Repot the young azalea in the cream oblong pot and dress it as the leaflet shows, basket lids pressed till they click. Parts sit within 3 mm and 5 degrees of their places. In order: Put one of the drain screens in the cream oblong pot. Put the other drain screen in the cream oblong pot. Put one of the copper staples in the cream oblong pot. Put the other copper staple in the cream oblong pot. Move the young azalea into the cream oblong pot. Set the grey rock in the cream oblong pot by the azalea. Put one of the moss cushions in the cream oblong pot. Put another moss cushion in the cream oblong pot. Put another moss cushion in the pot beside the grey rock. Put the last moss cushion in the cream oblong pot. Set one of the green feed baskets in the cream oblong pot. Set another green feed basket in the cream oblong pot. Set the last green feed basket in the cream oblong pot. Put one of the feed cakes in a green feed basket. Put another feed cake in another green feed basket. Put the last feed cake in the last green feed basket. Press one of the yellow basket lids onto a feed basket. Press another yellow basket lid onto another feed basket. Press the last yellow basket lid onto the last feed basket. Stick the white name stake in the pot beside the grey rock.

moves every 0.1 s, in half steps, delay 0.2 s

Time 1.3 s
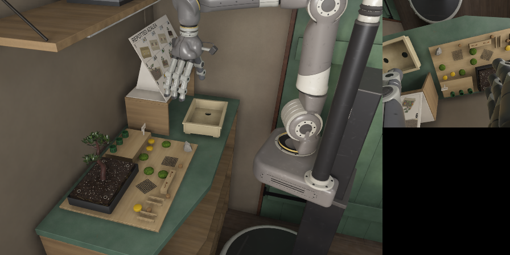C533 R499616505500600500448500415152t500408676i530590678m500590678r470590678e596543487

hold
Ri500503499r500503499
Ri500513494r500513494
Ri500520490r500520490
Ri500528483r500528483
Ri500521485r500521485
Ri500511491r500511491
Ri500505496r500505496
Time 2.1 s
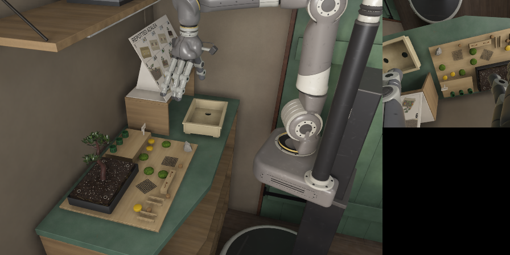C533 R499616505500600500447500415152t500407676i530619662m500590678r470619662e596543487

Ri500503497r500503497
Rt500501500i500507494m500499500r500507494
R497508499500510500500t500509500m500491500
R494520499500524500500t500512500m500488500
R493528497500532500500t500511499m500489499
R492530495500536500500t500509499m500490499
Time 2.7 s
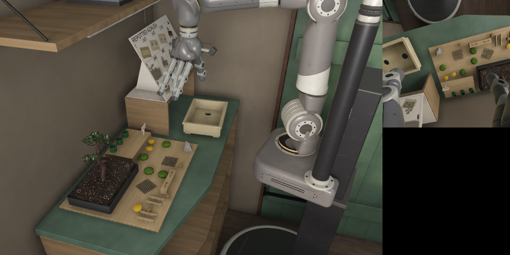C533 R498619505500600500438500422139t500417677i530624657m500579679r470624657e595543487

R491530497500536500500t500507500m500489500
R492532498500536500500t500507500m500488500
R492532498501536502500t500507500m500488500
R493530497501536502500t500507500m500488500
R492530495498536501500t500508500m500488500
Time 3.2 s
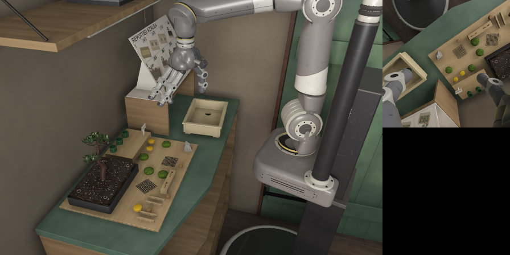C533 R496628504500600500414501448111t500428676i530625657m500562678r470625657e592544487

R491530497498536501500t500508499m500488500
R492530498501536502500t500509500m500488500
R493530497500536500500t500509500m500488500
R492530495500536500500t500510500m500488500
R491530497501536502500t500510500m500488500
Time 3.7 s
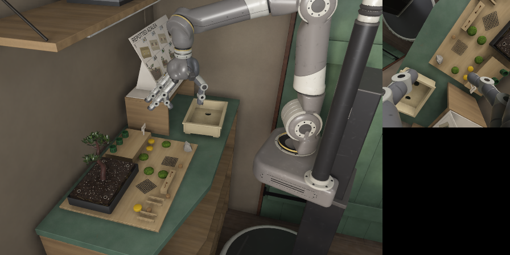C533 R494636504500600500402500478084t500438676i530625657m500546678r470625657e588544487

R492530495501534502500t500510500m500488500
R493530497498536501500t500510500m500495500
R492532498498536501500t500511500m500495500
R492530498500536500500t500512500
R492530495500536500500t500512500
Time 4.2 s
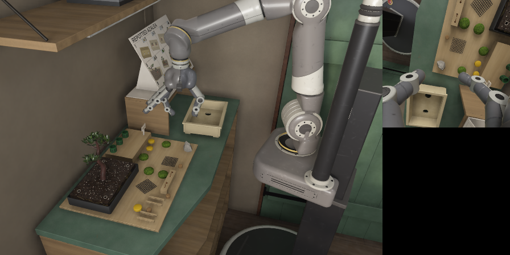C533 R491644503500600500401500513057t500452676i530625657m500532678r470625657e584544488

R492532495501536502500t500512500
R492532498501536502500t500507498i500498501m500488497r500498501
R493530497500536500500t500504500i500499500m500499500r500499500
R493530497498536501500t500507498i500499500m500493498r500499500
R491530497499536503500t500502500i500502499m500506501r500502499
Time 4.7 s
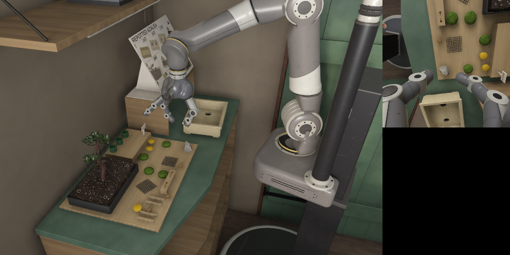C533 R489654502501600500413501550036t500466676i530623658m500525677r470623658e579545488

R493530497500536500500m500505501
R493530497500536500500t500499501
R491530497501534502500
R492530495500536500500
R491530497500536500500
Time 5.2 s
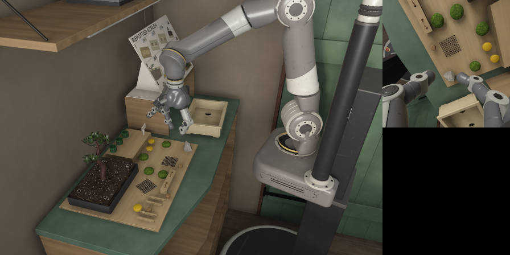C533 R487662501500600500435500576039t500468676i530625657m500530678r470625657e573547487

R492530498501536502500
R492532498501536502500
R493532497498536501500
R492532495498536501500
R491530497501536502500
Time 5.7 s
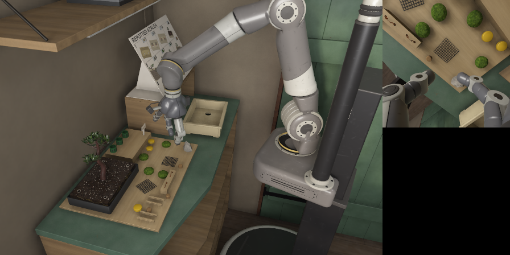C533 R484671500500600500466500594039t500468676i530625657m500530678r470625657e567548487

R493530497501536502500
R493530497500536500500
R492530498500536500500
R491532497500536500500
R491532497501534502500
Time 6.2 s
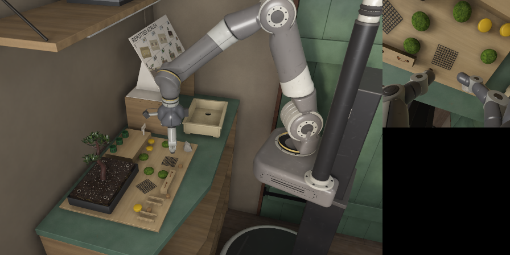C533 R482679499501600500497500600039t500468676i530625657m500530678r470625657e560551486

R493534497501534502500
R496532498500528500500
R497524499500516500500
R497514499
R500504500499502503500
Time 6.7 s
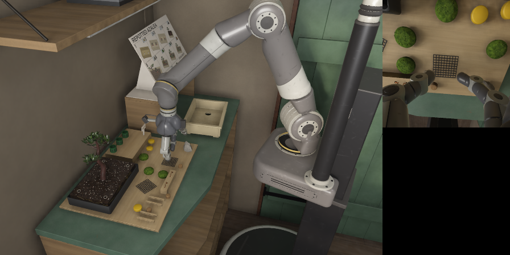C533 R480688498501600500525500597039t500468676i530625657m500530678r470625657e554554484

R500500500
R501498502500500500500
R500500500
hold
R500508500e493504493
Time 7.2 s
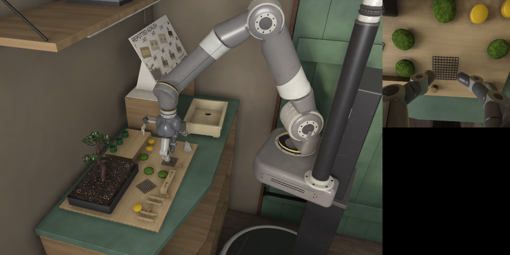C533 R480688498500600500525500597039t500468676i530625657m500530678r470625657e554554484

R499522503
R498528501
R499524503
R503514501
hold
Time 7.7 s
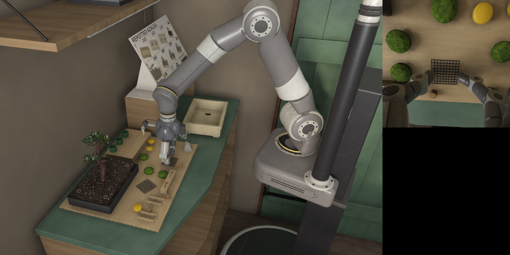C533 R480693499500600500525500597039t500468676i530625657m500530678r470625657e550556483

hold
Rt500505500m500495500
Rt500508500m500493500
Rt500503499i500499501m500495499r500499501
Rt500506498i500495505m500493498r500495505
Rt500507498i500492507m500493498r500492507
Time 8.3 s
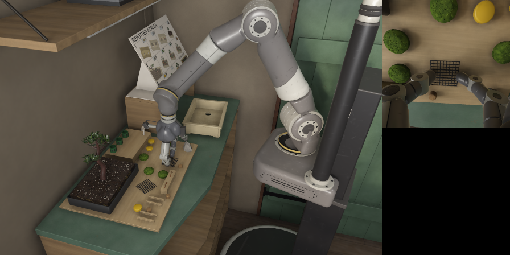C533 R480693498500600500525500597031t500471676i530625657m500525678r470625657e550556483

Rt500507499i500492507r500492507
Ri500492506r500492506
Rr500494505
Ri500495503r500495504
Ri500494504r500495504
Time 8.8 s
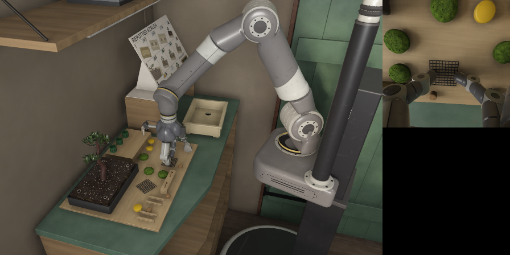C533 R480693498500600500525500597030t500471676i530613667m500524678r470614666e550556483

Ri500504497r500504497
Rt500505499i500504497r500504497
Ri500504497r500504497
Ri500504497r500504497
Ri500504497
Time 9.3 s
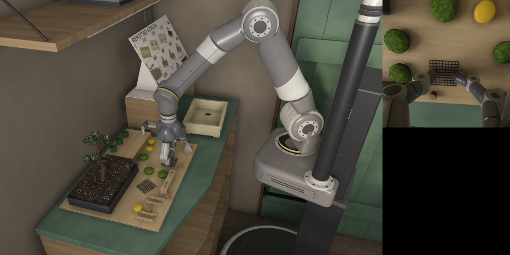C533 R480693499500600500525500597030t500471676i530614665m500524678r470616664e550556483

Ri500504497m500494498
Rt500503499i500504497r500503498
Ri500504497
Ri500504497r500503497
Rr500503497
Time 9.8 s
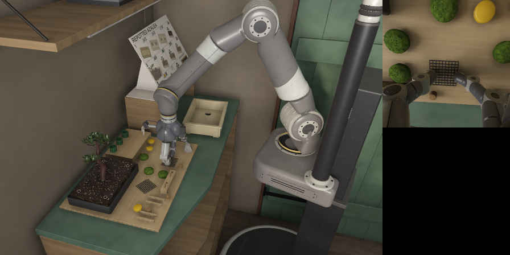C533 R480693499500600500525500597030t500470676i530620661m500524677r470619662e550556483

Ri500501499r500501499
Ri500501499r500499501
hold
R500500500i500501499
R500492500
R501480502r500501500
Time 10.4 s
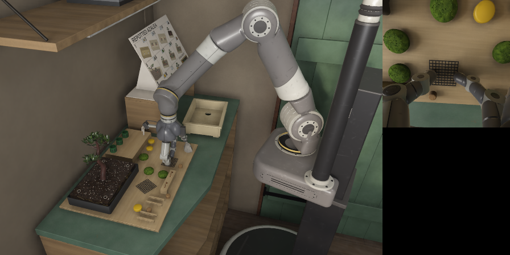C533 R480693499500600500525500597030t500470676i530621660m500524677r470620661e550556483

R504464507500506500500
R512458514500514500500i500501499r500502498
R519466526499526498500r500503498
R525478534499534498500r500502498
R527482537499536498500i500502499r500503498
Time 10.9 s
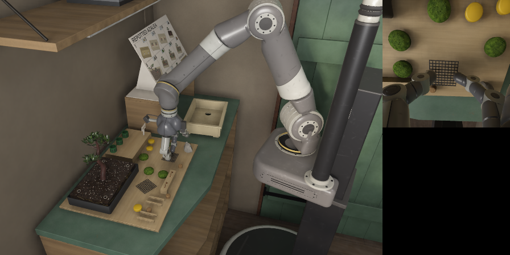C533 R482686501500600500532500595030t500470676i530619662m500524677r470620661e556553484

R528480536499536498500r500501500
R528480539500536500500
R527484542500536500500
R527486542499536498500
R528486544499536498500
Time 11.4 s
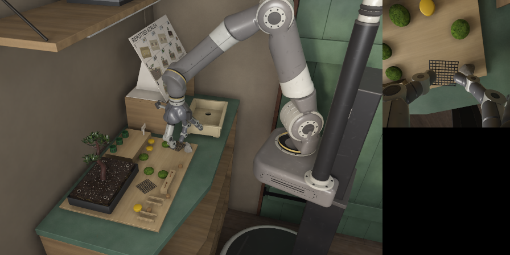C533 R490680513500600499566501576030t500470676i530620661m500524677r470622659e563550486

R531486547500536500500
R531488551500536500500
R533490555500536500500
R533490557500536500500
R532490560500536500500
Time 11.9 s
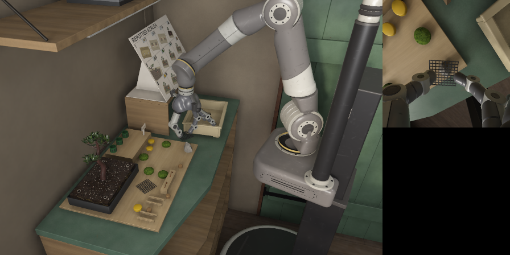C533 R498677524499600498586502551030t500470676i530620661m500524677r470622659e568548489

R533492565500536500500
R534494571502536499500
R536496574502536499500
R537500579502536499500
R537508579502536499500
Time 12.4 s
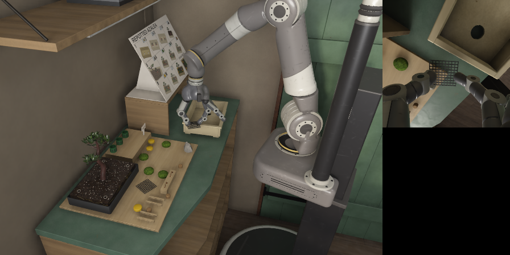C533 R508674544498600498599502515030t500470676i530620661m500524677r470622659e569548493

R534528566503536498500
R529546552502534496500
R521558532502526496500
R514554517502518499500
R508532505
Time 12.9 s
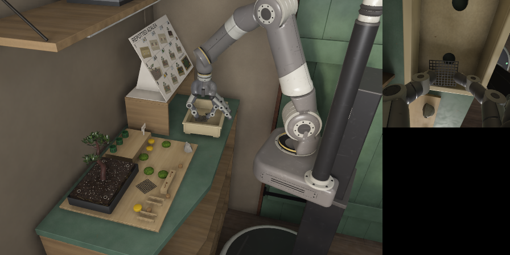C533 R516682560500600499599500485030t500470676i530620661m500524677r470622659e559552498

hold
hold
hold
R502506499502502499500
R503514498
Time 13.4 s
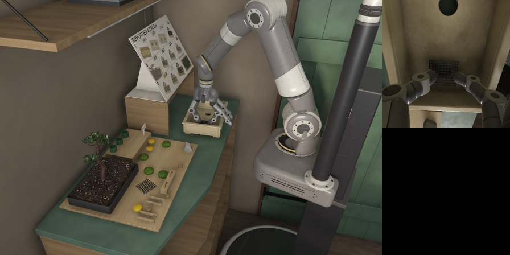C533 R517688561500600500598500480030t500470676i530620661m500524677r470622659e557553499

R501516497
R500512500
hold
R500502500
hold
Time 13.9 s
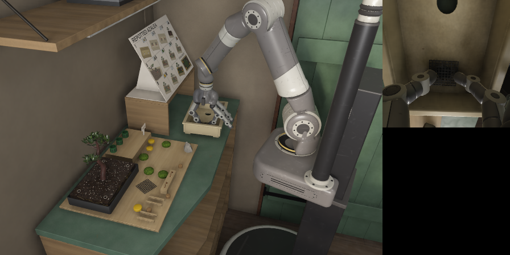C533 R517691561501600501598499479030t500470676i530620661m500524677r470622659e555554499

hold
Rt500503500i500503498m500496499r500499501
Rt500501500i500501499m500499500
Rt500499500i500499501m500501500r500500499
Rt500497500m500502500r500501499
Ri500499501r500501499
Rt500499499i500502498m500504500r500502499
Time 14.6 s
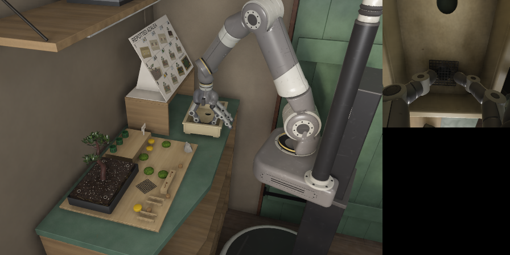C533 R517691561501600501598499479032t500469676i530620661m500525677r470621659e555554499

Ri500503497r500502499
Rt500501500i500504497
hold
Ri500502498
hold
R500496500t500499500m500502501
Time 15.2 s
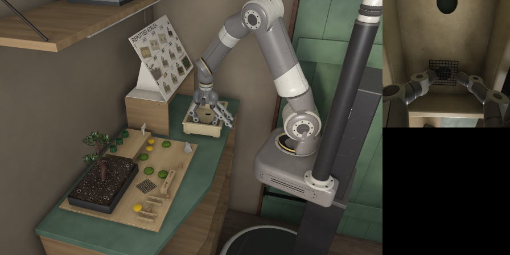C533 R517691561501600501598499479036t500469676i530624658m500528678r470624657e555554499

R499476496
R495454489498496501500
R484436468499488503500
R473432444501480502500
R465448420500474500500
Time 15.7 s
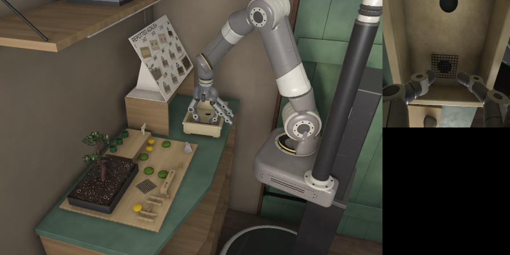C533 R515680556499600500599501485039t500468676i530625657m500530678r470624657e562551496

R459470408499472498500
R454490404499474498500
R454502401499474498500
R452506400499474498500
R450508401500474500500
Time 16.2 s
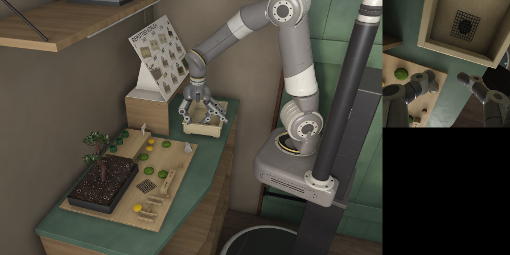C533 R505674533500600501600500508039t500468676i530625657m500530678r470624657e572547489

R449510404498474501500
R448512405498472501500
R444512407498474501500
R442512407498474501500
R444516407497474499500
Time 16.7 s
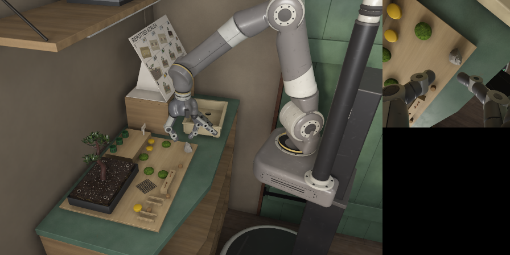C533 R490677506500600501594500533039t500468676i530625657m500530678r470624657e566549483

R443516408498472501500
R441516410498472501500
R441518410498474501500
R439520411498474501500
R440518415498474501500
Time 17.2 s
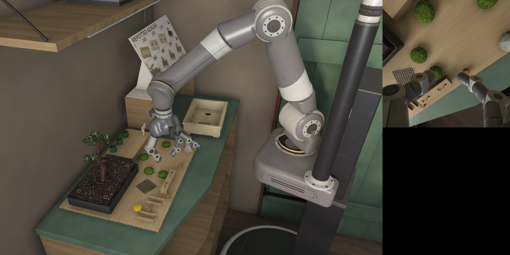C533 R474682481501600500583499556039t500468676i530625657m500530678r470624657e554555474

R447518427499478503500
R460518442499484503500
R475516466498490501500
R487514484
R496508498499498503500
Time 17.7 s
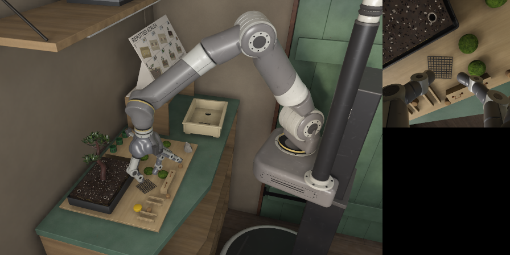C533 R462687463501600500571499570039t500468676i530625657m500530678r470624657e543562467

hold
R500500500500500500500
hold
hold
R499512503
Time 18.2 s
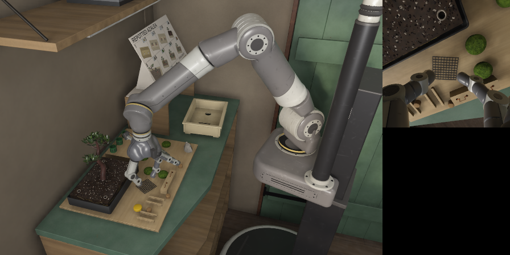C533 R461688462500600500571500571039t500468676i530625657m500530678r470624657e542563467

R499526506
R499530503
R500520500
R500508500
hold
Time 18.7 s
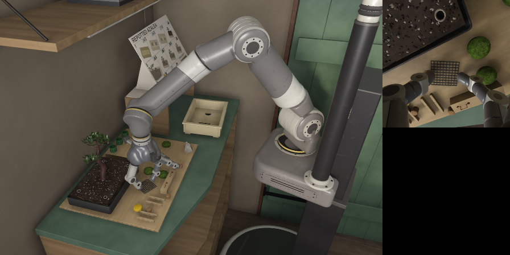C533 R461693463500600500571500571039t500468676i530625657m500530678r470624657e540565467

hold
Rt500509500m500491500
Rt500502499m500497499
Rt500505499i500495504m500491498r500497502
Rt500505498i500493506m500490497r500493506
R502502499i500492506r500493506
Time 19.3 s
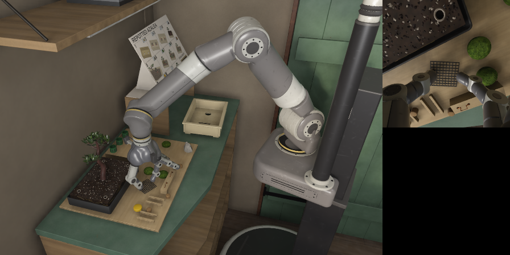C533 R461693463500600500571500571031t500472676i530624657m500527678r470624657e540565467

Ri500492506m500492498r500492506
Rt500505499i500492506r500492506
Ri500492505
Ri500492505r500492506
Ri500492505
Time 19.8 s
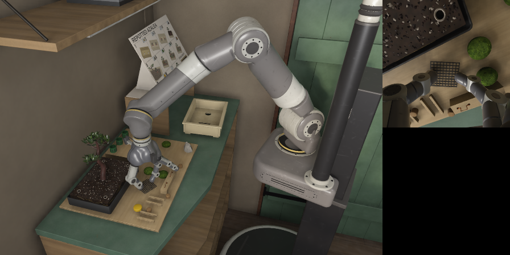C533 R461693463501600500571499571030t500472675i530612666m500526678r470618662e540565466

hold
Ri500504498r500504497
Ri500504498
Ri500504498
Rt500502500i500504497r500502498
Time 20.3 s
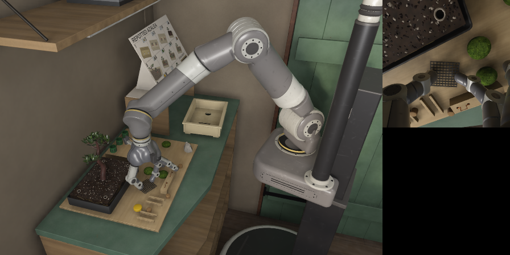C533 R461693463501600500571499571030t500472675i530608669m500526678r470620661e540565466

Ri500504497
Ri500504497
Ri500504497
Ri500504497r500502499
Ri500504497
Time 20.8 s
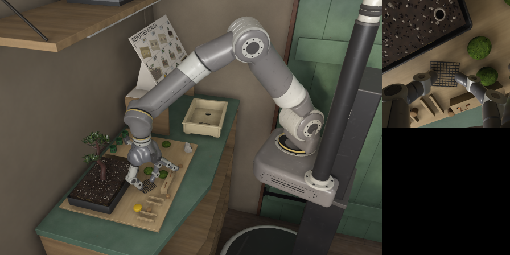C533 R461693463500600500571500571030t500472676i530614665m500526678r470620661e540565467

Ri500504497
Ri500504497m500492498r500504497
Ri500504497r500502498
Ri500504497
R500496500t500501500i500504497r500501499
R500486500i500503497r500499501
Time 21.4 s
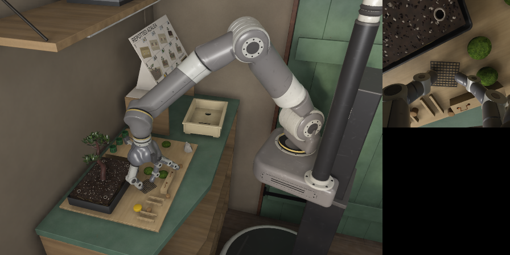C533 R461693463500600500571500571030t500472676i530621660m500526678r470623658e540565467

R505474508500502500500i500503497
R514466522500506500500t500503499m500494498r500499501
R526468547500512500500t500504499i500501500m500495498
R542478575500516500500i500499501r500501499
R552484590500520500500i500501500
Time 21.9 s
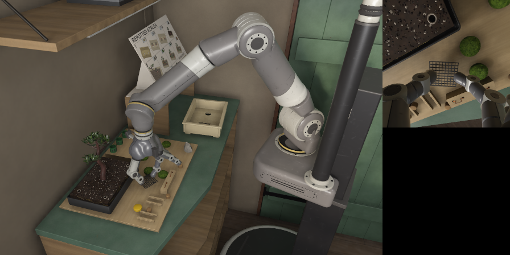C533 R464687468500600500574500567030t500470676i530625657m500524678r470622659e545561469

R553486596500522500500i500501499
R551484596500522500500
R549482597499522498500
R549480597499522498500
R547480598500522500500
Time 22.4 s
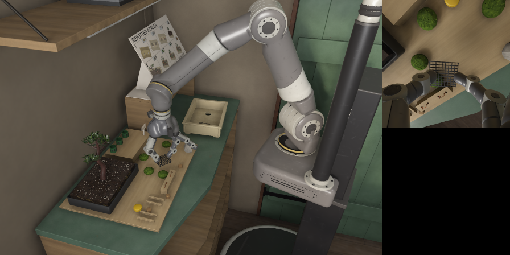C533 R478682494499600499586501551030t500470676i530624657m500524678r470623658e555553479

R547478598502522499500
R547478598501522497500
R546480596499522498500
R547482598500522500500
R548486600502522499500
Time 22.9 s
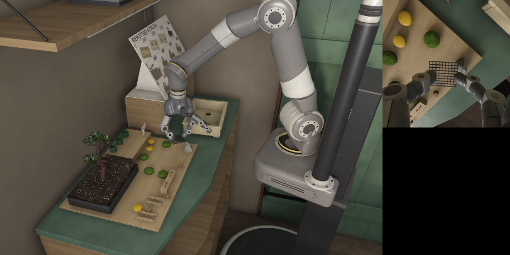C533 R491677521499600498595502532030t500470676i530625657m500524678r470623658e564550487

R548488600502522499500
R546492599500522500500
R546496599500522500500
R547502601500522500500
R547510598499522498500
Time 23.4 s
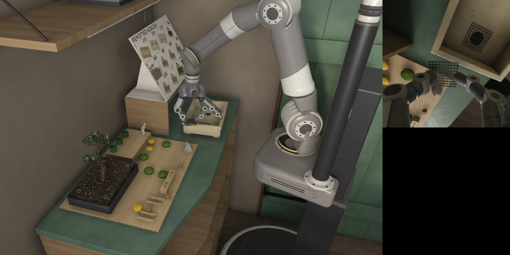C533 R504674549498600498599502511030t500470676i530625657m500524678r470623658e565549494

R547516598502522499500
R545524598502522499500
R545530598502520499500
R545536595502520499500
R539538582503518501500
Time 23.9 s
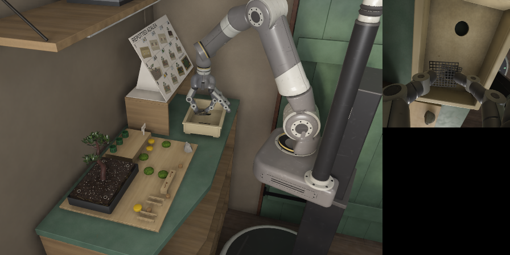C533 R516679576499600498600501490030t500470676i530625657m500524678r470623658e556555505

R530540564503514501500
R519532540503508501500
R508514516502504499500
hold
R499498498
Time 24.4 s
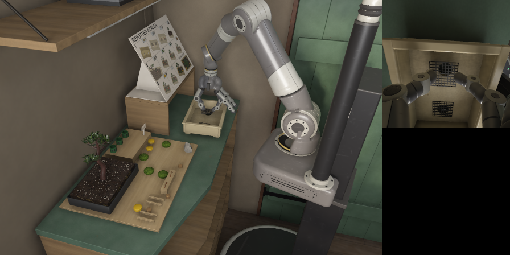C533 R523687591500600499598500479030t500470676i530625657m500524678r470623658e550561515

hold
hold
R503506501502500499500
R504512502
R504516502
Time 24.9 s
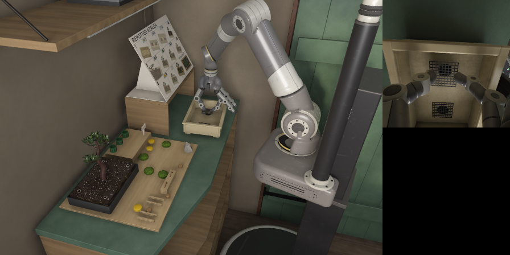C533 R523688591500600500598500479030t500470676i530625657m500524678r470623658e549561515

R501514502
R500508500
hold
hold
Rt500503499i500501499m500496499r500499501
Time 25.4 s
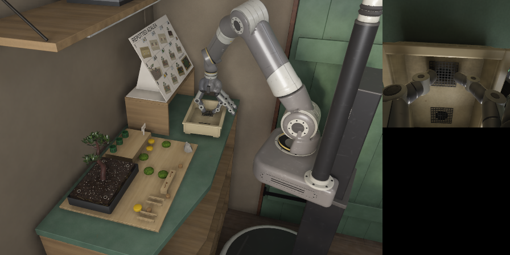C533 R524691591500600500598500479030t500470676i530625657m500524678r470623658e548562516

Rt500501500m500499500r500500501
Rt500499500i500501500m500501500
Rt500497500m500502500
Rm500503500r500501499
Ri500501500m500504500
Rt500500499r500503497
hold
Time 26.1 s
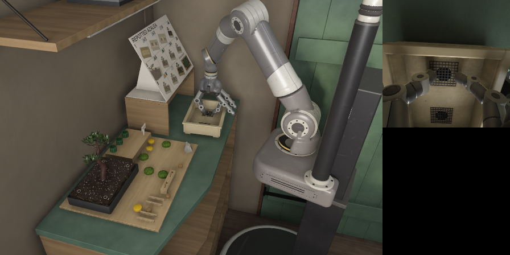C533 R524691591500600500598500479036t500468677i530625656m500527678r470622659e548562516

Rr500503497
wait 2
R496482486
R489464469
R479458442501500502500
R471462419
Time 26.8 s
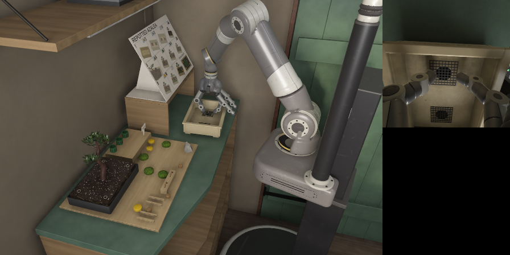C533 R523687588500600500598500479037t500469676i530625657m500529678r470622659e550560512

R466462408500502500500
R466464408
R474472424500502500500
R480482444
R487490465
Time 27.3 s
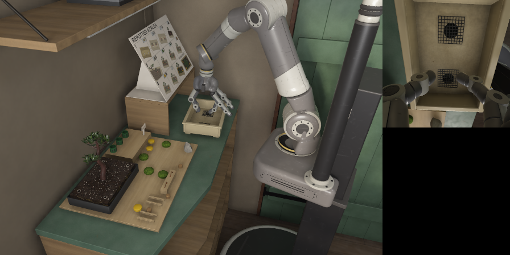C533 R515678567499600501598502478037t500469676i530625657m500529678r470622659e561551497

R492494481
hold
R499500498
hold
hold
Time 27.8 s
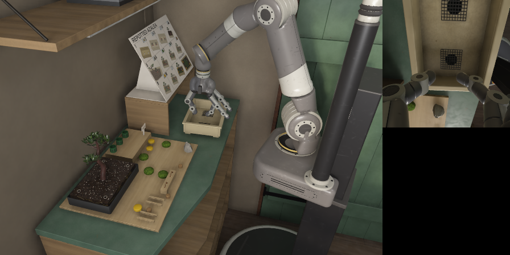C533 R513676560499600501597501478037t500469676i530625657m500529678r470622659e563550495

Rm500501500
Rt500491504m500509503
Rt500471507m500529506
Rt500452503m500545503
Rt500448497m500545498
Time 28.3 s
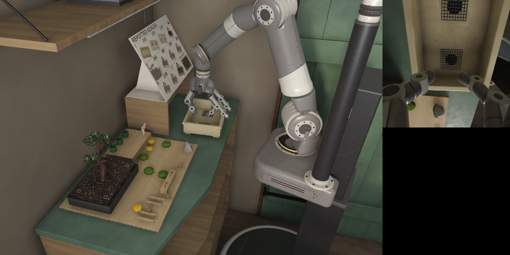C533 R513676560499600501597501478071t500453681i530625657m500547683r470622659e563550495

Rt500465495m500535495
Rt500482495m500519495
Rt500490496
Rt500494498
R501500497t500501499m500497500r500503497
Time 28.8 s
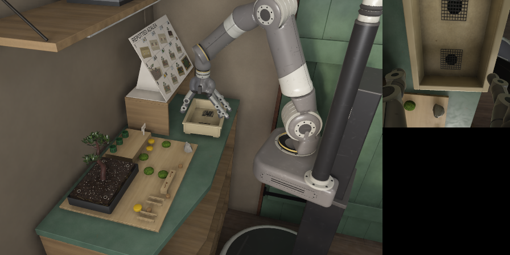C533 R513676560499600501597501478152t500409677i530625657m500590678r470622659e563550495

R494496480500488500500t500512499m500488500
R487494461500476500500t500512499m500488500
R482492447499468498500t500509499m500489500r500503497
R481492441499466498500t500507499m500489499
R481490441500464500500t500507500m500489500
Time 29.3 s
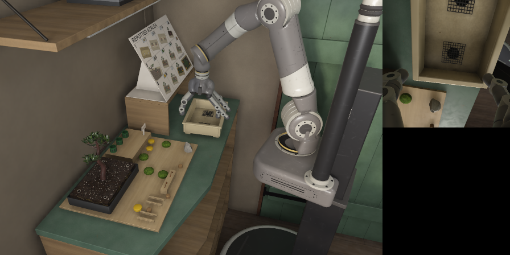C533 R510674551499600500600501496131t500420676i530625657m500575678r470621660e566549493

R481490441500464500500t500507500m500489500
R481492441499466498500t500507500m500488500
R479492442499466498500t500508500m500488500
R479492442500464500500t500508500m500488500
R481490441498464501500t500508500m500488500
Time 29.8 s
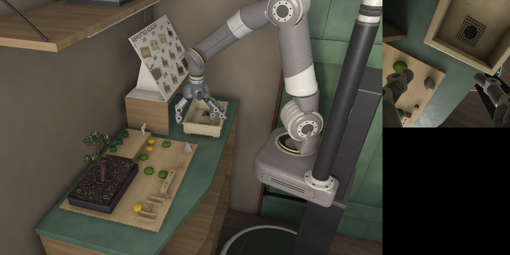C533 R505672536500600500596500526105t500430676i530625657m500558678r470621660e572547490

R481492441497464499500t500509500m500488495
R481492441499464498500t500509499m500488489
R481492441500466500500t500510499m500487483
R481490441500466500500t500510500m500489487
R482490443500466500500t500510500m500489493
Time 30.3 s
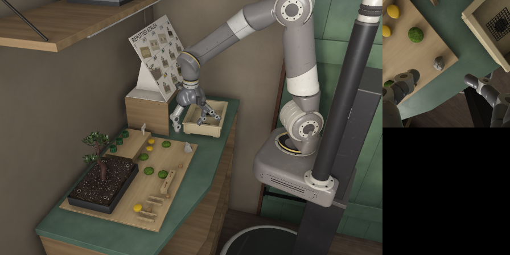C533 R499670518500600500580500560069t500443676i530625657m500536664r470621660e576546487

R482492447500460500500t500512492m500490498
R488496467497438499500t500512488m500488499
R495498489497416499500t500512484m500488500
R498500501498406501500t500512488m500490500
R501500502500404500500t500509493m500495500
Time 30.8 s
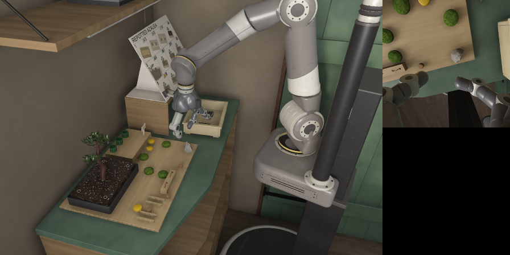C533 R496668509500600500532500595034t500462662i530625657m500519660r470621660e576546486

R503500501500404500500t500507498m500497500
R500500500500404500500t500505500
R501498502500402500500t500505501
R500498500500402500500t500510500
R500500500500404500500t500503499m500498499
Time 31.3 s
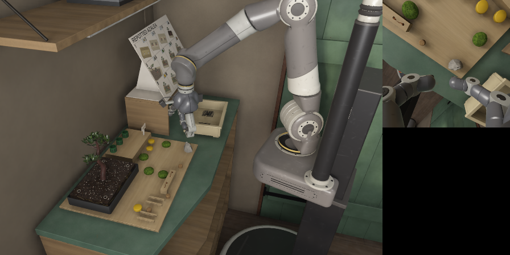C533 R496668509500600500451500587020t500471658i530625657m500515660r470621660e577546487

R500500500500404500500t500503499i500495504m500495498r500501499
R501500502500404500500t500505500i500500501m500500501r500504496
R500500500500404500500i500501499m500501501
R500500500500404500500t500505500
R500500500500402500500t500501500i500501499m500500499
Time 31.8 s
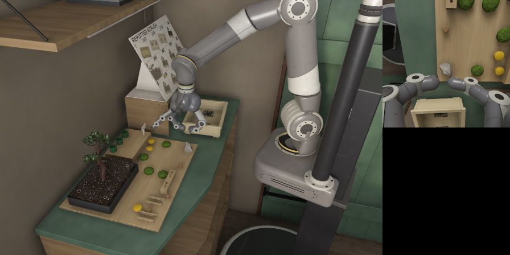C533 R496668509500600500400500504010t500480658i530624657m500514660r470620661e577546488

R500500500500402500500t500502499i500496503m500497498r500502498
R499500503502404499500t500503500i500501500m500501500r500503497
R500500500502404499500r500503497
R500500500500404500500r500503497
R500500500500404500500r500506494
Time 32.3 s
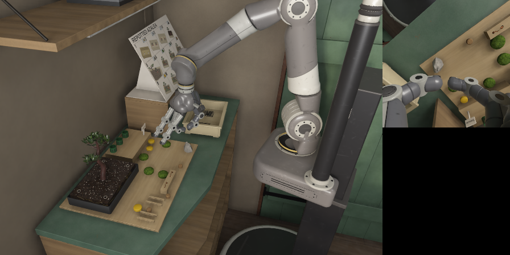C533 R496668509500600500438500422008t500483658i530625657m500514660r470618663e577546489

R501500502500404500500
R500500500500404500500
R498502497500408500500
R492508477500430500500
R485516455500454500500e481504489
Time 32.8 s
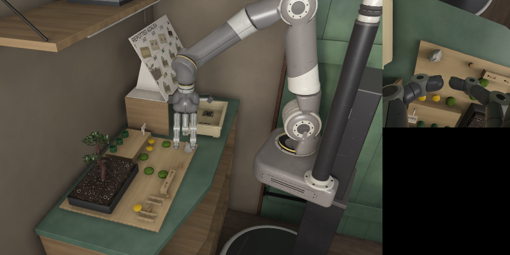C533 R496668508500600500522500402008t500483658i530625657m500514660r470619662e577546490

R482520443500464500500
R480520439500466500500
R480520444500466500500
R480520444499466498500
R482520443499466498500
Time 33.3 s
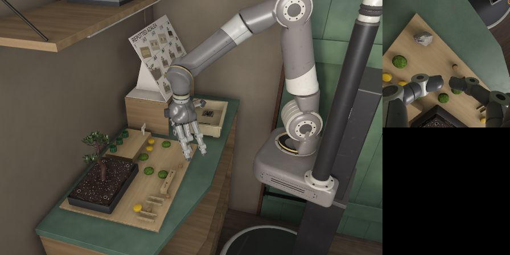C533 R491673494500600500552500414008t500483658i530625657m500514660r470619662e571547487

R481518441498466501500
R481520441498464501500
R482520443498464501500
R482522443500466500500
R482520443500466500500
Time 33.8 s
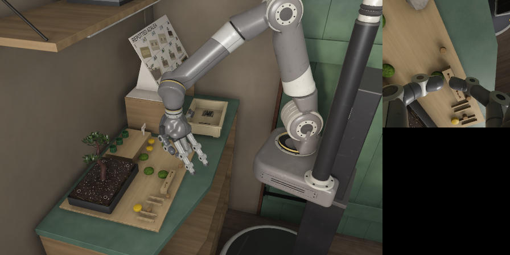C533 R486679478501600499577499436008t500483658i530625657m500514660r470619662e563550485

R480520444498466501500
R480520444498466501500
R482518447498468501500
R487520454500472500500
R490518471500482500500
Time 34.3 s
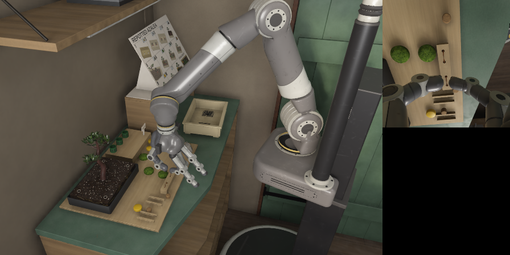C533 R480685461501600500594499467008t500483658i530625657m500514660r470619662e554554481

R496516486500492500500
R499508496
R500502500498500501500
hold
hold
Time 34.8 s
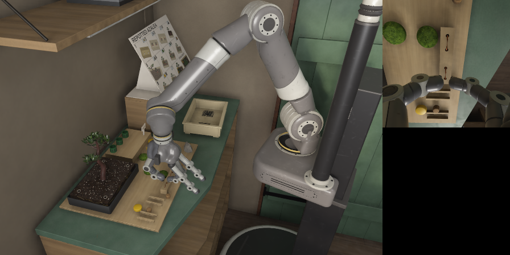C533 R479688458502600500596498473008t500483658i530625657m500514660r470619662e551555480

R500514500
R502528499e485510491
R502528499
R500518500
R501508502
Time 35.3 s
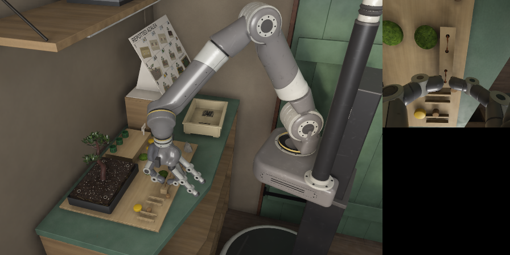C533 R479692458502600500596498473008t500483658i530625657m500514660r470619662e549557479

hold
hold
Rt500505500m500495500
hold
Rm500495500
R502502499t500504500m500495500
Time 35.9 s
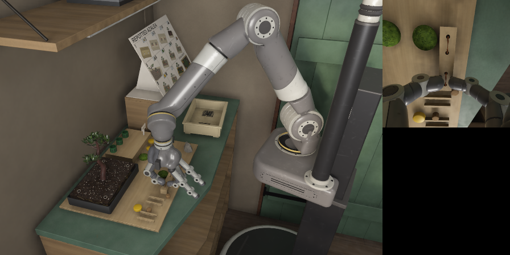C533 R479693458501600500596499473000t500487658i530625657m500511660r470619662e548557479

Rt500499500m500499500
Rt500505497i500496503m500490494r500504497
Rt500511493i500493506m500481487r500501500
Rt500515489i500493506m500476482r500496503
Ri500492506m500477484r500492507
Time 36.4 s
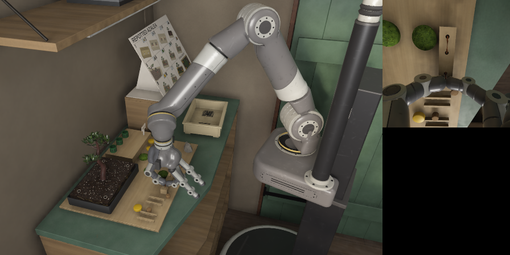C533 R480693458501600500596498473000t500488657i530621659m500507659r470621661e548557479

Rt500516490i500492506m500476484r500492506
Ri500492506r500495504
Ri500492505r500495503
Ri500492505m500476483
Ri500514489r500506495
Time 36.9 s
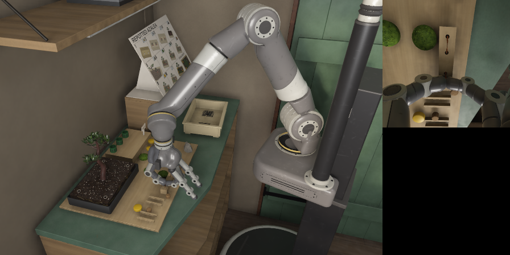C533 R480693458501600500596498473000t500489657i530610669m500507659r470610669e548557479

Ri500515489r500507496
Ri500515489r500507496
Ri500508493r500506496
Rr500507494
hold
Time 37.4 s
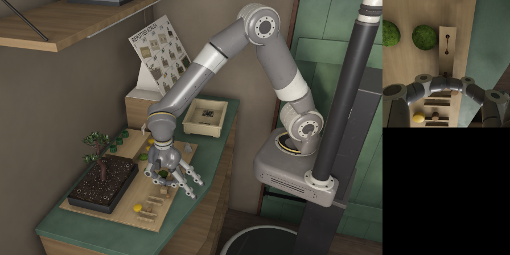C533 R480693458501600500596498473000t500489657i530624657m500507659r470612668e548557479

Rr500506495
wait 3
R500494500
R500486500
R500478500
R500478500
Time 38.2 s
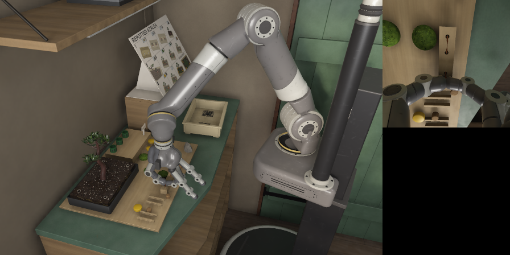C533 R479692458501600500596499473000t500489657i530626655m500507659r470613666e549557479

R498482501
R499486503499502498500
R507480514499510498500
R511476528500522500500
R517480541500530500500
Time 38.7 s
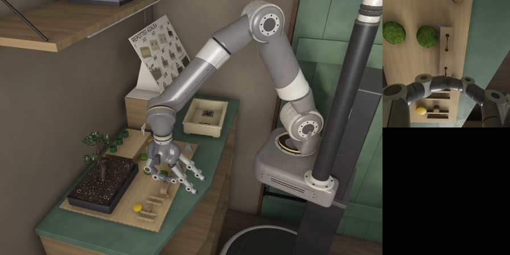C533 R480687459502600499596498471000t500489657i530626655m500507659r470613666e552555480

R518488546500534500500
R519492547502538499500
R520494549502538499500
R520494549500536500500
R520494549500536500500
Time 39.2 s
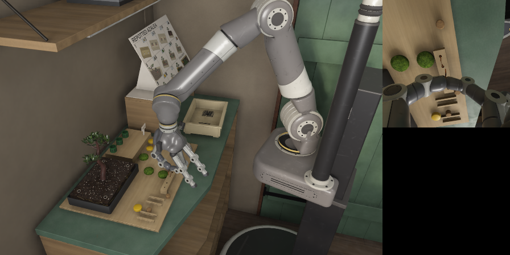C533 R485683472501600499580498440000t500489657i530626655m500507659r470613666e559551483

R519494547502536499500
R517494548502538499500
R519494547500538500500
R519494547500536500500
R519494547502536499500
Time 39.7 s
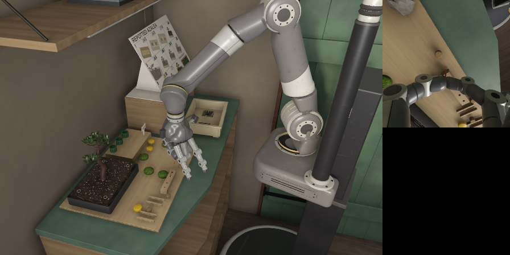C533 R490682485501600499554498416000t500489657i530626655m500507659r470613666e565549486

R520494549502536499500
R520494549500536500500
R520494549500538500500
R520494549502538499500
R519494547502536499500
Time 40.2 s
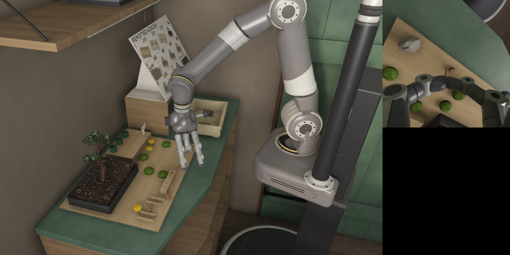C533 R495680497500600498525498403000t500489657i530626655m500507659r470613666e570547488

R519494547500536500500
R518496550500536500500
R518496550502536499500
R519496547502538499500
R520496549500538500500
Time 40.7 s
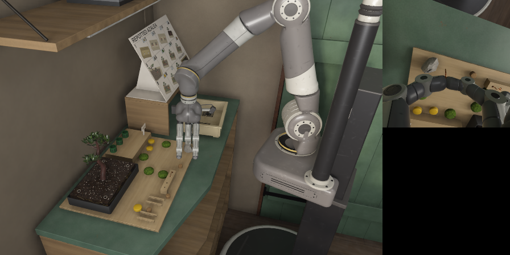C533 R500679511500600499490499401000t500489657i530626655m500507659r470613666e573547490

R520496549500536500500
R518496550500536500500
R519496547500536500500
R520494549502536499500
R521494551502536499500
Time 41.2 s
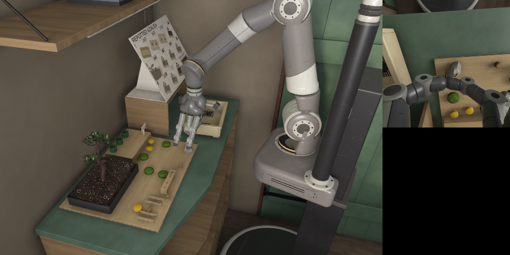C533 R506677525499600498452498412000t500489657i530626655m500507659r470613666e575546492

R521494551500538500500
R520496549500538500500
R520496549502536499500
R520496549502536499500e492502503
R516498547500538500500
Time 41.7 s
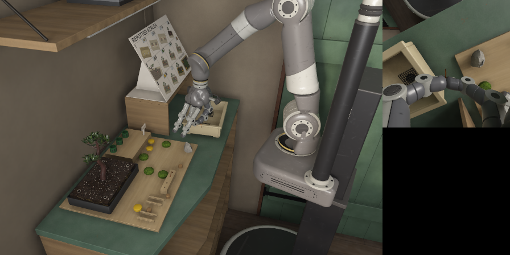C533 R511676538499600499427499432000t500489657i530626655m500507659r470613666e575546495

R514502543500536500500
R515506541502536499500
R512510537502538499500
R507512533501538502500
R504516531501536502500
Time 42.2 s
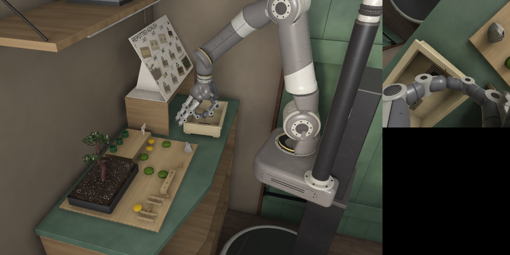C533 R515677551499600499406499466000t500489657i530626655m500507659r470613666e572547497

R503522527500536500500
R501524523500536500500
R500526522500536500500
R500528522501536502500
R500536519503534501500
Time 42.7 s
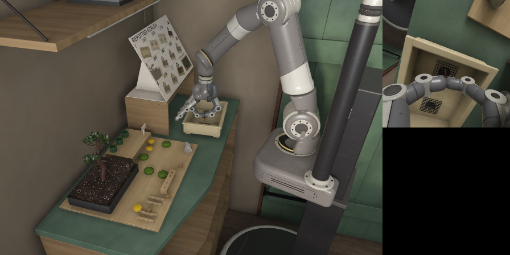C533 R516683558499600499400499500000t500489657i530626655m500507659r470613666e564550500

R500538514502528499500
R498524508500514500500
R499508503501504502500
Rr500506495
hold
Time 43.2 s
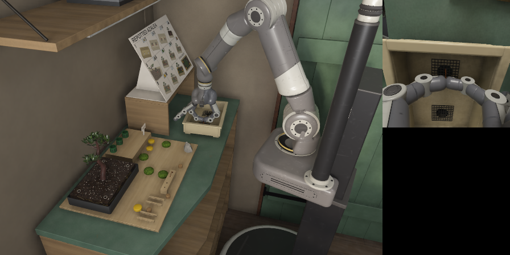C533 R515690562499600500402499520000t500489657i530626655m500507659r470614666e558553502

Rr500510492
hold
Rr500506495
Rr500501499
hold
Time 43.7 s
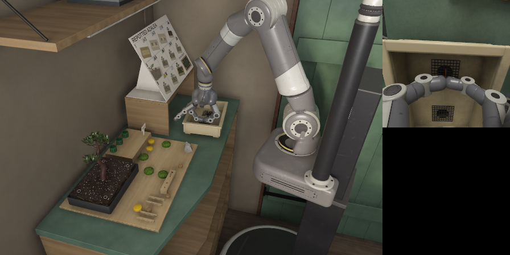C533 R516690562499600501402499521000t500489657i530626655m500507659r470622660e558553502

hold
Rr500498502
hold
hold
hold
R500500500498500501500
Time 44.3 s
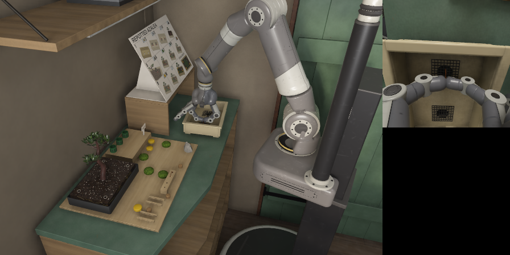C533 R516690562499600501402499521000t500489657i530626655m500507659r470620662e558553502

R502504499
R502506499
R500506500
R500506500
R500508500
R500512500
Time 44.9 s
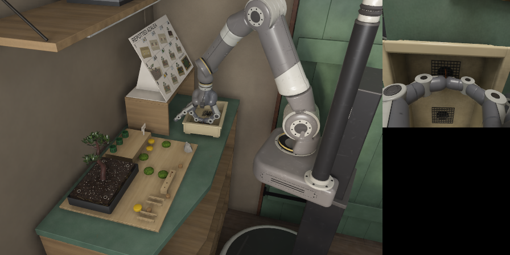C533 R516691561498600500402498521000t500489657i530626655m500507659r470619662e557554503

R500514500
R502510499r500501499
Rr500498501
Rr500495504
Rr500494505
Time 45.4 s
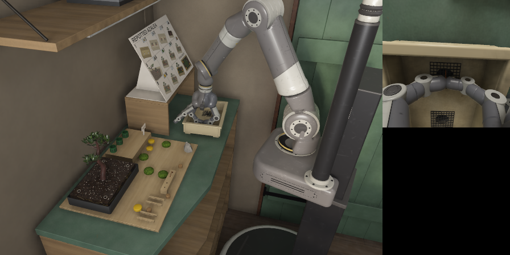C533 R516694561498600500402498521000t500489657i530626655m500507659r470621660e556554504

Rt500512493m500481488r500500501
Rt500503498m500494497r500499501
Rt500498500m500501500r500499501
Rt500496500m500504500r500497502
Rt500494500m500506500
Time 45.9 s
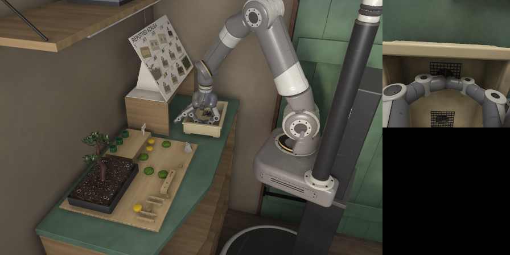C533 R515694561498600500402498521000t500488657i530626655m500507659r470622660e556554504

Rt500496500r500499501
hold
Rm500501500
Rr500500499
Rm500499500
Rt500501500r500499501
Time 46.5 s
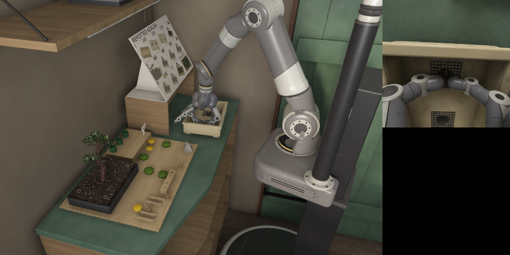C533 R515694561498600500402498520005t500484657i530626655m500513660r470623659e556554504

Rr500498502
Rr500498502
R502498499499502498500t500499500m500502500r500499500
R501480497499506498500i500499501r500500499
R498462494500514500500
R495458489500524500500r500503497e519488474
R492466481498532501500r500505496e513492472
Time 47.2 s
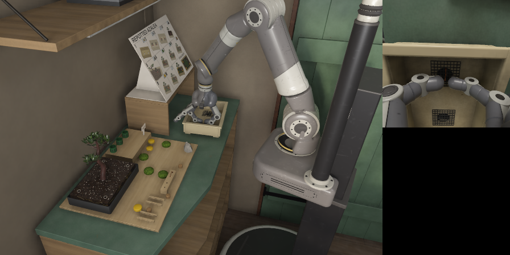C533 R515690561498600500403498526007t500484657i530625656m500514660r470619662e559553502

R489474479497536499500
R490478478499538498500r500505496
R491482475500536500500r500504497
R489486472500536500500
R490488471500536500500
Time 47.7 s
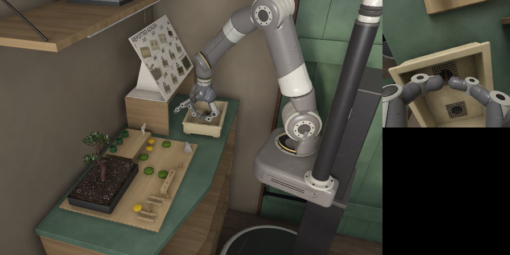C533 R513682555498600500417498556007t500484657i530625656m500514660r470623658e563550495

R489490469500536500500
R488492467498536501500
R487496465498536501500
R487498465500536500500
R488498463499536498500
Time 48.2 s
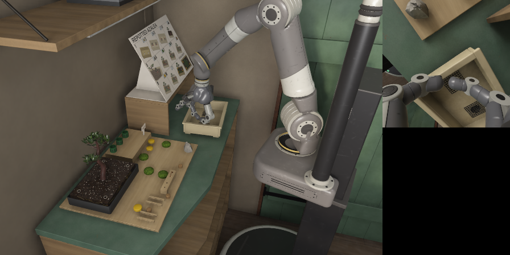C533 R510680545497600501445498584007t500484657i530625656m500514660r470624658e566549490

R487498461499536498500
R488500463500536500500
R488500463500536500500
R487500461500536500500
R485502462500536500500
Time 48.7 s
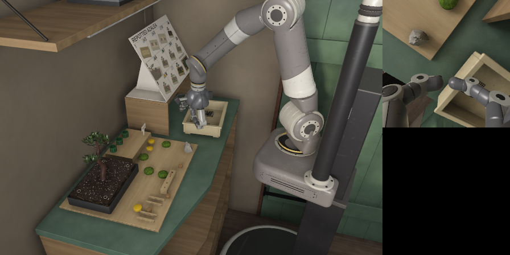C533 R507680536498600501474498596007t500484657i530625656m500514660r470624658e567548486

R485502462500536500500
R488502463500536500500
R488500463500536500500
R487502461500536500500e496502476
R487502461500536500500e494502476
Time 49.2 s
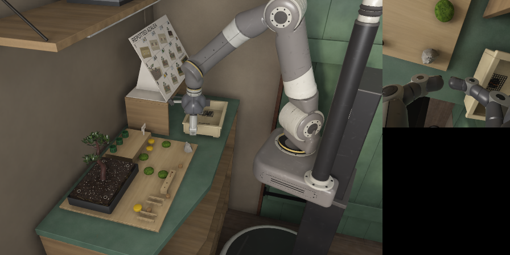C533 R503680525499600502509498600007t500484657i530625656m500514660r470624658e567548481

R487502461500536500500e495502477
R486502464498536501500e496504479
R486504464498536501500
R485504462500536500500
R487502461500536500500
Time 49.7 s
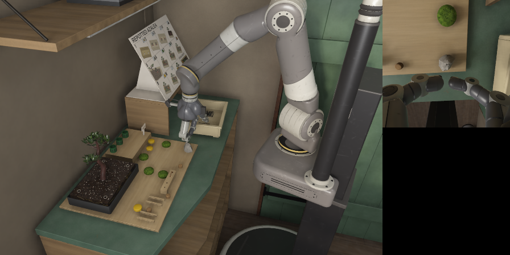C533 R499681515500600502543498590007t500484657i530625656m500514660r470624658e566550475

R487502461500536500500
R486504464500536500500
R485504462500536500500
R485504462500536500500
R485506462500536500500
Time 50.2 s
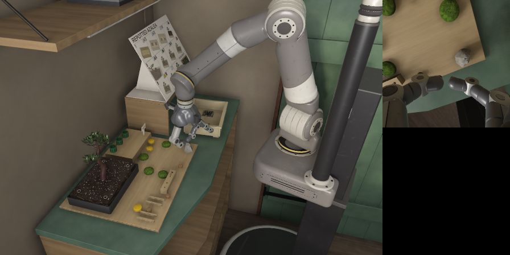C533 R495682504501600502572498570007t500484657i530625656m500514660r470624658e564551467

R485506462498536501500
R487506461498536501500
R488504463498536501500
R486504464500536500500
R485506462499536498500
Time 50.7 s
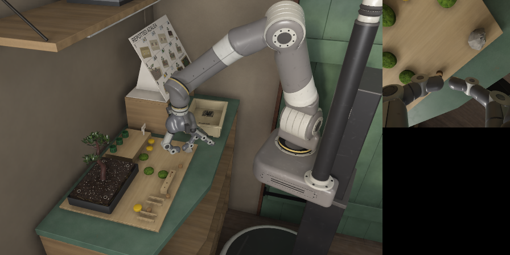C533 R491683493501600501591498540007t500484657i530625656m500514660r470624658e562554459

R485506462497536499500
R486504464500536500500
R488504463500536500500
R487506461498534501500
R485506462498534501500
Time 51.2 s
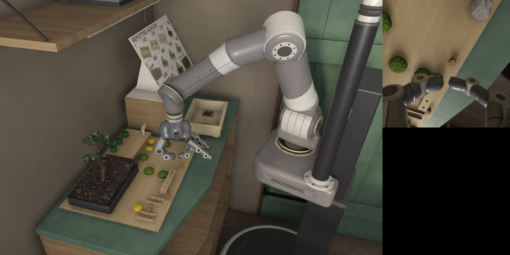C533 R487685482502600500600498503007t500484657i530625656m500514660r470624658e560559449

R485508462500536500500
R487510465500534500500
R491512475500524500500
R496512486498514501500
R498508494
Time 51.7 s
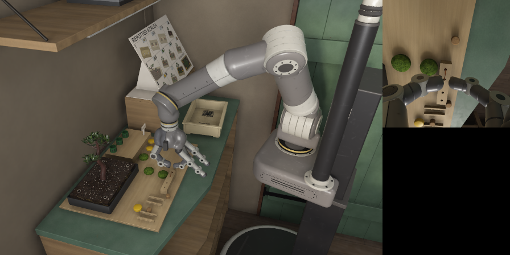C533 R484687473502600500597498475007t500484657i530625656m500514660r470624658e558565439

hold
hold
R501514502
R502528503
R501528502
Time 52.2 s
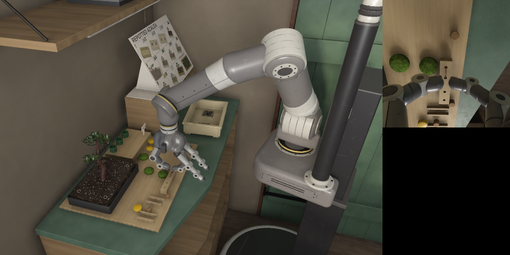C533 R483690473502600499596498473007t500484657i530625656m500514660r470624658e557566439

R500518500
R502508499501500502500
hold
Rt500500501
hold
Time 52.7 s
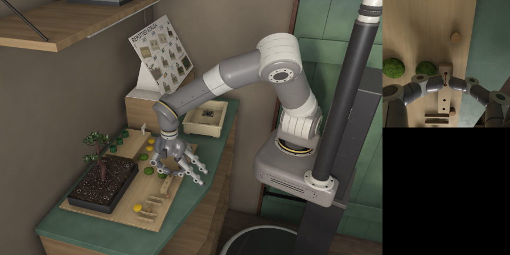C533 R484694473501600500596499473007t500483657i530625656m500514660r470624658e555568438

Rt500504501m500496501
Rt500505500
Rm500495500
Rt500505500m500495500
Rt500504500
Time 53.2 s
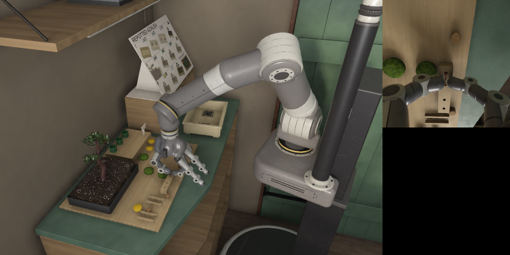C533 R484693473501600500596499473000t500487658i530625656m500510660r470624658e556567438

Rt500502498i500499501m500495497r500500499
Rt500507494i500494505m500485490r500497502
Rt500513490i500493506m500476482r500494505
Rt500514490i500492506m500476483r500494505
Rt500515490i500492506m500476483r500495504
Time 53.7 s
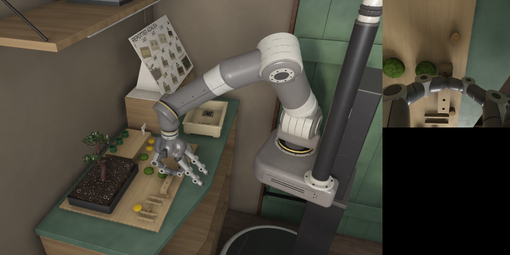C533 R484694473501600500596499473000t500489657i530620661m500508659r470616665e555568438

Ri500492506r500495503
Ri500492505r500495503
Ri500492505r500497502
Ri500509494r500508494
Ri500514490r500513490
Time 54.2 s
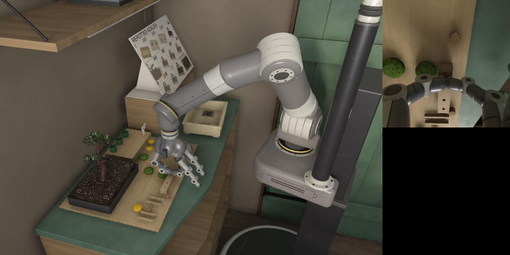C533 R484693473501600500596499473000t500489657i530608669m500508659r470609669e555567438

Ri500515489
Ri500509492r500511491
hold
hold
hold
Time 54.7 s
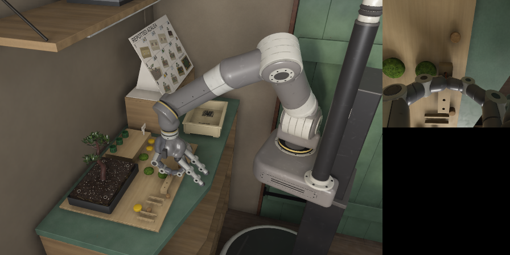C533 R484693473501600500596499473000t500489657i530625656m500508659r470625657e555567438

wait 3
R500492500
R500484500
R500480500
R500478500
R498482501
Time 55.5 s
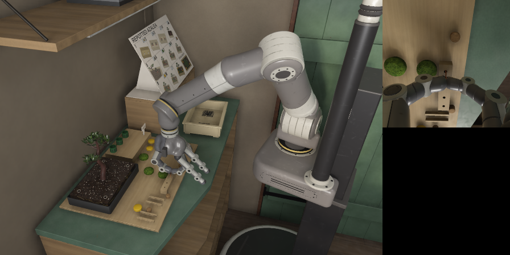C533 R484690473501600499596499473000t500489657i530626655m500508659r470626656e557566438

R501486504
R506482517
R515474533
R524474563499498498500
R533480584
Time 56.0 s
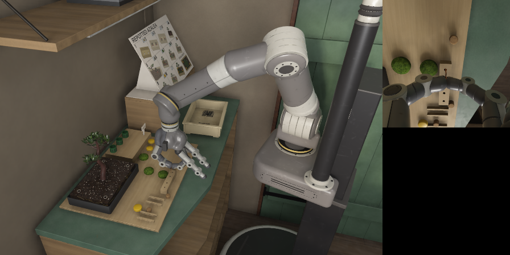C533 R485685477501600500596499473000t500489657i530626655m500508659r470626656e560563441

R536486596
R537486597502498499500
R536484599
R537486600
R537486600
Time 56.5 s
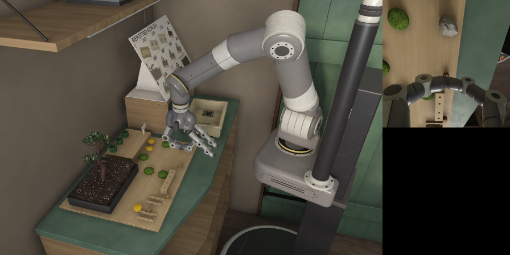C533 R495680505502600499597498475000t500489657i530626655m500508659r470626656e560557454

R536486599500498500500
R534488600
R534488600
R534488600
R533488598502498499500
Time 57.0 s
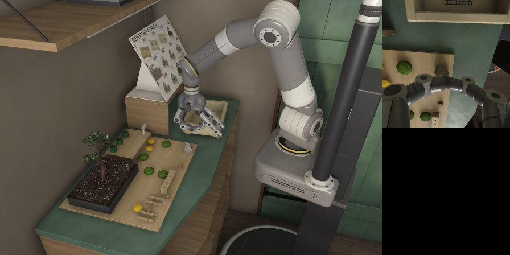C533 R505676532502600499597498476000t500489657i530626655m500508659r470626656e557554467

R531492599
R532500601
R532510601
R531518599503498501500
R530526597
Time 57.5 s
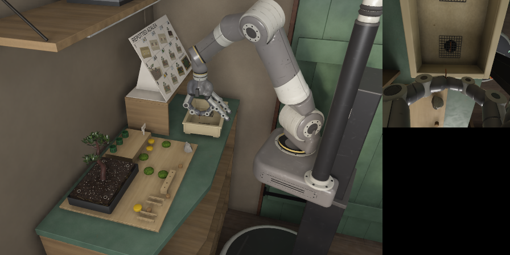C533 R514677560502600499597498477000t500489657i530626655m500508659r470626656e548557481

R529532596
R527536597501498502500
R527536592
R522536574
R515534552503500501500
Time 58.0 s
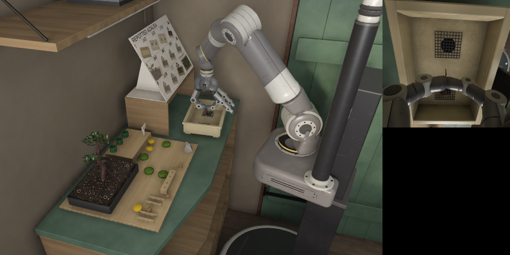C533 R521686586502600499598498479000t500489657i530626655m500508659r470626656e537566501

R508522526
hold
hold
hold
R498500501
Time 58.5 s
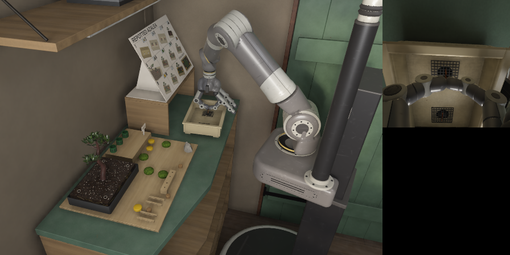C533 R523690591502600500598498479000t500489657i530626655m500508659r470626656e535570507

hold
hold
R499504498
R499506498
R500506500
R501506502
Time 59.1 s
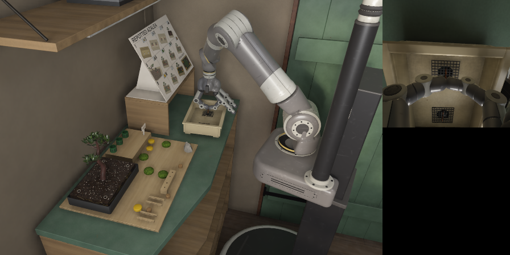C533 R523691591502600500598498479000t500489657i530626655m500508659r470626656e534570507

R500508500
R500512500
R500514500
R500512500
hold
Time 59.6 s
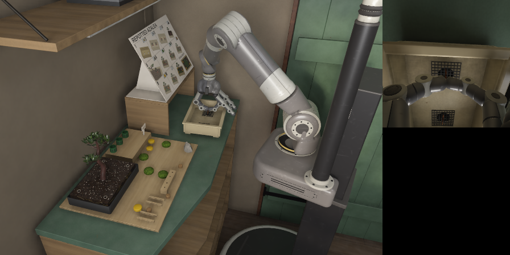C533 R523693591502600500598498479000t500489657i530626655m500508659r470626656e533571508

hold
hold
Rt500508495m500487492
Rt500499500m500501500
Rt500497500m500502500
Rt500495500m500504500
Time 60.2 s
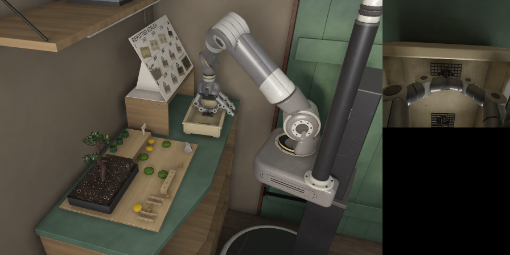C533 R523694591502600500598498479000t500489657i530626655m500508659r470626656e533572508

Rm500506500
Ri500499501m500504501r500499501
hold
hold
R498480494498500501500t500495500i500499501m500505500
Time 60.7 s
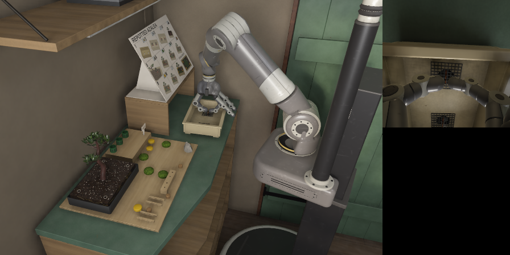C533 R523694591502600500598498479005t500484657i530626656m500513660r470626656e533572508

R495460484496500501500t500487502m500513500r500499501
R485450459491498501500
R475448435488498503500t500491501
R467450421485498503500
R464452416484496501500t500498499
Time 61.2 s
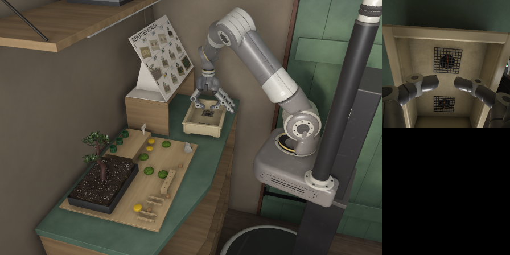C533 R518683580500600493598499480030t500472659i530625657m500525660r470625657e538565503

R460454416481496500500m500501500
R460454416481496500500
R460456416482496502500
R459456415482496502500
R458458413481496500500
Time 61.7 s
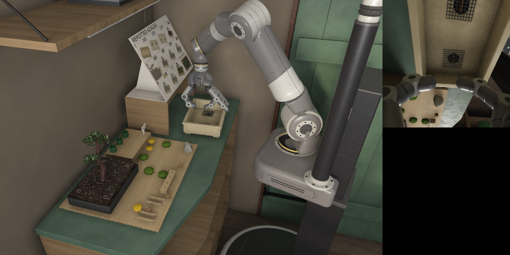C533 R509671559499598480599498484032t500471658i530625657m500527660r470625657e547558493

R455462412479496501500
R452470412481496500500
R449478411481496500500
R445486412481496500500
R441494414480496499500
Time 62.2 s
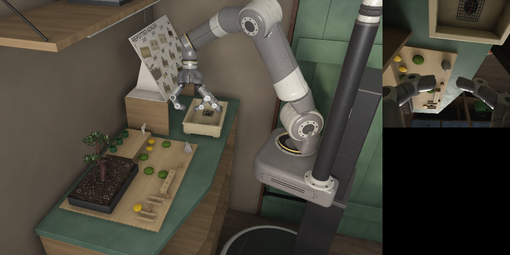C533 R495661532499593463599496488032t500471658i530625657m500527660r470625657e551555488

R438498416480496499500
R436500417481496500500
R436504420483496499500
R433506422481496500500
R426508427481496500500
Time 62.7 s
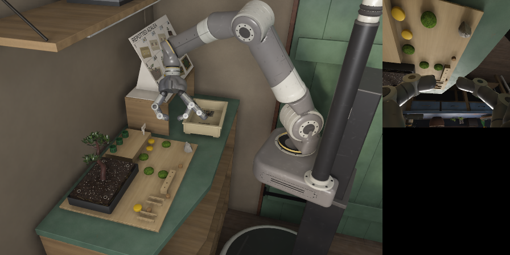C533 R480661511503586450599493492032t500471658i530625657m500527660r470625657e544560485

R422512432479496501500
R421514434481496503500
R421516437481498503500
R420514435480500506500
R420514435480500506500
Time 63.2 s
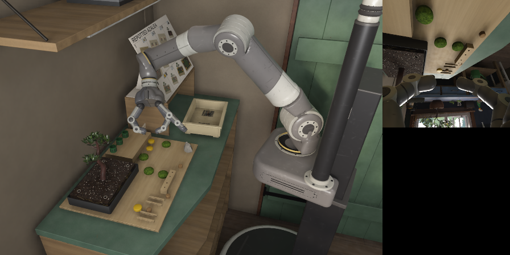C533 R459664492505576436600492498032t500471658i530625657m500527660r470625657e530571485

R421514437481500508500
R419516438479500509500e454558499
R419516438479502509500
R420518440481502508500
R433518453484502508500
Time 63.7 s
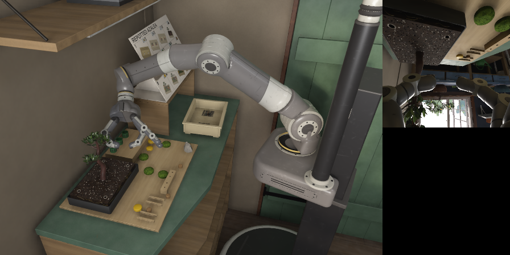C533 R437667473503563423600496500032t500471658i530625657m500527660r470625657e517587485

R452518467488504508500
R472516483493504504500
R487514492
hold
hold
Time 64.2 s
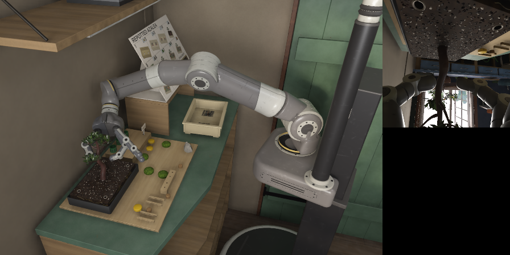C533 R425672464500556417600500500032t500471658i530625657m500527660r470625657e510598486

hold
hold
R499514491498500501500
R499528479
R499528477
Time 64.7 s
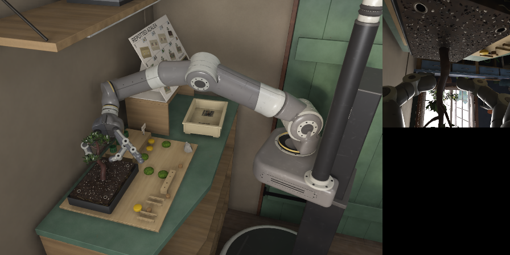C533 R425674463499556417600500500032t500471658i530625657m500527660r470625657e510598486

R499518484500502500500
R501508494
hold
hold
R501500497
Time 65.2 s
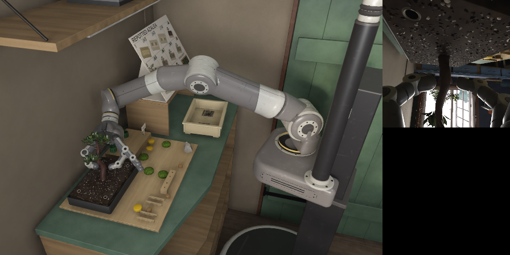C533 R425677461499555417600500499032t500471658i530625657m500527660r470625657e510599484

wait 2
Rt500505500m500495500
hold
Rt500505500m500495500
Rt500503500m500495500
Rt500502500m500495500
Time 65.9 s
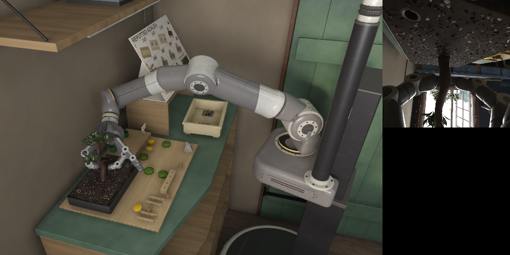C533 R425677460499555417600500499023t500476658i530625657m500522660r470625657e510599484

Rt500503500m500495500
Rt500503500m500495500
Rt500501500m500495500
Rt500502499i500499501m500496498
Rt500508495i500495505m500486491r500496503
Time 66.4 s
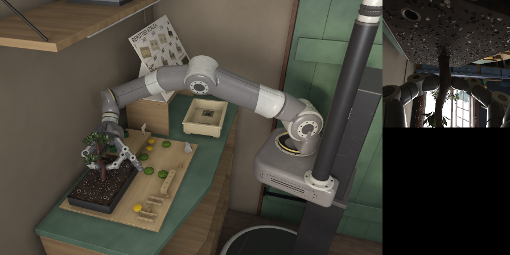C533 R425677460499555417600500499015t500478658i530625657m500516661r470625657e510599484

Rt500515491i500493506m500477484r500493506
Rt500516490i500492507m500475483r500493506
Rt500517491i500491507m500474484r500492506
Ri500493505r500492506
Rt500517491i500494504r500492506
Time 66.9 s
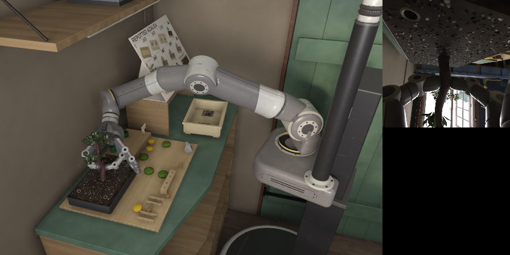C533 R425678460499555416600501499012t500479657i530615665m500514659r470617664e510599484

Ri500495503m500474483r500492505
Ri500495503r500492505
Ri500512491r500512491
Ri500514490
Ri500513490r500513490
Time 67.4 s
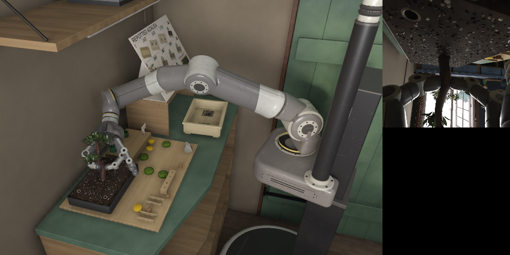C533 R425677460498555416600501499011t500480657i530609669m500514660r470609669e510599484

Ri500509492r500507493
Rr500506495
hold
Ri500502498
hold
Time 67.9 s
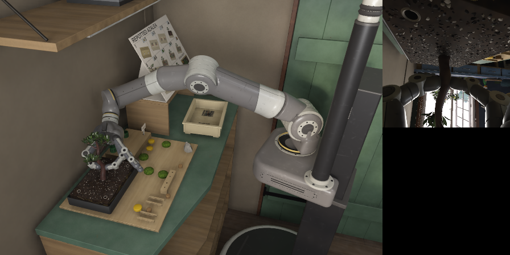C533 R425677460498555416600501499011t500480657i530625656m500514660r470623659e510599484

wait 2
R500486500
R500472500
R500452500
R504440502
R520442509
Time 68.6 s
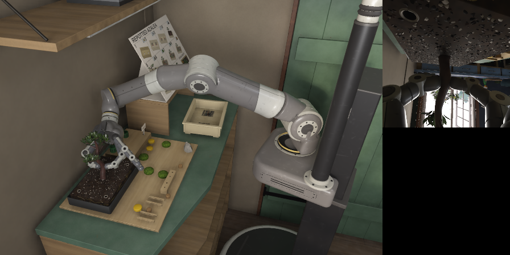C533 R425675460499555417600500499011t500480658i530626655m500514660r470624658e511597484

R540454517500502500500
R566464528500504500500
R588470540500506500500
R597474549
R597478554502504499500e551440509
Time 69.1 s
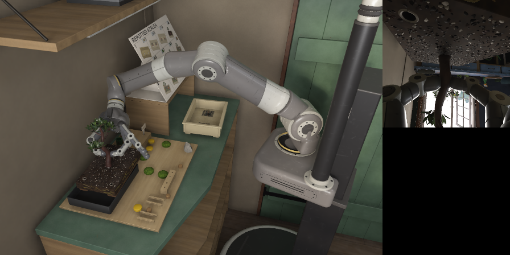C533 R438662466495555417600501495011t500480658i530626655m500514660r470624658e521581484

R593480559
R591480562499500498500
R588480572499500498500
R582482578
R577484578
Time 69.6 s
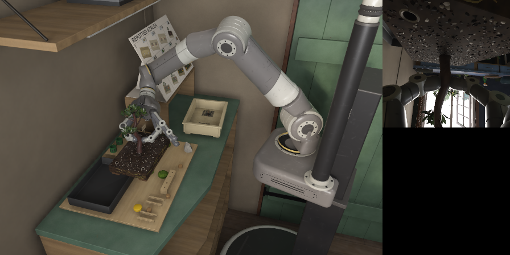C533 R463658482492555417600501491011t500480658i530626655m500514660r470624658e535566489

R575486582502496499500
R575486585
R571488587499496498500
R566492591499496498500
R561494594500494500500
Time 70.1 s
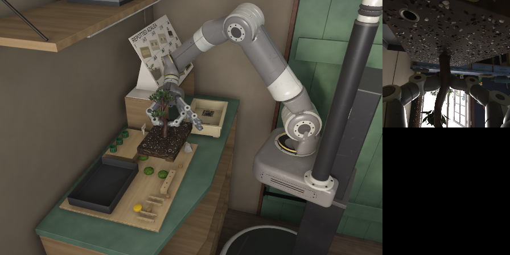C533 R484655504493555417600501492011t500480658i530626655m500514660r470624658e543561500

R556498597500494500500
R549502601502494499500
R537508605501494497500
R531510606499494498500
R529512607500494500500
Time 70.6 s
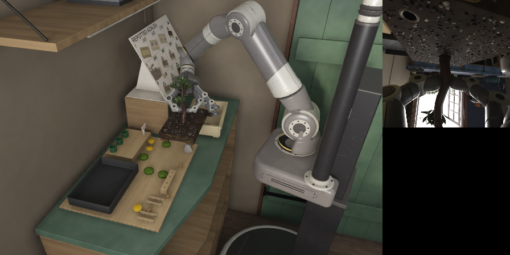C533 R497655528497556417600501496011t500480658i530626655m500514660r470624658e544565516

R531512606500494500500
R536510603500494500500
R544508600500494500500
R557504594501496502500
R564504587501498502500
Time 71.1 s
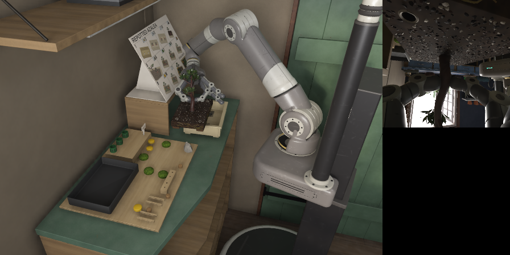C533 R507659559503555416600500503011t500480658i530626655m500514660r470624658e546577538

R558506570500498500500
R544510550502498499500
R525508524
R508500505
hold
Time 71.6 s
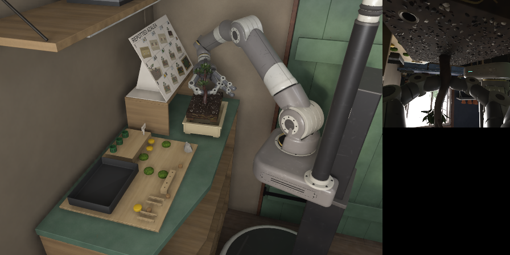C533 R520662576504555417600500505011t500480658i530626655m500514660r470624658e553583550

hold
hold
hold
hold
hold
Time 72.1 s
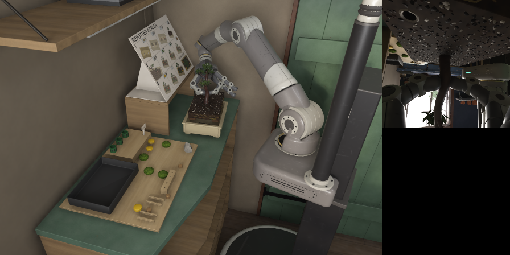C533 R520662576504556417600500505011t500480658i530626655m500514660r470624658e553583550

hold
R502496499496502505500
R502500499491504508500
R501518502
R501534502
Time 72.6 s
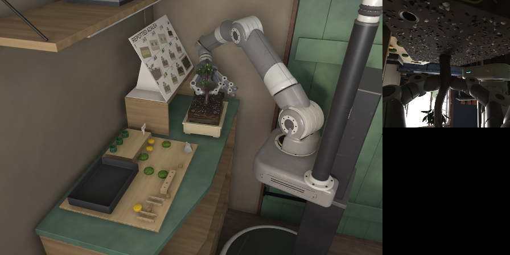C533 R520662575502554416600502504011t500480658i530626655m500514660r470624658e554584552

R500540500500500500500
R500538500
R501528502
R502518499501500502500
R502506499
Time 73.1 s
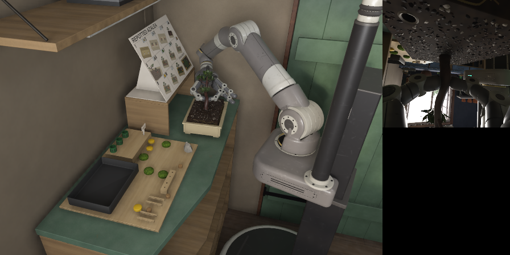C533 R520672576501552414600504503011t500480658i530626655m500514660r470624658e551589554

hold
hold
R500496500
hold
R500502500
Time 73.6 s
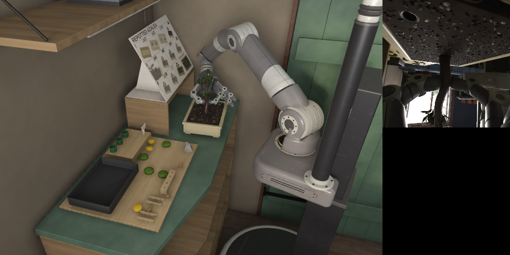C533 R520674575500552414600504503011t500480658i530626655m500514660r470624658e551590554

R498506501499502498500
R498508501
R501506502500500500500
hold
hold
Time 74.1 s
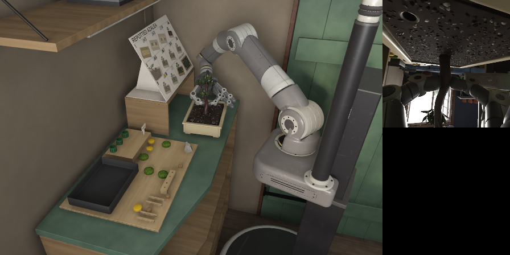C533 R520676575500551414600504502011t500480658i530626655m500514660r470624658e550591555

R503496501
R503492501
R501490502
R500486500
R500490500500498500500
hold
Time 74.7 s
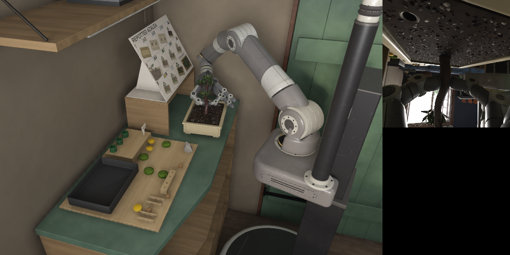C533 R520675576500551414600504503011t500480658i530626655m500514660r470624658e550591555

R500500500
R500504500
R500506500
R500504500
R501502502
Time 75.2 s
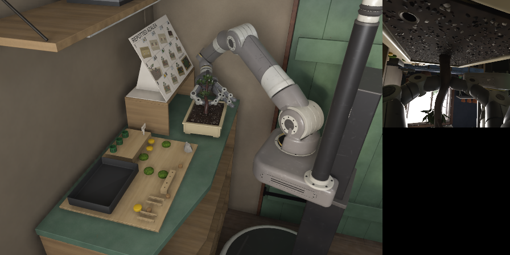C533 R520676576501551414600504504011t500480658i530626655m500514660r470624658e550592555

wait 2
R500506500t500508496m500486493
Rt500500501m500499500r500501500
Rt500498500m500501500
Rt500497500m500502500
Rt500496499m500502499r500501500
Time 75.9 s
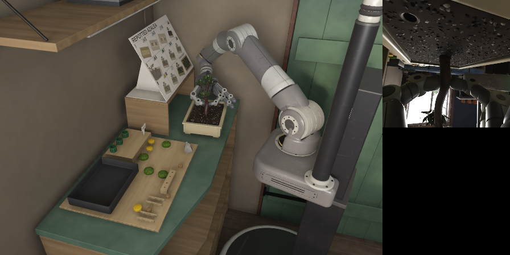C533 R520677576501551414600504503015t500478658i530626655m500517660r470624658e550592555

Rt500492501m500508500
Rt500492500i500499501m500511500
Rt500496500m500508500
hold
Ri500499501
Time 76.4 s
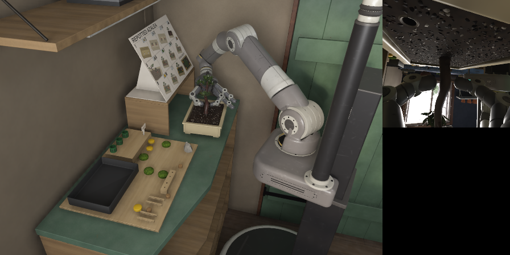C533 R520677576501551414600504503033t500471658i530625656m500527660r470624657e550592555

hold
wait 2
R501476504503498501500t500496500m500504500
R502452513507496500500t500494500m500506500
R502444532519494500500
R503452548531490499500
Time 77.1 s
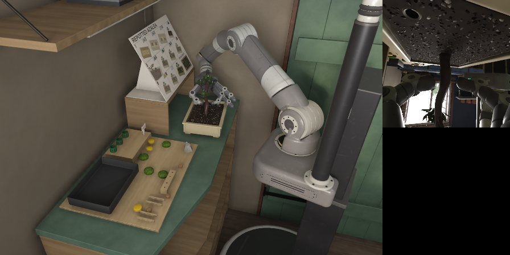C533 R520670578503555417600504506040t500467658i530625657m500531660r470624657e551589554

R503456556535486499500
R503456556534486497500
R503442556532486498500
R498424549528488499500
R496410512519494500500
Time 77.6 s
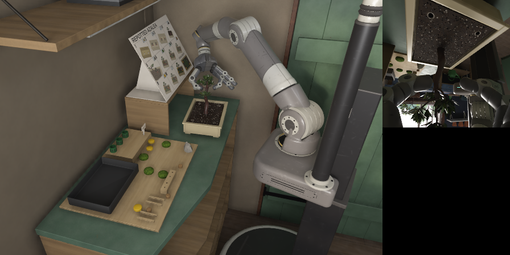C533 R521659592512576436599499517044t500465658i530625657m500533660r470624657e552582549

R494408473512498500500
R494414439509500499500
R492428419507500500500
R491448406504500499500
R491468398503500498500
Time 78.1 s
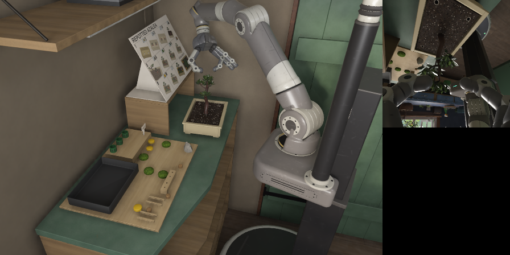C533 R520636584513584447598497519044t500465658i530625657m500533660r470624657e556567534

R490498397503500498500
R485524397503500498500
R480544403
R474556409502500499500
R473566418
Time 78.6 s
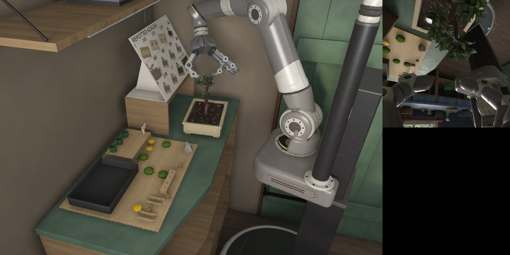C533 R516639554514586450598495519044t500465658i530625657m500533660r470624657e562554513

R471570423
R469574430
R467578435
R467584438
R467586443500500500500
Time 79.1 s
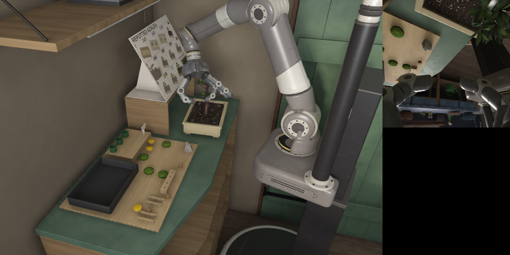C533 R508657536514586450598494519044t500465658i530625657m500533660r470624657e559554506

R466586448498500501500
R467586450
R475574459498502501500
R483556470
R490536485
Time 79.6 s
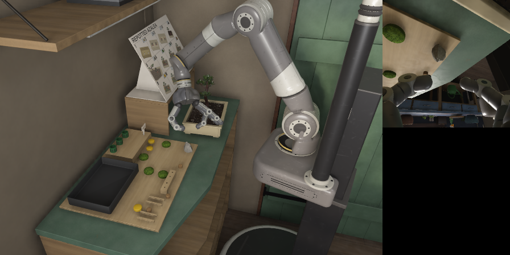C533 R499682520515584448598494519044t500465658i530625657m500533660r470624657e547560506

R496520493
R499510498
hold
hold
hold
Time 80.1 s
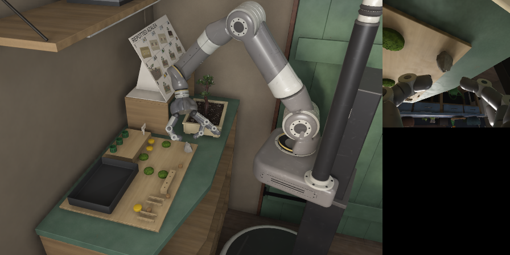C533 R498686519514585449598495518044t500465658i530625657m500533660r470624657e544562506

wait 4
R501516497500502500500
R503534493500504500500
R501544494
R499544498
R500534500
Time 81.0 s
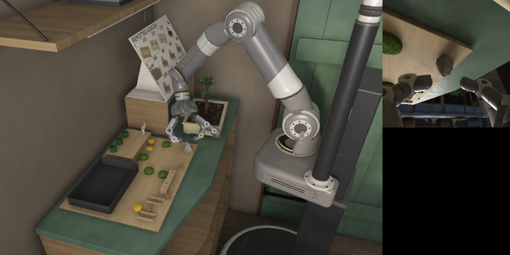C533 R498692518513585448598495517044t500465658i530625657m500533660r470624657e541564507

R502520499
R503508501
hold
hold
Rt500506500m500492500
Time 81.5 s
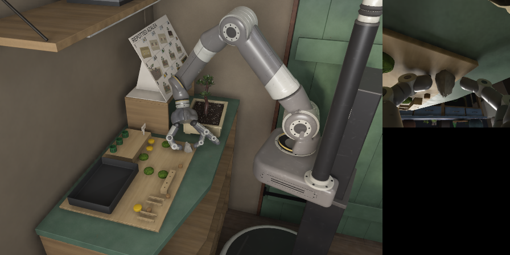C533 R498697518513585448598495517045t500465658i530625657m500533660r470624657e539566508

Rt500510500m500488500
Rt500512500m500488500
Rt500511500m500489500
Rt500499499i500499501m500498498
Rt500500498i500494505m500493495r500494505
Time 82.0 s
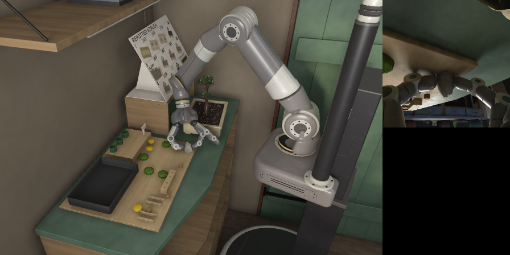C533 R498697518513585449598495517026t500474659i530625657m500523662r470624657e539566508

R499502498t500503497i500493506m500489493r500493506
Rt500504497i500492506m500491495r500492506
R500500500t500507498i500492506m500489496r500492506
Rt500507498i500492506r500492506
Ri500492505r500492505
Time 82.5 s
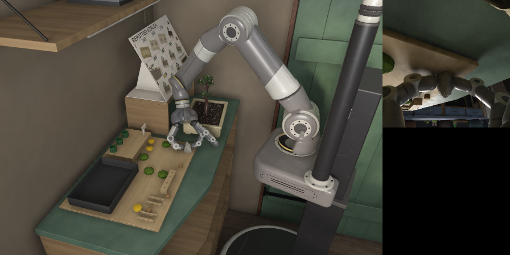C533 R498697518513585449598495517025t500473657i530616664m500521659r470615664e539567508

Ri500492505r500492505
Ri500492505r500492505
R500502500499500503500i500507495r500507495
Ri500507495m500488494r500507495
Ri500507495r500507495
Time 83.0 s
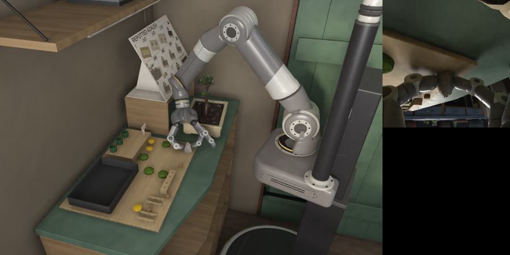C533 R498697518514585449598494516025t500474657i530613666m500522660r470606671e539566508

Ri500507495r500507495
Ri500507494r500507495
Ri500506495r500507495
Ri500503497r500506495
hold
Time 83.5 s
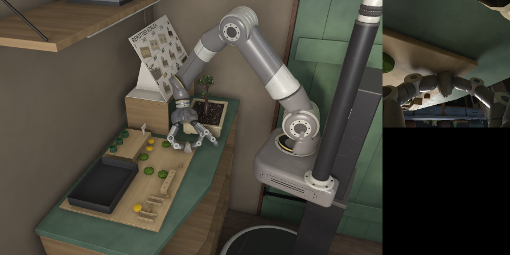C533 R498697518513585448598495517025t500474657i530625656m500522660r470619661e539566508

hold
hold
R508484497500502500500
R524466496501506502500
R556458494501514504500
R586462496502520506500
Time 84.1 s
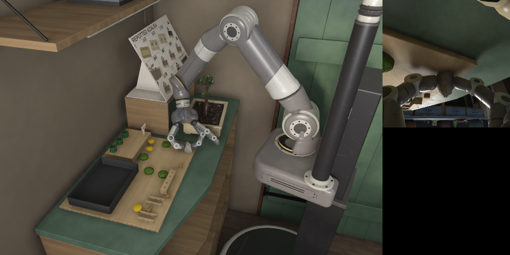C533 R500695518512585448599495515024t500474657i530625656m500522660r470622658e543563507

R601464508502522506500
R603464519501522504500
R596466538498522504500
R588466557498522504500
R574472576497520502500
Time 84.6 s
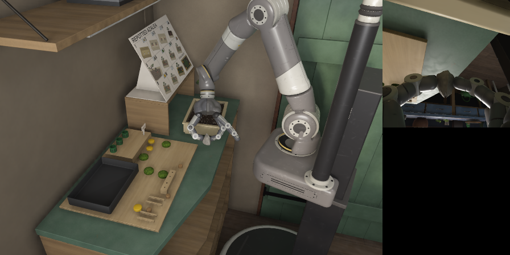C533 R526684521495586448600502493024t500474657i530626656m500522660r470622658e566550504

R562478588496518501500
R550484599494516499500
R543490603494514499500
R534496607496514501500
R522498607496512501500
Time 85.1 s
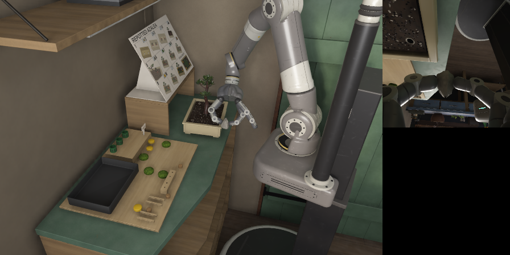C533 R542678546484583447597503476024t500474657i530626656m500522660r470622658e569552513

R506500608496512501500
R487502609494512499500
R465504600496510498500
R441506589496510498500
R420508571497508495500
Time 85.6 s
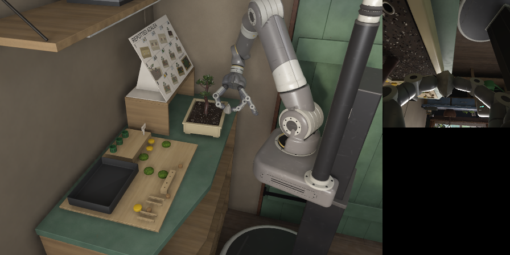C533 R541678575479581445594501465024t500474657i530626656m500522660r470622658e561564533

R411510558498504494500
R416516540499502496500
R434520524501504497500
R464514511
R488504503
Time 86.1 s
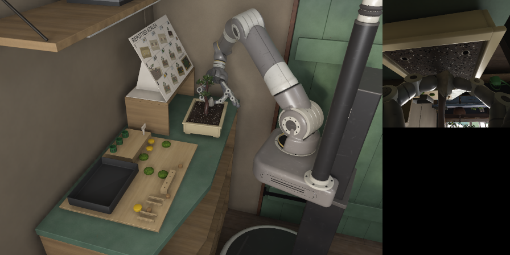C533 R522681589481580443592495462024t500474657i530626656m500521660r470622658e550579543

hold
hold
hold
hold
R499506498502498499500
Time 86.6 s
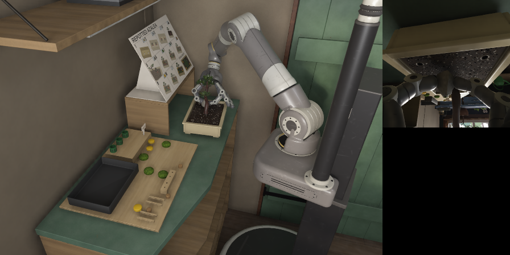C533 R519682590480580444592495461024t500474657i530626656m500521660r470622658e549579544

R499512498502496499500
R499514498
R500510500
hold
R500502500
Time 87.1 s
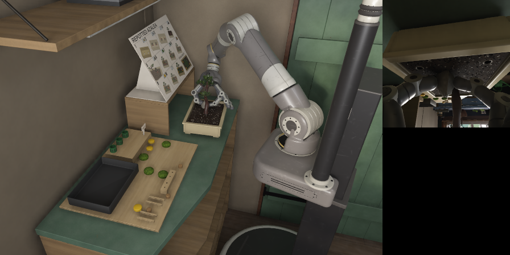C533 R519685590481581444592495462024t500474657i530626656m500522660r470622658e548580544

hold
hold
R500500500
R501498502
R501496502500498500500
R503496501500496500500
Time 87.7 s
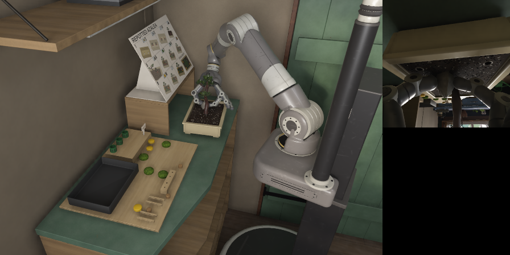C533 R519685590482581444592495462024t500474657i530626656m500522660r470622658e548580544

R500496500500494500500
R500498500500494500500
R500502500
R500504500
R500504500
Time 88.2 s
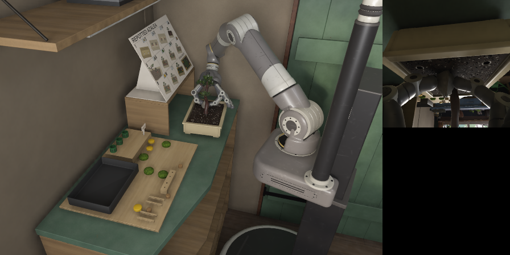C533 R519685590484581444594495466024t500474657i530626656m500521660r470622658e548581544

hold
R500502500
hold
hold
Rt500503499m500494497
Rt500499500m500499500
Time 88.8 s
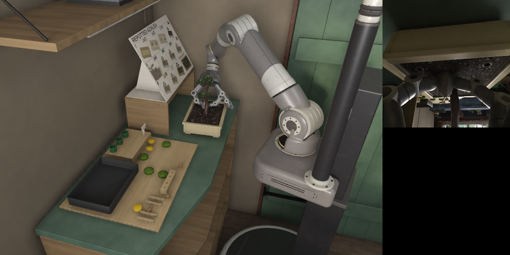C533 R519685590484581444594495466025t500474657i530626656m500522660r470622658e548581544

Rt500498500m500502500
Rt500497500m500503500
Rt500496500m500505500
Rt500492501m500509500r500501500
Rt500491501i500499501r500501499
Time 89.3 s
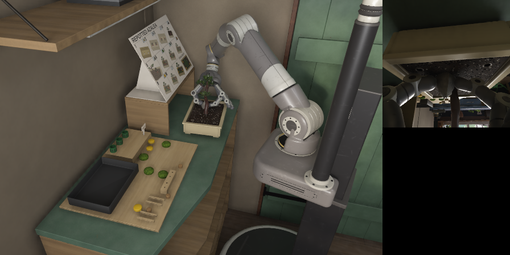C533 R519685590484581444594495466030t500471657i530626656m500524660r470622658e548581544

Rt500491501r500501499
Rt500493501
R500502500t500495502r500505496
Rr500505496
hold
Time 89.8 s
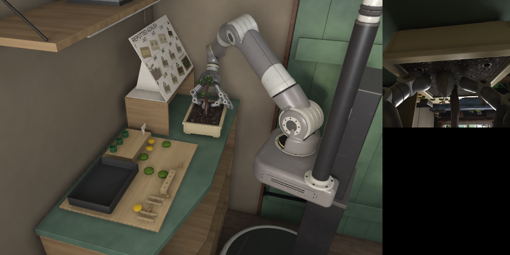C533 R519685590484581444594495466045t500463657i530625657m500532660r470620661e548581544

hold
R502480503500498500500t500501501m500501500
R512458507501496502500
R539446508501490504500t500503500
R568452501500484507500
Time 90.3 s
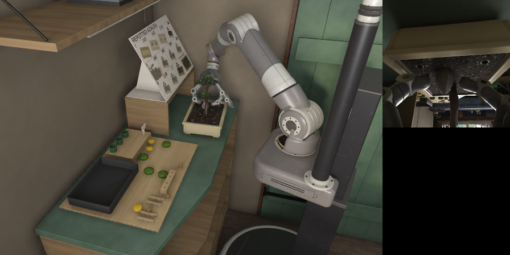C533 R520680591484581444594496467046t500463659i530625657m500532660r470625657e550579544

R582474480499480506500
R583498451498478504500
R571514430497480502500
R565520420497480502500
R553520413497480499500
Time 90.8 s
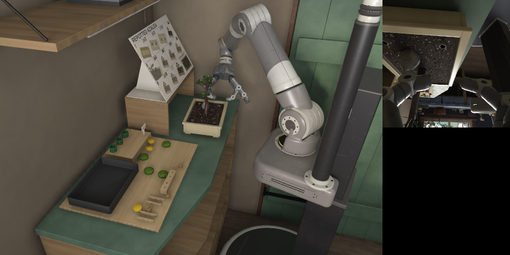C533 R542676580490580441599502486045t500465658i530625657m500533660r470625657e559569539

R541518406499478498500
R527514399500478500500
R515510395502478499500
R499506393503476498500
R485502393504476499500
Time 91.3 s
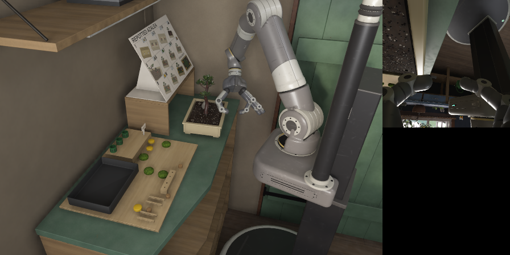C533 R551680553501580441600502505045t500465658i530625657m500533660r470625657e564558525

R474500395504474499500
R465500399504472499500
R452504405502472499500
R443510408502470499500
R434514417503468498500
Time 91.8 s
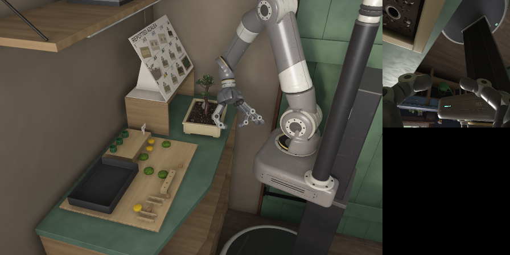C533 R542681525516583446595501531045t500465658i530625657m500533660r470625657e567551508

R425516422503466498500
R418518429502466499500
R414520437502466499500
R411516441503464498500
R408512440503464498500
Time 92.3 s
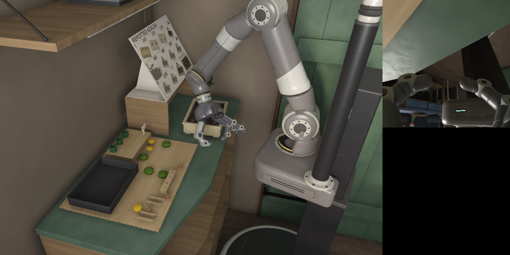C533 R521686506535583457580497561045t500465658i530625657m500533660r470625657e555554501

R408508440503464498500
R410506442503466501500
R408504443503466501500
R408504443504464499500
R408506443506464501500
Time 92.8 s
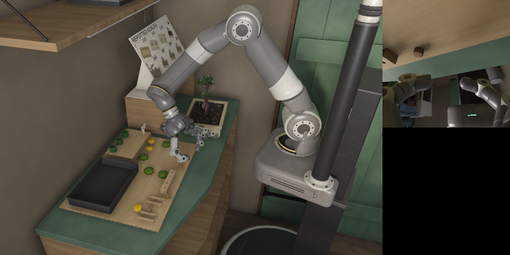C533 R498687491548584473557494582045t500465658i530625657m500533660r470625657e538564493

R412508445504466502500
R426510455503470501500
R441514464503476501500
R462514479501486502500
R482512490501494502500
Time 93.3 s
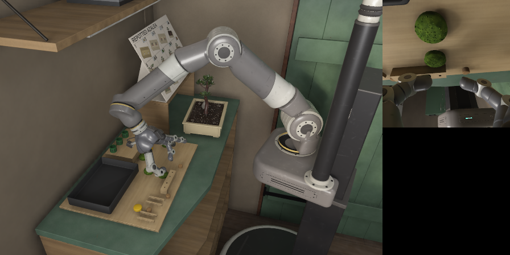C533 R477690478554584492530490595045t500465658i530625657m500533660r470625657e523578484

hold
R500502500
R501500502498500501500
R501500502
R500500500501500502500
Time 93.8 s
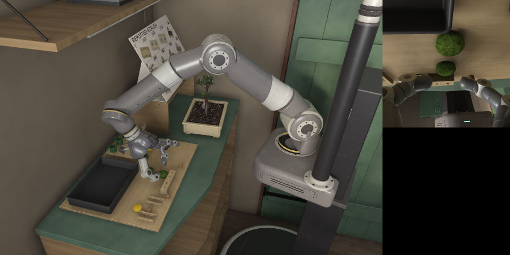C533 R474692477553584494527490596045t500465658i530625657m500533660r470625657e521581482

R502500499504498509500
R504498499505498518500
R506496501505498518500
R504498502504498514500
hold
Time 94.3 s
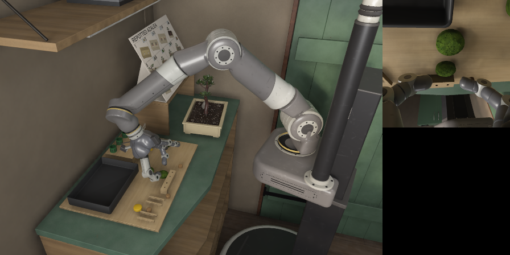C533 R475692477545589497527490596045t500465658i530625657m500533660r470625657e526575481

hold
hold
R500514500
R500526500
R500528500
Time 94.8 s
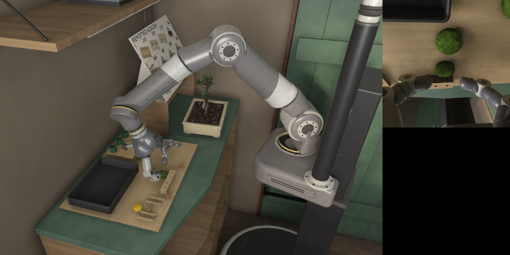C533 R475694477542591498526490596045t500465658i530625657m500533660r470625657e527574481

R500520500501502502500
hold
hold
Rt500506500m500496500
R501502502500500500500t500513500m500488500
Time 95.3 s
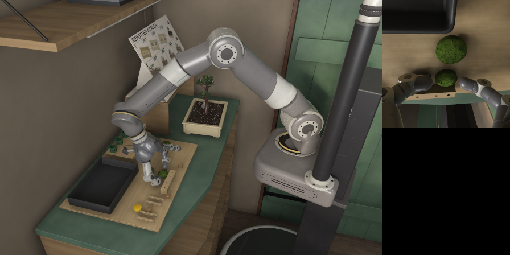C533 R475697477541591498527490596044t500465658i530625657m500533660r470625657e526575481

Rm500488500
R501502502t500502499i500499501m500498499r500499501
Rt500501498i500494505m500495496r500496503
Rt500503497i500493506m500491494r500492506
Rt500504498i500492506r500493506
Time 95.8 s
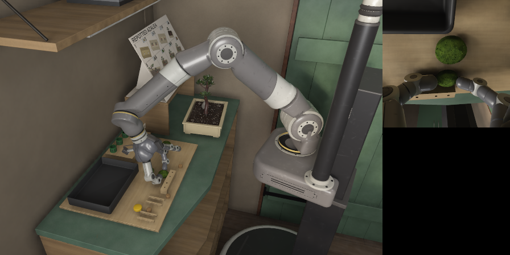C533 R475697477541591498527490596031t500473658i530623658m500527660r470623658e526575481

Rt500505498i500492506m500490496r500492506
Ri500492506r500492506
Ri500492505r500492506
Ri500492505r500492505
R500498500i500492505r500492505
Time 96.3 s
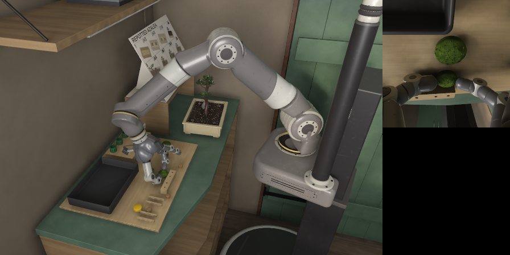C533 R475697477541591498527489596030t500473657i530613666m500526660r470611668e526575481

R502482506499498498500i500492505r500494504
R505464516499492498500i500492505r500493504
R520458545499482496500i500492505r500496502
R535462572499472491500i500491504r500498501
R547468584501468490500i500493504r500498500
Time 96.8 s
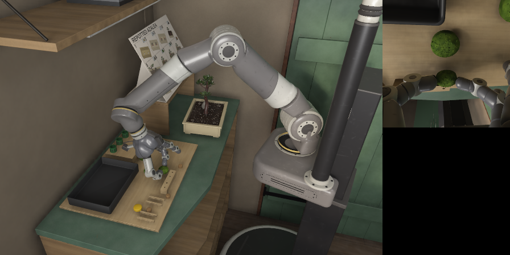C533 R477691482543590502520489597030t500473657i530603672m500526660r470600674e529572482

R559470583501466490500
R564470583503466491500i500497501r500497501
R560472585503466491500r500496502
R560474585505466490500
R561474587506466491500
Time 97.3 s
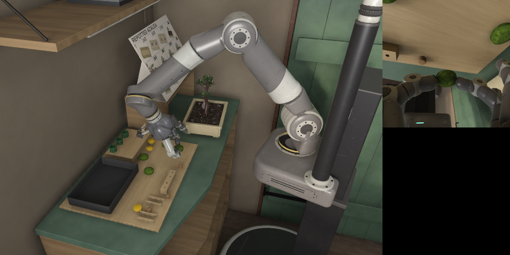C533 R493682508547586518485488598030t500473657i530594676m500526660r470596676e538564487

R556474590505464492500
R548476595505464492500
R534482600506464491500
R522492603506462491500
R513506604505462492500
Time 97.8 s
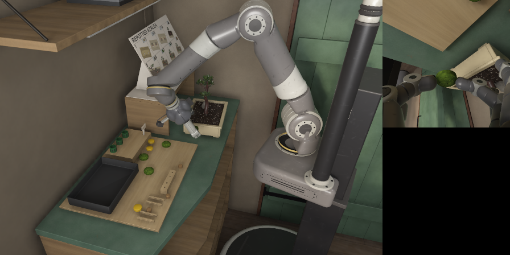C533 R506676531544583535456486589030t500473657i530594676m500526660r470595676e549556490

R507516605505462492500
R504522605505462492500
R502526602505464492500
R499522589503468493500
R494516568502474496500e494508523
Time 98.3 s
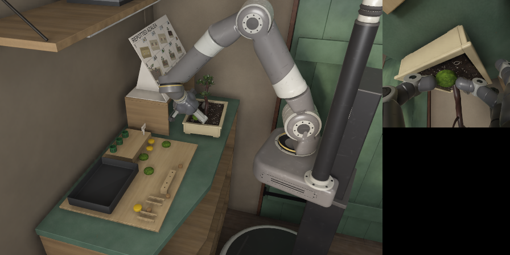C533 R507681562535578552425489566030t500473657i530594676m500526660r470595677e548558496

R495508537502486499500e498504516
hold
R498500501
R500500500503498501500
hold
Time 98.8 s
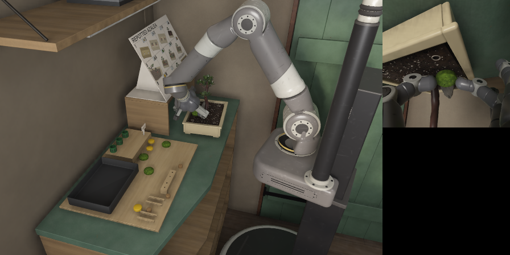C533 R507683569531577556420490559030t500473657i530594676m500526660r470595677e547559499

hold
R499500506
R499500513500498500500
R499504517500496500500
R500506519500496500500
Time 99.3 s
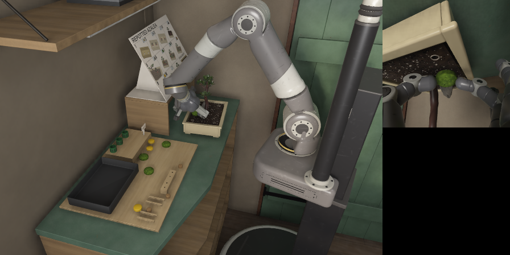C533 R506683571530576557419489557030t500473657i530594676m500526660r470595677e547559499

R502508513
R503508508
R501506502
hold
hold
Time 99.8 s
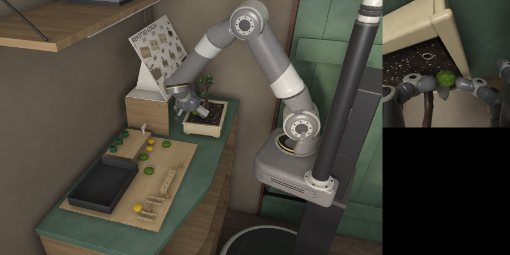C533 R507684573530576557418490556030t500473657i530594676m500526660r470595677e546560501

hold
Rt500503499m500495498
Rt500499500m500499500
Rt500498500m500502500
Rt500497500m500503500
Rt500496500m500505500
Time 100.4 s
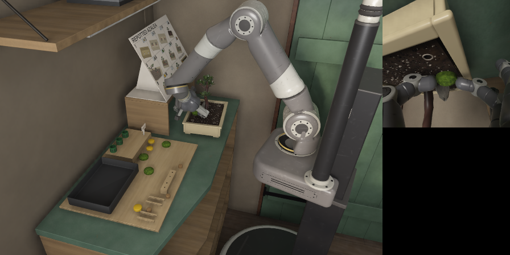C533 R507684573529576557418490556030t500472657i530594676m500526660r470595677e546560501

Ri500511494m500503500r500511494
hold
hold
hold
hold
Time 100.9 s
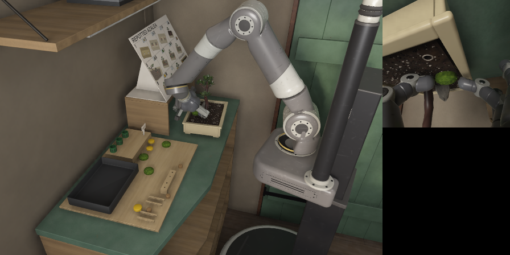C533 R506684573529576557418489556038t500468657i530604671m500530660r470604671e546560501

R507488486497492499500t500497500i500507497m500502500r500508495
R515478469494482499500i500510494r500512492
R525474455492474498500t500497501i500512492m500502500r500513491
R531478449492468498500i500512491r500510492
R536484445491466497500i500509493r500508494
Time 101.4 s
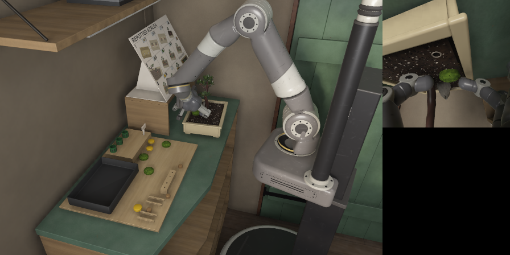C533 R509681569525578558413491549042t500466657i530612666m500531660r470614665e554555498

R537488440491466497500i500506495r500506496
R527492432492464498500
R516496425492464498500
R498500420492466498500i500501499r500501499
R479504416492466498500
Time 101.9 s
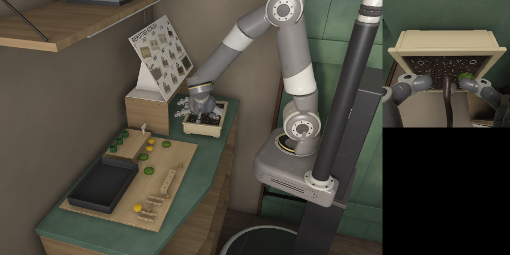C533 R517678550504582557401496513044t500465658i530624658m500532660r470623659e575546491

R459508415492464498500
R445510416490464499500
R436512420491464501500
R430514422493464500500
R426514424493464500500
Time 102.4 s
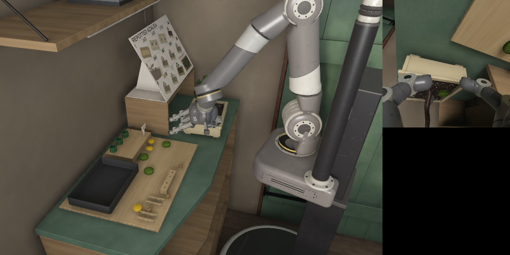C533 R505680526486586549402497479044t500465658i530624657m500532660r470623658e578545487

R426516427492464503500
R426514427491464504500
R426514427491462501500
R424516428493462500500
R424516428491464501500
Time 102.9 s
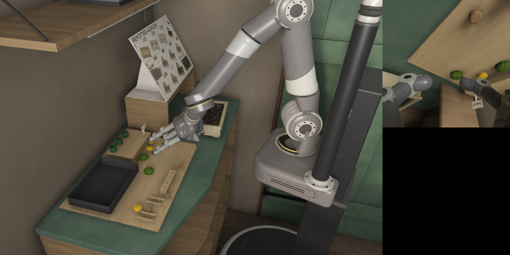C533 R485684505471589536415494447044t500465658i530624657m500532660r470623658e569548486

R424516428491464501500
R426516431491464501500
R436516442494470502500
R450516456496478501500
R470516472496486501500
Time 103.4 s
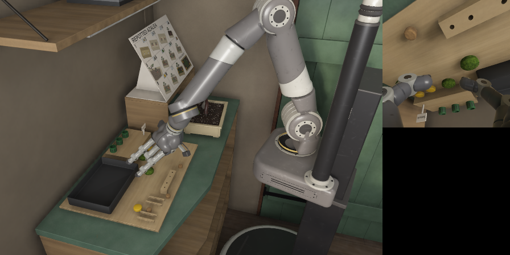C533 R465689486463591520436491423044t500465658i530624657m500532660r470623658e556553486

R485514488
R495506496498498501500
hold
hold
hold
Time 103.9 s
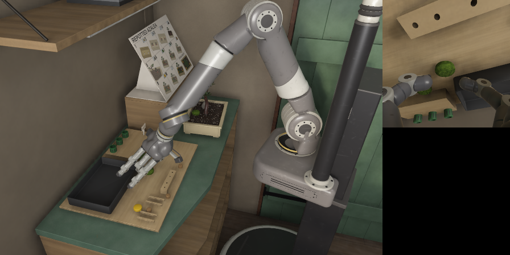C533 R461691481462591516442490419044t500465658i530624657m500532660r470623658e552555486

R499516503
R499530503
R499530503
R501518502
R501508502
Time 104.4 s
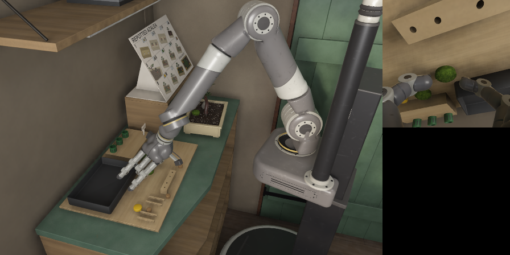C533 R461697482462591516442490419044t500465658i530624657m500532660r470623658e548557485

R500504500
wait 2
Rt500509501m500492500r500501499
Rt500513501m500488500
Rt500506500m500496500
Ri500498502m500498499r500501499
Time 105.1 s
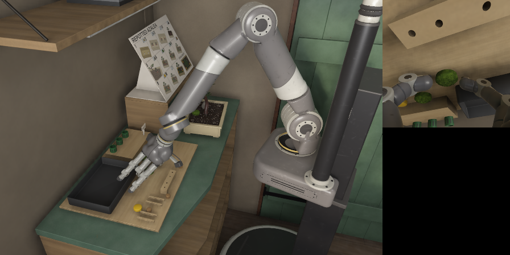C533 R461697482462591517442490419037t500468658i530624657m500529660r470623659e548557485

Rt500502498i500495505m500494496r500498502
Rt500501499i500493506m500496497r500495504
Rt500503499i500492506m500495498r500495504
Rt500504499i500494505m500494498r500496503
Ri500492506m500493498r500498501
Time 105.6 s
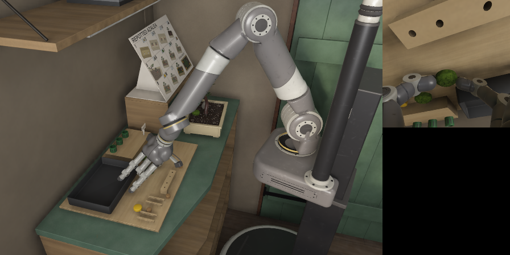C533 R461697482462591516442490419031t500472657i530617663m500526659r470616665e548557485

Rt500505499i500492505m500492497r500499501
Ri500495504m500491497r500499500
Ri500506495r500503498
Ri500506495m500491496r500503498
Ri500505496r500503498
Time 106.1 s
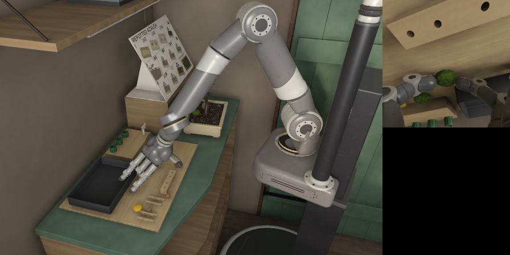C533 R461697482461591516442489419030t500472657i530614666m500525660r470609670e548557485

Ri500503498r500502498
Rr500502498
Ri500504497
Ri500505496r500503498
hold
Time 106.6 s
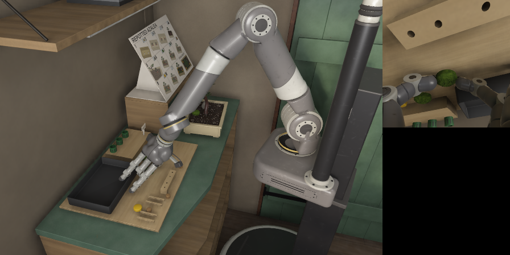C533 R461697482461591516442489419030t500472657i530618663m500526660r470609670e548557485

hold
hold
R506484506500502500500
R514466515500506500500
R537464538501516502500
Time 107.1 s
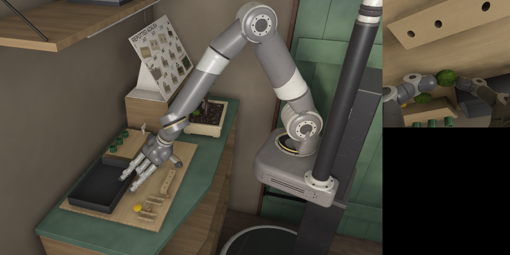C533 R461696482462591516441490420030t500472658i530622659m500525660r470611668e549557485

R558472560503528501500
R569478569503534501500
R573480574504536499500
R574480576504536499500
R574480576504538499500
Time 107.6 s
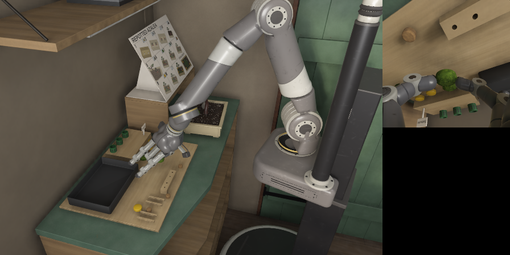C533 R476688498466590527423490436030t500472658i530622659m500525660r470612668e563550486

R574482576503538498500
R572484574503538498500
R572484577505538497500
R572482577505538497500
R572484577503538498500
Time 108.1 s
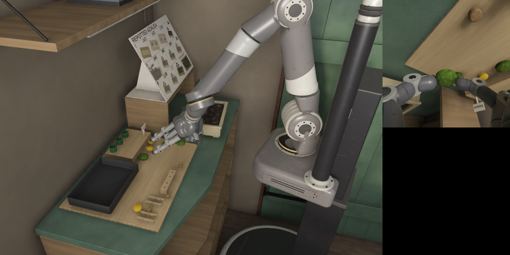C533 R497683519478589540406492467030t500472658i530622659m500525660r470612668e575546488

R570486578503536498500
R559488586506536498500
R545492595508536502500
R526498602509534503500
R513502604509532503500
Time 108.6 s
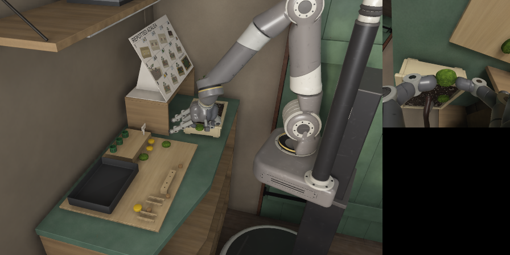C533 R513680540492588547400493497030t500472658i530622659m500525660r470612668e581545490

R504510586508526502500
R501516564507518503500
R500510533506508501500
R499504510
hold
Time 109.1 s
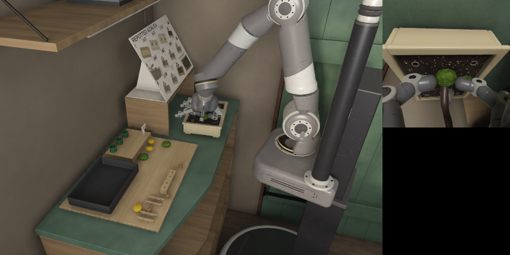C533 R516682562502585553403489520030t500472658i530622659m500525660r470612668e571548495

hold
hold
R500504500500502500500
R500510500
R498512501
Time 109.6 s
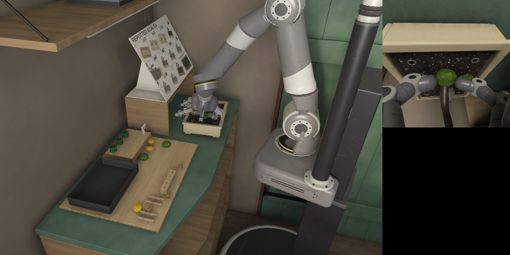C533 R516682563502584554403489520030t500472658i530622659m500525660r470612668e570548495

R498510501
R500506500
hold
R500502500
hold
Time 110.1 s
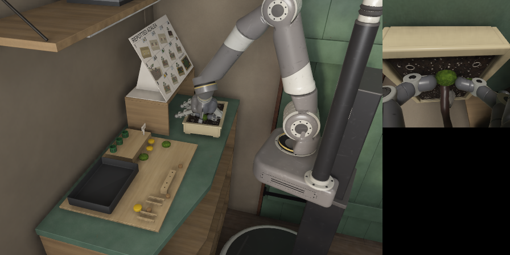C533 R516685563502584554403489521030t500472658i530622659m500525660r470612668e568549496

Rt500503499i500502498m500493497r500502499
Rt500501499i500501499m500498499r500501500
Rt500499500i500500501m500501500
Rt500498500i500499501m500502500r500499501
Rt500496500m500504500
Rt500495500m500504500
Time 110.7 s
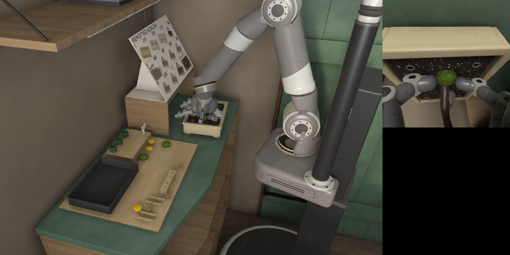C533 R516685563502584554403489521031t500471657i530621661m500526660r470612668e568549496

hold
hold
Rt500497501
hold
hold
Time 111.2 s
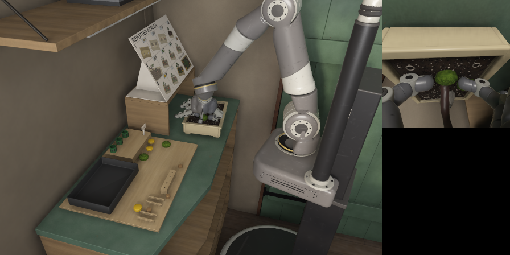C533 R516685563502584554403489521040t500467657i530621660m500530660r470611668e568549496

hold
R502482492499496498500t500496501i500502498m500503500r500506495
R501464480496490498500i500503497r500509493
R503468460493478497500t500499500m500502500r500509492
R502484441490470495500i500505496r500508493
R500492433488466493500t500501500
R495496434489464490500i500503497r500504497
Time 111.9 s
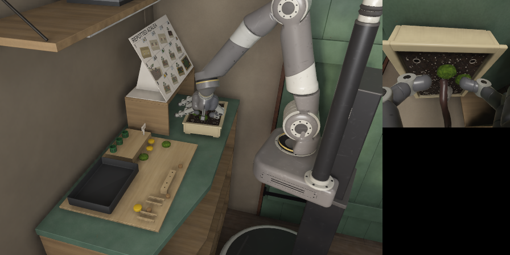C533 R516679554497587550400493506045t500464658i530621660m500532660r470620661e579546492

R483500442490464492500r500502498
R466506451492462495500
R448512460494462499500
R436516468497462502500
R432518473496462505500r500503497
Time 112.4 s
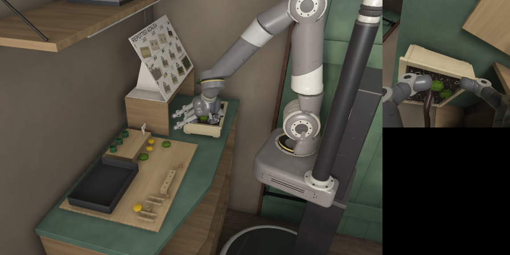C533 R509679539485590541404497472044t500465658i530624657m500532660r470620661e583545490

R433518474496462505500r500503497
R433518474496462505500r500503497
R431520475495462503500r500506494
R433520477495462503500
R434520479496462505500
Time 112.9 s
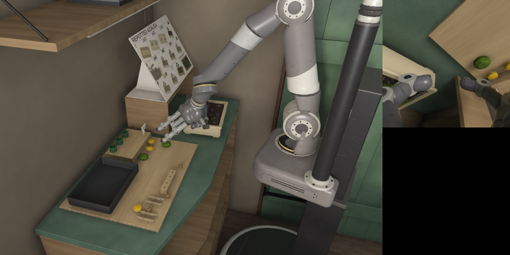C533 R490685531471591530420494440044t500465658i530624657m500532660r470618663e573547493

R439520480496466505500
R447522482495470503500
R465520490497480502500
R483516497
R495510496498498501500
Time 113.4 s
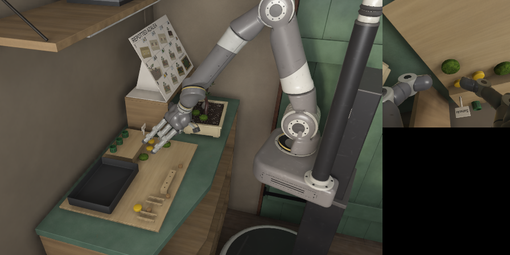C533 R476690526462591517440490420044t500465658i530624657m500532660r470619662e563551501

hold
hold
hold
R502514499
R503526501
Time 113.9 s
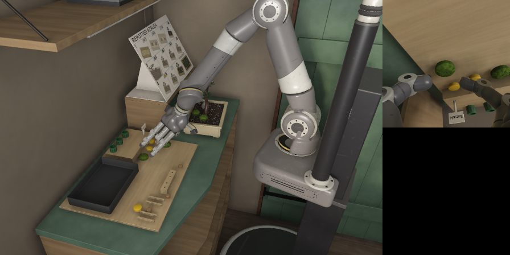C533 R474692526462591516442490419044t500465658i530624657m500532660r470619662e562552502

R501526502500498500500
R500520500
hold
hold
R500502500
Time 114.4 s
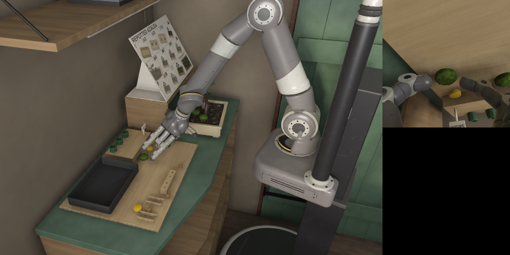C533 R475697526461591516442490419044t500465658i530624657m500532660r470619662e557554501

hold
Rt500506500m500496500
Rt500513500m500488500
Rm500488500
Rt500502500i500499501m500498499r500505495
Rt500502498i500494505m500494496r500502498
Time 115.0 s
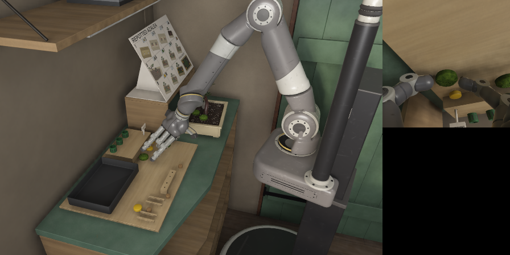C533 R475697526461591516442490419031t500472658i530624657m500526661r470619662e557554501

Rt500504497i500493506m500491494r500498502
Ri500492506r500495504
Rt500505498i500492506m500490496r500494504
Ri500492506r500494504
Rt500505498i500492505r500494504
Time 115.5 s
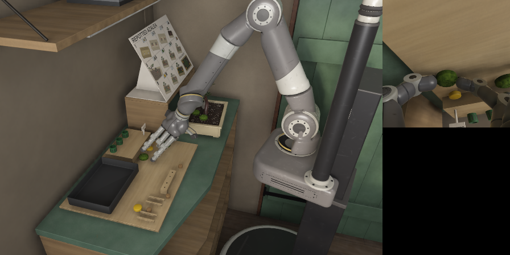C533 R475697526461591516443490419030t500473657i530615664m500526660r470613667e557554501

Ri500492505m500490496r500493505
Ri500506495r500504497
Ri500506496r500505497
Ri500506496r500502498
Ri500506495r500502498
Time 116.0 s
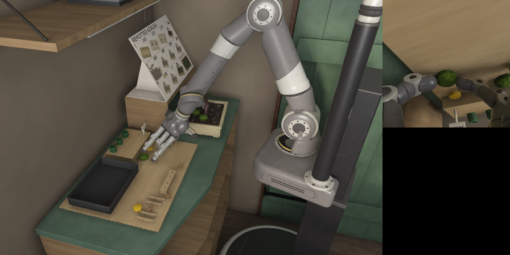C533 R475697526461591515442489419030t500473657i530614665m500526660r470609670e557554501

Ri500506495r500502498
Rr500506496
Rr500506496
hold
hold
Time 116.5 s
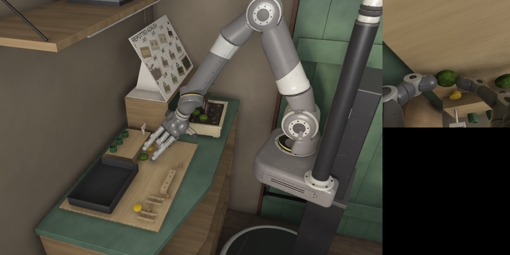C533 R475697526461591516442490419030t500473657i530624658m500526660r470616664e557554501

hold
R506482501
R512464504498498501500
R524462508
R533470510497496499500
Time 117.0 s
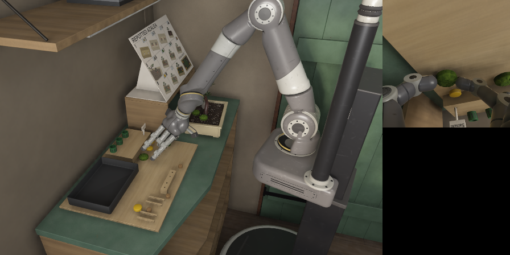C533 R476693526461591515443489419030t500473658i530624658m500526660r470615665e562552502

R533474510496494498500e548486512
R534474511496494498500e545486507
R535476510e545488507
R536480512497496499500e545490507
R536480512496494498500e542492502
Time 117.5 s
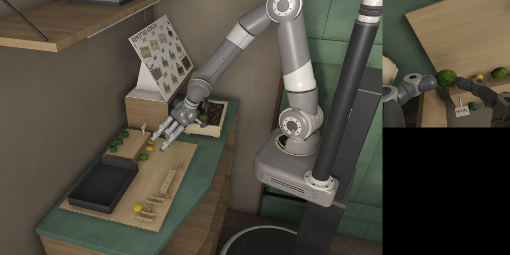C533 R486685529461591512446488416030t500473658i530624658m500526660r470615665e575548505

R535480513496494498500e540492495
R534480511496496498500e537492488
R539484513496496498500e533494485
R541486516496494498500
R544488517496494498500
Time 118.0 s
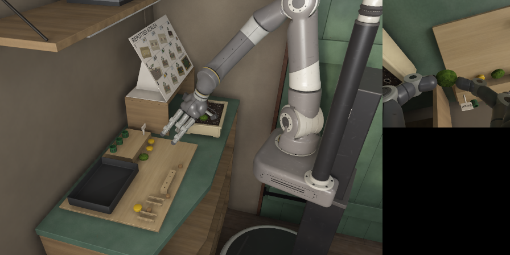C533 R497680532462592507450486414030t500473658i530624658m500526660r470615665e586546502

R544490517496494498500
R549492520496492498500
R560496533497488499500
R567498544497486499500
R567498562501484502500
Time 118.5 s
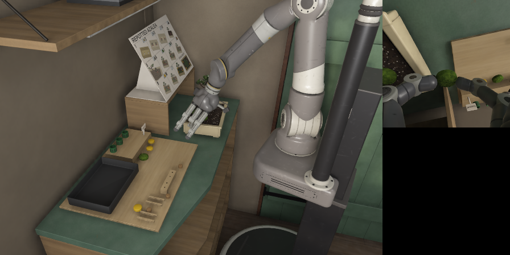C533 R511678539463593501458484411030t500473658i530624658m500526660r470615665e590544494

R561500579505482504500
R555506588508480505500
R549512590509478503500
R539518575509482503500e539514575
R529522552507488503500e544518567
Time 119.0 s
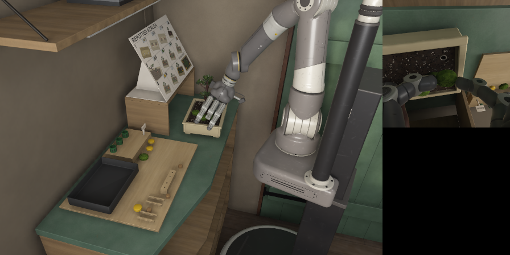C533 R526680561459591498475487404030t500473658i530624658m500526660r470615665e596546506

R517516530
R504506509503500501500
hold
hold
R503504501
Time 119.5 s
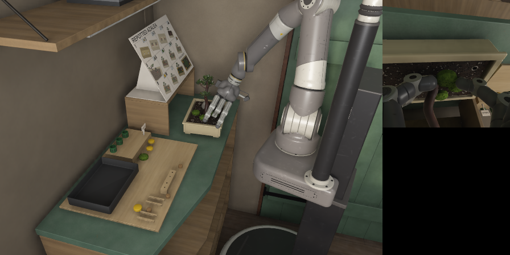C533 R528682566458591499479489403030t500473658i530624658m500526660r470615665e602548515

R502510499501500497500e507504514
R499512498e510506520
R500512500e508506516
Re505504508
hold
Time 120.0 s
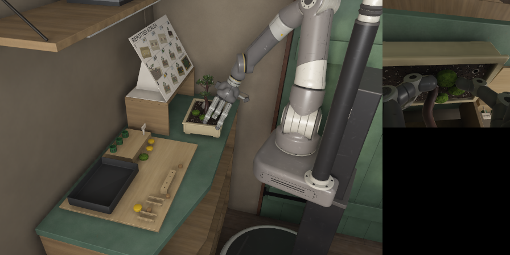C533 R529685567459591499479490403030t500473658i530624658m500526660r470615665e604549518

hold
Rt500504498i500501499m500493497
Rt500501499m500497499r500501500
Rt500499500i500499500m500501500r500501500
Rt500498500i500499501m500502500
Rt500496500m500504500
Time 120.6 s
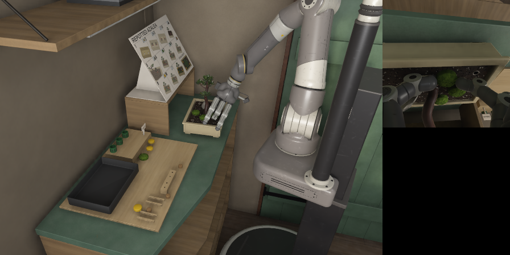C533 R529685566459591500479490403030t500472657i530624657m500526660r470615665e604549519

Rt500496500m500504500
Rt500496500i500501500r500504497
Rr500506495
hold
Rr500505495
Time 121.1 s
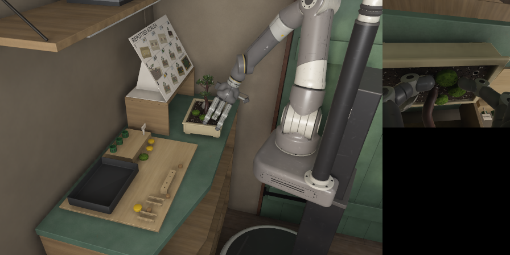C533 R529685566459591500479490403039t500468657i530624657m500530660r470619662e604549519

Ri500501499r500505496
Rr500505496
hold
Ri500502498
hold
R500496500t500496501m500504500
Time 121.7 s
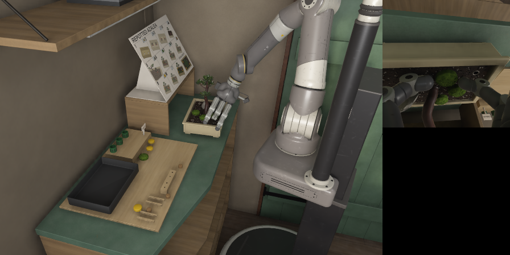C533 R529685566459591500479490403040t500467657i530623658m500530660r470624657e604549519

R497478492498498501500t500493507m500512512
R495462482t500485517m500514516e498486456
R489464464497500499500t500485517e489484447
R485476452494498499500t500490511m500507507e479486449
R485486452493498500500e476490456
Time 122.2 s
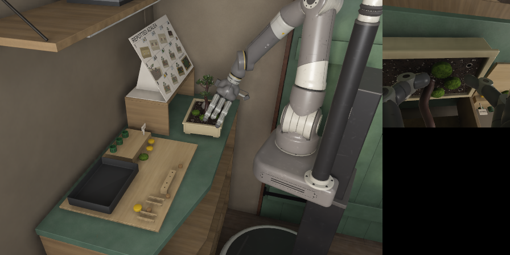C533 R527678561459591498480488403070t500452674i530623659m500545676r470625657e603547510

R488490455493498500500
R487492454493496500500
R485494455494496499500t500501499
R486496464494498499500
R488498470
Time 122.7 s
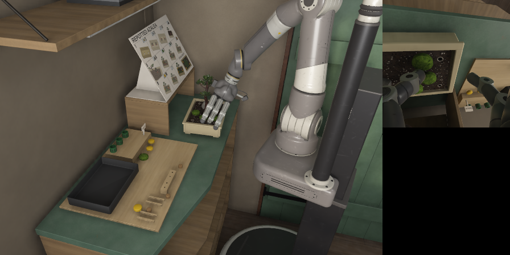C533 R524676549460591492482484403076t500450676i530623659m500549678r470625657e595544498

R489498476496498501500
R489498476496498501500
R486498475496498501500
R486500475
R488498474497498499500e494500487
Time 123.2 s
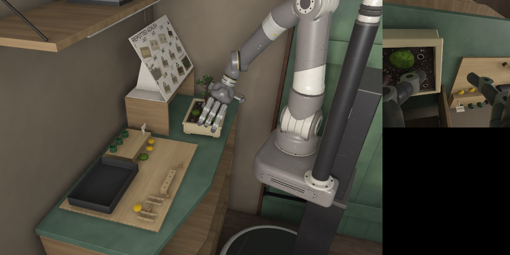C533 R520675542460591489483480403076t500450676i530623659m500549678r470625657e591544493

R482496469496498501500
R461496451493496500500
R439496439494496499500
R423496438494494499500
R415498439493494500500e517510589
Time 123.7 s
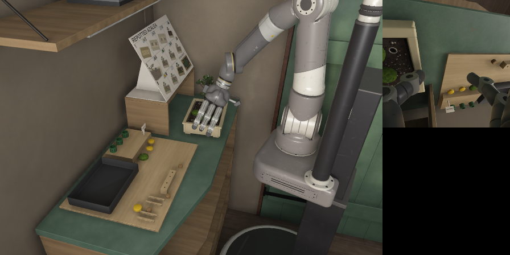C533 R509674529462591484485477404076t500450676i530623659m500549678r470625657e590544492

R411498444494494502500e509518609
R409498445496494501500e488524603
R411500444496494501500e468528590
R413504447494496502500e454530576
R413506447494496502500e442536569
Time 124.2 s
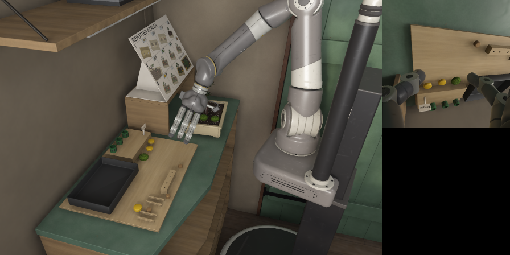C533 R485674512463590477491471405076t500450676i530623659m500549678r470625657e588549517

R409506445497494502500e433540563
R406506444497494502500
R410504446494494502500
R422506453
R437510465497496502500
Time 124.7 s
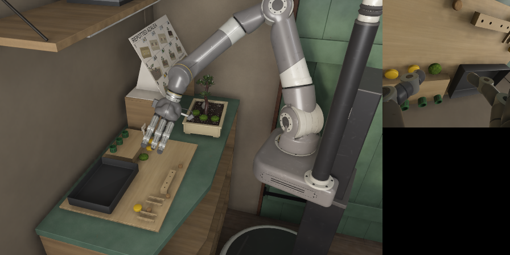C533 R463676498465589471496467406076t500450676i530623659m500549678r470625657e568559530

R459512477
R480512491
R495506496
hold
R501500502
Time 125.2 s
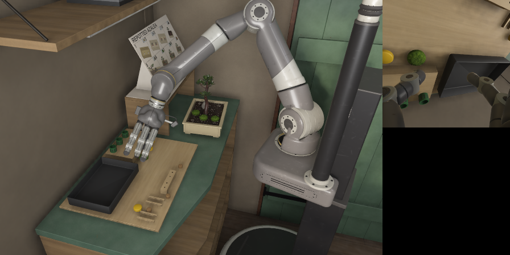C533 R453679492465588469498466406076t500450676i530623659m500549678r470625657e558564531

hold
R501502502
R498516501
R498532501
R499532503
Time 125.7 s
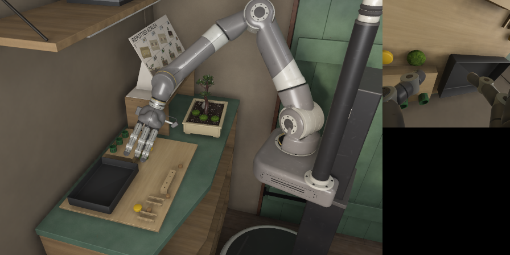C533 R453681492464588469498466406076t500450676i530623659m500549678r470625657e558564531

R501522502
R502510499
R502504499
R506504498t500499500
R512504497
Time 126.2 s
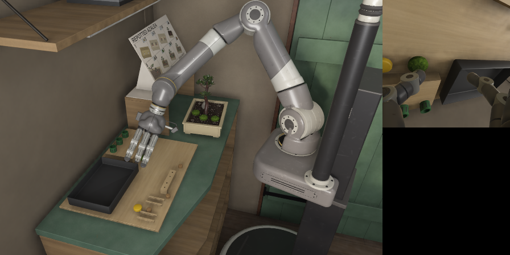C533 R453685493464588469498466406075t500450676i530623659m500549678r470625657e555566532

R520502494
R526502492t500498500
R528502491
R528502491
R528500491
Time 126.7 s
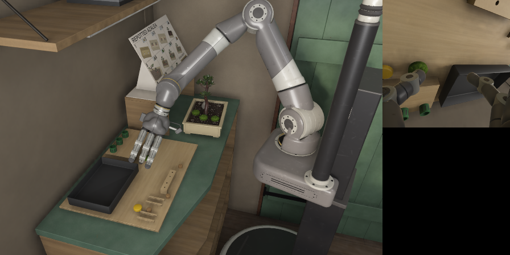C533 R459686491464588469498466406076t500449676i530623659m500549678r470625657e559564531

R531500492t500500501
R529498493t500501500
R526498492t500501500
R523500492
R519500492
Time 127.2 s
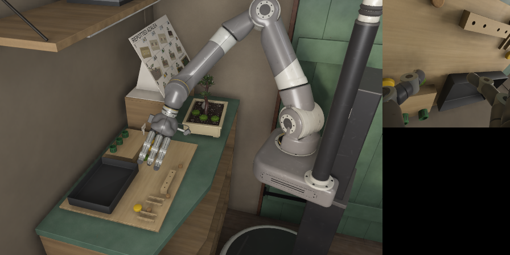C533 R466685489464588469497466406076t500449676i530623659m500549678r470625657e564561530

R512500497
R507500500
R504500499
hold
R500496500
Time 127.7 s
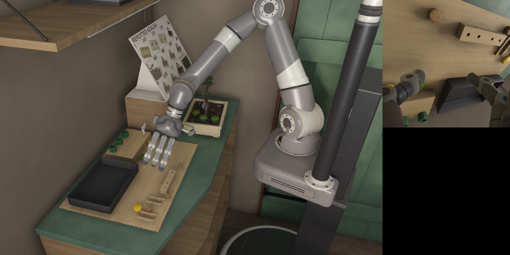C533 R469685488464588469498466406076t500449676i530623659m500549678r470625657e566560530

R500492500
R500486500
R500480500
R500476500
R500476500
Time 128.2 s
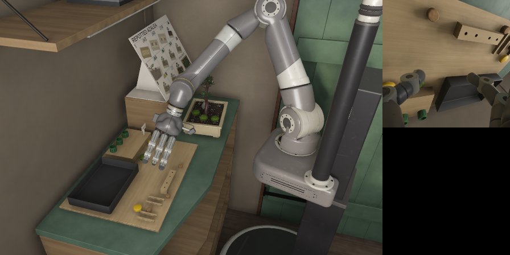C533 R469682488464588469497466406076t500450676i530623659m500549678r470625657e568559529

R500484500
hold
hold
hold
R515496516
R535494532
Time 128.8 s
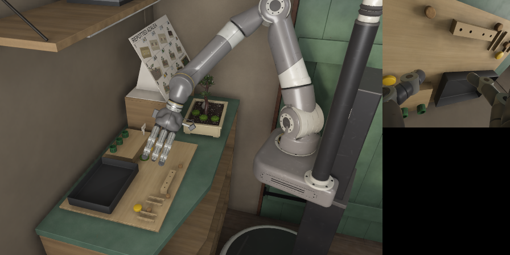C533 R469679488464588469497466406076t500450676i530623659m500549678r470625657e570558528

R551492545e553486501
R559490554e563486502
R563490557
R564490558
R565490560
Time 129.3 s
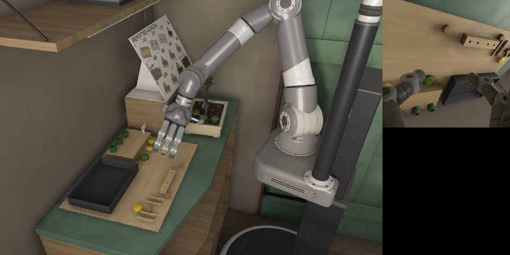C533 R483677500464588469498466406076t500450676i530623659m500549678r470625657e585555530

R564488558
R565488560
R567488562
R569490562
R571490566
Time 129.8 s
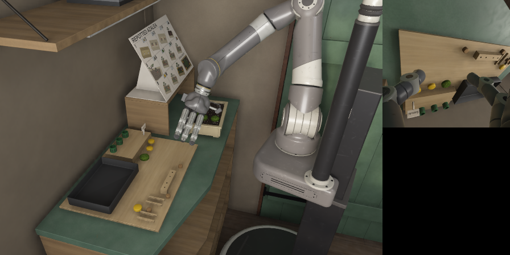C533 R501673517464588469498466406076t500450676i530623659m500549678r470625657e605555531

R574488569e569508488
R572486570
R564484568
R549488561
R537494550
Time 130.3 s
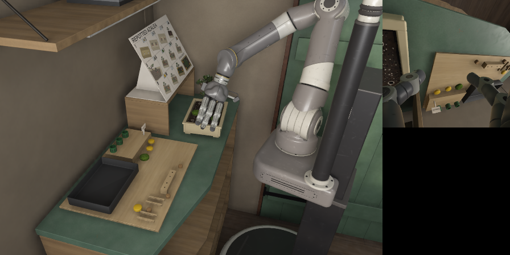C533 R520670536464588469498466406076t500450676i530623659m500549678r470625657e625558529

R521504529
R510508515
R502506506
hold
hold
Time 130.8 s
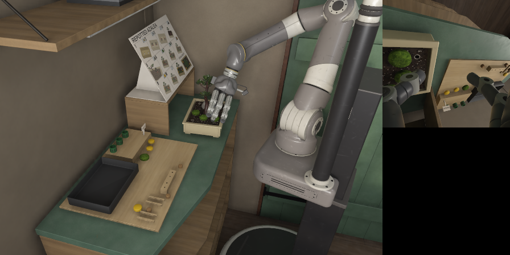C533 R525670543464588469498465406076t500450676i530623659m500549678r470625657e629560531

R500514500
R502528499
R501528497501500497500
R500518500e486496504
R500508500e493496500
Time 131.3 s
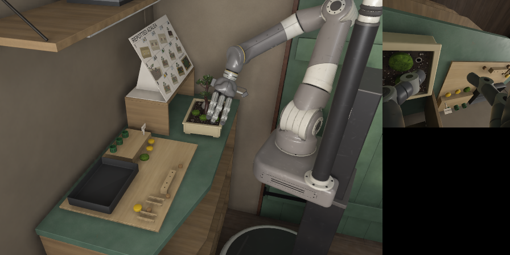C533 R526675543465588469497466406076t500450676i530623659m500549678r470625657e627561533

R501502502e499500498
R503500505e503500501
R505500508e506502501
R509500513e506502501
R509500518e506504501
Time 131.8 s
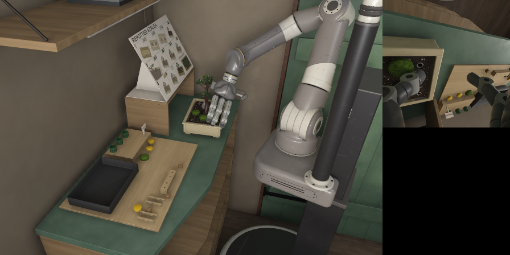C533 R526676544465589469497466406076t500450676i530623659m500549678r470625657e627561533

R507500514e504502502
R505500508e504502502
Re503500501
hold
R499496498
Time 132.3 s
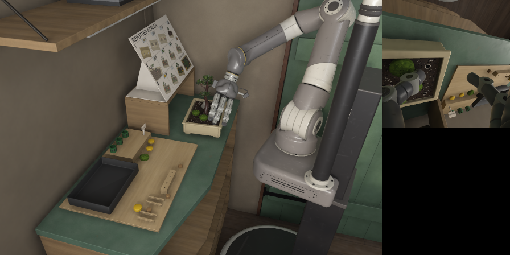C533 R528676547465589469497466406076t500450676i530623659m500549678r470625657e628562534

R498492497
R498486497
R499480498
R500474500
R500474500
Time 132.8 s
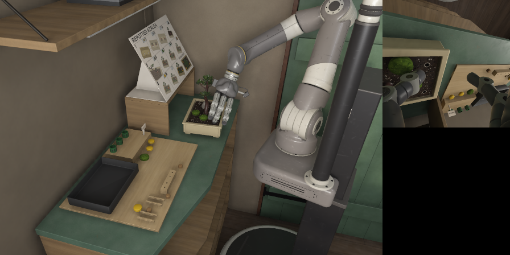C533 R528673546465589469497466406076t500450676i530623659m500549678r470625657e628561532

R500486500
R500496500
hold
R500500500
R502502503501502502500t500504496i500502498m500496497
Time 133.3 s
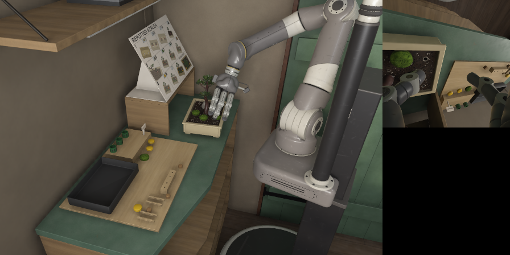C533 R528669546466589469497466406076t500450676i530623659m500549678r470625657e629560530

R506506520508508497500t500509489m500488485
R512512537516514495500t500512484m500487483
R516520550521520491500t500511486m500490487e467470460
R517526556522522490500t500505497i500502498m500500502r500499501e455468460
R513530553521520491500t500496503i500503497m500499498r500500499e451474470
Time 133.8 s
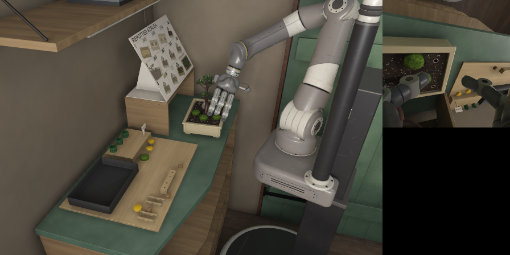C533 R530673556467593484484478404047t500463661i530622660m500534661r470625657e626556524

R510530544518516491500t500497501i500503497m500498498r500500499e455480482
R506524527513510494500t500499497r500501499e467488493
R502516511t500503496m500502500
R499508503502502499500t500504496i500502498m500496498r500499502
Rt500503498i500504497m500500499r500499501
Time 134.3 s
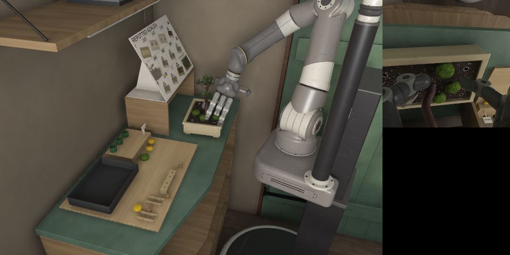C533 R532679564470595497474489404047t500463660i530621660m500533661r470625656e617552521

R500500500t500500501i500503497m500496499r500498502
Rt500501500i500504496m500501500r500501499
R500502500i500502498
R496516498r500502498
R495526496r500502498
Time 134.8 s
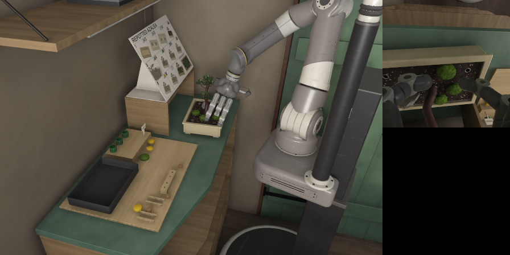C533 R532680564471596498473489404043t500465658i530624657m500531660r470623658e616552522

R496526498
R497520499
Rr500503497
hold
hold
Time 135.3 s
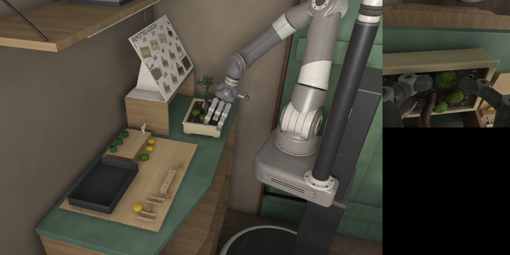C533 R531685564471596497473489404043t500466657i530625657m500532660r470623659e614554526

Rt500509500m500492500r500502498
Rt500513500m500489500
Rt500508500m500492500
Rt500500499i500498502m500499499r500502498
Rt500501499i500493506m500493496r500499501
Rt500503498i500493506m500490495r500495504
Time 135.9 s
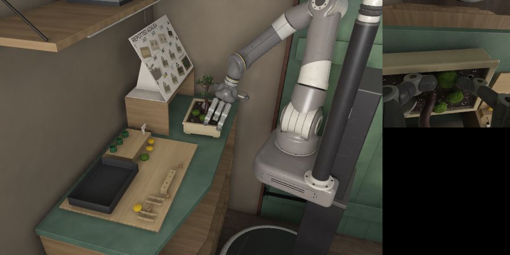C533 R531685564471596498473489404031t500473658i530625657m500527661r470622660e614554526

Ri500492506m500491496r500492506
Rt500506498i500492506m500490496r500492506
Ri500492506r500492506
Ri500492505m500490496r500492505
Ri500492505
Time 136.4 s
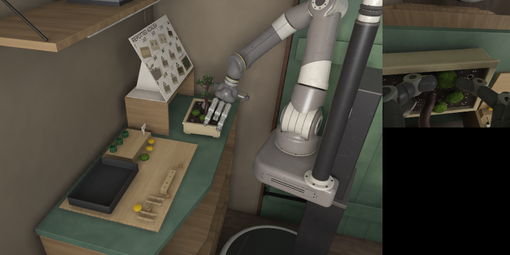C533 R531685564471596498473489404030t500473657i530613666m500526660r470612667e614553526

R500502500i500506496r500503497
Ri500506496
Ri500506496r500506496
Ri500506495r500506496
Ri500506495r500506496
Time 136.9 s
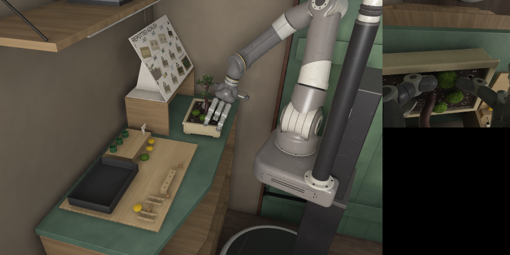C533 R531685564471596498473489404030t500473657i530613666m500526660r470612667e614553526

Ri500506495r500506495
Ri500506495r500506495
hold
hold
hold
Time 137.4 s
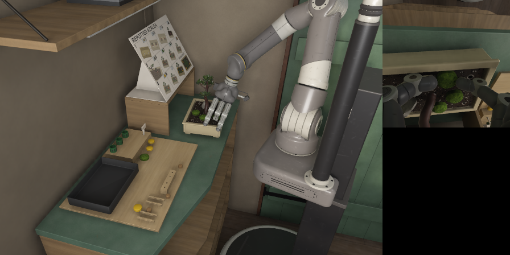C533 R531685564471596498473490404030t500473657i530622659m500526660r470620660e614553526

R501488502
R503476505501502502500
R506476517499506506500
R509484532498510511500
R509494547497514514500
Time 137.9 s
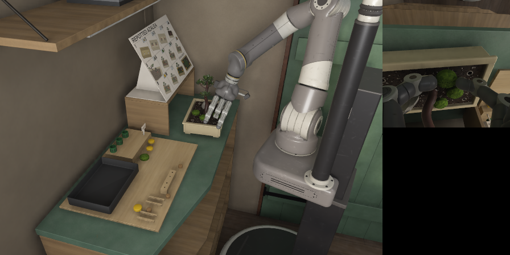C533 R532681566468595498471488405030t500473658i530623658m500526660r470621660e616553523

R511502553498516516500
R505506547500516514500
R499508539500514512500
R496504524500508507500
hold
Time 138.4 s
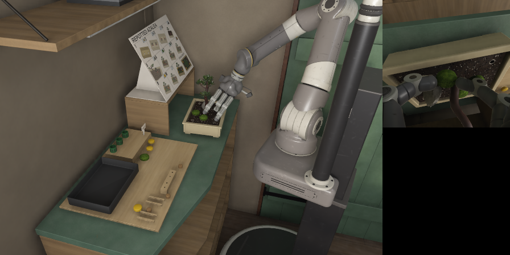C533 R533682579457590502460483410030t500473658i530623658m500526660r470621660e625558530

hold
R499500498
hold
R496506501
R493512500502498499500
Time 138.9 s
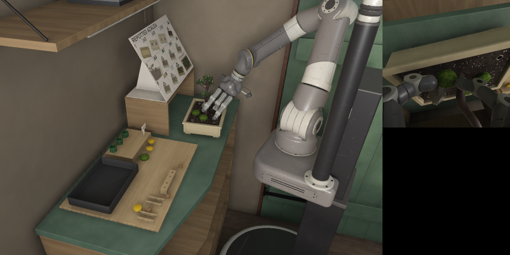C533 R533682579456590502460482410030t500473658i530623658m500526660r470621660e626559531

R493514500
R493512500
R497506499
hold
hold
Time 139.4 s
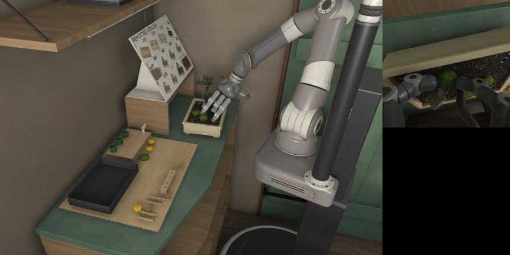C533 R531684579457590502460483410030t500473658i530623658m500526660r470621660e624560533

Rt500503499i500501499m500495498r500502498
Rt500501500i500499500m500499500r500499500
Rt500498500i500499500m500502500r500499500
Rt500497500i500500501m500503500r500500501
Rt500495500i500501500m500505500
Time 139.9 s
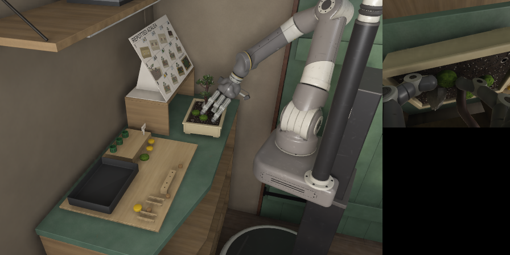C533 R531684579457590502460483410031t500472658i530622658m500527660r470620660e624560533

Rm500503500r500501500
Rt500496500i500500499
Ri500501499r500501499
Rt500497501i500501499r500502498
Ri500501499
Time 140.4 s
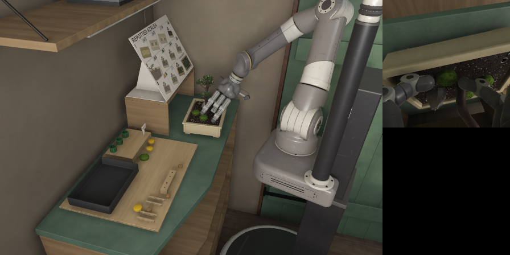C533 R531684579457590502460483410039t500468657i530619662m500530660r470622660e624560533

Rr500503497
Ri500501499
Ri500501499
Ri500502498
hold
R507494496t500497501i500505496m500502500r500504496
R519480485t500496501i500507495
R517474460499504498500t500498500i500506495m500502500r500505496
R499480429498506497500t500500499i500506495
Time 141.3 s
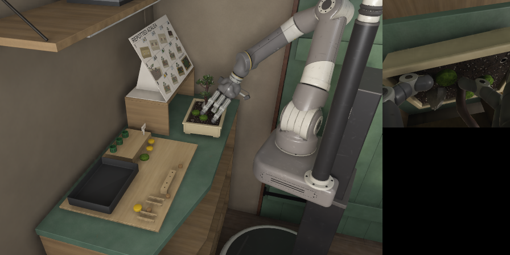C533 R533682578457590502460483410043t500465658i530618663m500531660r470621660e625558530

R473488410498506494500i500505496r500503497
R452488412498506494500t500501500e440462441
R437486415497506495500e433468448
R433488415495506496500i500501499e435476452
R430494419497506495500
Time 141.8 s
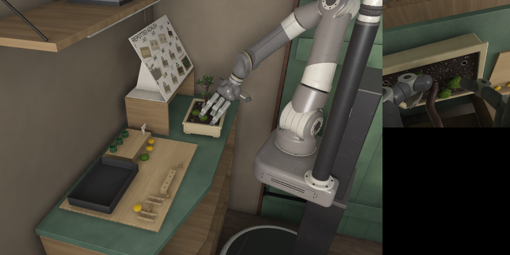C533 R527678558461592504454484412044t500465658i530624658m500532660r470625657e613548513

R427498421498506497500
R433502434499504498500
R453502457499502498500i500502498
R465502475498502501500
R468502480498502501500
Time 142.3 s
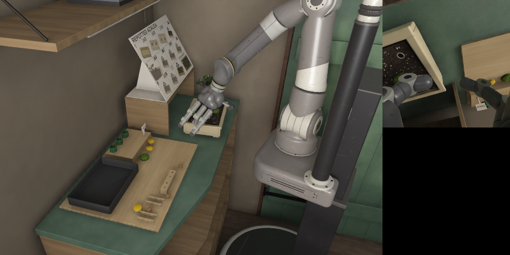C533 R508678537466594505448486416044t500465658i530623658m500532660r470625656e595545501

R469504478500502500500
R468504476e485504521
R466506477500502500500e484508530
R462508479499502498500e478508529
R460508476499502498500e474510526
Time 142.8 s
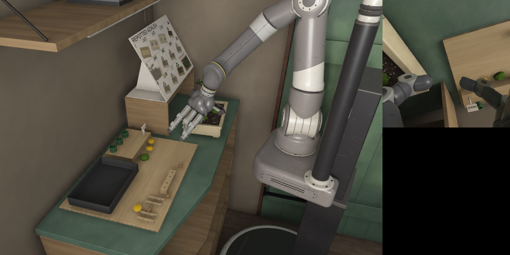C533 R499679531466594506446486417044t500465658i530623659m500532660r470625656e590545505

R460506476502504499500e475508524
R459508474e469510525
R448512467500504500500e457514533
R439514461499504498500e447520537
R432514458501504497500e440526539
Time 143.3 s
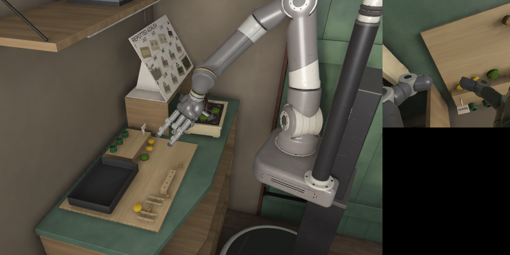C533 R489681524468594507444487418044t500465658i530623659m500532660r470625656e581549513

R426516455501504497500e432532535
R422518453502506499500e422534520
R416520448502506499500
R417520446502506499500
R428520456500506500500
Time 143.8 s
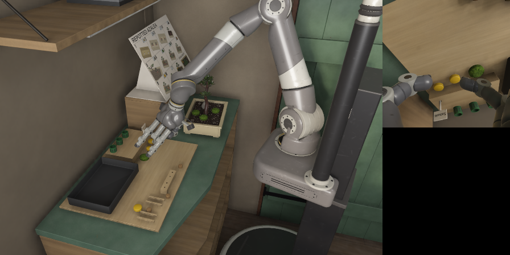C533 R469686512471595508440488421044t500465658i530623659m500532660r470625656e561558521

R446518468500504500500
R471514481
R487510492
R496506498
hold
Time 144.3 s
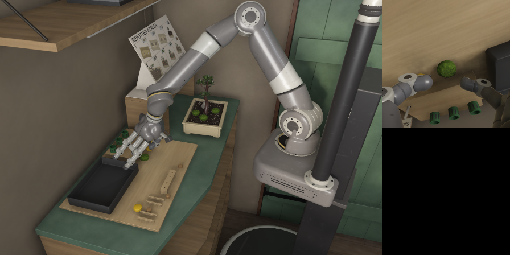C533 R454691503473596510437490423044t500465658i530623659m500532660r470625656e547564519

hold
R503512501
R503526501
R500528500
R500520500
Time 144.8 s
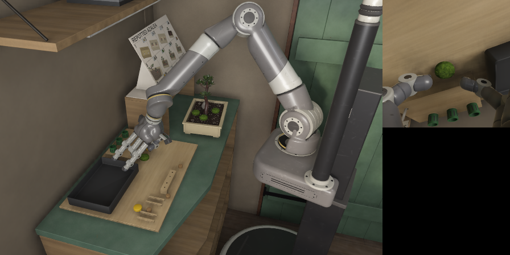C533 R454694503472596510437489423044t500465658i530623659m500532660r470625656e546565519

hold
R501502502
R500500500
hold
Rt500506500i500502498m500495500
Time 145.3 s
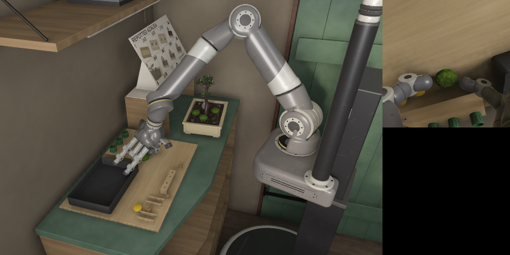C533 R454697503472596510437489423044t500465658i530623659m500532660r470625656e544566519

Rt500513500m500488500
Rt500506500m500495500
Rt500502499i500501499m500497498r500498502
Rt500502498i500498501m500493496r500493506
Rt500505497i500494505m500490495r500493506
Rt500505498i500493506m500491496r500492506
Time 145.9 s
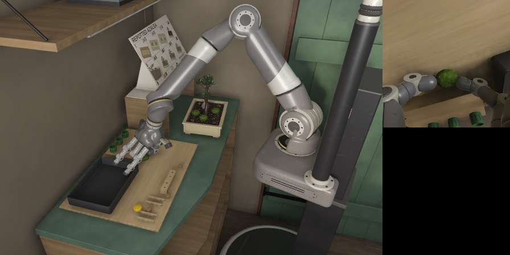C533 R454697503472595510437489423031t500472658i530618663m500526660r470621660e544566519

Rt500506498i500494505m500490496r500492506
Ri500494504r500492506
Rr500492505
Ri500496502r500492505
Rr500492505
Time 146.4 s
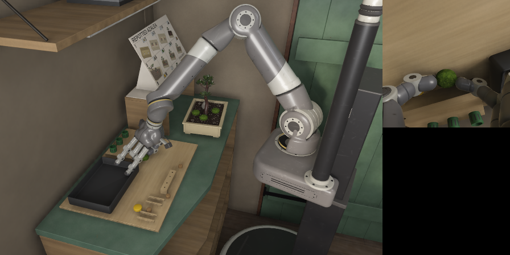C533 R454697502471595509437488423030t500472658i530610669m500525660r470613666e545566519

Rr500492505
Rr500492505
Rt500506497i500505497r500506496
Rr500506496
Ri500505496r500506496
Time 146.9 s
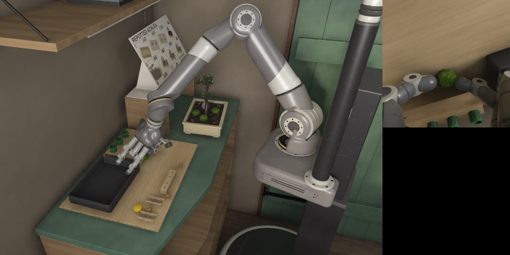C533 R454696503471595508437487423030t500472658i530607671m500525660r470609669e545566520

Ri500506495r500506496
Ri500506495r500506495
Ri500505496r500506495
Rr500506495
hold
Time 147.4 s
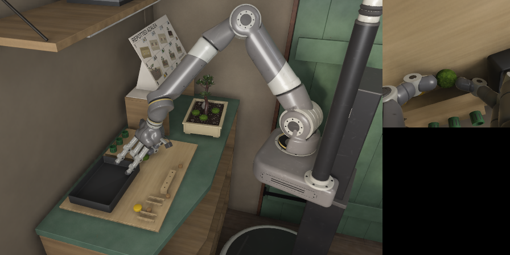C533 R454697503472595509437488423030t500472658i530611668m500526660r470620661e545566520

hold
hold
R504482502
R513462508
R534450526i500505496r500503497
R557450547500502500500
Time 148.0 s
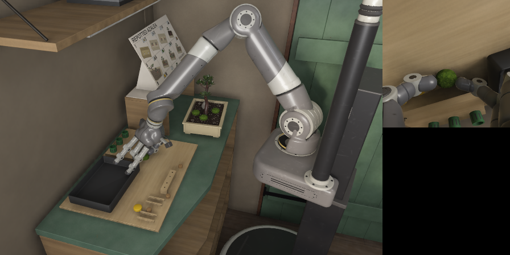C533 R455693504472595509437489423030t500472658i530610669m500525660r470623658e548564519

R575462556500502500500
R584476560503500501500
R588482562504500499500e582466490
R590484561
R591486562503500498500e572470467
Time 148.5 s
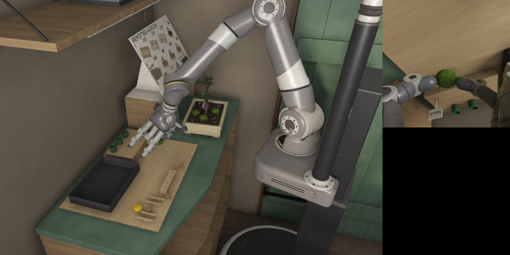C533 R475683519471595512437490423030t500472658i530610669m500525660r470626656e570553518

R588488562e561470443
R585486557504502499500e552474430
R582484556e543478427
R580488557503500498500e531484430
R579490558503500498500e522490438
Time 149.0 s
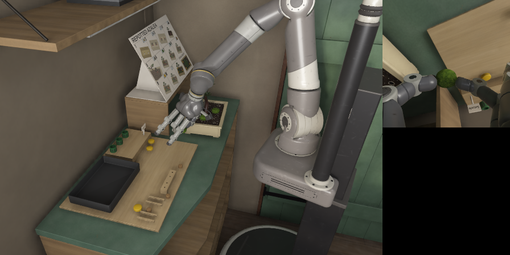C533 R496680533471594515436492423030t500472658i530610669m500525660r470626656e586546502

R575490563
R574488573501498497500
R571492580503498498500
R569500579508500502500
R561512565510502505500
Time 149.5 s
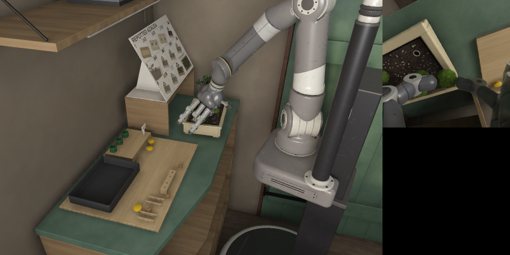C533 R517677552471594516437494423030t500472658i530610669m500525660r470626656e591544493

R548526548512504507500
R529524529509502503500
R512512511
hold
hold
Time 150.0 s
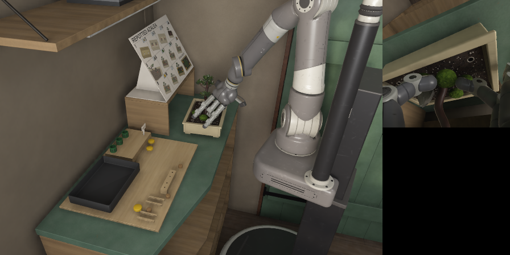C533 R529681566467592523436497423030t500472658i530610669m500525660r470626656e592544498

hold
R497506499501500502500
R496510498
R497512499
R497512502
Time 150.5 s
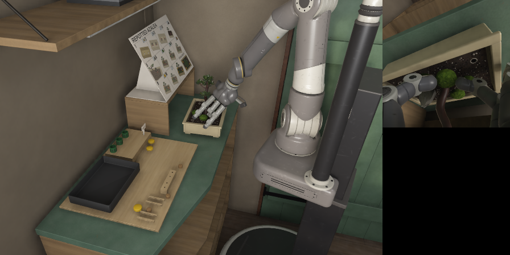C533 R529682566467591524436497423030t500472658i530610669m500525660r470626656e592544499

hold
hold
hold
hold
R500500500498500501500t500504498i500504497m500493497
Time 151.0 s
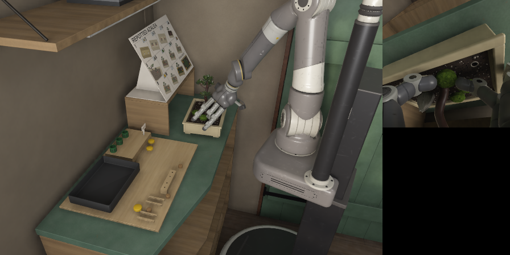C533 R529684566467591524436497423030t500472658i530610669m500525660r470626656e593545501

Rt500501499i500502499m500498499
Rt500499500i500501500m500501500
Rt500498500m500502500
Rt500496500m500504500
Rt500495500i500502499m500504500
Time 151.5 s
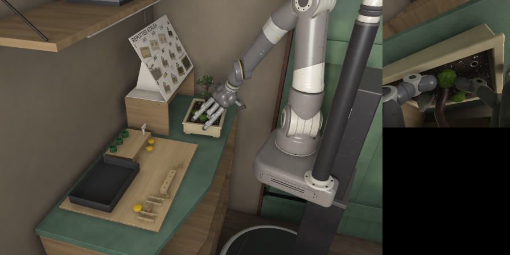C533 R529684566467591524436496423030t500472658i530611668m500526660r470626656e593545501

Ri500508494r500499501
Rt500498500
Ri500508494
Ri500506495
Ri500505495
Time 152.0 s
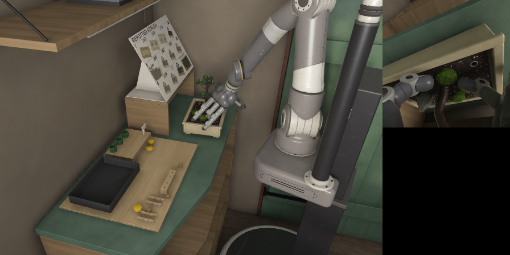C533 R529684566467591524436496423039t500467657i530618663m500530660r470625656e593545501

Ri500505496
Ri500505496
hold
hold
R496480493499498498500t500502500m500498500r500499501
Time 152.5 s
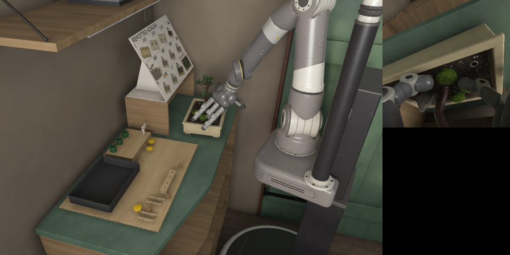C533 R529684566467591524436496423040t500467658i530623658m500530660r470625656e593545501

R487464480497496495500t500504499i500498502m500495498r500496503
R464468456494490487500t500502500i500500499m500498500r500500501
R447482437492486481500r500501499
R444496422497484485500
R447506411505484492500i500503497
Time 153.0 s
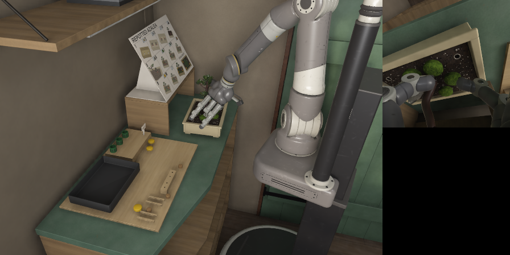C533 R522678557473595518441499419035t500469657i530621660m500527659r470624657e591544494

R439506413507484496500i500503497
R426502427506482498500i500503497
R412498443503478498500
R405494450503476498500i500506495
R401494455503476498500e461516576
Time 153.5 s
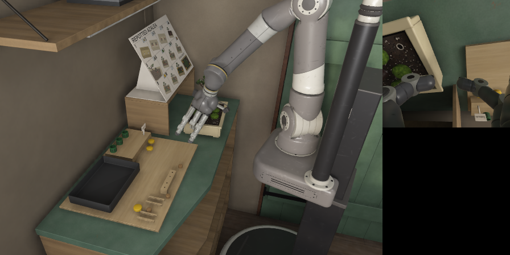C533 R501678534475595519458507409035t500470658i530618663m500528660r470624657e587545496

R402494456503476498500i500505496
R402494459502474499500i500503497
R402494459500470500500
R399492466498468501500
R398490476497466499500
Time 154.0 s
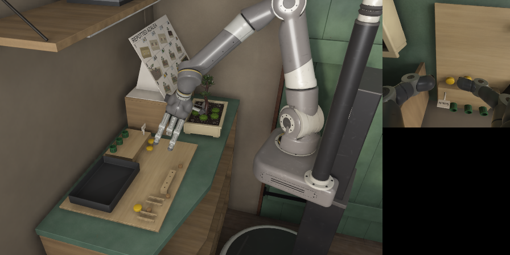C533 R473676522473595514483509402035t500470658i530624657m500528660r470624657e573551514

R399492485496464501500
R401498491494462502500
R406504495493464500500
R409510500493464500500
R413516499493464500500
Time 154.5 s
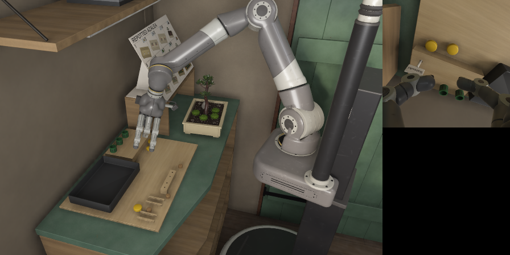C533 R446676519472596499517504402035t500470658i530625657m500528660r470624657e556565531

R419518500492464498500
R429522501492468498500
R441524501493474500500
R463522498496482501500
R482516498498492501500
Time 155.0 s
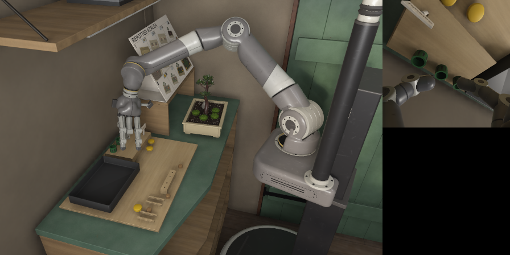C533 R428681518477596485544497410035t500470658i530625657m500528660r470624657e538586540

R494508499501498502500
R498502501
hold
hold
R500514500
R500526500
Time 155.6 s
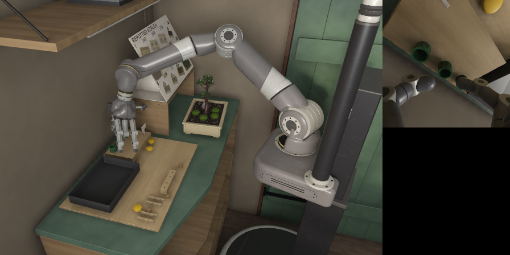C533 R426684518477596484547497412035t500470658i530625657m500528660r470624657e536589540

R500528500
R501518502
R501508502
R500502500
hold
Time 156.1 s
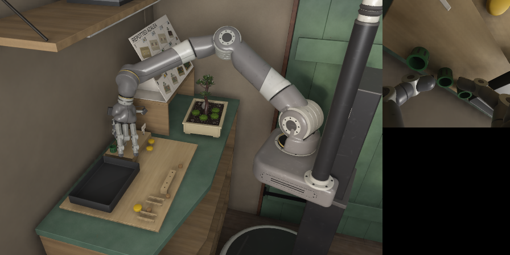C533 R426689518477596484547497412035t500470658i530625657m500528660r470624657e535591541

hold
Rt500504500m500496500
Rt500512500m500488500
hold
Rt500499500m500499500
Rt500500498i500496503m500496496r500497503
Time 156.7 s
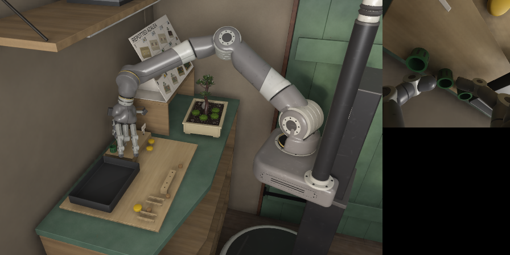C533 R426689518477596484547497412022t500476658i530625657m500522661r470624657e534591541

Rt500503496i500493506m500490493r500495505
Rt500507496i500493506m500489494r500493506
Rt500506497i500492506r500492506
Rt500508497i500492506m500489496r500492506
Ri500492506r500492506
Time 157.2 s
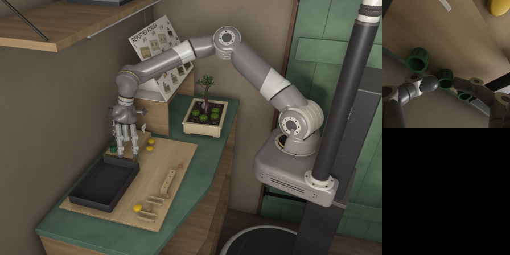C533 R426689518477596484547497412022t500475657i530617663m500520658r470617663e534591541

Ri500492505m500488496r500492505
Ri500507495m500488495r500508494
Rr500508494
Ri500508494r500508494
Ri500506495r500508494
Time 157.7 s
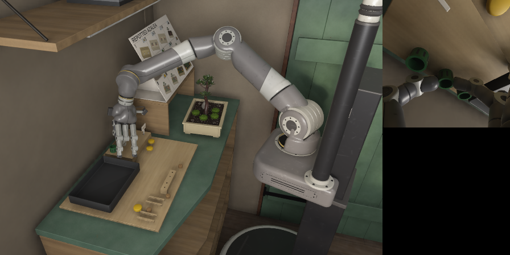C533 R426689518477596484547497412021t500476657i530617663m500520659r470617663e534591541

Ri500505496r500507494
Ri500505496r500506495
hold
hold
hold
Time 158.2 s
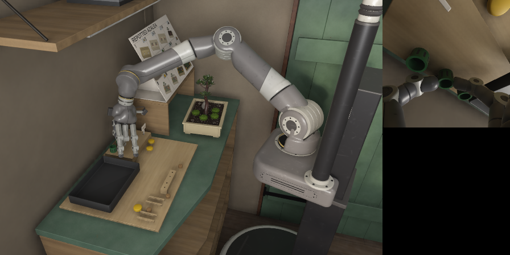C533 R426689518477596484547497412021t500476657i530625657m500520659r470626656e534591541

hold
R500488500
R500476500
R500466500
R503462501
R516458502e521480503
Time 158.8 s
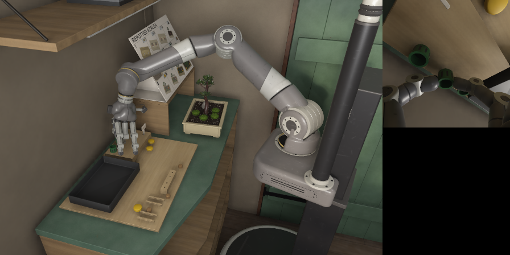C533 R426684518477596484547497412021t500476657i530625657m500520659r470626656e535589540

R533456503500504500500
R561452506500508500500
R584450505500510500500
R597452506503510501500
R598454508503512501500
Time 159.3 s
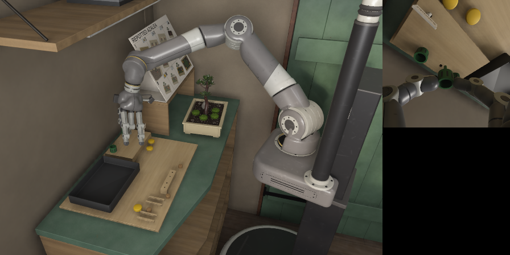C533 R441671519475596486542498409021t500476657i530625657m500520659r470626656e549577541

R600456507502512499500
R601460508499512498500
R596466511499512498500
R588470514502510499500
R579476515502510499500
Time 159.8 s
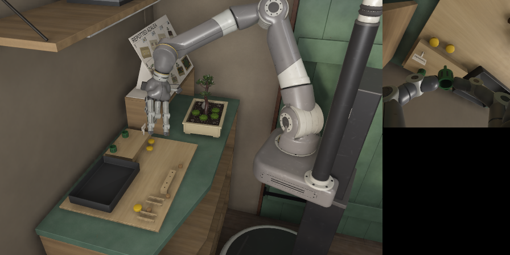C533 R467660522473596491531500405021t500476657i530625657m500520659r470626656e576559533

R568482516499508498500
R560486516499508498500
R557486518499508498500
R557488518499508498500
R555492519502506499500e548492483
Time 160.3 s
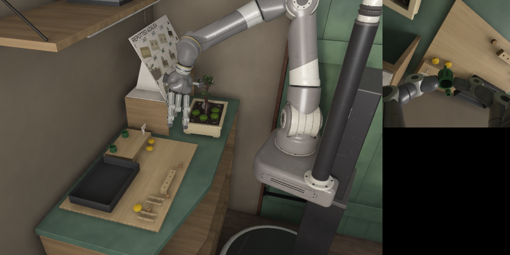C533 R485655527472596494523501403021t500476657i530625657m500520659r470626656e593550521

R554492520502506499500e556502502
R556490521500508500500e566512521
R566490521500510500500e580522531
R573490524500510500500e591532536
R583492529500512500500e601544541
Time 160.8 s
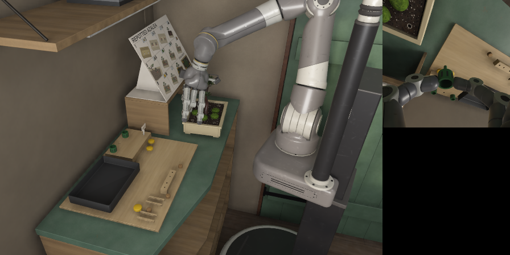C533 R500653532471596497516502401021t500476657i530625657m500520659r470626656e612552523

R592494535502516499500e612558544
R594500546502516499500e610572545
R590508558499516498500e602580543
R576518572499516498500e581582547
R557528584498516497500e557582554
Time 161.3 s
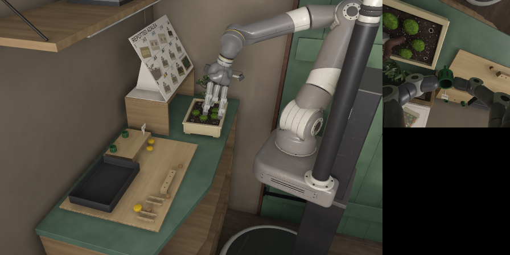C533 R524652543469595502503503400021t500476657i530625657m500520659r470626656e642570535

R540538594498514497500e531566547
R526544598498512497500e506538532
R520546597497510495500e495520525
R517548596498510497500
R514548598496512498500
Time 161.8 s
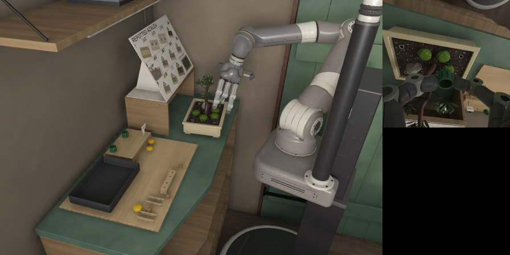C533 R535662568471596502491500400021t500476657i530625657m500520659r470626656e651585545

R510548599496512498500
R501548585499512498500e472510530
R492546565500510500500e471508529
R490532540500506500500e478508521
R495516518e489504509
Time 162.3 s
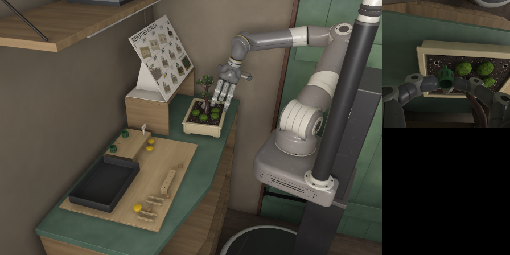C533 R536675592472596501481496402021t500476657i530625657m500520659r470626656e646590553

Re497500502
hold
hold
R497502499502500499500
R496504498503502498500
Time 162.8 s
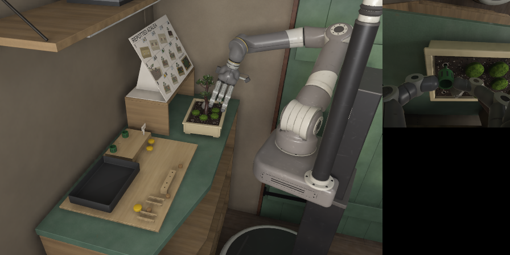C533 R536677594472596502480496402021t500476657i530625657m500520659r470626656e644591555

R494504499
R497502499i500501499r500501499
Rr500503497
R500500500499500498500
Rr500503497
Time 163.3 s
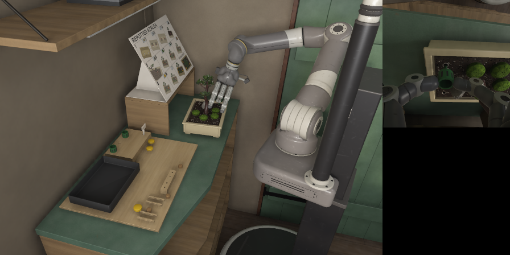C533 R535677594473596504479498402021t500476657i530626656m500520659r470627655e644590555

hold
R497500499m500492497r500502498
R498504501499500498500
R498506501r500498502
R500508500
R499510498
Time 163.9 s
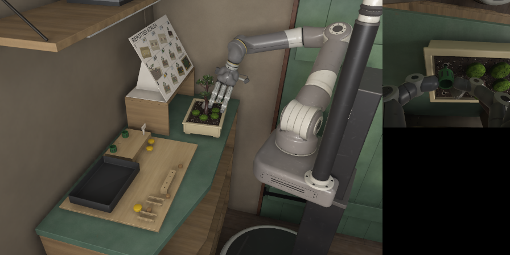C533 R535678594473596503480497402021t500476657i530626656m500521660r470630652e643590555

R499514498499500498500r500498502
R500516500r500498502
R500518500
R500516500
R500514500
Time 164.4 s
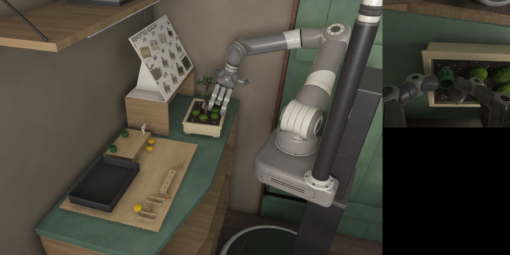C533 R535682594474596502479497402021t500476657i530626656m500521660r470627655e642591557

R500508500
hold
hold
R500502500t500505498m500494498
Rt500501499m500498499
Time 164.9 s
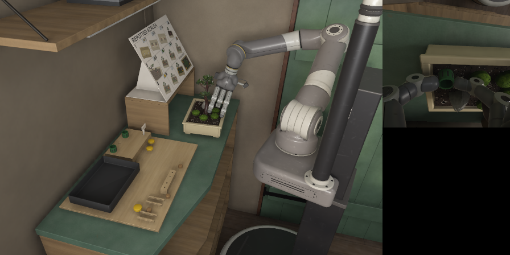C533 R535684594474596502480497402021t500476657i530626656m500521660r470626655e642592557

Rt500499500m500501500
Rt500497500m500502500
Rt500497500m500503500
Rt500496500m500503500
hold
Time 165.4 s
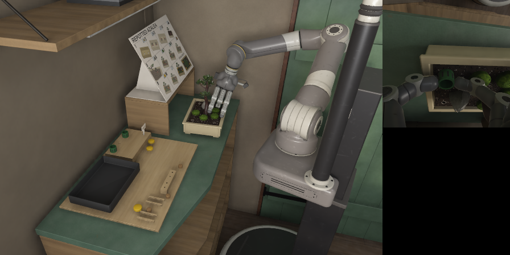C533 R535684594474596502479497402026t500474657i530626656m500523660r470626655e642592557

Rm500502500
Rt500499501i500499501r500499501
hold
hold
Rr500499501
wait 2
R509478492t500499501m500501500e514496488
R516456477
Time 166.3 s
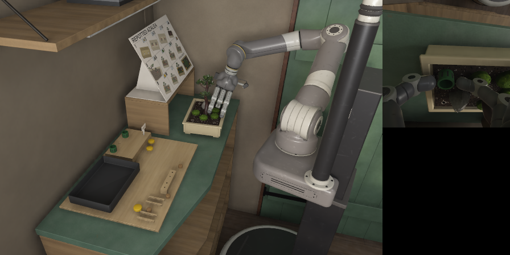C533 R535684594474596502479497402032t500471657i530625657m500527660r470625657e642592557

R515446450501502502500t500499500m500501500
R506446422
R494452403500502500500
R482462399500504500500e504470469
R474470398499504498500e494474480
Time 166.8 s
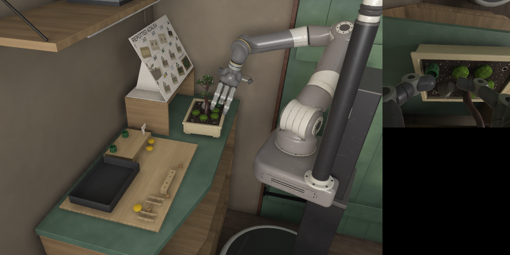C533 R537671578473596504478498403034t500470658i530625657m500528660r470625657e648584546

R471476397499502498500
R464480397499502498500
R457484397501504497500
R447488404
R437492410499502498500
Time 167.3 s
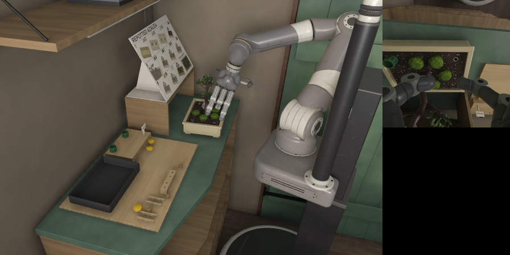C533 R529664550475597507474500404034t500470658i530625657m500528660r470625657e642575542

R424498420
R413504433496500498500
R411506448e386464498
R413508461497498499500e392470492
R417510471497498499500e400484496
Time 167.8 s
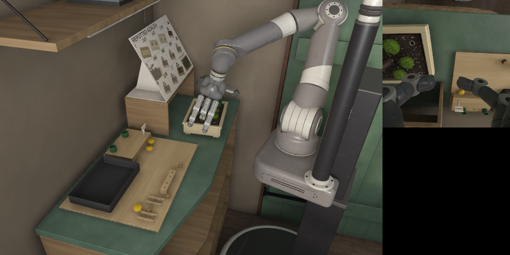C533 R511664531478597506472500404034t500470658i530625657m500528660r470625657e615563542

R418512477497498499500e405488493
R420512480497500499500
R418512480
R416514481497498499500
R414514482
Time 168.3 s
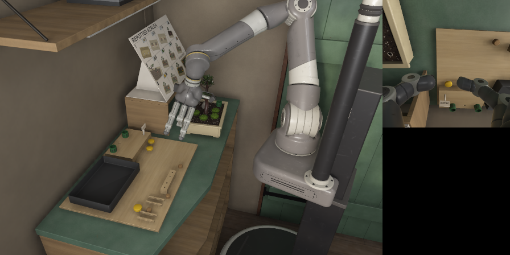C533 R489667523480598505472499404034t500470658i530625657m500528660r470625657e588561541

R409516481
R404518477499500498500
R399520473
R395522471499500498500e399552499
R395522471
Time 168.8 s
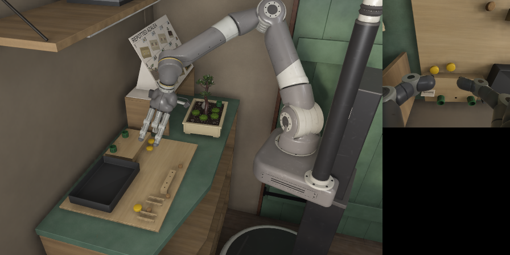C533 R461672516483599502473498404034t500470658i530625657m500528660r470625657e562570542

R393524472498500501500
R393526472498500501500
R397526474499500498500
R410526480
R429524482
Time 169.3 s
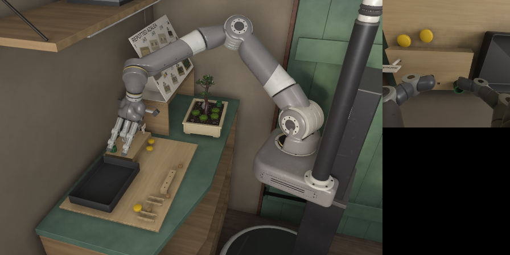C533 R433679508486599500473497404034t500470658i530625657m500528660r470625657e534586535

R456520491
R476514496
R491508501
R498502501
hold
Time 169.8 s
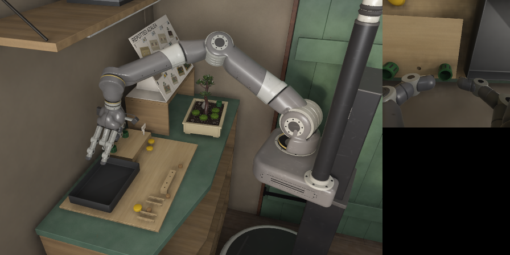C533 R422683505486599501473497404034t500470658i530625657m500528660r470625657e525594530

hold
R498514501499500498500e494516506
R498528501
R498528501
R500518500
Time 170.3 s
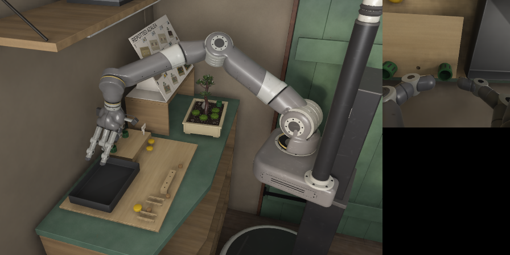C533 R422685505486599500473496404034t500470658i530625657m500528660r470625657e524596531

R502510499
hold
hold
hold
Rt500505500m500495500
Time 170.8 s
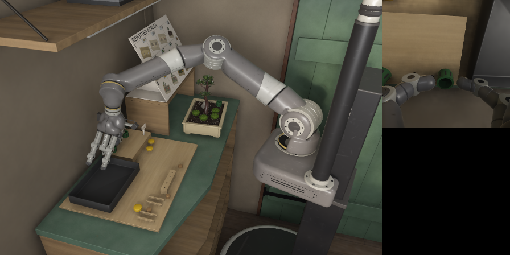C533 R422689505486599500473496404034t500470658i530625657m500528660r470625657e524597531

Rt500512500m500488500
Rt500503499i500499501m500496498r500499501
Rt500498500i500499500m500499500r500499500
Rt500500499i500499501m500494497r500499501
Rt500505497i500495504m500489495r500496503
Rt500508496i500493506m500487494r500494505
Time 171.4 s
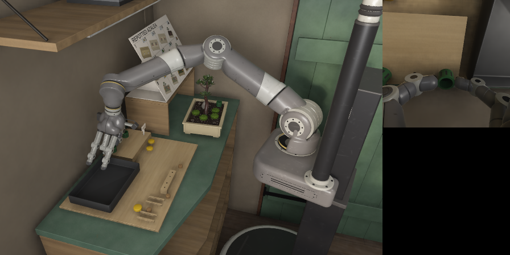C533 R422689505486599500473496404024t500473658i530624657m500521660r470622660e524597531

Ri500493506r500492506
Rt500508497i500492506m500488495r500492506
Rt500508497i500492506r500492506
Ri500492506r500492505
Ri500506495r500505496
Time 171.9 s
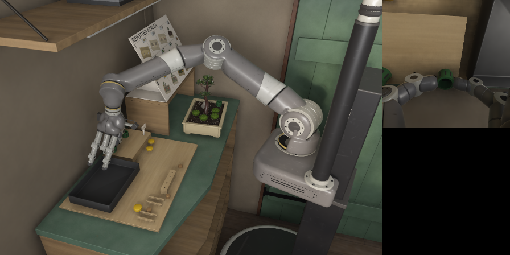C533 R422689505486599500473496404022t500475657i530613666m500520659r470612667e524597531

Ri500506495r500507495
Ri500505496r500508494
Ri500508494r500508494
Ri500508494
Ri500507494r500506495
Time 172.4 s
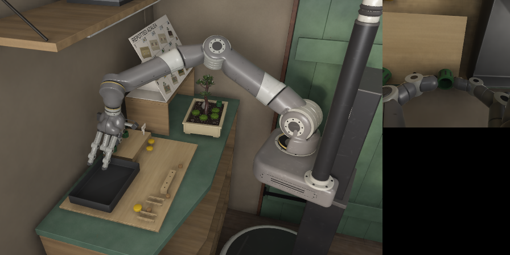C533 R422689505486599500473496404022t500475657i530618662m500520659r470618663e524597531

hold
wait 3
R500488500
R500476500
R502464499
R504460499
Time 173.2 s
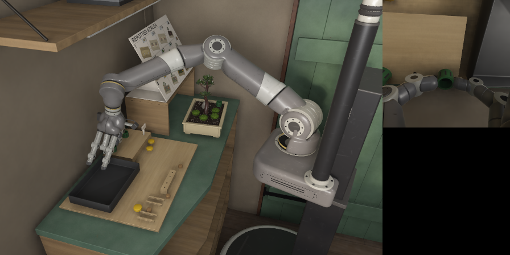C533 R422687505486599500473496404022t500475657i530624658m500520659r470622659e524596531

R518464502500508500500
R535470506500520500500
R551478509500530500500
R564486511500536500500e549458520
R569492510499538498500e551460519
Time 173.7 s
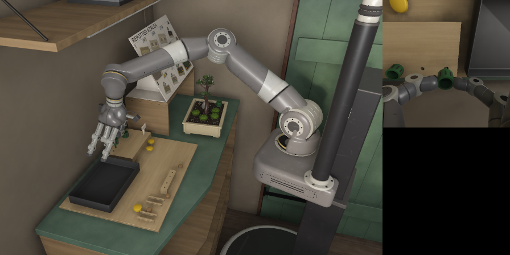C533 R429678506486599502460496408022t500475657i530624658m500520659r470622659e531587532

R570494512499536498500
R569494510499536498500
R569494510499538498500
R570494512499538498500
R570494512500536500500
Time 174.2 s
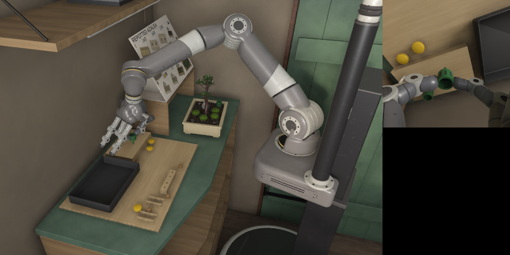C533 R446676509487599506433496426022t500475657i530624658m500520659r470622659e545575534

R569494510500536500500
R567494511499538498500
R568496513499538498500e547468491
R568496513499536498500e550470489
R570496512499536498500e550468482
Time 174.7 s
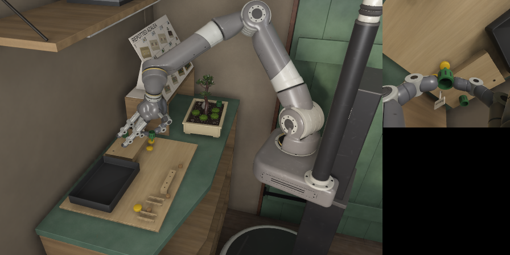C533 R465675512489599510411495455022t500475657i530624658m500520659r470622659e559564532

R570496512499538498500e549466476
R570496512499538498500e550466470
R570496512499538498500e549468466
R570496512500536500500e548470464
R568498516500536500500e548472459
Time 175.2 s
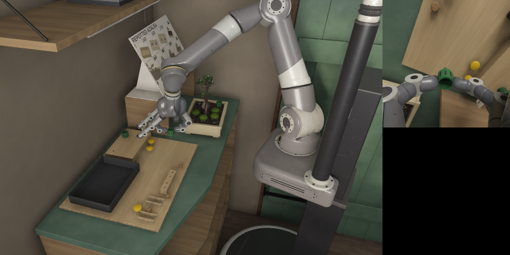C533 R484674516493599513401495489022t500475657i530624658m500520659r470622659e574555524

R564498518499538498500e543476455
R561498520499538498500e537480454
R555498526499538498500e532482458
R550498529499536498500e523486461
R543500534499536498500e516490470
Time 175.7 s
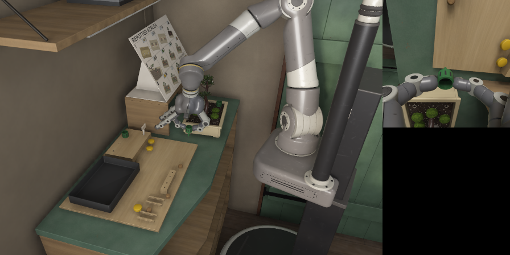C533 R503673522498599514404494529022t500475657i530624658m500520659r470622659e585548511

R535500539501538497500e511494483
R527500545501538497500e504500502
R516502550499536498500
R503502556500536500500
R492502560500538500500
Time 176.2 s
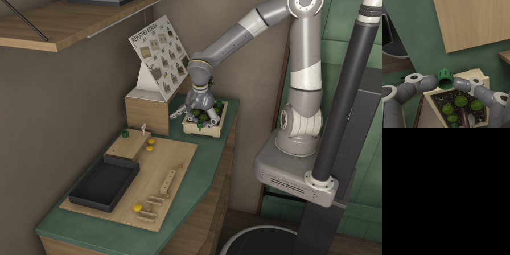C533 R512673533504599513420495560022t500475657i530624658m500520659r470622659e588547509

R486504562499538498500
R480504561501536497500
R478506557502534499500
R477508553500532500500
R475510550500532500500
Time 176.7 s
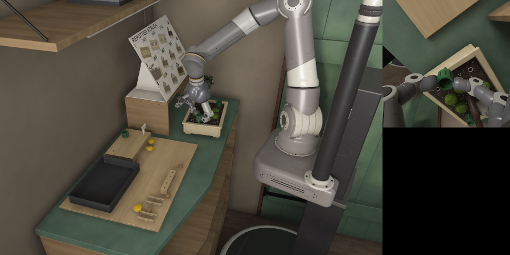C533 R508675549509599510447496584022t500475657i530624658m500520659r470622659e583552524

R475512545500528500500e476526544
R483508525500516500500e487518528
Re497506507
R502498499503500501500
hold
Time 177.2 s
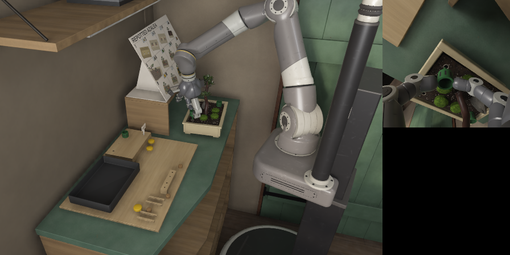C533 R503677558512599507465498593022t500475657i530624658m500520659r470622659e578558533

hold
R499502503500502500500
R499506503501504497500
R498508501
R497508499
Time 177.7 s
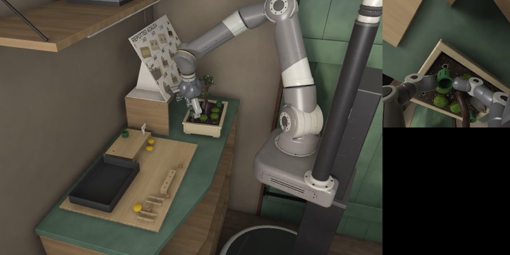C533 R504677559512599508466497594022t500475657i530624658m500520659r470622659e577558533

R500506500
R503508501
R500512500
R500514500
R500516500
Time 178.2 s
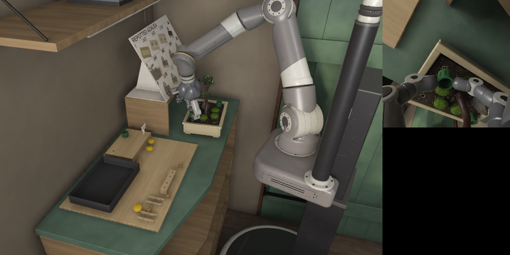C533 R503680559513599508466497594022t500475657i530624658m500520659r470622659e576559534

R500518500
R499516498
R499512498
R500506500
hold
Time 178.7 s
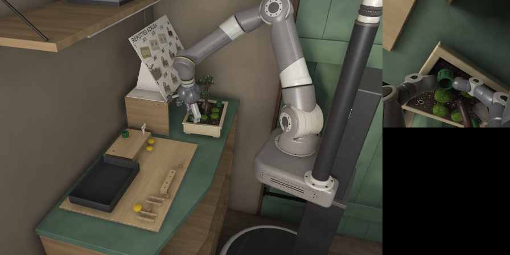C533 R503684559513599508466497594022t500475657i530624658m500520659r470622659e574561536

hold
Rt500504499m500494498
Rt500501500i500501500m500499500r500501500
Rt500498500m500501500r500501500
Rt500497500m500502500
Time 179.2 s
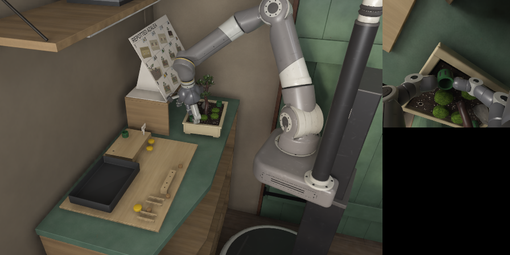C533 R503684559513599508466497594022t500475657i530624658m500520660r470622659e574561536

Rt500496500m500503500
Rr500499501
Rm500503500
Rt500499500m500503500r500502498
Rt500500501i500501499
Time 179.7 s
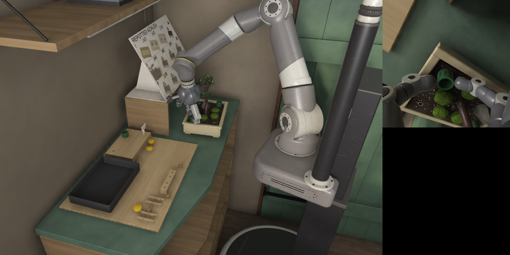C533 R503684559513599508466497594032t500470657i530623658m500526660r470622659e574561536

Rr500502498
Rt500501500r500503497
Ri500502498
Rr500504496
Ri500503497
Rr500505496
R502488499500498500500t500499500m500501500
R504468495499494498500r500503497
R510462486499486496500m500501500
R517472475502476492500e510484479
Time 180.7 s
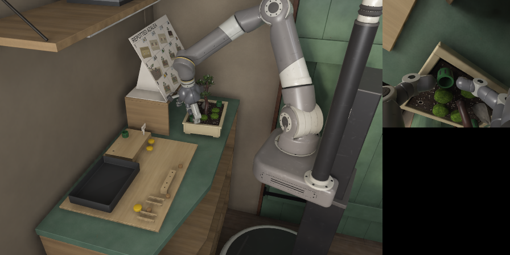C533 R504680558513599508463497593034t500470658i530622659m500527660r470625657e576559534

R523484466502468489500
R525492458502464489500
R525494455501464490500
R526494456502464492500
R527496461502464492500
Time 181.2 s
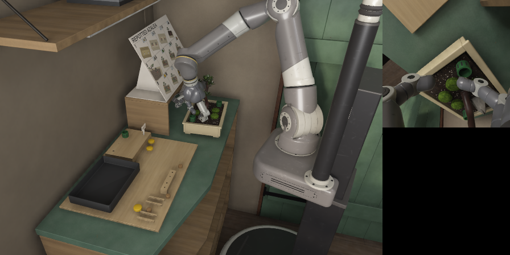C533 R510676548518597515435500576034t500470658i530622659m500528660r470625656e578554526

R524496460501466494500
R518496462499466496500
R513496465501464497500
R506496465501464497500e514488467
R500496464501464497500e513490472
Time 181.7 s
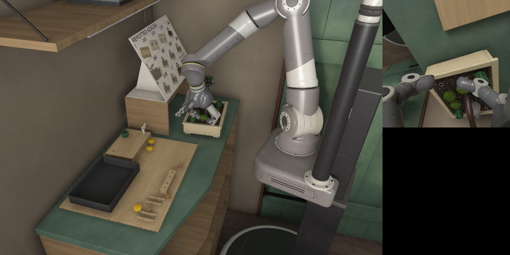C533 R515675538515596523413502550034t500470658i530622659m500528660r470625656e582549514

R493496467500464500500e508492476
R483496470498464501500e505494482
R473496473497464499500
R464498478497464499500
R451498484498464501500
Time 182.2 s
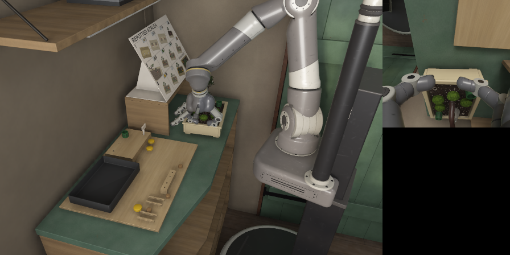C533 R512674530508596526402503520034t500470658i530622659m500528660r470625656e584547509

R443496489498464501500
R435496495498464501500
R432498499498464501500
R431498500496464501500
R427498502496464501500
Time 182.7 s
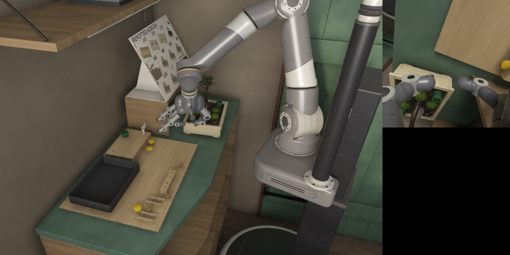C533 R494673527498597525402503482034t500470658i530622659m500528660r470625656e578551519

R426498503497464502500e464532547
R426498500497464502500e465534545
R427498502497464502500e463534538
R426498503498464501500e460534533
R426498503497464499500
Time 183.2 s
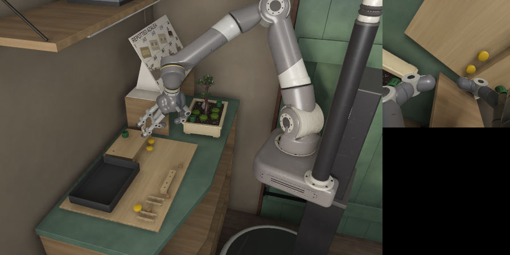C533 R475673527491598520412502452034t500470658i530622659m500528660r470625656e567560531

R426498503496464501500
R425500506496464501500
R426502508496464501500
R426506508496464501500
R429512508496464501500
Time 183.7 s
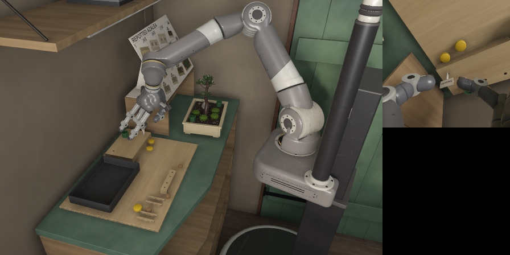C533 R454673528487598512434500425034t500470658i530622659m500528660r470625656e555571539

R428518511496464501500e449558521
R429526513497464499500e447562518
R434530512497466499500
R444532510496472501500
R461528506498480501500
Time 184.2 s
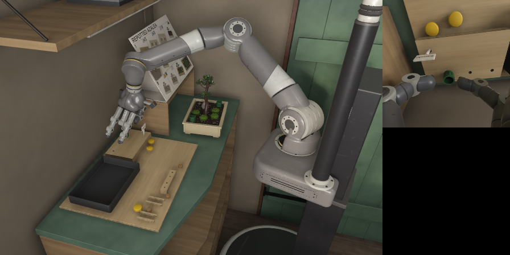C533 R435679531486599503463498407034t500470658i530622659m500528660r470625656e540587543

R479522504499488503500
R491512501
hold
R500500500500500500500
hold
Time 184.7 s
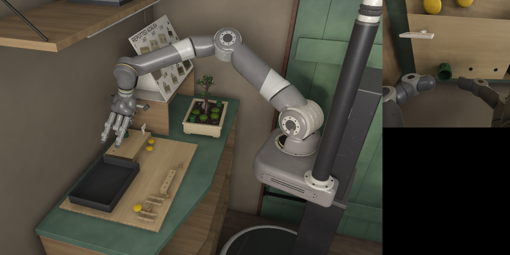C533 R429684531486599500473496404034t500470658i530622659m500528660r470625656e535594543

hold
R501514502
R501526502
R500528500502502499500
R499518498
R499508498
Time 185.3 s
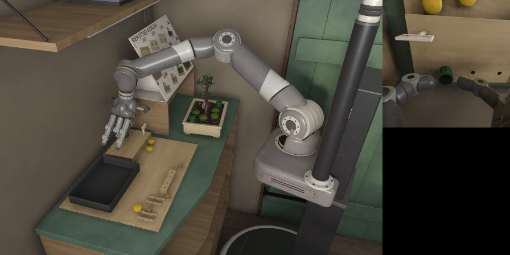C533 R429688532486599501473497404034t500470658i530622659m500528660r470625656e534595544

hold
hold
hold
Rt500505500i500503498m500496500
Rt500512500m500488500
Rt500502500i500501499m500497499r500498501
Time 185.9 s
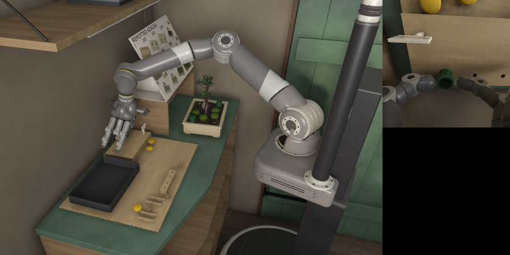C533 R429689532486599501473497404033t500471658i530623659m500527660r470625656e534596544

Rt500498500i500501499m500499500r500500501
Rt500500499i500499501m500495497r500498502
Rt500505497i500493506m500489495r500496504
Rt500508496m500486493r500493506
Ri500492506m500489495r500492506
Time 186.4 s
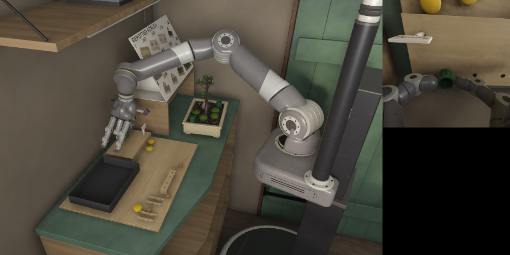C533 R429689532486599501473497404025t500474658i530624658m500522660r470624658e534596544

Rt500508497i500492506m500488495r500492506
Rt500508497i500492506r500492506
Ri500492505r500492505
R500498500i500492505r500492505
R500488500i500492505r500492505
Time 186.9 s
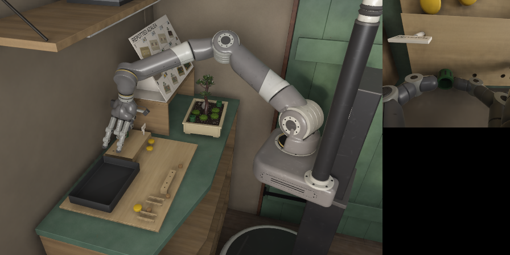C533 R429689532486599501473497404022t500475657i530611668m500520659r470612667e534596544

R500478500i500492505r500492505
R502468499i500493504r500492505
R504460499e512486500
R514458496
R531460489502504499500
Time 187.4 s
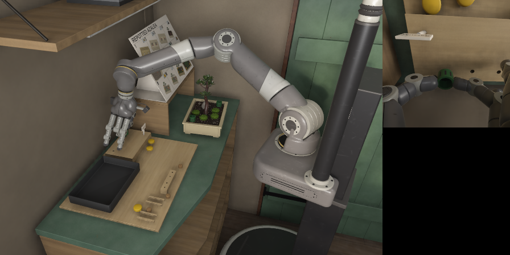C533 R429684531486599501473497404022t500475657i530600674m500520659r470600674e535593543

R558458479502508499500
R580456472502510499500
R592456473503510498500e574432497
R596458478503510498500e577436493
R599462488502512496500e583438489
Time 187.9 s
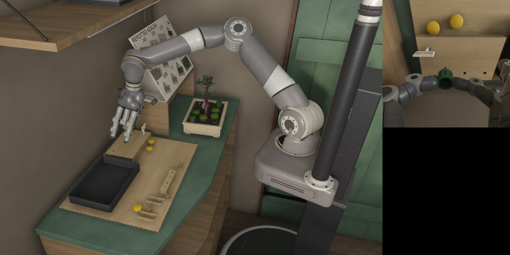C533 R446671526486599504466499406022t500475657i530599675m500520659r470598676e550578542

R602464498502512496500
R601468513501510497500
R599472524498508497500
R593478533498508497500
R588484536498508497500
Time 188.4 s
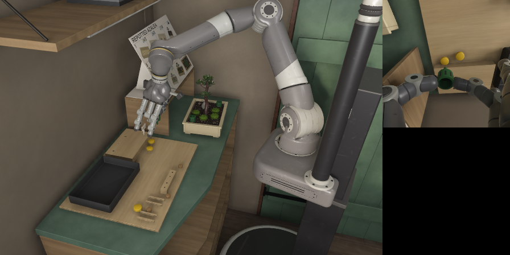C533 R471662526487599508458501409022t500475657i530599675m500520659r470598676e575562538

R583488529499506498500
R580490524499506498500
R580492520499506498500e574492490
R580498517499504498500e582512520
R583502517497504499500e589530542
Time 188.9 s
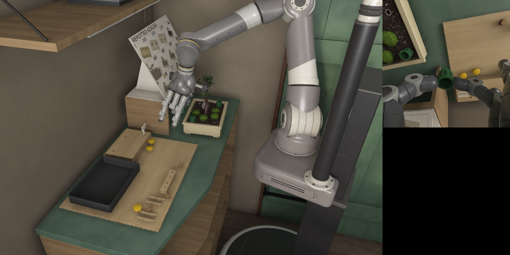C533 R496658535488599508452501412022t500475657i530599675m500520659r470598676e598555532

R584512526497506499500e589536542
R584528538497506499500e586534525
R577544548497504499500e572530515
R563558557497502499500
R547564553497502499500
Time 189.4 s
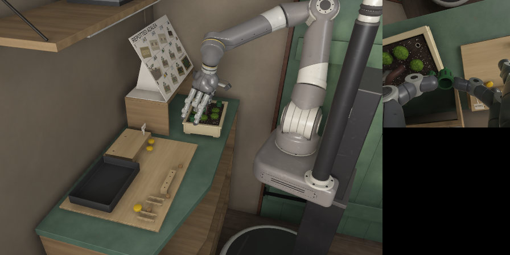C533 R517662542487599506448499414022t500475657i530599675m500520659r470598676e621564540

R533560540498502501500
R521542525
R508518509500500500500
hold
hold
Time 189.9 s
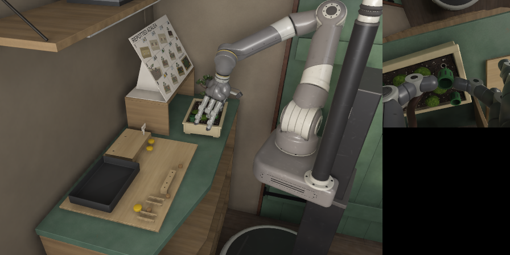C533 R527677553486599504447496415022t500475657i530599675m500520659r470598676e627569544

hold
R500502500503500501500
R498504501506500501500
R498506501
R498506501
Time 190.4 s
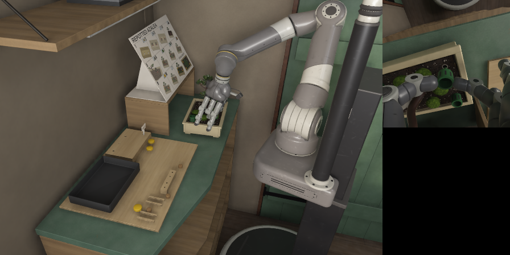C533 R527677553486599506447498415022t500475657i530599675m500520659r470598676e626568543

R501508502
R501508502
R500512500
R499516498
R499516498
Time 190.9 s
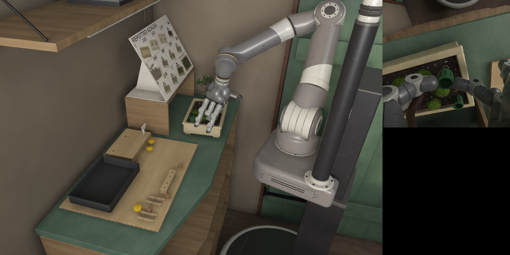C533 R527680553486599507447498415022t500475657i530599675m500520659r470598676e625568544

R500516500
R500516500
R500512500
R500506500
hold
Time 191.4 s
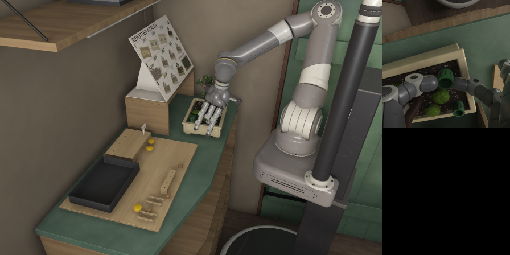C533 R526684553486599507447498415022t500475657i530599675m500520659r470598676e623569546

hold
Rt500506498i500499500m500491497
Rt500502499m500497499
Rt500499500i500501500m500501500
Rt500498500i500501500m500502500
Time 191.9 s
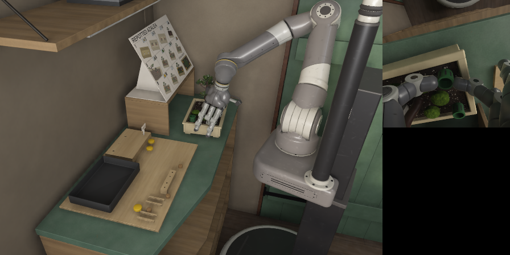C533 R526684553486599507447498415023t500475657i530598675m500521660r470598676e623569546

Rt500496500m500503500
Rt500496500
hold
Rt500499500i500511493m500503500r500512493
Ri500515491r500515491
Ri500515490r500515490
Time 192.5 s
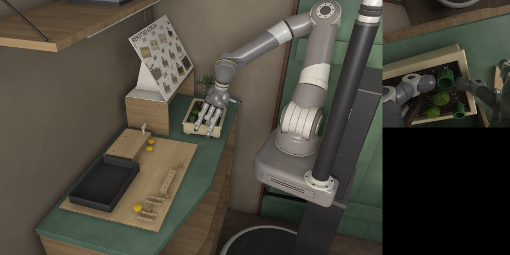C533 R526684553486599507447498415031t500470657i530599675m500524660r470598675e623569546

Ri500513490r500513490
Ri500510492r500512490
Ri500509493r500510492
hold
Ri500502498
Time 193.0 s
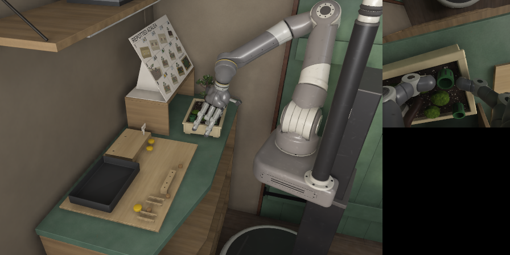C533 R526684553486599507447498415033t500470657i530621660m500527660r470620660e623569546

R500498500t500504501m500496500
R499482498499498498500t500505501m500495500
R498466494499494498500
R494468480497484495500t500500499m500499500
R486480464496474491500t500502499i500501499m500495498r500497503
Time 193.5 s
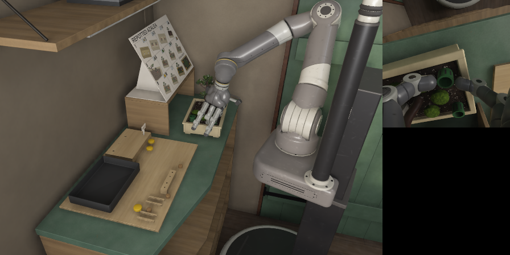C533 R526681553486599506448498414026t500474658i530622660m500523660r470625657e624568545

R468492444495470489500t500499500i500503497m500499500r500499500
R456500426495468489500t500503499i500501499m500494498r500497503e431502526
R455508420495466489500t500502500i500504496m500502501r500501499e418504527
R455512420495466489500i500505496r500505496e410506523
R453516421497468488500r500504496e404508517
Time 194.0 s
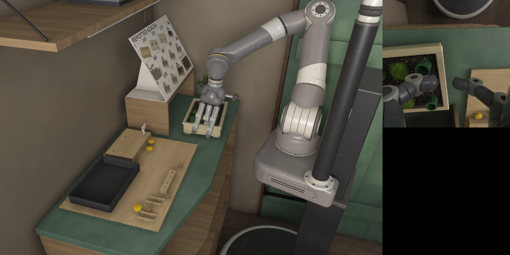C533 R519678538494600500472499404020t500475657i530621661m500518659r470621661e610568549

R453516421497468488500r500502498e396510513
R453516421497468488500i500501499e395512507
R452516419498466489500e393516501
R452518419500466488500e390520493
R452518419500468488500e389522484
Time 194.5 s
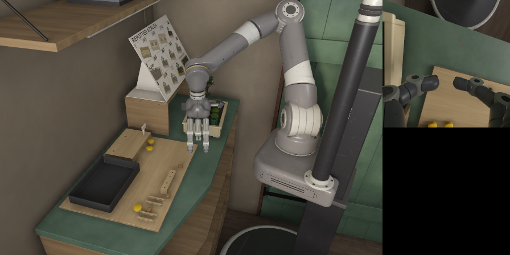C533 R505683514508600498507497400022t500476658i530625657m500522660r470625657e581571552

R452518419501468490500e391524476
R454516422502468489500e394526466
R461518432502472492500e410526465
R471518448501480494500e434522472
R485516469501488497500
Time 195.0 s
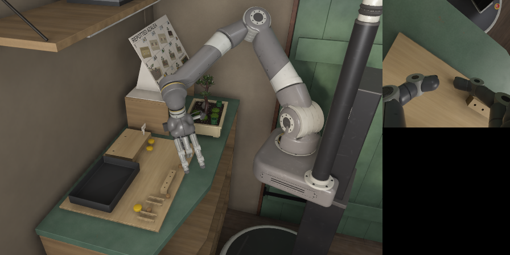C533 R494687494519598503534496406022t500476658i530625657m500522660r470625657e552578544

R492514488502494499500
hold
R500502500
hold
hold
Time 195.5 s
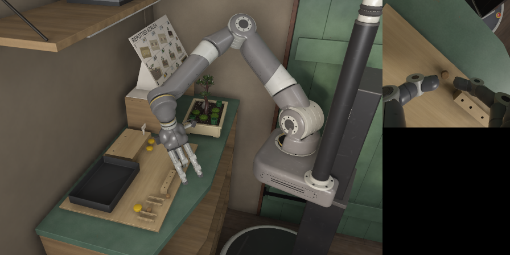C533 R491691489521598506541497409022t500476658i530625657m500522660r470625657e545580541

R499514498498500501500
R500526500
R500526500
R500518500
hold
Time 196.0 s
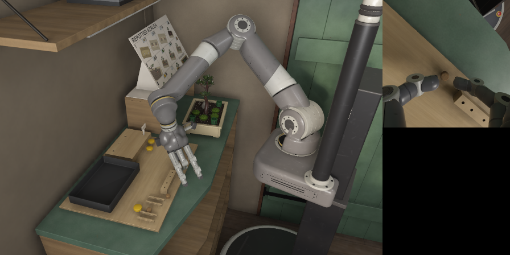C533 R491695489521598505541496409022t500476658i530625657m500522660r470625657e544582542

hold
R500500500
hold
Rt500504500m500496500
Rt500505500m500495500
Rm500495500
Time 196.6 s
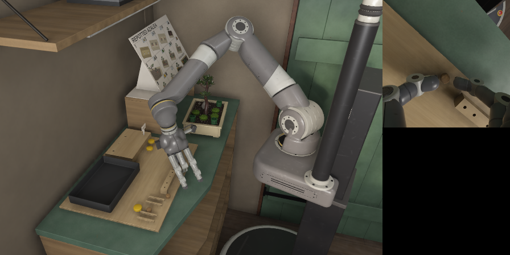C533 R491696488520598505541496409021t500477658i530625657m500521660r470625657e543583542

Rt500504500m500495500
Rm500495500
Rt500503500m500495500
Rt500504500m500495500
Rt500500499i500499501m500498498r500499501
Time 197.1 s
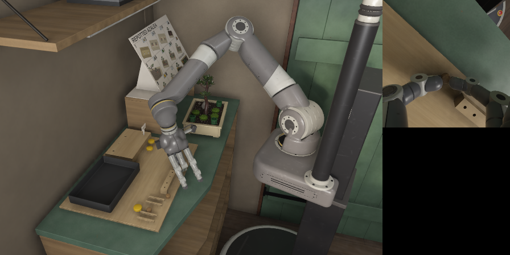C533 R491696488520598505541496409009t500482658i530625657m500514661r470625657e543583542

Rt500502498i500495504m500494496r500494505
Rt500505496i500493506m500491494r500493506
Ri500493506r500492506
Rt500507496i500492506m500490495r500492506
Ri500492506r500492506
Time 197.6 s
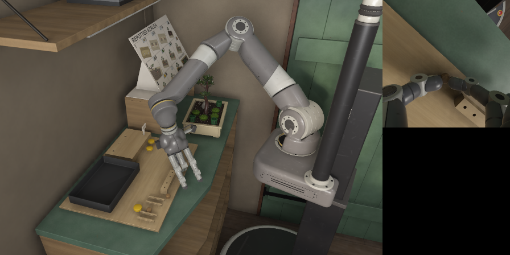C533 R491696488520598505541496409008t500482658i530619662m500513660r470618662e543583542

Ri500492506r500492505
Ri500492505r500492505
R501498502i500492505r500492505
R502482506r500492505
R503468515500504500500i500494503r500492505
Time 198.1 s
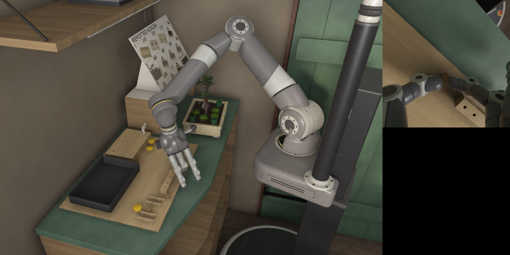C533 R491696489520598505541496409008t500482658i530606671m500513660r470606671e544583542

R508464542500512500500e540482517
R513470571500518500500i500495502r500496502e556484528
R516474590500522500500i500495502r500499500e564482528
R516474594500526500500i500495502r500499500e564482525
R516476594500526500500r500498500e562484522
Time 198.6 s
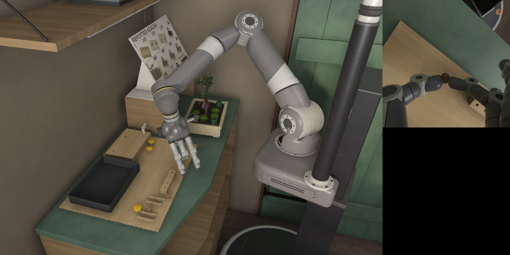C533 R494687505520598502527496404008t500482658i530598675m500513660r470597675e556578547

R516478597502524499500e557488518
R516476597502526499500
R516476597502526499500
R517476596502524499500
R517476596502524499500e538496511
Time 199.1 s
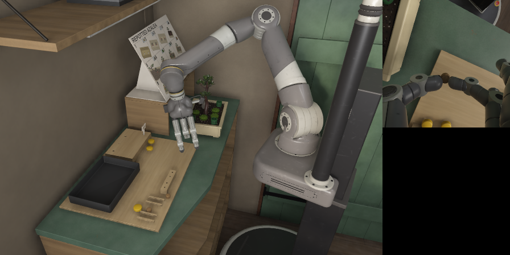C533 R498681529520598497505496400008t500482658i530595676m500513660r470595676e572574552

R516478597499526498500
R516482594500526500500
R514494577502520499500
R509504554502514499500
R504506528
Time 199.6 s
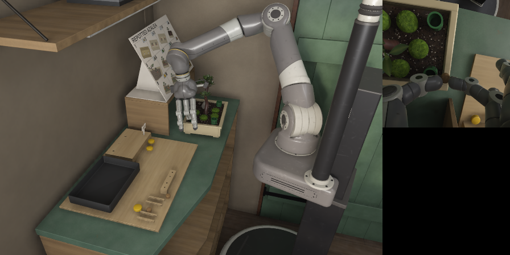C533 R502676554519598492482496402008t500482658i530595676m500513660r470595676e581574554

hold
hold
hold
R497506499502500499500
R496514498
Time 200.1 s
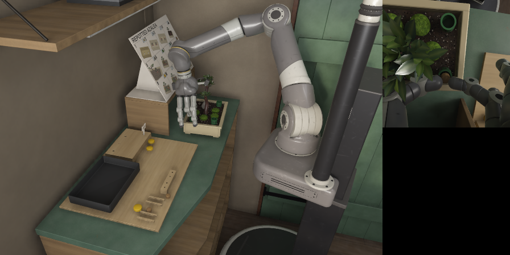C533 R502677558519598492480496402008t500482658i530595676m500513660r470595676e581574555

R496516498
R500512500
hold
R500502500
hold
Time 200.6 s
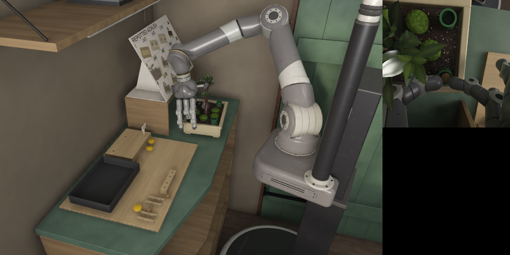C533 R502680558520598493480497402008t500482658i530595676m500513660r470595676e580575556

hold
Rt500505497m500493497r500499501
Rt500502499m500497499r500499500
Rt500499500m500501500r500500499
Rt500497500m500502500r500501500
Rt500496500m500504500r500501500
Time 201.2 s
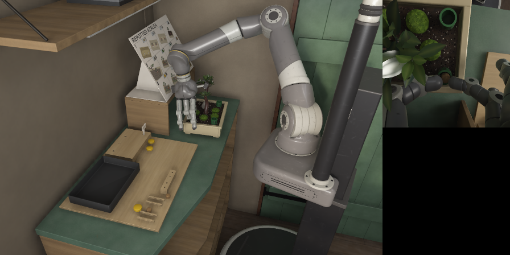C533 R502680558520598493480497402009t500482658i530595676m500514660r470594676e580576556

Rt500496500i500510495m500506500r500510496
Rt500498500i500519489r500517491
Ri500520488r500517490
Ri500518488r500515489
Ri500511492r500513490
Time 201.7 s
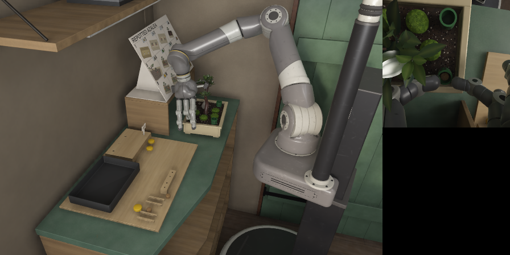C533 R502680558520598493480497402019t500478658i530614665m500520660r470612667e580576556

Ri500507494r500510492
Rr500506495
Ri500505496
Ri500505496
hold
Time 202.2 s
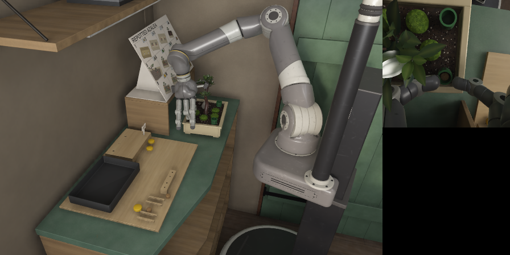C533 R502680558520598493480497402019t500477658i530623659m500520660r470624657e580576556

R501496497500502500500t500499500m500502500
R499484491500504500500e508496497
R497472478499508503500
R491480449501520504500
R486496423502530506500
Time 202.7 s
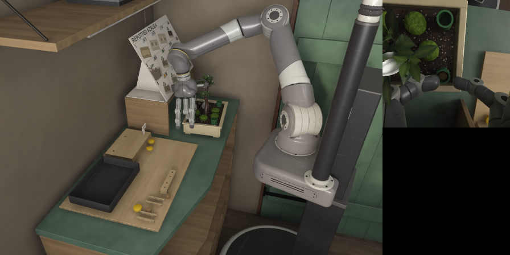C533 R502677555519598492476497403021t500477658i530623658m500522660r470624657e581574555

R483508411503534508500
R483510408503534508500e498488487
R484508410503534508500e495488484
R481508409503534508500e491484479
R483510408503536508500e485482474
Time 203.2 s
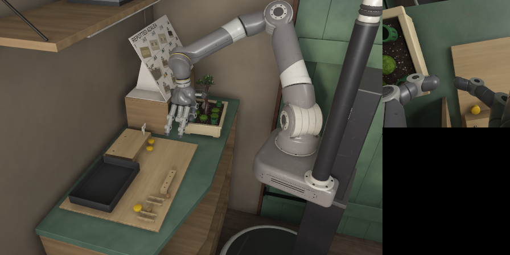C533 R497678532510599491448497415022t500477658i530623658m500522660r470624657e580570550

R483512408504536507500e480478470
R484510410505534508500e474478464
R483510408505534508500e470478462
R483510408504534507500
R481512409504534507500
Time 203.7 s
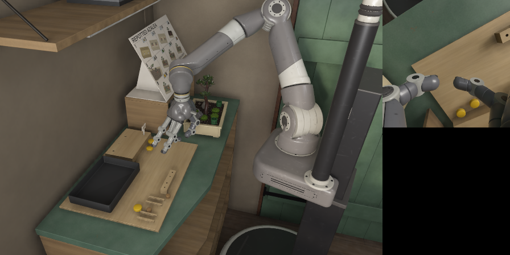C533 R492681504500600495420497440022t500477658i530623658m500522660r470624657e573564540

R481512409506534506500
R483510408506534506500
R483508408506534506500
R484510410507534503500e447500444
R481512409507534503500e441508446
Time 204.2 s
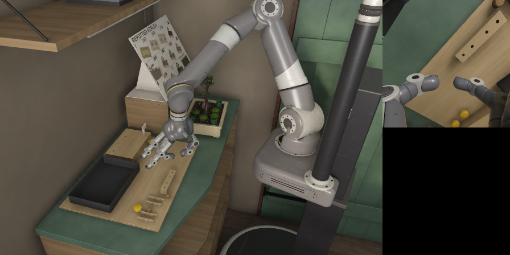C533 R487684479496600503405497469022t500477658i530623658m500522660r470624657e560559524

R481512409507534503500e440510441
R481510409508534502500e441514438
R483510411508532502500e441520438
R484512424507528503500
R489514440504522502500
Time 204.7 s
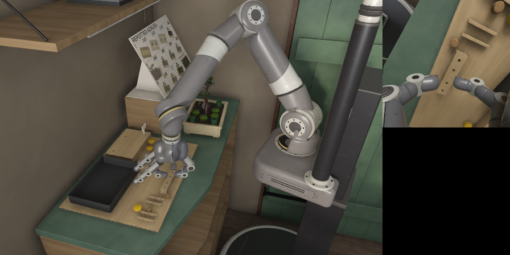C533 R482688455497599512400497500022t500477658i530623658m500522660r470624657e543563507

R493514464503514501500
R496512483
R498508494
hold
hold
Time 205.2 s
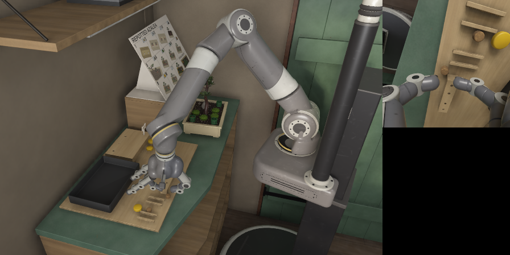C533 R481691448498599514400497509022t500477658i530623658m500522660r470624657e536567500

R500498500500502500500
hold
hold
R501516502
R501528504
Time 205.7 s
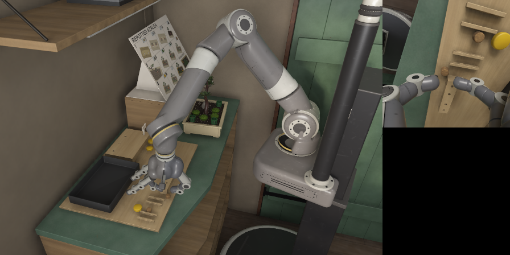C533 R481691448498599514401497510022t500477658i530623658m500522660r470624657e536567500

R499528503
R500518500499498503500
R502510499
R502502499500500500500
R500500500
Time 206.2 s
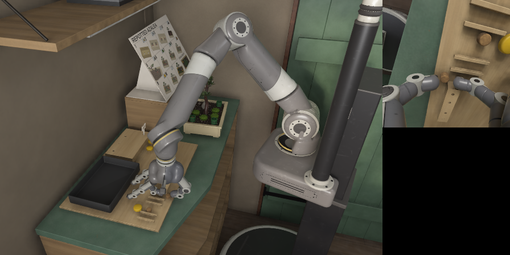C533 R481696448497599514401496509022t500477658i530623658m500522660r470624657e534569500

hold
Rt500505500m500495500
Rt500506500
Rm500495500
Rt500504500m500495500
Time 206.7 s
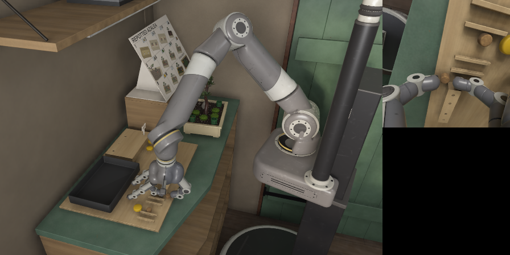C533 R481696448498599514401496510014t500481658i530623658m500518660r470624657e533569500

Rt500503500m500495500
Rt500503500m500495500
Rt500500498i500501499m500497498
Rt500502497i500499501m500495496r500496504
Ri500497503r500494505
Rt500504498i500495504m500494497r500493506
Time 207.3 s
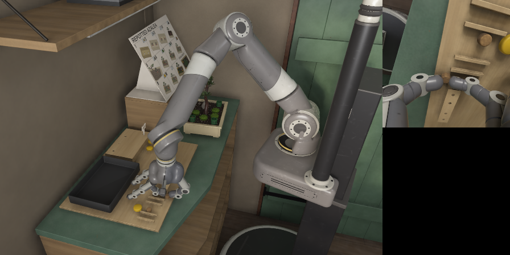C533 R481696448498599514401496510009t500482658i530623659m500514660r470624657e533569500

Rt500505498i500494504r500493505
Ri500494504m500493497r500492506
Ri500492506m500492497r500492506
R501496502t500506497i500492505m500491496r500492505
R505480504500498500500i500492505m500490495r500492505
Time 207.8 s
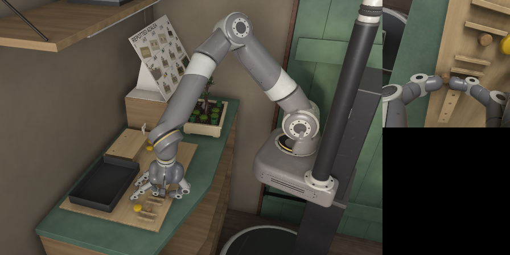C533 R481696448498599514401496510009t500482658i530614666m500514660r470612667e533569500

R514464510500496500500i500492505r500493504
R531460537500492500500i500492505r500492504e551466527
R547466565500486500500i500492505m500490495r500493504e570458538
R548476588500484500500r500494503e580456539
R543482599500484500500r500495502e581462536
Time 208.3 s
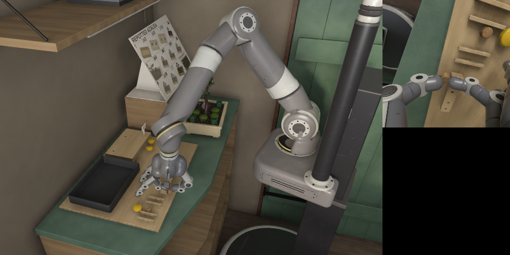C533 R487688456496599514400496503008t500482658i530601674m500514660r470600674e545562505

R540486601501484497500e582464527
R542486601501486497500e589460494
R543486599501486497500e593456463
R543486599502486499500e587460443
R540486601500486500500e578468437
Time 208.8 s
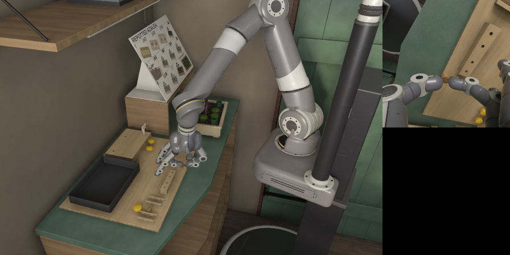C533 R498685481495599513401496489008t500482658i530598675m500514660r470595676e569550506

R541484602500484500500
R542484601502484499500
R541486600502486499500
R541486600502486499500
R541484600502484499500
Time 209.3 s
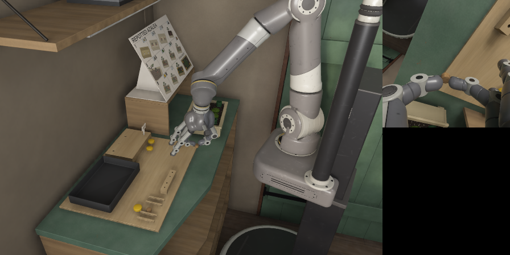C533 R510680511492599512404495474008t500482658i530598675m500514660r470595676e586544491

R542484601501484497500
R542486601502484499500
R542488601502484499500
R542488597502484499500
R534498581502488499500
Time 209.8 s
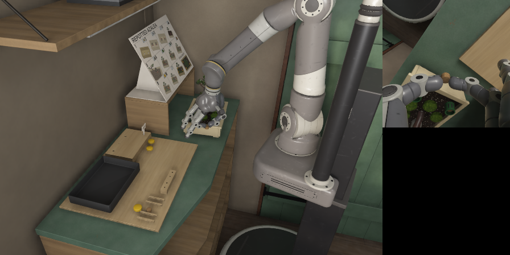C533 R521676539491599511409496460008t500482658i530598675m500514660r470595676e590544490

R525508560502492499500
R514508532
hold
hold
hold
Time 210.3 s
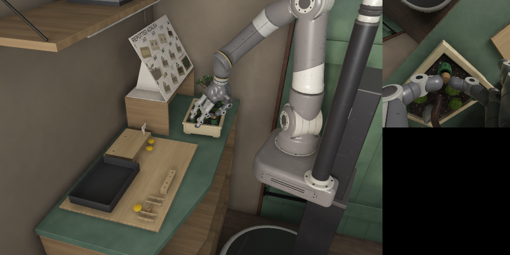C533 R527677553490599510412496453008t500482658i530598675m500514660r470595676e590544496

R500506500502498499500
R501512497
R501514497
R500512500
hold
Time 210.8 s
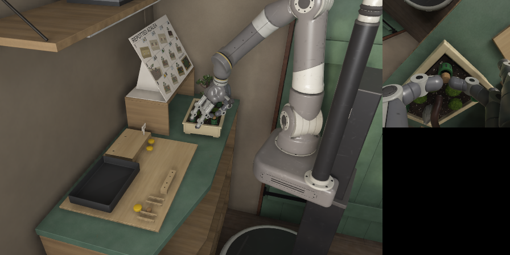C533 R527679552491599511412497453008t500482658i530598675m500514660r470595676e589544498

R500502500
hold
hold
Rt500505497m500492496r500499500
Rt500502499m500497499r500499500
Rt500499500m500501500r500501500
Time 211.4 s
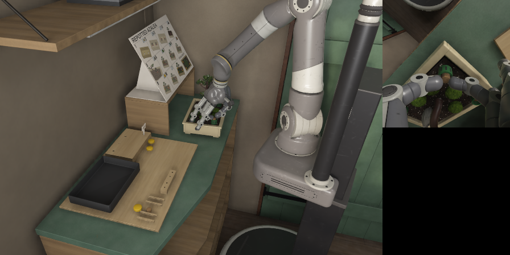C533 R527680553491599511412497453008t500482658i530598675m500514660r470595676e589545499

Rt500497500m500502500r500501500
Rt500496500m500504500
Rt500496500i500509495m500506500r500509495
Ri500515491m500504500r500519489
Ri500519487r500520488
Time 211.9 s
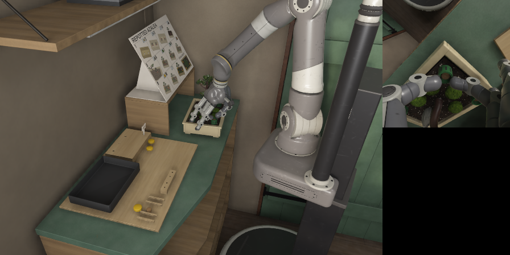C533 R527680553491599511412497453017t500479658i530603673m500519660r470600673e589545499

Ri500516488r500518488
Ri500512491r500511492
Ri500507494r500507494
Ri500504497r500504497
Ri500502498r500503498
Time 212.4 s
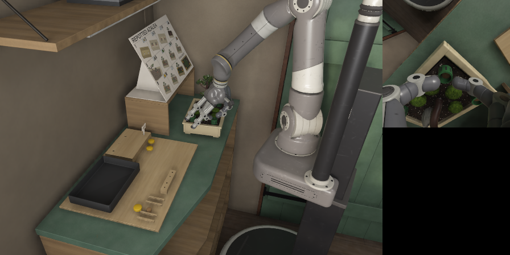C533 R527680553491599511412497453019t500478658i530623659m500520660r470622659e589545499

hold
hold
R496482491t500499500m500502500r500501499
R490468478497500499500
R474478450496500498500
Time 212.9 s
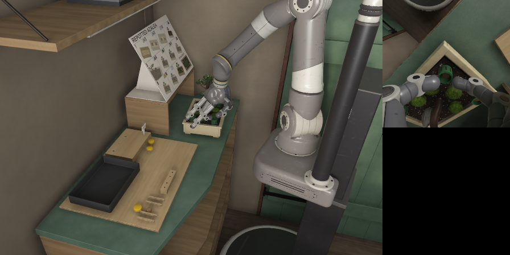C533 R526679552491599511412497453019t500477658i530624657m500520660r470623659e589544497

R461496425493500497500t500499500
R454506411491500497500
R453506406491500497500
R453508406491500497500
R453508409491500497500
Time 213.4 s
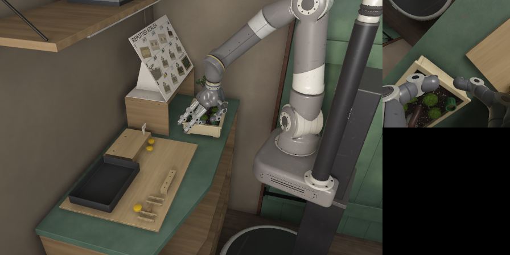C533 R517676532494600505412497453022t500477658i530624657m500522661r470623658e588544493

R453510409491500497500
R454510408491500497500e472510542
R453510406491500497500
R453508409489500498500
R453508409489500498500
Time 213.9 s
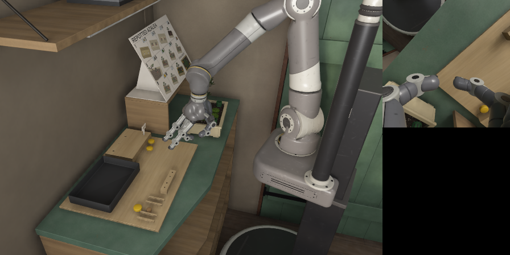C533 R504679506498600498411497454022t500476658i530624657m500522661r470623658e581546502

R454510408491500497500
R454510408491500497500
R453508406491500497500
R453508406489500498500
R453510409489500498500
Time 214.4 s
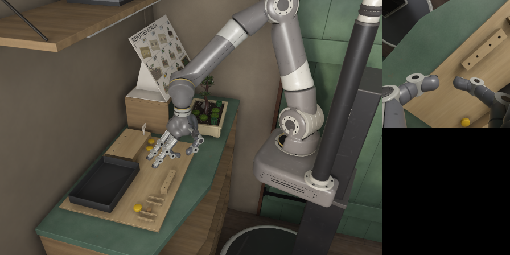C533 R491681480502599490411497454022t500476658i530624657m500522661r470623658e565552509

R454510411491500497500
R454508408492500498500
R454508408490500499500
R454508408490500499500
R453512409491500497500
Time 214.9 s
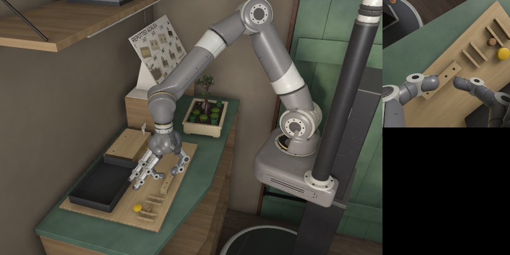C533 R478684452506598481411496455022t500476658i530624657m500522661r470623658e546561508

R452514412491500497500
R459518429492502498500e445544486
R470520450494502499500
R483518473496500501500
R492514488
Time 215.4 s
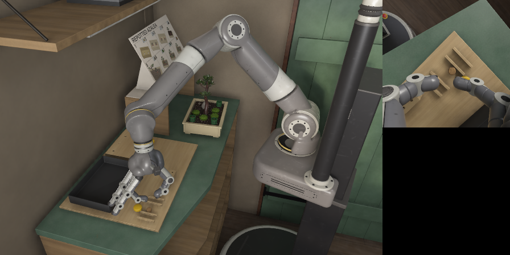C533 R467689432510596475411497455022t500476658i530624657m500522661r470623658e530573502

R498508497
hold
hold
hold
R501512504
R501526504499502498500
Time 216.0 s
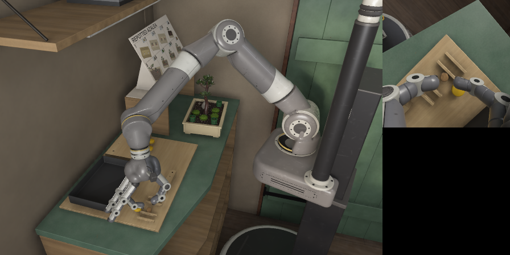C533 R467691431509596474411496455022t500476658i530624657m500522661r470623658e528575502

R501528502
R500518500
R500508500
hold
hold
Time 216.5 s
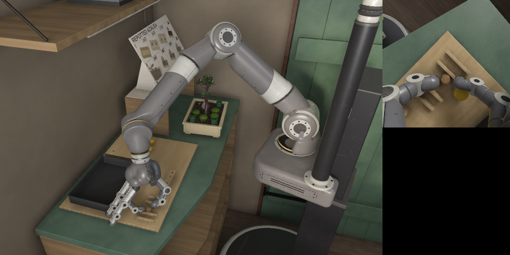C533 R467696432510596473410497456022t500476658i530624657m500522661r470623658e526577502

hold
Rt500504500m500495500
Rt500505500
Rt500505500m500495500
Rt500504500m500494500
Rt500503500m500495500
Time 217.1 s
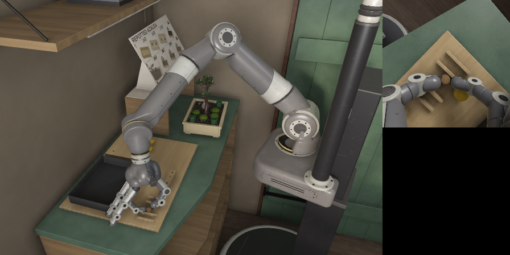C533 R467696432509596473410497456013t500480658i530624657m500517660r470623658e526577502

Rt500503500m500494500
Rt500499500m500498499r500501499
Rt500501498i500498502m500495497r500500499
Rt500504497i500493506m500492495r500496503
Rt500506496i500493506m500491494r500493506
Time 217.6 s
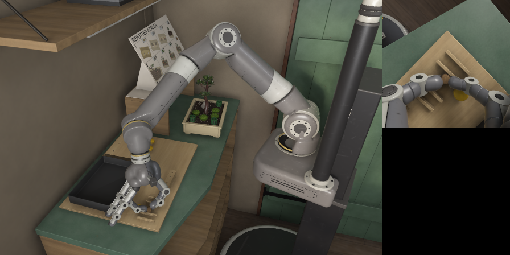C533 R467696432509596473410497456008t500481658i530624657m500513661r470622659e526577502

Ri500492506m500491495r500493505
Rt500507497i500492506m500490495r500495504
Rt500507496i500492506r500495504
Ri500492505r500493505
R500500500500500500500i500492505r500495504
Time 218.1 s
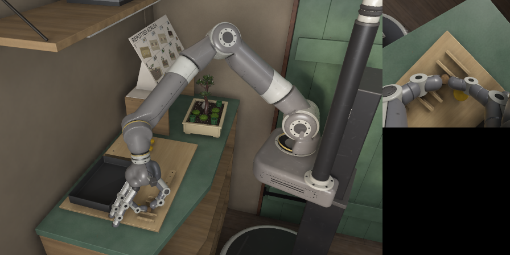C533 R467696432509596473410496456008t500481658i530612667m500513660r470614666e526577502

R503498501i500492505
R508482502i500492505r500497502
R515462505500502500500i500493504
R534444516500504500500
R554436532501508502500
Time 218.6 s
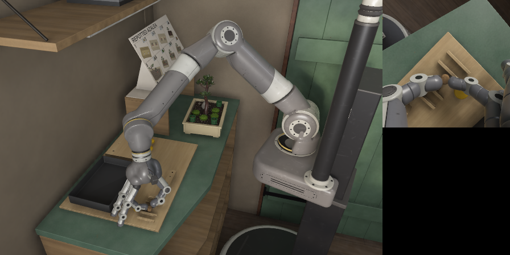C533 R469690433508596473410495457008t500481658i530600675m500513661r470608670e529574503

R558438553501512502500
R553446573500516500500i500498501r500499501
R544456589499516498500
R538462595499516498500
R536464596499518498500e584464515
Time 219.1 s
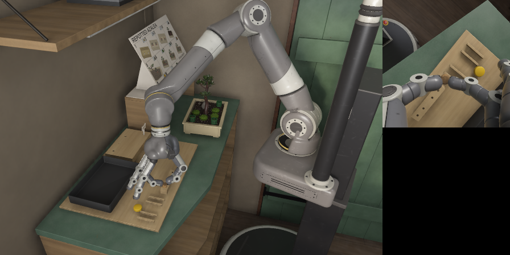C533 R482676448503596473406494468008t500481658i530597676m500513661r470608671e553557508

R536464596500518500500
R537462597500516500500
R540460594500516500500
R540460594500518500500
R540462594499518498500
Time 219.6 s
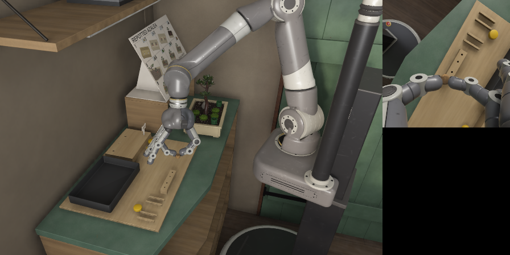C533 R492666474497596472402492484008t500481658i530597676m500513661r470606672e577547505

R540462594499516498500
R538460595500516500500
R541460595500518500500
R541462595500518500500
R539462596500516500500
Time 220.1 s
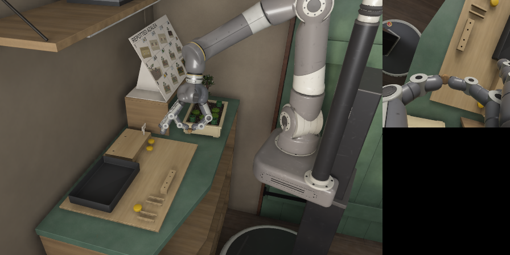C533 R503654503490596473401490503008t500481658i530597676m500513661r470606672e589544485

R537462597500516500500
R539462596502518499500
R539462596502518499500
R538462595500516500500
R538460595500516500500
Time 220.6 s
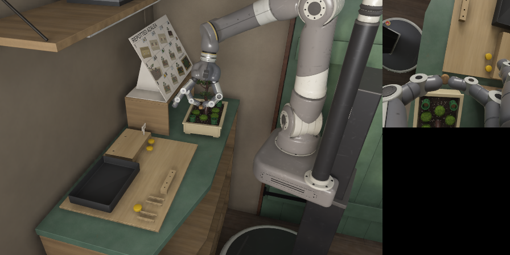C533 R513645526485596475402489517008t500481658i530597676m500513661r470606672e591544481

R541462595500518500500
R541464595500518500500
R541468595500518500500
R542476597502518499500
R545488595502518499500
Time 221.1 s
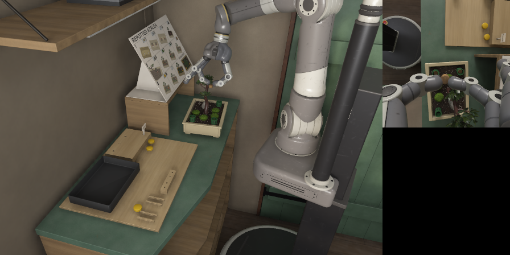C533 R524634555480595478407488535008t500481658i530597676m500513661r470606672e592544490

R545500595500520500500
R544520593499520498500
R541540588501520497500e519514573
R533560579501518497500e520518575
R524576570499518498500
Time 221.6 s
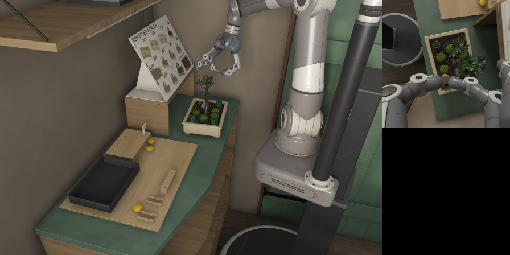C533 R536639580477595481415490551008t500481658i530597676m500513661r470606672e595546507

R510590556498516497500
R501598542499514496500
R493602529499514496500
R486600519499514496500
R483588511501510497500
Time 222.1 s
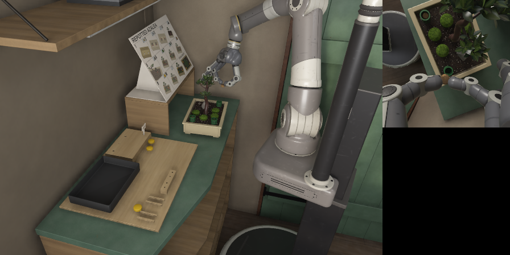C533 R538665593478596480423496564008t500481658i530597676m500513661r470606672e596553528

R486568504502506499500
R492536498502502499500
R498512497
hold
hold
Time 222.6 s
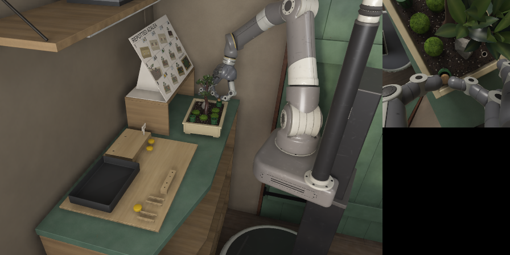C533 R535677594479596481425497566008t500481658i530597676m500513661r470606672e594558537

R498506501503502501500
R498512501
R500512500
R502510499
R502506499
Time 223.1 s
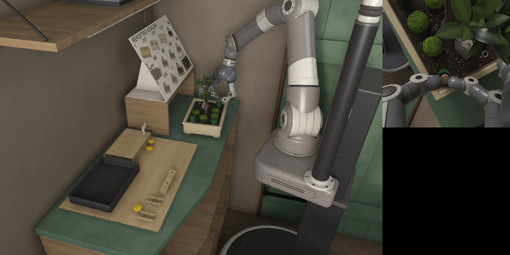C533 R535679594479596482426496567008t500481658i530597676m500513661r470606672e594558537

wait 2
Rt500505497m500492496
Rt500502499m500497499r500501500
Rt500499500m500501500
Rt500498500m500502500
Rt500496500m500504500r500500501
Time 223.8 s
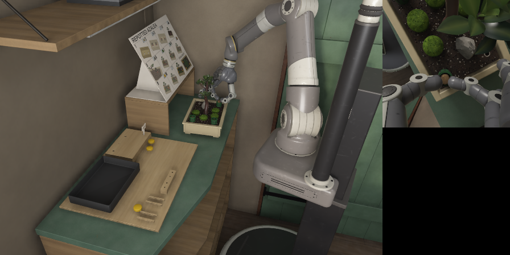C533 R535680594479596483426496567008t500481658i530597676m500513661r470606672e594558537

Rt500495500i500509495m500507500r500506496
Rt500497500i500516490r500511492
Rt500499500i500516490r500510493
Ri500516489r500514489
Ri500513490m500500499r500509493
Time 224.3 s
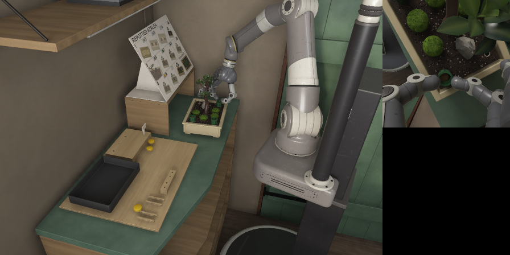C533 R535680594479596483426496567020t500477658i530610668m500520661r470612667e594558537

Ri500509492r500509493
Ri500505495r500508493
Rr500505496
Ri500502499r500504496
Rr500502498
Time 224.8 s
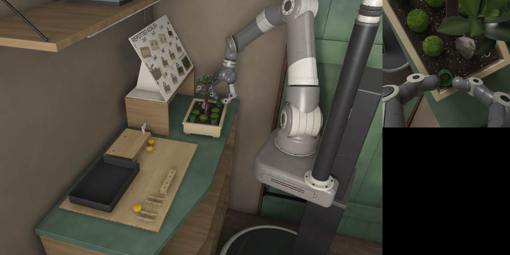C533 R535680594479596483426496567019t500477658i530623657m500520660r470623659e594558537

R500496500t500496500m500505500
R503478498499496498500t500493500m500508500
R509454496499492498500t500493500
R520428490499484498500
R530412483499474498500
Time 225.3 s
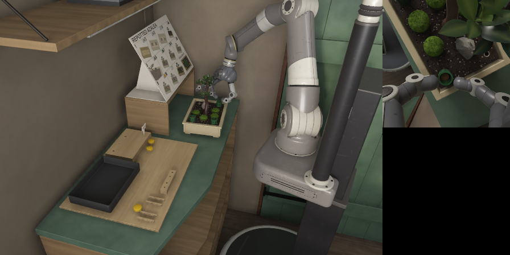C533 R536676594480596482425496566029t500473658i530625657m500525660r470624657e595557534

R531404478499470498500
R526402471498468497500
R516402463498468497500
R505406453498468497500
R491418439498466497500
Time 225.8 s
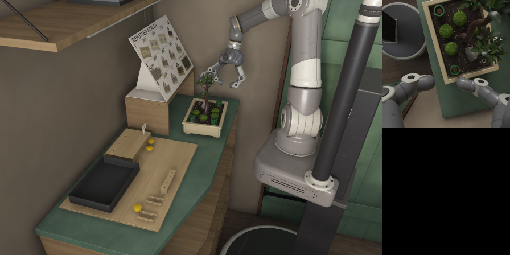C533 R544649587487597478409497542035t500470658i530625657m500528660r470625657e596550519

R479434423497466495500
R465460410498464494500
R457482404498464494500
R453500402498466494500
R450510406499470496500
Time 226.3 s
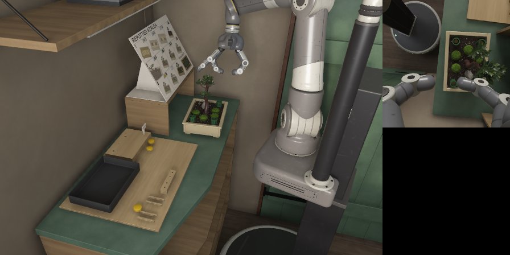C533 R537634565498597475401501510035t500470658i530625657m500528660r470625657e593545502

R447520408501470497500
R447528411502472499500
R446534413500474500500
R446536413500474500500
R445538416503474501500
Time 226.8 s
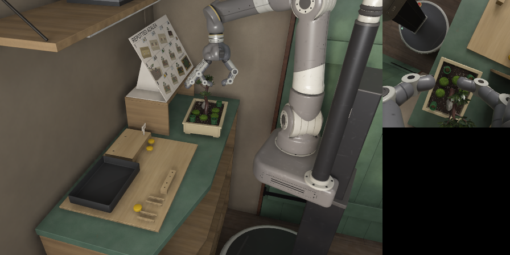C533 R525639542507597477401504485035t500470658i530625657m500528660r470625657e590544494

R445538416503474501500
R445538416501474502500e487504528
R445538416499474503500
R446538418502476503500
R446538413502476503500
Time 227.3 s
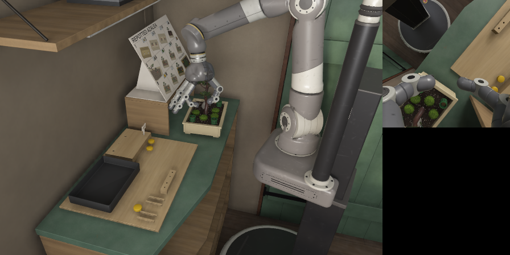C533 R510650519513597482408505461035t500470658i530625657m500528660r470625657e586545500

R446536413502474503500
R445536416499474503500
R445536416501474504500
R445538416501474504500
R445538416501474504500
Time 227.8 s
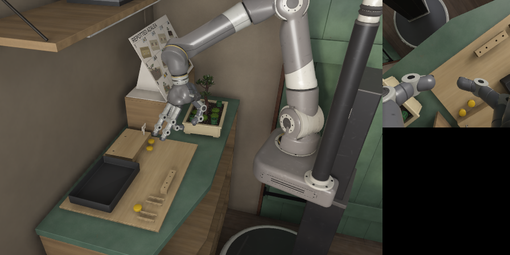C533 R494661493516598487422505438035t500470658i530625657m500528660r470625657e571551512

R445538416501474504500
R445538416502476503500e417542504
R447538415501476504500
R445540416501474504500
R446540418501474504500
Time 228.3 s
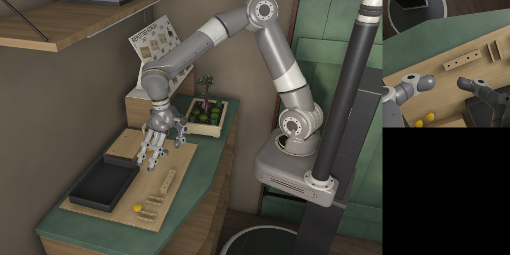C533 R480672470517598493439505421035t500470658i530625657m500528660r470625657e548562514

R446538418501474504500
R445538419501474504500
R446540418501476504500
R448540420499476506500
R454536432499478506500
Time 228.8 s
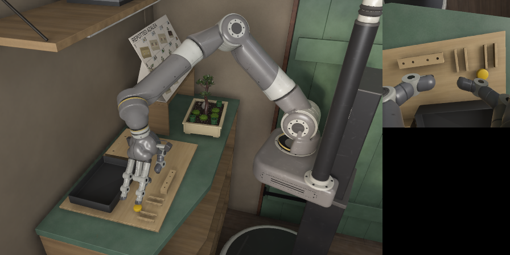C533 R465683446517599498460504408035t500470658i530625657m500528660r470625657e527577503

R466530451501484504500e461542466
R479522471501492504500
R487516487499496503500
hold
R498502501
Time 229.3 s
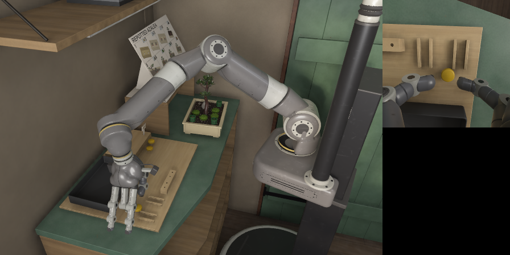C533 R458690434515599500472504404035t500470658i530625657m500528660r470625657e517587494

hold
hold
R499514503
R499526503
R499528503
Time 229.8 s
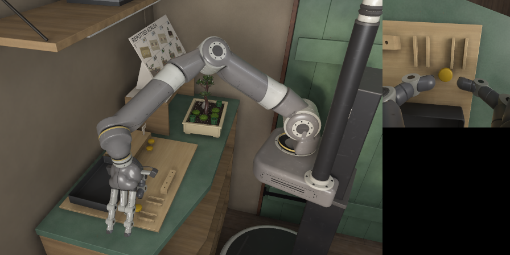C533 R457692434514599499473503404035t500470658i530625657m500528660r470625657e517587494

R500520500
R500510500
hold
hold
Rt500507500m500496500
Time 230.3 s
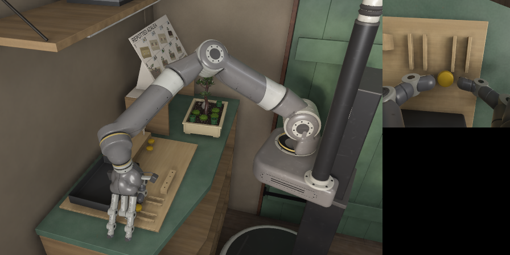C533 R457697434514599499473503404035t500470658i530625657m500528660r470625657e515589494

Rt500508500m500488500
hold
Rt500503500m500495500
Rt500498499
Rt500500498i500498501m500496497r500497502
Rt500501498i500495504r500493506
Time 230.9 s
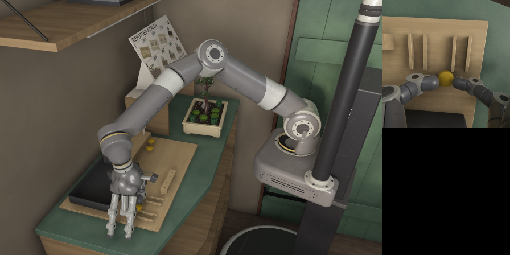C533 R457696434514599499473503404021t500476659i530625657m500520661r470625657e516589494

Ri500494505r500493506
Rt500504499i500492506m500495499r500492506
Rt500505498i500492506m500494498r500492506
Ri500492506m500493498r500492506
Rt500506498i500492505m500492497r500492505
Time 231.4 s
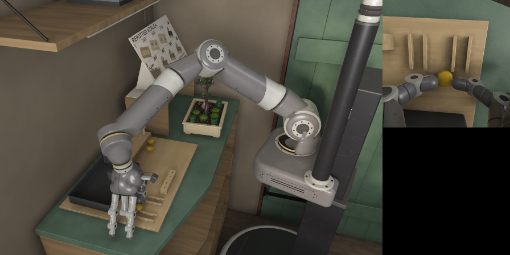C533 R457697434514599499473503404020t500475658i530615665m500519660r470614665e516589494

Ri500492505r500492505
R501496502i500492505r500492505
R503484508i500492505r500492505
R508470519i500492505r500493504
R518466546501498502500
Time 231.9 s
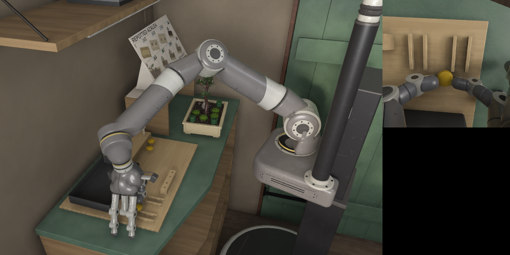C533 R457695435514599499473503404020t500476658i530603672m500519660r470603673e516588495

R528470572
R535476590i500499500r500498501
R538480595e548462562
R538482595501498497500
R536484596i500498501r500498500
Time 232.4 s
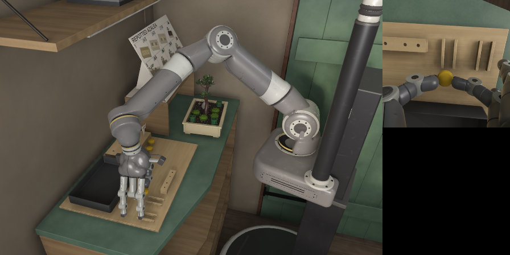C533 R465688454513599500474503404020t500476658i530597675m500519660r470598675e527577507

R536486596
R536486596500498500500i500497501r500498500
R536484596
R537484597502498499500
R536486596e554480532
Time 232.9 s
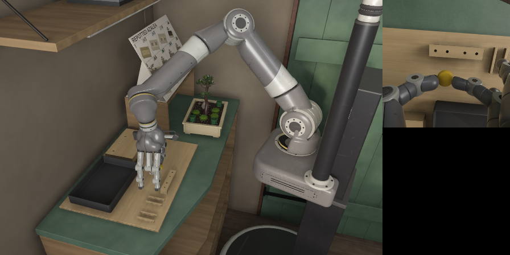C533 R474683480513599500476503403020t500476658i530595676m500519660r470595676e543567520

R536488596
R536488599501500497500
R536488596501498497500
R535488597
R535488597
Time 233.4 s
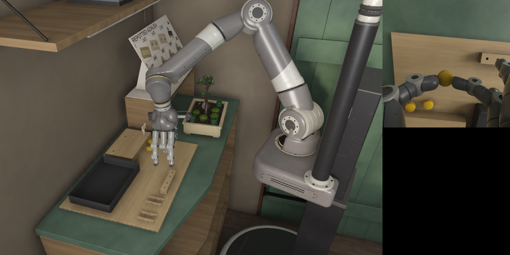C533 R484680507513599500477503403020t500476658i530594676m500519660r470595676e558562527

R536488596
R536488596502498499500e543494518
R536488599
R534490600
R533492595
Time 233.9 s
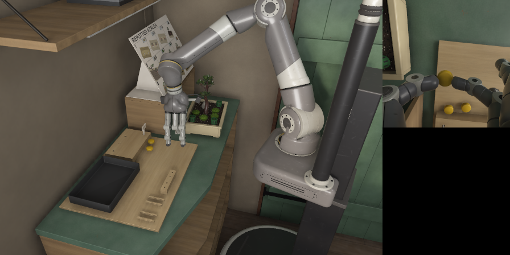C533 R493677531513599500478503402020t500476658i530594676m500519660r470595676e571559532

R534494592502498499500
R529502577
R521510558
R510508529
R503502508500500500500
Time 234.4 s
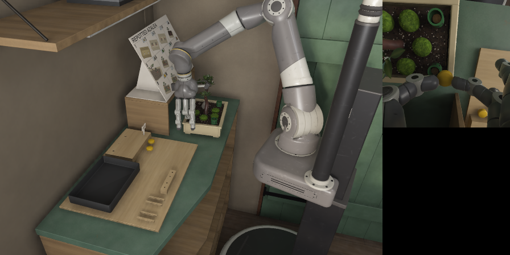C533 R502676555514599500479503402020t500476658i530594676m500519660r470595676e577560536

hold
hold
R500506500502500499500
R499512498
R499514498
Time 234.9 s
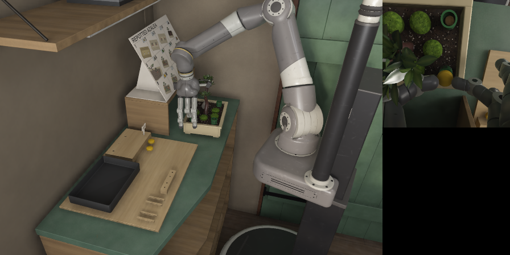C533 R502677558514599500479503402020t500476658i530594676m500519660r470595676e577561537

R500512500
R500508500
R499508498
R499510498
R500516500
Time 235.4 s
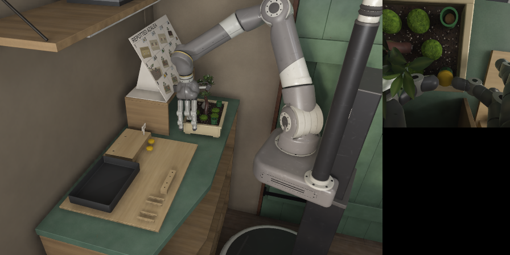C533 R502679558514599501479504402020t500476658i530594676m500519660r470595676e576561538

R500520500
R500522500499500498500
R500520500
hold
R502502499e504504507
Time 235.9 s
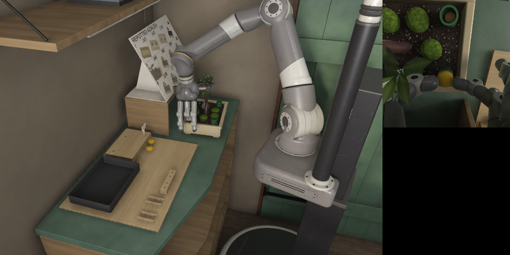C533 R502681558514599501479504402021t500475657i530594676m500519660r470595676e575562539

R502494499
R502488499
R502484499
R500486500
R500490500t500505498m500490495r500499501
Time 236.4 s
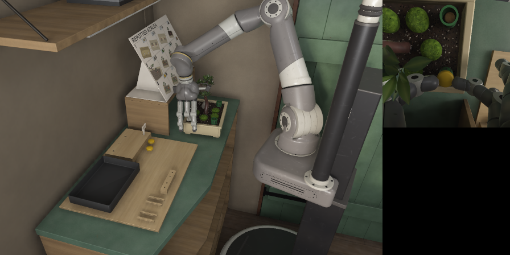C533 R502680558515599501479504402020t500476658i530594676m500519661r470595676e576562538

hold
hold
hold
R500506500
R500510500
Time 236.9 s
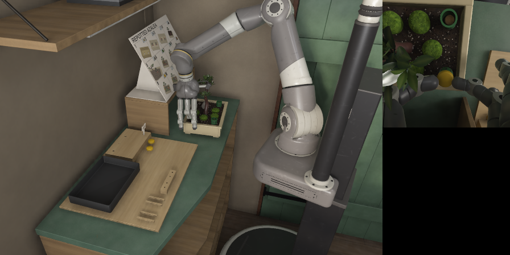C533 R502678558515599501479504402020t500475658i530594676m500519661r470594676e576561537

R500512500
R500508500
R500504500
hold
hold
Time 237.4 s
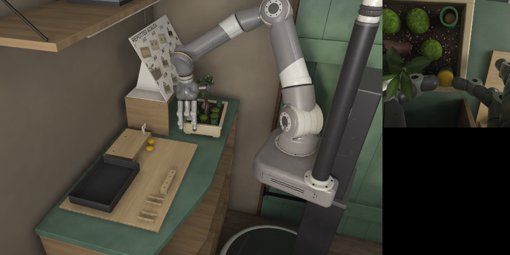C533 R502680558515599501479504402020t500475658i530594676m500519661r470594677e575562539

hold
Rt500504498m500493496
Rt500501499m500497499
Rt500499500m500501500
Rt500498500m500502500
Rt500497500m500503500
Rt500495500m500504500
Rt500497500i500515492m500506500r500515492
Rt500499500i500517491m500504499r500520489
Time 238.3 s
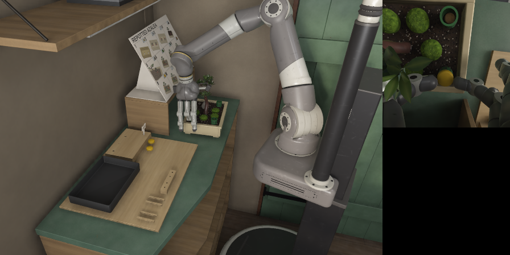C533 R502680558515599501479504402029t500471658i530595676m500523661r470595676e576562539

Ri500517490r500523485
Ri500516489r500516489
Ri500513490r500511492
Ri500509492r500506495
Ri500505496
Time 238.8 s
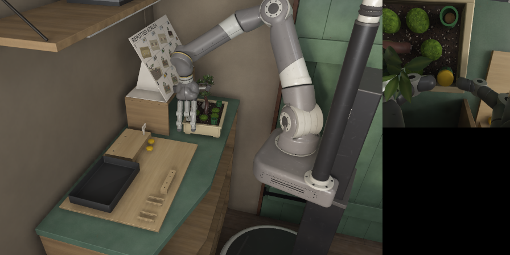C533 R502680558515599501479504402032t500471658i530620661m500526660r470622659e576562539

Rr500502498
Ri500501499r500504497
R499496498t500499500m500502500
R494482494501502502500i500501499r500502498
R487468487501504504500i500503497
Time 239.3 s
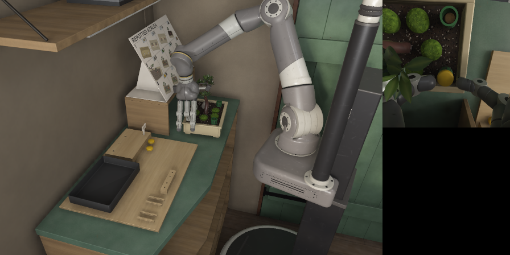C533 R502680557514599501479504402033t500471658i530621660m500527660r470624657e576562538

R470474465500508514500
R451492443501512523500i500504496
R442508430503516527500
R440516427502516529500
R439524425504516531500
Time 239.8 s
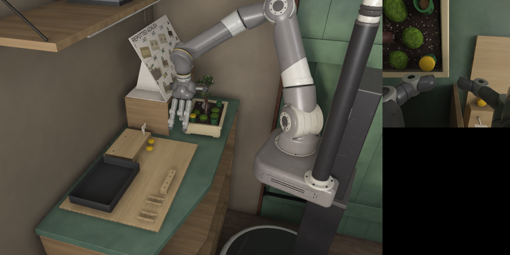C533 R492676546500600502470502405035t500470658i530622660m500528660r470625657e577558532

R440528427505516530500e484490475
R437530429506516532500e471492471
R435530437508516531500
R437526455506514527500
R438524474506512524500
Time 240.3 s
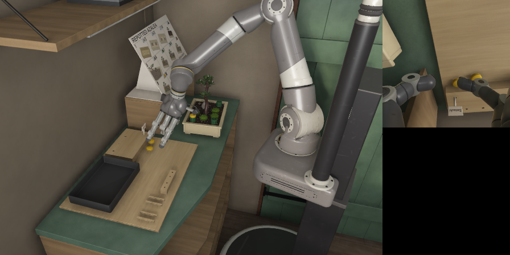C533 R473684526472595511454496411035t500470658i530622660m500528660r470625657e570556524

R443524489507510522500
R449522502506508517500
R461520513503504512500
R479516516502502506500
R493510514
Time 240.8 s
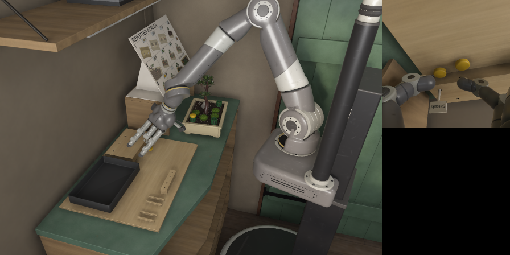C533 R460690525460590517448493415035t500470658i530622660m500528660r470625657e557558517

R497502507
hold
hold
hold
R499514510
R499526517
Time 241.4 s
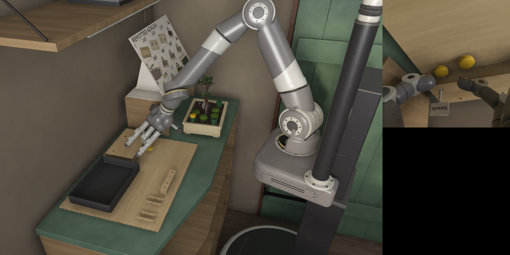C533 R458691527459590517448493415035t500470658i530622660m500528660r470625657e556559517

R499528513
R499520503
R500510500
hold
hold
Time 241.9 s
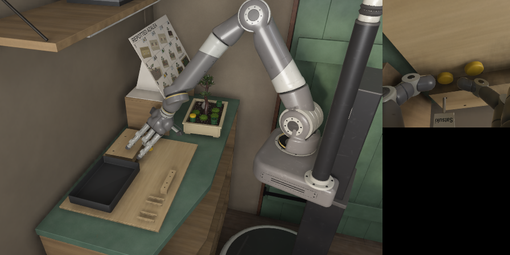C533 R458696529459590517448493415034t500470658i530622660m500528660r470625657e552561518

Rt500504500i500503497m500497501
Rt500512500m500489500
Rm500489500
R499502503t500499499m500499499
Rt500500499i500502498m500498498r500496503
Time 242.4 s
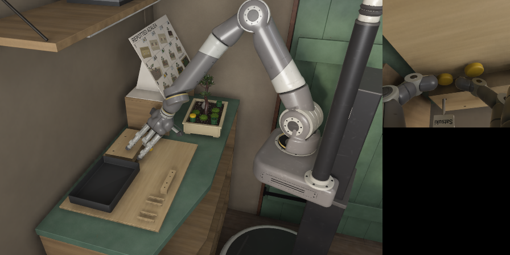C533 R458696530459589517448493415020t500478658i530621660m500521660r470625657e552561518

R500502500t500500498i500497502m500497497r500493506
Rt500502499i500495504m500496499r500493506
Ri500495504r500492506
Rt500502499i500496503r500492506
Ri500495504m500496499r500492506
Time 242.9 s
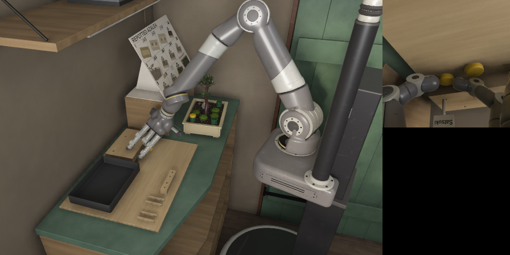C533 R458696529459589517448492415020t500477657i530615665m500520659r470617663e552561518

Rt500503499i500495504m500495498r500492505
Ri500505496r500505496
Rr500505496
Rr500505496
Ri500505496r500505496
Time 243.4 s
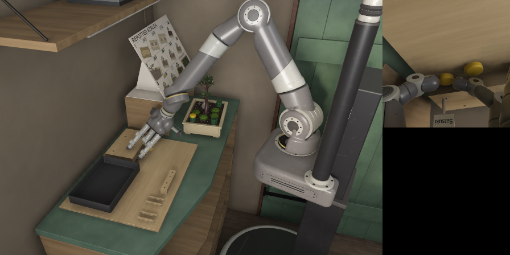C533 R458697530459589517448492415020t500477658i530617664m500520659r470619662e553561519

Ri500505496r500505496
Ri500505496
Ri500502498r500503497
hold
hold
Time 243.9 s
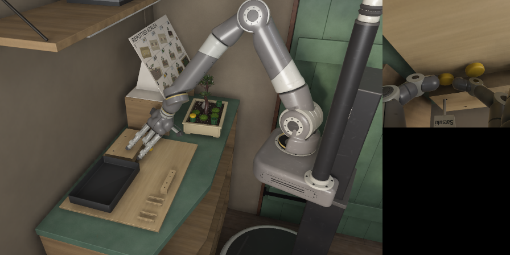C533 R458697530459590517448493415020t500477658i530622660m500520659r470624657e552561518

hold
R503492498
R509484492
R521484484
R532490479
R540498484
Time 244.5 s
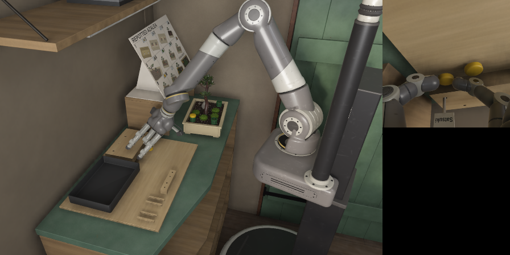C533 R460695528459590517448493415020t500477658i530622660m500520659r470625656e555559516

R544502490
R542506494
R536510493
R521512496
R506512498
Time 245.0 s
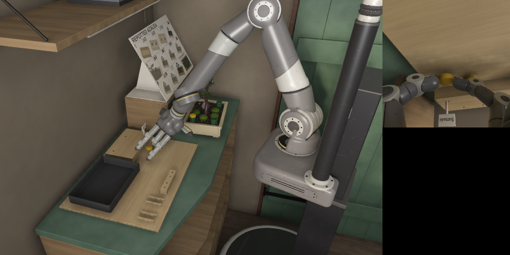C533 R471695525459589517448493415020t500477658i530622660m500520659r470625656e560554510

R499510498
R500504500e499504510
Re504502509
hold
Rt500502499i500499501m500496499r500499501
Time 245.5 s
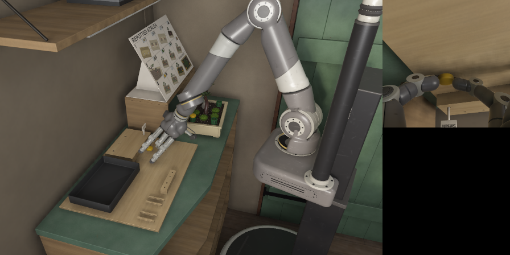C533 R472697525459590517448493415020t500477658i530622660m500520659r470625656e559555510

Rt500501500m500499500r500500501
Rt500499500i500500499m500501500
Rt500498500i500500499m500502500
Rt500496500i500501499m500504500
Rt500494500m500506500
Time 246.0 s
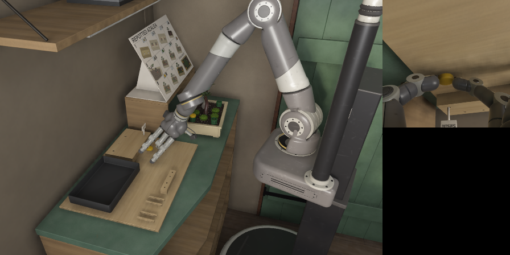C533 R472697525459590517448493415021t500476658i530621660m500521659r470624657e559555510

Ri500502499m500506500
Ri500502499r500502498
Ri500502498m500502501
hold
Ri500501499
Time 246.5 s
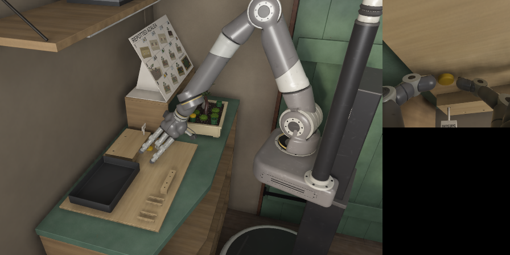C533 R472697525459590517448493415034t500470658i530624658m500528660r470623658e559555510

Ri500503497
Ri500503497
Ri500504496
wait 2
R499500503498498494500
R498500504494494487500
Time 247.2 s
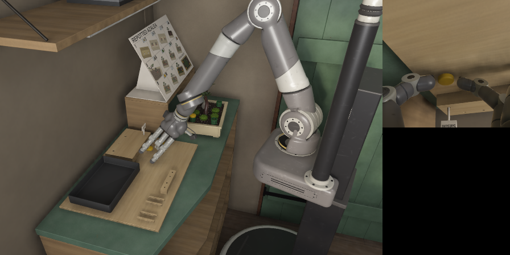C533 R472697525460590517448493415035t500470658i530621660m500528660r470623659e559555510

R497500502493494486500
R498500501492492484500
R497498499489490479500
R497498502486490475500
R495500503488490474500
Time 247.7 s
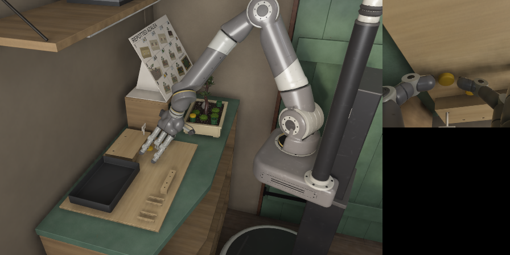C533 R472696525474596508453495412035t500470658i530621660m500528660r470623659e560560525

R494500499490492480500
hold
hold
hold
R500500500
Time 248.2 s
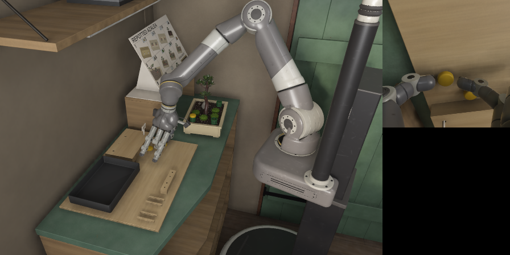C533 R472696525485599501457494410035t500470658i530621660m500528660r470623659e558566534

Rt500508500i500504496m500491500r500502498
Rt500512500m500488500
Rt500508500m500493500
Rt500501499i500503497m500498498r500501499
Rt500500498i500500499m500496497r500498501
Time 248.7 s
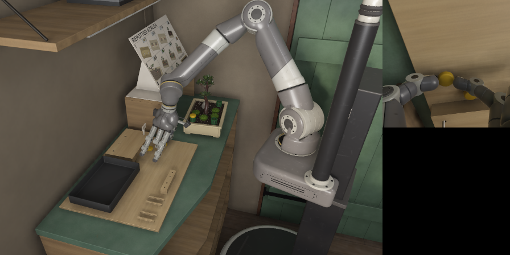C533 R472696525485599501457494410021t500477659i530620661m500521661r470622659e558566533

Ri500498501r500496503
Rt500503499i500498501m500496499r500496503
Rt500504499i500499501m500495499r500498501
Ri500499500m500494498r500499501
Rt500505498i500499501m500493497r500499501
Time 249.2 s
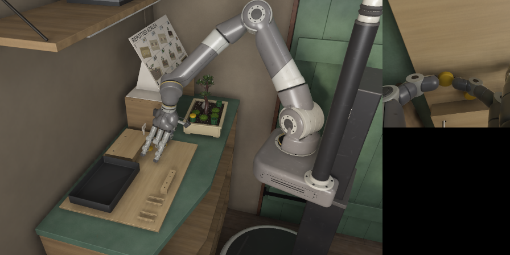C533 R472696525485599501457494410020t500476658i530612667m500520660r470612667e558566533

Ri500497502r500499501
R503492501t500506498i500493504r500498501
R508474502i500496503r500498501
R528458510502504499500m500492497r500498501
R558452519502508499500r500495503
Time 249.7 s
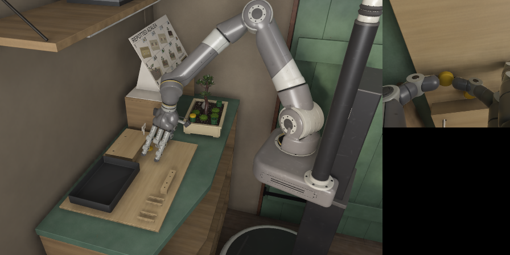C533 R472694525485599501457494410020t500477658i530604673m500520660r470609670e560564533

R581454526500510500500
R589458530500512500500t500505497i500501499r500495503
R593462533499514498500
R594468534499514498500e567458423
R597472539499514498500r500498501e550460401
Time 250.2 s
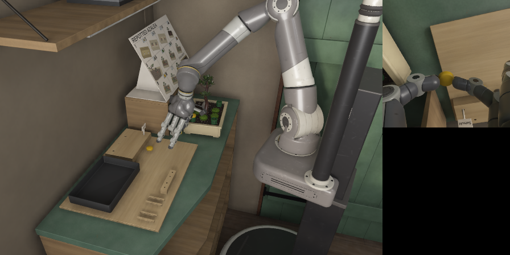C533 R493682532485599504448495415020t500477658i530605672m500520660r470603673e581552521

R595476543499514498500e538470401
R590480551499514498500e527480418
R587484560499514498500r500498501
R574492559499512498500
R559504547501510497500
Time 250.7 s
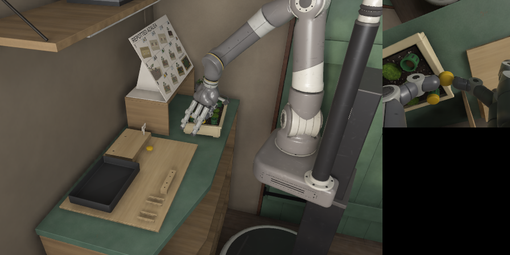C533 R518676545485599505437495422020t500477658i530603673m500520660r470601674e590544497

R537508531501506497500
R516504513
hold
hold
hold
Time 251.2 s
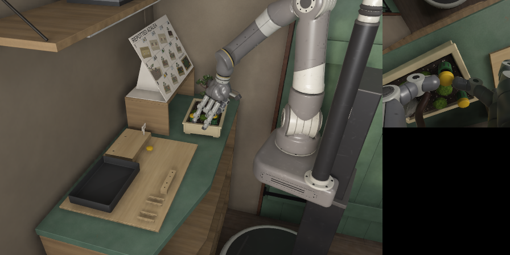C533 R527676553486599506434495425020t500477658i530603673m500520660r470600674e591544497

R500508500500502500500
R500514500
R500514500
R501510502
R500508500
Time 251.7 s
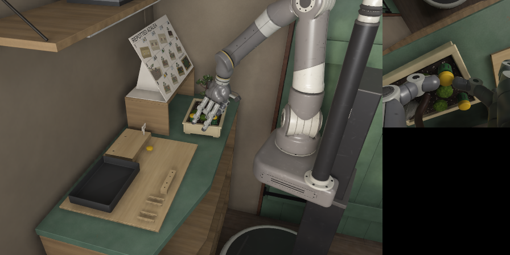C533 R527679553486599506433495426020t500477658i530603673m500520660r470600674e592545500

R500508500
R500510500
R500514500
R500520500
R500522500
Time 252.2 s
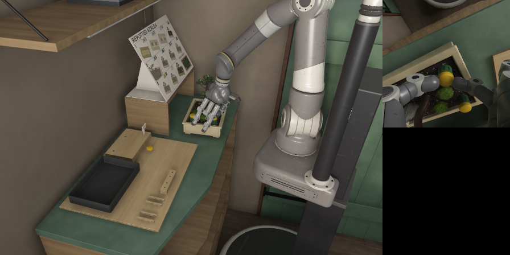C533 R527680553486599506433495426021t500476657i530603673m500520659r470600674e592545501

R500518500
hold
R502504499
R502496499
R502490499
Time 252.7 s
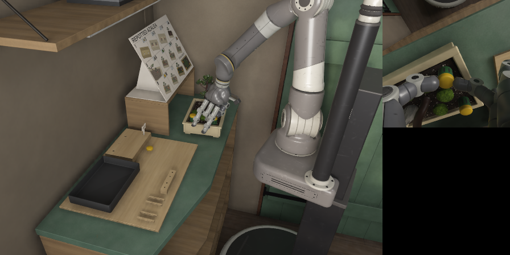C533 R527681553486599506433495426021t500477657i530603673m500521659r470600674e592545503

R500486500
R500486500
R500490500
R500494500
hold
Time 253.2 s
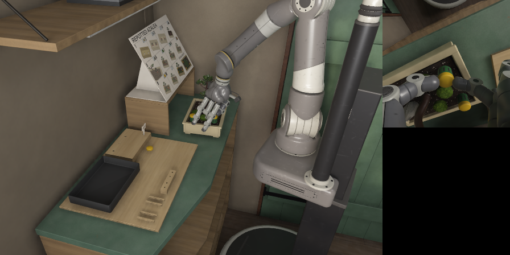C533 R527678552486599506433495426020t500477658i530603673m500520660r470600674e592545499

hold
hold
R501506502
R501512502
R501512502
R501508502
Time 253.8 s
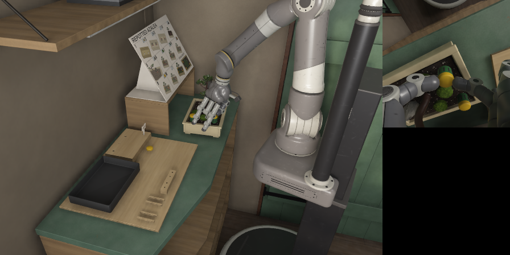C533 R527679553486599506433495426020t500477658i530603673m500520660r470600674e592545500

hold
R500502500
hold
hold
Rt500504498i500503498m500493497r500499500
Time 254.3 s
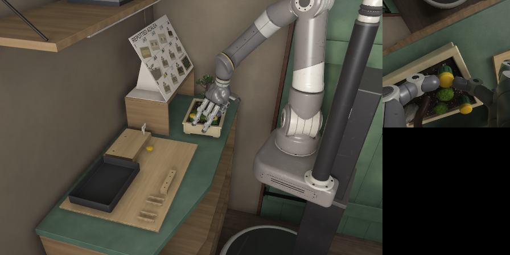C533 R527680553486599506433495426020t500477658i530603673m500520660r470600674e592545502

Rt500501499i500501499m500498499
Rt500499500i500501500m500501500r500501500
Rt500498500m500502500r500501500
Rt500496500m500503500
Rt500495500i500501500m500504500
Ri500511493m500504500r500512493
Rt500498500i500515489r500514491
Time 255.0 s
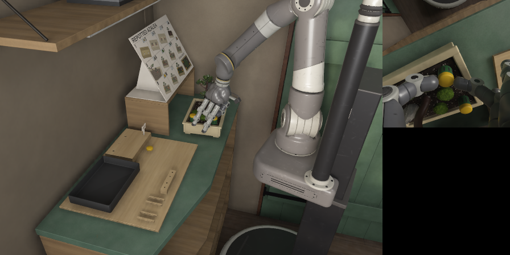C533 R527680553486599506433495426026t500474658i530603673m500523660r470600675e592545502

Ri500511492r500512492
Ri500508493r500509493
Ri500508493r500510492
Ri500507494r500510492
hold
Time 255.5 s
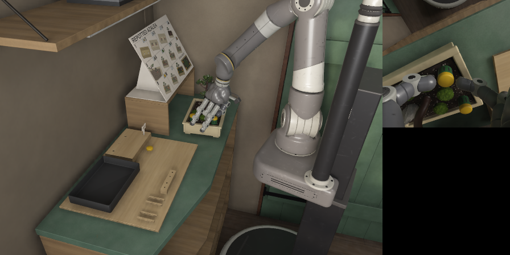C533 R527680553486599506433495426032t500471658i530619662m500526660r470618663e592545502

hold
R494480494500498500500t500499500i500501499m500502500
R485462484501494502500i500501499
R459470460502486506500r500501499
R436488439503478508500
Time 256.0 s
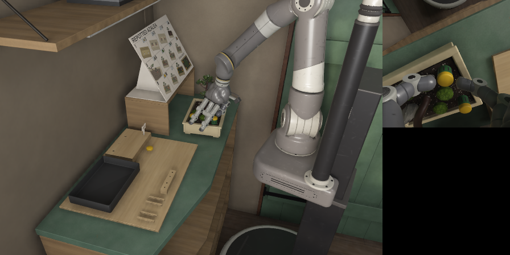C533 R526676551486599506435495424034t500471658i530624657m500528660r470624658e591544496

R421502434504472509500
R415508436502470511500
R411514444499472510500r500502498e496510579
R405516452499472510500
R402518459498472511500
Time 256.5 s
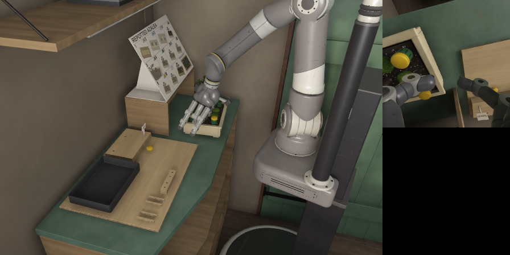C533 R507676536478597504453493412034t500470657i530625657m500528660r470623658e589545501

R401522457498472511500
R400526460499472510500
R402526464499472510500
R403530468497472509500
R406532473497474509500
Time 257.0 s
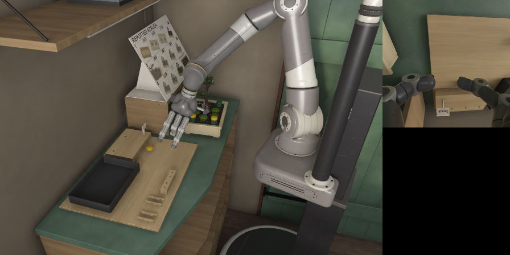C533 R477682523469595495482489402035t500470658i530625657m500528660r470623659e575554523

R418530480498478508500
R438526486497484507500
R464522492498492504500
R486518500499496503500
R496510501
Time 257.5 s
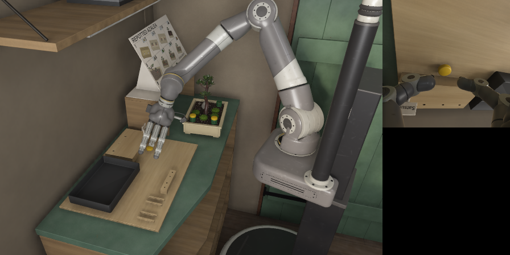C533 R459689517467593487499486401035t500470658i530625657m500528660r470623659e560566535

hold
hold
hold
R500512500
R500526500
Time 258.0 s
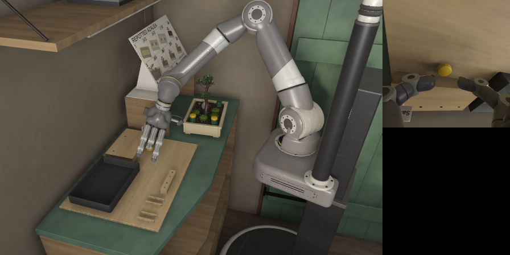C533 R458691517466593486501486401035t500470658i530625657m500528660r470623659e559566535

R501528502
R501520502
hold
hold
hold
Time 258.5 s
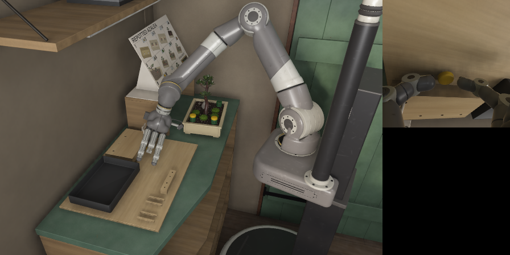C533 R458697517466593486501486401035t500470658i530625657m500528660r470623659e556569536

Rt500508501m500491500r500502498
Rt500512501m500488500
Rt500504500m500495499
Rt500501499i500498502m500498498r500501499
Rt500501498i500493506m500496497r500499501
Rt500502498i500493506r500496503
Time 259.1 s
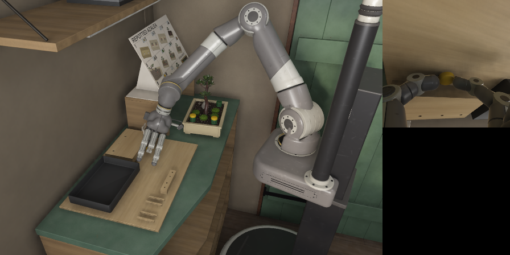C533 R458696517466593486501486401021t500476658i530624657m500521660r470622660e556569536

Rt500504498i500492506m500495498r500494505
Ri500492506m500494498r500493505
Rt500505498i500492506m500493497r500492506
Ri500492505r500493505
Ri500492505m500492497r500492505
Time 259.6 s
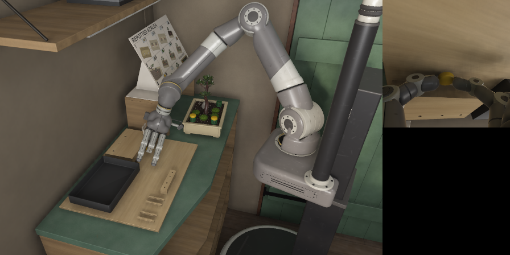C533 R458696517466593486501486401020t500476658i530613667m500520660r470613666e556569536

R504490499i500492505
R510472501i500492505r500495503
R528452506503502501500i500493504r500495503
R554442510
R570440512
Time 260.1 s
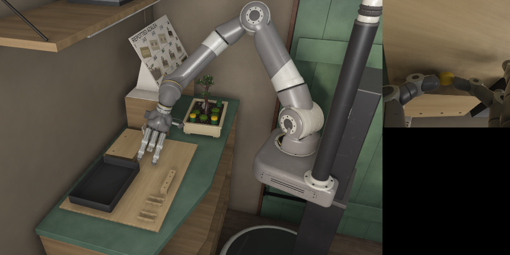C533 R460691518465593488500487401020t500476658i530601674m500520660r470604672e561565534

R574446514502502499500e581454466
R569454515502502499500i500498501r500498501e575458458
R561462513
R555470514500500500500
R552472514500502500500
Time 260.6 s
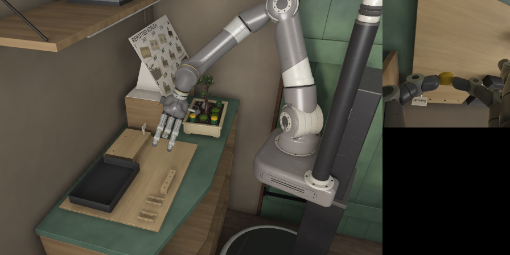C533 R479677521465593490499489401020t500476658i530598675m500520660r470600674e583553525

R550474510
R545478511
R539482513
R538482511500502500500
R540482510
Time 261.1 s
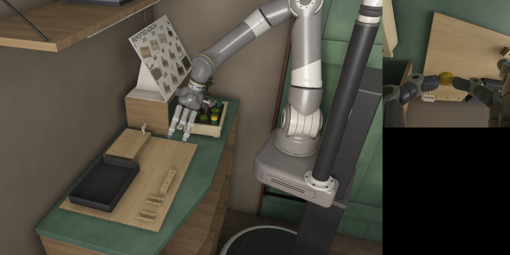C533 R491671524464593491498489401020t500476658i530597676m500520660r470600674e596549517

R543482510e549500499
R544480512502502499500e561508513
R545480514e566514517
R546480513e569518517
R548480514500502500500e574524521
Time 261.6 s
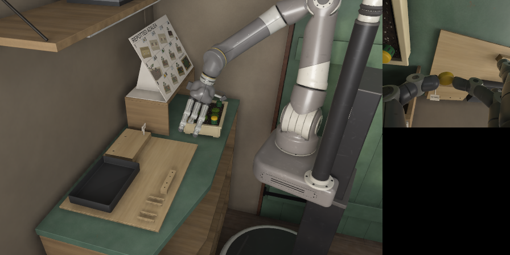C533 R503665528464593493496491401020t500476658i530597676m500520660r470600674e612549517

R553482523e581532526
R558482527e583536525
R561486532501502497500e588550536
R559494547e588568555
R558500560499502498500e585584564
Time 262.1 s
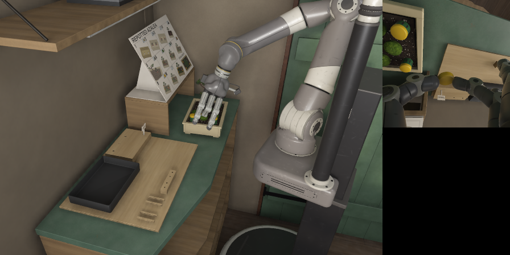C533 R517660533463593493495491401020t500476658i530597676m500520660r470600674e635559524

R550510577e569588569
R538520592497500499500e542570556
R527528600496498498500e512542540
R519530602e494526535
R515532603498500497500
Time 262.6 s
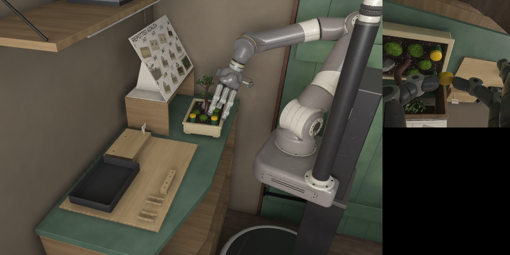C533 R531662554462592492494489401020t500476658i530597676m500520660r470600674e651580539

R513532604498498497500
R513534604
R512534602501500497500e472516537
R509536587501500497500e472514535
R505536566
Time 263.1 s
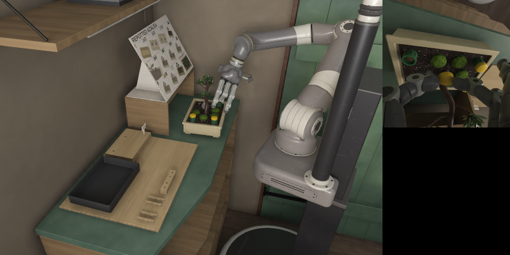C533 R535671584464593489496486401020t500476658i530597676m500520660r470600674e647587550

R502526537502500499500
hold
R498502501
hold
hold
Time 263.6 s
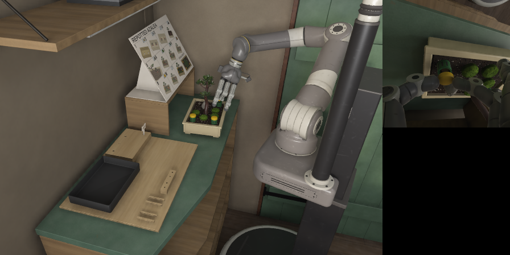C533 R536676594465593489496487401020t500476658i530597676m500520660r470600674e644590554

hold
R499506498
R498512501
R498514501497500499500
R500510500
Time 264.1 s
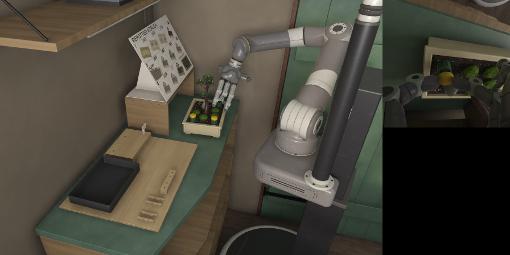C533 R536678594465593489496487401020t500476658i530597676m500520660r470600674e644590555

R500508500500500500500
R500508500
R500510500
R500514500
R499520498
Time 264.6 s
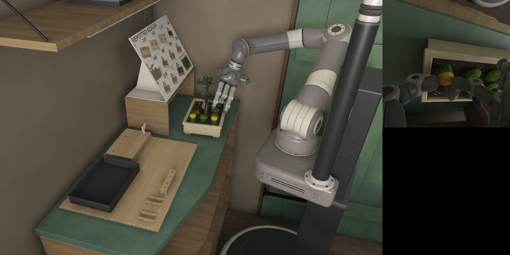C533 R536680594465593488496486401020t500477658i530597676m500520660r470600674e643591556

R501522497
R499520498
R500514500
R500506500
R500496500
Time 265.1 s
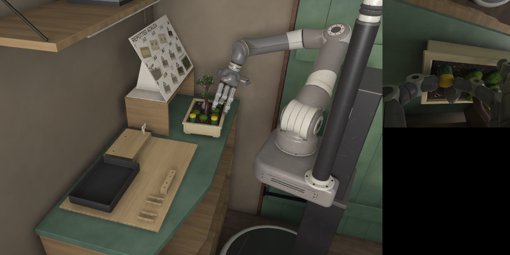C533 R536681594465593488496486401021t500476657i530597676m500521658r470600674e643592556

R500490500
R500486500
R500486500
R500490500
R500494500
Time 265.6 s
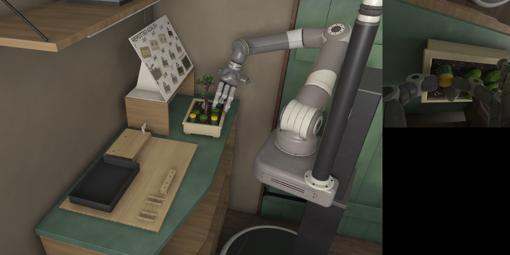C533 R536679594465593488496486401020t500476658i530597676m500520660r470600674e643590555

hold
hold
hold
R500506500
R501512502
R501512502
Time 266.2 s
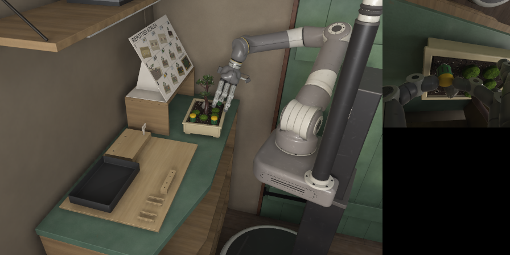C533 R536678594465593488496486401020t500476658i530597676m500520660r470600674e643590555

R502508499
R502504499
R500502500
hold
hold
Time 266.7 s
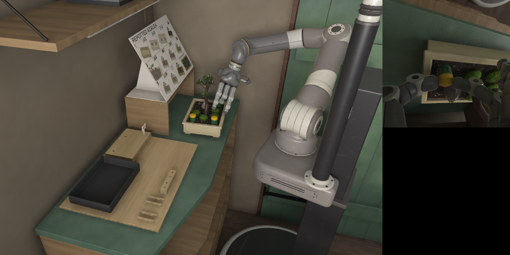C533 R536680594465593488496486401020t500476658i530597676m500520660r470600674e644591556

Rt500504498m500495498r500499500
Rt500501499m500498499
Rt500499500m500501500r500501500
Rt500498500m500502500r500501500
Rt500496500m500504500
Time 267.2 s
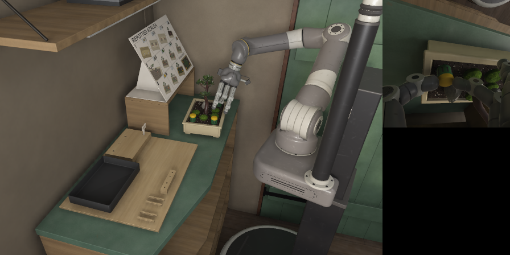C533 R536680594465593488496486401021t500476658i530597676m500520660r470600674e643591556

Rt500495500m500505500
Ri500513492r500512493
Rt500498500i500517490r500514491
Ri500516490r500512492
Ri500515489r500509493
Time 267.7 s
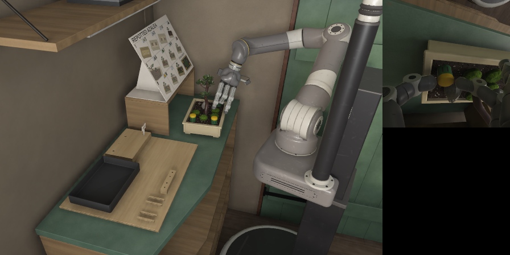C533 R536680594465593488496486401031t500471658i530610668m500526660r470611668e643591556

Ri500511491r500510492
Ri500508493r500510492
Ri500505496
hold
hold
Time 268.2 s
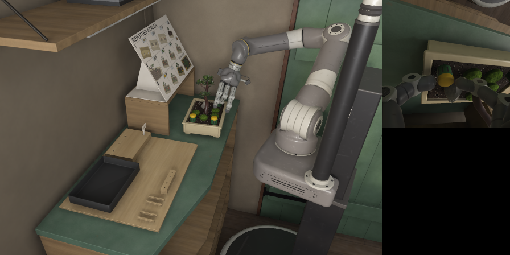C533 R536680594465593488496486401032t500471658i530624658m500526660r470623658e643591556

R502480496
R505458490501504497500
R507440467501510494500e505458461
R504436445503516493500e508446447
R496446428502518492500e500442445
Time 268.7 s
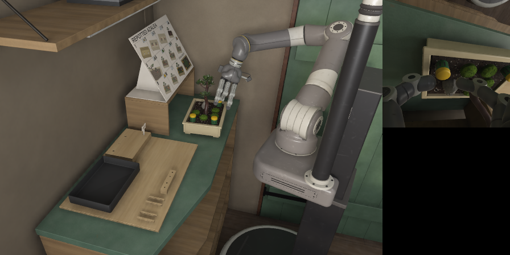C533 R537672591467594490492487401032t500471658i530625657m500526660r470624658e644585551

R487462422500516493500
R486476438498510494500
R490484459499506496500
R492492477
R496496486
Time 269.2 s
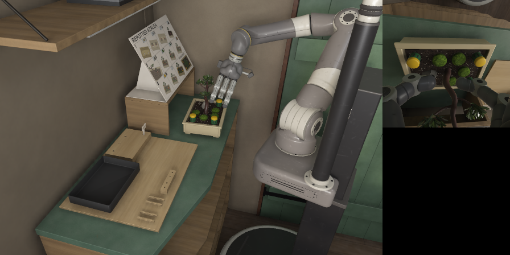C533 R535662574472596496479489403032t500471658i530625657m500526660r470624658e643573539

R498498494498500501500
hold
R500500500
hold
Rm500501500
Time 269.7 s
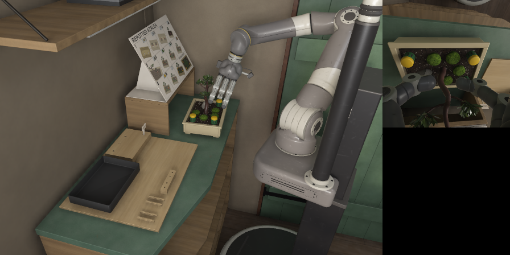C533 R534662572471596495479489403032t500471658i530625657m500526660r470624658e643573538

Rt500493508i500495504m500508507r500496504
Rt500476518i500485512m500527518r500486511
Rt500455519i500475516m500549518r500474517
Rt500447510i500472516m500553509r500477514
Rt500463503r500487507
Ri500490505r500498500
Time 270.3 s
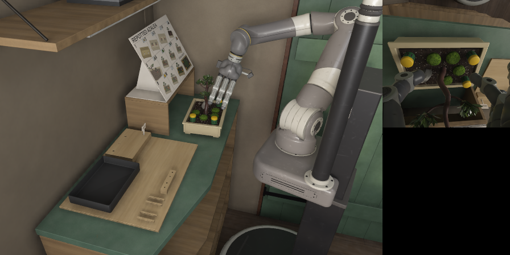C533 R534662572471596495479489403119t500431679i530601673m500573680r470598676e643573538

Rt500490497m500505499r500503497
hold
R502498499499502498500t500500498i500495500m500496500r500497497
R505494492501506497500t500510499i500487500m500488500r500489497
R507490486499512496500t500511500m500488500
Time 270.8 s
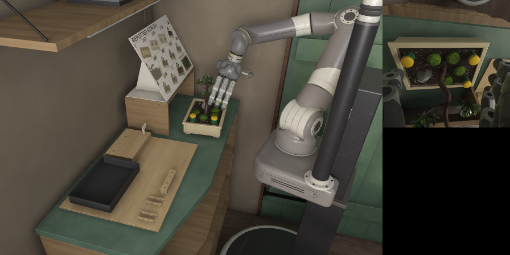C533 R535662572472596495478489403152t500410676i530590678m500589678r470589681e643572538

R509490477497516495500t500510500i500489500m500489500r500494498
R507492474497518495500t500508499i500489499m500489499r500490499
R506496472498518494500t500507500i500489500m500489500r500488500
R504496469496520493500t500506500i500489500m500489500r500489500
R500496467496522493500t500507500i500488500m500488500r500488500e495490489
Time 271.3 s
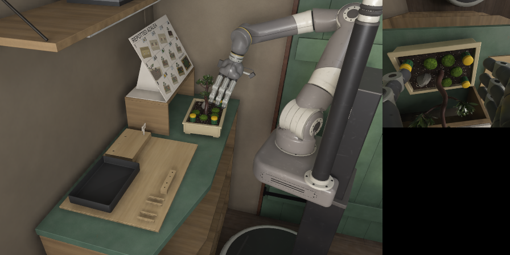C533 R537660566476597498463489408121t500425676i530569678m500569678r470570678e642567531

R497496466496522493500t500507500i500488500m500488500r500488500e498502501
R490496463494524494500t500508500i500488500m500488500r500488500e498506511
R485494462494524494500t500509500i500488500m500488500r500488500e492504517
R480494465494524494500t500510500i500488500m500488500r500488500e485504521
R475496466494524494500t500511500i500488500m500488500r500488500e479504523
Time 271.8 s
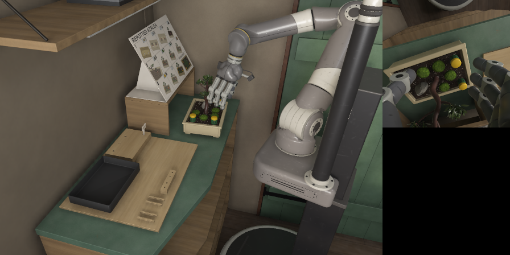C533 R535658556481598498443488419093t500434676i530552678m500551678r470552678e640566532

R470496469495524496500t500511500i500488500m500488500r500488500e471494514
R467496471495524496500t500511500i500488500m500488500r500488500
R461498473495524496500t500510500i500488500m500488500r500488500
R458498475493524497500t500511500i500488500m500488500r500488500
R455498479493524497500t500512500i500488500m500488500r500488500
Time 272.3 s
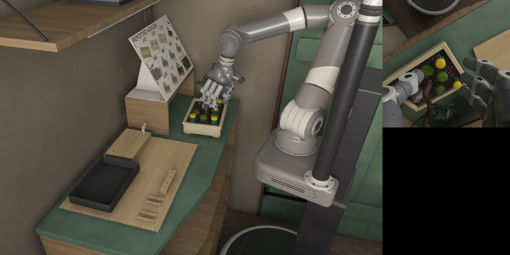C533 R527658548485599498425487435060t500449676i530534678m500533678r470534678e631563534

R454498480493524497500t500512500i500495500m500495500r500494500
R449498481494524499500t500513500i500494500m500495500r500495500
R449500481494524499500t500513499r500496500
R449500481494526499500t500514499e443478482
R448502479496526501500t500503499m500498499e445480478
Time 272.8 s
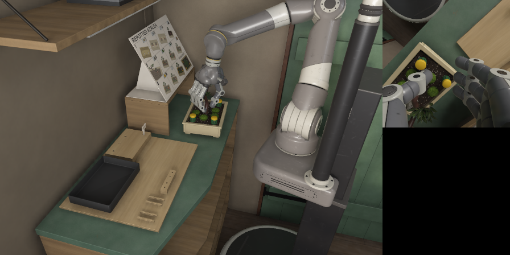C533 R512657542488599495410487458030t500468676i530521678m500521678r470522678e615558534

R449502476496524501500t500504499i500497499m500497499r500497499e451488487
R450500478496524501500t500502500i500499500m500499500r500499500
R450502478494526502500t500504500i500499500m500499500r500499500
R449502476494526502500t500506498i500498499m500498499r500498499
R451502480496524501500t500499500i500501500m500501500r500501500
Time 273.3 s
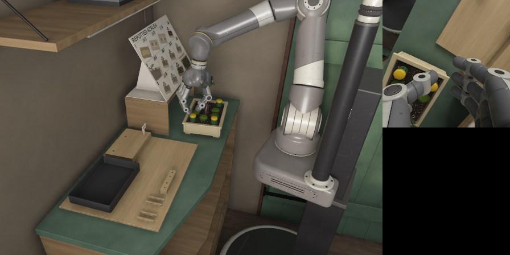C533 R499658536487599494403486480022t500474676i530520678m500520678r470520678e600554530

R450504482497524502500t500502500i500499500m500499500r500499500
R451506487497526502500t500501501i500502501m500502501r500502501
R453506490497526502500t500501500i500500499m500500501r500499500
R451506494497524502500t500501500i500501500m500501500r500501500
R452506496497524502500m500501500
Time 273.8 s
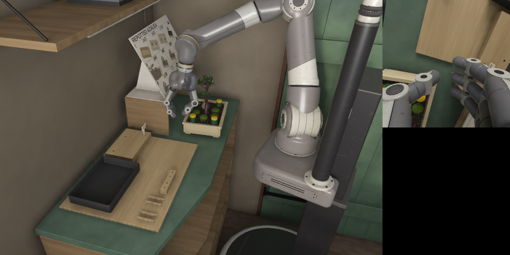C533 R484659531485599493401486507020t500477675i530519678m500520678r470520678e588555530

R452508500498526501500
R453508502499526503500
R454510503499526503500
R458512506501526502500t500500501
R458512506501526502500
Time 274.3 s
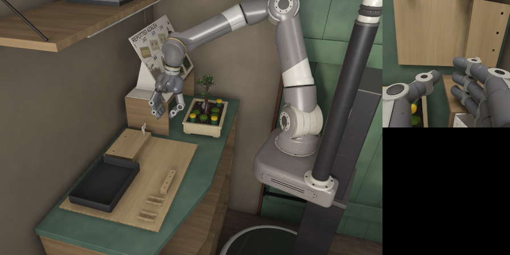C533 R471662532483598495406485531020t500477675i530520678m500520678r470520678e576558532

R457514504501526502500
R458516506502524499500
R460516505502524499500
R460516505503526501500e462516504
R460514505503526501500
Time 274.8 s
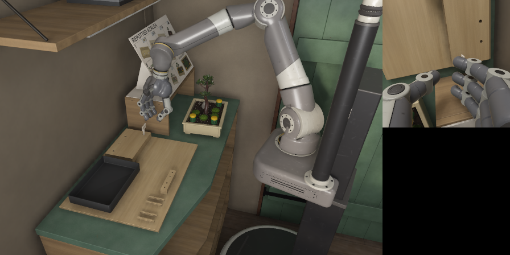C533 R461666533484599500415486551020t500477676i530520678m500521678r470520678e565562532

R464516507502524499500
R467518507502522499500
R474516508501518502500
R481512508501514502500
R489512505
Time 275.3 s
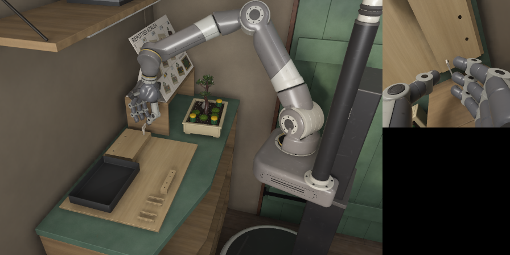C533 R451670535485599504428486568020t500477676i530520678m500521678r470520678e554567532

R491510501500504500500
R497506502
hold
R502500499
hold
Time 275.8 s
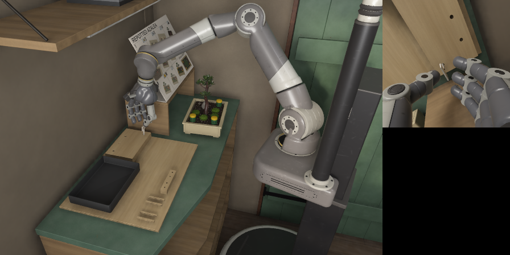C533 R450672536485599505431486571020t500477676i530520678m500521678r470520678e552569533

hold
hold
R502516503494500506500
R506530506492500513500
R507532507
R503524501
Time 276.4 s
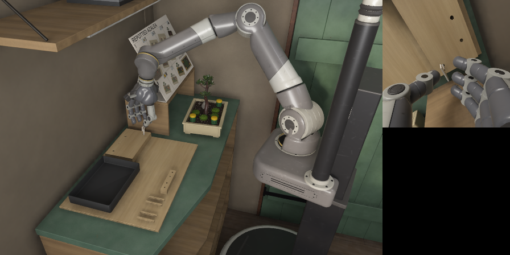C533 R450675536482598503431486571020t500477676i530520678m500521678r470520678e554569535

R499514498
hold
hold
R500500500
Rt500505500i500496500m500496500r500496500
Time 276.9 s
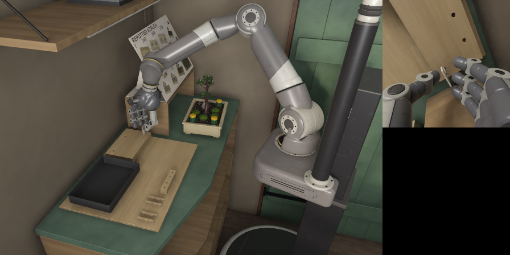C533 R450679536480598501432485571020t500477676i530520678m500521678r470520678e554570536

Rt500506500i500495500m500495500r500495500
Rt500506500i500495500m500495500r500495500
Rt500506500i500495500m500495500r500495500
Rt500506500i500495500m500495500r500495500
Rt500506500i500495500m500495500r500495500
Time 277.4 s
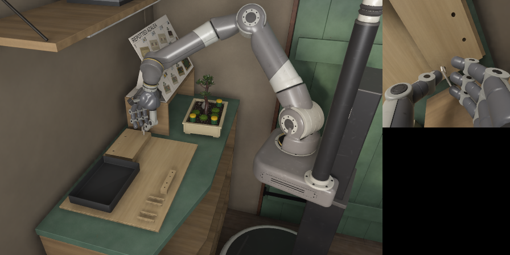C533 R450679536480598501432485571010t500482676i530515678m500516678r470516678e554570536

Rt500506500i500495500m500495500r500495500
Ri500495500m500495500r500495500
Rt500503498i500499499m500498499r500499499
Rt500507496i500499498m500496497r500499498
Rt500511494i500497498m500494496r500497498
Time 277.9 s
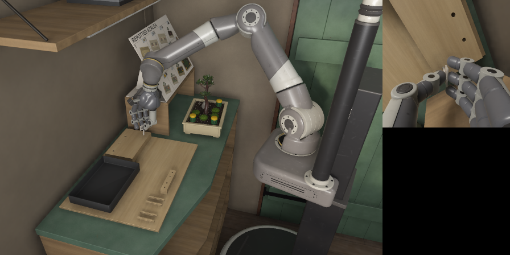C533 R450679536480598501432485571000t500488677i530508678m500511679r470509678e554570536

Rm500493497
Rt500509496m500492497
Rm500491497
Rt500507497m500490497
hold
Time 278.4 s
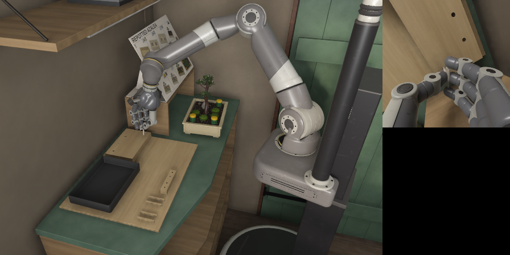C533 R450679536480598501432485571000t500491675i530505676m500513678r470505676e554570536

Rr500499500
R500498500
R500488500
R500474500
R500462500
R502456499
R503462498e515490497
R503474498
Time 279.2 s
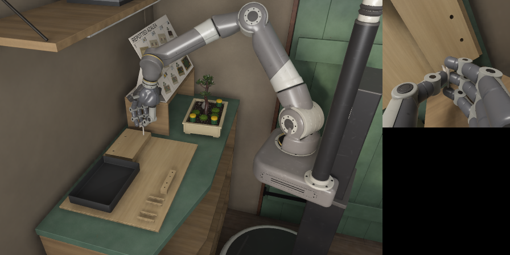C533 R450672536480598501432485571000t500491675i530505676m500513679r470505676e556567534

R502488499
Ri500499500m500489496
hold
hold
R512472490499500503500
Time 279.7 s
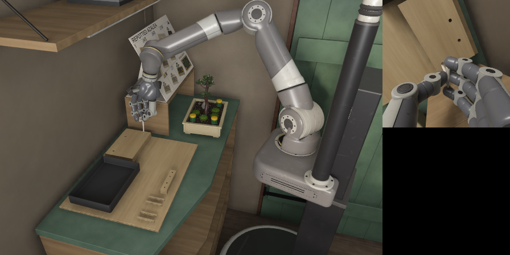C533 R451668535480598501432485571000t500491675i530505676m500512678r470505676e558566534

R526442478499498506500
R539420472497496507500
R547416477495496508500
R554414491495496508500
R558412505495496508500
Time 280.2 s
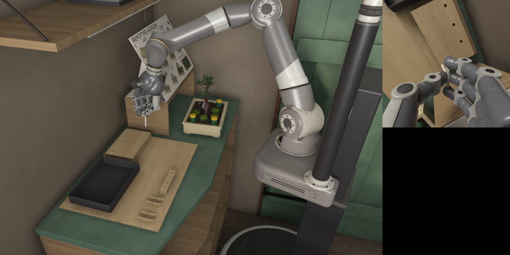C533 R458653531474597499431482570000t500491675i530504676m500512678r470505676e570557527

R559416524493496507500e568466444
R556424542492496505500e553470435
R555428555492494505500e539478446
R553432563493494504500
R554438572493494504500
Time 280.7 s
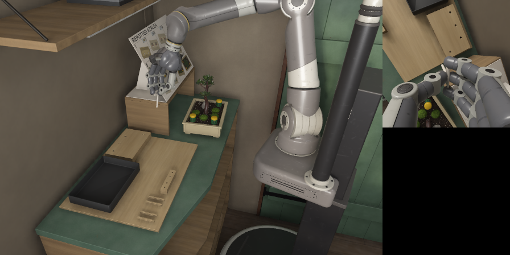C533 R472633536468594495430480569000t500491675i530504676m500512678r470505676e588547510

R554444575493492504500
R554446579492492503500
R555450581492492503500t500507497m500488495
R555458584493492504500e526514550
R557464584493492504500
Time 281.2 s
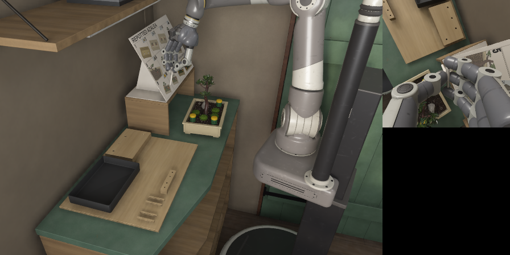C533 R486616556464592487427480565000t500491675i530504676m500512678r470505676e594547511

R558474589494490502500
R555488591494486502500
R549512590497484502500
R546536585498484501500
R538562569502484499500
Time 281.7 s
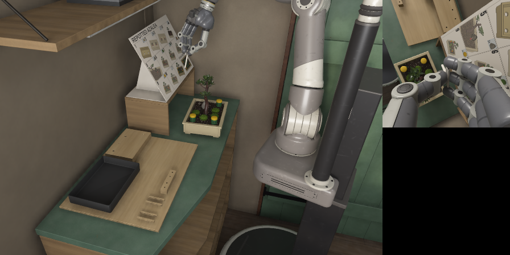C533 R503610582463590478420481557000t500491675i530504676m500512678r470505676e600554529

R528582554503486498500e514534555
R521594539506486498500
R518598531506486498500
R515598523506486498500
R513600516508484497500
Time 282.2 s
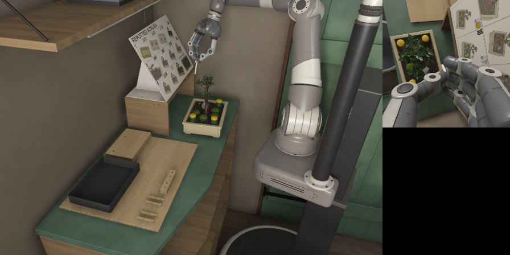C533 R511633596467591475412480544000t500491675i530504676m500512678r470505676e603563544

R509600511512480492500
R503592508514478488500e484524527
R496578505515482486500e481518522
R495562503514486488500
R496532501510492493500
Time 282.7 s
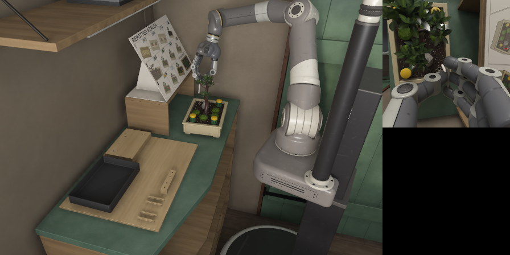C533 R512659599479595478405484526000t500491675i530504676m500512678r470505676e601570552

R499510498
hold
Rt500506498m500487495
R501500502
R502506506498502501500
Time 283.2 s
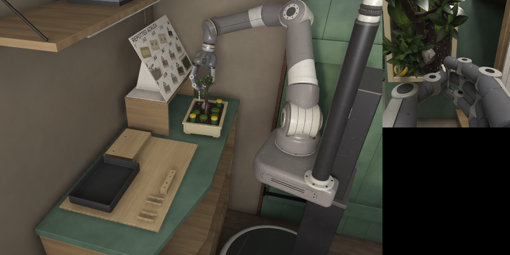C533 R512663600482597482403486522000t500491675i530504676m500512678r470505676e599570553

R504514514497504502500
R505516516497504502500
R503512512497504502500
R501506504
hold
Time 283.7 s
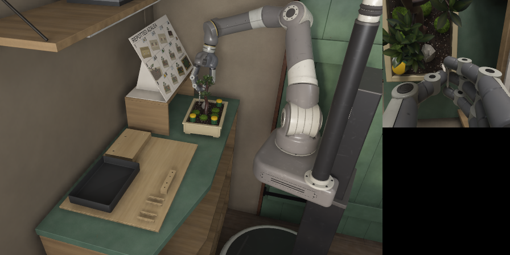C533 R513666602480596480404485525000t500490676i530504676m500512678r470505676e599572555

hold
hold
R500502500
R500504500500498500500
R500508500
R500510500
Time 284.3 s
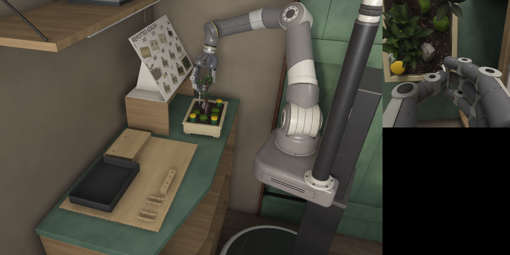C533 R513667603480596480404485524000t500490676i530504676m500512678r470505676e599573556

R499512496
R499514491
R500516488501500502500
R500516488
R500514488499500503500
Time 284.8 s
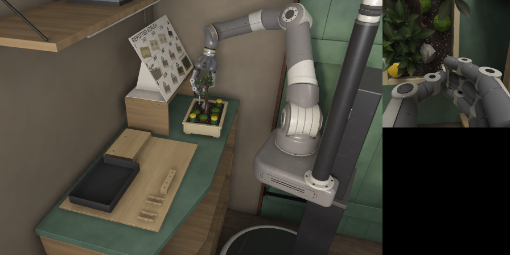C533 R513671601479596480404484524000t500490676i530504676m500512678r470505676e600573556

R499512491
R497510495
R496508498
R499506498
hold
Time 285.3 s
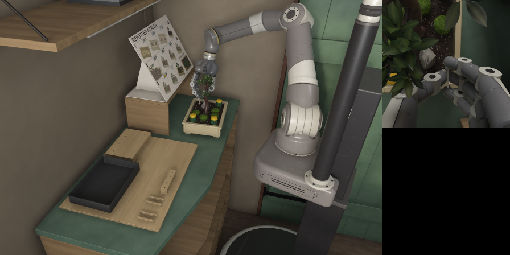C533 R512674599479596480404484524000t500490676i530504676m500512678r470505676e600574556

R499502498
hold
hold
hold
Rt500504499m500493497
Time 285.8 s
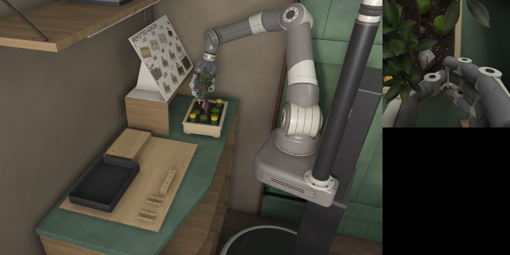C533 R512674599479596480404484524000t500490676i530504676m500512678r470505676e600574556

R500500500t500501500m500499500
Rt500498500i500502500m500501500r500502500
Rt500497500i500503500m500503500r500503500
Rt500496499i500505500m500503499r500505500
Rt500493500i500508501m500506500r500507501
Ri500508502m500503500r500507502
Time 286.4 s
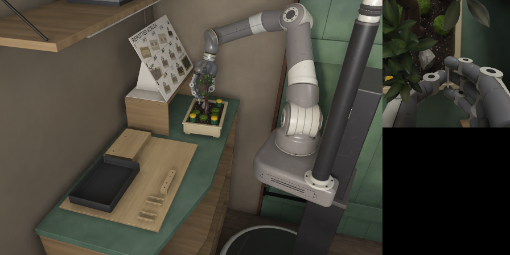C533 R512674599479596480404484524003t500488676i530507676m500515678r470507676e600574556

Ri500506502m500501500r500506502
Ri500504501r500504501
Rm500499500
Rt500499500r500502500
hold
Ri500501500
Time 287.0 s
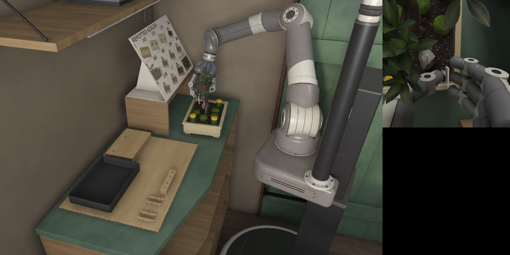C533 R512674599479596480404484524012t500482676i530516678m500517678r470516678e600574556

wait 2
R500484500t500492500i500509500m500508500r500509500
R501464502t500483500i500517500m500516500r500517500
R505442508t500479500i500520501m500520500r500521501
R513426516i500515500r500515500
R517414527i500508500e506486484
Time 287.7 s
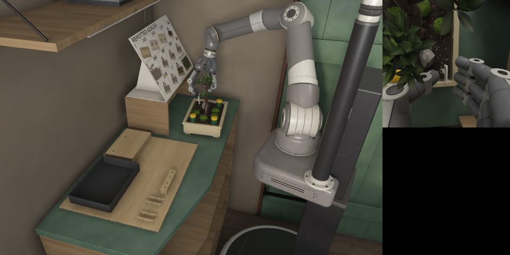C533 R512667600478596480404484524039t500468676i530531678m500531679r470531678e600571554

R519408533e502492489
R521408536e497494492
R521410536
R520424530
R515442523
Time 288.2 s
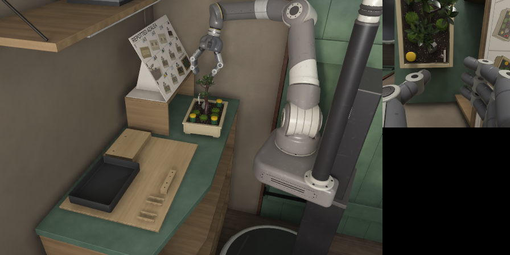C533 R518642609478596480404483524056t500459676i530538678m500538679r470539678e601568551

R509470513
R501492504
hold
hold
hold
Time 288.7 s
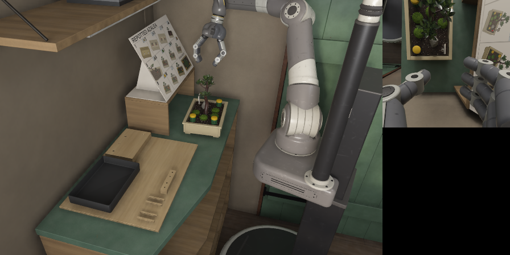C533 R520634612478596480404484524056t500459676i530539678m500538679r470539678e599568551

hold
hold
hold
hold
hold
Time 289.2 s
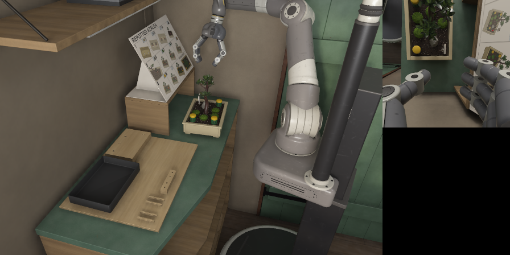C533 R520634612479596480404484524056t500459676i530539678m500538679r470539678e599568551

hold
hold
hold
hold
hold
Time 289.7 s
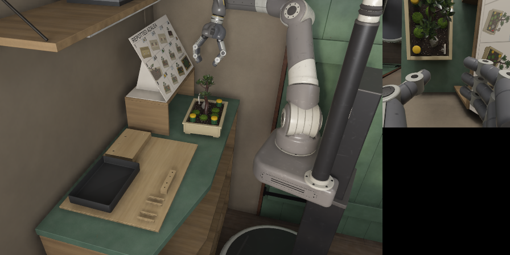C533 R520634612479596480404484524056t500459676i530539678m500538679r470539678e599568551

done
